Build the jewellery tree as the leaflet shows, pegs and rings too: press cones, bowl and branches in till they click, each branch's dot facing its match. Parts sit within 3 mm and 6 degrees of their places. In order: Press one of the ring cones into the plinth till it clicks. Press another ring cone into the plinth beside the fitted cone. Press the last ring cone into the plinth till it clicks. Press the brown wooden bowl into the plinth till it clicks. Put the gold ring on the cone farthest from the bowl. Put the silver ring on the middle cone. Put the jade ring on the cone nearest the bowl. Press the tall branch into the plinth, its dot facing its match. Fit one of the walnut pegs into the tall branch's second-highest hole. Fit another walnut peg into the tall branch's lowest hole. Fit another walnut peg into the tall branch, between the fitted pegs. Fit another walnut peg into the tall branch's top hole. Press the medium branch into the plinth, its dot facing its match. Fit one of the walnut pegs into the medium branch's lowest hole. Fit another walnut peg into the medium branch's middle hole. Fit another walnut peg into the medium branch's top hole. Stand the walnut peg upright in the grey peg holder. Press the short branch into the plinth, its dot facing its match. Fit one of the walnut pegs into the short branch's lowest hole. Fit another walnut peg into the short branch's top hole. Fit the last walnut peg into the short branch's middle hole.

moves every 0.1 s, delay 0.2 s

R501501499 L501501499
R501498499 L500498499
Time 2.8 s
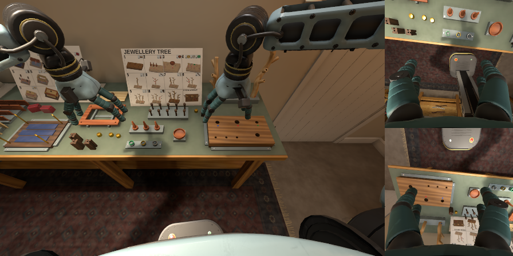C552 R526578328500600500401500489112t519434631i519566631m481566631r481434631e591511290 L431576324500600500599500511112t519566631i519434631m481434631r481566631e384533264

R501492499e499491500 L500491499e501490501
R500482499e499482500 L500482499e501481501
R500473499e499474500 L501472499e501473501
R500468498e499470499 L501468498e502470502
R501468498e499470499 L501468498e502470502
R501471499e499471500 L501472499e501471501
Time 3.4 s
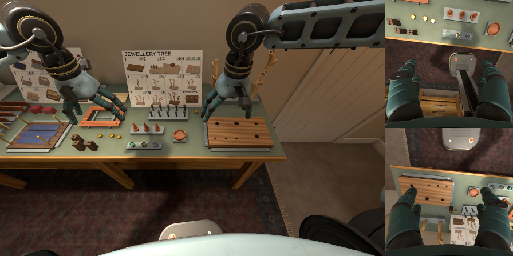C552 R526576328500600500401500489112t519434631i519566631m481566631r481434631e591511290 L431574324500600500599500511112t519566631i519434631m481434631r481566631e384533264

R501473499e499472501 L500473499e501471501
R500478499e499472502 L500478499e500472501
R500485499e499478502 L500485499e500478501
hold
hold
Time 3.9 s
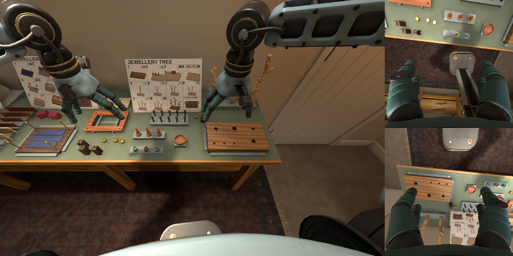C552 R526577328500600500401500489112t519434631i519566631m481566631r481434631e591510290 L431575324500600500599500511112t519566631i519434631m481434631r481566631e384532264

hold
R501500499
hold
hold
B502499500
B510495501
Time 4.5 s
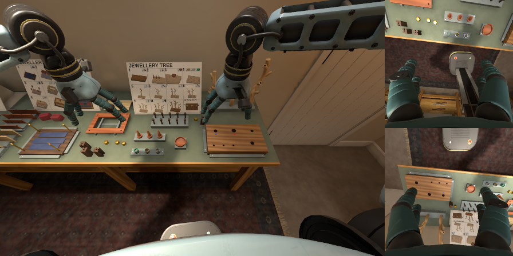C552 R526578328500600500401500489112t519434631i519566631m481566631r481434631e591511290 L431576324500600500599500511112t519566631i519434631m481434631r481566631e384533264

B521489502
B533483503
B541478503
B546476503
B544477503
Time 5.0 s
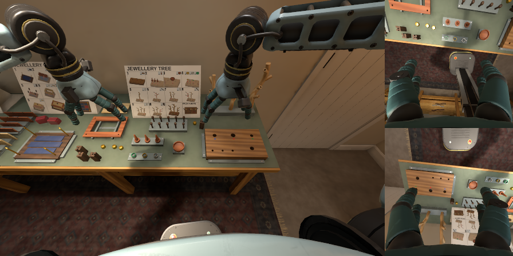C552 R526578329500600500401500489112t519434631i519566631m481566631r481434631e592511292 L431576325500600500599500511112t519566631i519434631m481434631r481566631e385533266

B538481503
B528486503
B517492502
L498499494
hold
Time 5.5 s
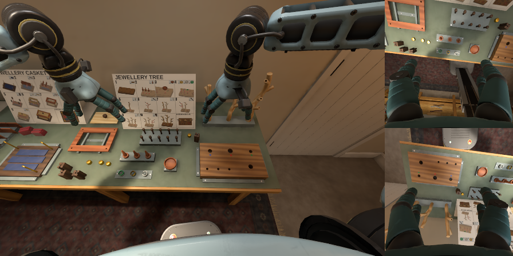C553 R526578327500600499401500489112t519434631i519566631m481566631r481434631e591511288 L431576323500600500599500511112t519566631i519434631m481434631r481566631e383533262

hold
hold
hold
hold
hold
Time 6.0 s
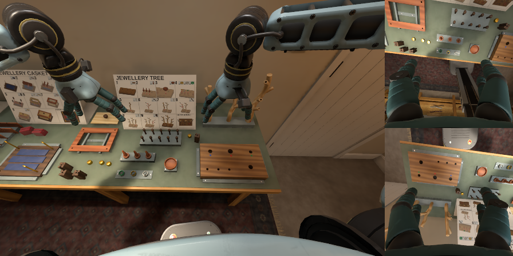C552 R526578328500600500401500489112t519434631i519566631m481566631r481434631e591511291 L431576324500600500599500511112t519566631i519434631m481434631r481566631e384533265

hold
hold
hold
hold
hold
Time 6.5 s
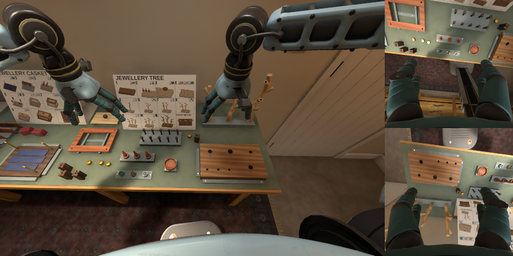C552 R526578328500600500401500489112t519434631i519566631m481566631r481434631e591511290 L431576324500600500599500511112t519566631i519434631m481434631r481566631e384533265

R496501496498499505500t500512500i500488500m500488500r500512500 L505514500498495499500t500488500i500512500m500512500r500488500
R491500492495498510500 L509527501496490497500
R485499488493497516500t500511499i500489499m500489499r500511499 L514542503493484496500t500489500i500511500m500511500r500489500
R481497487492496520500t500510499i500490499m500490499r500510499 L517550505492480494500t500489499i500510499m500510499r500489499
R479495487491496523500t500512500i500489500m500489500r500511500 L518555505491478494500t500489500i500511500m500511500r500489500
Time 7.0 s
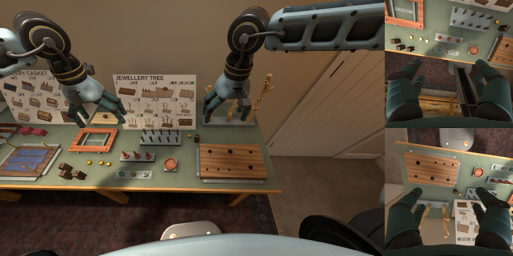C552 R522577326490599495401489487089t519448631i519553631m481553631r481447631e593513291 L434584325503600495598498522090t519553631i519446631m481446631r481554631e384535266

R478493488491496525500t500513500i500488500m500488500r500512500 L517556505490477494500t500489500i500511500m500511500r500489500
R479490489492497526500t500513500i500488500m500488500r500512500 L517555504490477494500t500488500i500512500m500512500r500488500
R479487491493498526500t500510500i500488500m500488500r500512500 L516554504490476493500t500488500i500511500m500511500r500489500e510517516
R480485493494499527500t500505500i500495500m500495500r500505500 L516553503491476493500t500488500i500511500m500511500r500489500
R481482495495500527500t500503500i500495500m500495500r500505500 L515553504491476493500t500488500i500512500m500512500r500488500
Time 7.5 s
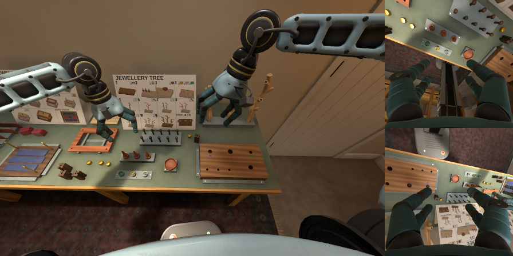C552 R513574321459590483411457486054t519466631i519537631m481537631r481463631e600520290 L440605327515598484586495551055t519534631i519463631m481463631r481537631e388543273

R483480498496501527500t500503500i500495500m500495500r500505500 L515555504491476493500t500495500i500512500m500512500r500488500
R484477500497502527500t500512498i500482497m500482497r500518497 L514556503490476493500t500495500i500506500m500505500r500495500
R487476503497504527500t500504499i500494499m500494499r500506499 L513558503491476494500i500506500m500506500r500495500
R489474506498505527500t500497500i500502500m500502500r500498500 L512558503491477494500t500492498i500511497m500511497r500489497
R492473509499507526500i500507501m500507501r500493501 L509553502493480495500t500499499i500502499m500502499r500498499
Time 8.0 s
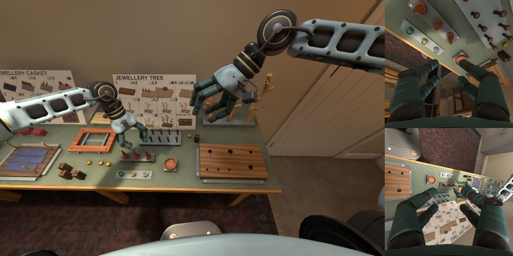C552 R506565321431569481431428491035t519474630i519525630m481525630r481475630e606528288 L446626328529593478566498575032t519524631i519475631m481475631r481525631e391552277

R495472512499508526500t500496501 L506545501494484496500t500501500m500499500r500499500
R498471515500509525500 L503531500497489497500i500497501m500497501r500503501
R501471517500510525500 Lr500501501
R505471520501512524500
R508472522501514524500
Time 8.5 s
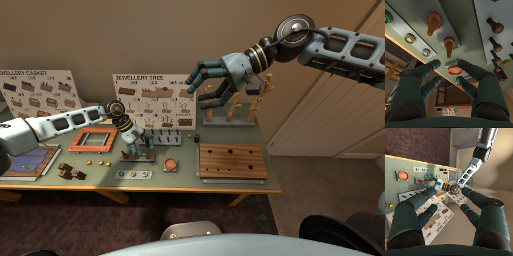C552 R504554326412545488455411497047t519468631i519531631m481531631r481469631e612536285 L448639329537590477552500585030t519523631i519477631m481477631r481523631e394560279

R512473525501515522500 L500501499
R516474527501517521500
R521476529501518520500
R524478530501519519500
R529481531501520518500
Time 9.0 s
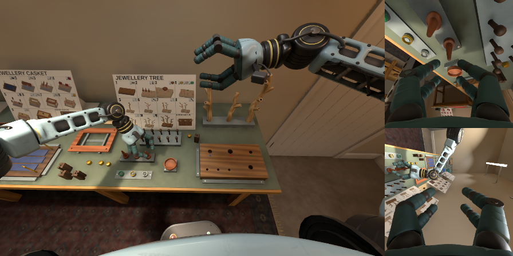C552 R508543337402518507482402502047t519468631i519532631m481532631r481469631e616542280 L448640329538590478551500586030t519523631i519477631m481476631r481523631e394560279

R532484532500521517500
R537487533499522515500
R540490533498523514500
R544494532497524512500
R547498531497525511500
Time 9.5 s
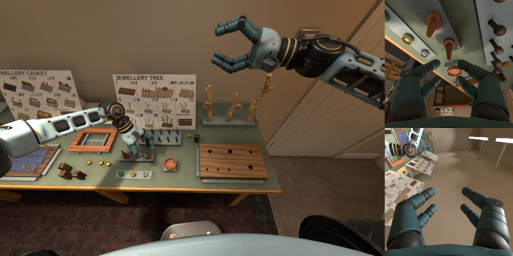C552 R522535352407495537507400504047t519468631i519532631m481532631r481469631e620546273 L448640329538590478551500586030t519523631i519477631m481476631r481523631e394560279

R550503530496525510500
R552507528495525508500
R554513526493525507500
R556517523491525506500
R558522520490524504500
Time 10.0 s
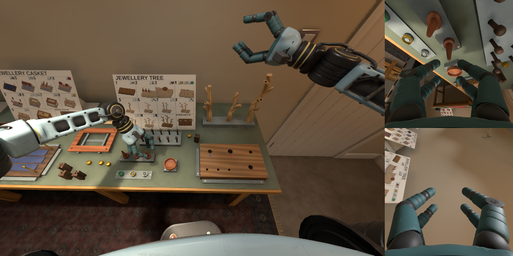C552 R542536365425488565521402506047t519468631i519532631m481532631r481469631e624549264 L448640329538590478551500586030t519523631i519477631m481476631r481523631e394560279

R560527516488524503500
R560532511487523502500
R560536506485522501500
R558540501484521501500
R556545496482520500500e503505475 Le501499501
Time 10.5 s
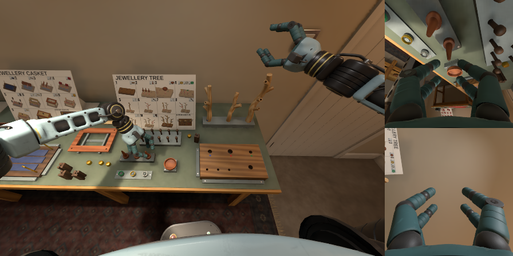C552 R564546371446497584527405514047t519468631i519532631m481532631r481469631e626549255 L448640329538590478551500586030t519523631i519477631m481476631r481523631e394560279

R554548490481518500500
R551551484479516500500
R547552478478513500500
R544552473477512500500e500494473
R540552467476509500500e499494472
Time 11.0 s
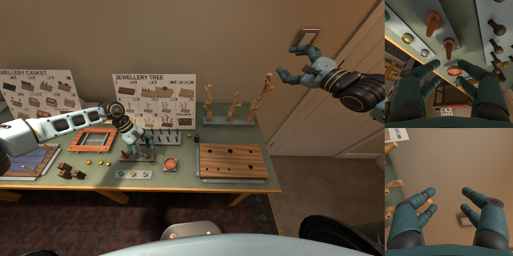C552 R586563368468520593532410530047t519468631i519532631m481532631r481469631e627548244 L448639329538590478551500586030t519523631i519477631m481476631r481523631e394560279

R536552461475507501500
R530550455475504502500
R524549450475501504500
R518545444475498505500
R512541440476495507500
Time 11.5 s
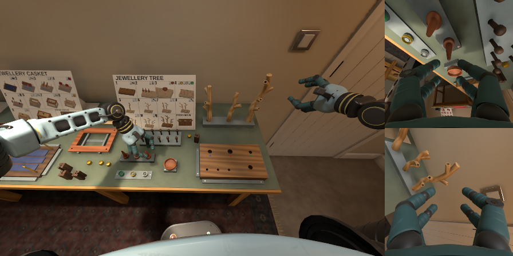C552 R601587351475551583538427556047t519468631i519532631m481532631r481468631e626547232 L448640329537590478551500586030t519523631i519477631m481476631r481523631e394560280

R504534436477493509500e491506465
R498527436480491511500e489508466 Le501497502
R494519442484490511500
R493513452488490510500
R494506468492493507500
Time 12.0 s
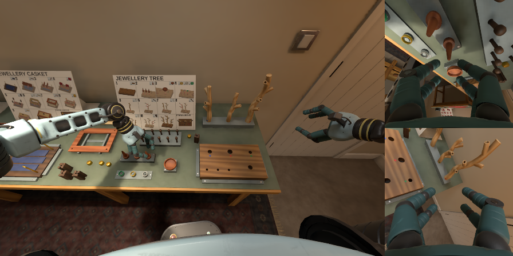C552 R603598330463566565539447576047t519468631i519532631m481532631r481468631e622548219 L448640329537590478551500586030t519523631i519477631m481476631r481523631e394560280

hold
R498502493498498502500
hold
hold
hold
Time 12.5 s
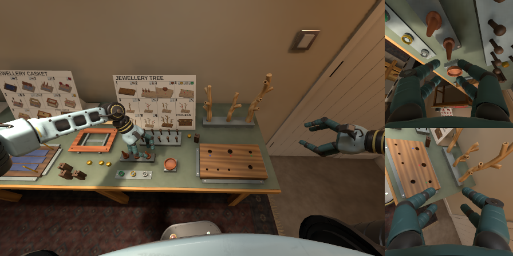C552 R601600322455568558538455581047t519468631i519532631m481532631r481468631e621549215 L448640329537590478551500586030t519523631i519477631m481476631r481523631e394560280

hold
hold
L499501499
R499500498 L499502498
hold
L499501498
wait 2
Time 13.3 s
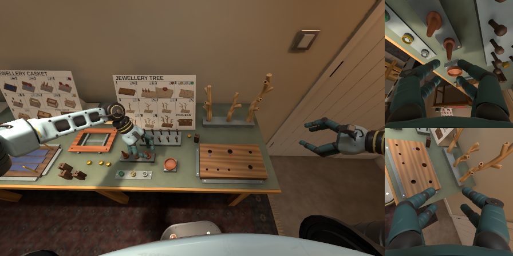C552 R601600322455568558537455581047t519468631i519532631m481532631r481468631e621549214 L448640329537590478551500586030t519523631i519477631m481476631r481523631e394560280

L500511500
L500520500
L500528500
L500529500
L500525499
L499518499
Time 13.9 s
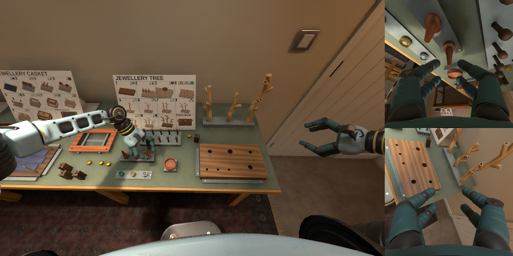C552 R601600322455568558537455581047t519468631i519532631m481532631r481468631e620549214 L448646329538590477551500586030t519523631i519477631m481476631r481523631e396563281

L499511499
hold
hold
hold
Lt500495500i500506500m500506500r500494500
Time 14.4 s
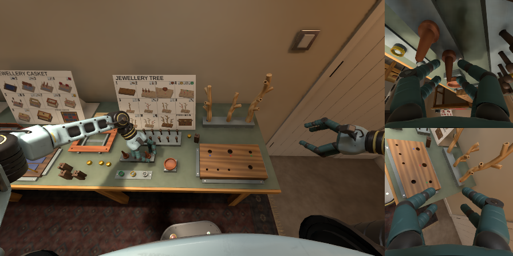C552 R601600322455568558537455581047t519468631i519532631m481532631r481468631e620549214 L448651329538590478551500586030t519523631i519477631m481476631r481523631e397566281

Lt500489500i500512500m500512500r500489500
Lt500498500i500502499m500502499r500497499
Lt500497499i500506498m500506498r500494498
Lt500499500i500502500m500501500r500498500
Lt500496499i500506499m500506499r500494499
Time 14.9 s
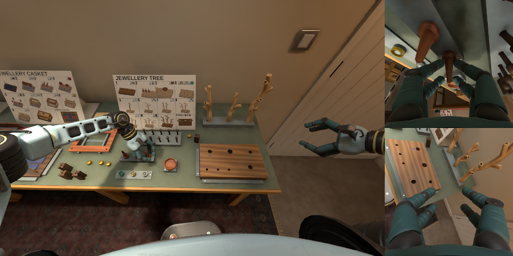C552 R601600322455568558537455581047t519468631i519532631m481532631r481468631e620549214 L448651329537590478551500586018t519517631i519484630m481483630r481516631e397566281

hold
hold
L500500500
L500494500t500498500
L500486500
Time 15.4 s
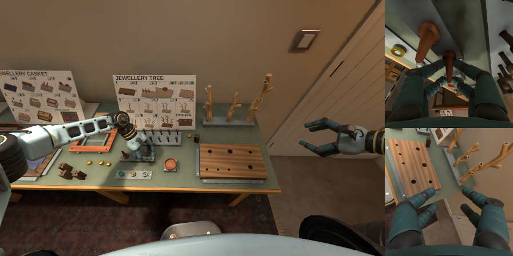C552 R601600322455568558537455581047t519468631i519532631m481532631r481468631e621549214 L448651329537590478551500586012t519515630i519486630m481489629r481510630e397566281

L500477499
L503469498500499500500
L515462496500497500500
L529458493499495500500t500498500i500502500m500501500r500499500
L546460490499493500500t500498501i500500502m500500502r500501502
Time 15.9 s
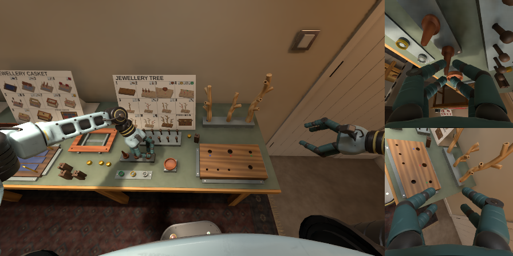C552 R601600322455568558537455581047t519468631i519532631m481532631r481468631e621549214 L449642329537590479550500587008t519513630i519489630m481489629r481510630e395561280

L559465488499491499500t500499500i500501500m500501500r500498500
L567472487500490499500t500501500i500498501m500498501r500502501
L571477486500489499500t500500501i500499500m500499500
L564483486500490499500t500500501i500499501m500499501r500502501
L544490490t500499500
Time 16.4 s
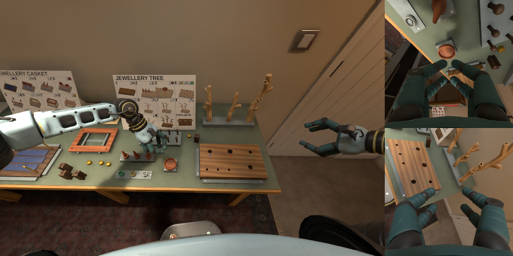C552 R601600322455568558537455581047t519468631i519532631m481532631r481468631e620549214 L471629326540590483540500592007t519512631i519489630m481489630r481511631e398555284

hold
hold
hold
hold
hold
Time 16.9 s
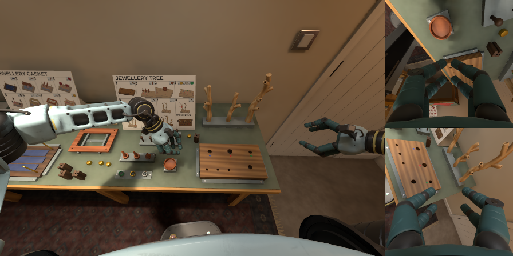C552 R601600322455568558537455581047t519468631i519532631m481532631r481468631e620549214 L482626323541590485534500594007t519511631i519488631m481488631r481512631e402554287

L486504499503499502500t500507500i500493500m500493500r500507500
L471508500505499505500t500512500i500489500m500489500r500511500
L454513500508498508500
L444517501510497510500
L440521501512497510500
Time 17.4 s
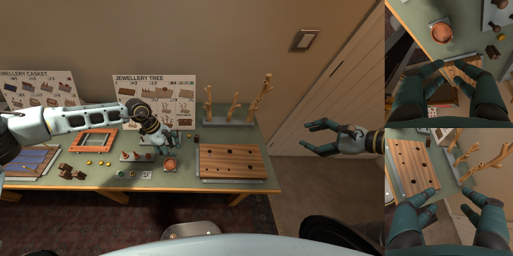C552 R601600322454567558537455581047t519468631i519532631m481532631r481468631e620549214 L475628324538592489534497594025t519521631i519480631m481480631r481521631e398554284

L442523502511497510500
L452525502510498509500
L465525503507498508500
L479519502505499505500
hold
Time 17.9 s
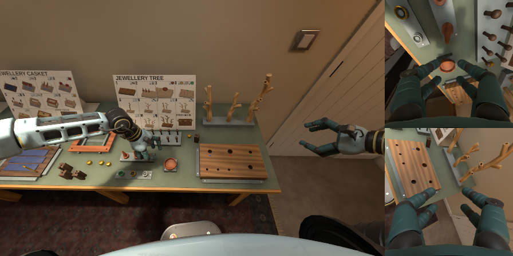C552 R601600322455567558537455581047t519468631i519532631m481532631r481468631e621549215 L454638325526597504531488594030t519523631i519477631m481477631r481523631e389553276

hold
hold
hold
L496510502
L494520504500499501500
L492528506e507507507
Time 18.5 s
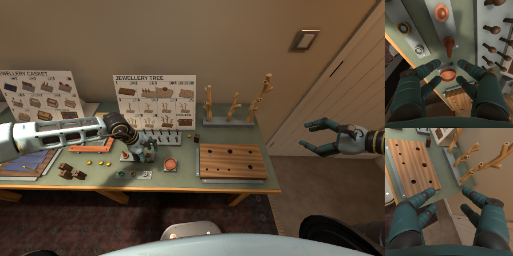C552 R601600322455568558537455581047t519468631i519532631m481532631r481468631e621549215 L453640326524597506531487594030t519523631i519477631m481477631r481523631e389554276

L493530505
L494526504
L496519503
L497512501
hold
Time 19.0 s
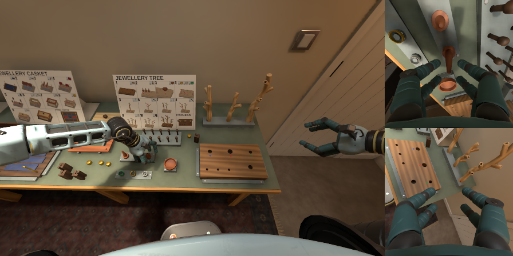C552 R601600322455568558537455581047t519468631i519532631m481532631r481468631e620549214 L450649328523597505530487595030t519523631i519477631m481477631r481523631e391558278

hold
hold
L500501499t500494500i500506500m500506500r500493500
Lt500497500i500503499m500502499r500497499
Lt500496499i500508498m500508498r500492498
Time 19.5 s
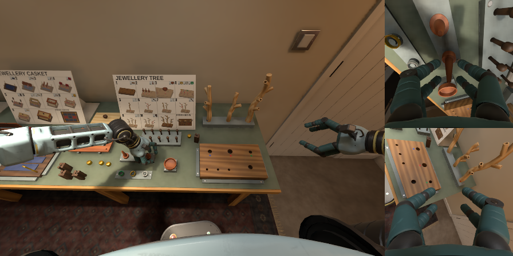C552 R601600322455568558537455581047t519468631i519532631m481532631r481468631e620549214 L450651328523597506530487594027t519522631i519478631m481478631r481522631e392558278

Lt500495500i500505500m500505500r500494500
Lr500496500
Lt500496501i500503501m500503501r500497501
Lt500496500i500504500m500504500r500497500
Lt500497499i500504499m500504499r500496499
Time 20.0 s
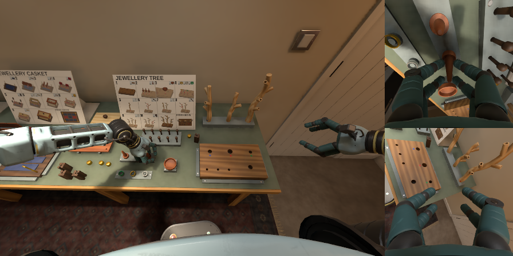C552 R601600322455568558537455581047t519468631i519532631m481532631r481468631e620549214 L450651328523597506530487594014t519515631i519485631m481485631r481514631e392558278

L499500499t500496498i500506497m500505498r500494498
L500494498
L502487496t500495498i500508497m500504498r500495498
L504478495m500503499r500497499
L507472494500499499500i500507498
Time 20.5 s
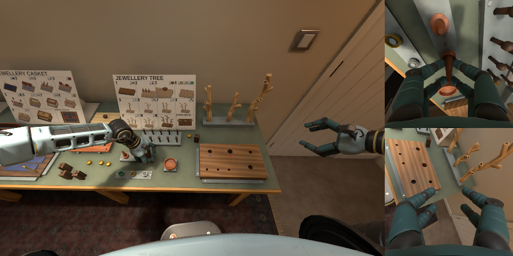C552 R601600322455568558537455581047t519468631i519532631m481532631r481468631e621549214 L450649328523597506530487594011t519513631i519486631m481491629r481508629e391558278

L517465492499497498500
L530461490499495497500
L545462488498492497500
L557466487497491496500
L565472487497490496500e526489525
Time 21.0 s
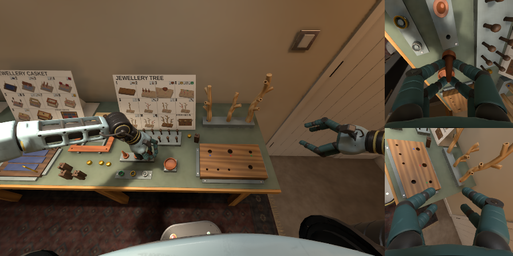C552 R601600322455568558537455581047t519468631i519532631m481532631r481468631e621549215 L458636325525597507525487596011t519513631i519486631m481492629r481507629e391553277

L569478488497489495500e532491528
L571482488497488495500e537493529
L571485489497488495500e541495530
L572487488497488495500
L573489489497488494500
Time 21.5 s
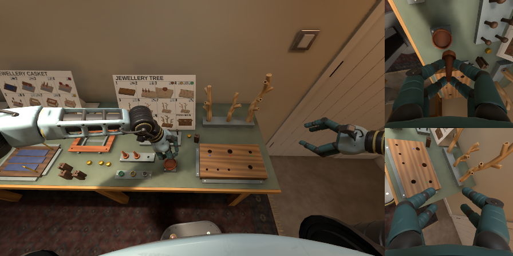C552 R601600322455568558537455581047t519468631i519532631m481532631r481468631e620549214 L485627321529595507510490599011t519513631i519486631m481492629r481507629e403550288

L573491488497488494500
L573493489498488494500
L573495489498488494500
L573498489498488495500
L573503489498489495500e563508509
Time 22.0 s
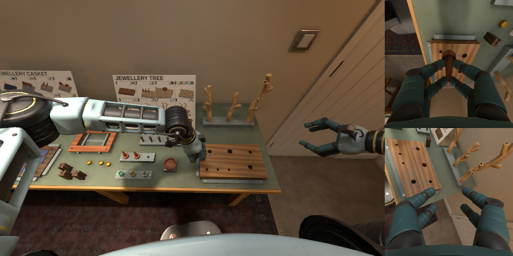C552 R601600322455568558537455581047t519468631i519532631m481532631r481468631e620549214 L513623318534594508494494600011t519513631i519486631m481492629r481507629e422551297

L572508490498489495500e562511504
L564519491498490495500e560514500
L553528492499491495500e550520496
L535533494500493496500
L519531497
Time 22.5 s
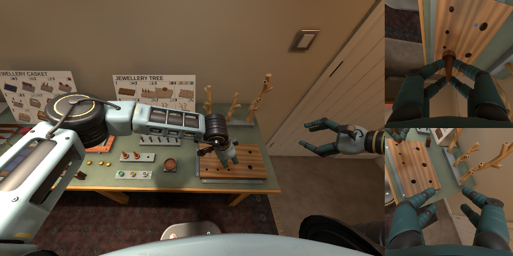C552 R601600322455568558537455581047t519468631i519532631m481532631r481468631e620549214 L539627314537592510479498598011t519513631i519486631m481492629r481507629e446556299

L507523498
L501514499500499499500
hold
hold
hold
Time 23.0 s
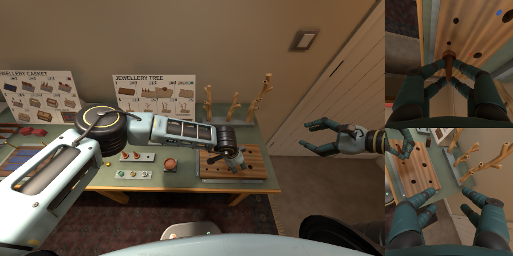C552 R601600322455568558537455581047t519468631i519532631m481532631r481468631e620549214 L545635314539591511476499597011t519513631i519486631m481492629r481507629e451562298

hold
L497507500499500500500
L496513501498500501500
L496517501
L498518500
L500515499
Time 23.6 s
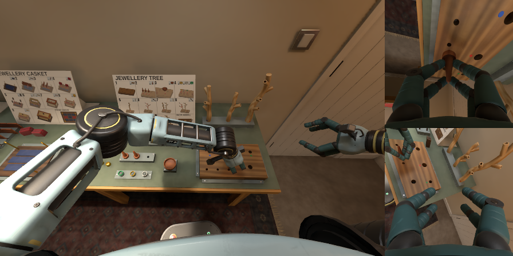C552 R601600322455568558537455581047t519468631i519532631m481532631r481468631e620549214 L544638314539592509476500597011t519513631i519486631m481492629r481507629e451563297

L501512499
L501510500
L501509500
L500507499
hold
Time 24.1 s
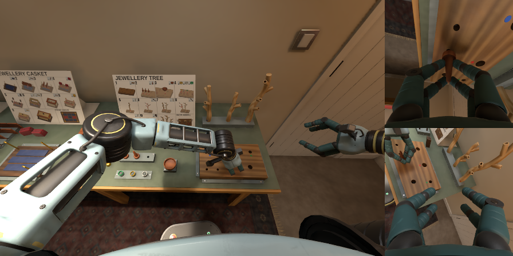C552 R601600322455568558537455581047t519468631i519532631m481532631r481468631e620549214 L544643314538592509476501597011t519513631i519486631m481492629r481507629e453566296

hold
hold
hold
L499504499501500499500t500491498i500515494m500508497r500492497
L499508499502500498500t500485494i500525488m500517491r500483491
L498510498t500481491i500530483m500522487r500478487
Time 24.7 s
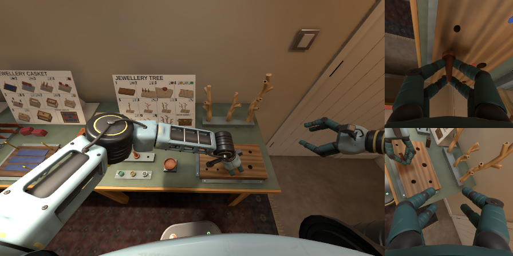C552 R601600322455568558537455581047t519468631i519532631m481532631r481468631e620549214 L545644314538592509475500597010t519513631i519486631m481492629r481507629e453567296

L498510499t500484492i500526486m500518490r500482489
L498509499t500486494i500523488m500515492r500486492
L499510500t500488495i500521489m500513493r500487493
L499510500i500521490r500488493
Lt500487494i500520491r500487493
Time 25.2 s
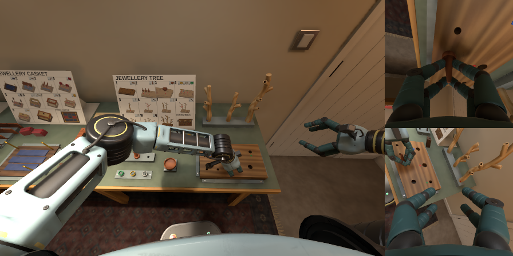C552 R601600322455567558537455581047t519468631i519532631m481532631r481468631e620549215 L545646314540591511475499597008t518512630i519488630m481494628r481505628e453568296

Lt500486494i500522490m500514492r500486492
Lt500485493i500523489m500516491r500484491
L499506500t500484492i500525487m500518490r500482489
L499503500t500483492i500526487
L499500500i500527486m500519489r500481488
L499497500t500481491i500529484m500521487r500479487
hold
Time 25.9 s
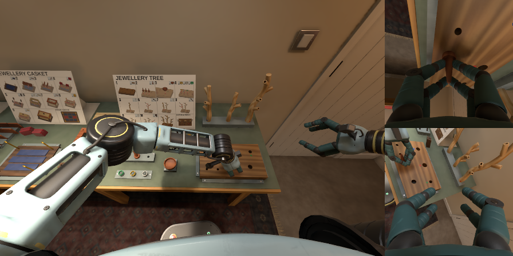C552 R601600322455567558537455581047t519468631i519532631m481532631r481468631e620549215 L545646314540591511475500597008t518512630i519488630m481494628r481505628e453568296

hold
Lt500483492i500529484m500520488r500480487
Li500528484m500519488r500481488
Lt500484492i500527485m500518489
Lt500484493i500527486r500482490
Lt500485493i500526486m500517490r500483490
L499500499
L499501499t500489495i500520491m500513493r500487493
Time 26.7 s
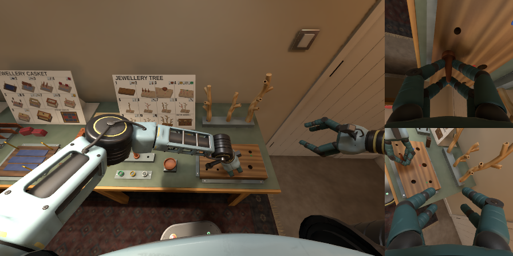C552 R601600322455567558537455581047t519468631i519532631m481532631r481468631e620549214 L544646314540591511475499597011t518513630i519486631m481493629r481506629e452568296

L499502499t500496499i500507498m500505498r500495498
Lt500501500i500499500m500499500r500501500
Lt500503500i500497500m500497500r500503500
Lt500505500i500495500m500495500r500505500
Lt500509500i500492499m500490501r500511501
Lt500506501i500494500m500489502r500512502
Li500497500m500491502r500510502
L499498499
L499490499m500497501
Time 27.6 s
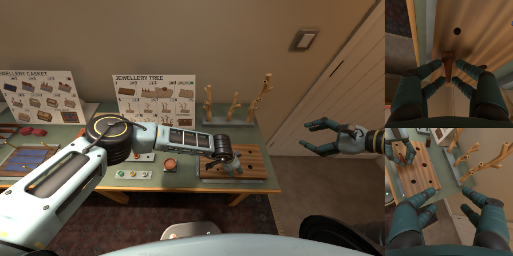C552 R601600322455568558537455581047t519468631i519532631m481532631r481468631e620549214 L544646314540591511475499597026t518521631i519478631m481483630r481517630e452568296

L499480499r500502500
L499470499
L497463500500501500500t500502500i500499500m500498500r500502500
L485458501500503500500m500498500r500502500
L469457504500505500500m500498500e467470508
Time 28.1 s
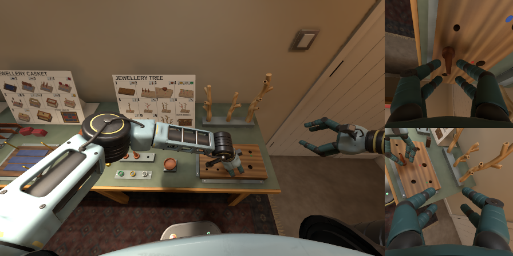C552 R601600322455567558537455581047t519468631i519532631m481532631r481468631e620549214 L544638314540591511475499597027t518522631i519478631m481479631r481522631e450564297

L451464507500507500500
L438472509500508500500
L431482510500509500500
L427489510499509500500
L426494510499510500500
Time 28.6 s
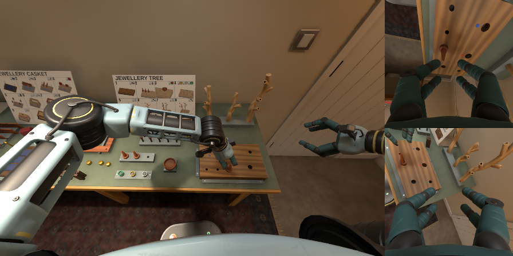C552 R601600322454567558537455581047t519468631i519532631m481532631r481468631e620549214 L530626316541591509482499598030t518523631i519477631m481477631r481523631e432555299

L425497510499510500500
L425499510499510500500
L424501510499510500500
L424503510499511500500
L424505511500511500500e453498468
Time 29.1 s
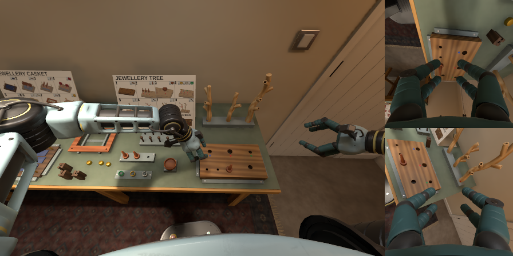C552 R601600322454567558537455581047t519468631i519532631m481532631r481468631e620549214 L502623320542591503495499600030t518523631i519477631m481477631r481523631e408554291

L424507510500511500500
L424508511500510500500
L425509510499510500500
L425511510499510500500
L425513510499510500500
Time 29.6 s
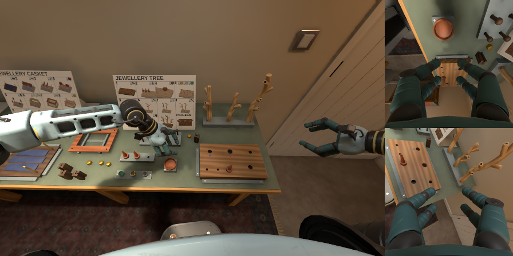C552 R601600322454567558537455581047t519468631i519532631m481532631r481468631e620549214 L473625325542591497509499600030t518523631i519477631m481477631r481523631e392555279

L426517510500509500500
L430523510500509500500
L436528509500508500500
L450532507500507500500
L466532504500505500500
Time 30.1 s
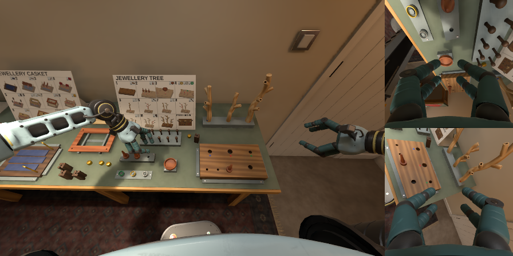C552 R601600322455567558537455581047t519468631i519532631m481532631r481468631e621549215 L446630329542590491521500598030t518523631i519477631m481477631r481523631e386558271

L481525501
hold
hold
hold
hold
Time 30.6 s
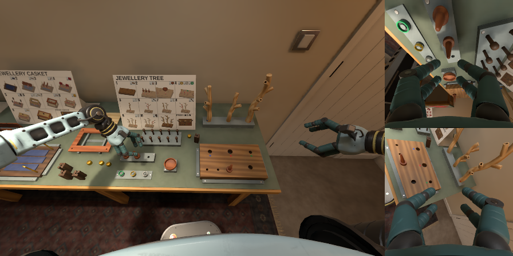C552 R601600322455568558537455581047t519468631i519532631m481532631r481468631e621549214 L435640330542590488527500596030t518523631i519477631m481477631r481523631e386562271

hold
L500511499
L500521499500501500500
L500529498
L500530499
L500526499
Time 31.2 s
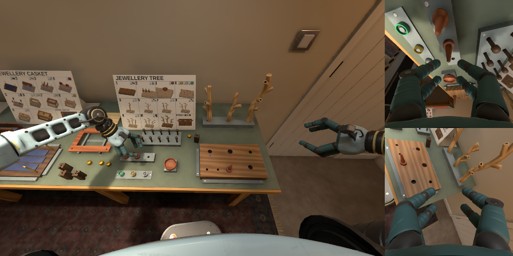C552 R601600322455568558537455581047t519468631i519532631m481532631r481468631e621549215 L435645330542590488528500596030t518523631i519477631m481477631r481523631e388564272

L500519499
L499512499
hold
hold
hold
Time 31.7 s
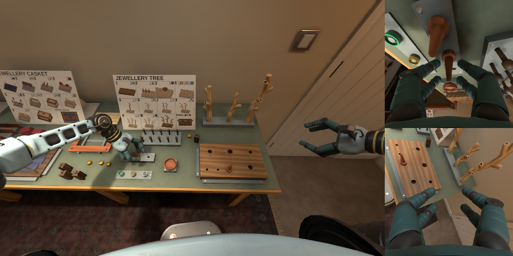C552 R601600322455568558537455581047t519468631i519532631m481532631r481468631e621549214 L435651330542590488528500596030t518523631i519477631m481477631r481523631e390567273

L500501499t500494500i500506500m500506500r500494500
Lt500497500i500502500m500502500r500498500
Lt500495498i500507498m500507498r500493498
Lt500494500i500505500m500505500r500495500
Lt500496500
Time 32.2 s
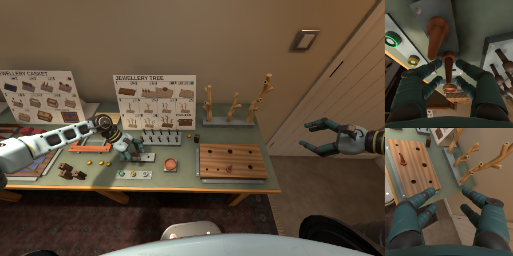C552 R601600322455568558537455581047t519468631i519532631m481532631r481468631e621549214 L435652330542590488528500596022t518519631i519481631m481481631r481519631e390567273

Lt500497501i500503501m500503501r500497501
Lt500496500i500504500m500504500r500496500
Lt500499500i500501500m500502500r500499500
Lt500496498i500506498m500506498r500495498
hold
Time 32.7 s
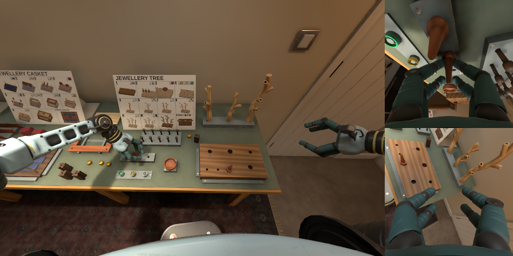C552 R601600322455568558537455581047t519468631i519532631m481532631r481468631e621549214 L435652330542590488528500596012t518514631i519485631m481487631r481514631e390567273

L499500499t500495498i500508497m500505498r500495498e499494501
L499494499t500496499
L500486499
L500476499i500507498
L504469499500499500500
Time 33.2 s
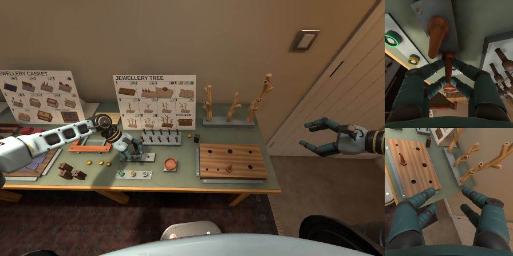C552 R601600322455568558537455581047t519468631i519532631m481532631r481468631e621549214 L435649330542590488528500596011t518513631i519486631m481492629r481509629e389565273

L516462496500498500500
L531458494500497500500
L548460490500496500500
L560465487499496500500
L568472486499495499500
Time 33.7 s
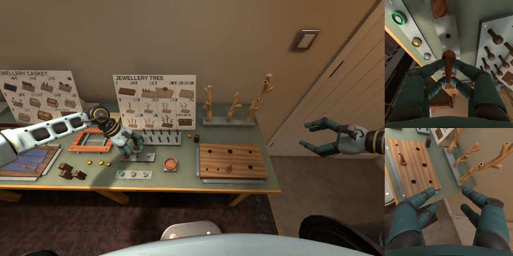C552 R601600322455568558537455581047t519468631i519532631m481532631r481468631e621549214 L442636329542590490525499597011t518513631i519486631m481492629r481508629e387559271

L572478485500495499500
L574483485500495499500e520490524
L574486484500494499500
L575488484500494499500
L575490484500494499500
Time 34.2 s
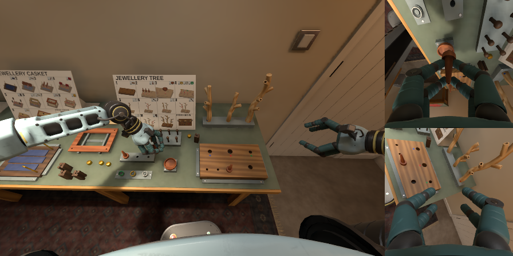C552 R601599322455568558537455581047t519468631i519532631m481532631r481468631e621549214 L470627324542590493518500598011t518513631i519486631m481492629r481508629e392556279

L576491484500494499500
L576493484500494499500
L576496484500495499500
L576498484500495499500
L576502484500495499500
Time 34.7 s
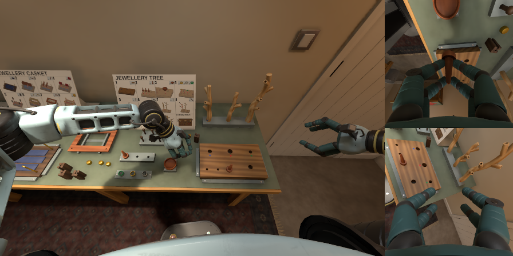C552 R601599322455568558537455581047t519468631i519532631m481532631r481468631e620549214 L502623318543590496510500600011t518513631i519486631m481492629r481508629e408554291

L574508485501494499500
L568518486501495499500
L557528488501495499500
L539533491
L521532495
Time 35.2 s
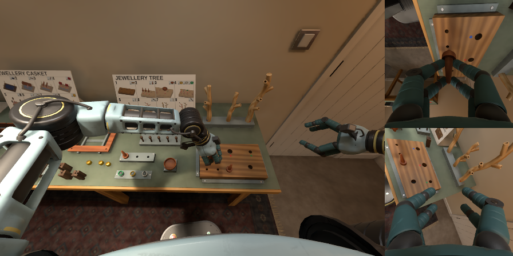C552 R601599322455568558537455581047t519468631i519532631m481532631r481468631e620549214 L528628313543590498503500600011t518513631i519486631m481492629r481508629e431557298

L508524498
hold
hold
hold
hold
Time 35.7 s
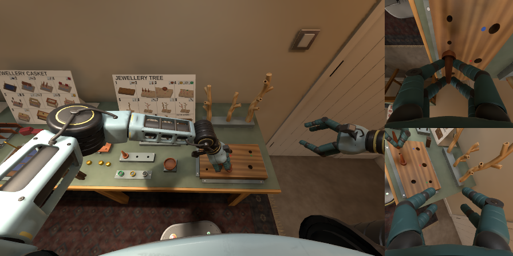C552 R601599322455568558537455581047t519468631i519532631m481532631r481468631e620549214 L532635313543590499502500600011t518513631i519486631m481492629r481508629e437562298

hold
L498507500499499500500e502499500
L497513500
L497518500499499499500
L498519500
L499516500
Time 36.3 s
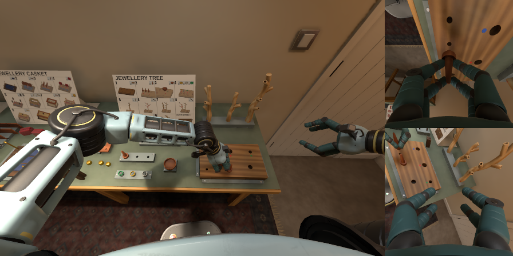C552 R601600322455568558537455581047t519468631i519532631m481532631r481468631e620549214 L532639313544590499501501600011t518513631i519486631m481492629r481508629e438563298

L501513499500500500500
L501510499
L501509499
L500507499
hold
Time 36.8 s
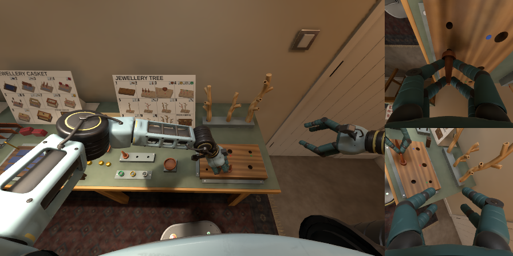C552 R601600322455568558537455581047t519468631i519532631m481532631r481468631e620549214 L532643313544590499501501600011t518513631i519486631m481492629r481508629e439566297

hold
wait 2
L499502499t500491497i500514494m500507497r500493497
L499504499t500485493i500523488m500516491r500484492
L499506499t500482491i500528484m500520488r500480488
L499507499i500527485m500518490r500482490
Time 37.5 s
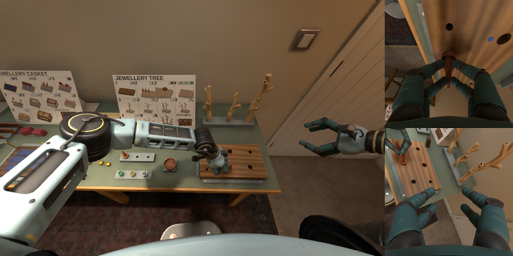C552 R601600322455568558537455581047t519468631i519532631m481532631r481468631e620549214 L532645313544590499501501600010t518513631i519487631m481494628r481507628e439567297

L499508499t500483492m500517490
L499508499i500526486r500483491
L499508499r500484491
L499510499
L499510499
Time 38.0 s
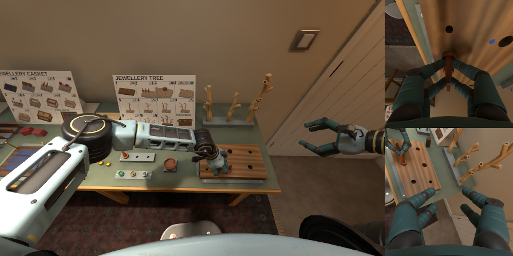C552 R601600322455567558537455581047t519468631i519532631m481532631r481468631e620549215 L532647314544590499501501600010t518513631i519487631m481495628r481505628e440568297

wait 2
Lt501482491i500527485m500518489r500482489
L499506499
L499503499t501481490i500529484m500520488r500481488
L499499499t501479489i500531482m500522486r500479486
L499497499500500499500t500478489i500532481m500523485r500477485
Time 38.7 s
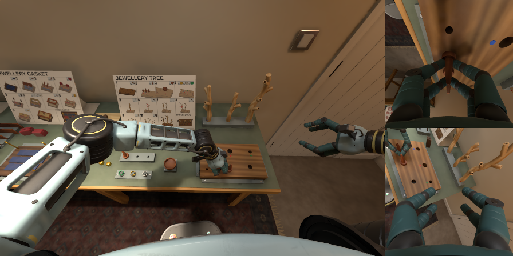C552 R601600322455567558537455581047t519468631i519532631m481532631r481468631e620549215 L532647314543590499501501600010t518513630i519487630m481495628r481505628e440568297

L499496499
hold
hold
Lm500522486r500478486
Lt500479490i500531482r500479487
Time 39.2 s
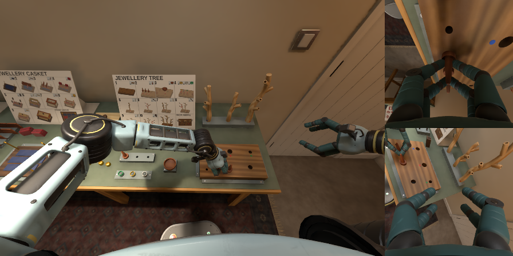C552 R601600321455568558537455581047t519468631i519532631m481532631r481468631e620549214 L532646313544590499501501600010t518513630i519487631m481495628r481505627e439568297

hold
Lt500480490i500530483m500520487r500480488
L499500499t500481490i500529483m500519488r500481488
L499501499t500486493i500522489m500515492r500486492
L499502499t500495498i500508497m500505498r500495498
Lt500501500i500499500m500499500r500501500
Lt500503500i500497500m500497500r500503500
Lt500505500i500495500m500495500r500505500
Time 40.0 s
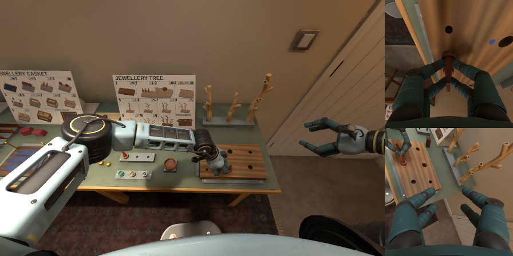C552 R601600322455567558537455581047t519468631i519532631m481532631r481468631e620549214 L532647313545590499501501600010t518513631i519486631m481494628r481506628e439568297

Lt500508500i500492500m500490501r500510501
Lt500506500i500494500m500489502r500511502
Li500497500m500491502r500509502
L499499498m500494502r500506502
L499490499
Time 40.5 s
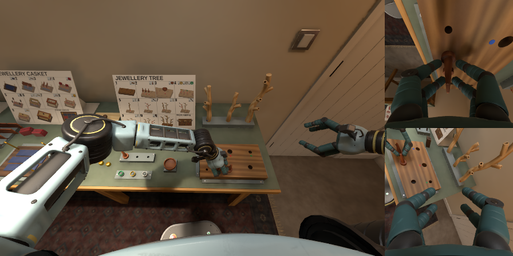C552 R601600322455568558537455581047t519468631i519532631m481532631r481468631e620549214 L532647313544590499501501600027t518521631i519478631m481484630r481517629e439568297

L499479499m500498501
L499469499
L496462499500502500500t500502500i500499500m500497500r500502500
L482458501501507501500
L466457504502513502500m500498500r500502500
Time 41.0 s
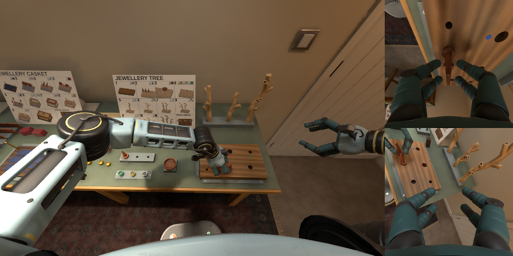C552 R601600322455567558537455581047t519468631i519532631m481532631r481468631e620549214 L532639313544590499501500600028t518522631i519478631m481479631r481521631e437564298

L448464506503517503500
L436473508503520504500
L429483508503522504500
L425490508502523505500
L424495508503524505500
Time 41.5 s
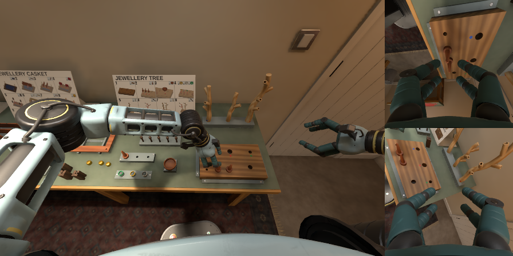C552 R601600322454567558537455581047t519468631i519532631m481532631r481468631e620549214 L517626315541591495519497598030t518523631i519477631m481477631r481523631e421556296

L423498509503525505500e457490481
L423500509503526505500
L423502509503526505500
L423503508503526505500
L423505508503526505500
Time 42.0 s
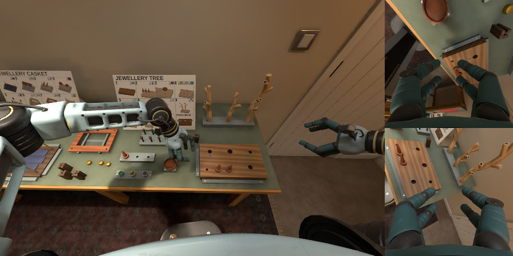C552 R601600322454567558537455581047t519468631i519532631m481532631r481468631e620549214 L488624319532594487549495587030t518523631i519477631m481477631r481523631e404553289

L423506508503525505500
L423508508503525506500
L423509508503525506500
L423511508503525506500
L423514508503524505500
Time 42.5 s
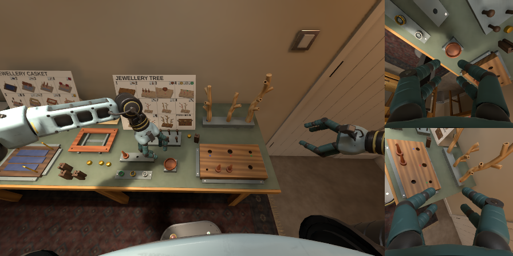C552 R601600322455567558537455581047t519468631i519532631m481532631r481468631e621549214 L456626323520596482577495563030t518523631i519477631m481477631r481523631e393553280

L425517508503523505500e484497482
L428523508503522504500
L433528507503521504500
L448533505503518504500
L464533502503514504500
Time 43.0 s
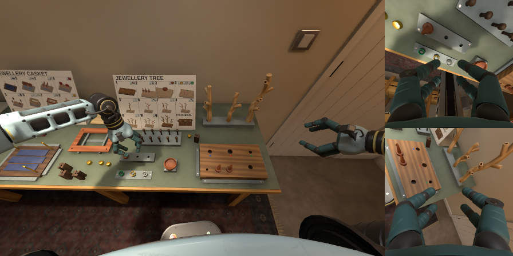C552 R601600322455567558537455581047t519468631i519532631m481532631r481468631e621549214 L430631326511598482592497540030t518523631i519477631m481477631r481523631e387553273

L479525501502509503500
hold
L496507499
hold
hold
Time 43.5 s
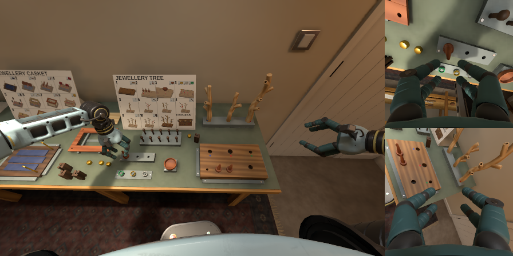C552 R601600322455568558537455581047t519468631i519532631m481532631r481468631e621549214 L419640327504598483597500525030t518523631i519477631m481477631r481523631e387556273

hold
L500511500
L500521501
L500529500
L499530500
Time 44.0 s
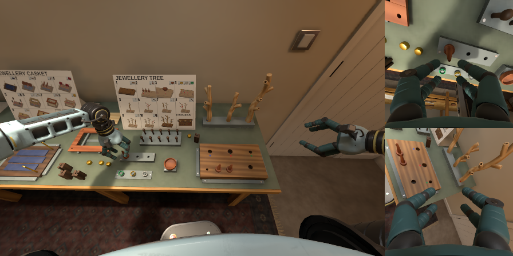C552 R601600322455568558537455581047t519468631i519532631m481532631r481468631e621549215 L419644327504598483597500525030t518523631i519477631m481477631r481523631e388557274

L499526499
L499519499
hold
L500506499
hold
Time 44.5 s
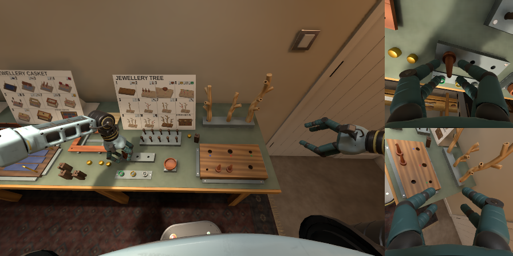C552 R601600322455568558537455581047t519468631i519532631m481532631r481468631e621549214 L419652327504598483597500525030t518523631i519477631m481477631r481523631e390561275

hold
hold
Lt500489500i500511500m500511500r500489500
hold
Lt500497501i500503500m500503500r500497500
Lt500497499i500507498m500508498r500493498
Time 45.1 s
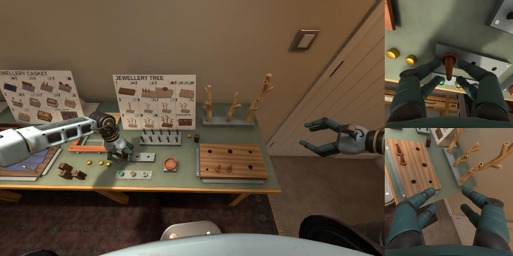C552 R601600322455568558537455581047t519468631i519532631m481532631r481468631e621549214 L419653327504598483597500525020t518518631i519482631m481482631r481518631e390562275

Lt500496498i500507497m500507497r500493497
Li500508498m500508498r500493498
Li500506498
hold
L499497499t500497499
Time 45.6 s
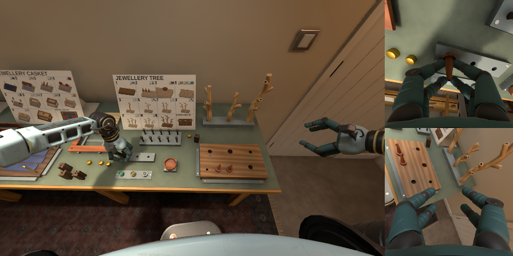C552 R601600322455568558537455581047t519468631i519532631m481532631r481468631e621549214 L419653327504598483597500525011t518514630i519487631m481492629r481509629e390561275

L499490499
L500481499
L501474499500501500500
L508466498500505499500
L521460495500509499500
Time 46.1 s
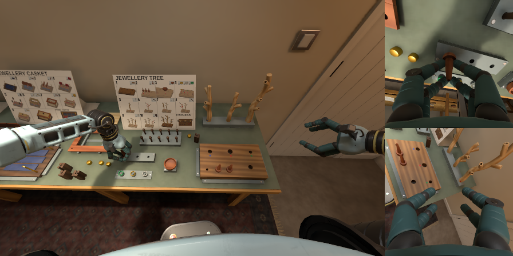C552 R601600322455568558537455581047t519468631i519532631m481532631r481468631e621549214 L419648327504599483597500525011t518514630i519487631m481493629r481508629e389559274

L537458492500514500500e501479504
L552462489500517500500e509481513
L563468488499520500500
L569475486499521500500
L572480486499522500500
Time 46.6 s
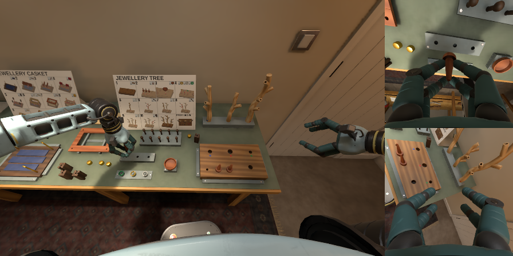C552 R601600322455568558537455581047t519468631i519532631m481532631r481468631e621549215 L433633325501599484600500508011t518514630i519487631m481493629r481508629e390553276

L573484485500523500500
L574487485500523499500
L574489484500523499500
L575491484500523499500
L575493484500523499500e556497529
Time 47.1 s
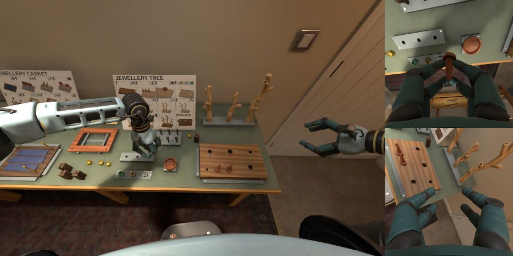C552 R601600322455568558537455581047t519468631i519532631m481532631r481468631e620549214 L464626319495599484597500474011t518514630i519487631m481493629r481508629e402551288

L575495484500523500500
L574496485500523499500
L574500485500522499500
L574504484500522499500
L570513485501520499500
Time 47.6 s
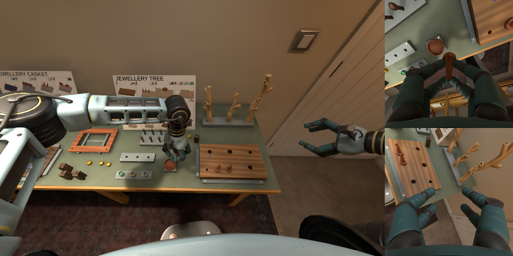C552 R601600322455568558537455581047t519468631i519532631m481532631r481468631e620549214 L490625315491598485586500449011t518514630i519487631m481493629r481508629e425552298

L562524486501519499500
L547532490501515499500
L528534493501510499500
L513528497501506499500
L503518499
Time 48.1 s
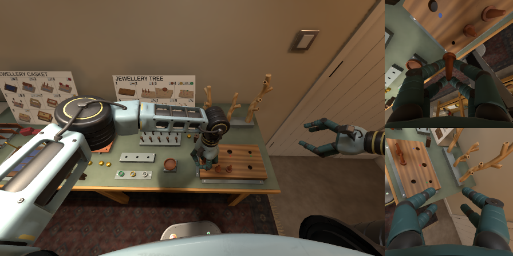C552 R601600322455568558537455581047t519468631i519532631m481532631r481468631e620549214 L512633310487598487571500430011t518514630i519487631m481493629r481508629e447558299

hold
hold
hold
hold
L500508500501500500500
L500514501501500501500
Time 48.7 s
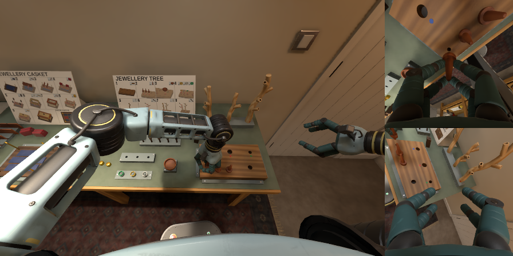C552 R601600322455568558537455581047t519468631i519532631m481532631r481468631e620549214 L513637310487599488570500428011t518514630i519487631m481493629r481508629e449561298

L500519500501500502500
L500520500
L499517498
L498513498
L498511498
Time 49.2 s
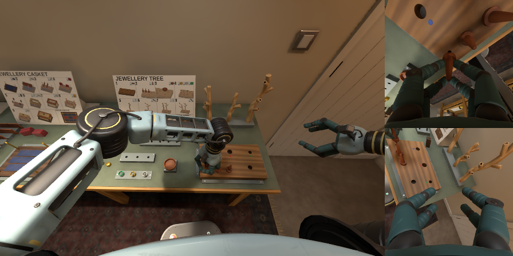C552 R601600322455568558537455581047t519468631i519532631m481532631r481468631e620549214 L513642311486598489570502428011t518514630i519487631m481493629r481508629e452564297

L497510498
hold
hold
hold
hold
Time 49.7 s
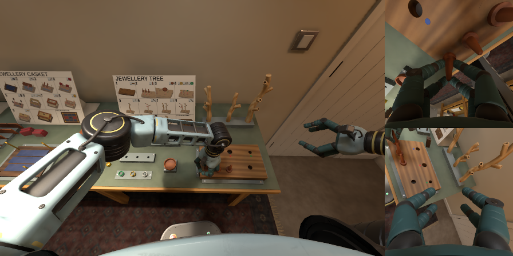C552 R601600322455568558537455581047t519468631i519532631m481532631r481468631e620549214 L513646310486598489570502428011t518514630i519487631m481493629r481508629e452565297

L500505499t500495499i500510496m500503498r500496499
L500508499499500501500t500487495i500522489m500515492r500484492
L500510499t500478489i500533479m500527482r500473482
L500510499t500476487i500535476m500528480r500472480
L500509500i500535477m500527481r500474481
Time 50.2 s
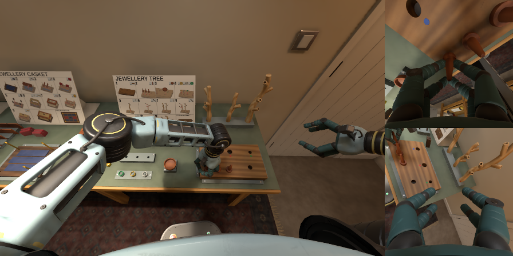C552 R601600322455568558537455581047t519468631i519532631m481532631r481468631e620549214 L513648310485598488570502428010t518514630i519488630m481495628r481505628e453566296

L499510500i500534478m500526482r500474482
L499510500
hold
Li500536477m500527481
L499508500
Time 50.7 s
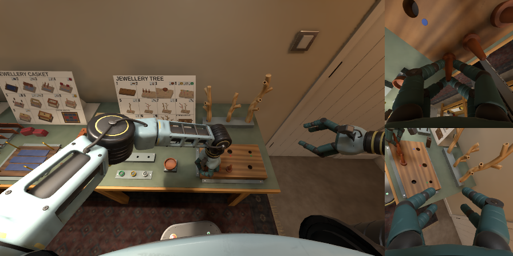C552 R601600322455567558537455581047t519468631i519532631m481532631r481468631e621549216 L514649311485598489570502428010t518513630i519487630m481495628r481505628e454567297

L499506500t500476487i500536476m500527480r500473481
L499503500
L499499500
L499497500
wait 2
L499497499
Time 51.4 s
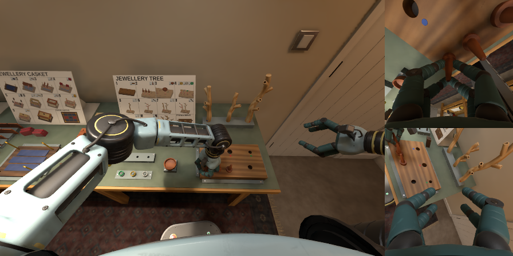C552 R601600322455568558537455581047t519468631i519532631m481532631r481468631e620549215 L513648310485598488570502428010t518513630i519487630m481495628r481505628e454567296

hold
hold
hold
L499500499
L499501499t500477488i500535477m500526481r500474482
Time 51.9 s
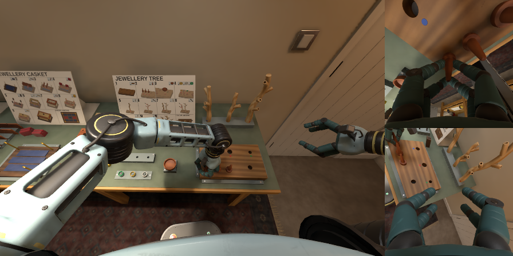C552 R601600321455568558537455581047t519468631i519532631m481532631r481468631e620549214 L513648310485598488570502428010t518513630i519487630m481495628r481505628e453566296

Lt500483492i500527485m500518489r500482489
Lt500497498i500508496m500499499r500501499
Lt500507501i500493500m500485503r500515503
Lt500509501i500491501m500484503r500516503
Lt500509502i500490501r500513503
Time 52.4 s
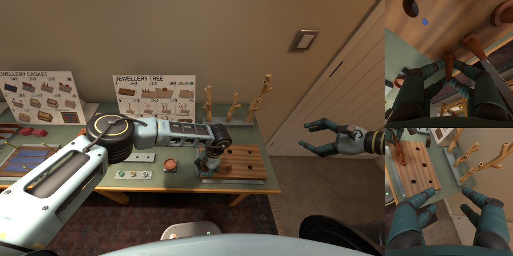C552 R601600322455568558537455581047t519468631i519532631m481532631r481468631e620549214 L513648310485598488570502428016t518517630i519485630m481488629r481512629e454567296

Lt500504501i500495501
Lt501500500
R496501499t500494500i500506500m500506500r500494500 L499500499t500499500
R484504499499497498500t500492500i500508500m500508500r500491500 L499491499i500501500
R469508499498495495500t500493500 L499481499
R451512499497491493500 L499471499
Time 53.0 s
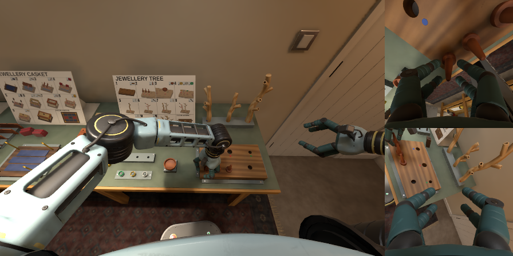C552 R600601322455568558537455581056t519463631i519536631m481536631r481464631e620549215 L513648310485598488570502428028t518522631i519478631m481479631r481521631e453566296

R439515499496489491500i500502500m500502500e509490525 L497464499500498500500
R431517499496487490500 L487457497500494497500
R428518499496486489500 L475453496499488494500
R427517499496486488500 L459455493498483491500
R426517499495485488500 L447460491497480490500
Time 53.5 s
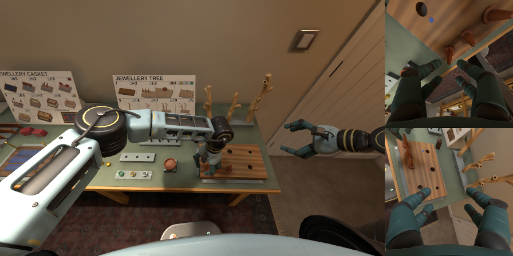C552 R581605322455575549522456587063t519460631i519539631m481539631r481460631e623544225 L512635310487598488572501431027t518522631i519479631m481479631r481521631e445558299

R426517499495485488500 L438468489497479489500e415480488
R427518499495485487500 L435474488497478489500
R427518499495485487500 L435480488497478488500
R428519499495484487500 L436483487496477488500
R427519499495484487500e470527593 L436486487496477488500
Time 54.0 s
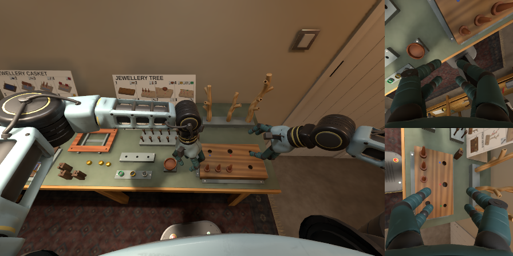C552 R553612321460585535497461592063t519460631i519539631m481539631r481460631e626549252 L492621307505599485587489452027t518522631i519479631m481479631r481522631e414551294

R427519499495484487500 L436487487496477488500
R427519499495484486500 L436489487497478488500
R427520498495484486500 L435490488497478489500
R427521498495484486500 L435490487497478489500
R428522498495484487500e421515563 L434491487497478489500
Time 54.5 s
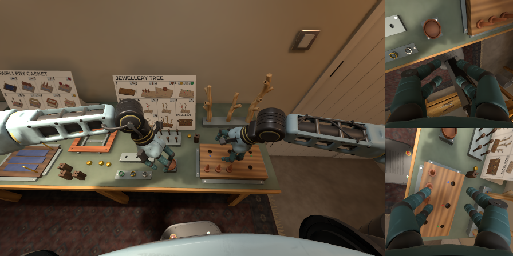C552 R524621321472594519468472591063t519460631i519539631m481539631r481460631e611560286 L466615302527595487594471482027t518522631i519479631m481479631r481522631e386551271

R428524498495484488500e417513552 L433491486497477488500
R429525498496484488500e414512541 L432491486497477488500
R430527498496485488500e413512530 L432491487497478488500
R432530498496485489500e412511520 L434491487497480489500
R436534498496486490500 L442493488498483491500
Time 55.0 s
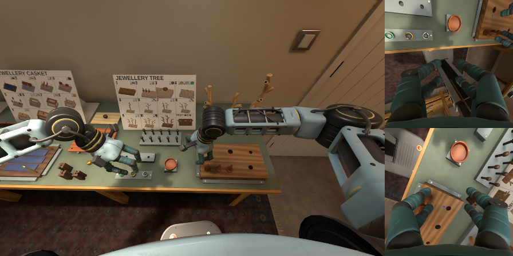C552 R497630321486599507446486583063t519460631i519539631m481539631r481460631e579567307 L441610298545589495589456511027t518522631i519479631m481479631r481522631e373551238

R443538498496487491500 L453494490498486493500
R456538498497489492500 L471496493
R471535499498492494500 L485498496
R485525499499495497500
R494515500
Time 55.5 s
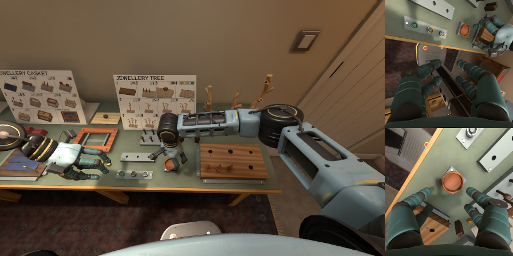C552 R476644320500600500432500574063t519460631i519539631m481539631r481460631e550572308 L425608295554584502581448527027t518522631i519479631m481479631r481522631e374550221

hold
hold
L501501499
hold
hold
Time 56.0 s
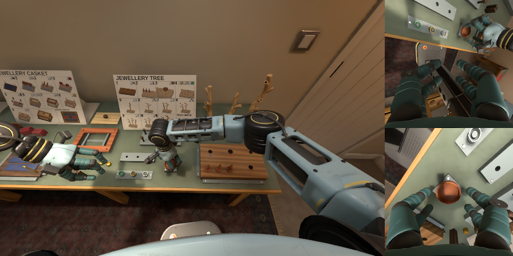C552 R474648320500600500431500572063t519460631i519539631m481539631r481460631e547574306 L424608295554584501581448528027t518522631i519479631m481479631r481522631e374550221

hold
R502501500 L502501499
R503501500 L503501500
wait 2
L502500499
hold
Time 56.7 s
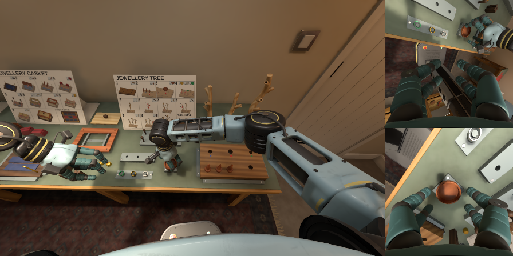C552 R475648321500600500431500572063t519460631i519539631m481539631r481460631e547574307 L424608295554584501581448528027t518522631i519479631m481479631r481522631e374550221

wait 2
R500508499
R500514499
R500519499
R501520499
R501517499
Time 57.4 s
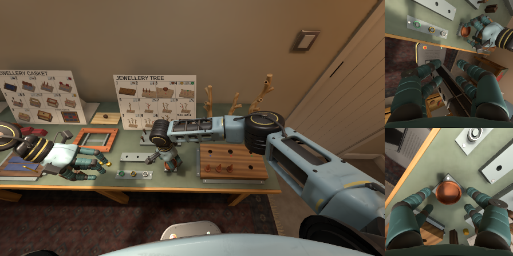C552 R474650321501600500431500572063t519460631i519539631m481539631r481460631e546575306 L424608295554584501581448528027t518522631i519479631m481479631r481522631e374550221

R501513499
R501508499
hold
hold
hold
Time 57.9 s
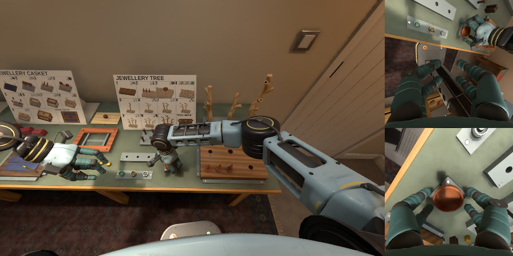C552 R475655321501600500431500572063t519460631i519539631m481539631r481460631e546578305 L424608295554584501581448528027t518522631i519479631m481479631r481522631e374550221

Rt500512500i500488500m500488500r500512500
hold
Rt500507500i500493500m500493500r500507500
Rt500508498i500487497m500487497r500513497
Rt500519494i500471490m500470490r500530490
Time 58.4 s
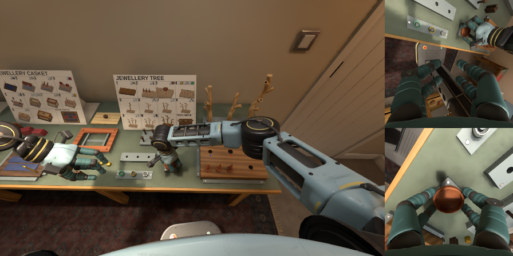C552 R474656321500600500431500572044t519470631i519530631m481531631r481469631e546578305 L424608295554584501581448528027t518522631i519479631m481479631r481522631e374550221

Rt500529488i500457479m500456479r500543479
R501497499t500527489i500460481m500459480r500541481
R501490499t500523492i500464484m500463483r500537484
R502480499t499521494i500466486m500466486r500534487
R504472499501501500500t499519494i500469488m500468487r500531488e509483509
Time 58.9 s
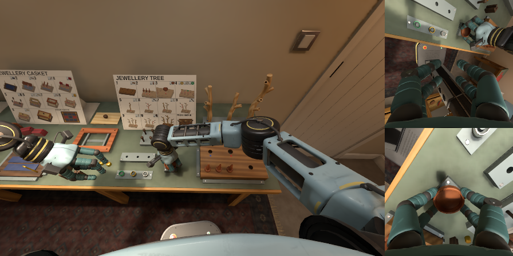C552 R474654320500600500431500572038t520473630i519527630m481528631r481472630e546577305 L424608295554584501581448528027t518522631i519479631m481479631r481522631e374550221

R515467500501503500500t499518495i500470489m500470488r500530489
R532464502503506500500t499517495i500472490m500471489r500529490
R551465503503509500500m500471490r500528490
R565468503503512500500m500472490r500528491
R573473503503513500500e570481499
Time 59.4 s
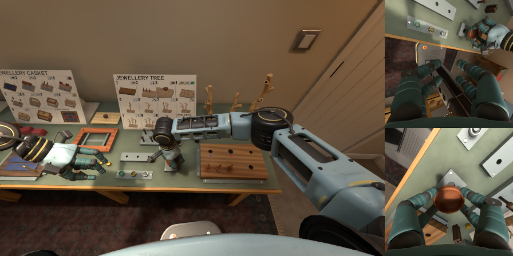C552 R482642321500600503434498575038t519473630i519527630m481528631r481472630e556571309 L424607295554584501581448528027t518522631i519479631m481479631r481522631e374550221

R576477502502514500500i500473491e571479493
R577481501502514499500t500516496e571481486
R579484500501514499500e571484478
R580488498500513499500e570485471
R581491496499513500500e567485464
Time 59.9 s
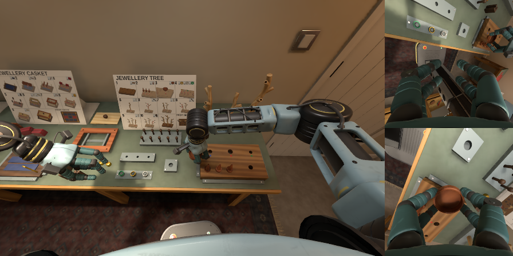C552 R509633322500600507448494586038t519473630i519527630m481528631r481471631e584564306 L424608295554584501581448528027t518522631i519479631m481479631r481522631e373550221

R581496494499513500500
R581500492498513500500i500474491m500473491r500527491
R580506490497512500500
R580511488497511500500
R577517487496510500500
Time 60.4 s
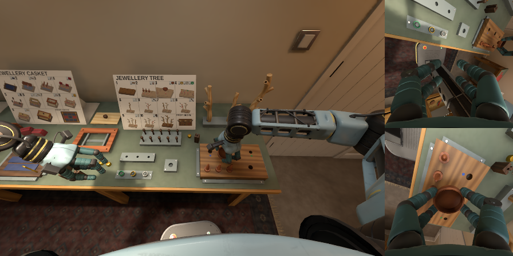C552 R543631321500600505465495594038t519473630i519527630m481528631r481471631e609560289 L424608295554584501581448528027t518522631i519479631m481479631r481522631e373550221

R572523486496509500500
R558527488496507500500
R539529492
R522525495
R510517497499501499500
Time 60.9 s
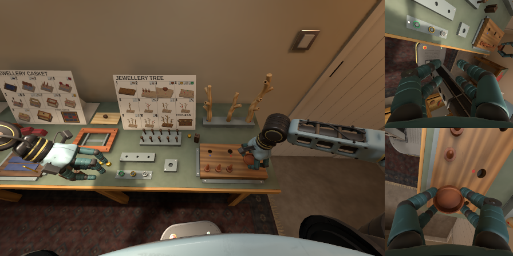C552 R565639317499600501474499597038t519473630i519527630m481528631r481471631e621557272 L424607295554584501581448528027t518522631i519479631m481479631r481522631e373550222

hold
hold
hold
hold
R500501500
hold
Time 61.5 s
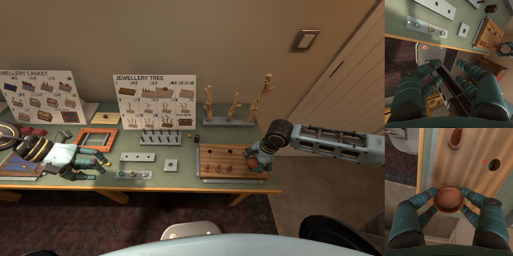C552 R567643316500600500475500597038t519473630i519527630m481528631r481471631e621558271 L424608295554584501581448528027t518522631i519479631m481479631r481522631e373550222

R499503500501500500500
R499506499502500499500
R498509498
R499509498
R499509499
R500508500
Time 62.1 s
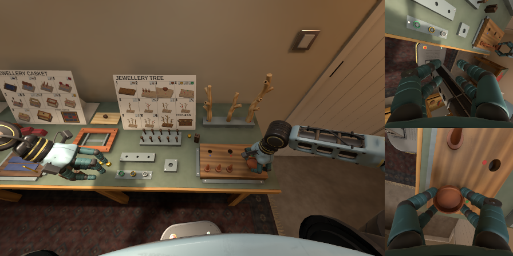C552 R567644316501600501475499597038t519473630i519527630m481528631r481471631e621559272 L424608295554584501581448528027t518522631i519479631m481479631r481522631e373550222

R500509500
R500509499t499515496i501474491m501473490r501527491
R500508499i501474491m501473490r501527491
Ri501474491m501473490r501527491
Rt499516496i501473491m501472490r501528491
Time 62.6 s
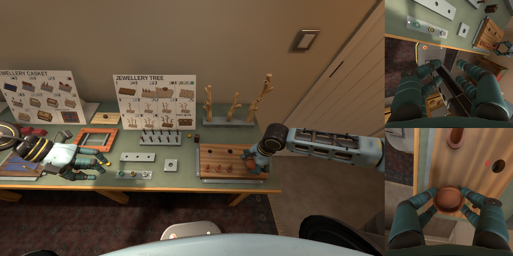C552 R567647316501600502475499597039t519473630i519527630m481528631r481471630e620560273 L424608295554584501581448528027t518522631i519479631m481479631r481522631e373550222

Ri501473491m501472490r501528490
R501505499i501473491m501472490r501528490
Ri501473491m501472490r501528490
Ri501473490m501472490r501528490
R501503499i501473491m501472490r501528490
R501499499i501473491m501472490r501528490
R501495499i501474491m501472490r501528490
R501492499i501474491m501472490r501528490
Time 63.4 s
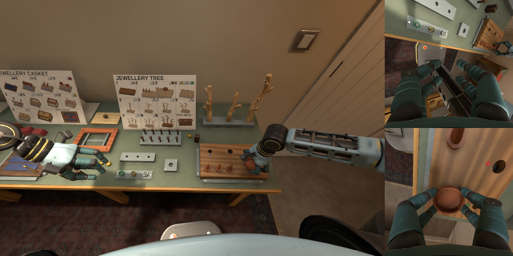C552 R567647317501600502475498597039t519472630i519527630m481528630r481471630e620560273 L424608295554584501581448528027t518522631i519479631m481479631r481522631e373550222

R500490499i501474491m501472490r501528490
Ri501474491m501472490r501528490
Ri501474491m501472490r501528490
Ri501474491m501472490r501528490
Ri501474491m501472490r501528490
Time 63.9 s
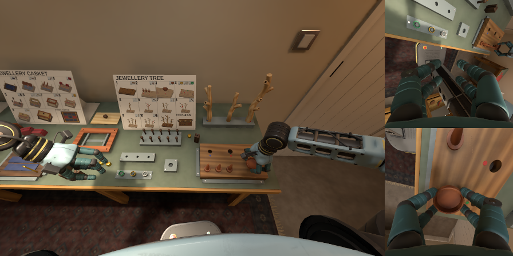C552 R567644316501600502475499597039t519472630i519527630m481528630r481471630e621559272 L424607295554584501581448528027t518522631i519479631m481479631r481522631e373550222

Ri501474491m501472490r501528490
Ri501474491m501472490r501528490
Ri502474491m501472490r502528490
Ri502474491m502472490r502528490
R500501499i502474491m502472490r502528490
Ri502474491m502472490r502528490
Ri502474491m502472490r502528490
Ri502474491m502472490r502528490
Ri502474491m502472490r502528490
Ri502474491m502472490r502528490
R500501499i502474491m502472490r502528490
Ri502474491m502472490r502528490
R500502498i502474491m502472490r502528490
R500503498i502474491m502472490r502528490
R501504498i502474491m502472490r502528490
R501505499i502474491m502472490r502528490
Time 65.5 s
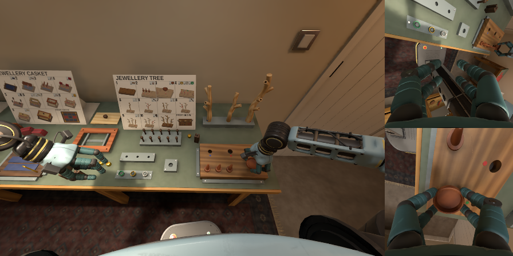C552 R567645316501600502475499597039t519472630i519527630m481528630r481471630e621559272 L424608295554584501581448528027t518522631i519479631m481479631r481522631e373550222

R500506499500501500500i502474491m502472490r502528490
R500508499i502474491m502472490r502528490
R500509499i502474491m502472490r502528490
R500509499500500500500i502474491m502472490r502528490e499499503
R500507499i502474491m502472490r502528490e499498503
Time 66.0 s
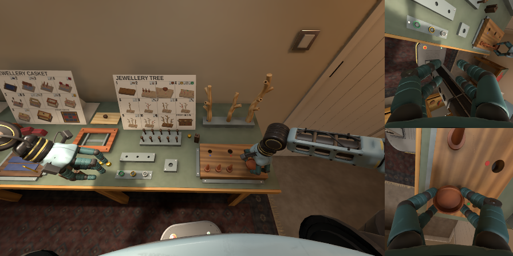C552 R567647316501600501476499597039t519472630i519527630m481528630r481471630e620560272 L424608295554584501581448528027t518522631i519479631m481479631r481522631e373550222

Ri502474491m502472490r502528490
Ri502474491m502472490r502528490
Ri502474491m502472490r502528490
Ri502474491m502472490r502528490
Ri502474491m502472490r502528490
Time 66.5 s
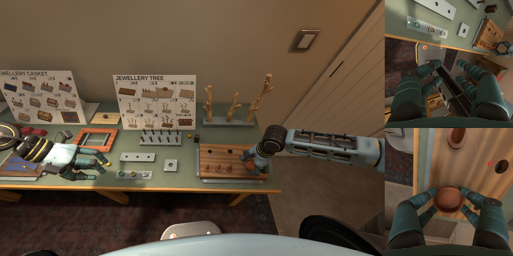C552 R567649316501600501476499597039t519472630i519527630m481528630r481471630e620560273 L424608295554584501581448528027t518522631i519479631m481479631r481522631e373550222

Ri502474491m502472490r502528490
R500505499i502474491m502472490r502528490
R500508499i502474491m502472490r502528490
R500510499i502474491m502472490r502528490
R500509499i502474491m502472490r502528490
R500508499i502474491m502472490r502528490
R500508499i502474491m502472490r502528490
R500510499i502474491m502472490r502528490
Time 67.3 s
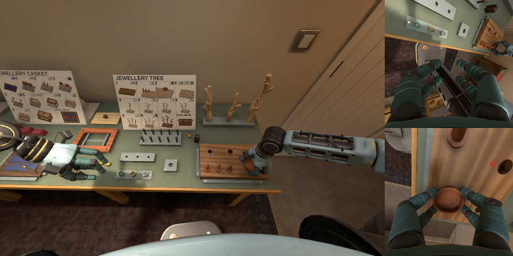C552 R567651316501600501476499597039t519472630i519527630m481528630r481471630e619560274 L424608295554584501581448528027t518522631i519479631m481479631r481522631e373550222

R500511499i502474491m502472490r502528490
Rt500517495i500473491r500528491
R500510499
hold
R500509499
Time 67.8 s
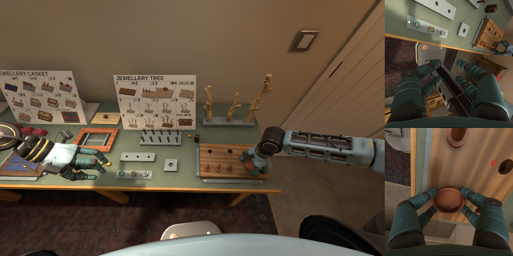C552 R567651317501600502475499597038t519473630i519527630m481528630r481471630e619561275 L424608295554584502581448527027t518522631i519479631m481479631r481522631e373550223

R500506499t499518495i500472490m500471490r500529490
R500503499
R500499499
R500497499
R500496499
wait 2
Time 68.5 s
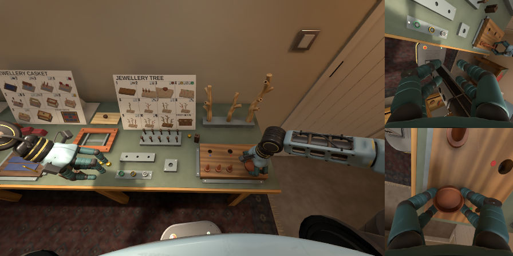C552 R567651316501600501476499597038t519473630i519527630m481528631r481472630e619560274 L424608295554584501581448528027t518522631i519479631m481479631r481522631e373550222

hold
R499499499
R500501499t500513497i500479494m500478494r500522494
Rt500504499i500493498m500492498r500508498
Rt500499500i500501500m500501500r500499500
Rt500497500i500503500m500503500r500497500
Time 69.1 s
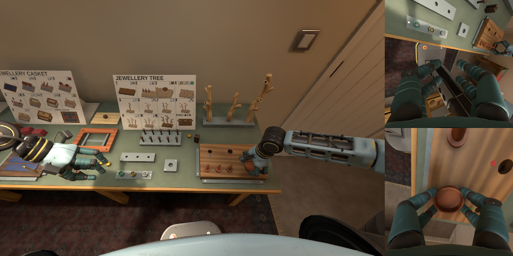C552 R567651316501600501476499597039t519472630i519528631m481529631r481471631e619560274 L424607295554584501581448528027t518522631i519479631m481479631r481522631e373550221

Rt500495500i500504500m500505500r500495500
Rt500490500i500510500m500509500r500491500
Rt499492501
Ri500506500m500505500r500496500
Ri500502500
hold
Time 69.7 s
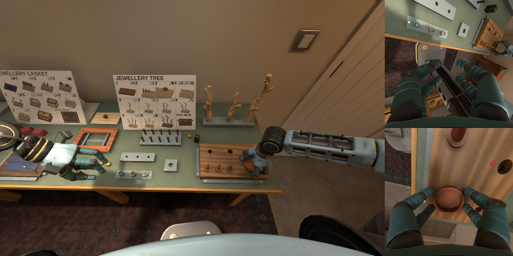C552 R567650316501600501476499597061t518461631i519539631m481539631r481462631e619560274 L424608295554584501581448528027t518522631i519479631m481479631r481522631e373550222

R500499499 L501503500500499501500t500503500i500497500m500497500r500503500
R500490499 L504515504498498504500
R501478499 L509530508494497509500m500497500
R508463499501500504500 L513545513491496514500
R518452499502500508500 L517555517488495517500
R532446498502500513500 L518561519487494520500
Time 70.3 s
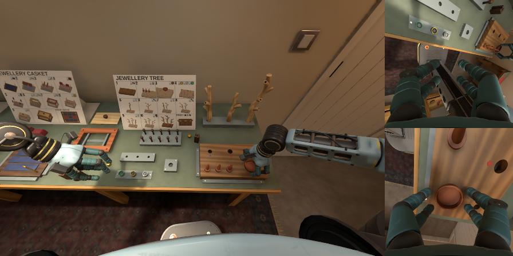C552 R567645316500600502476498597061t518461631i519539631m481539631r481462631e621559271 L426615297548588498583455532032t518525631i519476631m481476631r481524631e373551229

R544444497503500517500 L519563518487493521500e514513574
R553445496504499519500 L518564517488493522500e520516572
R557447496504499520500 L516563516489493521500e526516569
R559450496504499520500e501490441 L512558512490494518500e527519557
R558452497504500519500e498495454 L508548509493496514500
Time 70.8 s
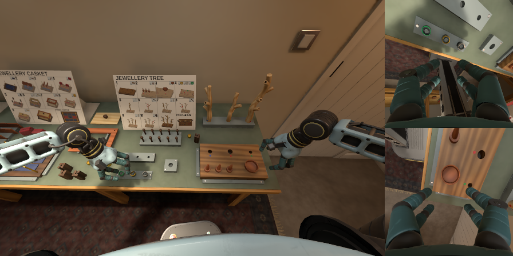C552 R582624315480598505476490597061t518461631i519539631m481539631r481462631e627549247 L432639304525596484588485545033t518525631i519476631m481475631r481524631e377557256

R551459497504500516500e498502467 L505533504496497510500
R541467496503500513500e497503479
R527479497e499503489
R515489498501500505500e499501496
L499501500500500500500
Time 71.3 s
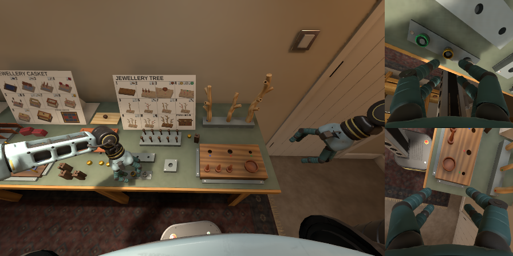C552 R601608314460591509479481596061t518461631i519539631m481539631r481462631e626548234 L434651306512597478587500549033t518525631i519476631m481475631r481524631e384562267

L499501500
R500500499
hold
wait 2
R499500499 L498501499
hold
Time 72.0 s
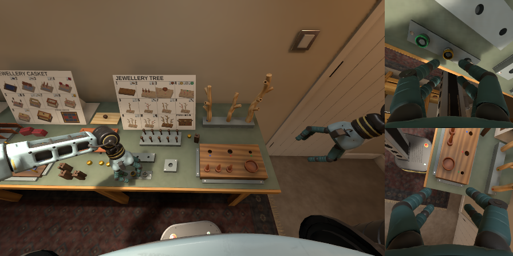C552 R602607314459591510480481596061t518461631i519539631m481539631r481462631e626548233 L434651306513597478587500549033t518525631i519476631m481475631r481524631e384562267

L497501499
hold
L499501499
hold
hold
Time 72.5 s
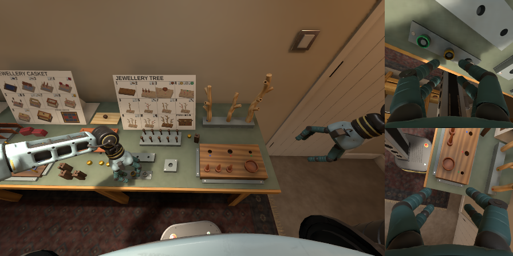C552 R602607314459591510480481596061t518461631i519539631m481539631r481462631e626548233 L433651306513597478587500549033t518525631i519476631m481475631r481524631e384562267

L500507499
L499513500
L499518500
L499519500
L500516499
L500512499
hold
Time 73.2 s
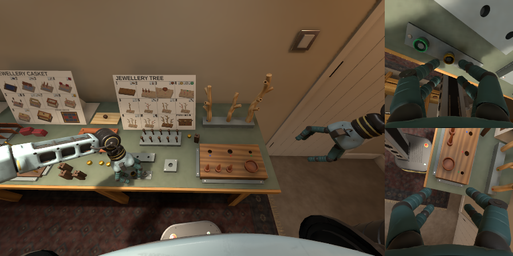C552 R602607314459591510480481596061t518461631i519539631m481539631r481462631e626548233 L433656306513597477587500549033t518525631i519476631m481475631r481524631e385564268

hold
hold
hold
Lt500494500i500506500m500511500r500494500
hold
Lt500494500i500506500m500505500
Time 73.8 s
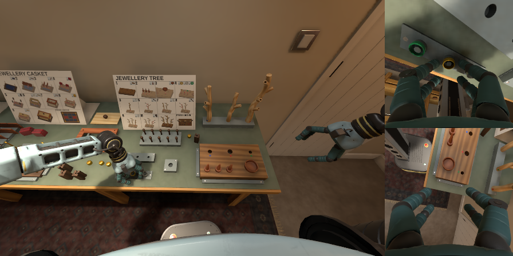C552 R602607314459591510480481596061t518461631i519539631m481539631r481462631e626548233 L433658306513597478587500549030t518523631i519477631m481477631r481523631e386565269

Lt500494500i500506500m500504500r500494500
Lt500498499i500502499r500498499
Lt500496498i500507498m500507498r500494498
L499497499t500496498i500507497m500507498r500495498
L499489499t500495499i500508498m500506498r500495499
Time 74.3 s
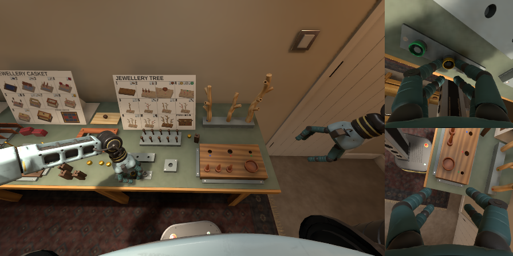C552 R602607314459591510480481596061t518461631i519539631m481539631r481462631e626548233 L433658306513597478587500549019t518517631i519482631m481486631r481517631e386565269

L502477500500498500500r500497499
L508465500500495500500i500507498
L520458500500490500500
L536455501500485500500
L550458503500481499500
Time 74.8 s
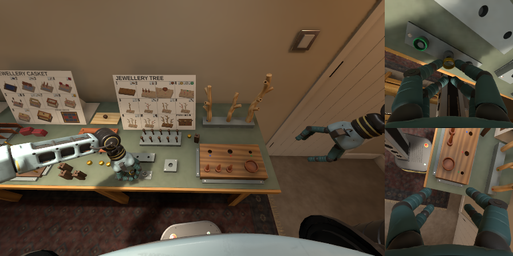C552 R602607314459591510480481596061t518461631i519539631m481539631r481462631e626548233 L435649307513597479585500553018t518517631i519483631m481492629r481511629e384561267

L560463503499479499500
L566468504499478499500e520493528
L569473503499477500500e525494532
L570476503500476500500e528493533
L571479502500476499500e532495533
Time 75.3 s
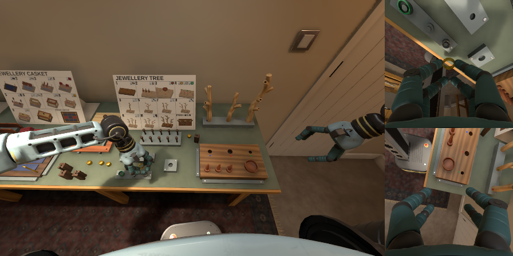C552 R602607315459591509480481596061t518461631i519539631m481539631r481462631e626548233 L457634309519597483568500574018t518517631i519483631m481492629r481511629e389558275

L571480503500475499500e538495534
L572482503500475499500
L573485504500475499500
L573487504500476499500
L574490504500476499500
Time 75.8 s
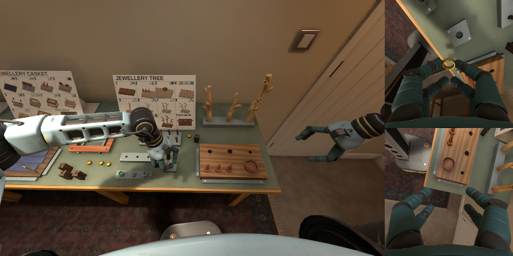C552 R602607314459591510480481596061t518461631i519539631m481539631r481462631e626548233 L485627311523597490540500592018t518517631i519483631m481492629r481511629e404557288

L574495503501477499500
L570505503501478499500
L562517502501480499500
L546526502501484499500
L528531501501489499500
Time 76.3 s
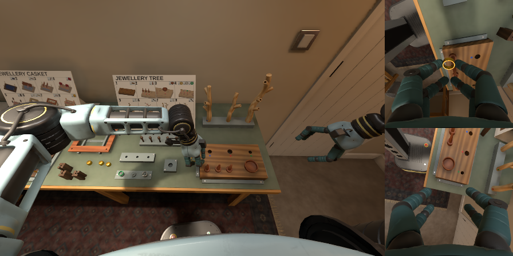C552 R602607314459591509480481596061t518461631i519539631m481539631r481462631e626548233 L511625312525597496514500599018t518517631i519483631m481492629r481511629e426559297

L512527500
L503518499501497499500
hold
hold
hold
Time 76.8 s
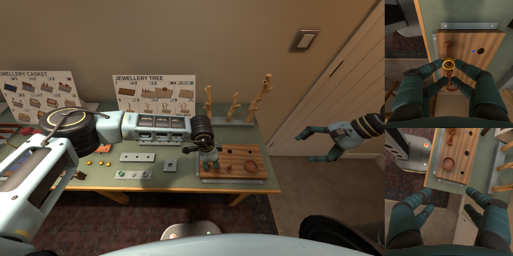C552 R602607314459591510480481596061t518461631i519539631m481539631r481462631e626548233 L520634313526597499502500600018t518517631i519483631m481492629r481511629e433564297

hold
hold
L500506500500500502500
L500511500500500503500
L500517500
L500519500
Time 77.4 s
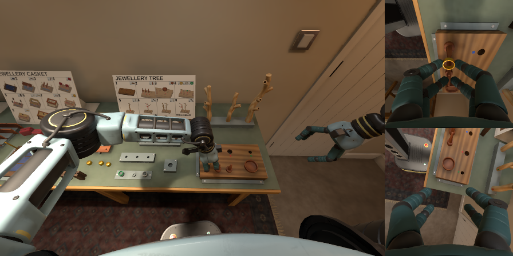C552 R602607314459591510480481596061t518461631i519539631m481539631r481462631e626548233 L520635313525597500501500600018t518517631i519483631m481492629r481511629e434564297

L499520500
L499521499
L499521499
L499521499
L500518499
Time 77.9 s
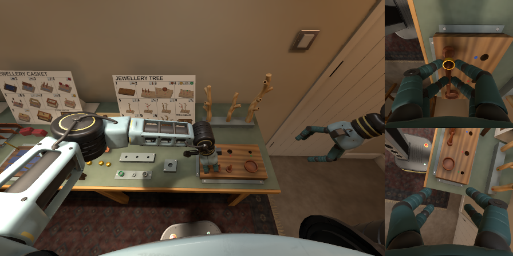C552 R602607314459591510480481596061t518461631i519539631m481539631r481462631e626548233 L520643313523597500502500600018t518517631i519483631m481492629r481511629e436568297

L499513499
L499508499
hold
L499502499
hold
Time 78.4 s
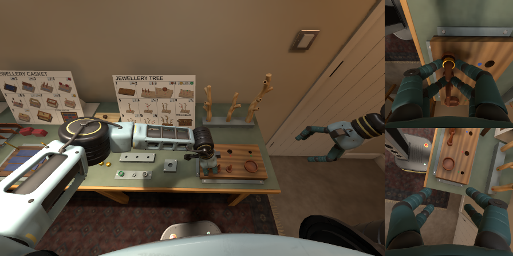C552 R602607314459591510480481596061t518461631i519539631m481539631r481462631e626548233 L520648313523597500502500600018t518517631i519483631m481492629r481511629e437570296

hold
Lt500498499i500504499
Lt500499500i500499500
Lt500502500i500498500m500498500r500502500
Lt500504500i500496500m500495500r500505500
Lt500507500i500494500m500488501r500508501
Lt500505500i500493500m500488502r500508502
Lt500502500i500497500m500490502r500507502
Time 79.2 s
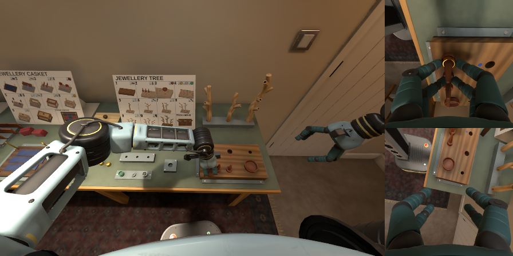C552 R602607314459591510480481596061t518461631i519539631m481539631r481462631e626548233 L520648313523597500502500600026t518521631i519479631m481487629r481515629e437570296

Li500500499
L499496499i500502500
L499486499m500498500r500502500
L499476499e497483505
L499468499
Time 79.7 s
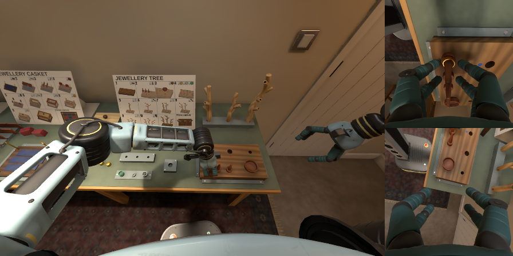C552 R602607314459591510480481596061t518461631i519539631m481539631r481462631e626548233 L520647313523597500502500600031t518524631i519477631m481478631r481522631e437570296

L492463498t500501500i500499500m500498500r500502500
L480459498499500498500
L463464497499500497500
L446475496499500496500i500499500
L435488495500500495500
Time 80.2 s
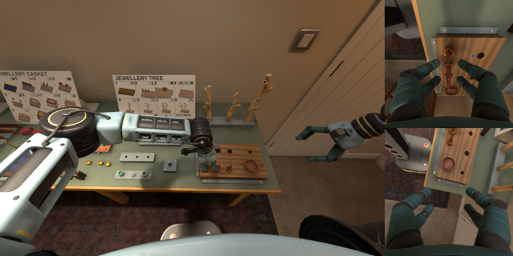C552 R601607314459591509480481596061t518461631i519539631m481539631r481462631e625548233 L516633313525597500501500600032t518524631i519476631m481476631r481524631e429562297

L429499495500500495500
L427506495499500495500
L426511494499500495500
L427514494499500495500e439498456
L427516494499500495500e445497453
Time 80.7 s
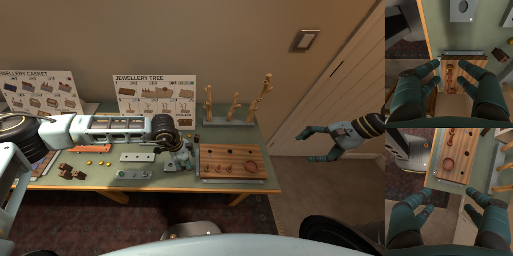C552 R602607314459591510480481596061t518461631i519539631m481539631r481462631e626548233 L490631312531595500501500600033t518524631i519476631m481475631r481524631e403560287

L428519495500500495500
L428522495500500495500
L431527495500500495500
L436532495500500496500
L447535496500500496500
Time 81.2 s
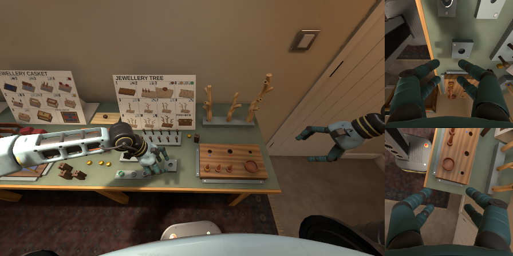C552 R602607314459591510480481596061t518461631i519539631m481539631r481462631e626548233 L461639310539592500501500600033t518524631i519476631m481475631r481524631e384560268

L461536497
R499501499 L476530498
L488520498
L495510499500500500500
hold
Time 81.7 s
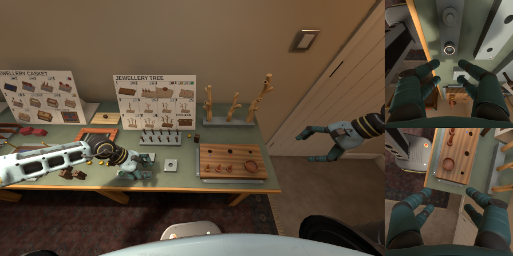C552 R602607315459591510480481596061t518461631i519539631m481539631r481462631e626548233 L449650309542591499501500600033t518524631i519476631m481475631r481524631e381563260

hold
hold
hold
L500507499
L500513499
L500518499
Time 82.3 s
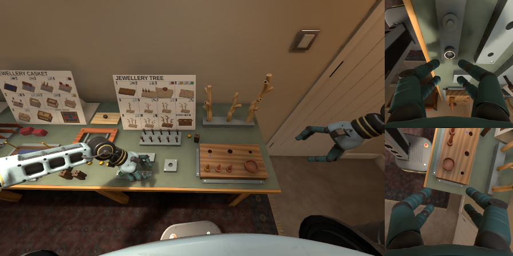C552 R602607314459591510480481596061t518461631i519539631m481539631r481462631e626548233 L448651310542591499501500600033t518524631i519476631m481475631r481524631e381564261

L500518499
L499516499
L500512499
hold
hold
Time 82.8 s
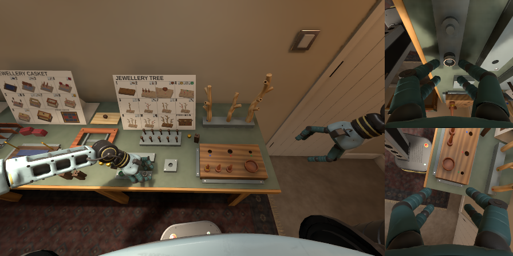C552 R602607314459591510480481596061t518461631i519539631m481539631r481462631e626548233 L449657309542591499501500600033t518524631i519476631m481475631r481524631e382566262

L499502499
hold
Lt500494500i500506500m500511500r500490500
hold
Lt500494500i500506500m500505500r500495500
Lt500494500i500506500m500504500r500496500
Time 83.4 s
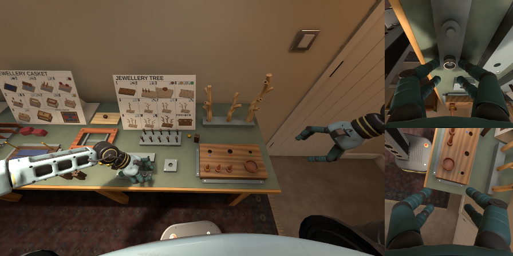C552 R602607314459591510480481596061t518461631i519539631m481539631r481462631e626548233 L448658309542591499501500600025t518520631i519479631m481482631r481518631e382567262

Lt500498499i500502499m500502499r500498499
Lt500496498i500505498m500506498r500494498
L500497499
L500489499t500495499i500506499m500506499r500495499
L502478499e495487497
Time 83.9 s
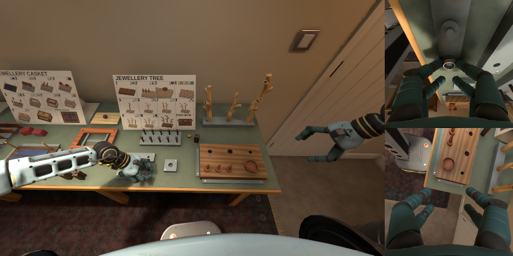C552 R602607314459591510480481596061t518461631i519539631m481539631r481462631e626548233 L448657309542591499501500600019t518518631i519483631m481488630r481512630e382567262

L507466499i500505499m500501500r500499500e494482497
L519459500
L533456501t500497499i500506498
L547458501
L557463501
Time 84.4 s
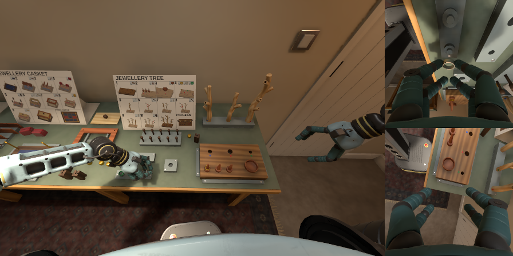C552 R602607314459591510480481596061t518461631i519539631m481539631r481462631e626548233 L452647310542591500501500600018t518517631i519482631m481491630r481510629e381562262

L564468501
L567472501
L568475501e536496543
L570478501e540494543
L570480501
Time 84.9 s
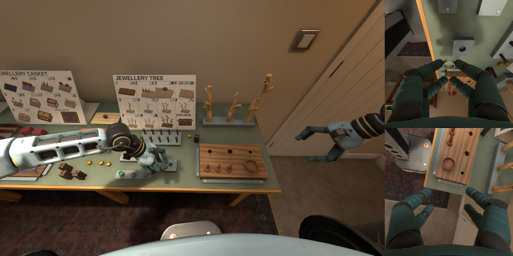C552 R602607314459591509480481596061t518461631i519539631m481539631r481462631e626548233 L474633311541591499501500600018t518517631i519483631m481491630r481510629e390560276

L571482501
L571484501
L571487501t500496499m500501500
L571491501501500499500i500507497m500501499r500499499
L572495501m500502499
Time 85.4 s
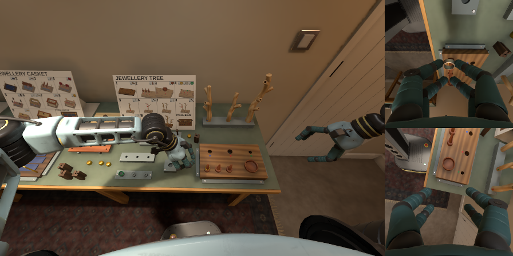C552 R602607314459591509480481596061t518461631i519539631m481539631r481462631e626548233 L504625312541591499501501600018t518517631i519483631m481491630r481510629e410560291

L568504501t500495498
L560517501
L544526500
L526530500
L511526500
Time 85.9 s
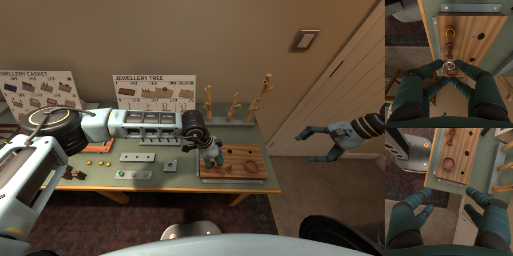C552 R601607314459591510480481596061t518461631i519539631m481539631r481462631e626548233 L529628313541591499502501600018t518517631i519483631m481492629r481509628e433563297

hold
hold
L499504499t500497500i500505499m500498501r500502501
hold
Lt500497499i500506498r500501501
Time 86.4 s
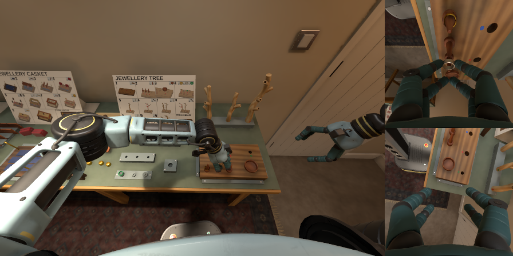C552 R601607314459591510480481596061t518461631i519539631m481539631r481462631e626548233 L532634313542591499502500600018t518517631i519483631m481492629r481509628e436567297

hold
L499503499
L498507500500500499500
L498512500e502502500
L498517500
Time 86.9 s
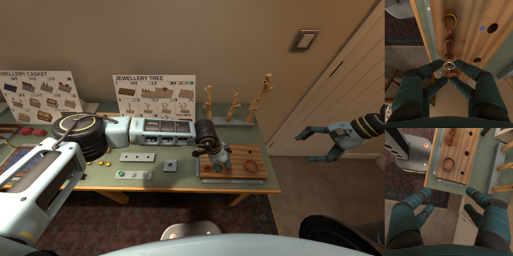C552 R601607314459591510480481596061t518461631i519539631m481539631r481462631e626548233 L532635313542591500501500600018t518517631i519483631m481491630r481510629e436567297

L499520499
L499521499
L499521499
L499521499
L499519499
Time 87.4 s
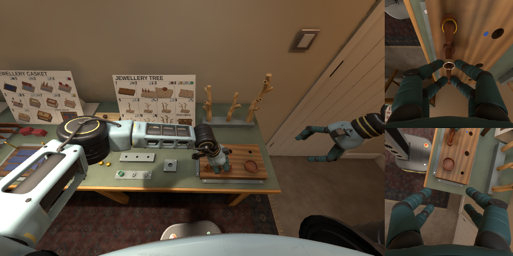C552 R601607314459591510480481596061t518461631i519539631m481539631r481462631e626548233 L532642313543590499501500600018t518517631i519483631m481491630r481510629e437570296

L499515499
L499511499
hold
hold
hold
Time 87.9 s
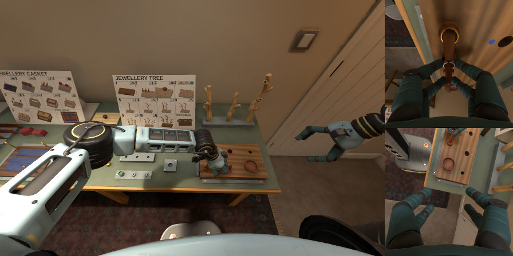C552 R601607314459591510480481596061t518461631i519539631m481539631r481462631e626548233 L532647313543590499501500600018t518517631i519483631m481491630r481510629e438573295

hold
Lt500498500i500503500
Lt500499500i500499500
Lt500502500i500498500m500498500r500502500
Lt500504500i500496500m500495500r500505500
Lt500507500i500494500m500489501r500510501
Lt500504500i500493500m500489501r500510501
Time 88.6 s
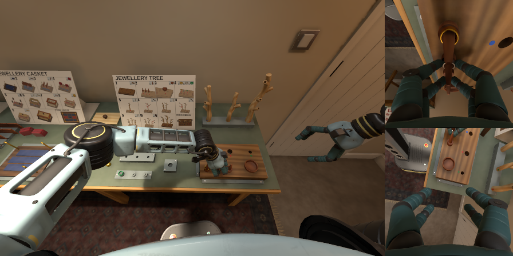C552 R601607314459591510480481596061t518461631i519539631m481539631r481462631e626548233 L532647313543590500501500600023t518520631i519481631m481489630r481512629e438573295

Li500497500r500508501
Li500501500m500495501
L499495499i500502500
L499485499i500501500
L499474499m500499500
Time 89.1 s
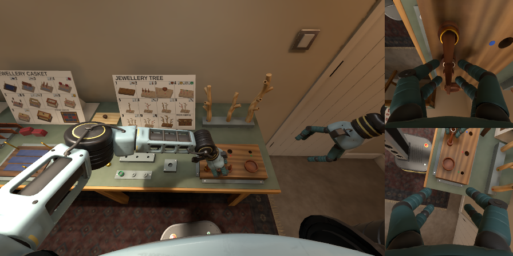C552 R601607314459591510480481596061t518461631i519539631m481539631r481462631e626548233 L532647313543590500501500600031t518524631i519476631m481478631r481522631e438573295

L500465499
L491460499500498500500t500501500i500499500m500498500r500502500
L476458499500495500500
L458462499500491500500
L442472498500489500500i500499500
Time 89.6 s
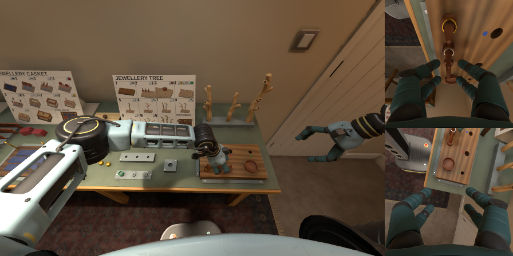C552 R601607314459591510480481596061t518461631i519539631m481539631r481462631e626548233 L530634313543590501499499600032t518524631i519476631m481476631r481523631e433566297

L431483498499488500500e436479486
L426492498499487500500
L424499498499486500500
L423503498499486500500
L423506498499485500500
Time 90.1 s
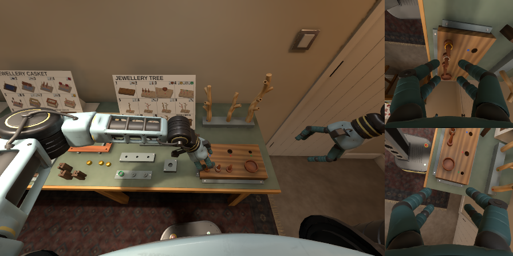C552 R602607314459591510480481596061t518461631i519539631m481539631r481462631e626548233 L506627313543590508483499599033t518525631i519476631m481476631r481524631e410560291

L423508498499485501500
L423510497499485501500e448493451
L423511498499485501500e453492448
L423512498499484501500e458493445
L423514498500484501500e463493443
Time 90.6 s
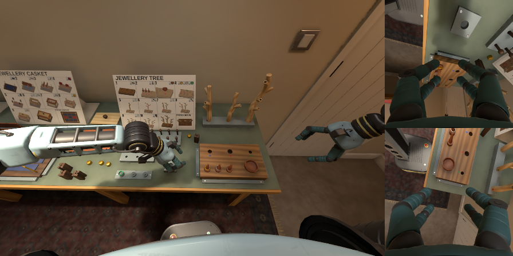C552 R602607314459591510480481596061t518461631i519539631m481539631r481462631e626548233 L479629313540590515466500594033t518525631i519476631m481476631r481524631e388558274

L424515498500484500500
L424517498500485500500
L425519498500486500500
L426522498499486501500
L428526499499486501500
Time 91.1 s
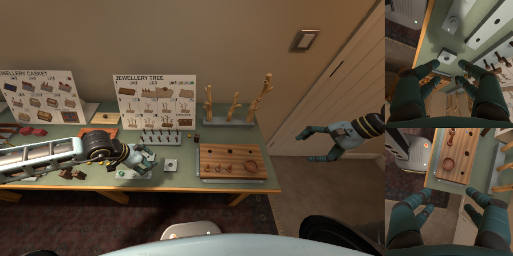C552 R602607315459591510480481596061t518461631i519539631m481539631r481462631e626548233 L447634313537590523446500584033t518525631i519476631m481476631r481524631e376556252

L432531499500487501500
L443534498500488501500
L458536498500490501500
L474531498500493501500
hold
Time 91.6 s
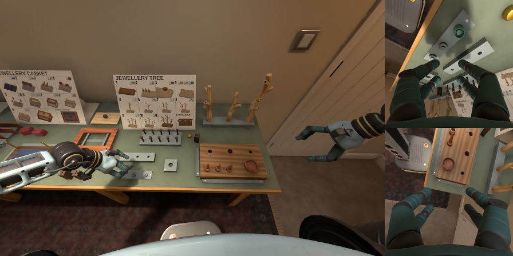C552 R602607315459591510480481596061t518461631i519539631m481539631r481462631e626548233 L425644313532590528434501575033t518525631i519476631m481476631r481524631e373556241

hold
L498504499
hold
hold
hold
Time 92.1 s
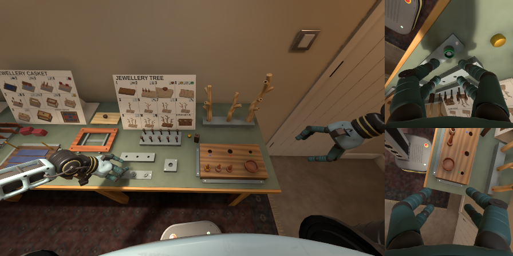C552 R602607315459591510480481596061t518461631i519539631m481539631r481462631e626548233 L420650313530591529430500572033t518525631i519476631m481476631r481524631e374557242

L500507500
L500512500
L500517500
L500518499e502502509
L500516499
L500511499
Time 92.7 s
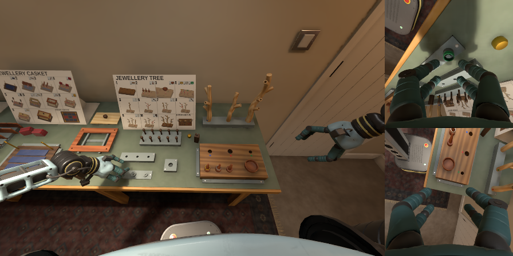C552 R602607315459591510480481596061t518461631i519539631m481539631r481462631e626548233 L420655313530591529430500572033t518525631i519476631m481476631r481524631e374559244

L500507499
hold
hold
hold
Lt500494500i500506500m500505500r500495500
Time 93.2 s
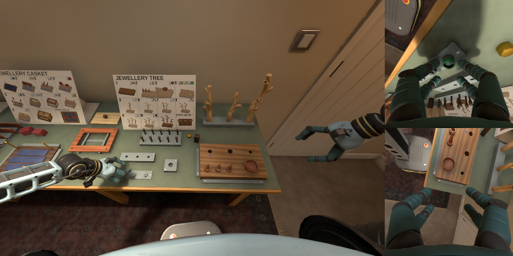C552 R602607315459591510480481596061t518461631i519539631m481539631r481462631e626548233 L420657313530591529430500572033t518525631i519476631m481476631r481524631e375559246

Li500510500r500490500
Lt500494500i500505500m500505500
Lt500494500i500505500m500505500r500496500
Li500500499m500505500r500497501
Lt500498499i500504499m500502499r500498500
Lt500496498i500509497m500505498r500494498
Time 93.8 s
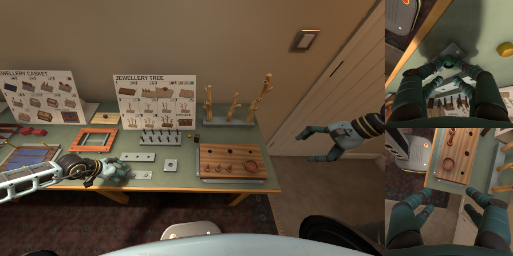C552 R602607315459591510480481596061t518461631i519539631m481539631r481462631e626548233 L420657313530591529430500572019t518517632i519481631m481482631r481515631e375559246

hold
L500500499t500495498i500509497m500505498r500495498
L500493499i500509498m500503499
L501484499i500508498
L507472500500501500500
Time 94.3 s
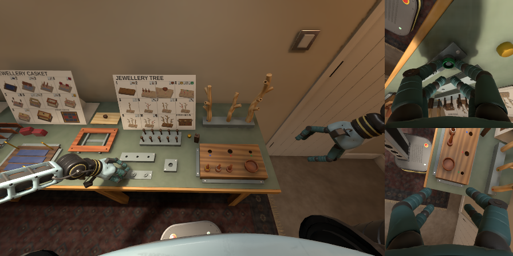C552 R602607315459591510480481596061t518461631i519539631m481539631r481462631e626548233 L420657313530591529430500572018t518516631i519482631m481488629r481509629e375559245

L516463500500503500500
L532460499500505500500
L548461500500507500500
L560466499500507500500
L566471500500508500500
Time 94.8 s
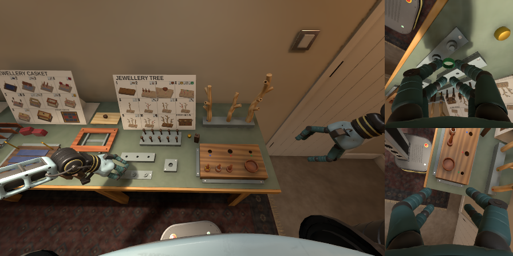C552 R602607315459591510480481596061t518461631i519539631m481539631r481462631e626548233 L426645313531591528432500574018t518516631i519482631m481489629r481509629e374556243

L570475500500508500500e511499540
L572478499500509500500e516500547
L572481499500509499500e521500551
L573483499500509499500e526502553
L573484499500509499500e532504554
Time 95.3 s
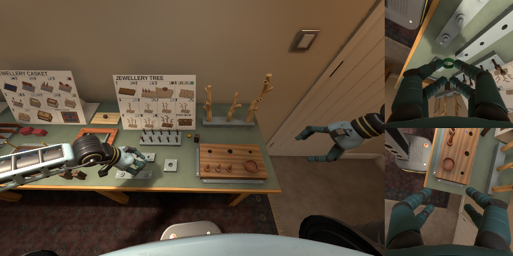C552 R602607315459591510480481596061t518461631i519539631m481539631r481462631e626548233 L452635314533591525441500580018t518516631i519482631m481489629r481509629e378557258

L573485499501509500500e537503554
L574487499500509500500e544503554
L574487499501509499500e550502551
L574489499500509499500e553502547
L574489498500509499500e556502542
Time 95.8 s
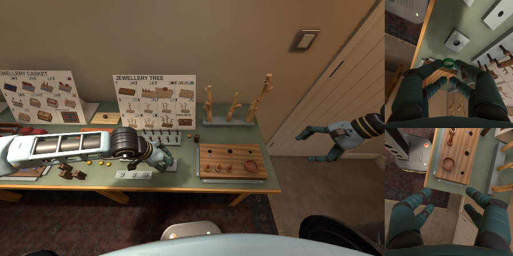C552 R602607314459591510480481596061t518461631i519539631m481539631r481462631e626548233 L480628314536591521451500587018t518516631i519482631m481489629r481509629e393559279

L574490498500509499500e562502538
L574491499501509499500e562502532
L574493499501509499500e566502527
L574496499501509499500e567504521
L574499499501509499500e571503516
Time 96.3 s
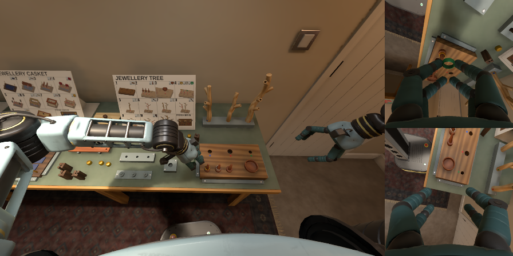C552 R602607314459591510480481596061t518461631i519539631m481539631r481462631e626548233 L509624314538591516461500592018t518516631i519482631m481489629r481509629e416560294

L573504499500508499500
L567513499500507499500
L557522499501506499500
L539528499501505499500
L521529499
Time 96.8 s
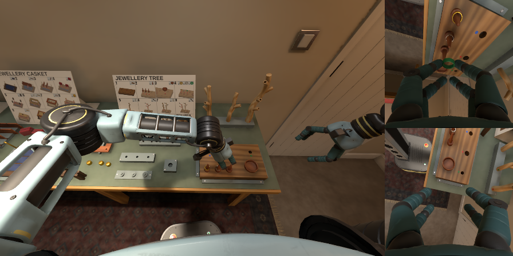C552 R601607314459591509480481596061t518461631i519539631m481539631r481462631e626548233 L539627314540591511473501596018t518516631i519482631m481489629r481509629e442563298

L507522500
hold
L499506500
Lt500496499i500509497
hold
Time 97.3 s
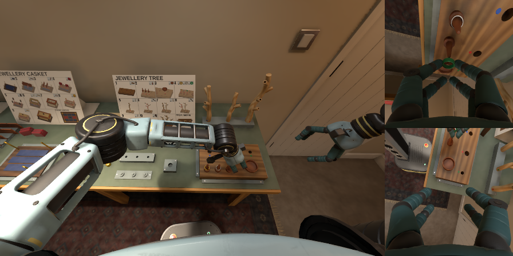C552 R601607314459591510480481596061t518461631i519539631m481539631r481462631e626548233 L545634314541591510475500597018t518516631i519482631m481489629r481509629e448568296

hold
L499505500498500500500
L498509500496500500500
L498514500495500500500
L499517500
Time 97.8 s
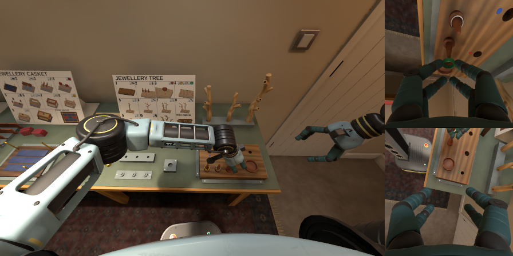C552 R601607314459591510480481596061t518461631i519539631m481539631r481462631e626548233 L545635314541591509475501597018t518517631i519483631m481489629r481509629e449568296

L499520499
L499521499
L499521499
L499521499
L499517500
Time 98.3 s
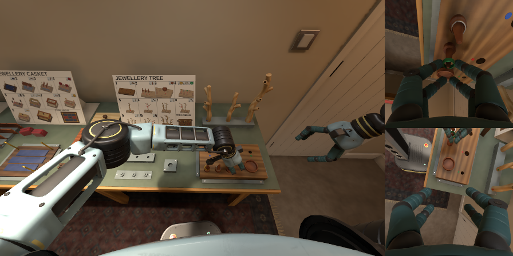C552 R601607314459591510480481596061t518461631i519539631m481539631r481462631e626548233 L545642314540591506475505597018t518517631i519483631m481489629r481509629e450572295

L499513499
L499508499
hold
hold
hold
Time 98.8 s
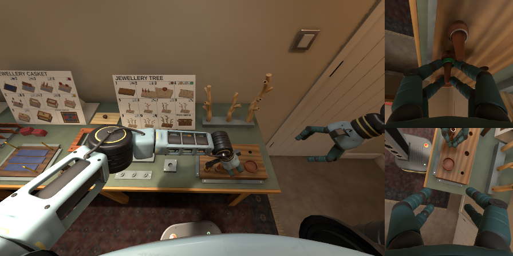C552 R601607314459591510480481596061t518461631i519539631m481539631r481462631e626548233 L545647314540591506475505597018t518517631i519483631m481489629r481509629e451575294

hold
Lt500498500i500505499
Lt500499500i500499500
Lt500502500i500498500m500498500r500502500
Lt500504499i500496499m500495500r500505500
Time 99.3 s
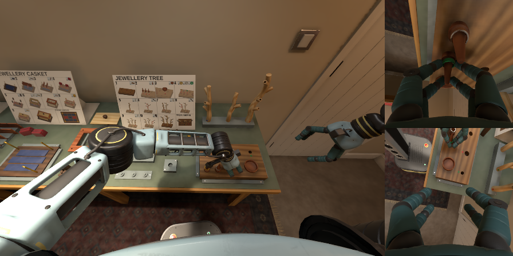C552 R601607314459591510480481596061t518461631i519539631m481539631r481462631e626548233 L545647314541591506475505597019t518517632i519482631m481489629r481509629e451575294

Lt500507500i500494500m500492501r500511501
Lt500505500i500496500m500492502r500511502
Lt500502500i500498500m500493502r500509502
hold
R497495505500499497500t500512500i500488500m500488500r500512500 L499495499
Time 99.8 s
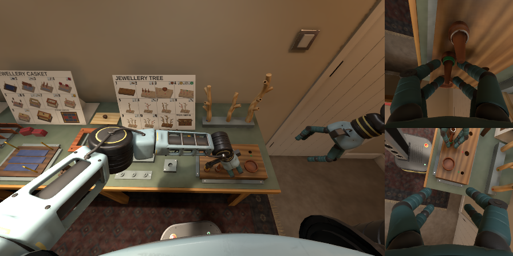C552 R601607314459591510480481596061t518461631i519539631m481539631r481462631e626548233 L545647314541591506475505597031t518524631i519477631m481481630r481519630e451575294

R494487517500499493500 L499486499m500498500r500502500
R490477532501498487500t500512500i500488500m500488500r500512500 L499475499
R486469546502498482500t500504499i500493499m500493499r500507499 L499467500
R483464554502498478500t500514496i500478494m500478494r500521494 L492461500500500499500
R482462557502498476500t500506499i500493499m500492499r500507499 L480456500500500498500
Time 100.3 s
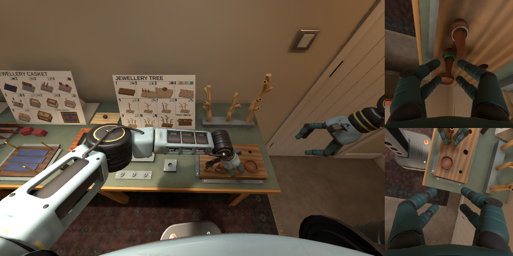C552 R600602322468594509476483595035t518474631i519526631m481526631r481474631e626548241 L545641314541591506475505597030t518523631i519477631m481477631r481523631e450572295

R481461557503498475500t500513496i500483494m500482494r500517494 L465456500500500497500
R481461557503498474500t500494502i500509503m500509503r500491503 L450460500500500496500
R481462556503498474500m500511503 L439467500500500495500e433480499
R481463556503497473500 L431474500500501495500
R482464555503497473500e460485569 L428479500500501495500
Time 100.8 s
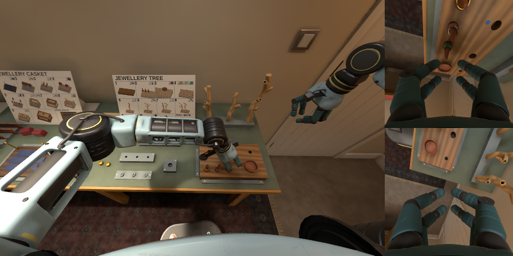C552 R595589342496599510469489594018t518482629i519515629m481515629r481484629e622548268 L534626314544590507475505597031t518523631i519477631m481477631r481523631e433564297

R482465556503497473500 L427483500500501495500
R482465557503497473500 L426486500500500495500
R482467559503497473500i500501500 L426488500500500495500
R481471560503497473500 L425489501500500495500
R481477562503497474500 L425490501500501495500
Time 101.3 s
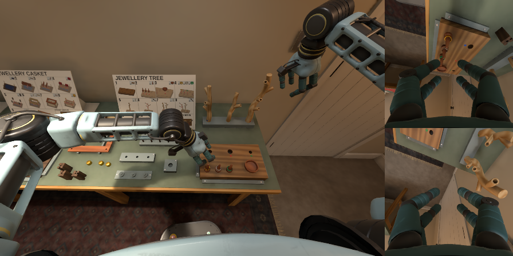C552 R589575365529595513463499593031t518476631i519524631m481524631r481476631e605542293 L507618315550586507476506597031t518523631i519477631m481477631r481523631e404560288

R483488555503498477500 L425491501500501495500e445489447
R487504542503498480500 L425492500500501495500
R492512525503498486500 L425492500500500495500
R497512512503498491500 L426492500500500495500
L426492500500500495500
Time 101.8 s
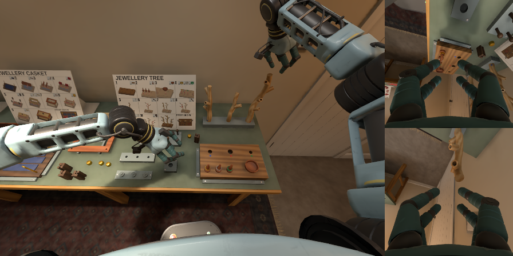C553 R584570387556581516461509592032t518476631i519524631m481524631r481476631e581539307 L477613315557582508477507597031t518523631i519477631m481477631r481523631e384557267

R502504500501499498500 L426493501500501495500
L425493501501501495500
R501501499 L425493502501501495500
L425493501500500495500
L427493501500500495500
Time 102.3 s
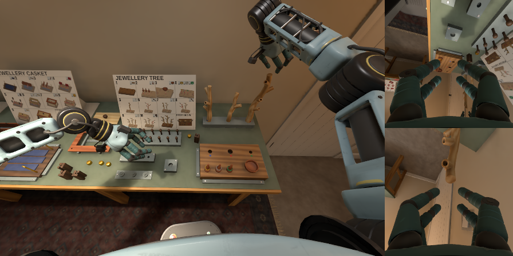C552 R583571389559578518460509591032t518476631i519524631m481524631r481476631e580540308 L448610316562578508478508597031t518523631i519477631m481477631r481523631e375555247

L434494501500500496500
L444495501501500496500
L459497500
hold
L489500499
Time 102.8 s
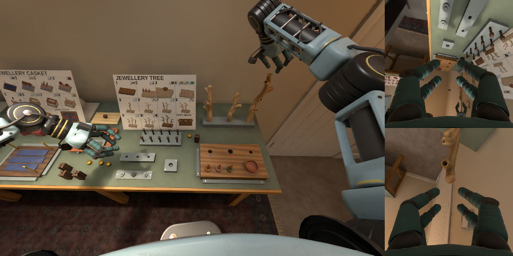C552 R584571389559578518460509591032t518476631i519524631m481524631r481476631e580540308 L426607317566574508478509597031t518523631i519477631m481477631r481523631e373553238

hold
hold
hold
hold
hold
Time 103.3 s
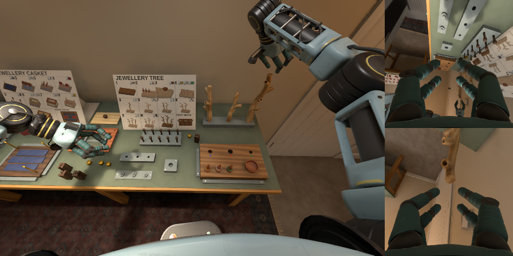C552 R584571389559578518460509591032t518476631i519524631m481524631r481476631e580540308 L421607317567574508478509597031t518523631i519477631m481477631r481523631e373553237

hold
R502501498 L502500499
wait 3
L501501499
hold
hold
R501508499
R501515500
R501521500500501500500
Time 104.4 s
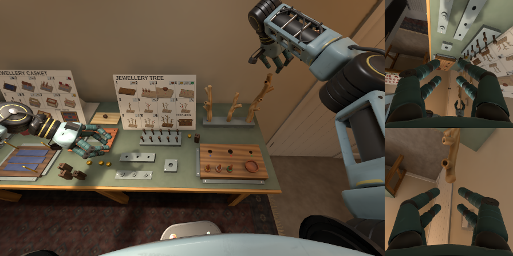C552 R584571388559578518460509591032t518476631i519524631m481524631r481476631e580540308 L421607317567574508478509597031t518523631i519477631m481477631r481523631e373553237

R501521499
R500518498
R501513498
R501508498
hold
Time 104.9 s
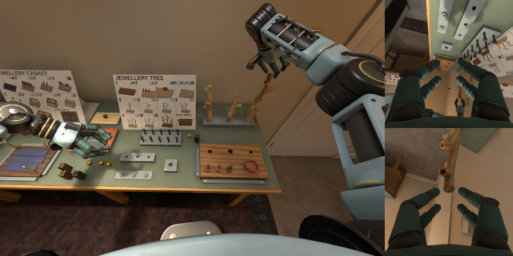C552 R584578389560578517461509592032t518476631i519524631m481524631r481476631e580543308 L421607317567574508478509597031t518523631i519477631m481477631r481523631e373553237

hold
hold
Rt500505500i500495500m500495500r500505500
hold
Rt500505500i500495500m500495500r500505500
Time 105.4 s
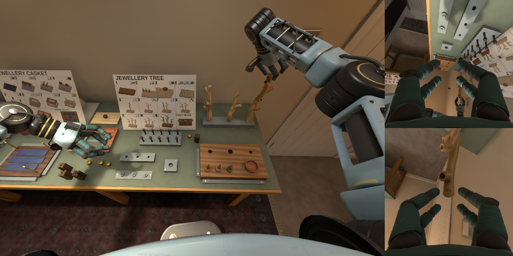C552 R584579389560578518461509592030t518477631i519524631m481524631r481477631e581544308 L421607317567574508478509597031t518523631i519477631m481477631r481523631e373553237

Rt500505500i500495500m500495500r500505500
Rt500505500i500495500m500495500r500505500
Rt500505500i500495500m500495500r500505500
Rt500499500i500500499m500495500r500505500
Ri500500499m500495500r500505500
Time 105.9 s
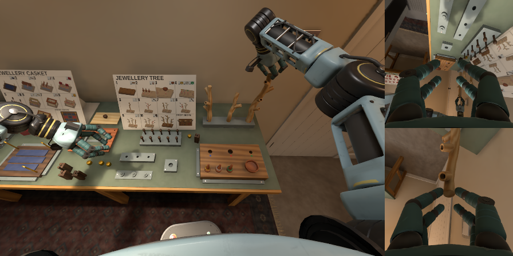C552 R584579389560578518461509592018t518484631i519518632m481516631r481485631e581544308 L421607317567574508478509597031t518523631i519477631m481477631r481523631e373553237

Rm500495500r500505500
Rm500495500r500505500
Rm500495500r500505500
Rm500495500r500505500
Rt500502500i500499500m500499500r500501500
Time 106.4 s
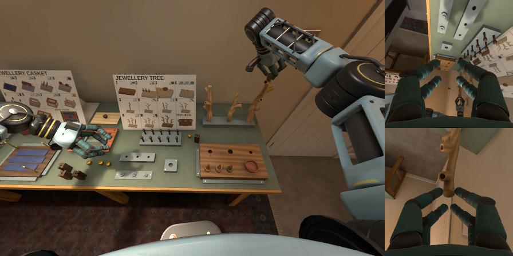C552 R584579389560578518461509592020t518482631i519518631m481508631r481492631e581543308 L421607317567574508478509597031t518523631i519477631m481477631r481523631e373553237

Rt500513495i500481493m500483491r500517491
Rt500524489i500466482m500469478r500531478
Rt500529483i500458471m500461467r500538467
R500497498
R500490498t500523488i500464478m500468476r500532476
R500483498t500517493i500472485m500475484r500525484e495487499
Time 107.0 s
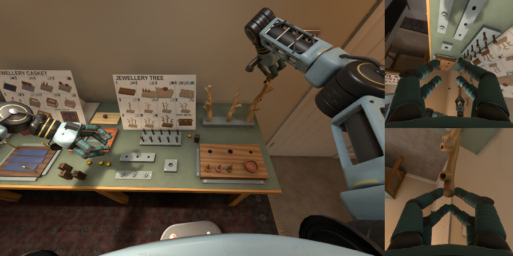C552 R584580389560578518461509592014t518486630i519516631m481505630r481496630e581543308 L421607317567574508478509597031t518523631i519477631m481477631r481523631e373553237

R500478498t500516494i500474487m500477486r500523486
R500474498t500512495i500479490m500481489r500518489
R500469497498501499500t500514494i500477489m500479488r500521488
R493463492495502497500t500517492i500472486m500475484r500525484
R481459482491505494500t500520490i500468482m500471480r500528480
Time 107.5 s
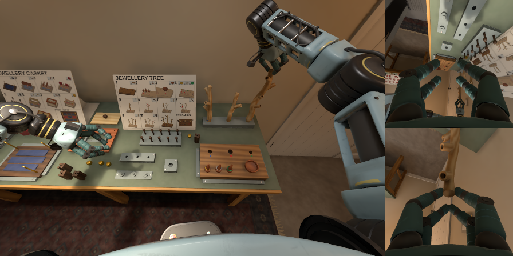C552 R584572389560578518461509592015t518485630i519516631m481505630r481495630e579539308 L421607317567574508478509597031t518523631i519477631m481477631r481523631e373553237

R467460470488508492500t500523488i500465478m500468476r500532476
R456465460488510492500t500525486i500461474m500465472r500535472e459467498
R450472453490511492500t501527484i500459470m500463468r500537468e463454490
R450477446494513493500e468444483
R454483440497515495500t500527485e474444477
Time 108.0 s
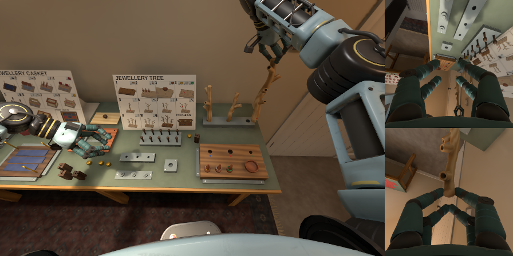C553 R571557379567574502470524592013t518486630i519516631m481505630r481496630e567529308 L421607317567574508478509597031t518523631i519477631m481477631r481523631e373553237

R458490435500516498500e482448474
R463499431503517501500e494455473
R469509428506517503500e508463474
R476520429508516505500e521471476
R485531434511515507500e529479479
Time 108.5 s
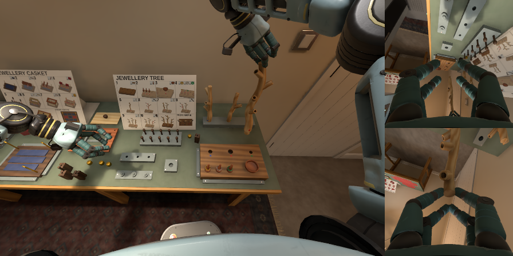C552 R555553358570571492486524596013t518486630i519516630m481505630r481496630e563509299 L422607317567574508478509597031t518523631i519477631m481477631r481523631e374553238

R492537446511513508500e529487484
R497537464509510507500
R500532479505507506500
R500523490
R501514496501502502500
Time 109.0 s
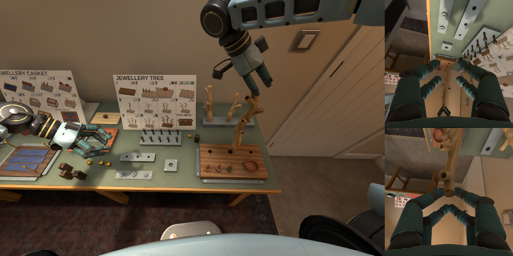C552 R550565337563578492501509600013t518486630i519516630m481505630r481496630e572504293 L421607317567574508478509597031t518523631i519477631m481477631r481523631e373553238

R501508498
R501504498
hold
hold
hold
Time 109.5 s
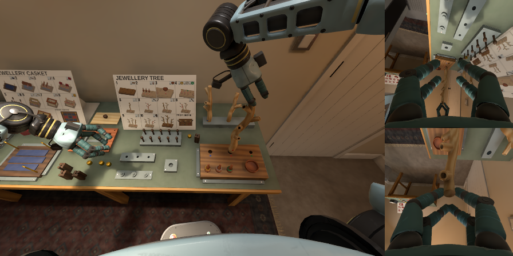C552 R550569336561579492503508600013t518486630i519516630m481505630r481496630e573505294 L421607317567574508478509597031t518523631i519477631m481477631r481523631e373553238

R502501499500498500500
R502501498500497500500i500458469
R503500497501495500500
R503500497501495500500
hold
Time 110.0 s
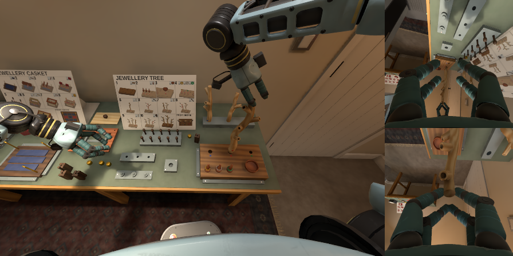C552 R550569336561579493501509600013t518486630i519516630m481505630r481496630e573504293 L421607317567574508478509597031t518523631i519477631m481477631r481523631e373553238

R502501499
R501502499
R501503499t500526486
hold
hold
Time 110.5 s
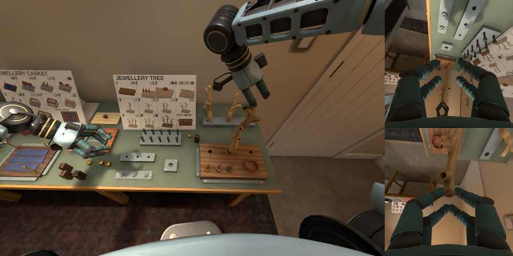C552 R550569336562579496497508600013t518486630i519516630m481505630r481496630e574504293 L421607317567574508478509597031t518523631i519477631m481477631r481523631e373553238

hold
hold
R501501500
R501502501
hold
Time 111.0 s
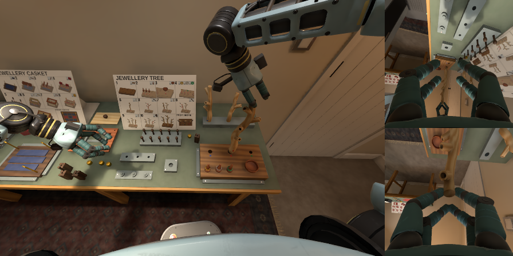C552 R550570336562579496497508600013t518486630i519516630m481505630r481496630e574504293 L421607317567574508478509597031t518523631i519477631m481477631r481523631e373553238

R501504500
R501505499
R501507499
R501508499
R501509499
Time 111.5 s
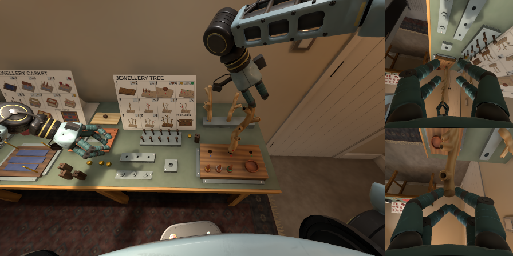C552 R550571336562579496497508600013t518486630i519516630m481505630r481496630e574505294 L421607317567574508478509597031t518523631i519477631m481477631r481523631e373553238

R501507499
R501505499
hold
hold
hold
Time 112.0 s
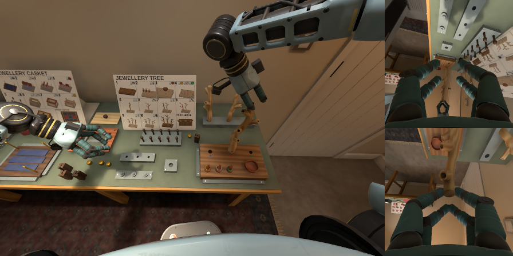C552 R550573337562578496497508600013t518486630i519516630m481505630r481496630e574506294 L421607317567574508478509597031t518523631i519477631m481477631r481523631e373553238

R501503498i501458468
R501506498501500501500
R502508497
R502509497
R502509497
R501509498
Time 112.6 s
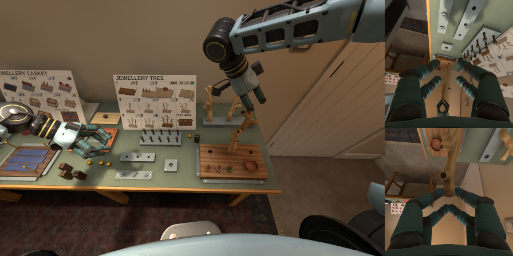C552 R550575336561579496497507600013t518486630i519516630m481505630r481496630e574506295 L421607317567574508478509597031t518523631i519477631m481477631r481523631e373553238

R501509498
R501508498
R501507498e497499500
R502508499
R502510499
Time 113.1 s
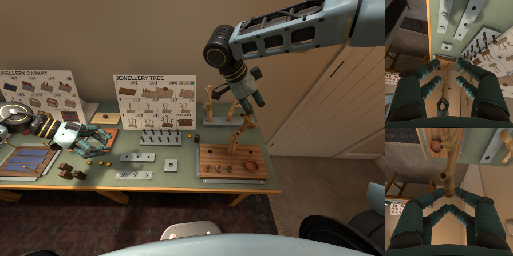C552 R550578336561579496497507600013t518486630i519516630m481505630r481496630e574507296 L421607317567574509478509597031t518523631i519477631m481477631r481523631e373553238

R503511500
hold
Rt501528484i500460471
hold
hold
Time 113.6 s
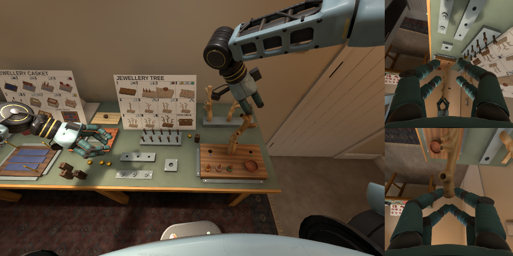C552 R550578337561579497497506600013t518486630i519515630m481505630r481496630e574507296 L422608318567574509478509597031t518523631i519477631m481477631r481523631e374553239

R503506500
R503502500
R502499500
R502496499
R501496498
hold
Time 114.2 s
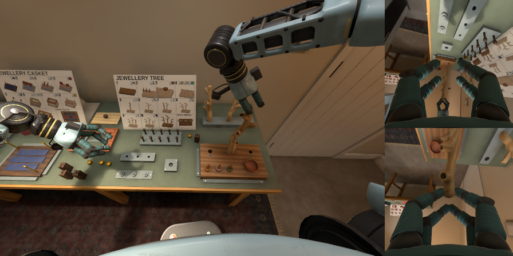C552 R550578336561579496497507600013t518486629i519516630m481505630r481496630e574507295 L421607317567574508478509597031t518523631i519477631m481477631r481523631e373553238

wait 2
R500499498
R500501498t500521490i500467481m500470478r500530478
Rt500507497i500488495m500489494r500511494
Rt500499500i500501500m500501500r500499500
Rt500497500i500503500m500503500r500497500
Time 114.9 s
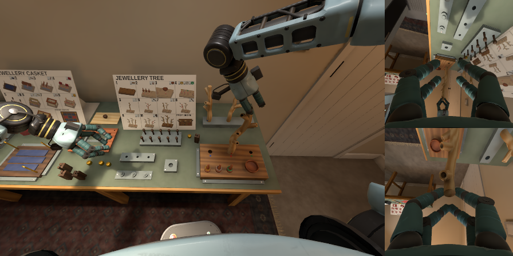C552 R550578336561579496497507600014t519486629i519517631m481505630r481495630e574506295 L421607317567574508478509597031t518523631i519477631m481477631r481523631e373553237

Rt500495500i500504500m500504500r500495500
Rt500490501i500507500m500514500r500486500
Rt500493501i500507500m500514501r500486501
Rt500497501i500502500r500489501
R502500499i500498500m500506500
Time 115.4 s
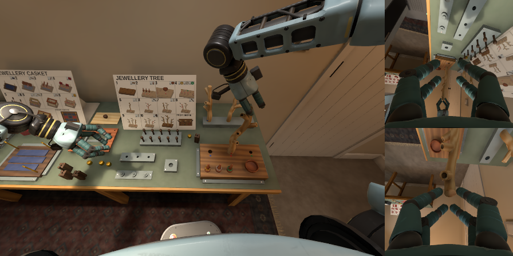C552 R550577336561579496497507600029t519478630i519524631m481514631r481486630e574507295 L421607317567574508478509597031t518523631i519477631m481477631r481523631e373553238

R502491499m500503500r500497500
R501481499500499500500t500502500i500496500m500499500r500501500
R496471501499496501500t500505499i500493498m500491498r500509498
R489468504499491502500t500502500i500498500m500499500r500501500
R476481510498485502500t500506498i500490497m500490497r500510497e485494499
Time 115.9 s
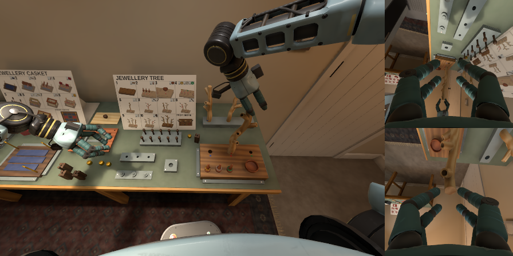C552 R550574336561579496497507600028t519478631i519522631m481522631r481479631e574505294 L421607317567574508478509597031t518523631i519477631m481477631r481523631e373553238

R465499515498480503500t500499501i500502501m500503501r500497501e476500506
R458516518497477503500i500503501r500496501
R456527519497475504500
R457532518497475504500
R460535517497474505500
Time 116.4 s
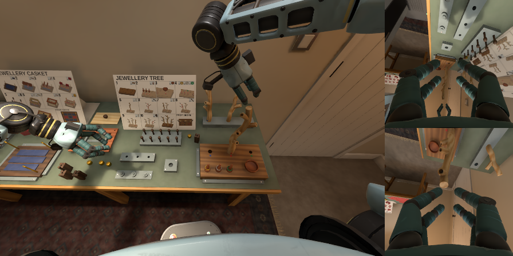C552 R537571342558581508472510595024t519480631i519520631m481520631r481480631e567506296 L421607317567574508478509597031t518523631i519477631m481477631r481523631e373553238

R462535516497474505500
R463536515497474505500e481516512
R464536515498474505500
R465536515498474505500
R466536515498474505500
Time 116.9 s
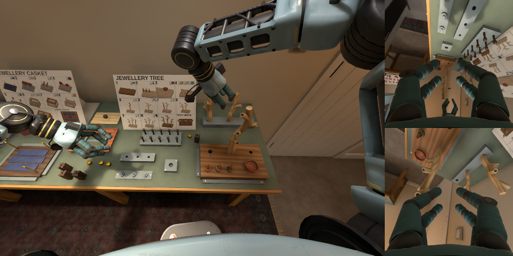C552 R523583348549584521444512582025t519479631i519521631m481521631r481479631e559513302 L422607317567574509478509597031t518523631i519477631m481477631r481523631e373553238

R467536514497474505500
R468536514497474505500
R468536514497474505500
R468537514498474505500e487522508
R468537514498474505500e488522507
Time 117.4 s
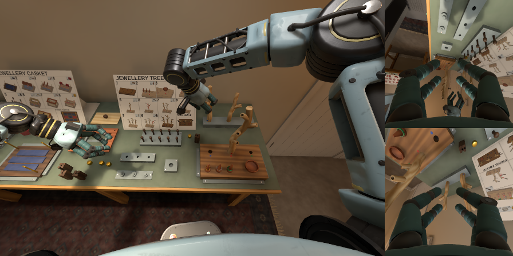C552 R510597355536588532420512558025t519479631i519521631m481521631r481479631e553521306 L422608317567574508478509597031t518523631i519477631m481477631r481523631e373553238

R468538514498474505500e487524507
R468539514497474505500e487527507
R468541514497474505500
R469542515497474505500
R469545514498474505500
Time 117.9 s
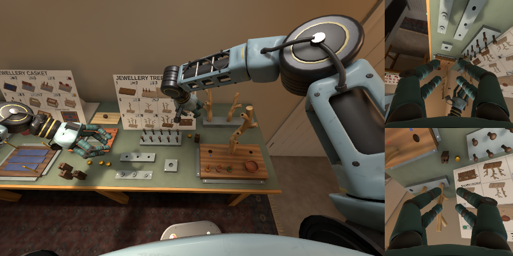C552 R496611361519591537404509528025t519479631i519521631m481521631r481479631e548531309 L422607317567574509478509597031t518523631i519477631m481477631r481523631e374553238

R470546515498474505500
R471550513498475505500
R474551512498476505500
R480548509498479504500
R488542506499483504500
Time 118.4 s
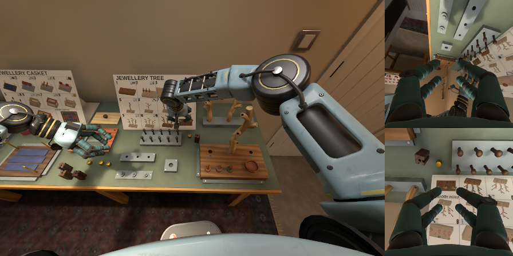C552 R483630367500594535400503491025t519479631i519521631m481521631r481479631e542548310 L422607317567574509478509597031t518523631i519477631m481477631r481523631e374553238

R494529503500489503500
hold
R500507499
hold
R501501499500499500500
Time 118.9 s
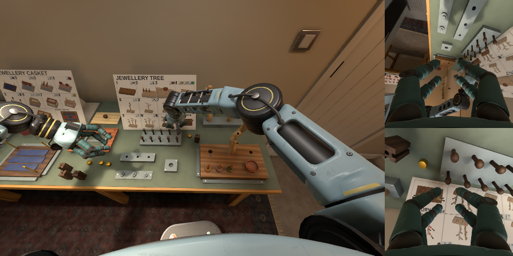C552 R479641369491594534403500476025t519479631i519521631m481521631r481479631e540557309 L422607317567574508478509597031t518523631i519477631m481477631r481523631e374553237

R501501499
hold
hold
R502506498e497500499
R503512498
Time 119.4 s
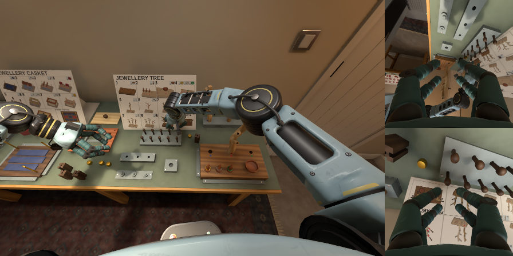C552 R479641369491594533403500475025t519479631i519521631m481521631r481479631e540557309 L422607317567574508478509597031t518523631i519477631m481477631r481523631e374553238

R503517498
R502518499
R502515499
R501512499e497512497
Re499509498
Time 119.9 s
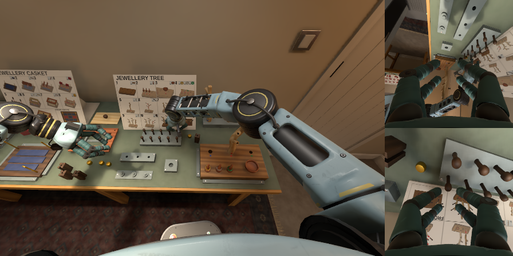C552 R479646368491594533403500475025t519479631i519521631m481521631r481479631e538561308 L422607317567574508478509597031t518523631i519477631m481477631r481523631e374553238

hold
hold
R502501499
hold
Rt500505500i500496500m500495500r500505500
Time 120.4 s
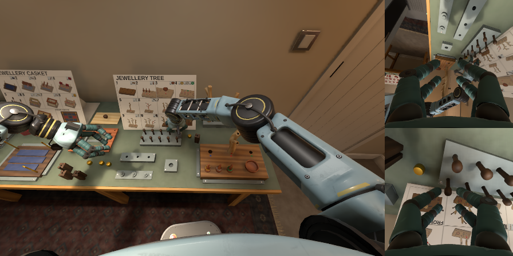C552 R479648368491594533403500475025t519479631i519521631m481521631r481479631e538563307 L422607317567574508478509597031t518523631i519477631m481477631r481523631e374553238

hold
Rt500506500i500496500m500495500r500505500
Rt500506500i500496500m500495500r500505500
Rt500506500i500496500m500495500r500505500
Rt500506500i500496500m500495500r500505500
Rt500501500i500501500m500495500r500505500
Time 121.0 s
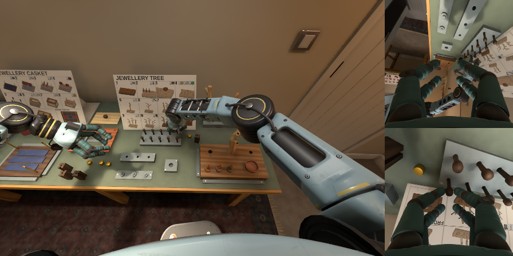C552 R479648368491594533403500475012t519488631i519516631m481514631r481486631e538563307 L422607317567574508478509597031t518523631i519477631m481477631r481523631e374553238

Rm500495500r500505500
Rm500495500r500505500
Ri500499500m500495500r500505500
Rt500505498i500494498m500496498r500504498
Rt500509497i500488496m500490495r500510495
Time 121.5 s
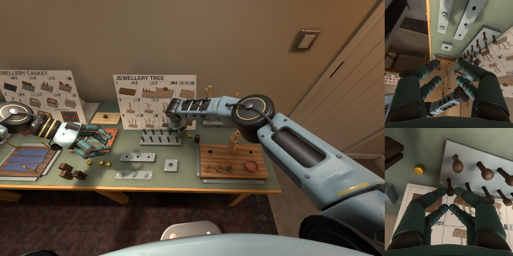C552 R479648369491594533403500475012t519489632i519517631m481507632r481493631e538563307 L422607317567574508478509597031t518523631i519477631m481477631r481523631e374553238

Rt500513494i500482492m500484491r500515491
Ri500482492r500515491
R501499499i500481492m500484491r500515492
R501493499
R501486499
R501478499499501501500
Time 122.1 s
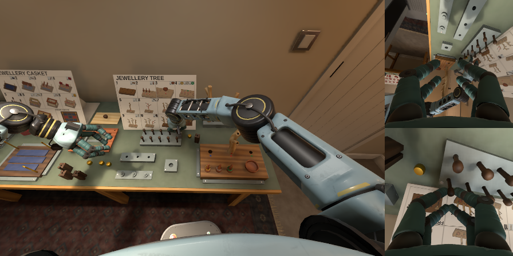C552 R479648368491594534403500475008t519491630i519516631m481505630r481494630e539563307 L422607317567574508478509597031t518523631i519477631m481477631r481523631e374553238

R502470499
R508460498496503503500
R515449497494504505500e529464510
R525441497492506507500
R533437496492506508500
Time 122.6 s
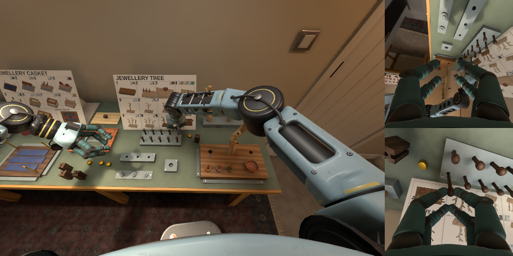C552 R481636368490594531403497478008t519491630i519516631m481505630r481494630e545555310 L422607317567574508478509597031t518523631i519477631m481477631r481523631e374553238

R541437497492507508500
R546439498493507509500
R551442499495507509500e560471492
R554445499497506510500e561473487
R557448498498506510500
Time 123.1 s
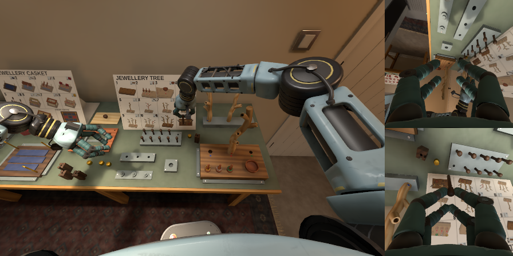C552 R495612368482595524402485487008t519491630i519516631m481505630r481494630e566541311 L422607317567574508478509597031t518523631i519477631m481477631r481523631e373553237

R560451497500507511500
R563455495501507511500
R565458493503507511500
R567462490505507512500e564497459
R568465486506507512500e563501452
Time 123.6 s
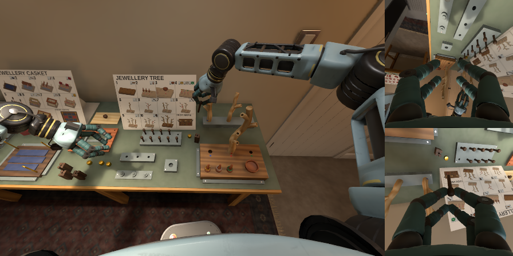C552 R515594367472592526404472495008t519491630i519516631m481505630r481494630e591534302 L421607317567574508478509597031t518523631i519477631m481477631r481523631e373553237

R569470480508507513500
R568474475509506513500
R568479468511506513500
R566483463512505513500
R563489456513505513500
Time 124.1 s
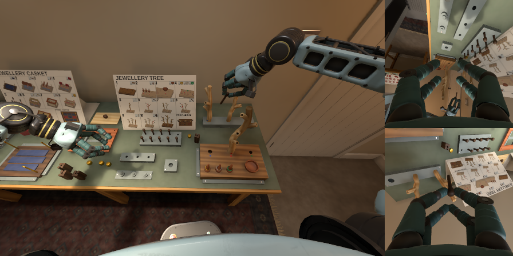C552 R540581362460583538410456500008t519491630i519516631m481505630r481494630e616538280 L421607317567574508478509597031t518523631i519477631m481477631r481523631e373553238

R560493451514504513500
R555499446515503513500e516550400
R550503442516502513500e502552394
R542508440517501513500e486554396
R533512442517500512500e473549404
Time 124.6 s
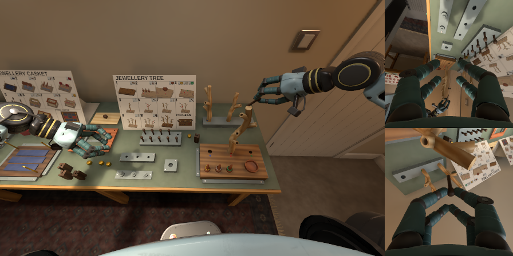C552 R563576345449566555419442495008t519491630i519516631m481505630r481494630e627555244 L421607317567574508478509597031t518523631i519477631m481477631r481523631e373553238

R518516458513499509500e474536431
R504517476509499506500e481522461
R497514490
hold
hold
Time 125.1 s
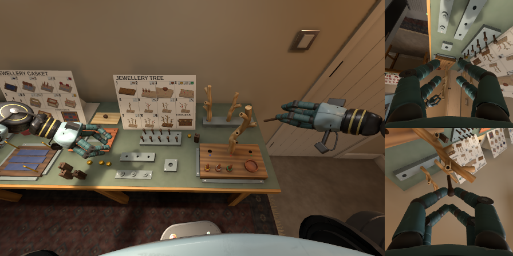C552 R572581329442547566427434483008t519491630i519516631m481505630r481494630e619569219 L421607318567574509478509597031t518523631i519477631m481477631r481523631e373553239

hold
hold
hold
R500504499501500502500t500513494i500477489m500481489r500519489
R499507500502500504500t500519490i500467481m500472481r500528481
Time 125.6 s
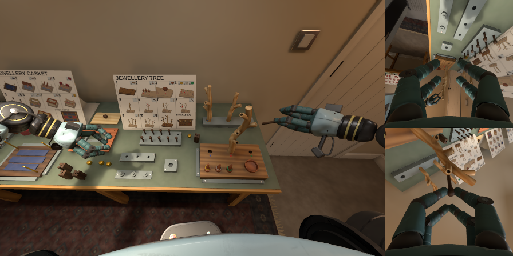C552 R572582328441547566428433483008t519491630i519516631m481505630r481494630e619569218 L421607317567574508478509597031t518523631i519477631m481477631r481523631e373553239

R498509500503499505500t500521489i500466480m500471480r500529480
R498509500503499506500m500471479
R497509501
R495508502
R494507503
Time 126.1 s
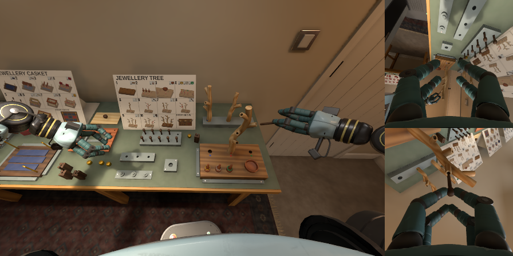C552 R571584329438541567432430480007t519492630i519515631m481505630r481495630e618571217 L421607317567574508478509597031t518523631i519477631m481477631r481523631e373553239

R495506504
R495505504
R496504503
hold
R499502500
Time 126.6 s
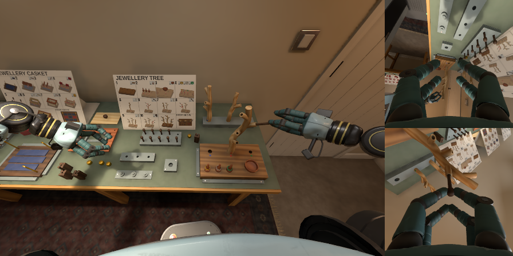C552 R569586330438540567432429480007t519492630i519515631m481505630r481495630e619571219 L421607317567574508478509597031t518523631i519477631m481477631r481523631e373553238

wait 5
R500501500
hold
hold
hold
hold
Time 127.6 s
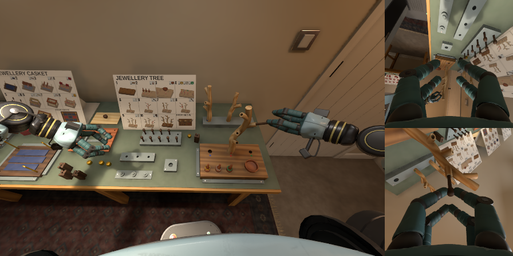C552 R569587331438541567432429480007t519492630i519515631m481505630r481495630e619570219 L421607317567574508478509597031t518523631i519477631m481477631r481523631e373553238

R498502500
R497503500
R496504501501501500500
R496504501
R495505501501501499500
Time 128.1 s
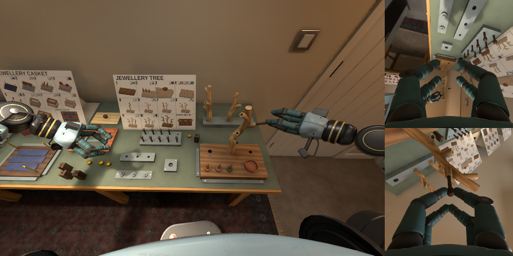C552 R568587331438540567432429480007t519492630i519515631m481505630r481495630e620570220 L421607317567574508478509597031t518523631i519477631m481477631r481523631e373553238

R495505501
R495505501500501499500
R496505501
R497504500
R497504500500501500500
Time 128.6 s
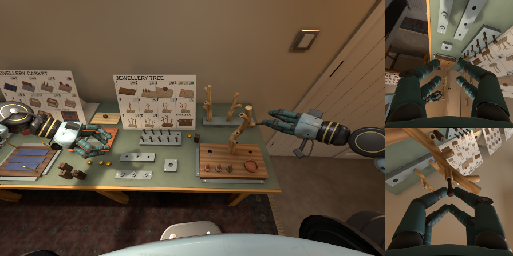C552 R566588332439541568431430480007t519492630i519515631m481505630r481495630e620569221 L421607317567574509478509597031t518523631i519477631m481477631r481523631e373553239

R498503500t499520489i500466479
R499502500t500516493i500473486m500477486r500523486
Rt500505498i500490497m500492496r500508496
Rt501499500i500501500m500501500r500499500
Rt500497500i500503500m500503500r500497500
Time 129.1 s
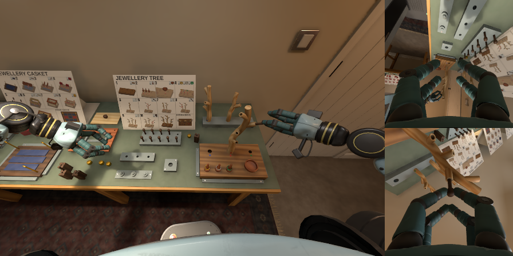C552 R566589332440541568431430481008t519491631i519515631m481505630r481495630e620569221 L421607318567574509478509597031t518523631i519477631m481477631r481523631e373553239

R499501500t500496500i500505500m500505500r500495500
Rt500490500i500510500m500511500r500489500
Ri500507500m500511501r500489501
Rt500495500i500501500
Ri500496500m500505500
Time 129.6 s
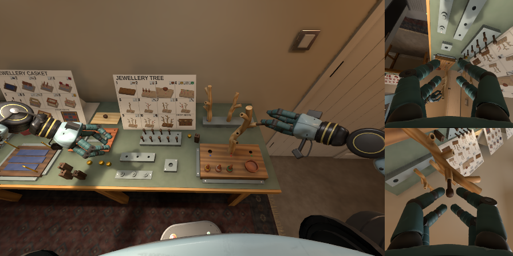C552 R566589332440541569431430481026t519481631i519524631m481515631r481484631e620569220 L421607317567574508478509597031t518523631i519477631m481477631r481523631e373553238

Rr500498500
R501500499 L502501501
R507494495 L510505509500498501500t500496499i500506499m500505499r500495499
R515488491500500499500 L521509520500495502500t500498500i500502500m500502500r500498500
R526483486496500496500 L533514532500491503500t500497499i500504499m500504499r500496499
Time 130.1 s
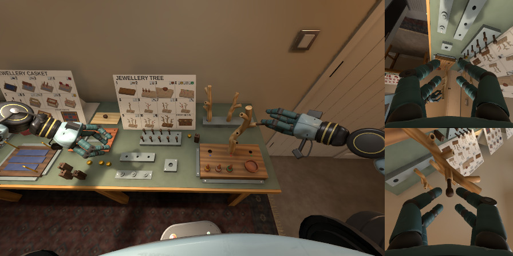C552 R566588332440541569431430481024t519480631i519520631m481520631r481480631e620569220 L422607318567574509478509597029t518522631i519477631m481478631r481522631e373553239

R534484482492500493500e495499489 L542517540500489503500t500501500i500500501m500500501r500500501e509507538
R541489479487500489500e498494492 L548519545501487504500t500500501e513507544
R545495478484500486500e501490497 L550520548501485504500
R547501477482500484500e504486501 L550521548502484504500i500499500m500499500r500501500
R546505477481500483500e506483504 L551522548502484504500
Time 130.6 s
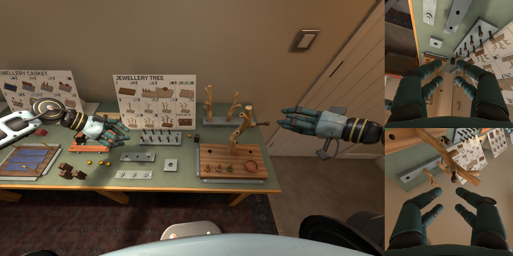C552 R579583325444554563424436488024t519480631i519520631m481520631r481480631e618568215 L437614333562577517465508593025t518521631i519479631m481480631r481520631e377557254

R546507478480500483500e508483507 L550523547502484504500
R544508479481500484500 L550524547502484505500
R539508481483500486500 L549527547502484505500
R532507484486500488500 L548530546502484505500
R521505489 L544534543502485504500
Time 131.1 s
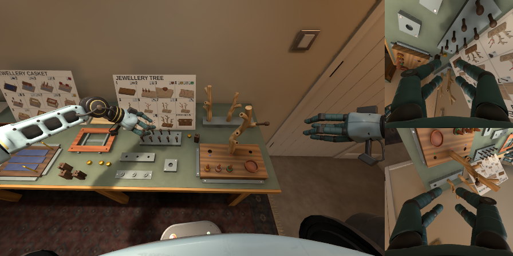C552 R598586316459579546412453503024t519480631i519520631m481520631r481480631e620563216 L457624354551580530445505583026t518521632i519479631m481479631r481521631e388560273

R511503494495500495500 L539538537502486504500
L529539527502488503500
R501501498 L519536518502491502500
L510526509501494502500
hold
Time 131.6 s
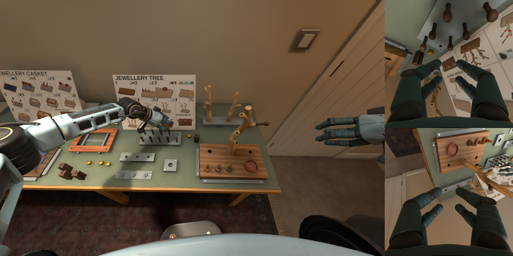C552 R602587314464584541409458505024t519480631i519520631m481520631r481480631e621560217 L470638366543582538432501574026t518521632i519479631m481479631r481521631e404566286

L501507501
hold
hold
hold
hold
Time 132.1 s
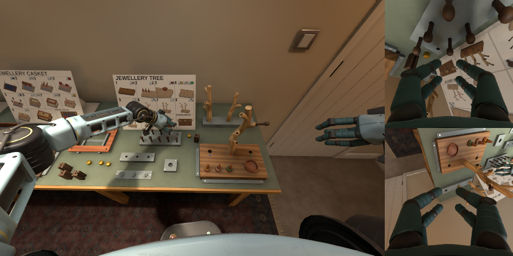C552 R602587314464584541409459505024t519480631i519520631m481520631r481480631e621560217 L471640367541582539431500572026t518521632i519479631m481479631r481521631e407567288

hold
L498500499
R498500498 L497500499
hold
hold
L499501499
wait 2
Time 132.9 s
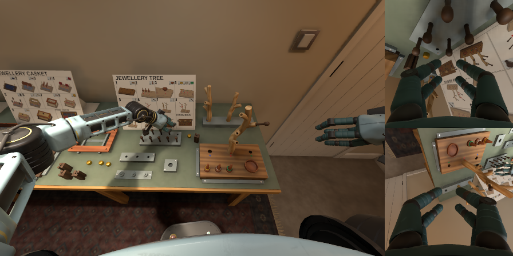C552 R602587314464584541409459505024t519480631i519520631m481520631r481480631e621560217 L470640367541582539431500572026t518521632i519479631m481479631r481521631e406567287

L500507499501499500500
L500512499
L499517499
L499517500
L499515500
L500511499
L499507499
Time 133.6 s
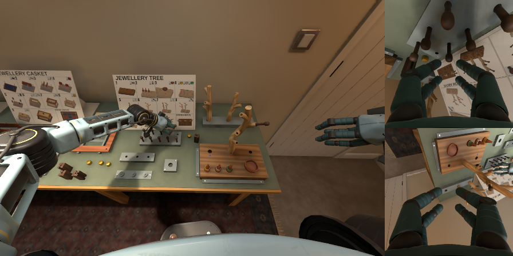C552 R602587314464584541409459505024t519480631i519520631m481520631r481480631e621560217 L470646368541582540430500572026t518521632i519479631m481479631r481521631e408570288

hold
hold
L499501499500500499500
Lt500494500i500505500m500505500r500495500
hold
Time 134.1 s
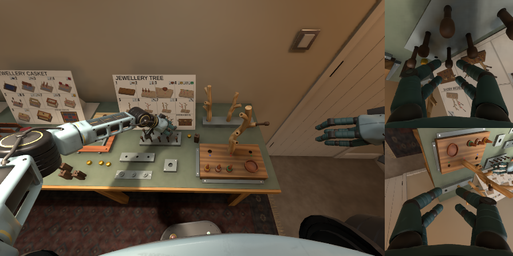C552 R602587314464584541409459505024t519480631i519520631m481520631r481480631e621560217 L470647368541582540430500572026t518521632i519479631m481479631r481521631e409571288

Lt500494500i500505500m500505500r500495500
Lt500494499i500505500m500505500r500495500
Lt500494500i500505500m500505500r500495500
Lt500494500i500505500m500505500r500495500
Lt500500499i500501500m500505500r500495500
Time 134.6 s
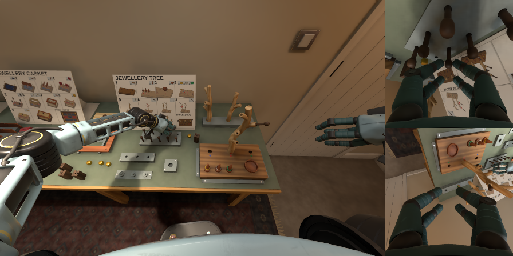C552 R602587314464584541409459505024t519480631i519520631m481520631r481480631e621560217 L470647368541582540430500572011t518512631i519485632m481486631r481514631e409571287

Lt500501499m500505500r500495500
Li500501499m500505500r500495500
Lm500505500r500495500
Lt500497499i500506498m500503499r500497499
Lt500493497i500512495m500508495r500492495
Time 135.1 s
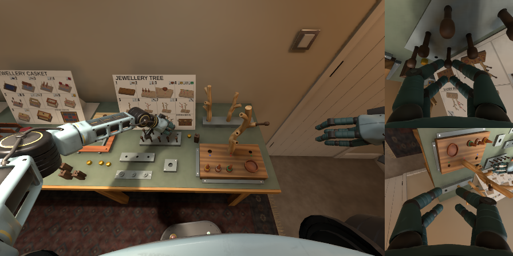C552 R602587314464584541409459505024t519480631i519520631m481520631r481480631e621560217 L470647368541582540430500572012t518513631i519485632m481492631r481508631e409571287

Lt500489495i500518492m500514492r500486492
Lt500488495i500519492m500515492r500485492
L499497499
L499490499
L499482499
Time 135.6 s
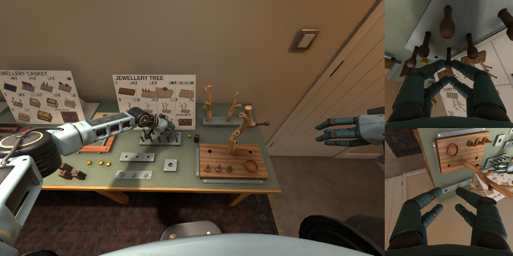C552 R602587314464584541409459505024t519480631i519520631m481520631r481480631e621560217 L470647367541582540430500571008t518511630i519487631m481494630r481505630e409571287

L499475499501501500500
L498468493503504499500e484480497
L494460482506510498500
L491457468510515498500
L488460454513519498500
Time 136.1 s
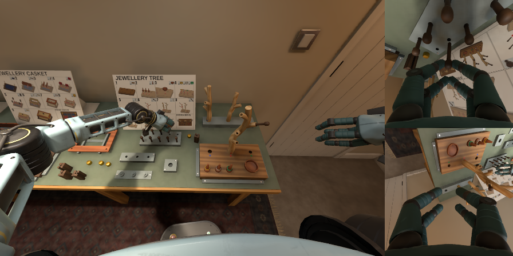C552 R602587314464584541409458505024t519480631i519520631m481520631r481480631e620560217 L469635365544580541434498575008t518511630i519487631m481494630r481505630e403566286

L490467443514521500500
L494477436515521501500
L504485434515521503500
L514492434516521505500
L526496438516521506500
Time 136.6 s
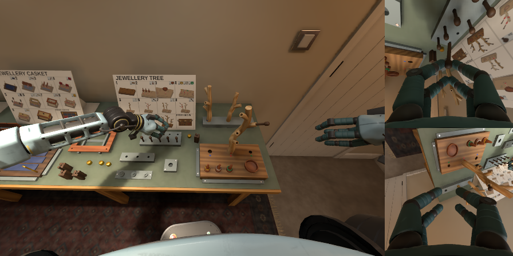C552 R602587314464584541409458505024t519480631i519520631m481520631r481480631e621560217 L467625346553573543453483587008t518511630i519487631m481494630r481505630e387560272

L536498443516520507500e495505490
L545498449516519508500
L551497455515519510500
L556494461515518511500
L560492467515518512500
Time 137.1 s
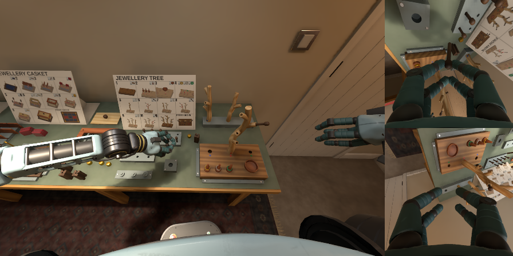C552 R602587314464584541409459505024t519480631i519520631m481520631r481480631e621560217 L480623325556570544480461590008t518511630i519487631m481494630r481505630e384563268

L562491472515517512500e539512540
L564490475514517513500e549506546
L565488478514516514500e560500549
L567486481513516516500e569495549
R499501499 L568485483512516517500e578490545
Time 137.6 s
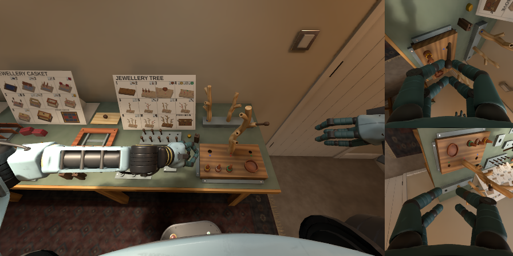C552 R602587314464584541409459505024t519480631i519520631m481520631r481480631e621560217 L507619314554572544511442581008t518511630i519487631m481494630r481505630e400568283

L569484485511516518500e584484539
L569483488510515519500e589478531
L570482490509514520500e592473522
L569482492508513520500
L566483495506512520500
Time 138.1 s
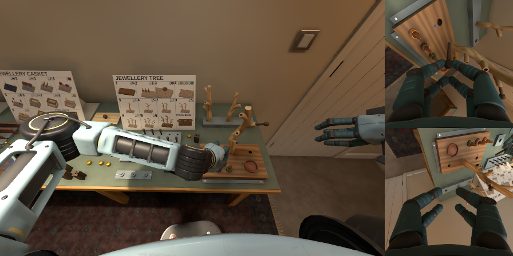C552 R601587314464584541409459505024t519480631i519520631m481520631r481480631e620560217 L531614310545577545539438568008t518511630i519487631m481494630r481505630e431563298

L554488499504510517500
L536496506502507512500
L518502508501504507500
L506504508
hold
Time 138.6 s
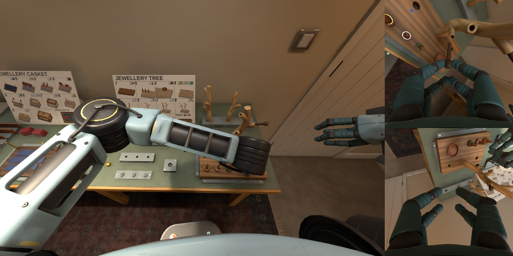C552 R601587314464584541409459505024t519480631i519520631m481520631r481480631e620560217 L550611311532584544560446559008t518511630i519487631m481494630r481505630e456556297

hold
hold
L500501499501500499500
hold
R499500499
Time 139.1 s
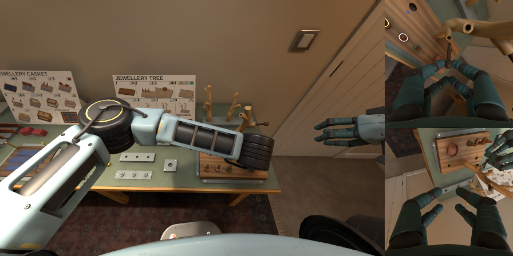C552 R601587314464584541409459505024t519480631i519520631m481520631r481480631e620560217 L551611312532584544560446559008t518511630i519487631m481494630r481505630e457556297

hold
L498501501499500500500t500483491i500526486m500522486r500478486
L497502504496498501500t500479488i500532481m500528480r500472480
L496504507495498502500t500478488m500529480r500472480
L497506508t500479489i500533480
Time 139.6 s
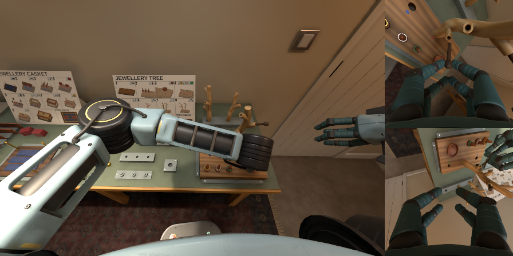C552 R601587314464584541409459505024t519480631i519520631m481520631r481480631e620560217 L551611313532584544560446559007t518510630i519487631m481495629r481505629e457557297

L498507507
L499507505
L499507504
L500506503
L499505502
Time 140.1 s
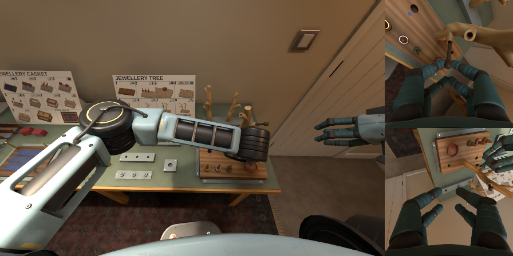C552 R601587314464584541409459505024t519480631i519520631m481520631r481480631e620560217 L550614316530586541560449562007t518510630i519487631m481495629r481505629e457558297

L499503501
hold
hold
hold
L499502501
L499503502
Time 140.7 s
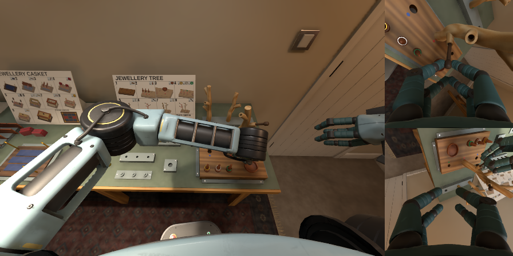C552 R601587314464584541409459505024t519480631i519520631m481520631r481480631e620560217 L550615317530586541560449562007t518510630i519487631m481495629r481505629e457558297

L498504504
L498504504499499500500
L498504505
L498504504
L498504504499500500500
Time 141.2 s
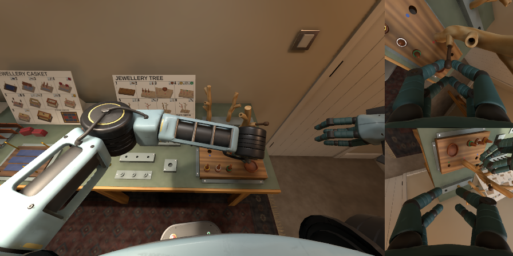C552 R601587314464584541409459505024t519480631i519520631m481520631r481480631e620560217 L550616318530586540560450563007t518510630i519487631m481495629r481505629e457559297

L498504504
L498503503
hold
L498502500
L499501500t500484492i500526486m500522486r500478486
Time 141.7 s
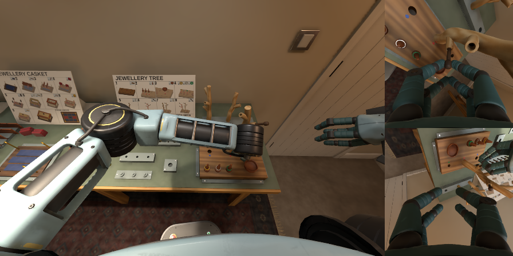C552 R601587314464584541409459505024t519480631i519520631m481520631r481480631e620560218 L550617320530587540560450563007t518510630i519487631m481495629r481505629e457559297

Lt500495498i500509496m500508496r500492496
Lt500501500i500499500m500499500r500501500
Lt500503500i500497500m500497500r500503500
Lt500505500i500496500m500495500r500505500
Lt500509501i500493500m500489501r500511501
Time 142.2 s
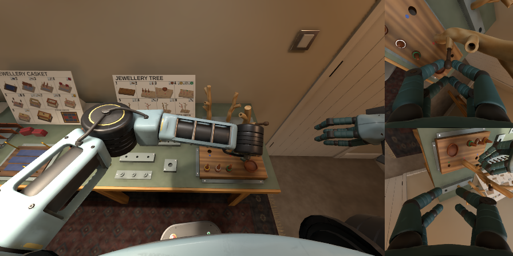C552 R601587314464584541409459505024t519480631i519520631m481520631r481480631e620560217 L549617320530587540560451563013t518513630i519484631m481492630r481508630e457559297

L499500498t501507501i500495500m500489501r500511501
Lt501503501i500498500
L499499497
L500493490m500498500r500502500
L500486483499499499500t500501500m500498500r500502500
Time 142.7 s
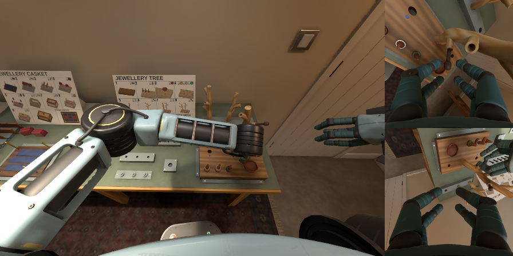C552 R601587314464584541409459505024t519480631i519520631m481520631r481480631e620560217 L549617319530587540560450563024t519520631i519479631m481481631r481519631e457559297

L491479477498497498500
L477477478495494496500
L457483490493491494500m500499500
L441492504490489493500
L431501517489488492500
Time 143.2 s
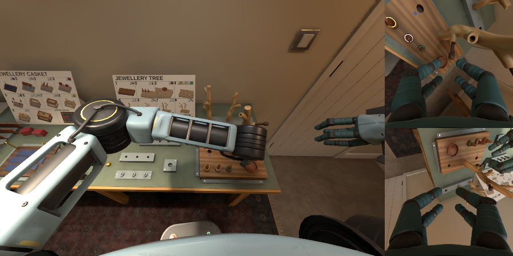C552 R601587314464584541409458505024t519480631i519520631m481520631r481480631e620560217 L544610313531587538555451568025t519521631i519479631m481479631r481520631e450557298

L427506524488487491500
L427510527487486491500
L427512529487485491500e428508482
L428514530487485491500e432506477
L428515531487484490500
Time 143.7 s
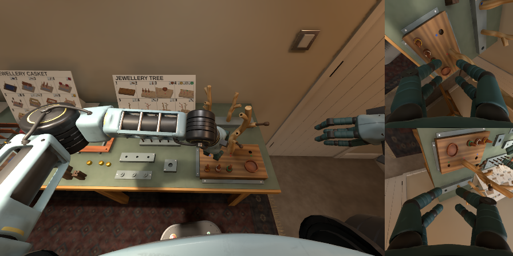C552 R601587314464584541409458505024t519480631i519520631m481520631r481480631e621560217 L516611322536588529534458584025t519521631i519479631m481479631r481521631e422561296

L428516532487484490500
L429517532487484490500
L429518532487484490500
L430519532487485490500
L430521532487485490500
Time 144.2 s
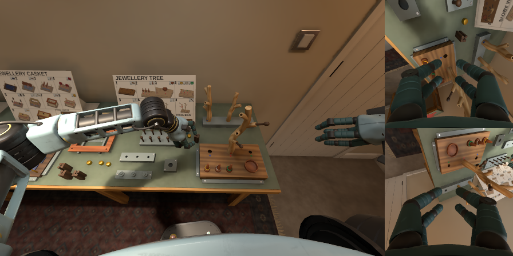C552 R602587314464584541409458505024t519480631i519520631m481520631r481480631e621560217 L489618335543587522510471595025t519521631i519479631m481479631r481521631e401564285

L430522532487485490500
L431524532488485490500
L432527532488485491500
L436532530489486491500
L442537527490487492500
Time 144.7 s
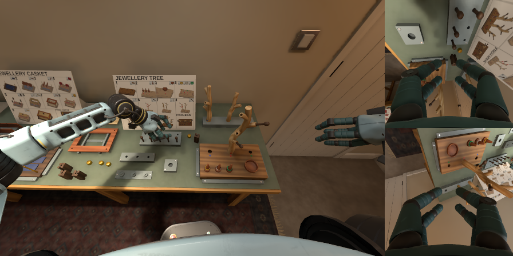C552 R602587314464584541409459505024t519480631i519520631m481520631r481480631e621560217 L463626347551584516488488599025t519521631i519479631m481479631r481521631e393568276

L455539521492489494500
L469537513494492495500
L483527506
L492516502498497499500
hold
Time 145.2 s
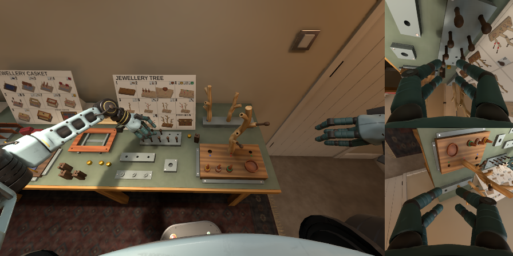C552 R602587314464584541409459505024t519480631i519520631m481520631r481480631e621560217 L448639354556581514477500597025t519521631i519479631m481479631r481521631e395574276

hold
hold
hold
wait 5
L500507500
L501513500501500500500
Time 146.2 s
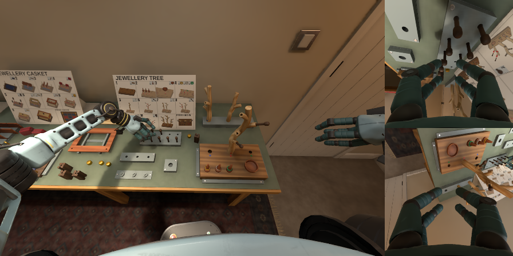C552 R602587314464584541409459505024t519480631i519520631m481520631r481480631e621560217 L448640354556582514475500597025t519521631i519479631m481479631r481521631e396575276

L501517500
L500518499
L500515499
L500512499
hold
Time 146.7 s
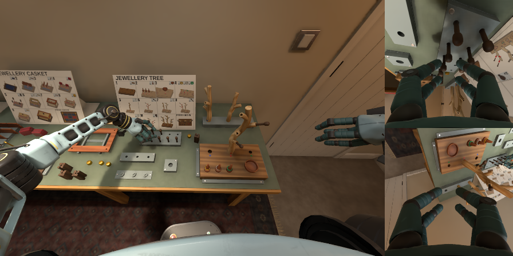C552 R602587314464584541409459505024t519480631i519520631m481520631r481480631e621560217 L448645355556582515476499597025t519521631i519479631m481479631r481521631e398577276

hold
hold
hold
Lt500495500i500505500m500505500r500496500
hold
Lt500495500i500505500r500496500
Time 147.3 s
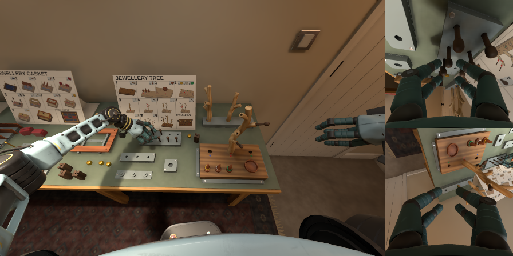C552 R602587314464584541409459505024t519480631i519520631m481520631r481480631e621560217 L449647355556582515475499597023t519520631i519480631m481480631r481520631e398578277

Lt500495500i500505500m500505500r500496500
Lt500495500i500505500m500505500r500496500
Lt500495500i500505500m500505500r500496500
Lt500500499i500501499m500505500r500496500
Lt500501499m500505500r500496500
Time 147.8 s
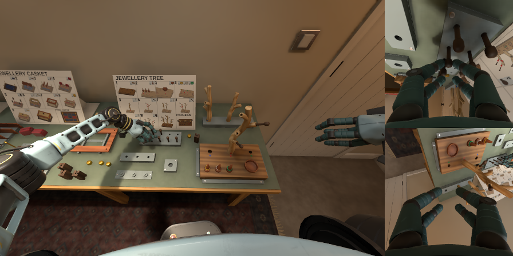C552 R602587314464584541409459505024t519480631i519520631m481520631r481480631e621560217 L448647355556582515475499597010t519513632i519486632m481488631r481513631e398578277

Lm500505500r500496500
Li500501500m500505500r500496500
Lm500504500r500496500
Lr500496500
Li500502499r500499499
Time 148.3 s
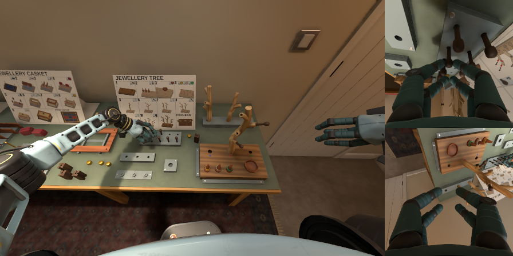C552 R602587314464584541409459505024t519480631i519520631m481520631r481480631e621560217 L448647355556582515475499597012t519514631i519486631m481494631r481508631e398578277

Lt500495498i500509496m500508496r500493496
Lt500491496i500515493m500514492r500487493
Lt500489495i500518492m500517490r500483491
L499497499i500516493m500516491r500484492
L499491499t500490496
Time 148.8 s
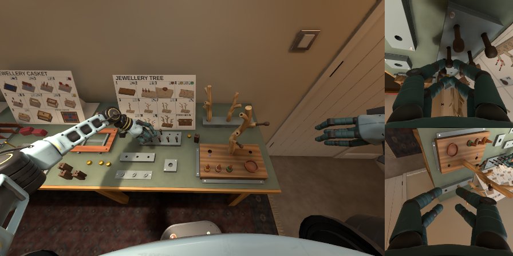C552 R602587314464584541409459505024t519480631i519520631m481520631r481480631e621560217 L448647355556582515475499597008t519513630i519488630m481496630r481507630e398578277

L499482499
L499476499
L504467496503503499500
L512458491506506499500
L523452484510509498500
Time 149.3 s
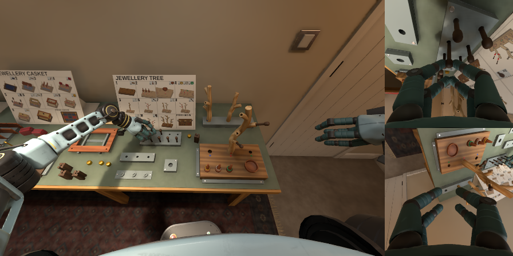C552 R602587314464584541409459505024t519480631i519520631m481520631r481480631e621560217 L449639354556581515476498597008t519512630i519488630m481496630r481507630e396575276

L533451476512511497500
L542453470514513497500e482483487
L548457466515514497500
L552460464516515497500
L554463463517516496500
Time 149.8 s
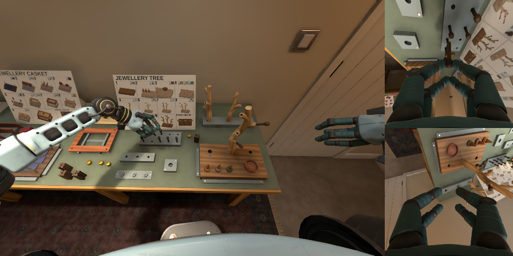C552 R602587314464584541409458505024t519480631i519520631m481520631r481480631e621560217 L461622347560578520489483598008t519512630i519488630m481496630r481507630e389569271

L555465462517516496500
L556466462517516496500
L556468462517516496500
L557469462518516496500
L558470463518516496500
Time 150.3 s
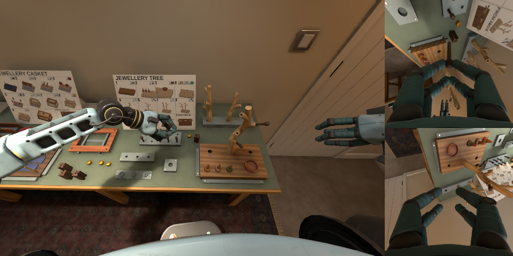C552 R602587314464584541409459505024t519480631i519520631m481520631r481480631e621560217 L483608333567570524508461592008t519512630i519488630m481496630r481507630e387567270

L559471463518517496500
L559472464518516496500e521499523
L560474465517516496500
L561476466517515496500
L563478469516515497500
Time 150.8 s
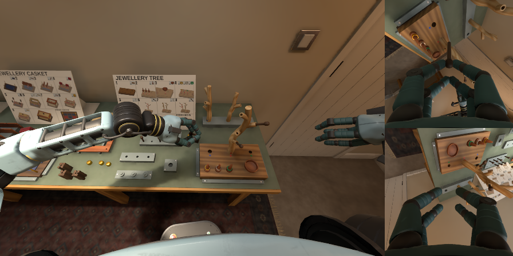C552 R602587314464584541409459505024t519480631i519520631m481520631r481480631e621560217 L506596320575562525524440577008t519512630i519488630m481496630r481507630e394567278

L564485476515514497500
L562494486514512497500e548506529
L553504497512510497500
L538511506
L522513509505504499500
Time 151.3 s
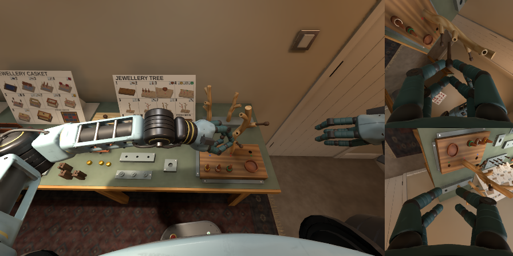C552 R601587314464584541409459505024t519480631i519520631m481520631r481480631e620560217 L532591312581554522535425557008t519512630i519488630m481496630r481507630e410570289

L509510508
hold
hold
hold
hold
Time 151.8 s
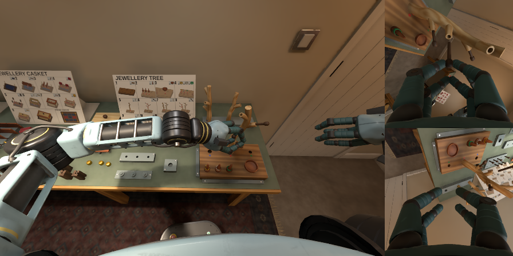C552 R601587314464584541409459505024t519480631i519520631m481520631r481480631e621560217 L536594315582553521536423554008t519512630i519488630m481496630r481507630e415571291

L500504502499500499500t500488495i500520491m500519489r500481490
L500507505498501498500t500481491i500529483m500528481r500472482
L502508507t500480490i500531482m500530479r500470480
L503508507
L504507505i500531481
L504506504
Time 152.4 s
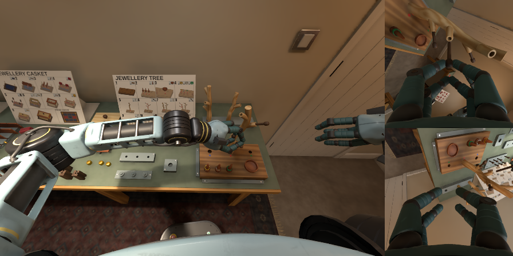C552 R601587314464584541409459505024t519480631i519520631m481520631r481480631e621560217 L536596316583552520535424555007t519512630i519489630m481496630r481506630e416572291

L503505502
L503504502
hold
L501502500
hold
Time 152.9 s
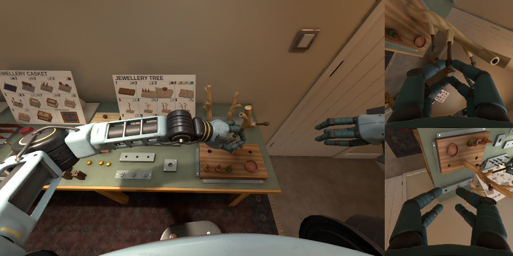C552 R601587314464584541409459505024t519480631i519520631m481520631r481480631e621560217 L538598318583552520535424555007t519512630i519489630m481496630r481506630e418572291

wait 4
L499501498
hold
hold
hold
L499502501
L500504502500501499500
L501505504
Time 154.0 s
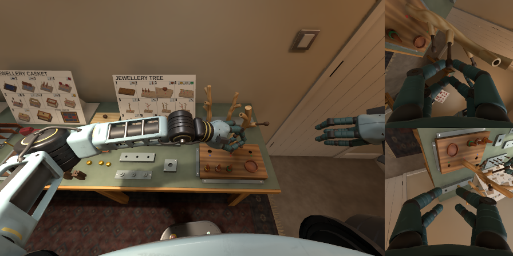C552 R601587314464584541409459505024t519480631i519520631m481520631r481480631e621560217 L538598318583552520535424555007t519512630i519489630m481496630r481506630e418573291

L502506505499502499500
L502506505
L501505505499501499500
L501504503
hold
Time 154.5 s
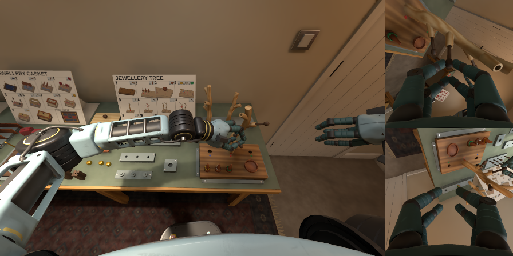C552 R601587314464584541409459505024t519480631i519520631m481520631r481480631e621560217 L539600320584551518535424555007t519512630i519489630m481496630r481506630e419573292

L499502500
L499501499t500485493i500524487m500523485r500477486
Lt500495498i500509497m500508496r500492496
Lt500501500i500499500m500499500r500501500
Lt500503500i500497500m500497500r500503500
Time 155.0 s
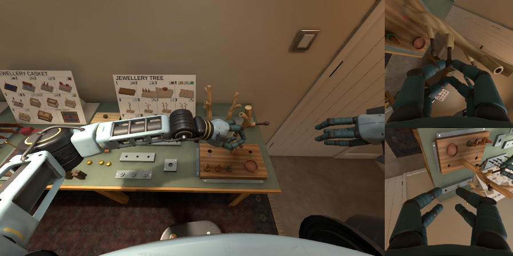C552 R602587314464584541409459505024t519480631i519520631m481520631r481480631e621560218 L540600321584551517535424555007t519512630i519489630m481496630r481506630e419573292

L499501499500501500500t500505500i500495500m500495500r500505500
Lt500508500i500493500m500487500r500510500
Lt500506501r500510501
Lt500502501i500497500
L498499498m500495500
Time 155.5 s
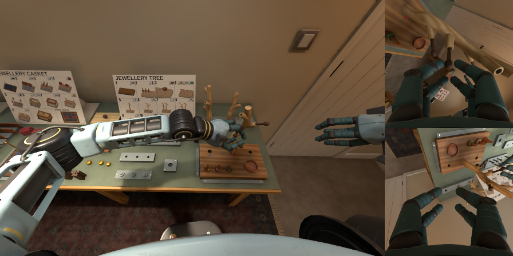C552 R601587314464584541409459505024t519480631i519520631m481520631r481480631e620560217 L539600320584551517535424555023t519521630i519481631m481485631r481516631e419573292

L494493492r500502500
L488486485t500501500i500499500m500498500r500502500e488491498
L476481480498499502500t500501500r500502500e477484496
L462481480496499505500
L447489489493498508500
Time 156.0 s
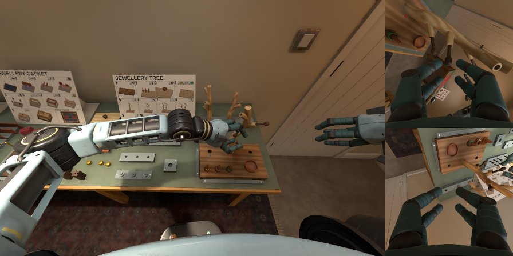C552 R601587314464584541409458505024t519480631i519520631m481520631r481480631e620560217 L537598318584551517535424555025t519521631i519480631m481480631r481520631e415571291

L436499500492498510500
L431509511490498511500
L429516518490498512500
L430520522489498513500
L431523525489497514500
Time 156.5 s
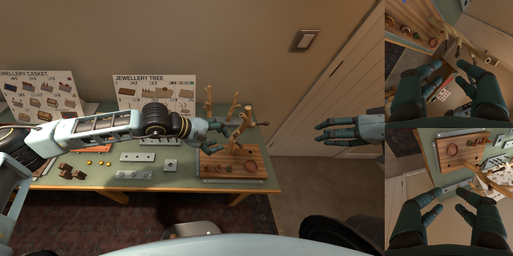C552 R602587314464584541409458505024t519480631i519520631m481520631r481480631e621560217 L516596317578561514541433562026t519521631i519479631m481479631r481521631e400565284

L431525527488497514500
L432526528488497514500
L432528529488497514500
L433529530488497515500
L434530530488497515500
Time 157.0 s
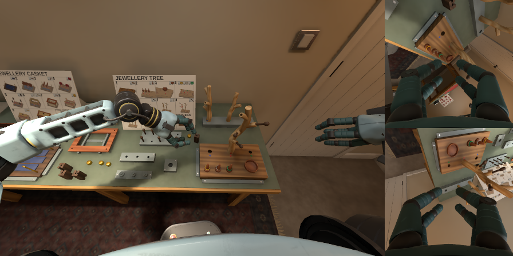C552 R602587314464584541409458505024t519480631i519520631m481520631r481480631e621560217 L487606328564577506549453574026t519521631i519479631m481479631r481521631e392563277

L435531530489497515500
L436533529489497515500
L436535529489497514500
L437537529489496514500
L439540529490496514500
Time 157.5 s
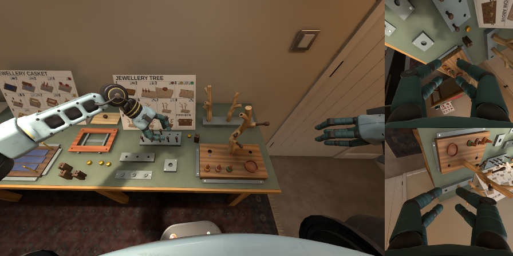C552 R602587314464584541409459505024t519480631i519520631m481520631r481480631e621560217 L462618340548587495553475581026t519521631i519479631m481479631r481521631e393563279

L443544527491497514500
L449547524492497513500
L460546518493498511500
L473542511494498509500
L485529506
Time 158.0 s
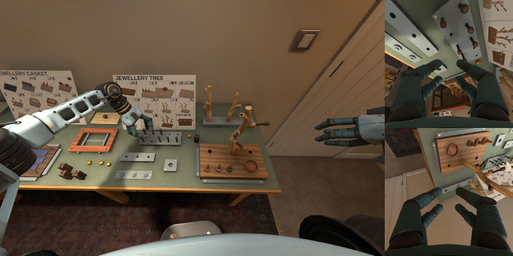C552 R602587314464584541409459505024t519480631i519520631m481520631r481480631e621560217 L443632349535592486552493585026t519521631i519479631m481479631r481521631e403566286

L492517502
hold
hold
hold
hold
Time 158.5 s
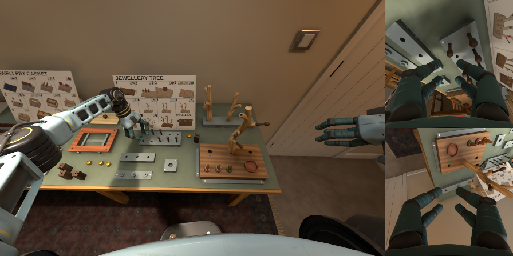C552 R602587314464584541409459505024t519480631i519520631m481520631r481480631e621560217 L437641351530594482551500586026t519521631i519479631m481479631r481521631e409569288

hold
hold
L500501500
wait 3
L500507500
L500512501
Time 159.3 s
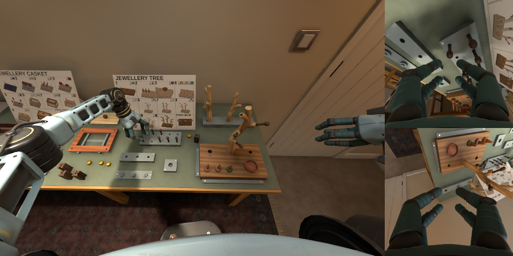C552 R602587314464584541409459505024t519480631i519520631m481520631r481480631e621560217 L437642351530594482551500586026t519521631i519479631m481479631r481521631e409569288

L500516501
L499517500
L499514499
L499511499
L499507499
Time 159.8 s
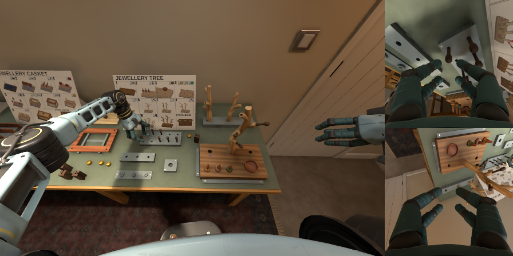C552 R602587314464584541409459505024t519480631i519520631m481520631r481480631e621560217 L438646352530594482551500586026t519521631i519479631m481479631r481521631e412571289

hold
hold
hold
Lt500496500i500504500m500504500r500495500
hold
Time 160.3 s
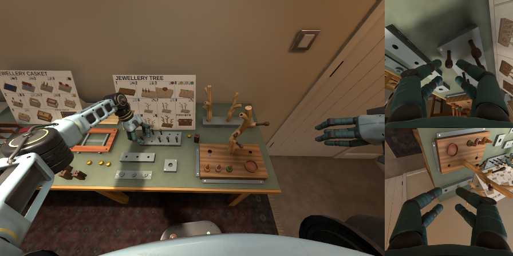C552 R602587314464584541409459505024t519480631i519520631m481520631r481480631e621560217 L437648352530594482551500586026t519521631i519479631m481479631r481521631e413572289

Lt500496500i500504500m500504500r500495500
Lt500495500i500504500m500504500r500495500
Li500504500m500504500r500495500
Lt500495500i500504500m500504500r500495500
Lt500495500i500504500m500504500r500495500
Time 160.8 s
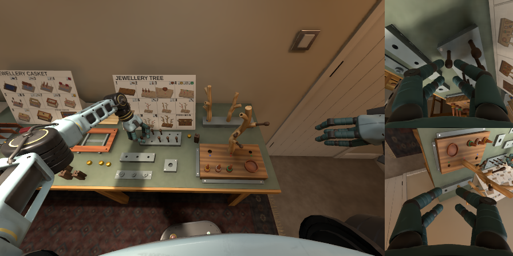C552 R602587314464584541409459505024t519480631i519520631m481520631r481480631e621560217 L437648352530594482551500586013t519515631i519485631m481485631r481514631e413572289

Lt500501500i500499500m500504500r500495500
Lm500504501r500495500
Lt500501500m500504501r500495500
Li500501500m500505500r500496500
Lt500499500m500502500r500499500
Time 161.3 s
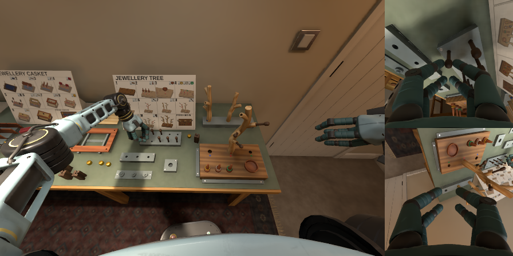C552 R602587314464584541409459505024t519480631i519520631m481520631r481480631e621560217 L437648352530594483551500586014t519514631i519485631m481491631r481507631e413572289

Lt500494498i500509497m500508496r500493496
Lt500489496i500515494m500514493r500486493
Lt500488494i500519491m500518490r500482490
Lt500489495i500518492m500517491r500483491
L499497499
L499490499
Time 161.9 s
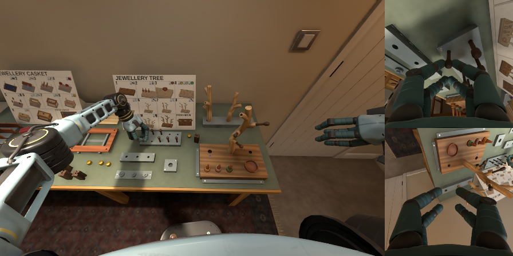C552 R602587314464584541409459505024t519480631i519520631m481520631r481480631e621560217 L437648352530594482551500586008t519512630i519487631m481493631r481504630e413572289

L499481499
L500474499501501499500
L504464497502504498500
L511454494505508495500e474476492
L522445489507511492500
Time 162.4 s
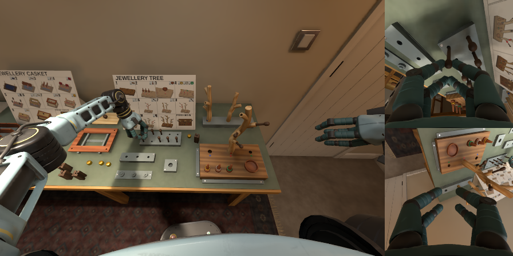C552 R602587314464584541409458505024t519480631i519520631m481520631r481480631e621560217 L438641352530594483552499586008t519512630i519487631m481493631r481504630e409569288

L532441485509514490500
L539441481510516489500
L545443479511518488500
L548445478511519487500
L551447478511520486500
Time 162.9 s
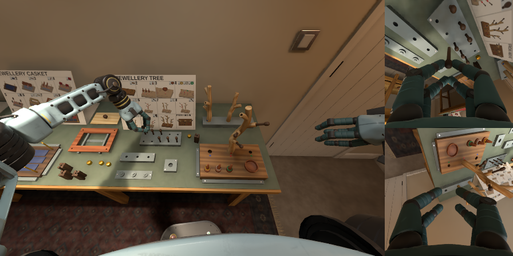C552 R602587314464584541409458505024t519480631i519520631m481520631r481480631e621560217 L450619347538592489565483574008t519511630i519487631m481493631r481504630e399560284

L552449477511520486500
L553450477512520486500
L554451477512520486500
L555452477512520486500
L556454477512520486500
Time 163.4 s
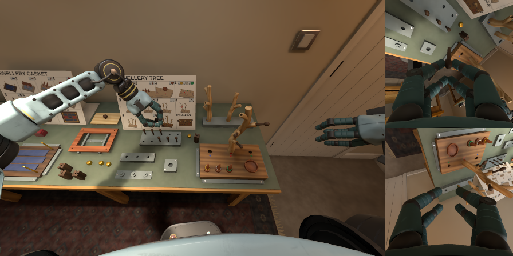C552 R602587314464584541409459505024t519480631i519520631m481520631r481480631e621560217 L472597339551585492577458548008t519511630i519487631m481493631r481504630e396557283

L557454477512520486500
L558455478512520486500
L559457478512520486500
L561460479512519486500
L564464480512518486500e532493519
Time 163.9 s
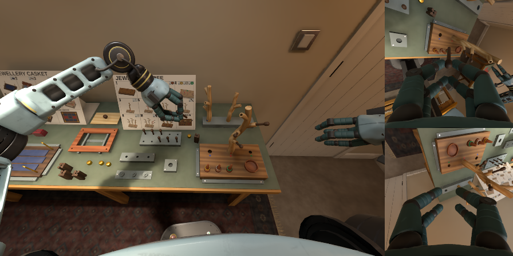C552 R602587314464584541409459505024t519480631i519520631m481520631r481480631e621560217 L495579331563577489577439519008t519511630i519487631m481493631r481504630e402555287

Re501501502 L565471482511517487500
L565482486510516488500
L558495491508513491500
L546506497506509493500
L530511500
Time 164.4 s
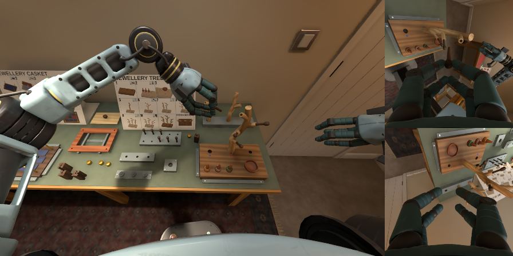C552 R602587314464584541409459505024t519480631i519520631m481520631r481480631e621560217 L518570326571569485569428495008t519511630i519487631m481493631r481504630e416554295

L516510501
hold
hold
hold
hold
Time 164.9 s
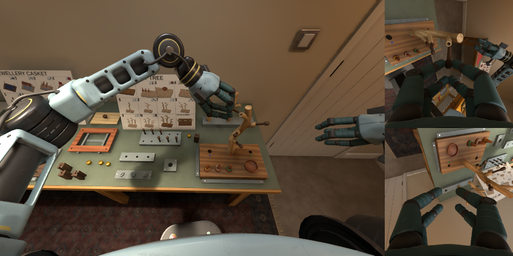C552 R601587314464584541409459505024t519480631i519520631m481520631r481480631e621560217 L526572326572567484566426490008t519511630i519487631m481493631r481504630e422555297

L502503500500500502500t500488495i500522489m500520489r500480489
L505505501500499503500t500481490i500531481m500529480r500471480
L508507502500499503500t500480490i500533480m500531479r500470479
L508508501m500531478r500470478
L507507500500500501500t500482491i500529482m500528481r500473481
L506507498t500488495i500521490m500520489r500481489
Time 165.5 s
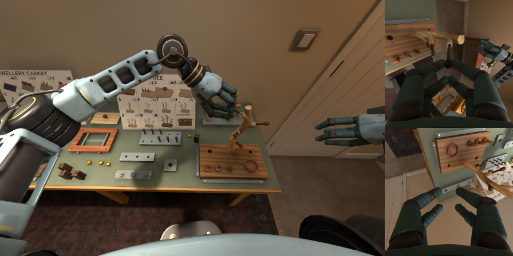C552 R601587314464584541409459505024t519480631i519520631m481520631r481480631e621560217 L528574327571569484569428491007t519511630i519488630m481494630r481503630e425555297

L505506498t500492497i500516493m500515492r500486492
L504505498
L502504498
hold
hold
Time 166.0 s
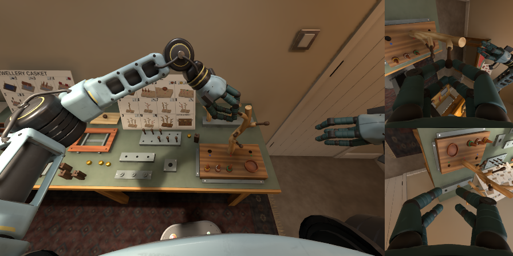C552 R601587314464584541409459505024t519480631i519520631m481520631r481480631e621560217 L530576327570569484569428491008t519512630i519487631m481493631r481504630e427555298

hold
hold
hold
L499500498
L498500498
hold
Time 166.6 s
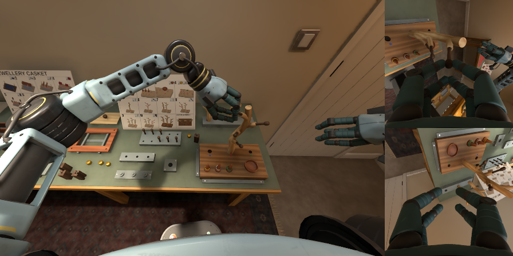C552 R601587314464584541409459505024t519480631i519520631m481520631r481480631e621560217 L530577327570569484569428491008t519512630i519487631m481493631r481504630e427556298

L498500498
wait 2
L501502499
L502503500
L503504500499501500500
L504505500
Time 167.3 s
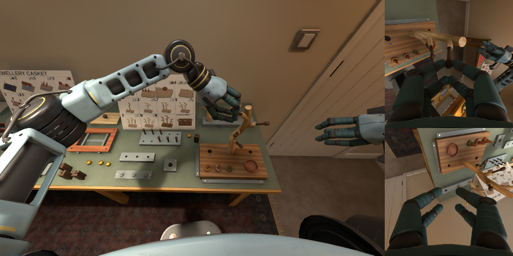C552 R601587314464584541409459505024t519480631i519520631m481520631r481480631e621560217 L531577327570569484569428491008t519512630i519487631m481493631r481504630e427556298

L504505500
L504505500
L504505500
L503504500
L502503500
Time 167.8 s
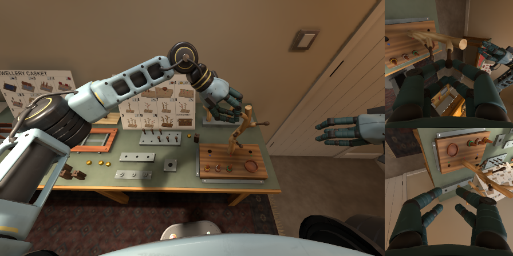C552 R601587314464584541409459505024t519480631i519520631m481520631r481480631e620560217 L532578327570569483569428491008t519512630i519487631m481493631r481504630e429556298

Lt500490496i500518492m500517491r500484491
L501502499t500487495i500521490m500520489r500480489
L500501499t500490496i500517492m500517491r500484491
Lt500497499i500506498m500506498r500494498
Lt500501500i500499500m500499500r500501500
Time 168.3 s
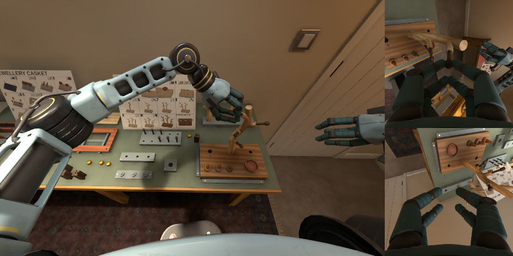C552 R602587314464584541409459505024t519480631i519520631m481520631r481480631e621560217 L533579327570569483569428491008t519512630i519487630m481493631r481504630e430556298

Lt500503500i500497500m500497500r500503500
L499501498t500505500i500495500m500495500r500505500
Lt500509500i500491500m500489500r500513500
L498500498t500505500i500495500r500512500
Li500498500r500509500
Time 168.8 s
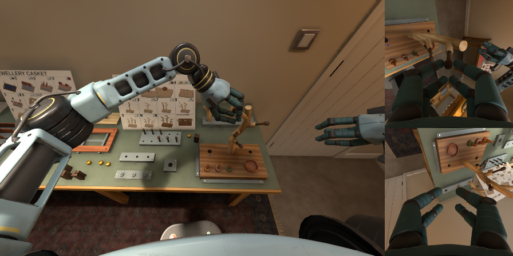C552 R601587314464584541409458505024t519480631i519520631m481520631r481480631e620560217 L533579327570569483569428491023t519520631i519480631m481485631r481513631e429556298

R497500501t500495500i500504500m500504500r500495500 L498499498r500505500
R488499510500500498500 L491493497
R476498522500500497500 L481486494499500501500m500499500
R462495535500500494500i500502500 L467480491498497502500
R452494545500499493500 L453478487496494504500
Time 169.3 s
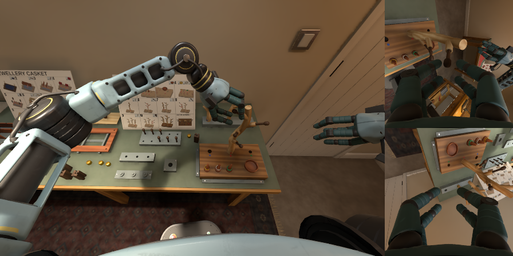C552 R599587317465584541409460506032t519476631i519523631m481523631r481476631e621559220 L531577327570569483569428491025t519520631i519480631m481480631r481520631e427556298

R446493550500499492500 L441482483494490506500
R444493553501499491500 L432489479492487508500e443486478
R443493553501499491500 L428496477491485509500e441488472
R443493553502499490500 L425502476490484510500e442489467
R443493553501500490500 L425507475489483511500
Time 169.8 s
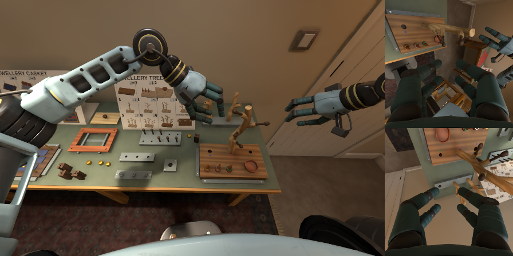C552 R578584338475588539404471504033t519475631i519524631m481524631r481475631e627551246 L507571320566574488575434508024t519520631i519480631m481480631r481520631e409552291

R443494554501500490500e474478585 L425510475488482511500
R443494554501500490500e466476581 L425512476488482512500
R443495554502499490500e457475577 L425513476488481512500
R444495553502499489500 L425515476488481512500
R444496553502499489500 L425516475488481512500
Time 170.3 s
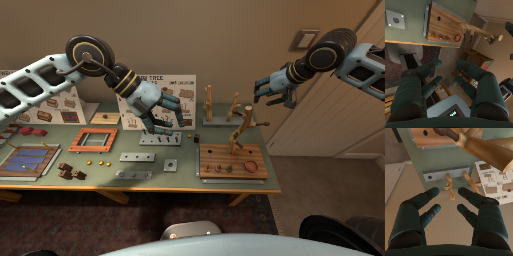C552 R558582359486591539401484504033t519475631i519524631m481524631r481475631e618543277 L479575311558581492578448536024t519520631i519480631m481480631r481520631e388550274

R444497553502499489500 L426517475488482512500
R443499554501500490500 L426517475489482512500
R444502554501500490500 L426517476489482511500
R445505553502500491500 L427517476489483511500
R446511551502499491500 L428517476489483511500
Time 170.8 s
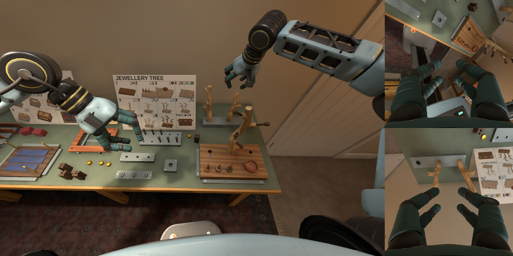C552 R539582378498592539400497503033t519475631i519524631m481524631r481475631e593537301 L453580303549587493573464558024t519520631i519480631m481480631r481520631e376549251

R450518548502499492500 L431517477490485510500
R461524537502499493500 L440515480492487509500
R474528525502499494500 L451513483493490507500
R487522513 L469509488495493505500
R496514506
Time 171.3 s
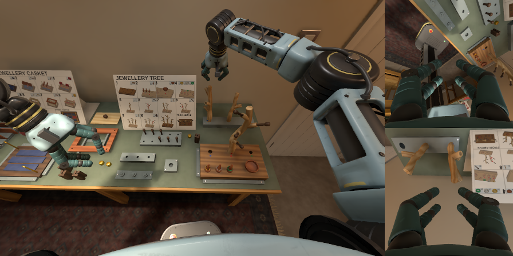C552 R521589396508592539400508501033t519475631i519524631m481524631r481475631e563541311 L427587295540591491562480576024t519520631i519480631m481480631r481520631e373548232

L495502496
hold
hold
hold
hold
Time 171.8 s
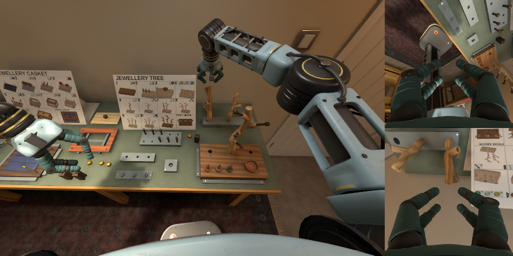C552 R520591397508591540400509501033t519475631i519524631m481524631r481475631e559543312 L423587294538592490560483578024t519520631i519480631m481480631r481520631e373548229

hold
R503500498 L502500500
R504500498 L504500500
R504500498
hold
hold
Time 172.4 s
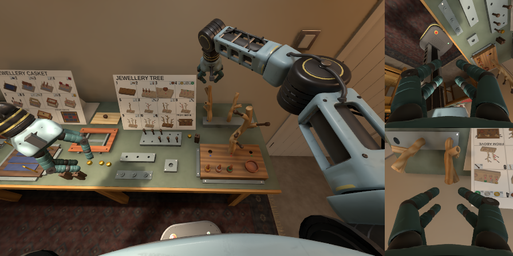C552 R520591397509591540400509501033t519475631i519524631m481524631r481475631e560543312 L424587294538592490560483578024t519520631i519480631m481480631r481520631e373548229

hold
R501508498e497498500
R501515498500501501500
R501520497
R502520498
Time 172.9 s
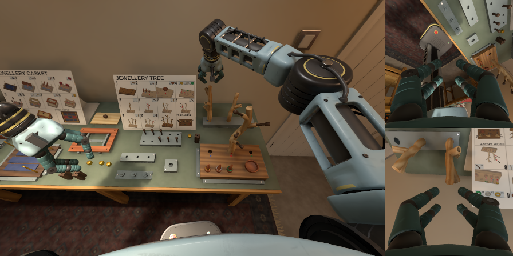C552 R520594397508591540400509502033t519475631i519524631m481524631r481475631e560542312 L424587294538592490560483578024t519520631i519480631m481480631r481520631e373548230

R502517498
R502513498
hold
hold
R501502499
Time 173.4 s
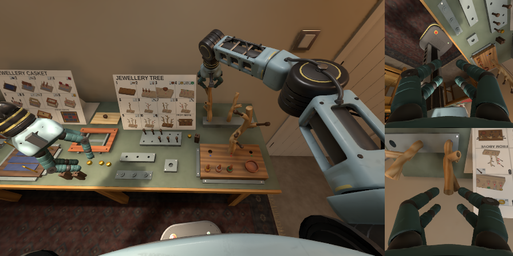C552 R520599397508591540400508502033t519475631i519524631m481524631r481475631e560545312 L424587294538592490560483578024t519520631i519480631m481480631r481520631e373548230

hold
Rt500505500i500495500m500496500r500505500 L501501499
hold
Rt500505500i500495500m500496500r500505500
Rt500505500i500495500m500496500r500505500
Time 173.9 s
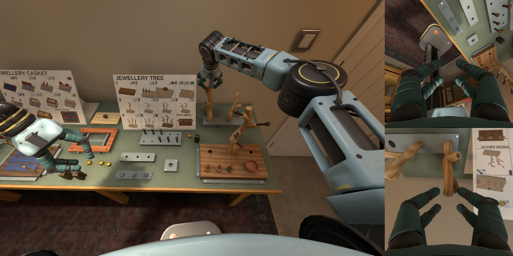C552 R520599397508591540400508502025t519480631i519521631m481521631r481479631e560545312 L424587294538592490560483578024t519520631i519480631m481480631r481520631e373548230

Rt500505500i500495500m500496500r500505500
Rt500505500i500495500m500496500r500505500
Rt500505500i500495500m500496500r500505500
Rt499500500i500500499m500496500r500505500
Ri500500499m500496500r500505500
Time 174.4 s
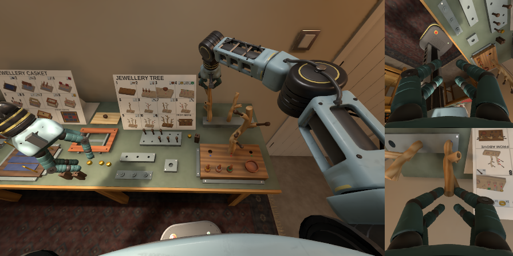C552 R520599397508591540400508502015t519485632i519516632m481516631r481486631e560545312 L424587294538592490560483578024t519520631i519480631m481480631r481520631e373548230

Rm500496500r500505500
Rm500496500r500505500
Rm500496500r500505500
Ri500501500m500496500r500505500
Rm500496500
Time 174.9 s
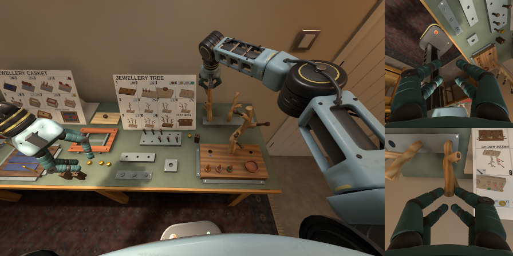C552 R520599397508591540400508502017t518484631i519517631m481510631r481493631e560545312 L424587294538592490560483578024t519520631i519480631m481480631r481520631e373548230

Rm500496500
Rt501501500i500499500m500499500
Rt501512495i500482493m500483491r500518490
Rt500505500i500496500m500496500r500502500
Rt500506498i500491497m500489495r500511495
Rt500517492i500474487m500473484r500526483
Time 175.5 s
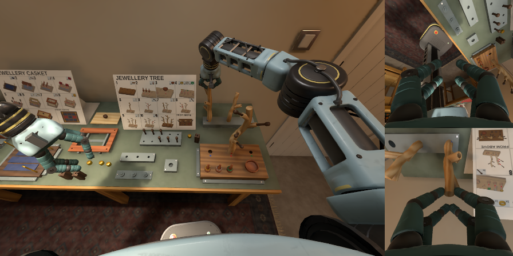C552 R520599397508591540400508502013t519486631i519516631m481507631r481496631e560545312 L424587294538592490560483578024t519520631i519480631m481480631r481520631e373548230

Rt500526484i500460473m500461469r500539467
Rt500527483i500459470m500460466r500540464
R502497498i500458470
R502490498
R502484498
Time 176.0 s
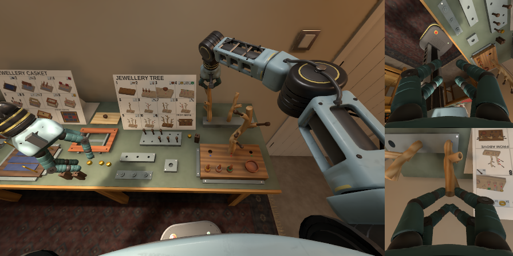C552 R520599397508591540400508502010t519489630i519515630m481506631r481497631e560545312 L424587294538592490560483578024t519520631i519480631m481480631r481520631e373548229

R501480498
R501477498
R501475498
R501471492500497499500
R499466481500492499500
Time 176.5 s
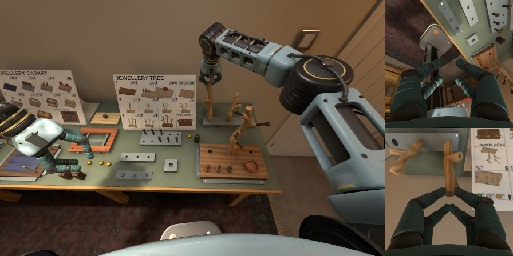C552 R520590397508591540400508502010t519489630i519515631m481506631r481497631e560542312 L424587294538592490560483578024t519520631i519480631m481480631r481520631e373548229

R498466466500486500500
R496470450500482500500e547477489
R496477438500479500500
R495484430499477500500
R494491427499476500500
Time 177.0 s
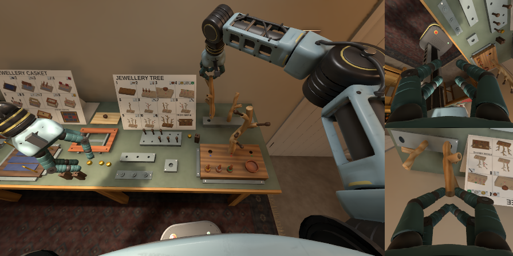C552 R519580385502591542401509485010t519489630i519515631m481506631r481497631e574535309 L424587294538592490560483578024t519520631i519480631m481480631r481520631e373548229

R494495427498476500500
R493499427498476500500
R493503427498476500500e534499482
R494510431498477500500e528501484
R495519438498479500500
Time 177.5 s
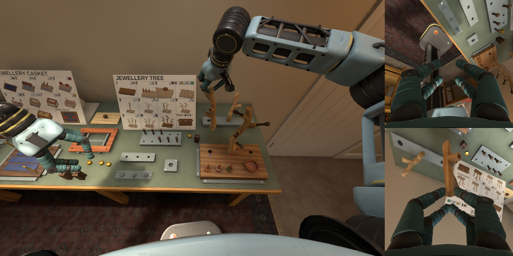C552 R515577355487591540412509453010t519489629i519515631m481506631r481497631e591534302 L424587294538592490560483578024t519520631i519480631m481480631r481520631e373548230

R496526452498483500500t499525485i501458469
R498530470498489500500
R499527485499494500500
R500519494499497500500
R500512497
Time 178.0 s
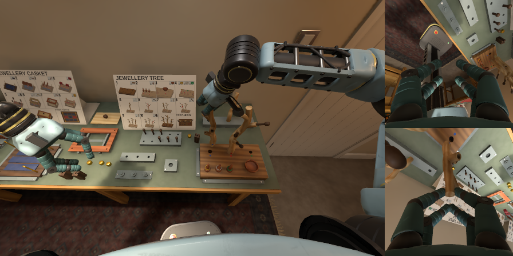C552 R514586341481591537422508438010t518489630i519515631m481506631r481497631e598537299 L424587294538592490560483578024t519520631i519480631m481480631r481520631e373548230

R500507497
R501504498
hold
hold
hold
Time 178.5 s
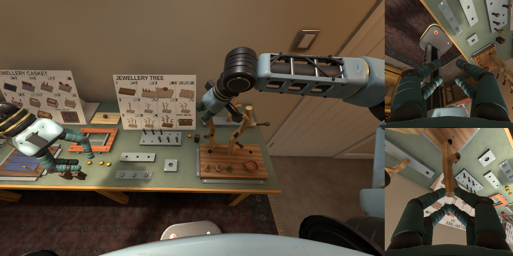C552 R514589340480591536423508437010t518489630i519515631m481506631r481497631e598538299 L424587294538592490560483578024t519520631i519480631m481480631r481520631e373548230

hold
hold
hold
R500501499
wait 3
R501500499499499501500
R502500499497498502500
R503501500495497503500
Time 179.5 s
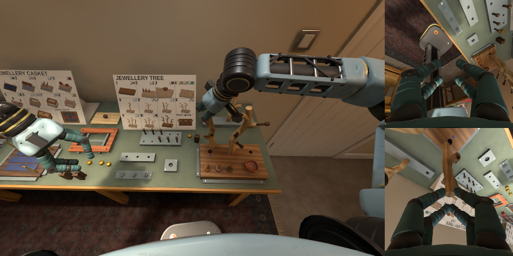C552 R513589340480591536423508437010t518489630i519515631m481506631r481497631e598538299 L424587294538592490560483578024t519520631i519480631m481480631r481520631e373548230

R503501500495497503500
R503502501496498502500
R502502500t501525486i500458468
R501503499
hold
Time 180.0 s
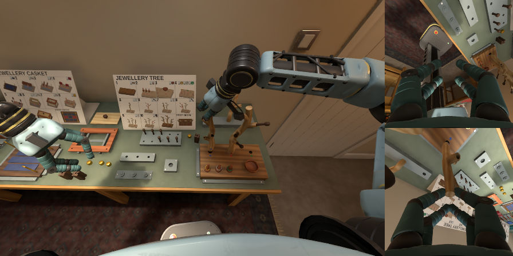C552 R514589341476592530425502434010t518489630i519515630m481506631r481497631e599539298 L424587294538592490560483578024t519520631i519480631m481480631r481520631e373548230

R501502499
R501502499
hold
hold
hold
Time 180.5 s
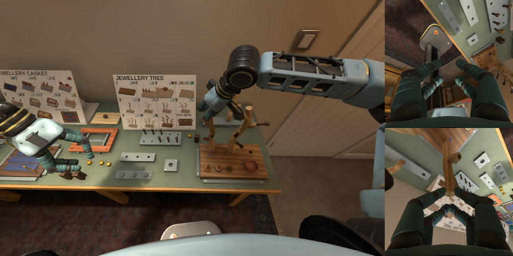C552 R514590341476593529425502434010t519489630i519515630m481506631r481497631e599540298 L424587294538592490560483578024t519520631i519480631m481480631r481520631e373548230

R501501500
R502501502
R502502502
R501503501
R501504499
R501506499
R501508498
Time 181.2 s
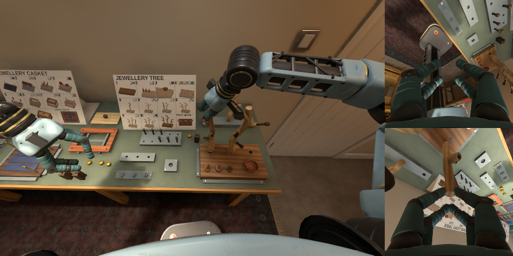C552 R514590341476593529425502434010t519489630i519515630m481506631r481497631e599540298 L424587294538592490560483578024t519520631i519480631m481480631r481520631e373548230

R501510499
hold
R501505499
Ri500458467
hold
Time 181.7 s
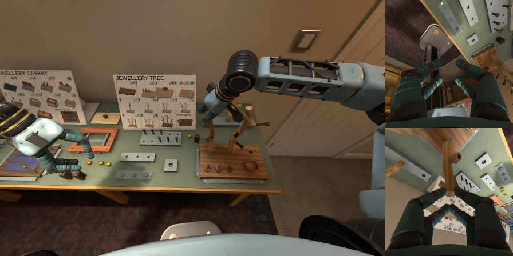C552 R514593341476593529425502434010t519489630i519515630m481506631r481497631e599541298 L424587294538592490560483578024t519520631i519480631m481480631r481520631e373548230

hold
R500503498500499500500
R500506497500498500500
R500509497
R501509497501497500500
R501507497
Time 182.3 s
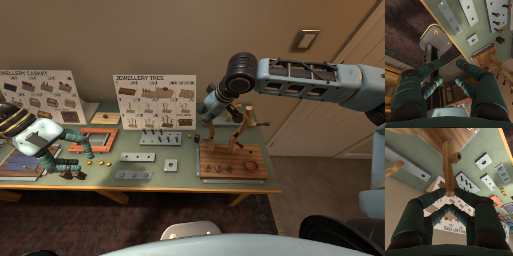C552 R514595341476593529426502433010t519489630i519515630m481506631r481497631e599542298 L424587294538592490560483578024t519520631i519480631m481480631r481520631e373548230

hold
hold
Rt499524487
hold
hold
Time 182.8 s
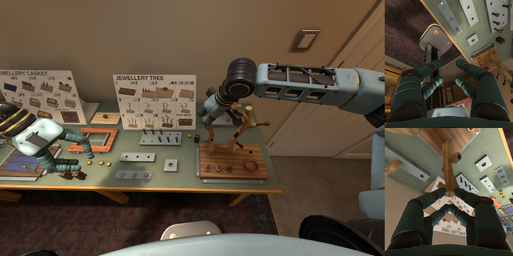C552 R514596341475592529427502432010t519488630i519515630m481506631r481497631e600543298 L424587294538592490560483578024t519520631i519480631m481480631r481520631e373548230

R501503499
R501505499
R501507499e500498500
R501507499
R501507499
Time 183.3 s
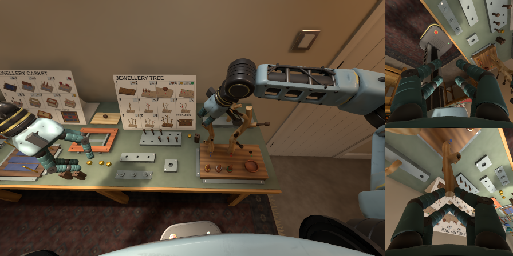C552 R514597341475592529427502432010t518488630i519515630m481506631r481497631e600543298 L424587294538592490560483578024t519520631i519480631m481480631r481520631e373548230

R501508499
R502510500
R502511500
R502511500
Rt501527484i500460472
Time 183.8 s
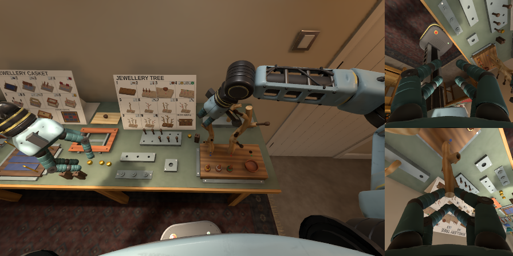C552 R514598341475592530427502432010t518488630i519515630m481506631r481497631e600543299 L424587295538592490560483578024t519520631i519480631m481480631r481520631e373548231

hold
hold
R502506500
R502503500500501501500
R502499500
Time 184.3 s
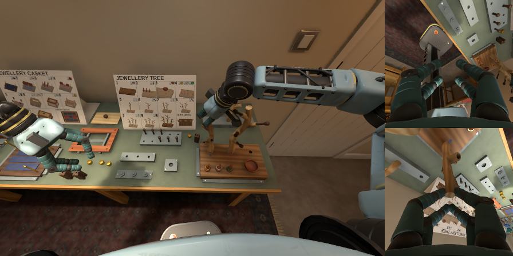C552 R514598341475592529427502432010t518489629i519515630m481506631r481497631e600543299 L424587295538592490560483578024t519520631i519480631m481480631r481520631e373548231

R502497500
R502496500
hold
R501497499i500458470
hold
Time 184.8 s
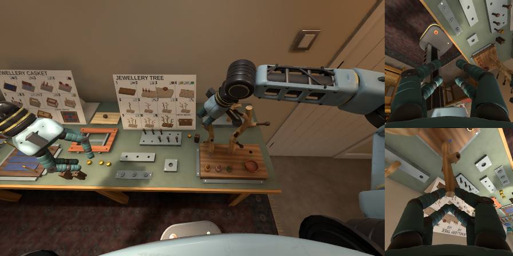C552 R514597341475592529427501432011t518489629i519516630m481506631r481497631e600542298 L424587294538592490560483578024t519520631i519480631m481480631r481520631e373548230

hold
R501499498
R501501498t500521489i500466480m500468477r500533476
Rt500507497i500487495m500488494r500512494
Rt500499500i500501500m500501500r500499500
Rt500497500i500503500m500503500r500497500
Rt500496500i500505500m500505500r500495500
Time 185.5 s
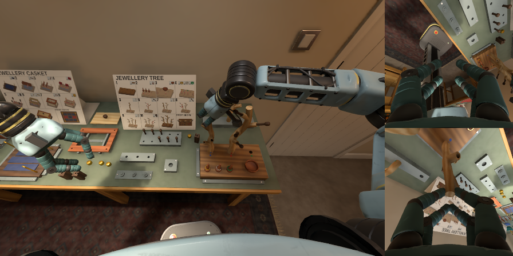C552 R514597341474592530427502432012t518488630i519516631m481507631r481496631e600543298 L424587294538592490560483578024t519520631i519480631m481480631r481520631e373548230

Rt500488501i500511500m500514500r500483500
Ri500508500m500514500r500484500
Rt500495501i500502500
Ri500498500
Ri500497500
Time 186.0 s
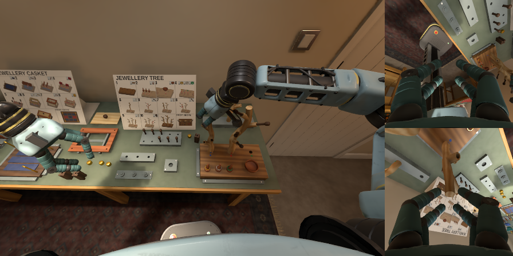C552 R514597341475592530427502432034t518476631i519526631m481520631r481480632e600542298 L424587294538592490560483578024t519520631i519480631m481480631r481520631e373548230

R501500499 L502502501t500501500i500499500m500499500r500501500
R501491499 L507507511500495500500
R501480499 L513514524499489500500
R504466500497502499500 L520521537498482500500
R509456501495505497500 L524526546497478501500
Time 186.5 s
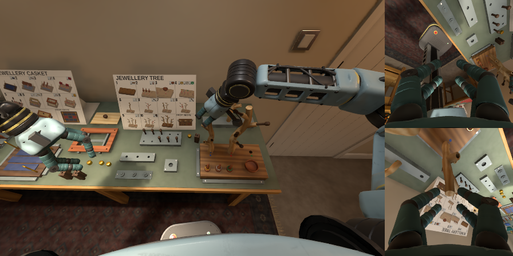C552 R514594341475592530426502432030t518477631i519523631m481523631r481477631e600542298 L426590299539592492556484582026t519521631i519479631m481479631r481521631e373549233

R519448502492508496500e498476496 L527528550497475501500e509508545
R531446501490511495500e503475492 L527528550497474501500
R544449497489513495500 L527527549498473500500
R555456493489513496500 L526527547498473500500
R564470488490513497500 L526527546498473500500
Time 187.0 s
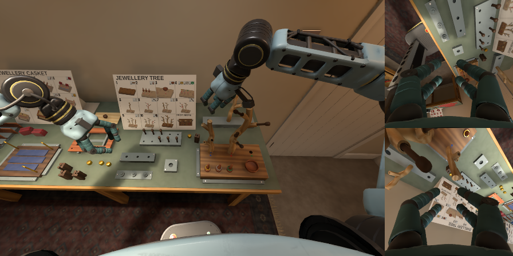C552 R522577341482596523420499440030t518477631i519523631m481523631r481477631e601534295 L434599316540592499530488595026t519521631i519479631m481479631r481521631e376552249

R569483485492513497500 L525527546498473501500
R570499481493513498500 L525527546498473501500
R570510478495512498500 L525527546498473501500
R568521475496512499500 L525528545498473500500
R566528474497511500500 L524529545498473500500
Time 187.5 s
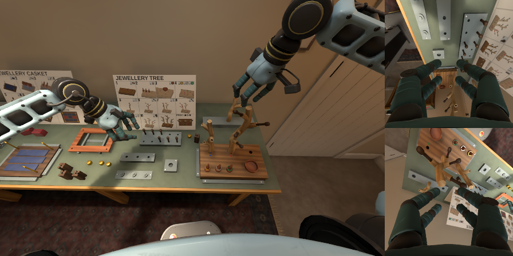C552 R550571335488598515410496456030t518477631i519523631m481523631r481477631e613537283 L444610336537592509492494599026t519521631i519479631m481479631r481521631e382557265

R563534473498511501500 L524530545498473500500
R561538473499510502500 L523532545498473501500
R559541473501509503500 L523534545498473501500
R557543474502508504500e513525431 L523537544498473501500
R556545474504507505500e507525429 L522542542498473501500
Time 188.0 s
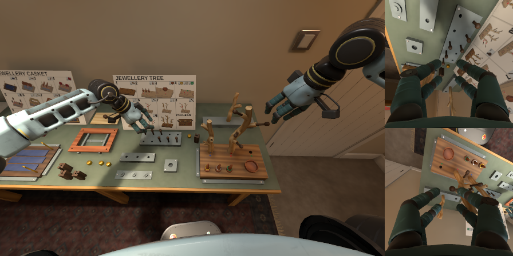C552 R571582327487598516406493468030t518477631i519523631m481523631r481477631e625547260 L452621352533593516462497592026t519521631i519479631m481479631r481521631e394562279

R555546475505506506500e501524430 L520546539498474501500e546516527
R553546476506505507500e495522432 L515545530499477501500
R551544478507504508500e490520439 L510540520500482500500
R544539480507503507500e489514448 L505529510500488500500
R535531484507502506500e489511462 L501516504501493500500
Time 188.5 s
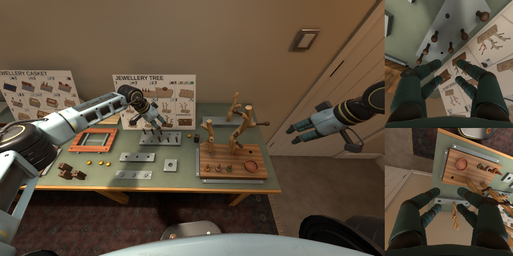C552 R594601317479595524404485475030t518477631i519523631m481523631r481477631e625556232 L459638367526594522433500575026t519521631i519479631m481479631r481521631e409568289

R523520489 L499508501
R512511494
hold
hold
R500501499500500500500
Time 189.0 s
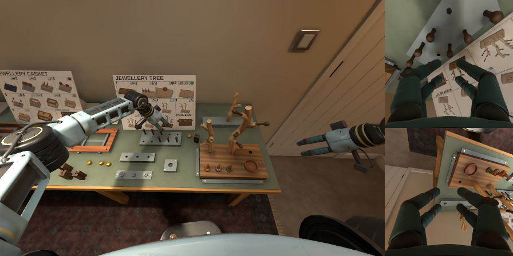C552 R602607315475592529405482475030t518477631i519523631m481523631r481477631e623559222 L460641368525594524430500572026t519521631i519479631m481479631r481521631e412570290

hold
hold
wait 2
R497500499 L498500499
hold
R497500499 L498500499
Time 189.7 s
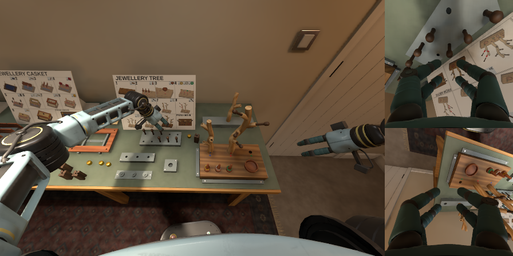C552 R602608314475592529405482475030t518477631i519523631m481523631r481477631e623559222 L460641368525594524430500572026t519521631i519479631m481479631r481521631e412570289

hold
hold
hold
R499500499 L499507500
L499513500
L499518499
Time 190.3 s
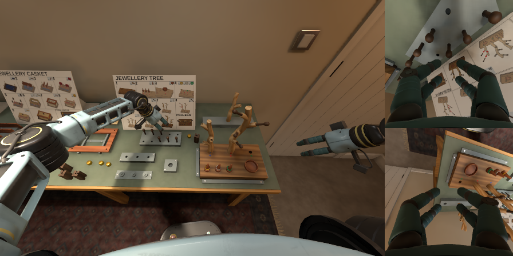C552 R602607315475592529405482475030t518477631i519523631m481523631r481477631e623559222 L460642368525594524430500572026t519521631i519479631m481479631r481521631e412570289

L499519499
L499516499500500500500
L499512499
hold
hold
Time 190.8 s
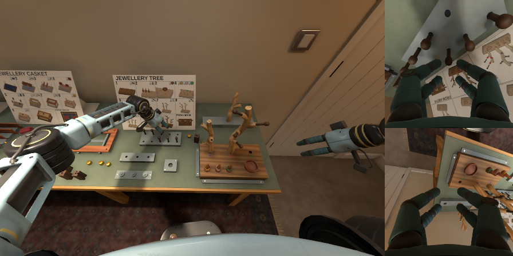C552 R602607315475592529405482475030t518477631i519523631m481523631r481477631e623559222 L460647368525594524430500572026t519521631i519479631m481479631r481521631e414573290

hold
hold
Lt500496500i500504500m500505500r500495500
hold
Li500504500m500505500r500495500
Lt500496500i500504500m500506500r500495500
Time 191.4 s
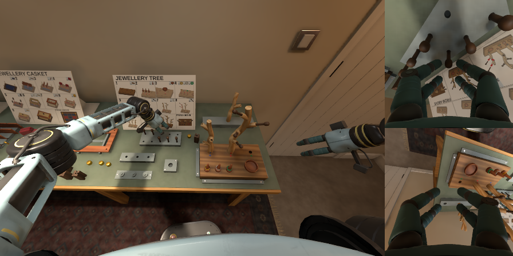C552 R602607315475592529405482475030t518477631i519523631m481523631r481477631e623559222 L459648368525594524430500572020t519518631i519482631m481483631r481517631e414573290

Li500504500m500505500r500495500
Lt500496500i500504500m500505500r500495500
Lt500496500i500504500m500506500r500495500
Lt500496500i500504500m500505500r500495500
Lt500501500i500499500m500506500r500495500
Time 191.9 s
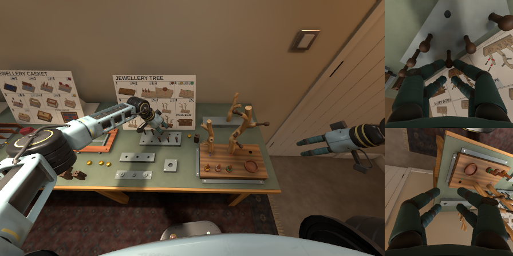C552 R602607315475592529405482475030t518477631i519523631m481523631r481477631e623559222 L459648368525594524430500572011t519513631i519486631m481490631r481510631e414573290

Lm500505500r500495500
Lt500497499i500505498m500504498r500497498
Lt500492498i500513496m500510495r500491495
Lt500488495i500519492m500516491r500485491
Lt500488495i500518492m500516491r500484491
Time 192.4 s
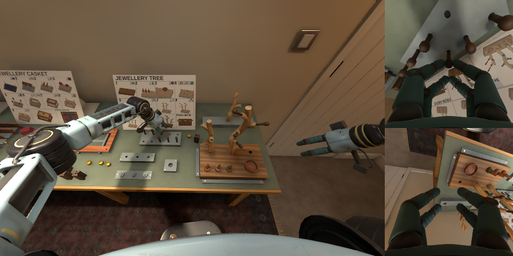C552 R602607315475592529405482475030t518477631i519523631m481523631r481477631e623559222 L459648368525594524430500572009t519512631i519487631m481495631r481507630e414573289

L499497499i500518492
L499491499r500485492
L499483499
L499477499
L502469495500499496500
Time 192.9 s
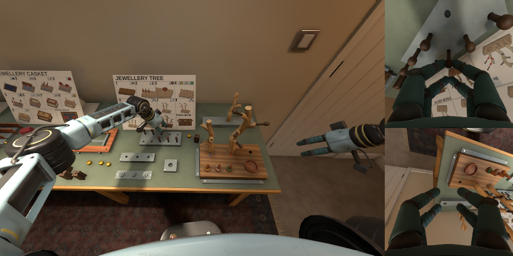C552 R602607315475592529405482475030t518477631i519523631m481523631r481477631e623559222 L459645368524594524430500572008t519512630i519488631m481495630r481506630e413572289

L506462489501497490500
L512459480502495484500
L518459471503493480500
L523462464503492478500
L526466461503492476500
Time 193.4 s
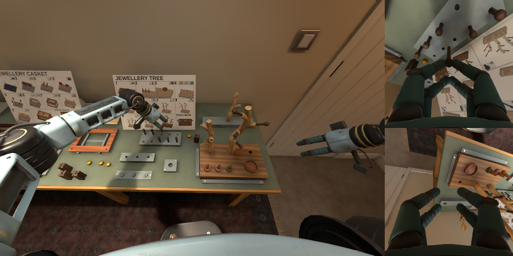C552 R602607314475592529405482475030t518477631i519523631m481523631r481477631e623559222 L464631363537589528427509568008t519512630i519488631m481495630r481506630e404568285

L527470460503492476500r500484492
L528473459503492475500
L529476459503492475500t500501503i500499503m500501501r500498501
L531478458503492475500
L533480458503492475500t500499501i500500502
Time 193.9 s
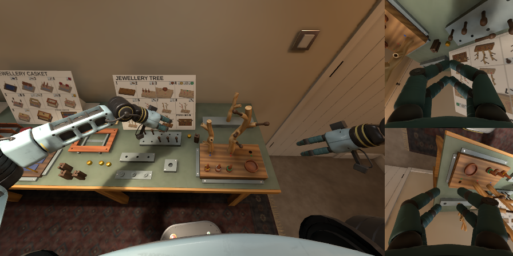C552 R602607315475592529405482475030t518477631i519523631m481523631r481477631e623559222 L475619348558572538425529560000t519508630i519494630m481494631r481507631e391569274

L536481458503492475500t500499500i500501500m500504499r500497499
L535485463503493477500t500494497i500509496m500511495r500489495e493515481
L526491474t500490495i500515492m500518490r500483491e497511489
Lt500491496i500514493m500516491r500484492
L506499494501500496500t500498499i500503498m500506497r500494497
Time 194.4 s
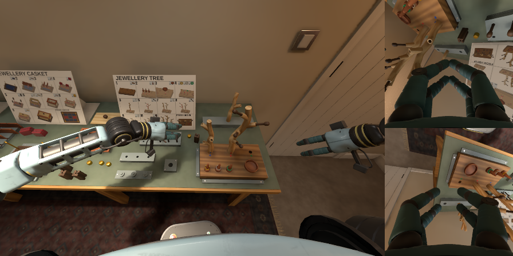C552 R602607315475592529405482475030t518477631i519523631m481523631r481477631e623559223 L487612336571553547430546554000t519506630i519495630m481495631r481506631e387574266

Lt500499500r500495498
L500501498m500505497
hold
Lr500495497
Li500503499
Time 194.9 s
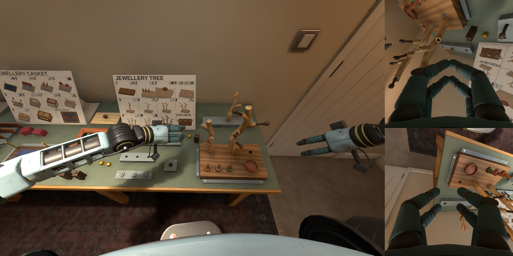C552 R602607315475592529405482475030t518477631i519523631m481523631r481477631e623559222 L488612335572551547431547555000t519507631i519494630m481494631r481506631e387574265

L494503504500501502500t500500499i500501499m500503498r500498498
L484507512499502507500t500506500i500494500m500495499r500505499
L472513523498504513500t500512500i500487500m500486500r500514500
L462517531497506518500t500513501i500485501m500484501r500515501
L457519536497508520500i500489501
L456520537497508522500i500495500m500494500
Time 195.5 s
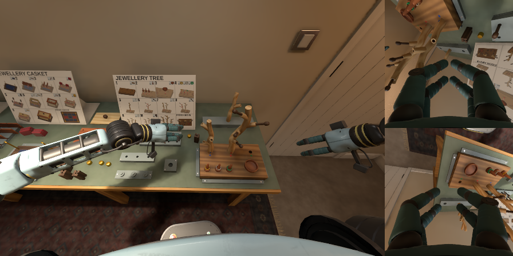C552 R602607315475592529405482475030t518477631i519523631m481523631r481477631e623559223 L483615339569557545429543556013t519515631i519486630m481486631r481514631e387571268

L456521537496508523500r500502500
L457521536496508524500
L457523536496508524500m500501500
L457524536497508524500
L458528535497508523500r500499500
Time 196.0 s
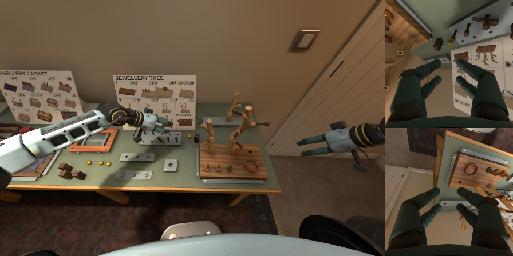C552 R602607315475592529405482475030t518477631i519523631m481523631r481477631e623559222 L465624355552579533426522563026t519521631i519479631m481478631r481522631e392567275

L460532533497508523500
L466536528497507521500
L475536520498505518500
L485530512499503513500
L492519505500502509500
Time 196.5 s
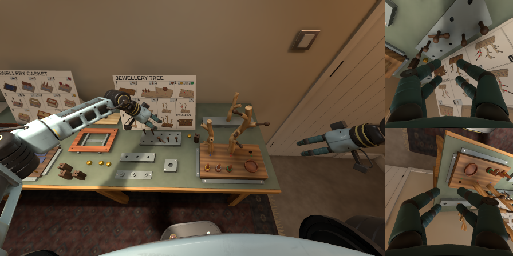C552 R602607315475592529405482475030t518477631i519523631m481523631r481477631e623559222 L450636367531592524429505571027t519521631i519479631m481479631r481521631e403568285

L496510502
hold
hold
hold
hold
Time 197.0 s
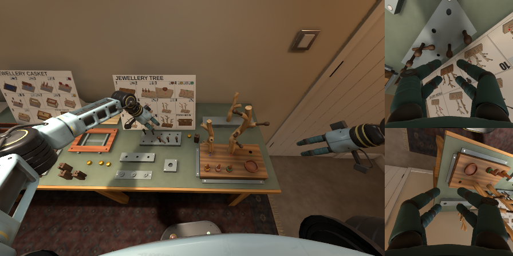C552 R602607315475592529405482475030t518477631i519523631m481523631r481477631e623559222 L448641368525594523431500572027t519521631i519479631m481479631r481521631e407569287

L499507499
L499513499
L499518499
L500518499
L500516499
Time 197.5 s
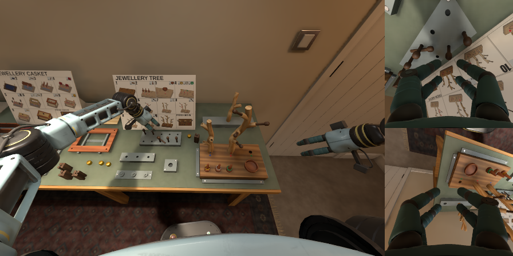C552 R602607315475592529405482475030t518477631i519523631m481523631r481477631e623559222 L448644368524594524430500572027t519521631i519479631m481479631r481521631e408570287

L500512499
hold
L499504499
hold
hold
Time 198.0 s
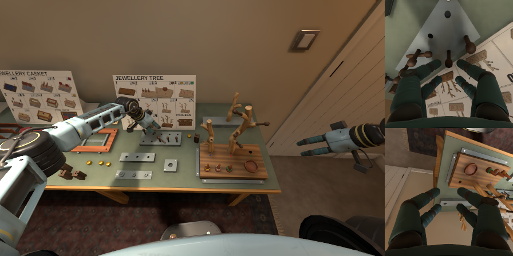C552 R602607315475592529405482475030t518477631i519523631m481523631r481477631e623559222 L448648368524594524430500572027t519521631i519479631m481479631r481521631e409572287

Lt500494500i500504501m500505500r500495500
hold
Lt500494500i500505500m500505500r500494500
Lt500494500i500506500m500505500r500494500
Lt500494500i500506500m500505500r500495500
Lt500494500i500506500m500505500r500494500
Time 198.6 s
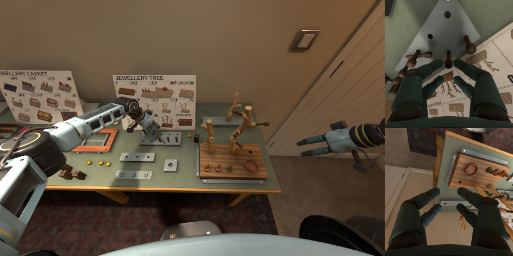C552 R602607315475592529405482475030t518477631i519523631m481523631r481477631e623559222 L448648368524594524430500572014t519514631i519484631m481484631r481515631e409572287

Lt500499500i500501500m500505500r500494500
Lm500505500r500494500
Li500501499m500505500r500494500
Lm500505500
Lt500494498i500508497m500504498r500496498
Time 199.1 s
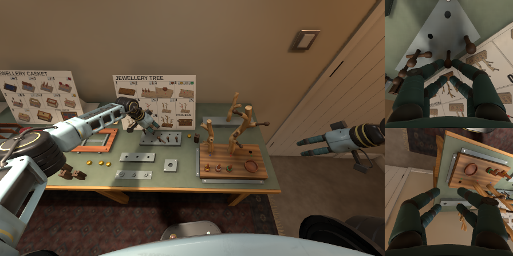C552 R602607315475592529405482475030t518477631i519523631m481523631r481477631e623559222 L448648368524594524430500572011t519512632i519485632m481492631r481507631e409572287

Lt500490496i500514494m500510494r500490494
Lt500486494i500520491m500516491r500484490
Li500521491m500516491r500484491
L499499499
L499494499i500520491
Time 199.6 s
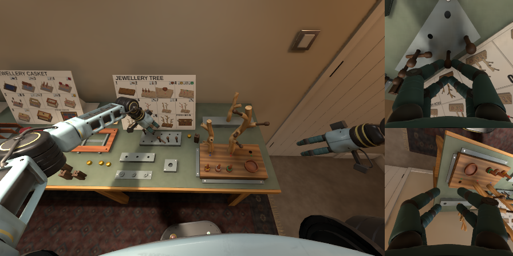C552 R602607315475592529405482475030t518477631i519523631m481523631r481477631e623559222 L448648368524594524430500572008t519510631i519486631m481494630r481504630e409572287

L499487499m500515492
L499479499501499499500
L500473498501499498500
L506464492501497493500
L513458484502496487500
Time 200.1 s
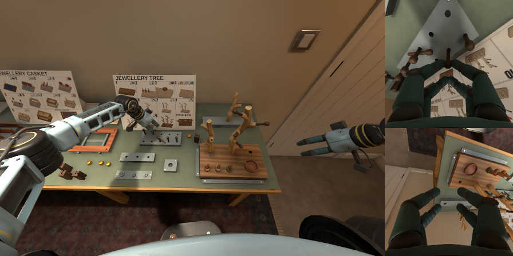C552 R602607315475592529405482475030t518477631i519523631m481523631r481477631e623559222 L448643368525594525430500571008t519510631i519486631m481494630r481504630e407570287

L522455474503494482500e465486479
L529457466503493479500
L535462461503492477500
L538467459503492475500
L540471458503492475500
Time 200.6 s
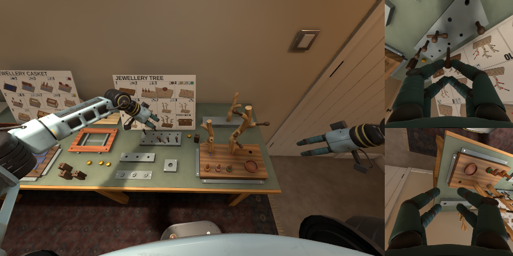C552 R602607315475592529405482475030t518477631i519523631m481523631r481477631e623559222 L456628361539587530426510567008t519510631i519486631m481494630r481504630e395566279

L540474458503492475500
L542476458503492475500
L543479458503492475500
L546482457503492475500
L550485458504492475500
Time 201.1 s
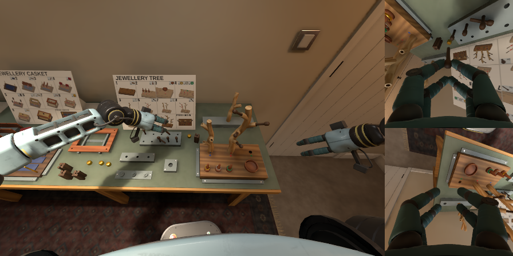C552 R602607315475592529405482475030t518477631i519523631m481523631r481477631e623559222 L473616345561568541425532558008t519510631i519486631m481494630r481504630e386567269

L553492464504493476500
L554500471503494478500
L546508483502496483500
L534512493502497489500
L520511499
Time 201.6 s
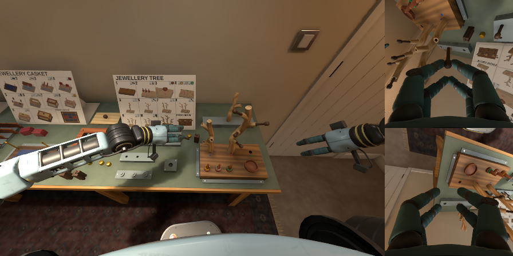C552 R602607315475592529405482475030t518477631i519523631m481523631r481477631e623559223 L493613333574546550432551553008t519510631i519486631m481494630r481504630e389580264

hold
hold
hold
hold
L502505499500500499500t500485493i500523489m500519490r500482489e503507497
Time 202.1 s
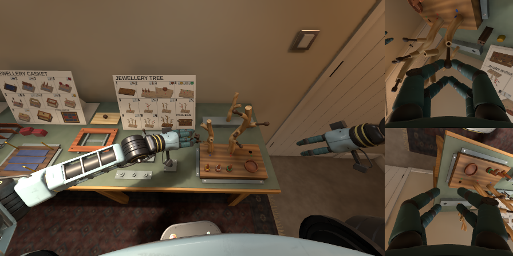C552 R602607315475592529405482475030t518477631i519523631m481523631r481477631e623559222 L498615333575542551434554553008t519510631i519486631m481494630r481504630e393586264

L504508499500500498500t500479488i500533481m500528481r500472481e506512495
L506510500t500478487i500534479m500529480r500471479e509515495
L506508501i500535479
L506507502m500529480
L506505502
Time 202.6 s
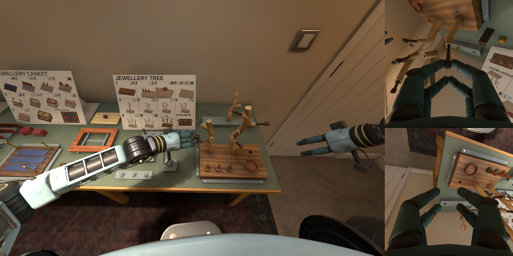C552 R602607315475592529405482475030t518477631i519523631m481523631r481477631e623559222 L500617333576541551435555553007t519509630i519486631m481494630r481504630e395590262

L505504503
L504504502
hold
L501502500
hold
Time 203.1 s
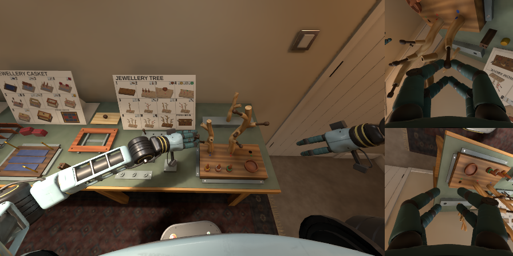C552 R602607315475592529405482475030t518477631i519523631m481523631r481477631e623559222 L502619334576541551435555553007t519509630i519486631m481494630r481504630e397592263

hold
hold
L500502500
L502503500
L503505500
L504505500501500499500
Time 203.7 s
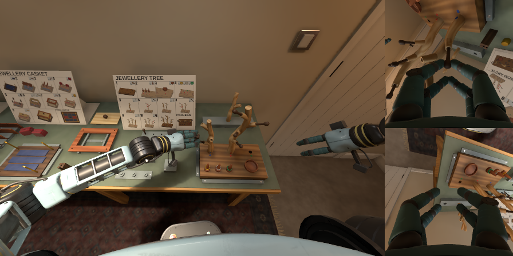C552 R602607315475592529405482475030t518477631i519523631m481523631r481477631e623559223 L503620335576541551435555553007t519509630i519486631m481494630r481504630e398592263

L504506501
L504505501
L504505501500500499500
L503505500
L502504500
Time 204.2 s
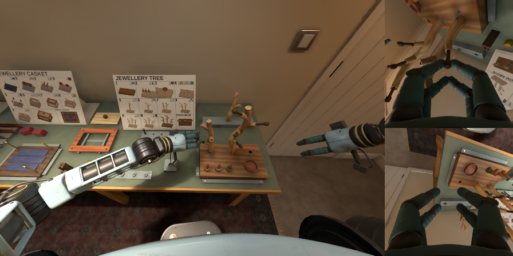C552 R602607315475592529405482475030t518477631i519523631m481523631r481477631e623559223 L504621335576539551436555553007t519509630i519486631m481494630r481504630e400594264

hold
L501502500
L500501500t500484492i500528485m500523486r500477485
Lt500494498i500510496m500508496r500492496
Lt500501500i500499500m500499500r500501500
Lt500503500i500497500m500497500r500503500
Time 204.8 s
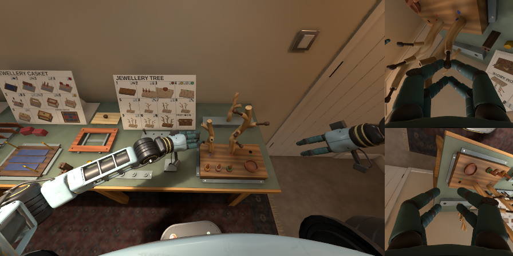C552 R602607315475592529405482475030t518477631i519523631m481523631r481477631e623559223 L505622335576539551436556553007t519509630i519486631m481494630r481504630e400594264

Lt500505500i500496500m500495500r500505500
Lt500510500i500492499m500489500r500512500
Lt500507501i500494500r500512501
Li500499500m500492501
L497499498
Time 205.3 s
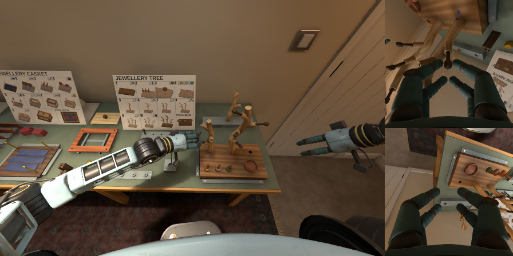C552 R602607315475592529405482475030t518477631i519523631m481523631r481477631e623559222 L505622335576539551436556553025t519519631i519478631m481484630r481515631e400594264

L491493496
L483487494501501500500t500501500i500500499m500498500r500502500
L472484495502505504500i500499500r500502500e472466503
L464485497503509508500e466447511
L458493504504514513500e468432520
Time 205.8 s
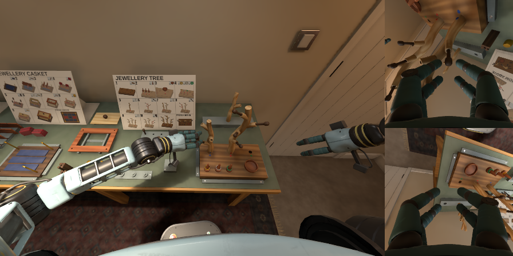C552 R602607315475592529405482475030t518477631i519523631m481523631r481477631e623559222 L502619334576539551436555553025t519520632i519479631m481480631r481520631e396591263

L455501513505516516500
L454508520506517517500
L456511524507518518500
L460513523507519518500
L463514522507520517500
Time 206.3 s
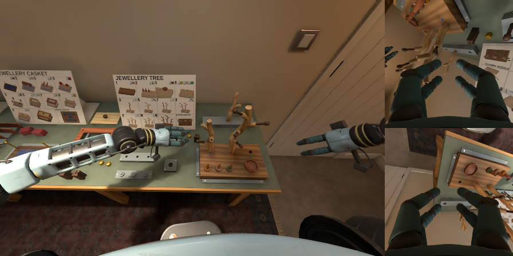C552 R602607315475592529405482475030t518477631i519523631m481523631r481477631e623559222 L487618337576551540438540568026t519521632i519478631m481479631r481521631e387570269

L465517521506520517500
L465519522506520518500
L466522522507519518500
L467524522507519519500
L468528521507518518500
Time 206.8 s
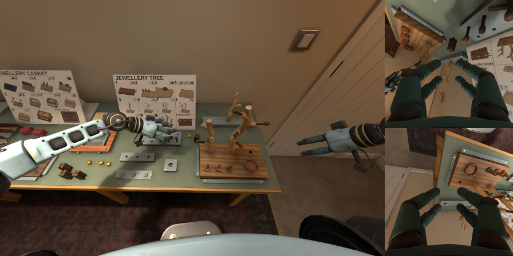C552 R602607315475592529405482475030t518477631i519523631m481523631r481477631e623559222 L472625346571565525451520585026t519521632i519478631m481479631r481521631e390570272

L471531519506518518500
L477532515505515516500
L484529510505512513500
L491521505503508509500
hold
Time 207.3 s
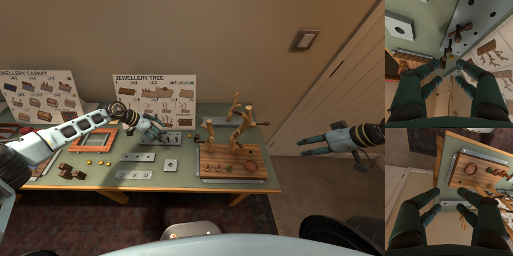C552 R602607315475592529405482475030t518477631i519523631m481523631r481477631e623559222 L461636353560579515470504595026t519521632i519478631m481479631r481521631e397572279

hold
hold
hold
L500507500501500500500
L500513500
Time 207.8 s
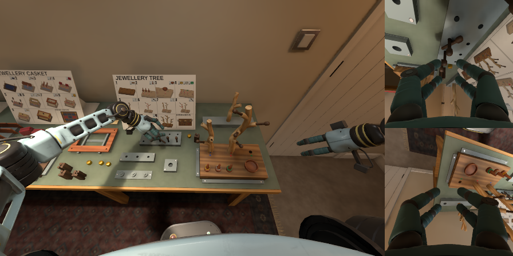C552 R602607315475592529405482475030t518477631i519523631m481523631r481477631e623559222 L459640354556582514475501597026t519521632i519478631m481479631r481521631e399572280

L500518500
L499518499
L499515499
L499511499
L499507499
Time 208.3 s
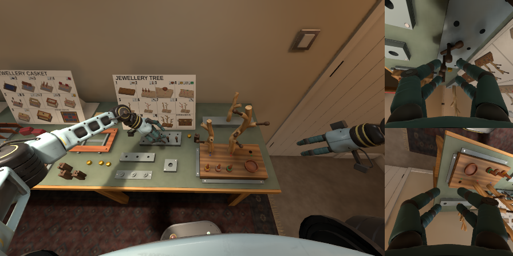C552 R602607315475592529405482475030t518477631i519523631m481523631r481477631e623559222 L459645354556582514475500597026t519521632i519478631m481479631r481521631e401575280

hold
hold
hold
Lt500494500i500505500m500505500r500495500
hold
Lt500494500i500505500m500505500r500495500
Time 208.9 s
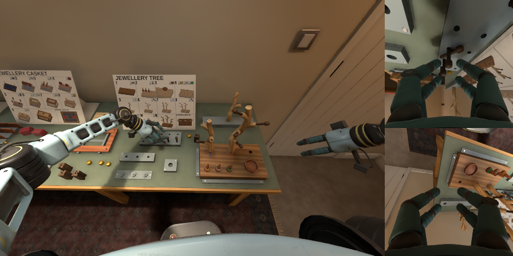C552 R602607315475592529405482475030t518477631i519523631m481523631r481477631e623559222 L459647354556582514475500597026t519521632i519479631m481479631r481521631e401576280

Lt500494500i500505500m500505500r500495500
Lt499494500i500505500m500505500r500495500
Lt499494500i500505500m500505500r500495500
Lt500499499i500501499m500505500r500495500
Lm500505500r500495500
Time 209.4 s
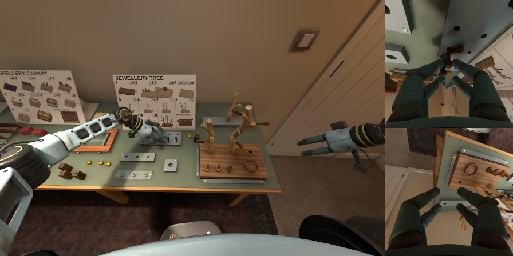C552 R602607315475592529405482475030t518477631i519523631m481523631r481477631e623559222 L459647354556582514475500597011t519512632i519485632m481487631r481513631e401576280

Li500501499m500505500r500495500
Lm500505500r500495500
Lt500497499i500505499m500503499r500497499
Lt500492497i500511496m500509495r500491495
Lt500488495i500517492m500515491r500485491
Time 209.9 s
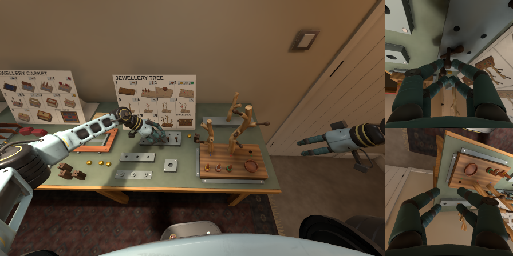C552 R602607315475592529405482475030t518477631i519523631m481523631r481477631e623559222 L459647354556582514475500597011t519512631i519484631m481493631r481507632e401576280

Lt500488495i500518492m500515491r500484491
L500497499i500518492m500515492
L500490499
L500482499
L500475499501501501500
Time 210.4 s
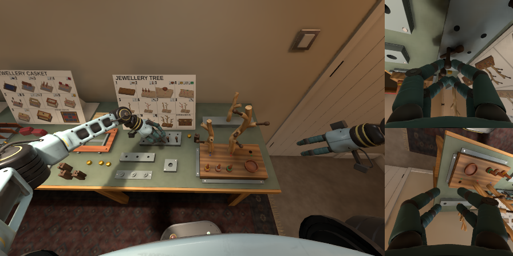C552 R602607315475592529405482475030t518477631i519523631m481523631r481477631e623559222 L459646354556582514475500597008t519510631i519486631m481495630r481505630e401575280

L504466495504503501500
L511457488508505502500
L521451478513508502500
L530451468516511503500
L539454460518513503500e480474488
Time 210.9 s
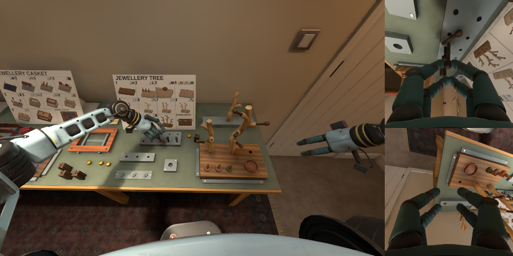C552 R602607315475592529405482475030t518477631i519523631m481523631r481477631e623559222 L462633352555582518479493598008t519510631i519486631m481495630r481505630e395569278

L544459455519514503500e485479490
L547462452520515503500e489481493
L549466451521515503500
L549468451521516504500
L550470451521516503500
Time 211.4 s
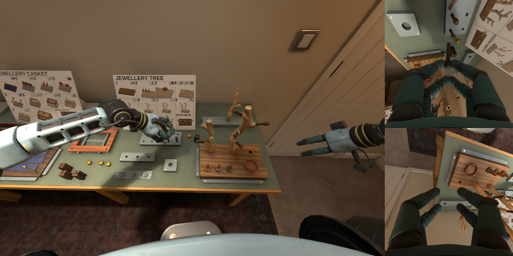C552 R602607315475592529405482475030t518477631i519523631m481523631r481477631e623559222 L480615335554578530499464593008t519510631i519486631m481495630r481505630e389561274

L550471451521516503500
L552473451521515503500
L553474452521514503500
L555476453521514503500e534502530
L555481460520513503500
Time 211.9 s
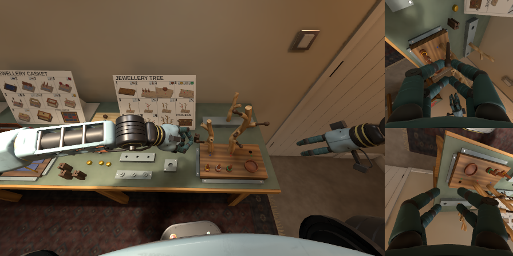C552 R602607315475592529405482475030t518477631i519523631m481523631r481477631e623559222 L498605318557572539518443580008t519510631i519486631m481495630r481505630e393561279

L555491471519513503500
L546502486515510502500
L531511501510507501500
L516513508506504500500
L505510508
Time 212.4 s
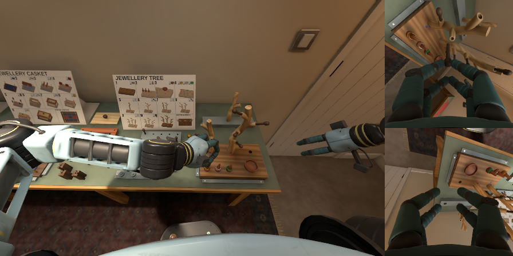C552 R601607315475592529405482475030t518477631i519523631m481523631r481477631e622559222 L519602310560565546532427560008t519510631i519486631m481495630r481505630e408564290

L500506504501501500500
hold
hold
hold
hold
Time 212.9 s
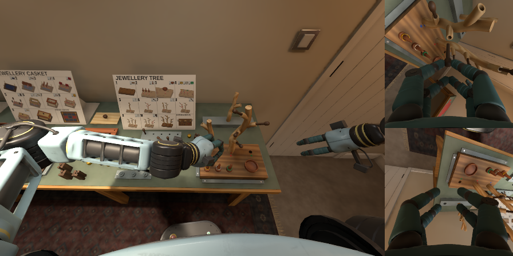C552 R601607315475592529405482475030t518477631i519523631m481523631r481477631e623559222 L520604311561564546533426559008t519510631i519486631m481495630r481505630e410566290

L499502504502498501500t500483491i500526486m500523486r500477485
L499503508503497502500t500479488i500532481m500528480r500471480
L500505509502497502500t500479488i500533480m500529480
L501506508r500471480
L501507506501499501500e505497503
L502506505
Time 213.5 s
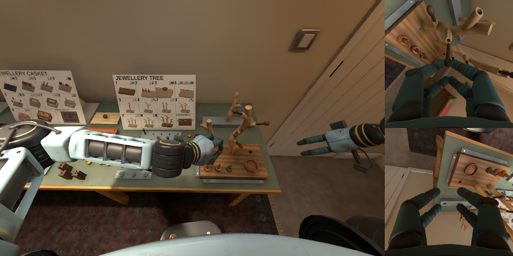C552 R601607315475592529405482475030t518477631i519523631m481523631r481477631e623559222 L520605314559564549533426558007t519509630i519486631m481495630r481505630e411566291

L502506504
L501506505500499500500
L501506505
hold
hold
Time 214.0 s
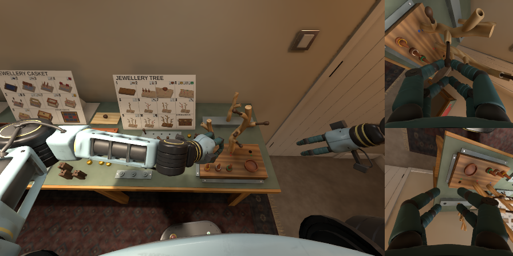C552 R602607315475592529405482475030t518477631i519523631m481523631r481477631e623559224 L521606316558564550533425558007t519509630i519486631m481495630r481505630e413566293

hold
L499503502
L499501500
L499499497
L499497495
hold
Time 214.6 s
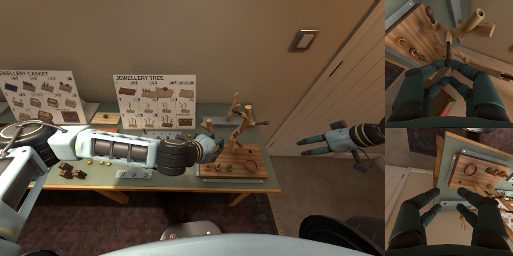C552 R602607315475592529405482475030t518477631i519523631m481523631r481477631e623559223 L521606315557564550533425558007t519509630i519486630m481495630r481505630e413566292

hold
L498499496
hold
hold
hold
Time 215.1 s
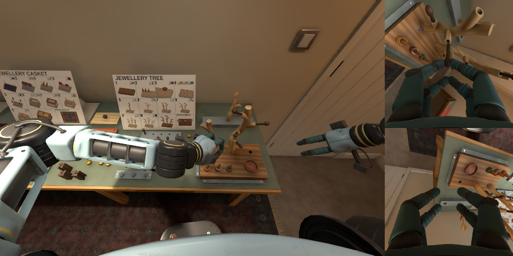C552 R601607315475592529405482475030t518477631i519523631m481523631r481477631e623559223 L520605314558564550533426558007t519509630i519486630m481495630r481505630e412566291

L498500500499498502500
L498500501499496504500
L498500501
L499501501
L500503501
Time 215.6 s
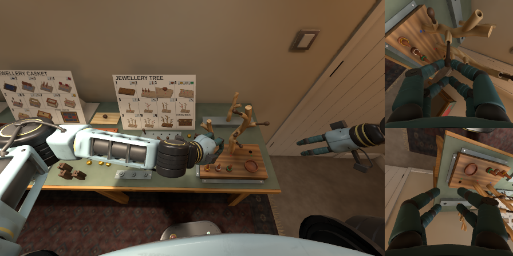C552 R601607315475592529405482475030t518477631i519523631m481523631r481477631e623559222 L520605314555567551533427560007t519509630i519486630m481495630r481505630e414565292

L501504502
L501505503
L502505503
L501504502
hold
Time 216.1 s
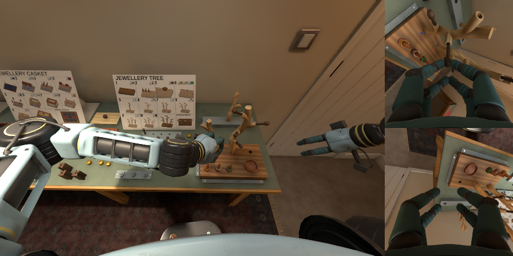C552 R601607315475592529405482475030t518477631i519523631m481523631r481477631e623559222 L521606315554567551533427560007t519509630i519486630m481495630r481505630e415565292

hold
hold
L499503501
L499504503t499480490
L499506505500501499500
L499506506
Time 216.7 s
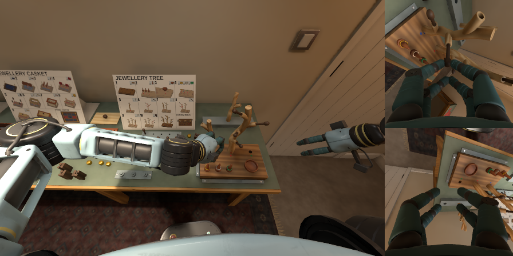C552 R601607315475592529405482475030t518477631i519523631m481523631r481477631e623559222 L521607316554567551533427560007t519509630i519486630m481495630r481505630e415566293

L499506506500501499500
L499506505500501499500
hold
L499503502
L499502502
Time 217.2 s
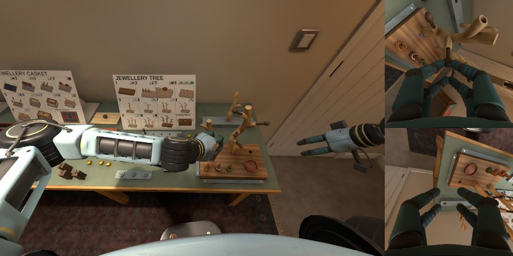C552 R601607315475592529405482475030t518477631i519523631m481523631r481477631e623559223 L521608318555567550533427560007t518509630i519486630m481495630r481505630e414567292

L499501501t501484493i500526486m500523486r500477486
Lt500495498i500509496m500508496r500492496
Lt500501500i500499500m500499500r500501500
Lt500503500i500497500m500497500r500503500
Lt500505500i500496500m500495500r500505500
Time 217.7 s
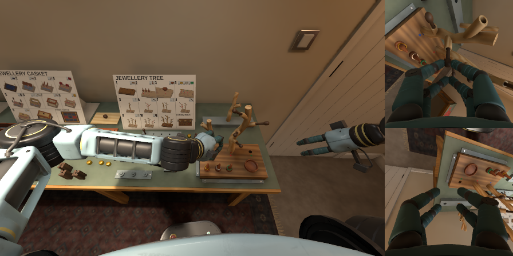C552 R601607315475592529405482475030t518477631i519523631m481523631r481477631e623559223 L521608319555567551533427560011t518511631i519484631m481493630r481507630e414567292

Lt500509500i500492500m500489500r500511500
Lm500489501r500511501
Li500499501
L499500497t500501500i500502500
L498494491r500502500
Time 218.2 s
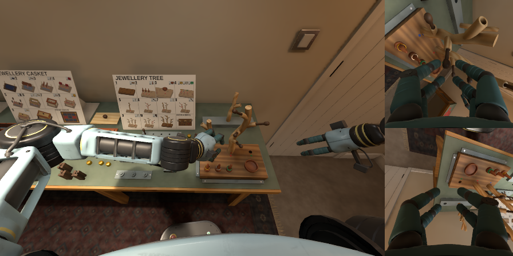C552 R601607315475592529405482475030t518477631i519523631m481523631r481477631e623559222 L521608319555567550533427560026t518520631i519478631m481482631r481518631e414567292

L496488484t500501500i500501500m500498500r500503500e497491501
L487481479498497499500m500498500r500502500e490487499
L476479480494494499500
L461485493491490499500
L449495510488487499500
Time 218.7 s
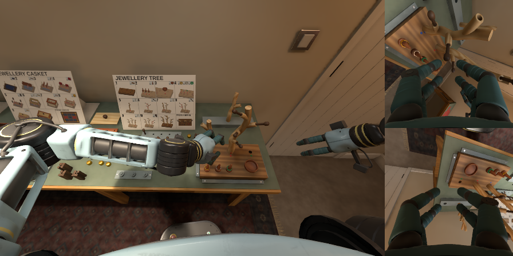C552 R601607315475592529405482475030t518477631i519523631m481523631r481477631e623559222 L518604313554567550531428562025t518521631i519479631m481480631r481521631e411564291

L441506525486485498500
L439512534485484498500i500499500e457491471
L440516538484483498500e464491473
L441517541484483498500e473490477
L443519541484482498500e479492481
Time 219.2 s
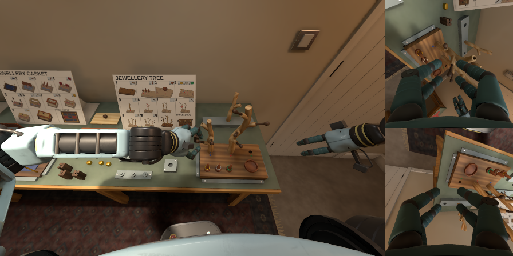C552 R602607315475592529405482475030t518477631i519523631m481523631r481477631e623559222 L495606323546576547515442580026t518521631i519479631m481479631r481521631e396561282

L443520542484482498500
L443521543483481498500
L444522543483481498500
L444523543483481498500
L445524543483482498500
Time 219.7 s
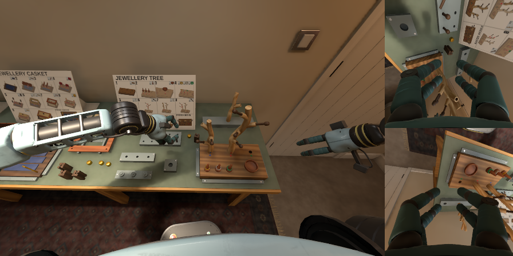C552 R602607315475592529405482475030t518477631i519523631m481523631r481477631e623559222 L475613338539583539494460591026t518521631i519479631m481479631r481521631e390560276

L445526542484482498500
L446527542484482498500
L447530542485482499500
L449533541485483499500
L453538538486484499500
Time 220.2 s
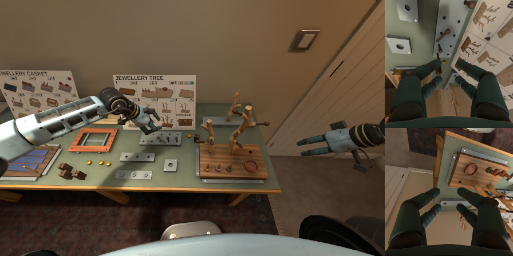C552 R602607315475592529405482475030t518477631i519523631m481523631r481477631e623559222 L452624356533591527469484594026t518521631i519479631m481479631r481521631e392562278

L458540533487485499500
L468540525490488499500
L478537516492490500500
L488527507
hold
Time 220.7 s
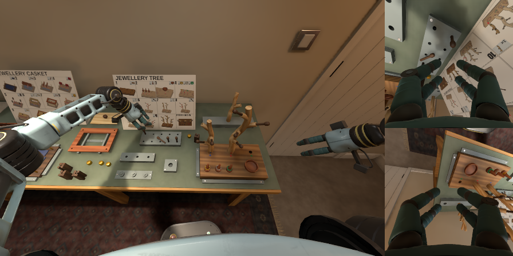C552 R602607314475592529405482475030t518477631i519523631m481523631r481477631e623559222 L438639367531593517453500588026t518521631i519479631m481479631r481521631e403568285

L498507500
hold
hold
hold
L500507499
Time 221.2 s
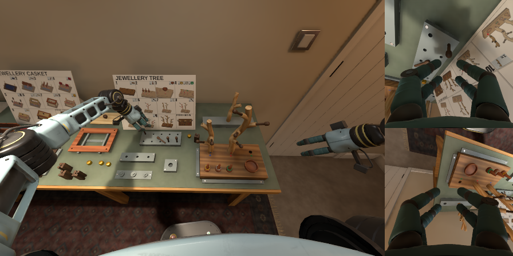C552 R602607315475592529405482475030t518477631i519523631m481523631r481477631e623559222 L438641368530594517452500587026t518521631i519479631m481479631r481521631e406570286

L500513499
L500517499500499500500
L499518499
L499515499
L499512499500500500500
hold
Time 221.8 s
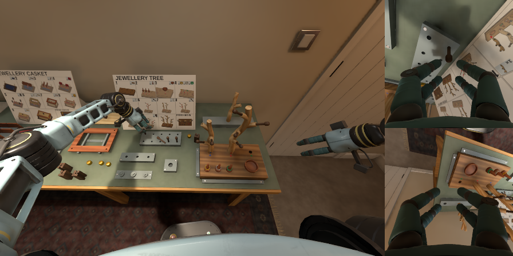C552 R602607315475592529405482475030t518477631i519523631m481523631r481477631e623559222 L438647368530594517451500587026t518521631i519479631m481479631r481521631e408572287

hold
hold
hold
Lt500496500i500505500m500505500r500495500
hold
Li500505500r500495500
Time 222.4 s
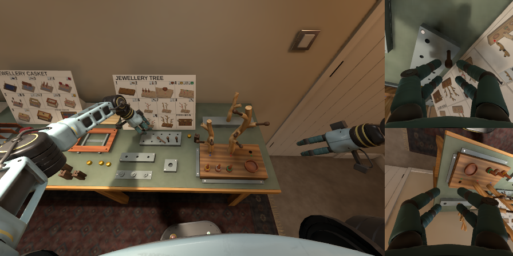C552 R602607315475592529405482475030t518477631i519523631m481523631r481477631e623559222 L438648368530594517451500587025t518520631i519479631m481480631r481520631e409573287

Lt500496500i500505500m500505500r500495500
Li500505500m500505500r500495500
Lt500496500i500505500r500495500
Lt500496500i500505500m500505500r500495500
Lt500501500i500501500m500505500r500495500
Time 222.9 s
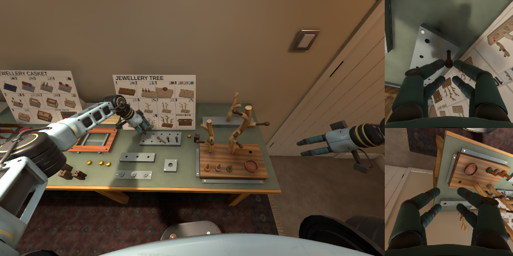C552 R602607315475592529405482475030t518477631i519523631m481523631r481477631e623559222 L438648368530594517451500587012t518515631i519486631m481487631r481513631e409573287

Lm500505500r500495500
Li500500499m500505500r500495500
Lt500499500i500503499m500501500r500499500
L500501499t500495499i500510497m500506497r500494497
Lt500490497i500516494m500513494r500487493
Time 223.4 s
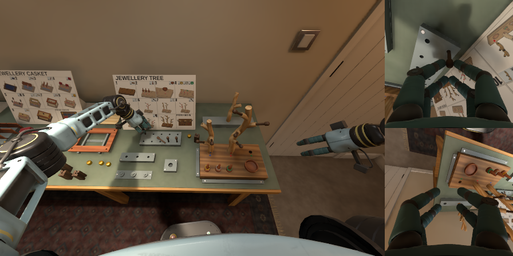C552 R602607315475592529405482475030t518477631i519523631m481523631r481477631e623559222 L438648368530594517451500587013t518516631i519487631m481493631r481507631e409573287

Lt500489496i500516493m500514493r500486492
L499497499i500516493m500514493r500486493
L499490499r500486493
L499481499
L500473499500500499500
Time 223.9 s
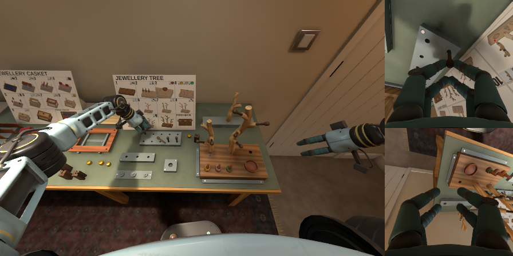C552 R602607315475592529405482475030t518477631i519523631m481523631r481477631e623559222 L438647368530594517451500587008t518514631i519490631m481494630r481505630e409572287

L504463497498498496500t500491496i500513494m500511494r500489494
L510451494497496491500t500495498i500508497m500506497r500494497
L519443489495494486500t500494498i500510496m500508496r500492496
L527438485493492482500t500493497i500512494m500510495r500490495
L535438481492491479500t500491497i500514494m500512494r500488494
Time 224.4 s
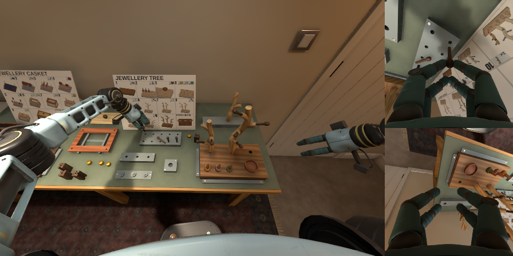C552 R602607315475592529405482475030t518477631i519523631m481523631r481477631e623559222 L440635367534593516449504586009t518514631i519489631m481494630r481506630e403567285

L540439478491491477500t500490496i500516493m500513493r500486493e483486490
L544441476491491476500t500489496i500517492m500515492r500485492
L547444475491491475500i500518492m500516492r500484492
L549446474491490475500
L551448473491490475500
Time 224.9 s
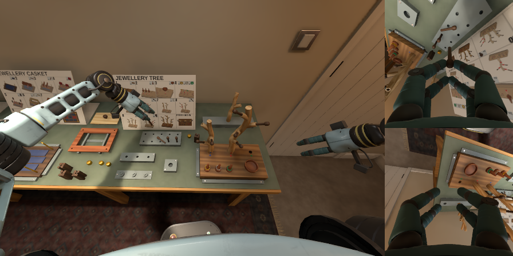C552 R602607315475592529405482475030t518477631i519523631m481523631r481477631e623559222 L456609359558580513443529577008t518514630i519489631m481494630r481505630e396562281

L554451473491490475500
L557455472491491476500
L560465473492491477500
L562477475492492479500
L557492479494494482500
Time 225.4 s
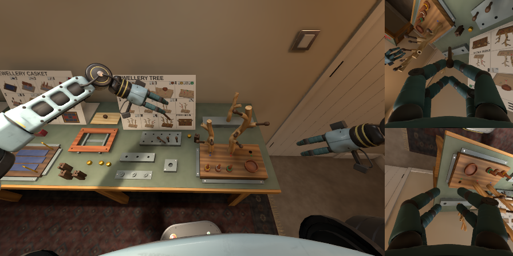C552 R602607315475592529405482475030t518477631i519523631m481523631r481477631e623559222 L478590350578561515446554564008t518514630i519490631m481494630r481505630e392562278

L546504484496496487500
L531510490
L517509494
L507505497499499498500t501491497i500516493m500513494r500487494
Lt501494498i500510495m500508496r500492496
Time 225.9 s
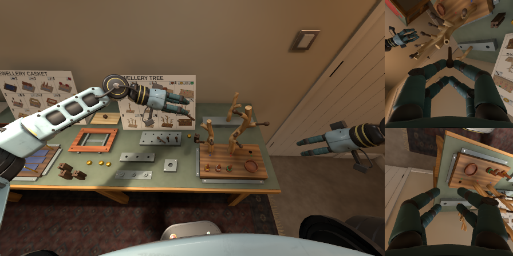C552 R602607315475592529405482475030t518477631i519523631m481523631r481477631e623559222 L495589344586548517452566558008t518514630i519490631m481494630r481505630e395567279

L500501498t500495498i500509496m500506497r500494497
hold
Lr500493497
L501502498501500499500t500492498i500513495m500511495r500489495
L503504496502499499500t500490497i500517493m500514493r500486493
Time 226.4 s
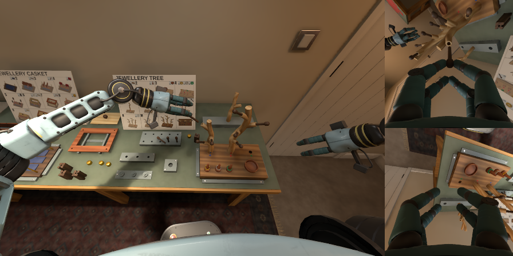C552 R602607315475592529405482475030t518477631i519523631m481523631r481477631e623559222 L496590344586548517452567557009t518514630i519489631m481494630r481506630e395567279

L506506494t500490496i500517492
L507507495m500514493r500486493
L507507496
L506506499
L506505500
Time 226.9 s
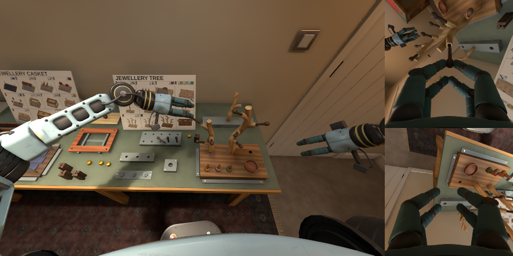C552 R602607315475592529405482475030t518477631i519523631m481523631r481477631e623559222 L498591343586547518452566558008t518514630i519490631m481494630r481505630e396568279

L505504500
L504503499
Lt500489496i500518491m500516492r500484492
Lt500487495i500521489m500519490r500481489
Lt500484494i500524487m500522487r500478487
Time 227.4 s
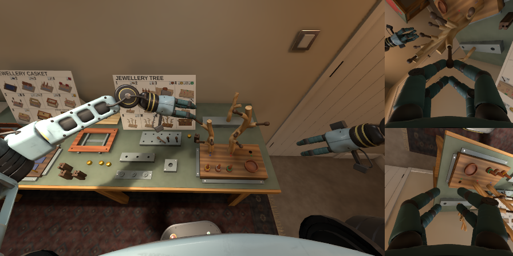C552 R602607315475592529405482475030t518477631i519523631m481523631r481477631e623559222 L500592344587547518452566558008t518514630i519490631m481494630r481505630e397568280

Lt501482492i500527484m500525484r500475484
Lt501481491i500530482m500527482r500472482
Lt500479489i500533478m500530479r500470478
L501501499
L498499499
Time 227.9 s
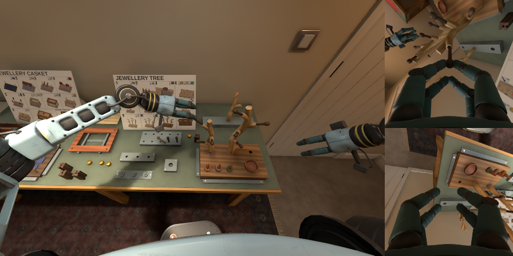C552 R602607315475592529405482475030t518477631i519523631m481523631r481477631e623559222 L500592344586547518452566558006t519513630i519490631m481495630r481504630e397568280

L496497500r500471479
L493495500
L493495500t501485494i500526485m500523486r500477486
L494496499t501491497i500517491m500514492r500486492
Li500516492m500514493r500487493
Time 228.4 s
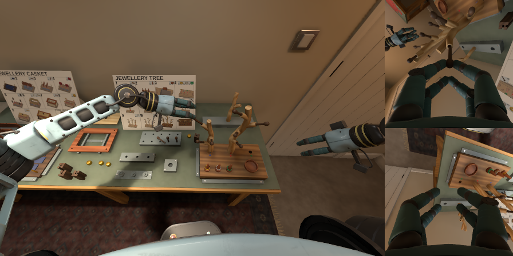C552 R602607315475592529405482475030t518477631i519523631m481523631r481477631e623559222 L498591344586547518452566558006t518513630i519490631m481495630r481504630e396568279

Lm500514493
hold
hold
L499502498
L499503497
L500504497
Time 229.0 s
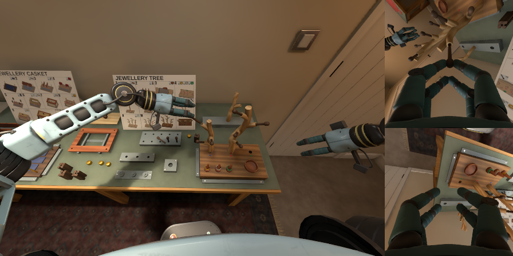C552 R602607315475592529405482475030t518477631i519523631m481523631r481477631e623559222 L498591344586547518452566558008t519514630i519490631m481494630r481505630e396568279

L502504498
L504504499
L505504500
L505504500
L504504499
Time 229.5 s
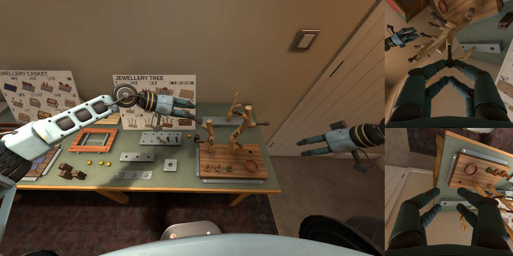C552 R602607315475592529405482475030t518477631i519523631m481523631r481477631e623559222 L499592344587547518452566558008t519514630i519490631m481494630r481505630e396568280

L503503499
hold
L500501499
hold
Li501517492
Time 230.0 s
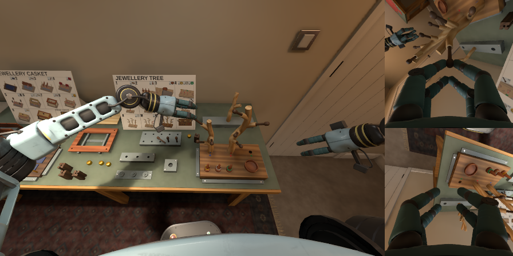C552 R602607315475592529405482475030t518477631i519523631m481523631r481477631e623559222 L500593344586547518452566558008t519514630i519490631m481494630r481505630e397569280

Li501517492
Li501517492
L500502498501499500500i501517492
L502503498i502517492
L503504498i502517492
L504505498t499490496i502517492
L504505497501499499500i502517492
L504505497i502517492
L504505497i502517492
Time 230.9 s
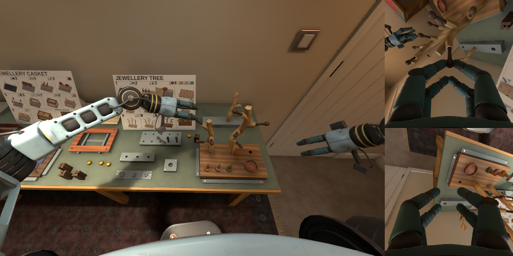C552 R602607315475592529405482475030t518477631i519523631m481523631r481477631e623559222 L502594343586546520452566558008t518514630i519490631m481494630r481505630e398569281

L504505498501499500500i502517492
Li502517492
Lt500489496i502518491m500516492r500484492
L501502499t500487495i502522489m500519490r500481490
L500501499t500489496i501518492m500516492r500484492
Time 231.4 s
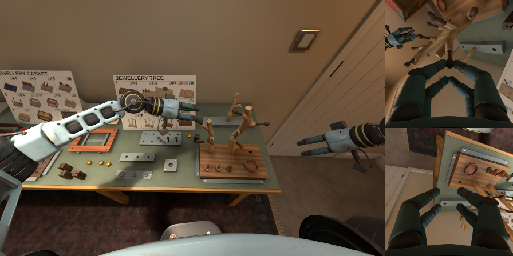C552 R602607315475592529405482475030t518477631i519523631m481523631r481477631e623559222 L503595343586546521451565558007t518513630i519490631m481494630r481505630e398569281

Lt500496499i500506498m500505498r500495498
Lt500501500i500499500m500499500r500501500
L500501499t500503500i500497500m500497500r500503500
Lt500505500i500495500m500495500r500505500
Lt500508500i500491500m500489500r500512500
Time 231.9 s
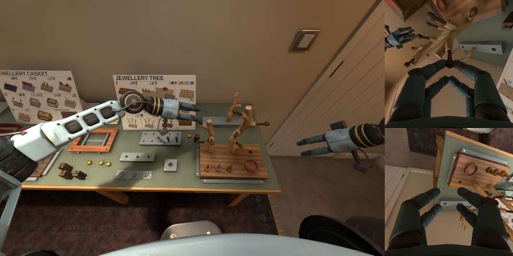C552 R602607315475592529405482475030t518477631i519523631m481523631r481477631e623559222 L503595343586546521451565558010t518515631i519488631m481493631r481507631e398569281

Lt500504500i500493500m500489500
Lt501501500r500509500
L497499499m500496500
L491493500
L482487502500501500500i500501500r500499500
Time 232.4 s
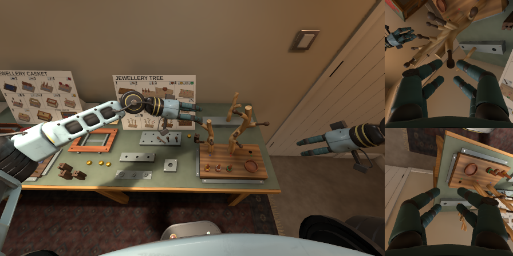C552 R602607315475592529405482475030t518477631i519523631m481523631r481477631e623559222 L503595343586546521451565558024t519521631i519480631m481481631r481519631e398569280

L473483504502505503500t500496499i500509497m500508498r500491498
L467484506504510506500t500498500i500502500m500501500r500499500
L463492508507515510500t500494499i500511497m500510497r500490497
L462502510509519512500t500501501i500497501m500497501r500503501
L463512511510521513500m500497501
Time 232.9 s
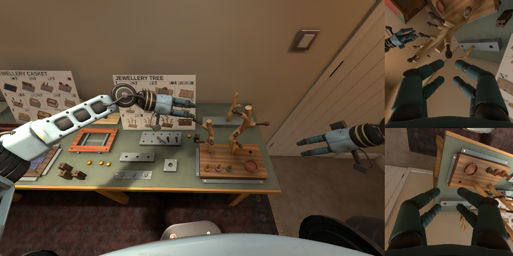C552 R602607315475592529405482475030t518477631i519523631m481523631r481477631e623559222 L493590345585550516452560564016t519517630i519485630m481485630r481515630e395567279

L466519511510521514500
L469523510510521514500t500501500
L472525510510521514500
L474527509510522514500
L475527509510521515500
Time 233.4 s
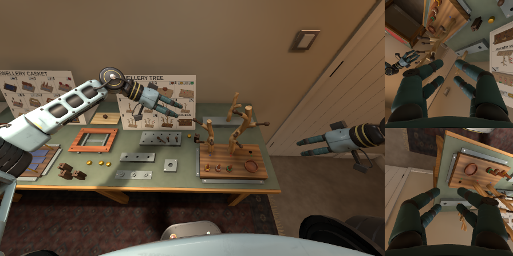C552 R602607315475592529405482475030t518477631i519523631m481523631r481477631e623559222 L480597349577563501464543583021t519519631i519482631m481482631r481518631e398566282

L476528509510521515500
L477528508510521515500
L478528508510521515500
L479528508510521515500
L480529508510521515500
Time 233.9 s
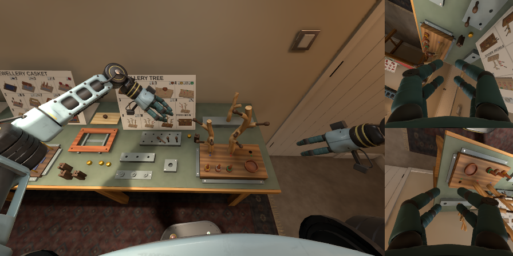C552 R602607315475592529405482475030t518477631i519523631m481523631r481477631e623559222 L472606352565576491481528594021t519519631i519482631m481482631r481518631e405564288

L480529508510521514500
L480530508510521514500
L480530507511521514500
L481531507511521515500
L481531507511521515500
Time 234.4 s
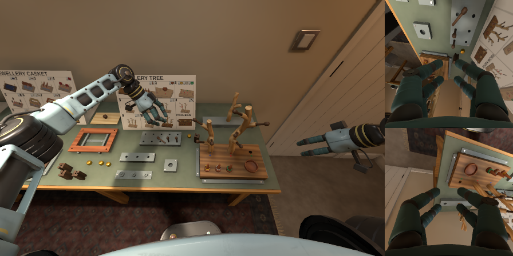C552 R602607315475592529405482475030t518477631i519523631m481523631r481477631e623559222 L463619356544589485507513599021t519519631i519482631m481482631r481518631e413564292

L482532507511521515500
L482534507511521515500
L482535506511521515500
L483537506510521514500
L484539505510520514500
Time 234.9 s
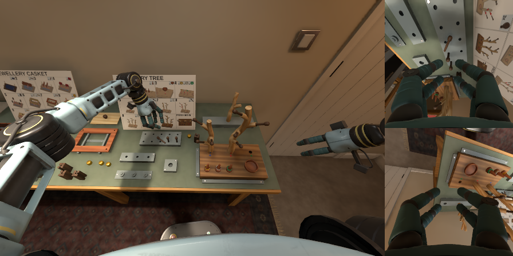C552 R602607314475592529405482475030t518477631i519523631m481523631r481477631e623559222 L456630359524596489531504595021t519519631i519482631m481482631r481518631e418565294

L487540504510520513500
L490537503509517512500
L494531501508514510500
L497522500505509506500
L498512499503505503500
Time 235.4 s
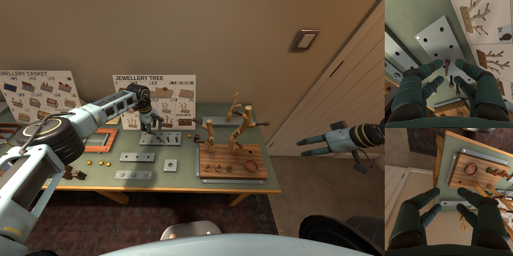C552 R602607314475592529405482475030t518477631i519523631m481523631r481477631e623559222 L450645361505600496554500584021t519519631i519482631m481482631r481518631e422569294

hold
L499502499
hold
hold
L500507498
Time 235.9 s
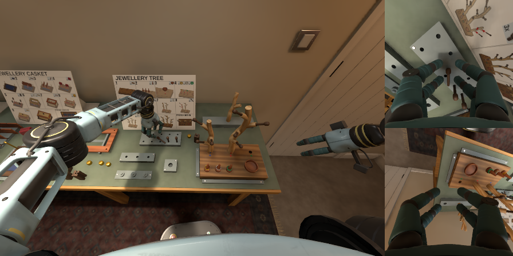C552 R602607315475592529405482475030t518477631i519523631m481523631r481477631e623559222 L450649361501600500559500580021t519519631i519482631m481482631r481518631e422570294

L500514498
L500519498
L499520498
L500518499
L499516499
L499511499
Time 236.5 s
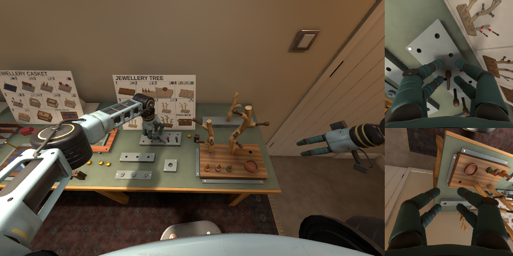C552 R602607315475592529405482475030t518477631i519523631m481523631r481477631e623559222 L450655361501600500559500581021t519519631i519482631m481482631r481518631e425573293

hold
Lt500496500i500504500m500504500r500495500
L499504499
Lt500496500i500504500m500504500
Lt500496500i500505500m500504500r500495500
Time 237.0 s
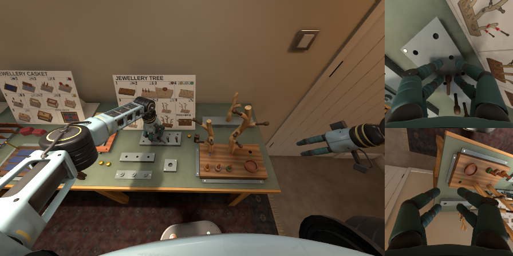C552 R601607315475592529405482475030t518477631i519523631m481523631r481477631e623559223 L450656361501600500559500581018t519517631i519482631m481484631r481517631e427574294

Lt500496500m500504500r500499500
Lt500496500i500505500m500504500
Lt500496500i500505500m500499500
Lt500496500
Lt500496500i500505500
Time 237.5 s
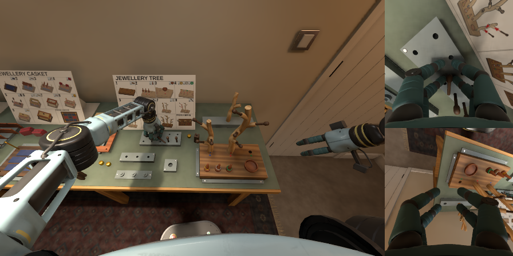C552 R601607315475592529405482475030t518477631i519523631m481523631r481477631e623559223 L450656361501600500559500581007t519510631i519487631m481488631r481516631e427574294

Lt500496500i500505500
Lt500497500
Li500505500
Li500505500
Li500501500m500501500
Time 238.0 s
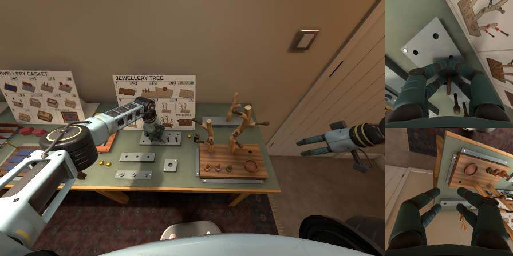C552 R601607315475592529405482475030t518477631i519523631m481523631r481477631e623559223 L450656361501600500559500581000t519505631i519491631m481486631r481515631e427574294

L499504500500500500500t500495498i500506497m500507498r500493498
Lt500492496i500512494m500512495r500487495
L499504499t500490496i500515493m500515494r500485494
Lt500491496
hold
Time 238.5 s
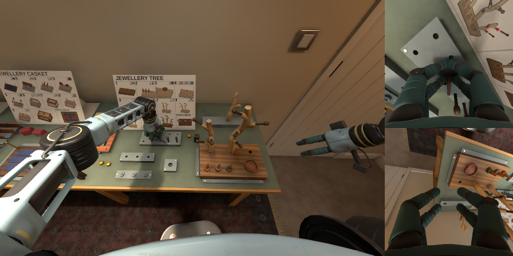C552 R601607315475592529405482475030t518477631i519523631m481523631r481477631e623559223 L450656361500600500559500581000t519504630i519492630m481488630r481513631e427574294

L499502499
L499501499
L499500499
L499499499m500513494
L499497499
L499496499
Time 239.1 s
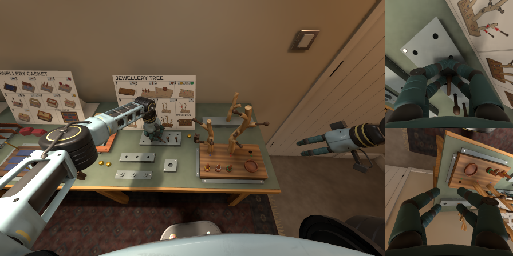C552 R601607315475592529405482475030t518477631i519523631m481523631r481477631e623559222 L450656361500600500559500581000t519504630i519492631m481488630r481513631e427574293

L499493499
L499492498
L499490499
L499490499
L499490499
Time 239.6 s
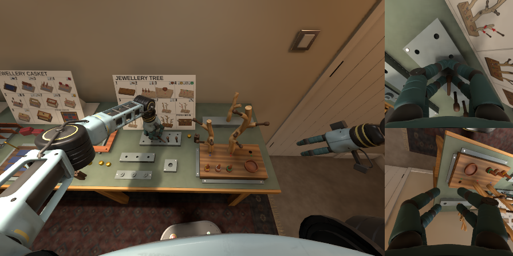C552 R602607315475592529405482475030t518477631i519523631m481523631r481477631e623559222 L450654361500600500559500581000t519504630i519492631m481488630r481513631e425572293

L499490499t500494497i500510495m500509496r500490496
L500489499t500499499i500503499m500503499r500496499
L499490499
L499493499t500499499
Li500503498
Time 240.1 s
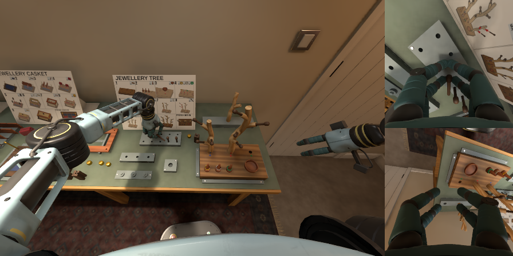C552 R602607315475592529405482475030t518477631i519523631m481523631r481477631e623559222 L450650361500600500559500581000t519505631i519492631m481488631r481513631e422570293

hold
hold
hold
L500497498502504500500
L499494498504508499500
L499493498506511499500
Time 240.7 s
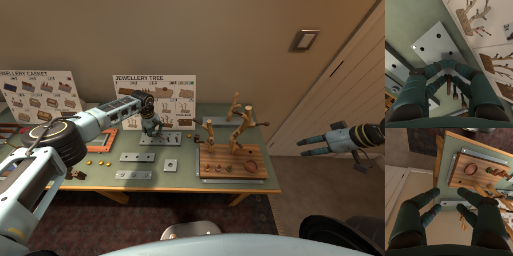C552 R602607315475592529405482475030t518477631i519523631m481523631r481477631e623559222 L450648361500600500560500580000t519505630i519492630m481487631r481513631e422570293

L499494498507513499500
L499495498508514498500
L499496498509515498500
L499496498509515498500
L499497498510514498500
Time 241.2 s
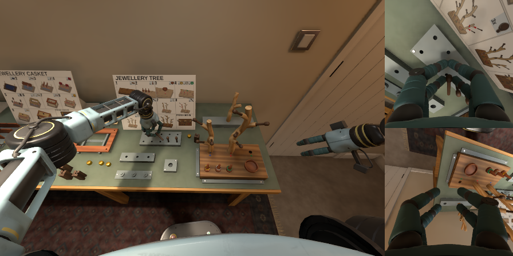C552 R602607315475592529405482475030t518477631i519523631m481523631r481477631e623559222 L450646361502600509572492569000t519505630i519492630m481487631r481513631e414568291

L499496498510514498500
L499496497510514498500
L499496498510514498500
L498496498510514497500
L499496498510513497500
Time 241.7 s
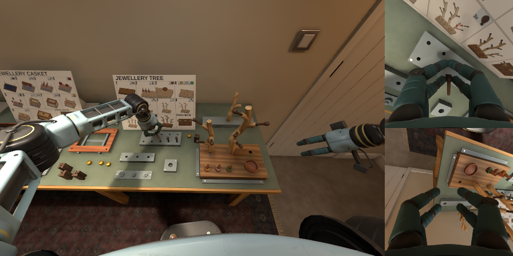C552 R602607315475592529405482475030t518477631i519523631m481523631r481477631e623559222 L450644361507597522584482552000t519505630i519492630m481487631r481513631e406567287

L499496498511513497500e482495489
L499496498511513497500
L498496498511513497500
L498496498512513497500
L499496498512513497500
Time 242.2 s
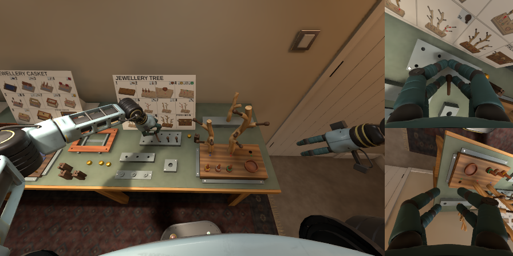C552 R602607315475592529405482475030t518477631i519523631m481523631r481477631e623559222 L450642361515593533590473533000t519505630i519492630m481487631r481513631e400566283

L499496498512512497500
L499496498512512496500
L499496498512512496500
L499496499513512496500
L499496499513511496500
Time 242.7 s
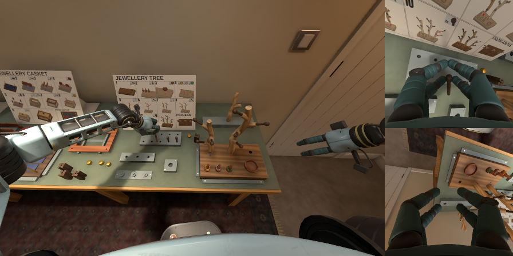C552 R602607315475592529405482475030t518477631i519523631m481523631r481477631e623559222 L450640361524587543593466515000t519505630i519492630m481487631r481513631e394566278

L499496499513511496500
L499496499513510496500
L499496499514510496500
L500496499514510496500
L499496499514510496500
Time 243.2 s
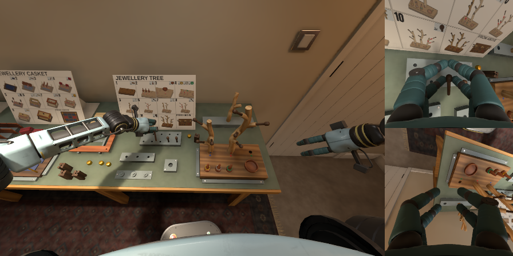C552 R602607315475592529405482475030t518477631i519523631m481523631r481477631e623559222 L450638361537576554592461493000t519505630i519492630m481487631r481513631e390567273

L500496499514509496500
L500496499515509496500
L501496499515509496500
L501496500515508496500e497491500
L500496500515508496500e501482506
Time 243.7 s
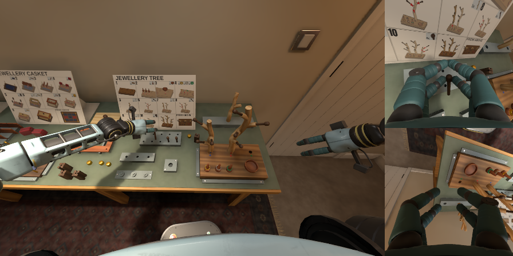C552 R602607315475592529405482475030t518477631i519523631m481523631r481477631e623559222 L451636361546564561588459476000t519505630i519492630m481487631r481513631e387568270

L500496501516507496500e502479511
L501496501516507497500e502485508
L501496501516506497500e503494506
L503497500516505497500
L503497501516505497500
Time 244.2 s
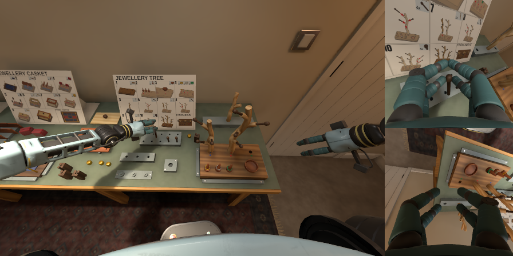C552 R602607315475592529405482475030t518477631i519523631m481523631r481477631e623559222 L452633362556547568582463457000t519505630i519492630m481487631r481513631e388563272

L503498501517504498500
L504499501517503499500i500504499
L504499502517502499500
L505500502518501500500
L505501502518499501500
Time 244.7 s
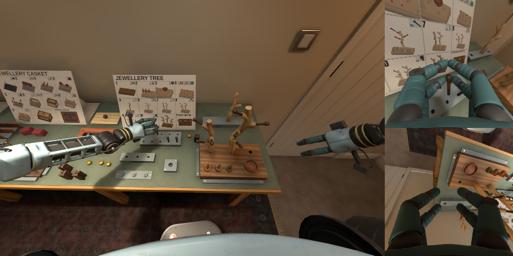C552 R602607315475592529405482475030t518477631i519523631m481523631r481477631e623559222 L453632363561531573579471447000t519505630i519492630m481487631r481513631e389568272

L505502501517498502500
L504503501517496502500
L504505500516495503500
L503507499515493504500
L501509498514492505500
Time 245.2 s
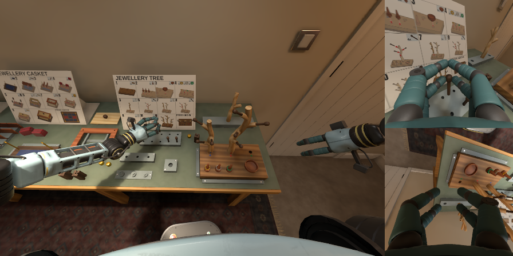C552 R602607315475592529405482475030t518477631i519523631m481523631r481477631e623559222 L455632364559515579580485442000t519505630i519492631m481487631r481513631e392576271

L501513498511493505500
L500516499507495503500
L500514499504497502500
hold
hold
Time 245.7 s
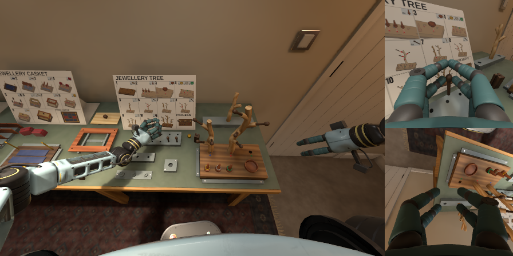C552 R602607315475592529405482475030t518477631i519523631m481523631r481477631e623559222 L456636364552505585585498448000t519505630i519492631m481487631r481513631e396583270

hold
hold
L499504499
L498508498
L498511497
L498512497
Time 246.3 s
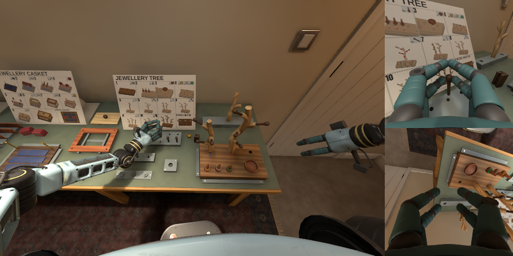C552 R602607315475592529405482475030t518477631i519523631m481523631r481477631e623559222 L456638364551505586586499449000t519505630i519492631m481487631r481513631e396584270

L498509497
L498506498500499500500
hold
hold
hold
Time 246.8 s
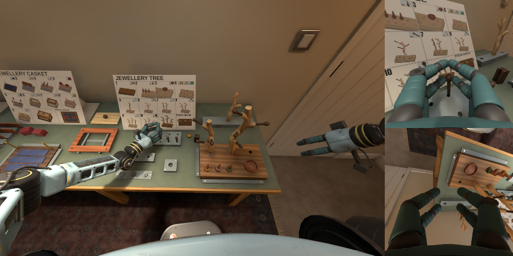C552 R602607315475592529405482475030t518477631i519523631m481523631r481477631e623559222 L455641363551505586586499449000t519505630i519492631m481487631r481513631e398586270

L500502500
L500503501
L500504501
L500504501
L500504501
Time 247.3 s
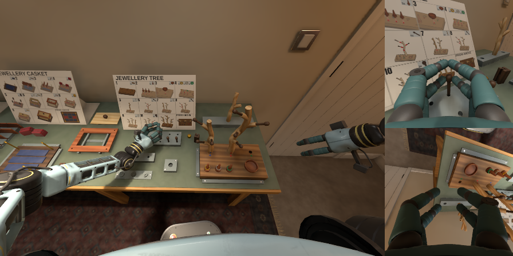C552 R602607315475592529405482475030t518477631i519523631m481523631r481477631e623559222 L455642364551505586586499449000t519505630i519492631m481487631r481513631e398586270

L500504501
L500504500
L500504500
Li500503498
hold
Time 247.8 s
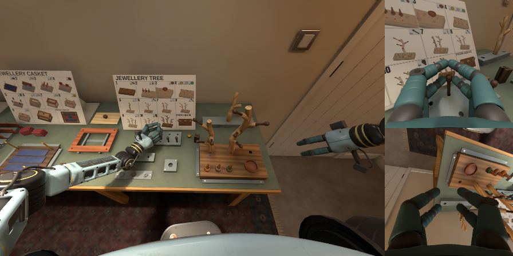C552 R602607315475592529405482475030t518477631i519523631m481523631r481477631e623559222 L456643364551505586586499449000t519505630i519492631m481487631r481513631e399587271

hold
Li500503499
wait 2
L499502499
L499503499501500500500
L499505499
L499505499
L499505499501500499500
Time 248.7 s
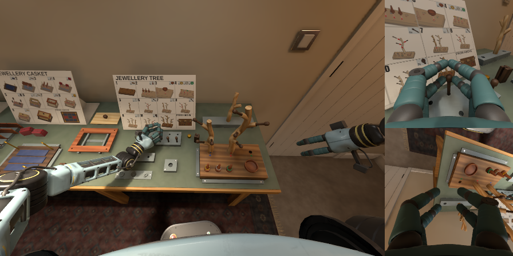C552 R602607315475592529405482475030t518477631i519523631m481523631r481477631e623559222 L456644364551505586586499449000t519505630i519492630m481487631r481513631e400587271

L499505498501500499500
Lt500503500i500500499m500501499r500499499
Lt500510501i500493501m500496500r500503500
Lt500515501i500488501m500493500r500506500
Li500489501m500493500r500506500
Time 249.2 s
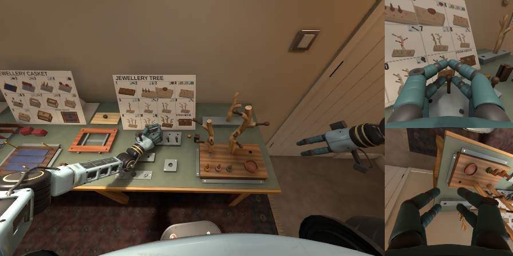C552 R602607315475592529405482475030t518477631i519523631m481523631r481477631e623559222 L456645364551504586586499449007t519511631i519488631m481485631r481515631e401588271

Lm500496500
Lt500502500i500498500
hold
R498500501t500499500i500502500m500501500r500498500 L500499500
R491497513 L500491500
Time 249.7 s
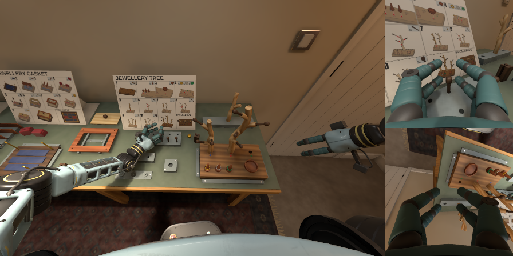C552 R602607315475592529405482475030t518477631i519523631m481523631r481477631e623559222 L456645364551504586586499449024t519520631i519480631m481480631r481520631e401588271

R483493528499501500500i500501500 L499480499
R473488544499502501500 L495468495500501500500
R466485555498502501500 L490459489500502500500e467471487
R462484561499502501500 L482455477500503500500
R460483564499503501500 L474456465500504500500
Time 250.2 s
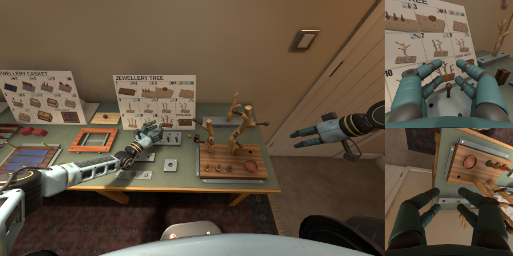C552 R594604328474593528405481477032t518476631i519524631m481524631r481475631e626555236 L454635362551504586586499449024t519520631i519480631m481480631r481520631e395584269

R460483565499503501500 L467460455500505500500
R459483565499503501500 L462464450499505500500
R459483565499503501500 L460468447499505500500
R459484566499503501500e470478572 L459471446499506500500
R460485566499503501500 L459473445500506500500
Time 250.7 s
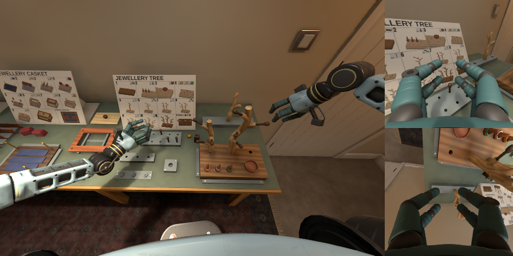C552 R579598354474593525404479481032t518476631i519524631m481524631r481475631e623547266 L441620345555506583583499445024t519520631i519480631m481480631r481520631e379569254

R460487566499503501500 L459475444500506500500
R460489566499503501500 L460477445499505500500
R460493567500503501500 L462479447499505500500
R461500566500503501500 L467482454
R463509562500503501500 L474486463500504500500
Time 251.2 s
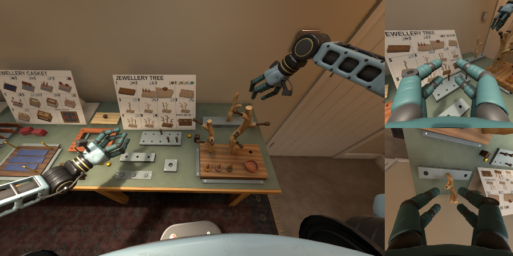C552 R564593380474594523404477485032t518476631i519524631m481524631r481475631e607541292 L426610325560508580580499440024t519520631i519480631m481480631r481520631e373556231

R471519548500503501500 L483492475
R479526532e452511526
R489522517501502500500
R496514507
hold
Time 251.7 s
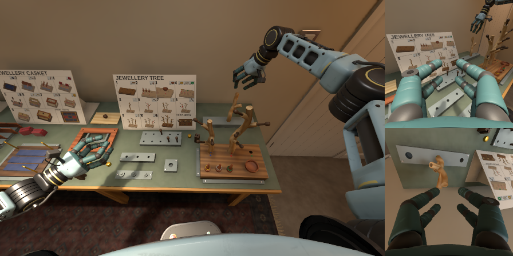C552 R554600395473594523404475488032t518476631i519524631m481524631r481475631e585545307 L421607317562508578578499438024t519520631i519480631m481480631r481520631e374551220

hold
hold
hold
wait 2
R503500499
hold
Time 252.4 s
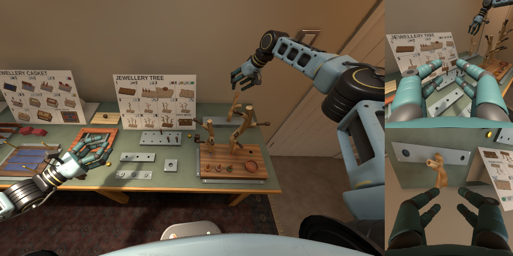C552 R554600396473593524404476488032t518476631i519524631m481524631r481475631e584545307 L421607317562508578578499437024t519520631i519480631m481480631r481520631e373551220

hold
hold
R501501498
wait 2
R501507499
R501514500
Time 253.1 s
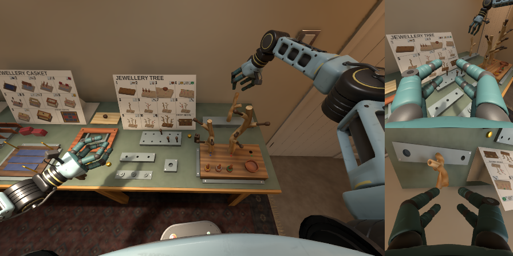C552 R555600396473593524404476488032t518476631i519524631m481524631r481475631e584545307 L421607317562508578578499437024t519520631i519480631m481480631r481520631e373551220

R501520500
R501521499 L501501500
R501518498
R501513498
hold
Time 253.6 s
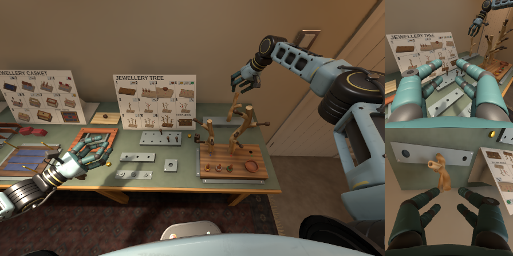C552 R555606396473594523404476488032t518476631i519524631m481524631r481475631e583548307 L421607317562508578578499437024t519520631i519480631m481480631r481520631e373551220

hold
hold
R500501499t500505500i500495500m500494500r500506500
hold
Rt500505500i500495500r500506500
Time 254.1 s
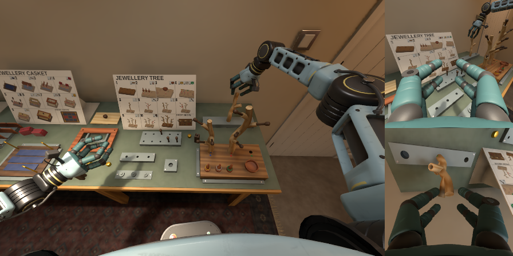C552 R555608396473593524404476488030t518477631i519523631m481523631r481476631e583549308 L421607317562508578578499437024t519520631i519480631m481480631r481520631e373551221

Rt500505500i500495500m500494500r500506500
Rt500505500i500495500m500495500r500506500
Rt500505500i500495500m500494500r500506500
Rt500505500i500495500m500494500r500506500
Rt500505500i500495500m500494500r500506500
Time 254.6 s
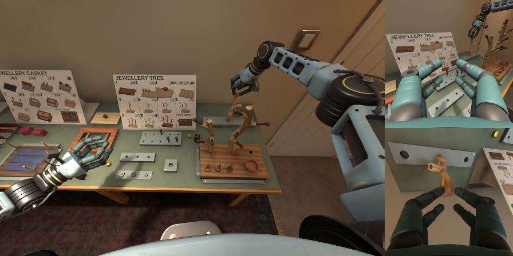C552 R555608396473593524404476488016t518484631i519516631m481515631r481485631e583549308 L421607317562508578578499437024t519520631i519480631m481480631r481520631e373551221

Rt500500499i500501500m500494500r500506500
Rm500494500r500506500
Rt500503499i500496499m500498499r500502499
Rt500515495i500479492m500484491r500517491
Rt500525488i500464479m500470478r500531478
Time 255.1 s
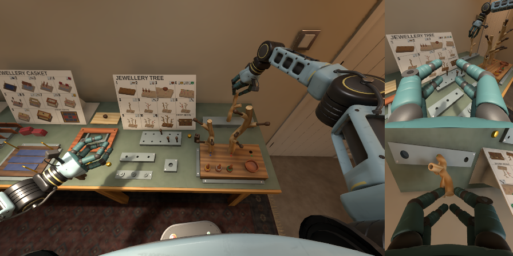C552 R555608396473593524404476488014t518486631i519516631m481507631r481493632e583549308 L421607317562508578578499437024t519520631i519480631m481480631r481520631e373551221

Rt500530481i500457468m500462468r500538467
R501499498r500537468
R501493498i500457467m500464469
R501486498
R501480499
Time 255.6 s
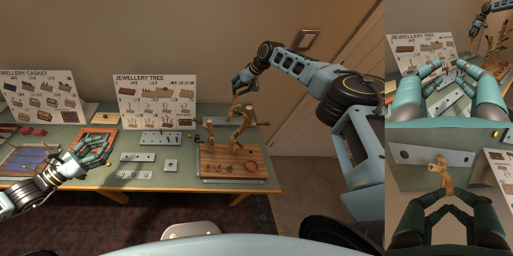C552 R555608396473593524404476488008t518490630i519514631m481505629r481495630e583549307 L421607317562508578578499437024t519520631i519480631m481480631r481520631e373551220

R501477498
R501472498500501500500
R502468494500503500500
R508464481500509500500
R514463466500515500500e546472471
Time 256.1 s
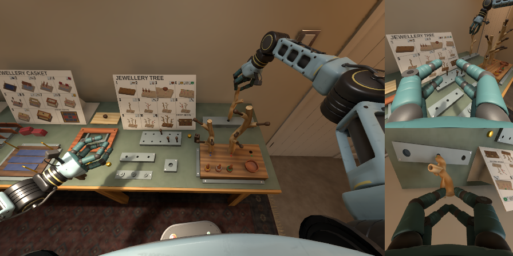C552 R555597395474593524404476490008t518490630i519514631m481505629r481495630e585545307 L421608317562508578578499437024t519520631i519480631m481480631r481520631e373551220

R522468449500521500500
R525476438499524501500 L502500498
R527485433499526501500
R527491433499527501500
R526495434499527501500
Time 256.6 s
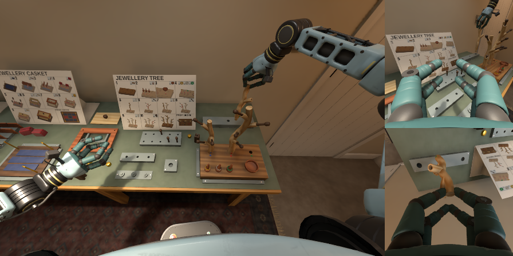C552 R564587376482593531404476517008t518490630i519514631m481505629r481495630e605537292 L421608317563508578578499437024t519520631i519480631m481480631r481520631e373551221

R526498434499527501500
R527501432499527501500
R528506432499527500500t501527483
R526515436498526500500
R523524443498524500500
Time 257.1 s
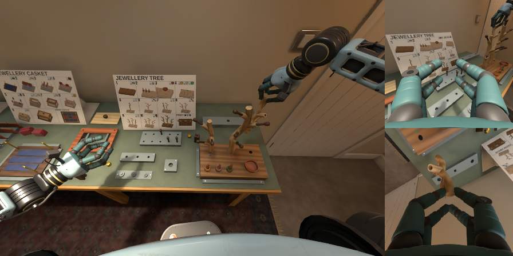C552 R573586354492593536415475547008t518490630i519514631m481505629r481495630e621542271 L421608317563508578578499437024t519520631i519480631m481480631r481520631e373551221

R516531460498518500500
R509532476499511500500
R504525489499506500500
R501517495
R500510497
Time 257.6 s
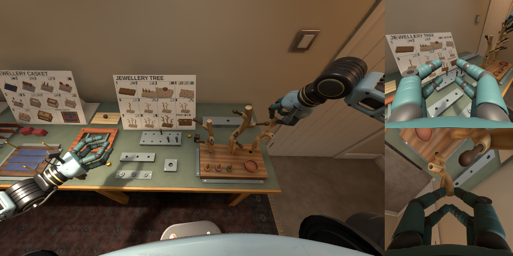C552 R579596339501593536428475565008t519490630i519514631m481505629r481495630e626549259 L421608317562508578578499437024t519520631i519480631m481480631r481520631e373551221

hold
hold
hold
hold
hold
hold
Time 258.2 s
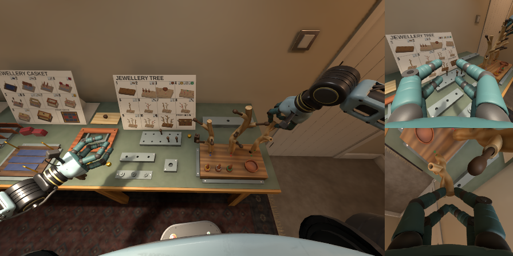C552 R579598339501593536429476566008t519490630i519514631m481505629r481495630e626549259 L421608317562508578578499437024t519520631i519480631m481480631r481520631e373551221

R500501499
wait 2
R500501499501500501500
R501502498502500501500
R501502498503500501500
R501503498502500501500
hold
R500503499
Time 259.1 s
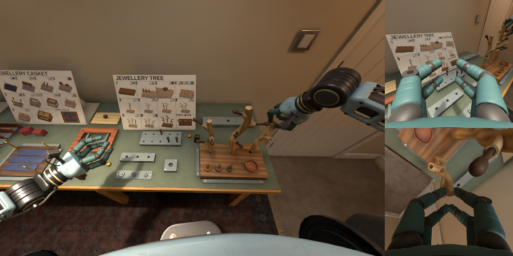C552 R579598339500593538429474565008t519490630i519514631m481505629r481495630e626550257 L421608317562508578578499437024t519520631i519480631m481480631r481520631e373551221

hold
R500502499
hold
hold
R501501498t499527484i501457467
Ri501457466
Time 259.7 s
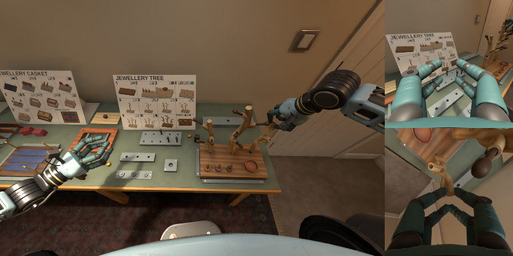C552 R580599339500593538429473565008t519490630i519514631m481505629r481495630e626550257 L421608317562508578578499437024t519520631i519480631m481480631r481520631e373551221

R501502499
R501503499
R500505499
R500507499
R500509499
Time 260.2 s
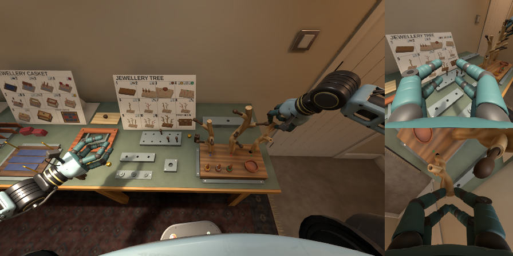C552 R580600339500593538429473565008t518490630i519514631m481505629r481495630e626550257 L421608317562508578578499437024t519520631i519480631m481480631r481520631e373551221

R500510498
R500508498
hold
hold
hold
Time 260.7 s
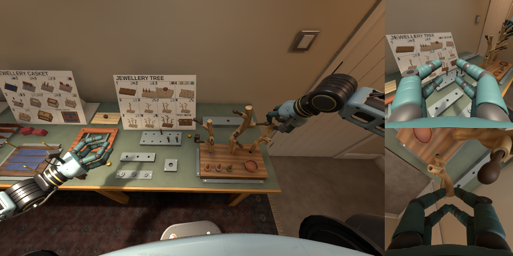C552 R580601339499592538429473565008t518490630i519514631m481505629r481495630e626550257 L421608317562508578578499437024t519520631i519480631m481480631r481520631e374551222

R502503500
R502499500
R502495500
R501492500
R500492499
hold
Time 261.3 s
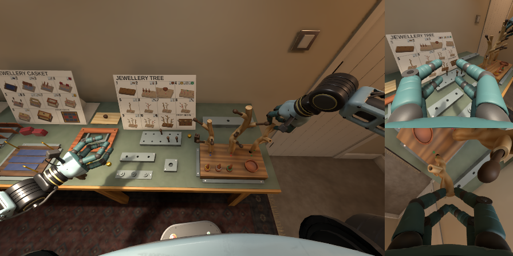C552 R580601339499593537429473565008t518490630i519514631m481505629r481495630e626550257 L421608317562508578578499437024t519520631i519480631m481480631r481520631e373551221

hold
hold
hold
R498501499
R496502498
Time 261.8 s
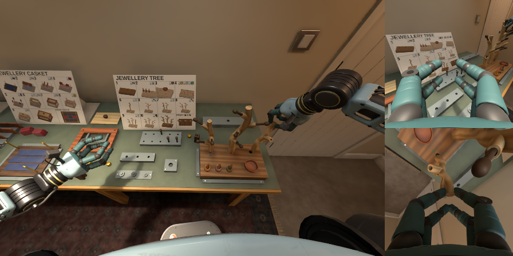C552 R580599339500593538429473565008t518490630i519514631m481505629r481495630e626550257 L421608317562508578578499437024t519520631i519480631m481480631r481520631e373551221

R496503498
R497505498
R499506499
R500507499
R500509499
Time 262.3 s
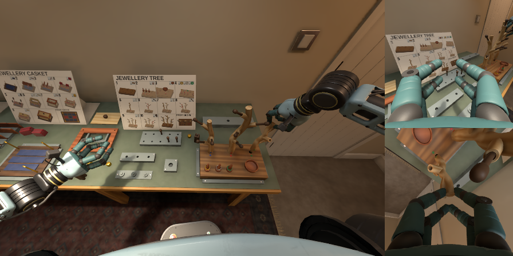C552 R579600338500593538429473565008t518490630i519514631m481505629r481495630e626550257 L421608317562508578578499437024t519520631i519480631m481480631r481520631e373551221

R500510499
hold
R500505499
hold
hold
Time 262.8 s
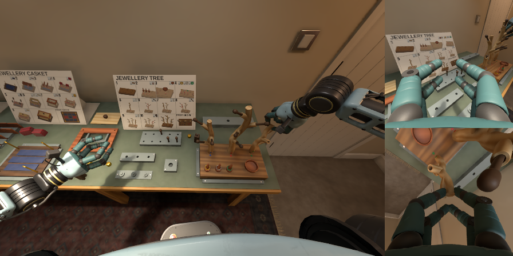C552 R579603338500593538429473565008t518490630i519514631m481505629r481495630e626550257 L421608317562508578578499437024t519520631i519480631m481480631r481520631e373551221

hold
R501503499500501501500
R502505499500502501500
R503506499499503501500
R503507499499503501500
R503507499499503501500
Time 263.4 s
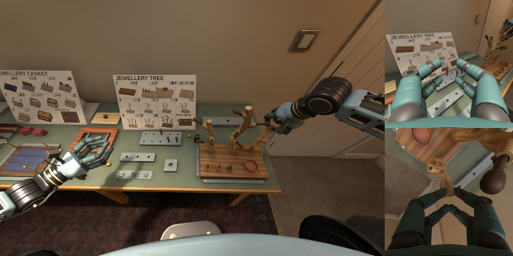C552 R579604338500593537430473567008t518490630i519514631m481505629r481495630e626550257 L421608317562508578578499437024t519520631i519480631m481480631r481520631e373551221

R503508500499503502500
hold
hold
hold
hold
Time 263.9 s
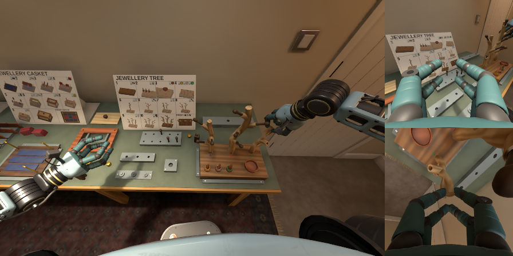C552 R580606339499593536433472569008t518490630i519514631m481505629r481495630e626550257 L421608317562508578578499437024t519520631i519480631m481480631r481520631e373551221

R500503498
R500505498
R500506499
R500506499
R500507499
R501509499t501526485
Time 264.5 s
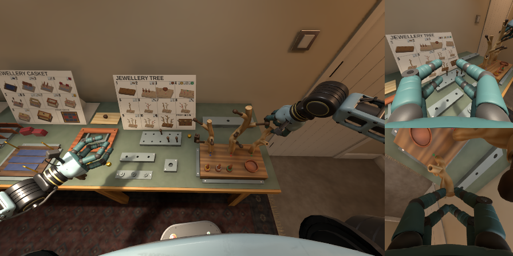C552 R580607339499593537433472569008t518490630i519514631m481505629r481495630e626550258 L421608317562508578578499437024t519520631i519480631m481480631r481520631e373551222

R501510499
R501512499
hold
Rt501527483i500457468
hold
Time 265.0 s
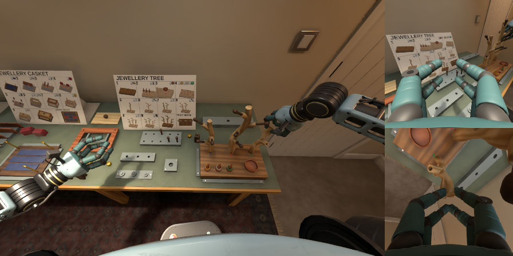C552 R580608339498593537433472569008t518491630i519515631m481505629r481495630e626550258 L421608317562508578578499437024t519520631i519480631m481480631r481520631e373551222

hold
R500507500
R500503500
R500499500
R500497500
R500496499
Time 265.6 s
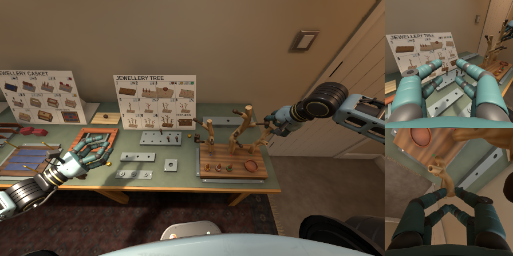C552 R580607339498593536433472569008t518491629i519515631m481505629r481495630e626550257 L421608317562508578578499437024t519520631i519480631m481480631r481520631e373551222

hold
hold
hold
R500499499
R500501499t500522488i500465479m500471479r500530478
Rt500508497i500487495m500489494r500511494
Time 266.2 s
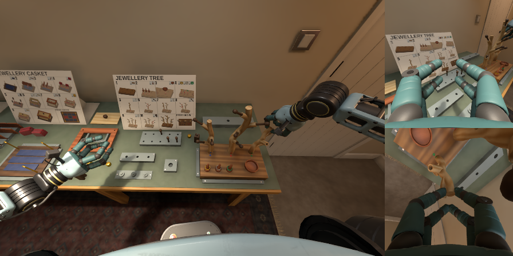C552 R580607338499593536433473569008t519490630i519515631m481505629r481495630e626550257 L421607317562508578578499437024t519520631i519480631m481480631r481520631e373551221

Rt500499500i500501500m500501500r500499500
Rt500497500i500503500m500503500r500497500
R500502499t500495500i500505500m500505500r500496500
Rt500488500i500511499m500514500r500486500
Ri500507500m500514501r500486501
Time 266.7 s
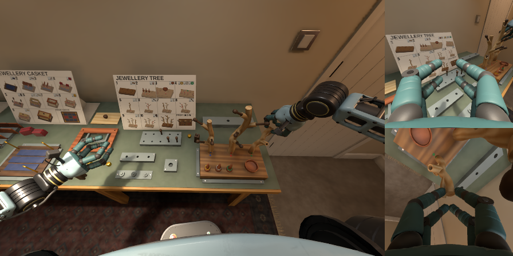C552 R580607339499593536433472569018t518485630i519519631m481509630r481491630e626550257 L421608317562508578578499437024t519520631i519480631m481480631r481520631e373551221

Rt500494501i500502500m500511501
Rr500494501
Rr500497500
R500499499
R500490499m500501500
R499480500499500500500t500501500i500498500m500499500r500501500
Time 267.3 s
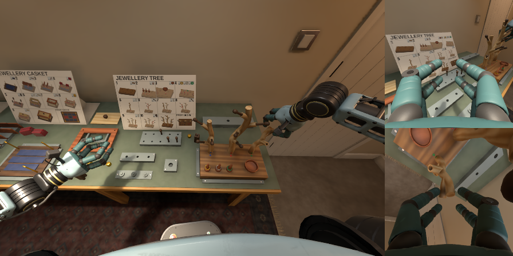C552 R580607339499593536433472569031t518477631i519524631m481522631r481478631e626550257 L421608317562508578578499437024t519520631i519480631m481480631r481520631e373551221

R494471504496497501500t500505498i500492498m500493498r500508498
R487466511493493501500t500501500i500499500m500499500r500501500
R473468523489489502500t500506499i500491498m500492498r500508498
R459474532486486502500t500499501i500502501m500502501r500498501e474473564
R446480538485484502500e464470572
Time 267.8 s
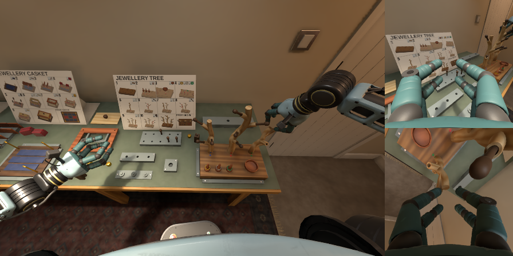C552 R577597342496595530430476567022t518480631i519519631m481518630r481481630e624547264 L421608317562508578578499437024t519520631i519480631m481480631r481520631e373551222

R439486539486484502500i500504501
R434491537488484501500t500499500
R432497533489485501500
R430503529492487500500
R429509525494488500500e437496549
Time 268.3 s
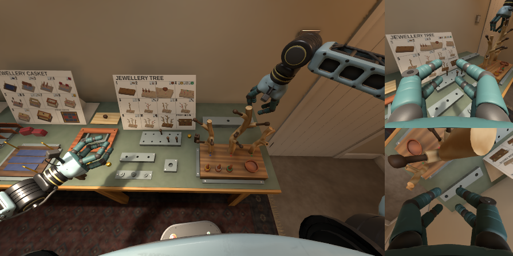C552 R557592354491599511418486556025t518479631i519521631m481520631r481480631e608538290 L421608317562508578578499438024t519520631i519480631m481480631r481520631e373551221

R428516521496490499500e436499541
R429521516498491498500e436503535
R430527511500493497500e437508529
R431531506502494496500e438510523
R433537501504496496500e442512517
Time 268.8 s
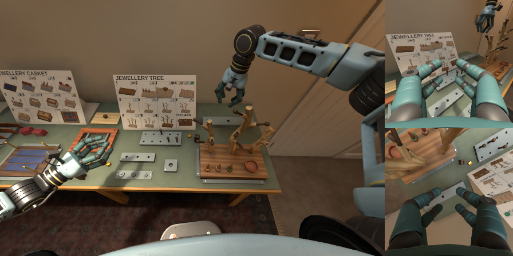C552 R530596363492600501411492544026t518479631i519521631m481521631r481480631e583538307 L421608317562508578578499438024t519520631i519480631m481480631r481520631e373551221

R436541496506498495500
R440546493508500494500
R443550489509501494500
R446553487511503493500
R449556485513505492500
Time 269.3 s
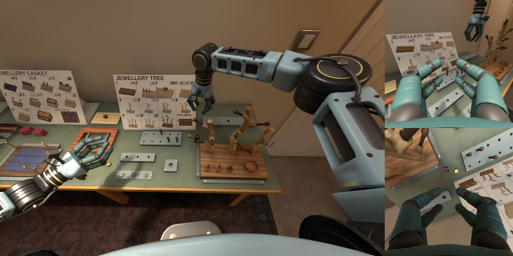C552 R502612363500600506409497540026t518479631i519521631m481521631r481480631e561544312 L421608317562508578578499438024t519520631i519480631m481480631r481520631e374551221

R454558483515507492500e444524494
R460559483516508492500e446524489
R470555486515508492500
R481546489513507494500
R490531493509505496500
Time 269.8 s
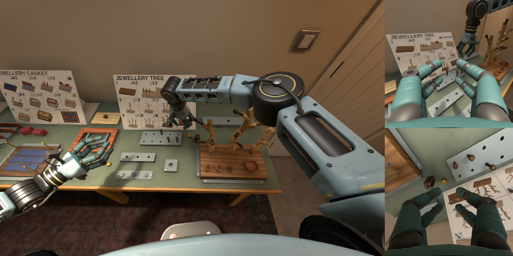C552 R485633358513597522412500548026t518479631i519521631m481521631r481479631e540554309 L421608317562508578578499437024t519520631i519480631m481480631r481520631e374551221

hold
hold
hold
hold
hold
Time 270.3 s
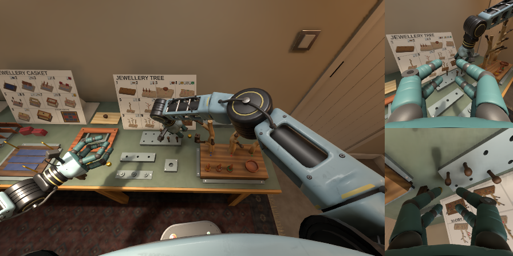C552 R482641357517594529414500552026t518479631i519521631m481521631r481479631e534558307 L421607317562508578578499437024t519520631i519480631m481480631r481520631e374551221

hold
hold
R502501500
R503501500
hold
R502500499
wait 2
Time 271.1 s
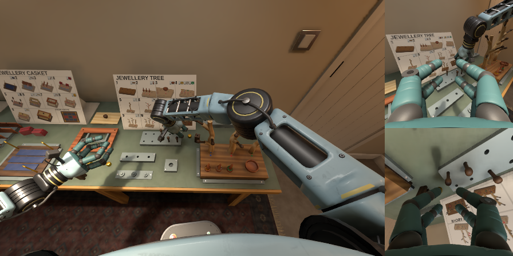C552 R482641357517594529414500552026t518479631i519521631m481521631r481479631e534558307 L421608317562508578578499437024t519520631i519480631m481480631r481520631e374551221

hold
R501507499
R501513498
R501517498500499500500
R501518498
R501515499
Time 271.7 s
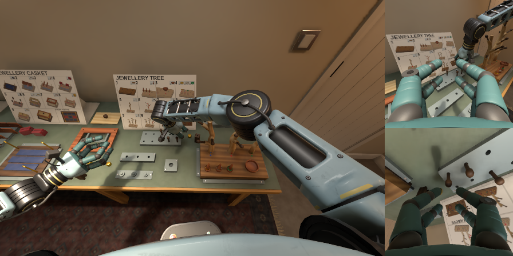C552 R482644356517594529414500552026t518479631i519521631m481521631r481479631e534560306 L421608317562508578578499437024t519520631i519480631m481480631r481520631e374551221

R501512499
R501507500501500500500
R501504499
hold
hold
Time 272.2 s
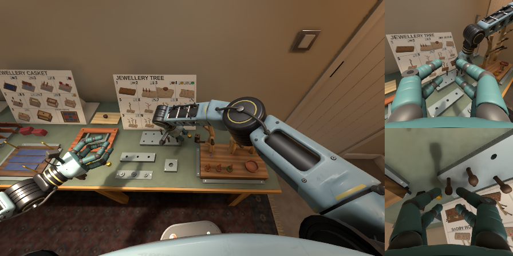C552 R482648357517594530414500551026t518479631i519521631m481521631r481479631e533563305 L421608317562508578578499437024t519520631i519480631m481480631r481520631e374551221

hold
Rt500505500i500495500m500495500r500505500
hold
Rt500505500i500494500m500495500r500505500
Rt500505500i500494500m500495500r500505500
Rt500505500i500494500m500495500r500505500
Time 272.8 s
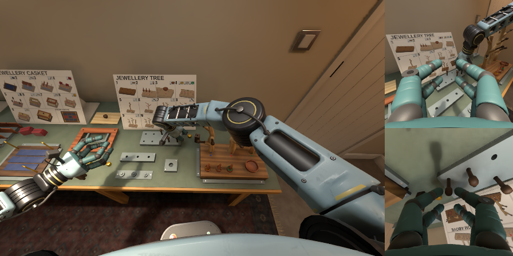C552 R482648357517594530414500551016t518484631i519516631m481516631r481484631e533563305 L421608317562508578578499437024t519520631i519480631m481480631r481520631e374551221

Rt500505500i500494500m500495500r500505500
Rt500500499i500500499m500495500r500505500
Rt500499499i500500499m500495500r500505500
Rm500495500r500505500
Rm500495500r500505500
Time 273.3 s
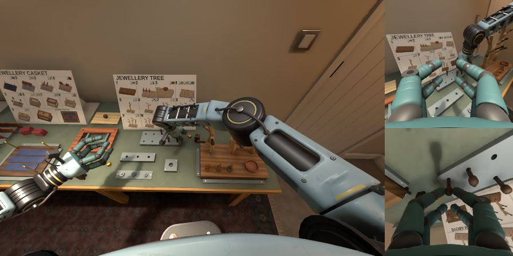C552 R482648357517594530414500551012t518486631i519514631m481508631r481492631e533563305 L421608317562508578578499437024t519520631i519480631m481480631r481520631e374551221

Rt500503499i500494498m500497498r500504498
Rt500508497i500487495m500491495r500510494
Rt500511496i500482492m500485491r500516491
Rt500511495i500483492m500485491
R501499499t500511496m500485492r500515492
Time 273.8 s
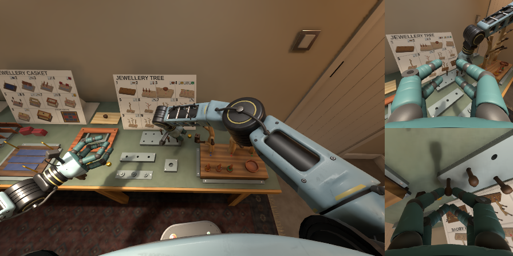C552 R482648357517594530414500551009t518487630i519512631m481506630r481495630e533563305 L421608317562508578578499437024t519520631i519480631m481480631r481520631e374551221

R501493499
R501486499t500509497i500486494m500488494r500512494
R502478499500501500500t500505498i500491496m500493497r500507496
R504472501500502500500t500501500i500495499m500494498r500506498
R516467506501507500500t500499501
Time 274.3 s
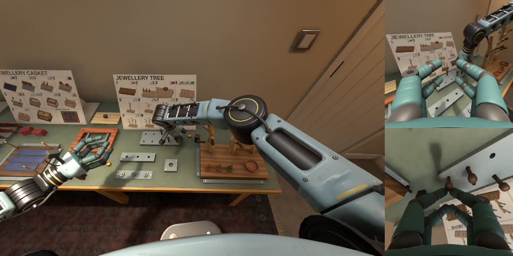C552 R482645357517594530414500551000t518493628i519506628m481506630r481494630e534561306 L421608317562508578578499437024t519520631i519480631m481480631r481520631e374551221

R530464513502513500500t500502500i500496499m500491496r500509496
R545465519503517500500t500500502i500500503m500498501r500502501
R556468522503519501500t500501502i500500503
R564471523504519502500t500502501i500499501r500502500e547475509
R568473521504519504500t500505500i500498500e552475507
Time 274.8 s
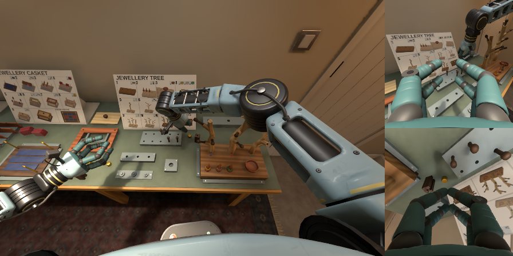C552 R496630363522593529424497565000t518491631i519506632m481507632r481493632e544552310 L421608317562508578578499437024t519520631i519480631m481480631r481520631e374551221

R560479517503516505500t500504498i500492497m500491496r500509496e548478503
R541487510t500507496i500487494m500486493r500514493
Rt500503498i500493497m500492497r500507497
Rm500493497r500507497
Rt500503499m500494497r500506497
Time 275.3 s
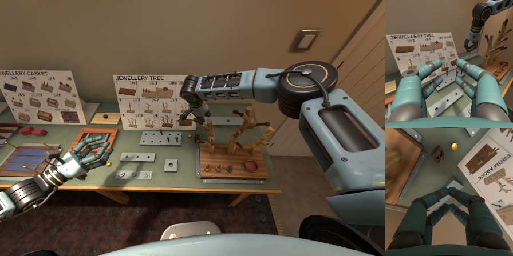C552 R513624368522593529436491577000t518493631i519505631m481506632r481494632e560546312 L421608317562508578578499437024t519520631i519480631m481480631r481520631e373551221

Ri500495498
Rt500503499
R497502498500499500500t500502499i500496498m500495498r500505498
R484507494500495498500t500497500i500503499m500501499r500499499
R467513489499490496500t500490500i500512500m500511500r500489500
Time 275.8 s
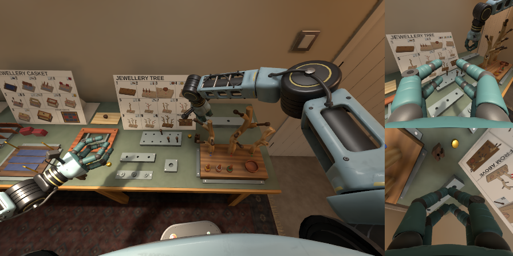C552 R513624368522593529436492577000t518492631i519505631m481506632r481494632e560546312 L421608317562508578578499437024t519520631i519480631m481480631r481520631e374551221

R452520484498485495500t500487500i500517500m500516500r500484500
R443526480497481495500i500514500
R440531476496480497500i500508500e449522491
R444533475496481498500i500503500m500503499r500497499
R453532478497484500500
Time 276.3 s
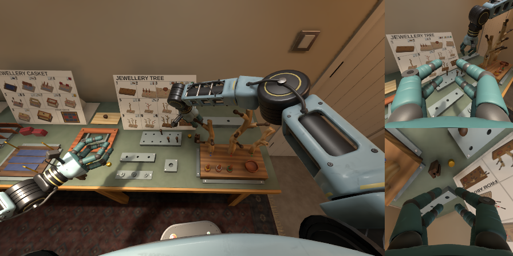C552 R496632363522593530423498564026t518479631i519521631m481521632r481479632e546552311 L421608317562508578578499437024t519520631i519480631m481480631r481520631e374551221

R465527482498488501500
R479518489499493502500i500499500m500499500r500501500
R490510494
hold
hold
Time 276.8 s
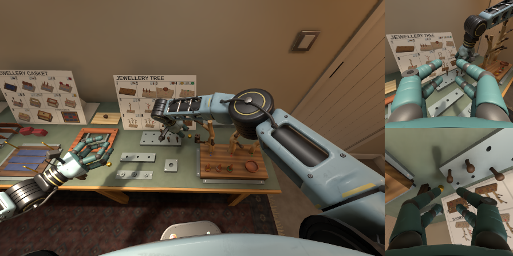C552 R483641357518594529414500551026t518478631i519521631m481521631r481479631e535559307 L421608317562508578578499437024t519520631i519480631m481480631r481520631e374551221

hold
R501506499
R501512500
R501517500
R501518499500499500500
R501516499
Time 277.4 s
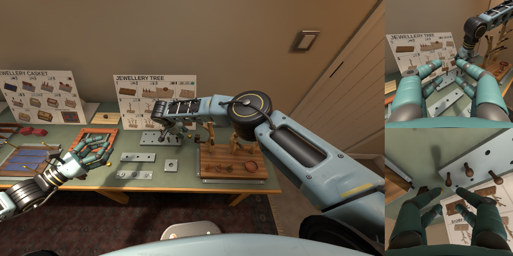C552 R482644357517594529414500551026t518478631i519521631m481521631r481479631e534561306 L421608317562508578578499437024t519520631i519480631m481480631r481520631e374551221

R501512499
hold
hold
hold
hold
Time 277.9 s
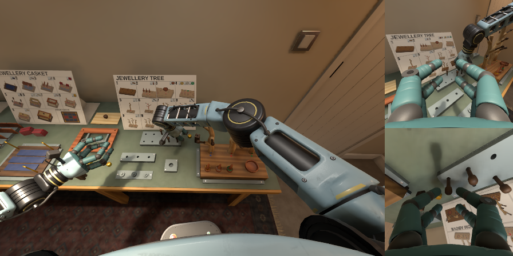C552 R482648357517594529414500551026t518478631i519521631m481521631r481479631e533564305 L421608317562508578578499437024t519520631i519480631m481480631r481520631e374551221

Rt500505500i500495500m500495500r500505500
hold
Rt500505500i500495500m500495500r500505500
Rt500505500i500495500m500495500r500505500
Rt500505500i500495500m500495500r500505500
Rt500505500i500495500m500495500r500505500
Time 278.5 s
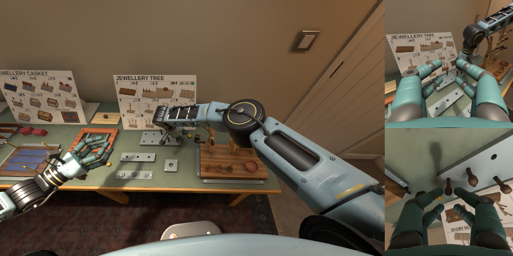C552 R482648357517594530414500551014t518485631i519515631m481515631r481485631e533565305 L421608317562508578578499437024t519520631i519480631m481480631r481520631e374551221

Rt501500500i500499500m500495500r500505500
Rt500499499m500495500r500505500
Rm500495500r500505500
Rm500495500r500505500
Rt500502500i500496499m500498499r500502499
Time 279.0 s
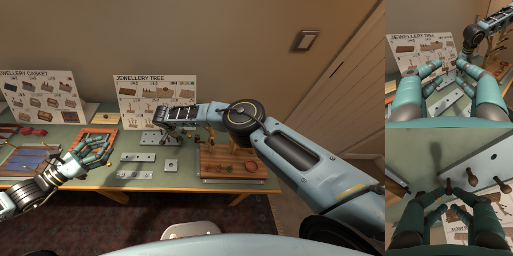C552 R482648357517594530414500551012t519486631i519514632m481509631r481491631e533565305 L421608317562508578578499437024t519520631i519480631m481480631r481520631e374551221

Rt500506498i500489496m500492496r500508496
Rt500510496i500483492m500486492r500514492
Rt500512495i500482491m500484491r500516491
R501497499m500485492
R501490499i500483492r500515492
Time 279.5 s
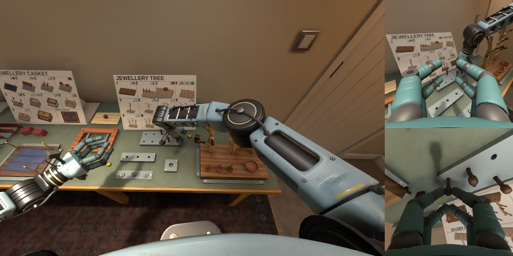C552 R482648357517594530414500551008t519487630i519511631m481506630r481494630e533565305 L421608317562508578578499437024t519520631i519480631m481480631r481520631e374551221

R502482499500501501500
R502474499
R505465503499505503500e512476509
R511455510498511506500e518469510
R522450517497516509500
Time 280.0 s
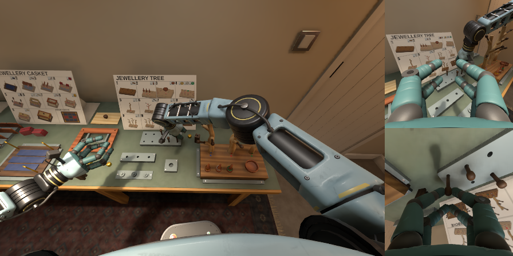C552 R483641357516594529414499552008t519487630i519511631m481505630r481495630e536560307 L421608317562508578578499437024t519520631i519480631m481480631r481520631e374551221

R535449523496519511500
R548453525496521512500
R558458525495521513500
R565464522495522514500
R570469519495521514500e567485498
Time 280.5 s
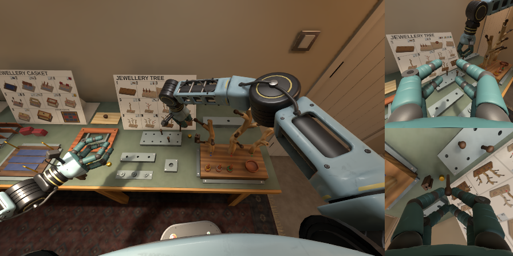C552 R493624364510597523428491569008t519487630i519511631m481505630r481495630e552549312 L421608317562508578578499437024t519520631i519480631m481480631r481520631e374551221

R573474515495521514500e567487493
R575478511496520514500e567490488
R577481508495520514500e565493483
R578484504495519515500e564496478
R578487500495518515500
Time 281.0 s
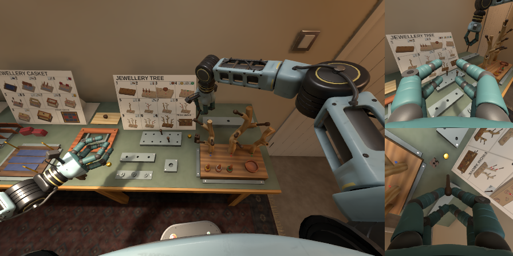C552 R521612371496599516454484587008t519487630i519511631m481505630r481495630e578544309 L421608317562508578578499437024t519520631i519480631m481480631r481520631e374551221

R579489496495517515500
R578492491495517514500
R578494488495516514500
R577498483495515513500
R576500479495514513500e541504461
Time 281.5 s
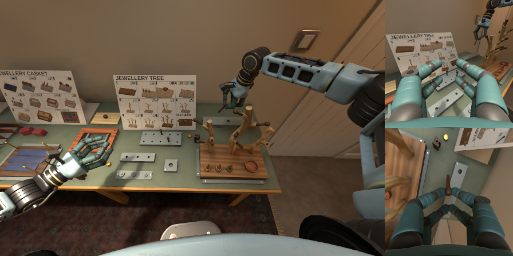C552 R548608370481597512477483596008t519487630i519511631m481505630r481495630e601545297 L421608317562508578578499437024t519520631i519480631m481480631r481520631e373551221

R574503474494513512500
R571505470494512512500
R568509465494511512500
R565512459494510511500
R560516454494509510500
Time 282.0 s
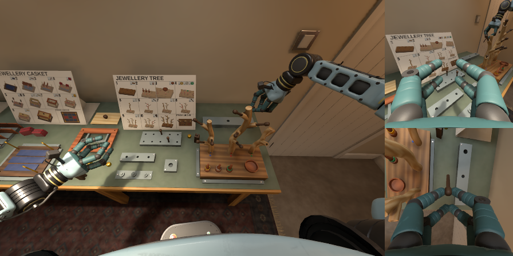C552 R576608362466594510497488599008t519487630i519511631m481505630r481495630e616548281 L421608317562508578578499437024t519520631i519480631m481480631r481520631e373551221

R554520449494507509500
R544524445494506509500
R533527444495504508500
R519528452495503506500
R503526467
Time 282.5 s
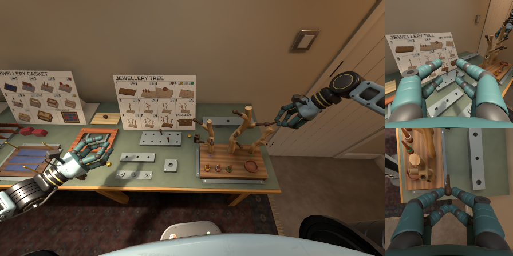C552 R597615344455589508509496599008t519487630i519511631m481505630r481495630e624551263 L421608317562508578578499437024t519520631i519480631m481480631r481520631e373551221

R494520482
R493513491499500501500
hold
hold
hold
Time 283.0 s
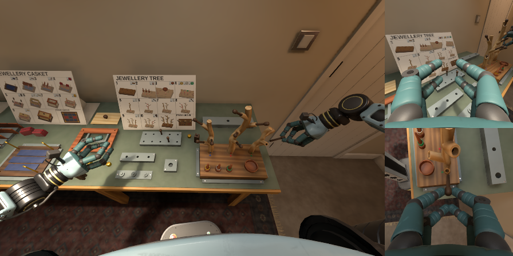C552 R599623333451587506511500599008t519487630i519511631m481505630r481495630e626552258 L421608317562508578578499437024t519520631i519480631m481480631r481520631e373551221

hold
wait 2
R499500500
R498500500
hold
hold
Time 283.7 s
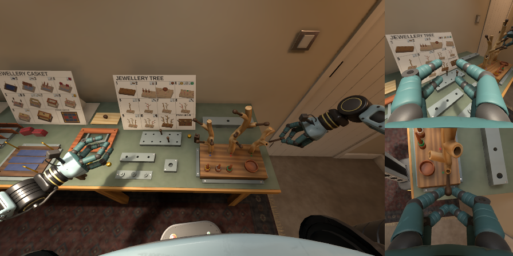C552 R598623333451587506511500599008t519487630i519511631m481505630r481495630e626552258 L421608317562508578578499437024t519520631i519480631m481480631r481520631e373551221

hold
hold
R496503499500501499500t500517492i499475487m500477486r500523486
R492505499t500521489i499469481m500472480r500528480
R490506499500501498500t500521489i499468481m500471480r500529480
R491507500i499468480
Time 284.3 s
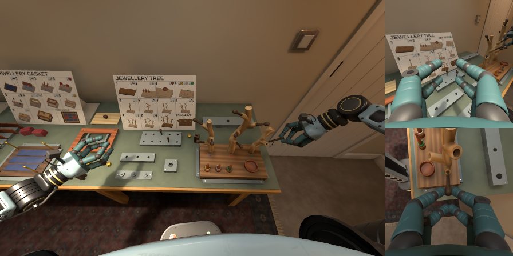C552 R598623334451587506511500599007t519488630i519511631m481505630r481495630e626552258 L421608317562508578578499437024t519520631i519480631m481480631r481520631e373551221

R493507500i499468480
R495508500
R496507500
R497506499
R498504499
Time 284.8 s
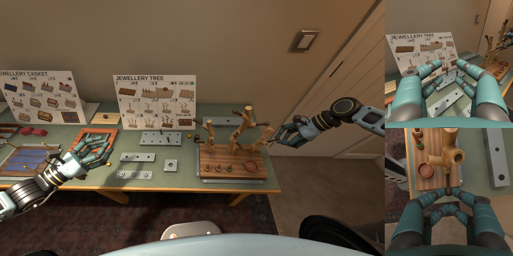C552 R594626334453588506512500599007t519488630i519511631m481505630r481495630e625552259 L421608317562508578578499437024t519520631i519480631m481480631r481520631e373551221

hold
R499502499
hold
hold
hold
R499502499
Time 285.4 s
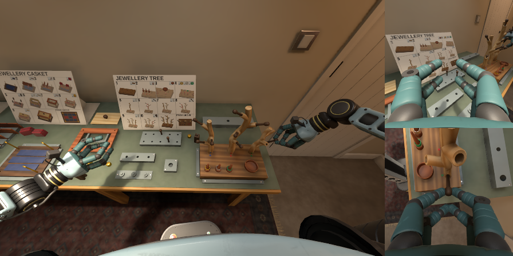C552 R594627334452588506512500599007t519488630i519511631m481505630r481495630e625552259 L421608317562508578578499437024t519520631i519480631m481480631r481520631e373551221

R497503499
R495504499
R494504499500500499500
R494504499
R495504500
R495504500501500499500
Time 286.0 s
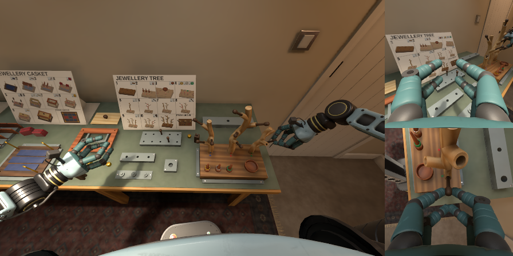C552 R592628334453588506512500599007t519488630i519511631m481505630r481495630e625552260 L421608317562508578578499437024t519520631i519480631m481480631r481520631e373551221

R495504500
R496504499
hold
R498502499
R499501499t500516493i499475486m500478486r500523486
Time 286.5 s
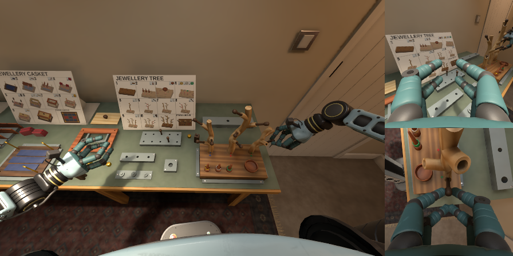C552 R591629334454588507512499599007t519488630i519511631m481505630r481495630e625552260 L421608317562508578578499437024t519520631i519480631m481480631r481520631e373551222

Rt500505498i500491496m500492496r500508496
Rt500499500i500501500m500501500r500499500
Rt500497500i500503500m500503500r500497500
Rt500495500i500505500m500505500r500495500
Rt500492500i500507499m500511500r500489500
Rt500494501i500506500m500511501r500489501
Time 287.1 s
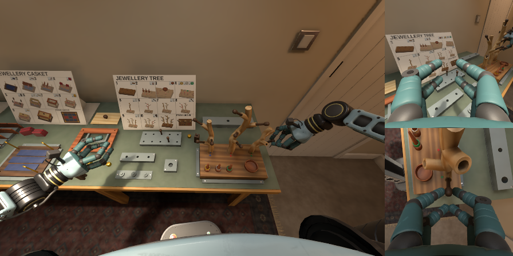C552 R591629334454588507512499599013t519485630i519514631m481508630r481492630e625552260 L421608317562508578578499437024t519520631i519480631m481480631r481520631e373551221

R500500499500501500500t500498501i500503500
R501499499t500501501
R508494499r500498500
R515486498500499499500t500499500i500501500m500502500r500497500
R520472499498496497500t500499500m500502500r500498500
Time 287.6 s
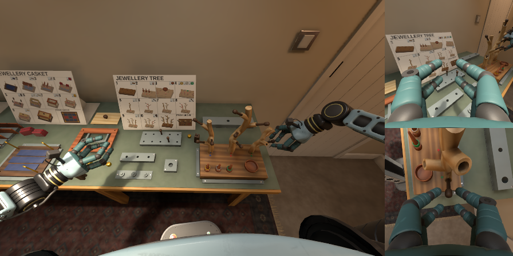C552 R591629334454588507513499599024t519480631i519520631m481519631r481481631e625552259 L421608317562508578578499437024t519520631i519480631m481480631r481520631e373551221

R518459502497491495500
R505449508496486493500i500501500
R489442515496482492500
R474442522496479491500e488489540 Le499499498
R462444526497478491500
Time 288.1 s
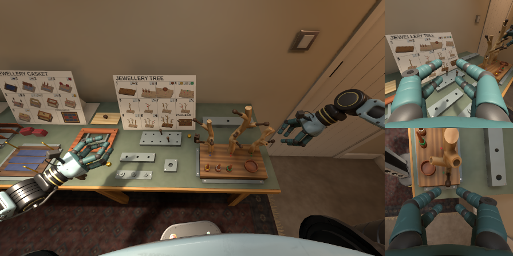C552 R596616335458591501504501600025t519479631i519521631m481521631r481479631e625551261 L421608317562508578578499437024t519520631i519480631m481480631r481520631e373551222

R453451530498477491500
R447458531499476491500
R441466532501476492500
R438473531502476493500e459483556
R434481530503476494500e455482551
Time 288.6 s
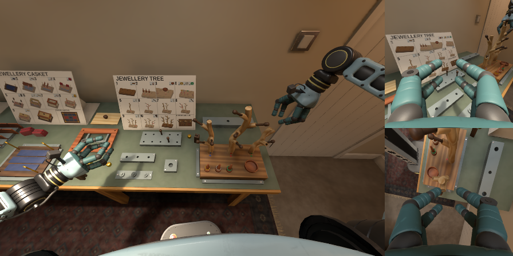C552 R579595347472595486471506596026t519479631i519521631m481521631r481479631e616546281 L421608317562508578578499438024t519520631i519480631m481480631r481520631e373551221

R432488529504476494500e451484547
R430495526506476495500
R429500524507476495500
R429506521508476496500
R429511519509476496500
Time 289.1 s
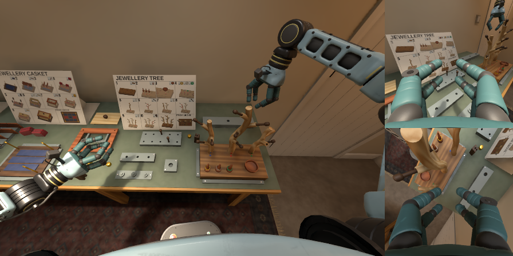C552 R556590357484597483445505583026t519479631i519521631m481521631r481479631e598541299 L421608317562508578578499438024t519520631i519480631m481480631r481520631e373551221

R429517515510476496500
R429521512510476496500e447503520
R429525508511477497500e448503517
R430528506512478497500
R432532502513478497500
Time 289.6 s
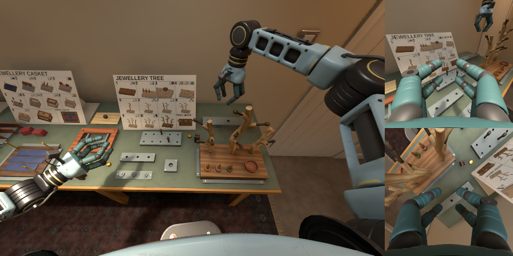C552 R529595364494599490421502562026t519479631i519521631m481521631r481479631e577542309 L421608317562508578578499438024t519520631i519480631m481480631r481520631e374551220

R434535499514479497500
R435537496515480497500
R437539493516480497500e459513502
R438541490516481497500e459511499
R440544487517482497500
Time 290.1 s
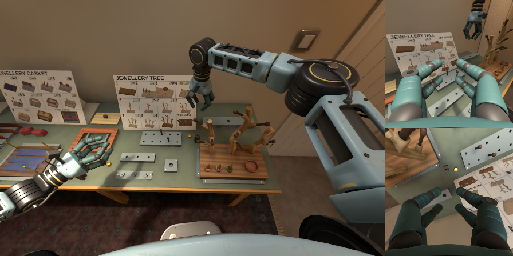C552 R500608365501600508406498535026t519479631i519521631m481521631r481479631e559546312 L421608317562508578578499437024t519520631i519480631m481480631r481520631e374551220

R442547484517483497500
R445549483518484497500
R450552481518485497500
R457553481519487497500
R467550484517489497500
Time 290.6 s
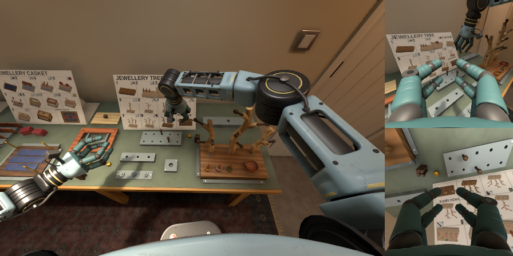C552 R480623361502596528401498514026t519479631i519521631m481521631r481479631e543553310 L421608317562508578578499437024t519520631i519480631m481480631r481520631e374551220

R478543487514492498500
R489530492509495499500
R496518495505497500500
hold
hold
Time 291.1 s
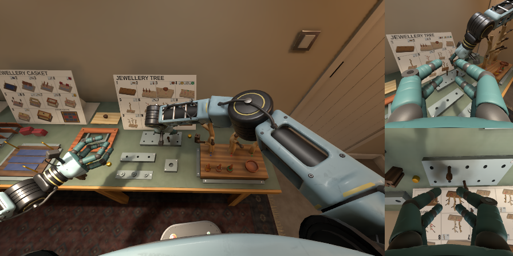C552 R469639357501589546400500502026t519479631i519521631m481521631r481479631e534561306 L421608317562508578578499437024t519520631i519480631m481480631r481520631e374551221

hold
hold
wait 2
R503500499
Re498495501
R503501500
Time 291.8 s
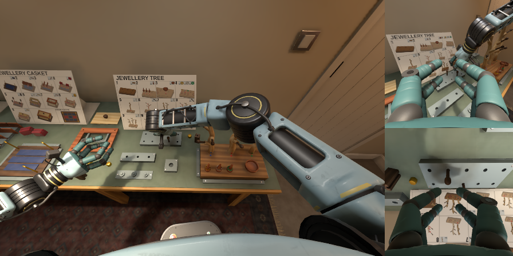C552 R469641357501588547400500501026t519479631i519521631m481521631r481479631e534561306 L421608317562508578578499437024t519520631i519480631m481480631r481520631e374551221

R502501499
R502501499
hold
hold
R501506499
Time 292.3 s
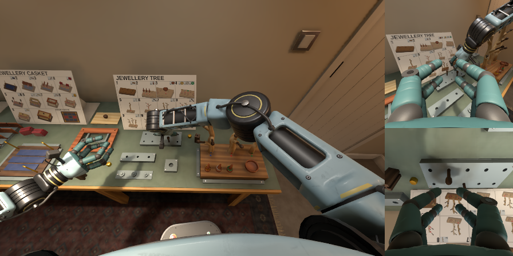C552 R469641357501588547400500501026t519479631i519521631m481521631r481479631e534560307 L421608317562508578578499437024t519520631i519480631m481480631r481520631e374551221

R501512499
R500517499
R500518499
R500514499
R501511499
hold
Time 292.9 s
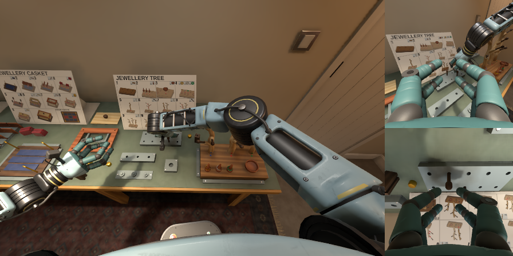C552 R469646357501589546400500501026t519479631i519521631m481521631r481479631e532564305 L421608317562508578578499437024t519520631i519480631m481480631r481520631e374551221

hold
hold
hold
R501501499t500505500i500496500m500496500r500505500
hold
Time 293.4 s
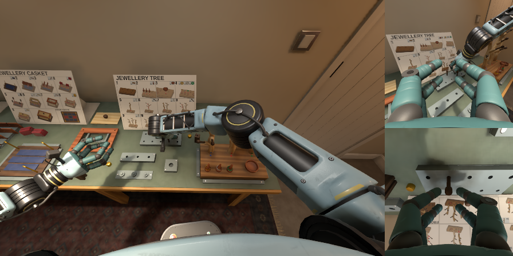C552 R469648357501588547400500501026t519479631i519521631m481521631r481479631e532565305 L421608317562508578578499437024t519520631i519480631m481480631r481520631e374551221

Rt500505500i500496500m500496500
Rt500505500i500496500m500496500r500505500
Rt500505500i500496500m500496500r500505500
Rt500505500i500496500m500496500r500505500
Rt500501500i500501500m500496500r500505500
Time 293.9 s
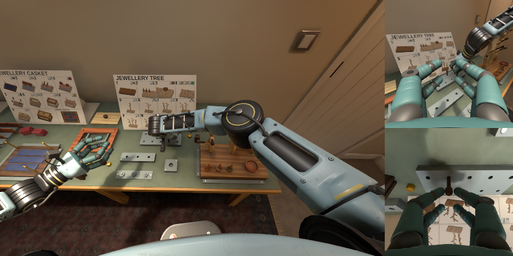C552 R469648357501588547400500501012t519487631i519515631m481514631r481487631e532565305 L421608317562508578578499437024t519520631i519480631m481480631r481520631e374551221

Rt500499500m500496500r500505500
Rm500496500r500505500
Ri500499500m500496500r500505500
Rm500496500r500504500
Rm500496500
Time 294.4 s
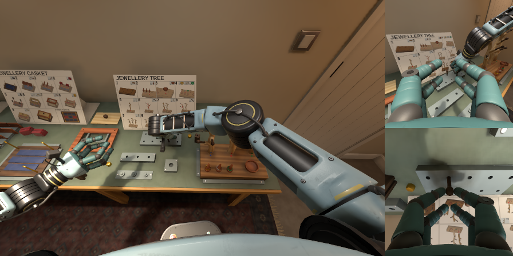C552 R469648357501588547400500501013t519487631i519516631m481509631r481494631e532565305 L421608317562508578578499437024t519520631i519480631m481480631r481520631e374551221

Rt500501500m500499500r500501500
Rt500506498i500492497m500493497r500508496
Rt500511496i500485494m500486493r500515493
Rt500512494i500482492m500482490r500518490
R501497499t500511495m500483491
R501490499
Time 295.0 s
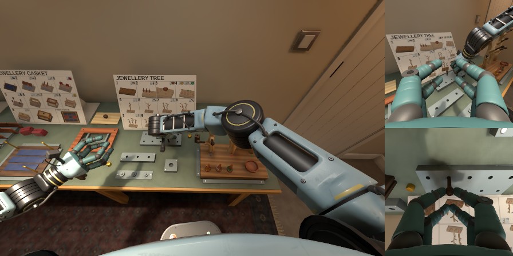C552 R469648357501588547400500501009t519489631i519514631m481507631r481496631e532565305 L421608317562508578578499437024t519520631i519480631m481480631r481520631e374551221

R502481499500501500500i500482493
R502474500499501500500
R507465502495503501500
R515456505490506502500e518474511
R526448509485510504500e529469512
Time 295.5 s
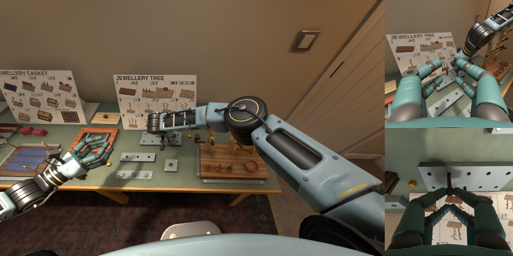C552 R469642357501589546400500502008t519490630i519514631m481507631r481496631e534561307 L421608317562508578578499437024t519520631i519480631m481480631r481520631e374551221

R536443511482511505500e534468513
R544441512482512506500
R549442512482511507500
R554444511484511507500
R558447509485510508500
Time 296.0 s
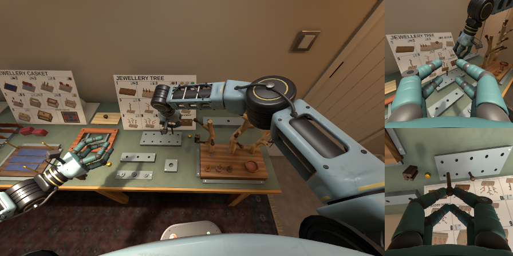C552 R480622360501596528401496515008t519490630i519514631m481507631r481496631e549550311 L421608317562508578578499437024t519520631i519480631m481480631r481520631e374551221

R561451506487509508500
R565455503489509509500e559482494
R569461499491508510500e564486489
R572467496493508511500e569489482
R574473493495507511500e570494476
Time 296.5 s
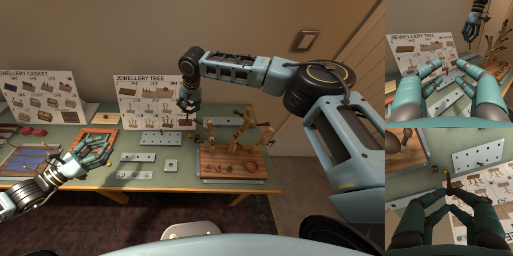C552 R502603363492599512405489528008t519490630i519514631m481507631r481496631e571543311 L421608317562508578578499437024t519520631i519480631m481480631r481520631e374551221

R576479490497506512500e570499470
R577484488499506512500e569503463
R578488487501505513500e567506456
R579492485502504514500
R579496484504503514500
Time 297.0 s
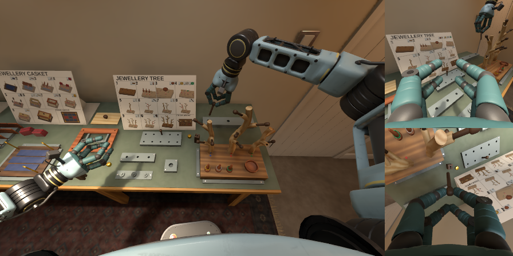C552 R532592360476597509411474537008t519490630i519514631m481507631r481496631e599543299 L421608317563508578578499437024t519520631i519480631m481480631r481520631e373551221

R579499483505502515500i500481491
R579502482507501515500
R579504482509500515500
R578506482510498515500
R577508481512496516500
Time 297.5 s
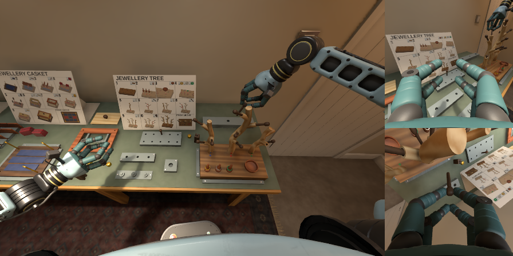C552 R559591355459590516418456537008t519490630i519514631m481507631r481496631e619548276 L421608317562508578578499437024t519520631i519480631m481480631r481520631e373551221

R577510481513495516500
R575512481514493515500
R571514482515492514500
R556516484514492511500
R533517487511494508500
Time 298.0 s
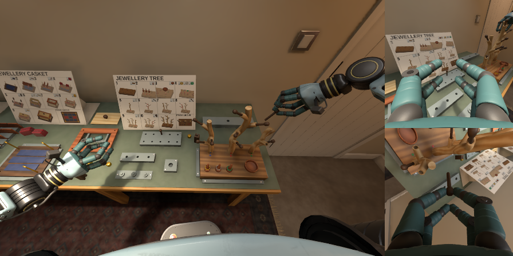C552 R590594348438574527429433522008t519490630i519514631m481507631r481496631e626550257 L421608317562508578578499437024t519520631i519480631m481480631r481520631e373551221

R513515491
hold
hold
R499502498
hold
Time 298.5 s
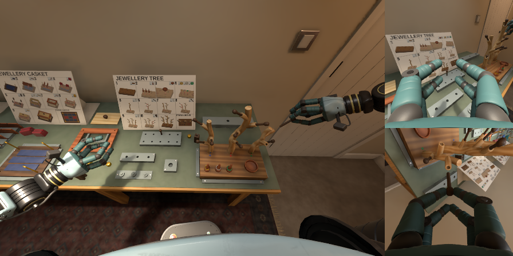C552 R598599345431566530434426511008t519490630i519514631m481507631r481496631e626550254 L421608317562508578578499437024t519520631i519480631m481480631r481520631e373551221

hold
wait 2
R498500499
hold
hold
Rt500509497
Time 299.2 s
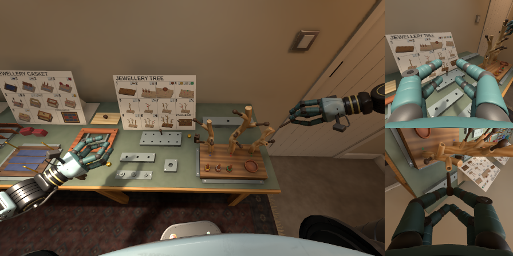C552 R598599345431566530434426511008t519490630i519514631m481507631r481496631e626550254 L421608317562508578578499437024t519520631i519480631m481480631r481520631e373551221

hold
hold
R497505497500500503500t500516492i500474486m500475485r500525484
R495508495501501505500t500521488i500468480m500470479r500530478
R493510495501501505500m500469479r500531478
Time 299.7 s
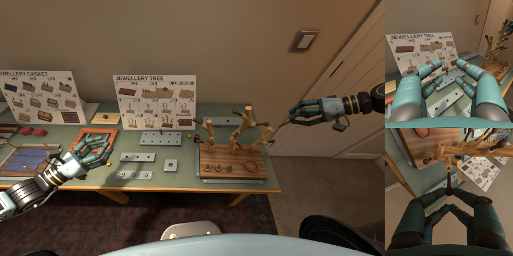C552 R598599345431566530434426511008t519489631i519513630m481507630r481496630e626550253 L421608317562508578578499437024t519520631i519480631m481480631r481520631e373551221

R493509496t500518491i500471483m500472482r500528481
R493507498t500512495i500479489m500480489r500520488
R494507499t500508497i500484493m500485493r500514492
R494506500
R495505500r500515492
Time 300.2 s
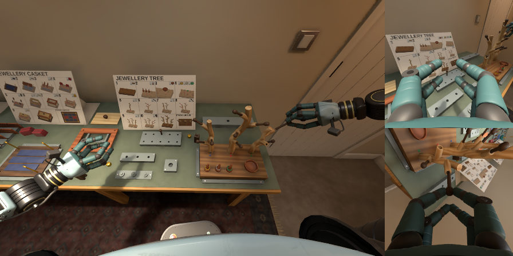C552 R595602344429563531437423511008t519489631i519513630m481507631r481496630e627550253 L421608317562508578578499437024t519520631i519480631m481480631r481520631e373551221

hold
R497503499t500512495i500481491m500481490r500518490
Rt500514494i500478488m500478487r500521487
Rt500516492i500475486m500475485r500524484
Rt500518491i500472484m500473482r500527482
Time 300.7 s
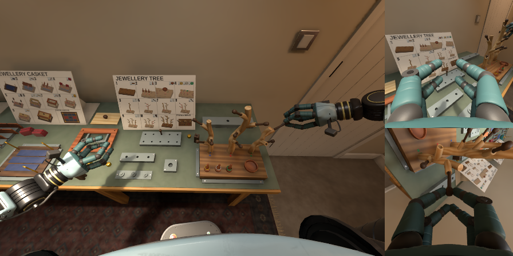C552 R594603344429563531437423511008t519489631i519513630m481507631r481496630e626550253 L421608317562508578578499437024t519520631i519480631m481480631r481520631e373551221

Rt500520490i500470482m500470480r500529479
Rt500521489i500468480m500469478r500531477
R500500499
R502498499r500530478
R504496500
R506494501500500500500t500518491i500471483m500472482r500528481
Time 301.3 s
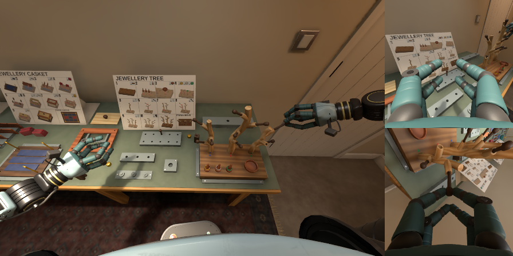C552 R595603344428563531437423511007t519489630i519513630m481506630r481497630e626550253 L421608317562508578578499437024t519520631i519480631m481480631r481520631e373551221

Rt500512495i500479490m500480489r500520488
Rt500509497i500485494m500486493r500515493
hold
R501500499r500515492
Ri500484493
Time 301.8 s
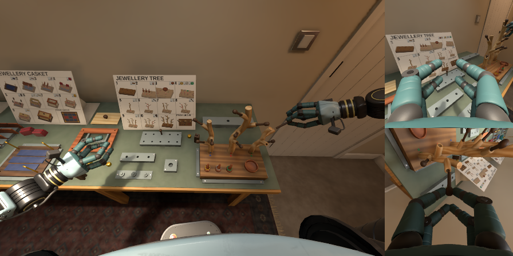C552 R596601345428563531437423511008t519489631i519513630m481507631r481496631e626550254 L421608317562508578578499437024t519520631i519480631m481480631r481520631e373551221

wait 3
R499500497501500497500
R498500496501500494500
R497500496501500494500
R496502497
R495504499
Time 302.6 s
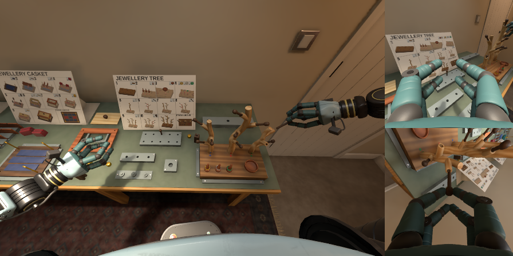C552 R596601344432566532434426511008t519489631i519513630m481507631r481496631e627550252 L421608317562508578578499437024t519520631i519480631m481480631r481520631e373551221

R495505500
R494505500
R495505500
hold
R498502499
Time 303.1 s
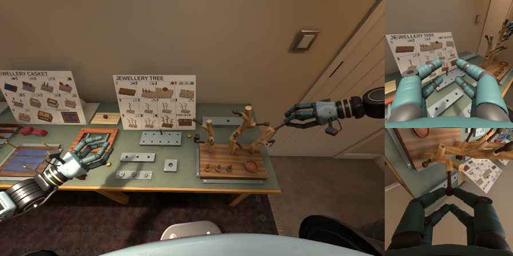C552 R594603344432566531433426511008t519489631i519513630m481507631r481496631e627550252 L421608317562508578578499437024t519520631i519480631m481480631r481520631e373551221

hold
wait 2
R498502498
R496504498501501500500
R494506497
R494506497
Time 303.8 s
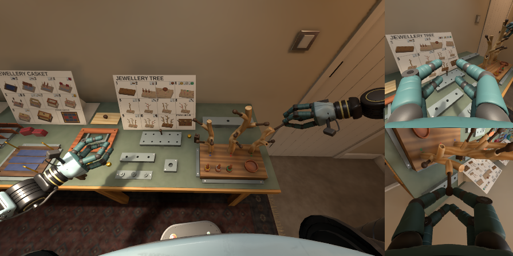C552 R593603344432566532433426511008t519489631i519513630m481507631r481496631e627550252 L421608317562508578578499437024t519520631i519480631m481480631r481520631e373551221

R493506497501501500500
R493505497
R495504497
hold
R499502498t500511495i500483492m500483491r500517490
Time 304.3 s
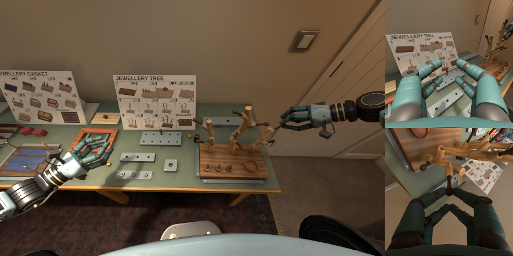C552 R591605344433566533433426511008t519489631i519513630m481507631r481496631e627550251 L421608317562508578578499437024t519520631i519480631m481480631r481520631e373551221

R500501499t500509496i500486494m500486493r500514492
Rt500503499i500495498m500495498r500505498
Rt500499500i500501500m500501500r500499500
Rt500497500i500503500m500503500r500497500
Rt500495500i500505500m500505500r500495500
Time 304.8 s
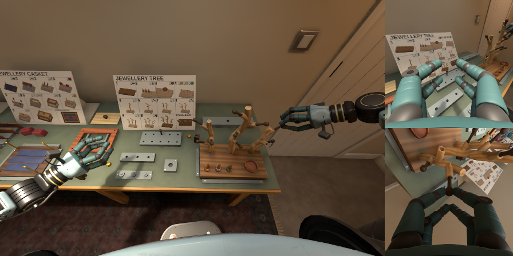C552 R591605343433566533433426511010t518488631i519515630m481508631r481495631e627550251 L421608317562508578578499437024t519520631i519480631m481480631r481520631e373551221

Rt500490500i500510500m500511500r500486500
R500500499t500494500i500506500
Ri500501500
R501499499
R508494501
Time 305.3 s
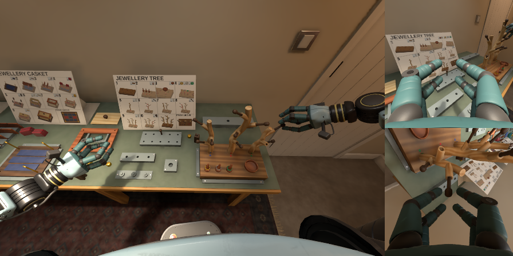C552 R591605343433566533433426511027t518480631i519523631m481518631r481483631e627550251 L421608317562508578578499437024t519520631i519480631m481480631r481520631e373551221

R513488505
R508487516497497498500
R495491529494494495500t500499500m500501500r500499500
R476498541491491492500e486504559
R460503547490490490500r500499500e479502570
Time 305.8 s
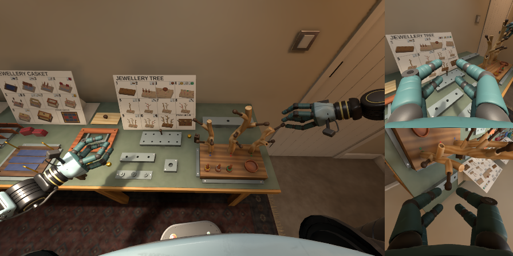C552 R594602346433567531433427511025t518480631i519521631m481520631r481480631e626550256 L421608317562508578578499437024t519520631i519480631m481480631r481520631e373551221

R448506548491489489500e472498572
R441507545492488489500e464497569
R437506540494488489500
R434506535495488489500
R431506531497488490500
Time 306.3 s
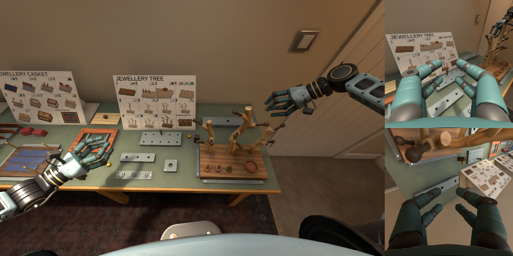C552 R576604364439578511422438508026t518479631i519521631m481521631r481479631e615551282 L421608317562508578578499438024t519520631i519480631m481480631r481520631e373551221

R429506527498489491500
R427507523500489491500
R426507518502489491500e448498537
R425507514503488492500e446497532
R425507510505488492500e447496527
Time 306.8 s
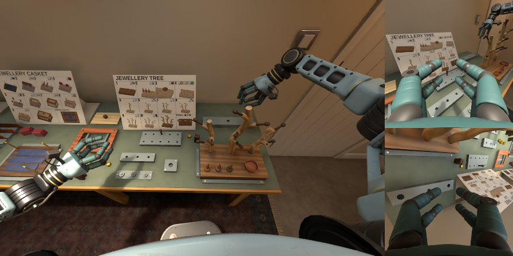C552 R549606375448586499414448497026t518479631i519521631m481521631r481479631e596551301 L421608317562508578578499438024t519520631i519480631m481480631r481520631e373551220

R425508506506489493500e449495523
R425508503508490493500
R425509499509490494500
R426510497511490494500
R426512494512490495500
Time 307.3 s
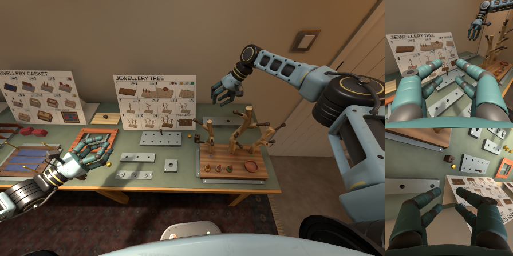C552 R520609378457590499411458480026t518479631i519521631m481521631r481479631e577550310 L421608317562508578578499437024t519520631i519480631m481480631r481520631e374551220

R426514491513491495500
R427517489514492495500e457499504
R428519487516493495500e457498502
R430522486518493495500e456498500
R431526484519494495500
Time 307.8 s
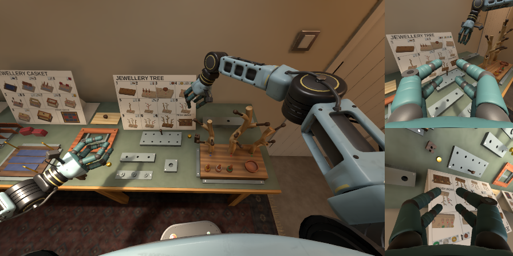C552 R495614376463593507412468465026t518479631i519521631m481521631r481479631e560551312 L421608317562508578578499437024t519520631i519480631m481480631r481520631e374551220

R433530484520495495500
R436535484521497495500
R442542485521498496500
R449546486522499497500
R462545489520500497500
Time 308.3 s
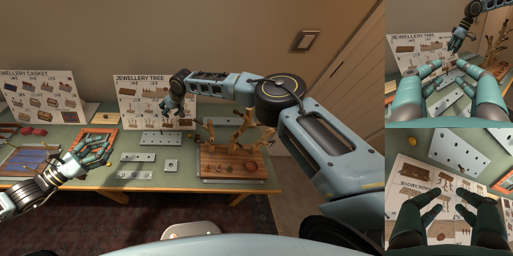C552 R467626371470591530413487452026t518479631i519521631m481521631r481479631e541554310 L421608317562508578578499437024t519520631i519480631m481480631r481520631e374551221

R474540491517500498500e470527483
R486527494511500499500
R495516496
hold
hold
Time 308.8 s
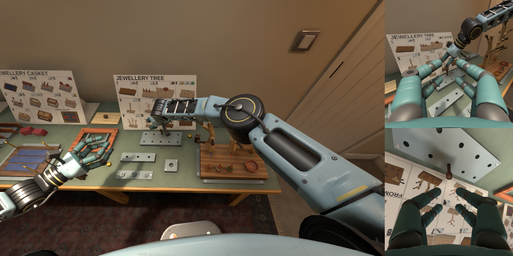C552 R456639368473584547413499451026t518479631i519521631m481521631r481479631e530563304 L421608317562508578578499437024t519520631i519480631m481480631r481520631e374551221

R501502499501500500500
hold
hold
R502506499
R502512499e499512496
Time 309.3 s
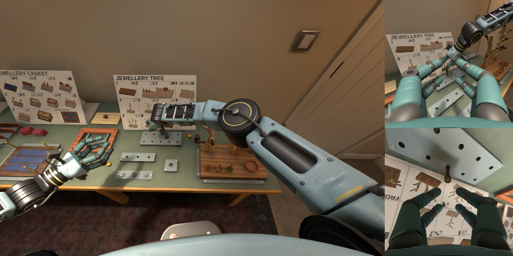C552 R456641368473583548413500451026t518479631i519521631m481521631r481479631e530563304 L421608317562508578578499437024t519520631i519480631m481480631r481520631e374551221

R502517499
R502519499
R502516499
R502512499501501501500
R502507499
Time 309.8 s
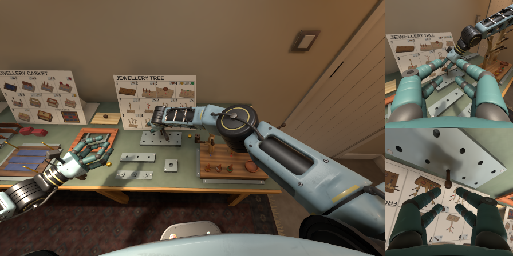C552 R456645368473583548413500451026t518479631i519521631m481521631r481479631e529568302 L421608317562508578578499437024t519520631i519480631m481480631r481520631e374551221

hold
R501502499500500500500
R501501499
hold
Rt500505500i500496501m500495500r500506500
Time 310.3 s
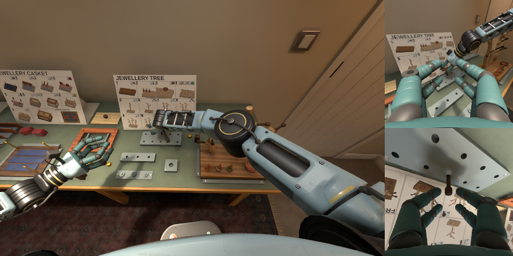C552 R456648368473583549413500451026t518479631i519521631m481521631r481479631e528570301 L421608317562508578578499437024t519520631i519480631m481480631r481520631e374551221

hold
Rt500505500i500496500m500495500
Rt500505500i500495500m500495500r500506500
Rt500505500i500494500m500495500r500506500
Rt500505500m500495500r500506500
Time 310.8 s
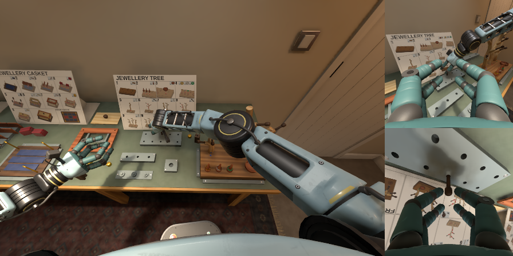C552 R456648368473583549413500451016t518484631i519517631m481516631r481485631e528570301 L421608317562508578578499437024t519520631i519480631m481480631r481520631e374551221

Rt501500500i500499500m500495500r500506500
Rt500499500m500495500r500506500
Rm500495500r500505500
Rt500501499i500498499r500502499
Rt500506498i500491497m500494497r500507497
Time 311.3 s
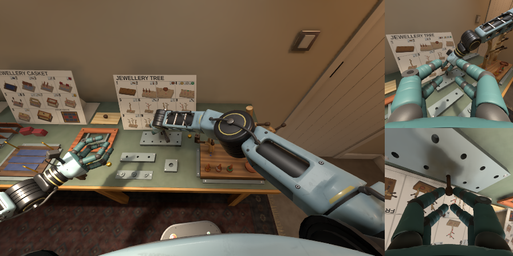C552 R456648368473583549413500451012t519486631i519514632m481509631r481493631e528570301 L421608317562508578578499437024t519520631i519480631m481480631r481520631e374551221

Rt500510497i500486495m500489494r500512494
R501499499t500507498i500489496m500491495r500509495
R501493499
R501485499i500489495r500509495
R501477499501500501500t500507497i500488495
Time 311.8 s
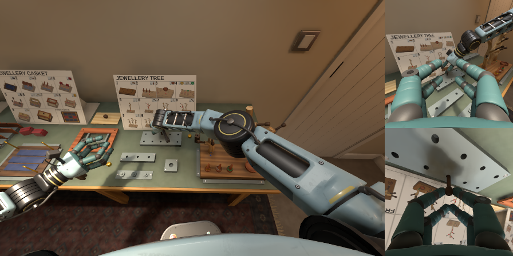C552 R456647368473583549413500451009t519488631i519513631m481507630r481495630e528570301 L421608317562508578578499437024t519520631i519480631m481480631r481520631e374551221

R501472497503500502500m500491495r500510495
R498465488508498506500m500490495
R497461476512497509500t500508496i500486494m500489494r500512494
R498459459516495512500t500510496i500484493m500487494r500513493
R503462446519494513500t500511496i500483492m500485493r500515492
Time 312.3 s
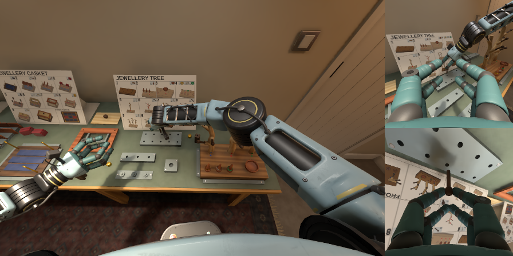C552 R455636366469578554413500450008t519488631i519512631m481507630r481495630e535560307 L421608317562508578578499437024t519520631i519480631m481480631r481520631e374551221

R511467436520494513500t500511496i500482492m500485492r500516492
R520473432521494513500e540493508
R530479432521493511500e536500505
R539486435521493510500e533504503
R547491439520494507500e533505502
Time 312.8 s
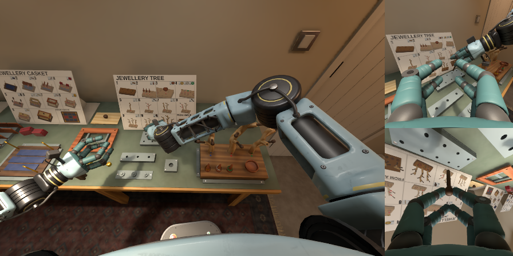C552 R460623344454556569417501444008t519488630i519512631m481506630r481496630e551553312 L421608317563508578578499437024t519520631i519480631m481480631r481520631e374551221

R553495443520494506500
R559498448519495503500e539519497
R563500452519495501500e551529492
R567501457518495499500e563534485
R569501461518495497500e572533477
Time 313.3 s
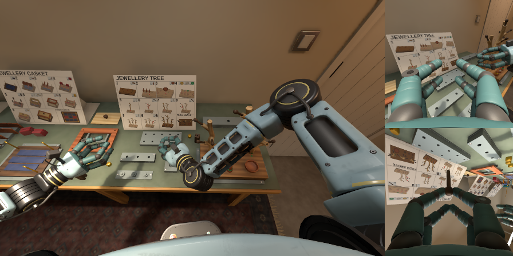C552 R480620323445534576422511438008t519488630i519512631m481506630r481496630e565558312 L421608317562508578578499437024t519520631i519480631m481480631r481520631e374551221

R571501465518495495500e578527468
R573500468518495493500e583517458
R574499472517495491500e589506444
R575498476516495490500e598495422
R576497479515494488500e597483398
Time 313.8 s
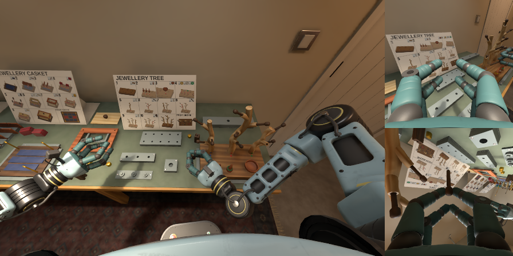C552 R506619310441521578428530437008t519488630i519512631m481506630r481496630e594568300 L421608317562508578578499437024t519520631i519480631m481480631r481520631e374551221

R577495482515493486500e588469375
R578493484514492484500e568457359
R578492487512492482500e542448359
R578491490510491480500e517439376 Le499498499
R579491494508491477500e499434403
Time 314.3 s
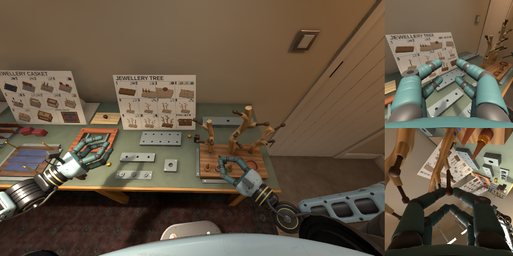C552 R537615304437516576442554439008t519488630i519512631m481506630r481496630e626557256 L421608317563508578578499437024t519520631i519480631m481480631r481520631e373551221

R580489499505490475500e488429430
R579486503503490474500e482429455
R574483509500489475500e480434475
R566483513499490477500e481442495
R547491517498492483500e489461509
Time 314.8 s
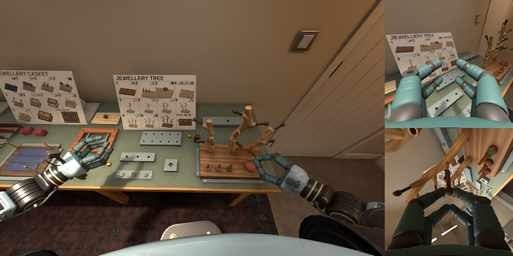C552 R566609305434532568470572437008t519488630i519512631m481506630r481496630e623533229 L421608317562508578578499437024t519520631i519480631m481480631r481520631e373551222

R528500519499495489500e497481515
R513504515
hold
R502502503500500499500
hold
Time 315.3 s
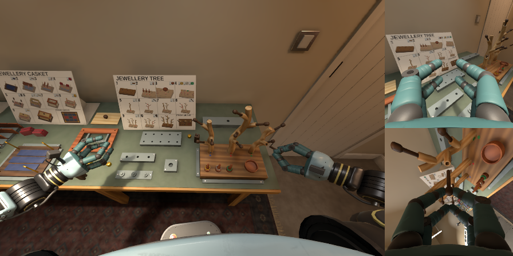C552 R575608310434541564483574435008t519488630i519512631m481506630r481496630e621524232 L421608317562508578578499437024t519520631i519480631m481480631r481520631e373551221

R500501499
hold
hold
hold
R501502499i499481491
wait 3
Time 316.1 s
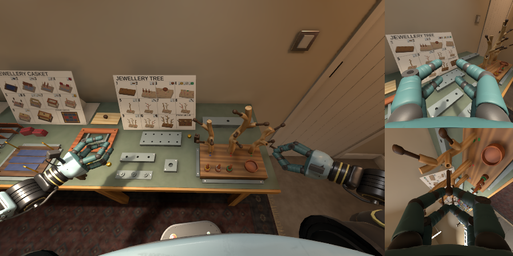C552 R575608311435541563483574435008t519488630i519512631m481506630r481496630e622524233 L421608317562508578578499437024t519520631i519480631m481480631r481520631e373552221

R500503504499499500500t500513495i499478489m500481490r500519489
R500505507498499500500t500519490i499469481m500472482r500528481
R500506509t500521489i499467479m500471480r500529479
R499506508i499467479m500470480r500530479
R499506507499500500500i499467478m500470479
R497506505
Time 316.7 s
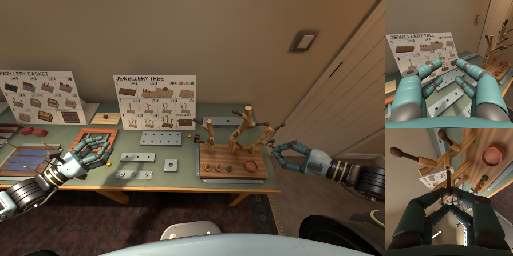C552 R575609313434542562484573433006t519489630i519512631m481506630r481496630e622526235 L421608317562508578578499437024t519520631i519480631m481480631r481520631e373552221

R497505505
R497504504
R498503503
Ri499467479
hold
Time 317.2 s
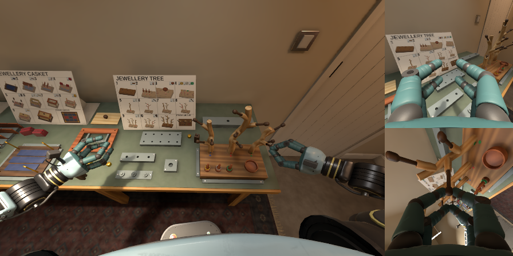C552 R574611315434543562484572433006t519489630i519512631m481506630r481496630e623528237 L421608317562508578578499437024t519520631i519480631m481480631r481520631e373552222

hold
R501500499
R501498496
R501496494
R501495492
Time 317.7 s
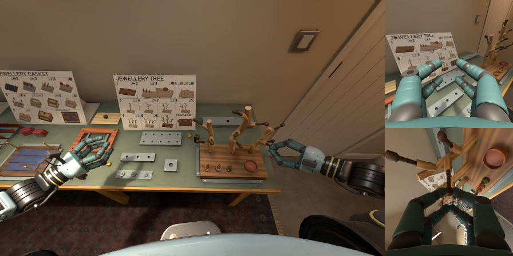C552 R574611315434543562484572433006t519489630i519512631m481506630r481496630e623527237 L421608317562508578578499437024t519520631i519480631m481480631r481520631e373552222

R500496493
hold
hold
hold
hold
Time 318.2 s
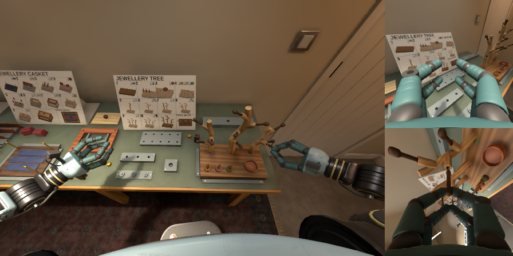C552 R575609313434543562484572433006t519489630i519512631m481506630r481496630e622525235 L421608317562508578578499437024t519520631i519480631m481480631r481520631e373552222

R502501499500499501500
R504502499
R503503501
R502504502
R499505504
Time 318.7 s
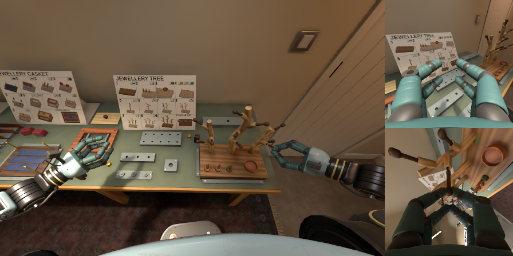C552 R575609313433542561484572433006t519489630i519512631m481506630r481496630e622525236 L421608317562508578578499437024t519520631i519480631m481480631r481520631e373552221

R498505504
R497505504
R497504504
Ri499467479
Ri499467479
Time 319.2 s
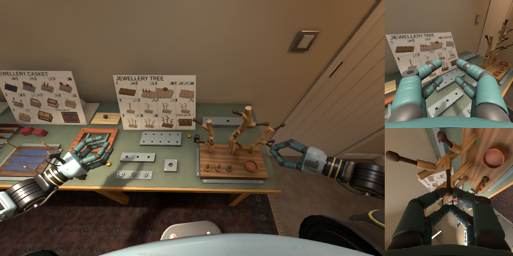C552 R575611315433542561484572433006t519489630i519512631m481506630r481496630e623527237 L421608317562508578578499437024t519520631i519480631m481480631r481520631e373552221

Ri499467479
Ri499467479
Ri499467479
Ri499467479
Ri499467479
R501500498i499467479
R501498496i499467479
R501496493i499467479
R501495492i499467479
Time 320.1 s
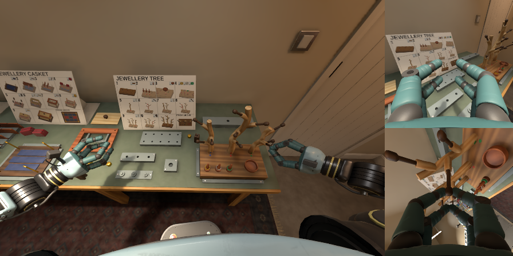C552 R574611315433542561484572433006t519489630i519512631m481506630r481496630e623527237 L421608317562508578578499437024t519520631i519480631m481480631r481520631e373552221

R500496493i499467479
Ri498467479
Ri498467479
Ri498467479
Ri498467479
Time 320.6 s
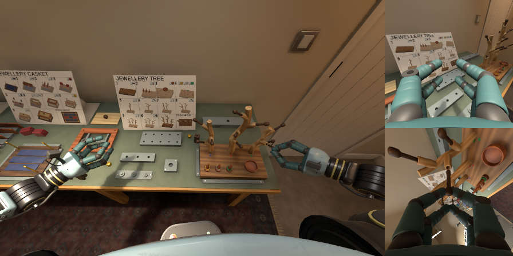C552 R575609313433542561484572433006t519489630i519512631m481506630r481496630e622525236 L421608317562508578578499437024t519520631i519480631m481480631r481520631e373552222

Ri498467479
Ri498467479
R502501499i498467479
R502502500i498467479
R502503501i498467479
R500504502i498467479
R499504503i498467479
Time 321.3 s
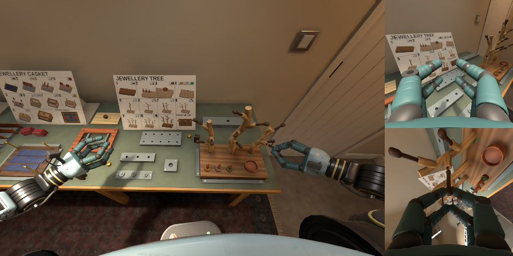C552 R575609313433542561484572433006t519489630i519512631m481506630r481496630e622525236 L421608317562508578578499437024t519520631i519480631m481480631r481520631e373552221

R498505504i498467479
R497505505i498467479
R497504504i498467479
R498503503i498467479
Ri498467479
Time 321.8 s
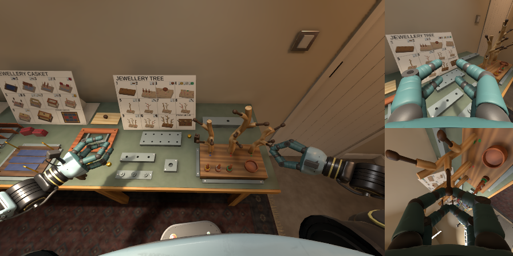C552 R574611315433542561484572433006t519489630i519512631m481506630r481496630e623527237 L421608317562508578578499437024t519520631i519480631m481480631r481520631e373552221

Ri498467479
Ri498467479
Ri498467479
Ri498467479
Ri498467479
R500503501501499501500i498467479
R500505503i498467479
R501506505501498501500i498467479
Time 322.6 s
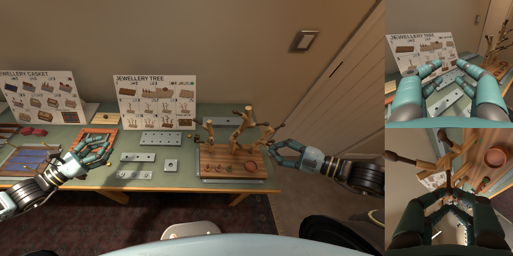C552 R574611315433542561484572433006t519489630i519512631m481506630r481496630e623528238 L421608317562508578578499437024t519520631i519480631m481480631r481520631e373552221

R501506505500498501500i498467478
R501506506500498501500i498467478
R500506505i498467479
R500505504500499501500i498467479
Ri498467479
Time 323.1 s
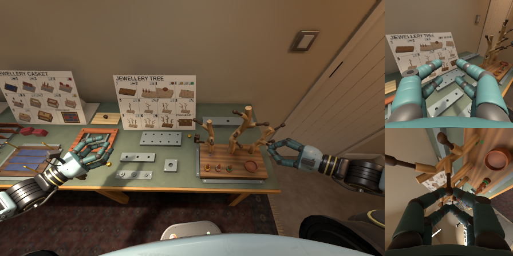C552 R574613317431540560484572433006t519489630i519512631m481506630r481496630e625531241 L421608317562508578578499437024t519520631i519480631m481480631r481520631e373552221

R501502500i498467479
R501501500t500515493i498474486m500477486r500523485
R501501499t500505498i499491496m500492496r500508496
Rt500499500i500501500m500501500r500499500
Rt500497500i500503500m500503500r500497500
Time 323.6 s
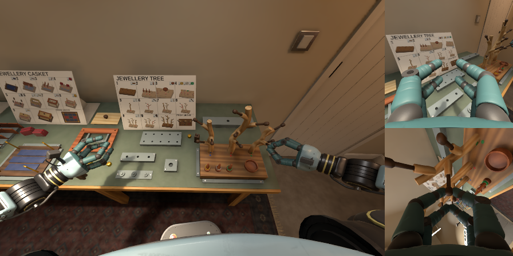C552 R574613318430540559484572433007t519489630i519512631m481506630r481496630e625531241 L421608317562508578578499437024t519520631i519480631m481480631r481520631e373552222

Rt500495500i500504500m500505500r500495500
Rt500491500i500508499m500510500r500487500
Ri500506500m500510501
Rt500497500i500503500
R500500498m500504500
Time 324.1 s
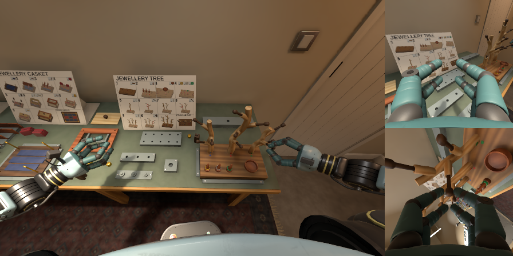C552 R574613318430540559484572432024t519479630i519520631m481516631r481485631e625531241 L421608317562508578578499437024t519520631i519480631m481480631r481520631e373551221

R501495492r500498500
R502488484t500494500i500507500m500508500r500492500
R504479473t500493500i500508500m500509500r500491500
R505472465
R506467458i500503500e472449478
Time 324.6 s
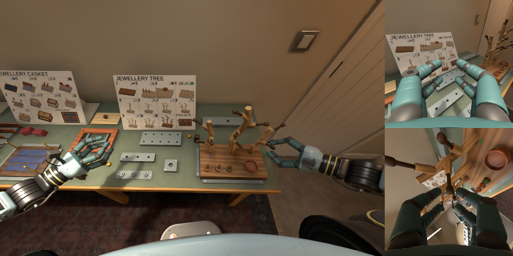C552 R575611315430540559484572433031t519476630i519523631m481523631r481477631e623527238 L421608317562508578578499437024t519520631i519480631m481480631r481520631e373551221

R506464455
R505466459
R503471466
R502482478
R501491488
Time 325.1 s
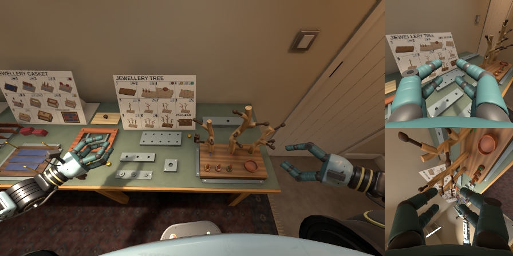C552 R577598300431541560484572433039t519472630i519528631m481528631r481472631e612508230 L421608317562508578578499437024t519520631i519480631m481480631r481520631e373551221

hold
hold
hold
hold
R499510508502497496500t500504500i500495500m500495500r500504500
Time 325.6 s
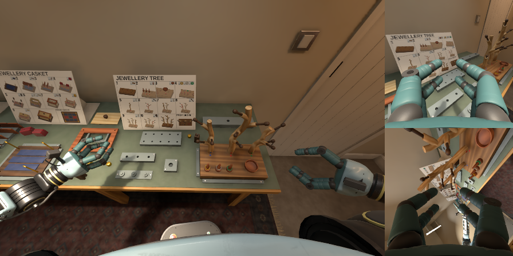C552 R578594296430540559484572433039t519472630i519528631m481528631r481472631e609505229 L421608317562508578578499437024t519520631i519480631m481480631r481520631e373551221

R498520518504495492500
R496531530506493488500i500495500m500495500r500504500e523524521
R495536536507492485500t500504500i500496500m500496500r500504500e524527527
R495535535506492485500t500502500i500495499m500495499r500505499
R495530530505493487500t500510497i500484495m500484495r500516495
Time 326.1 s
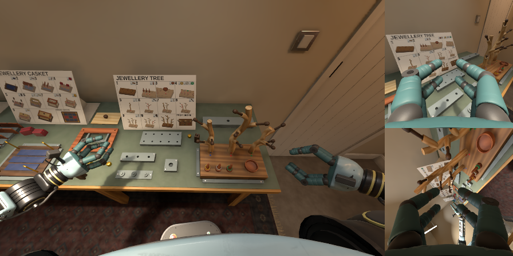C552 R577600302430543557494576435030t519476630i519523631m481523631r481476631e616512234 L421608317562508578578499437024t519520631i519480631m481480631r481520631e373551222

R496520520t500503500i500494499m500494499r500505499
Rt500510497i500486495m500485495r500514495
Rt500496502i500508503m500508503r500493503
hold
Ri500511503m500511503
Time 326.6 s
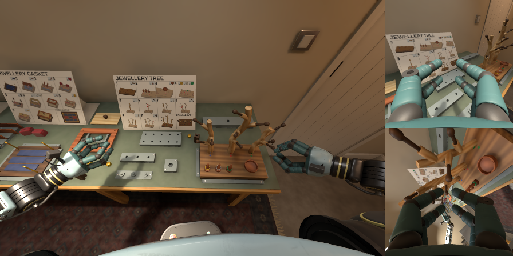C552 R575610311432549554508579439008t519485629i519510628m481510628r481489628e620519240 L421608317562508578578499437024t519520631i519480631m481480631r481520631e373551221

hold
R501502500
R500505503
R500508508500500499500
R499511511
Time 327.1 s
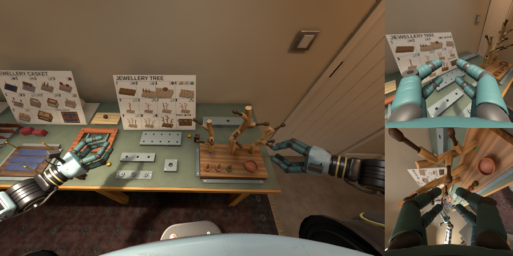C552 R575610311432550555509579439025t519479631i519521631m481521631r481479631e620519241 L421608317562508578578499437024t519520631i519480631m481480631r481520631e373551221

R499511512
R499510510
R499507507
R499505504
hold
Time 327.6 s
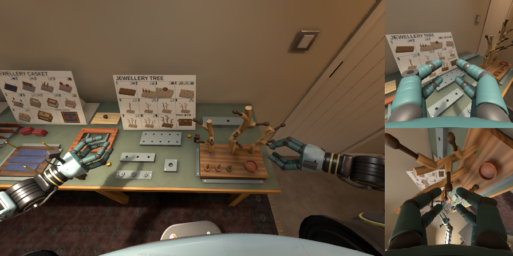C552 R575613315433550554509579439025t519479631i519521631m481521631r481479631e622524243 L421608317562508578578499437024t519520631i519480631m481480631r481520631e373551221

hold
hold
Rt500505500i500495500m500495500r500505500
hold
Rt500505500i500495500m500495500r500505500
Rt500505500i500495500m500495500r500505500
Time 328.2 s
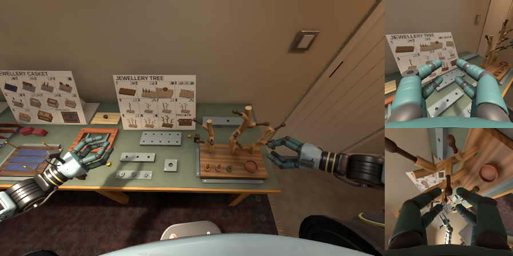C552 R575614316433550554509579439021t519482631i519519631m481519631r481481631e623525244 L421608317562508578578499437024t519520631i519480631m481480631r481520631e373551221

Rt500505500i500495500m500495500r500505500
Rt500505500i500495500m500495500r500505500
Rt500499500i500499500m500495500r500505500
Ri500500499m500495500r500505500
Rm500495500r500505500
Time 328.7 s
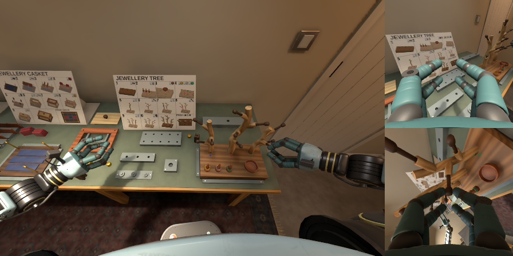C552 R575614316433550555509579439010t519487632i519514632m481512631r481489631e623525244 L421608317562508578578499437024t519520631i519480631m481480631r481520631e373551221

Rm500495500r500505500
Rt500504499i500496499m500497499r500503499
Rt500508497i500489496m500491495r500509495
Rt500512495i500483493m500485491r500516491
Rt500512495i500482492m500484491r500516491
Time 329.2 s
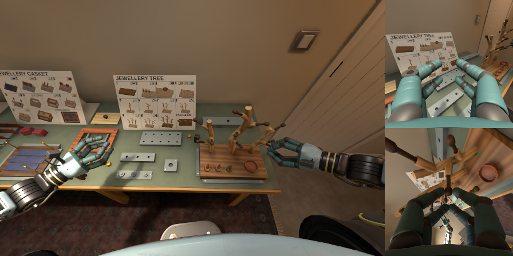C552 R575614316433550555509579439010t519487631i519513631m481506631r481494631e623525244 L421608317562508578578499437024t519520631i519480631m481480631r481520631e373551221

hold
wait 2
R500501500t500513494i500479490m500482490r500519489
R500501501499501499500t500520490i500470482m500473482r500528481
R499502502t500521489i500468481m500471480r500529480
R499502502499501499500i500468480r500529479
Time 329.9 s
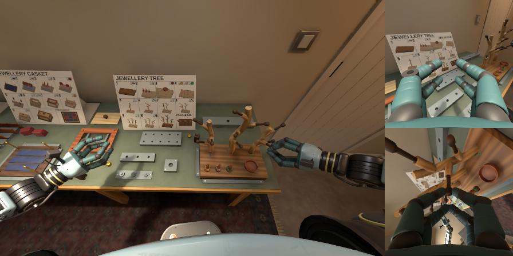C552 R575614316433550554509579439007t519488630i519512630m481505630r481495630e623525244 L421608317562508578578499437024t519520631i519480631m481480631r481520631e373551221

R499503502499501499500t500521489
R499502502499501499500
R499502502
hold
hold
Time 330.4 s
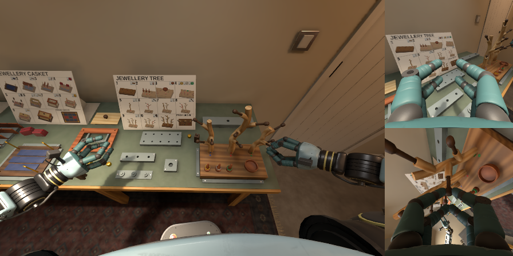C552 R574614317435552555510577438007t519489630i519512630m481505630r481495630e623525245 L421608317562508578578499437024t519520631i519480631m481480631r481520631e373551222

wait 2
R500502501
R500501500t500516493i500475487m500477486r500523486
Rt500506498i500491496m500492496r500508496
Rt500499500i500501500m500501500r500499500
Rt500497500i500503500m500503500r500497500
Rt500495500i500504500m500505500r500495500
Rt500491500i500508500m500511500r500488500
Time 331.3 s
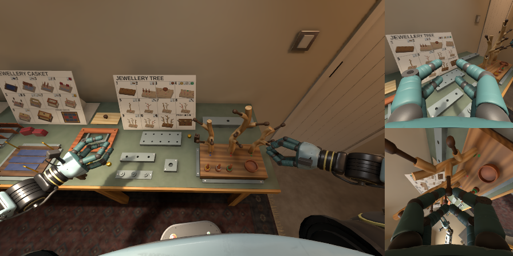C552 R574614317435552555510577437012t518486631i519514631m481507630r481493631e623524244 L421608317562508578578499437024t519520631i519480631m481480631r481520631e373551221

Rt500494500i500506500m500511500
Rt500498500i500503500
R500499497m500504500r500496500
R501494491m500502501
R502487484499500500500t500493501i500507501m500508501r500492501
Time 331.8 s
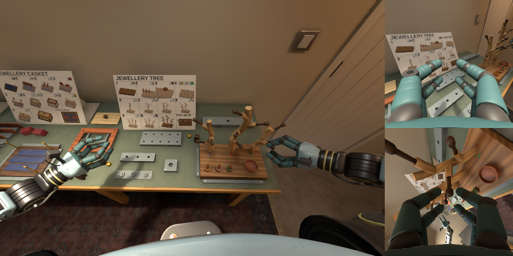C552 R574614317435552555510577437024t518480631i519520631m481519630r481481631e623524244 L421608317562508578578499437024t519520631i519480631m481480631r481520631e373551221

R503479474497499501500t500492500i500508500m500509500r500491500
R504472465494497503500m500507500e472451495
R505467458t500497500r500496500e464445491
R505464455498498501500i500501500e459446484
R505467459502500500500
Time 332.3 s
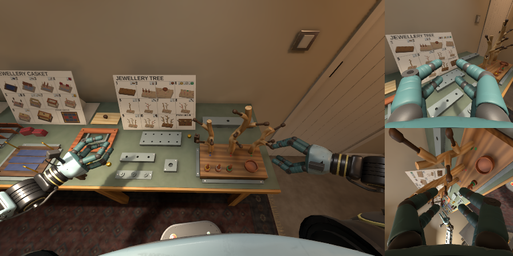C552 R576604306433554551509574434040t518472631i519528631m481527631r481472631e616511241 L421608317562508578578499437024t519520631i519480631m481480631r481520631e373551221

R504472465505502499500e466468470
R503482477504502499500e476481475
R502491487
hold
hold
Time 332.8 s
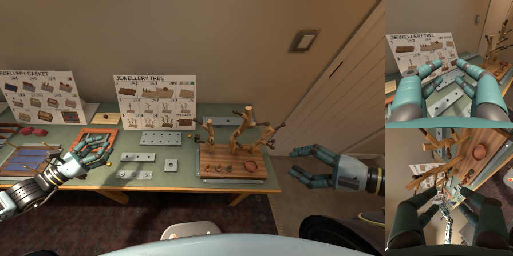C552 R577596296435553555509577437040t518472631i519528631m481527631r481472631e605500232 L421608317562508578578499437024t519520631i519480631m481480631r481520631e373552222

hold
hold
hold
hold
hold
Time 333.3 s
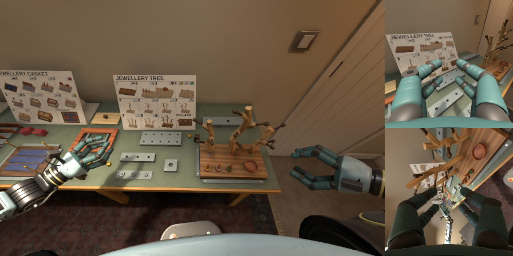C552 R577595295435553554509577437040t518472631i519528631m481527631r481472631e604500231 L421608317562508578578499437024t519520631i519480631m481480631r481520631e373551221

hold
hold
hold
hold
hold
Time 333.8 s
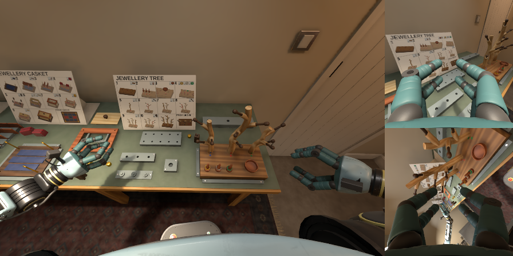C552 R577595295435553554509577437040t518472631i519528631m481527631r481472631e604500232 L421608317562508578578499437024t519520631i519480631m481480631r481520631e373551221

done
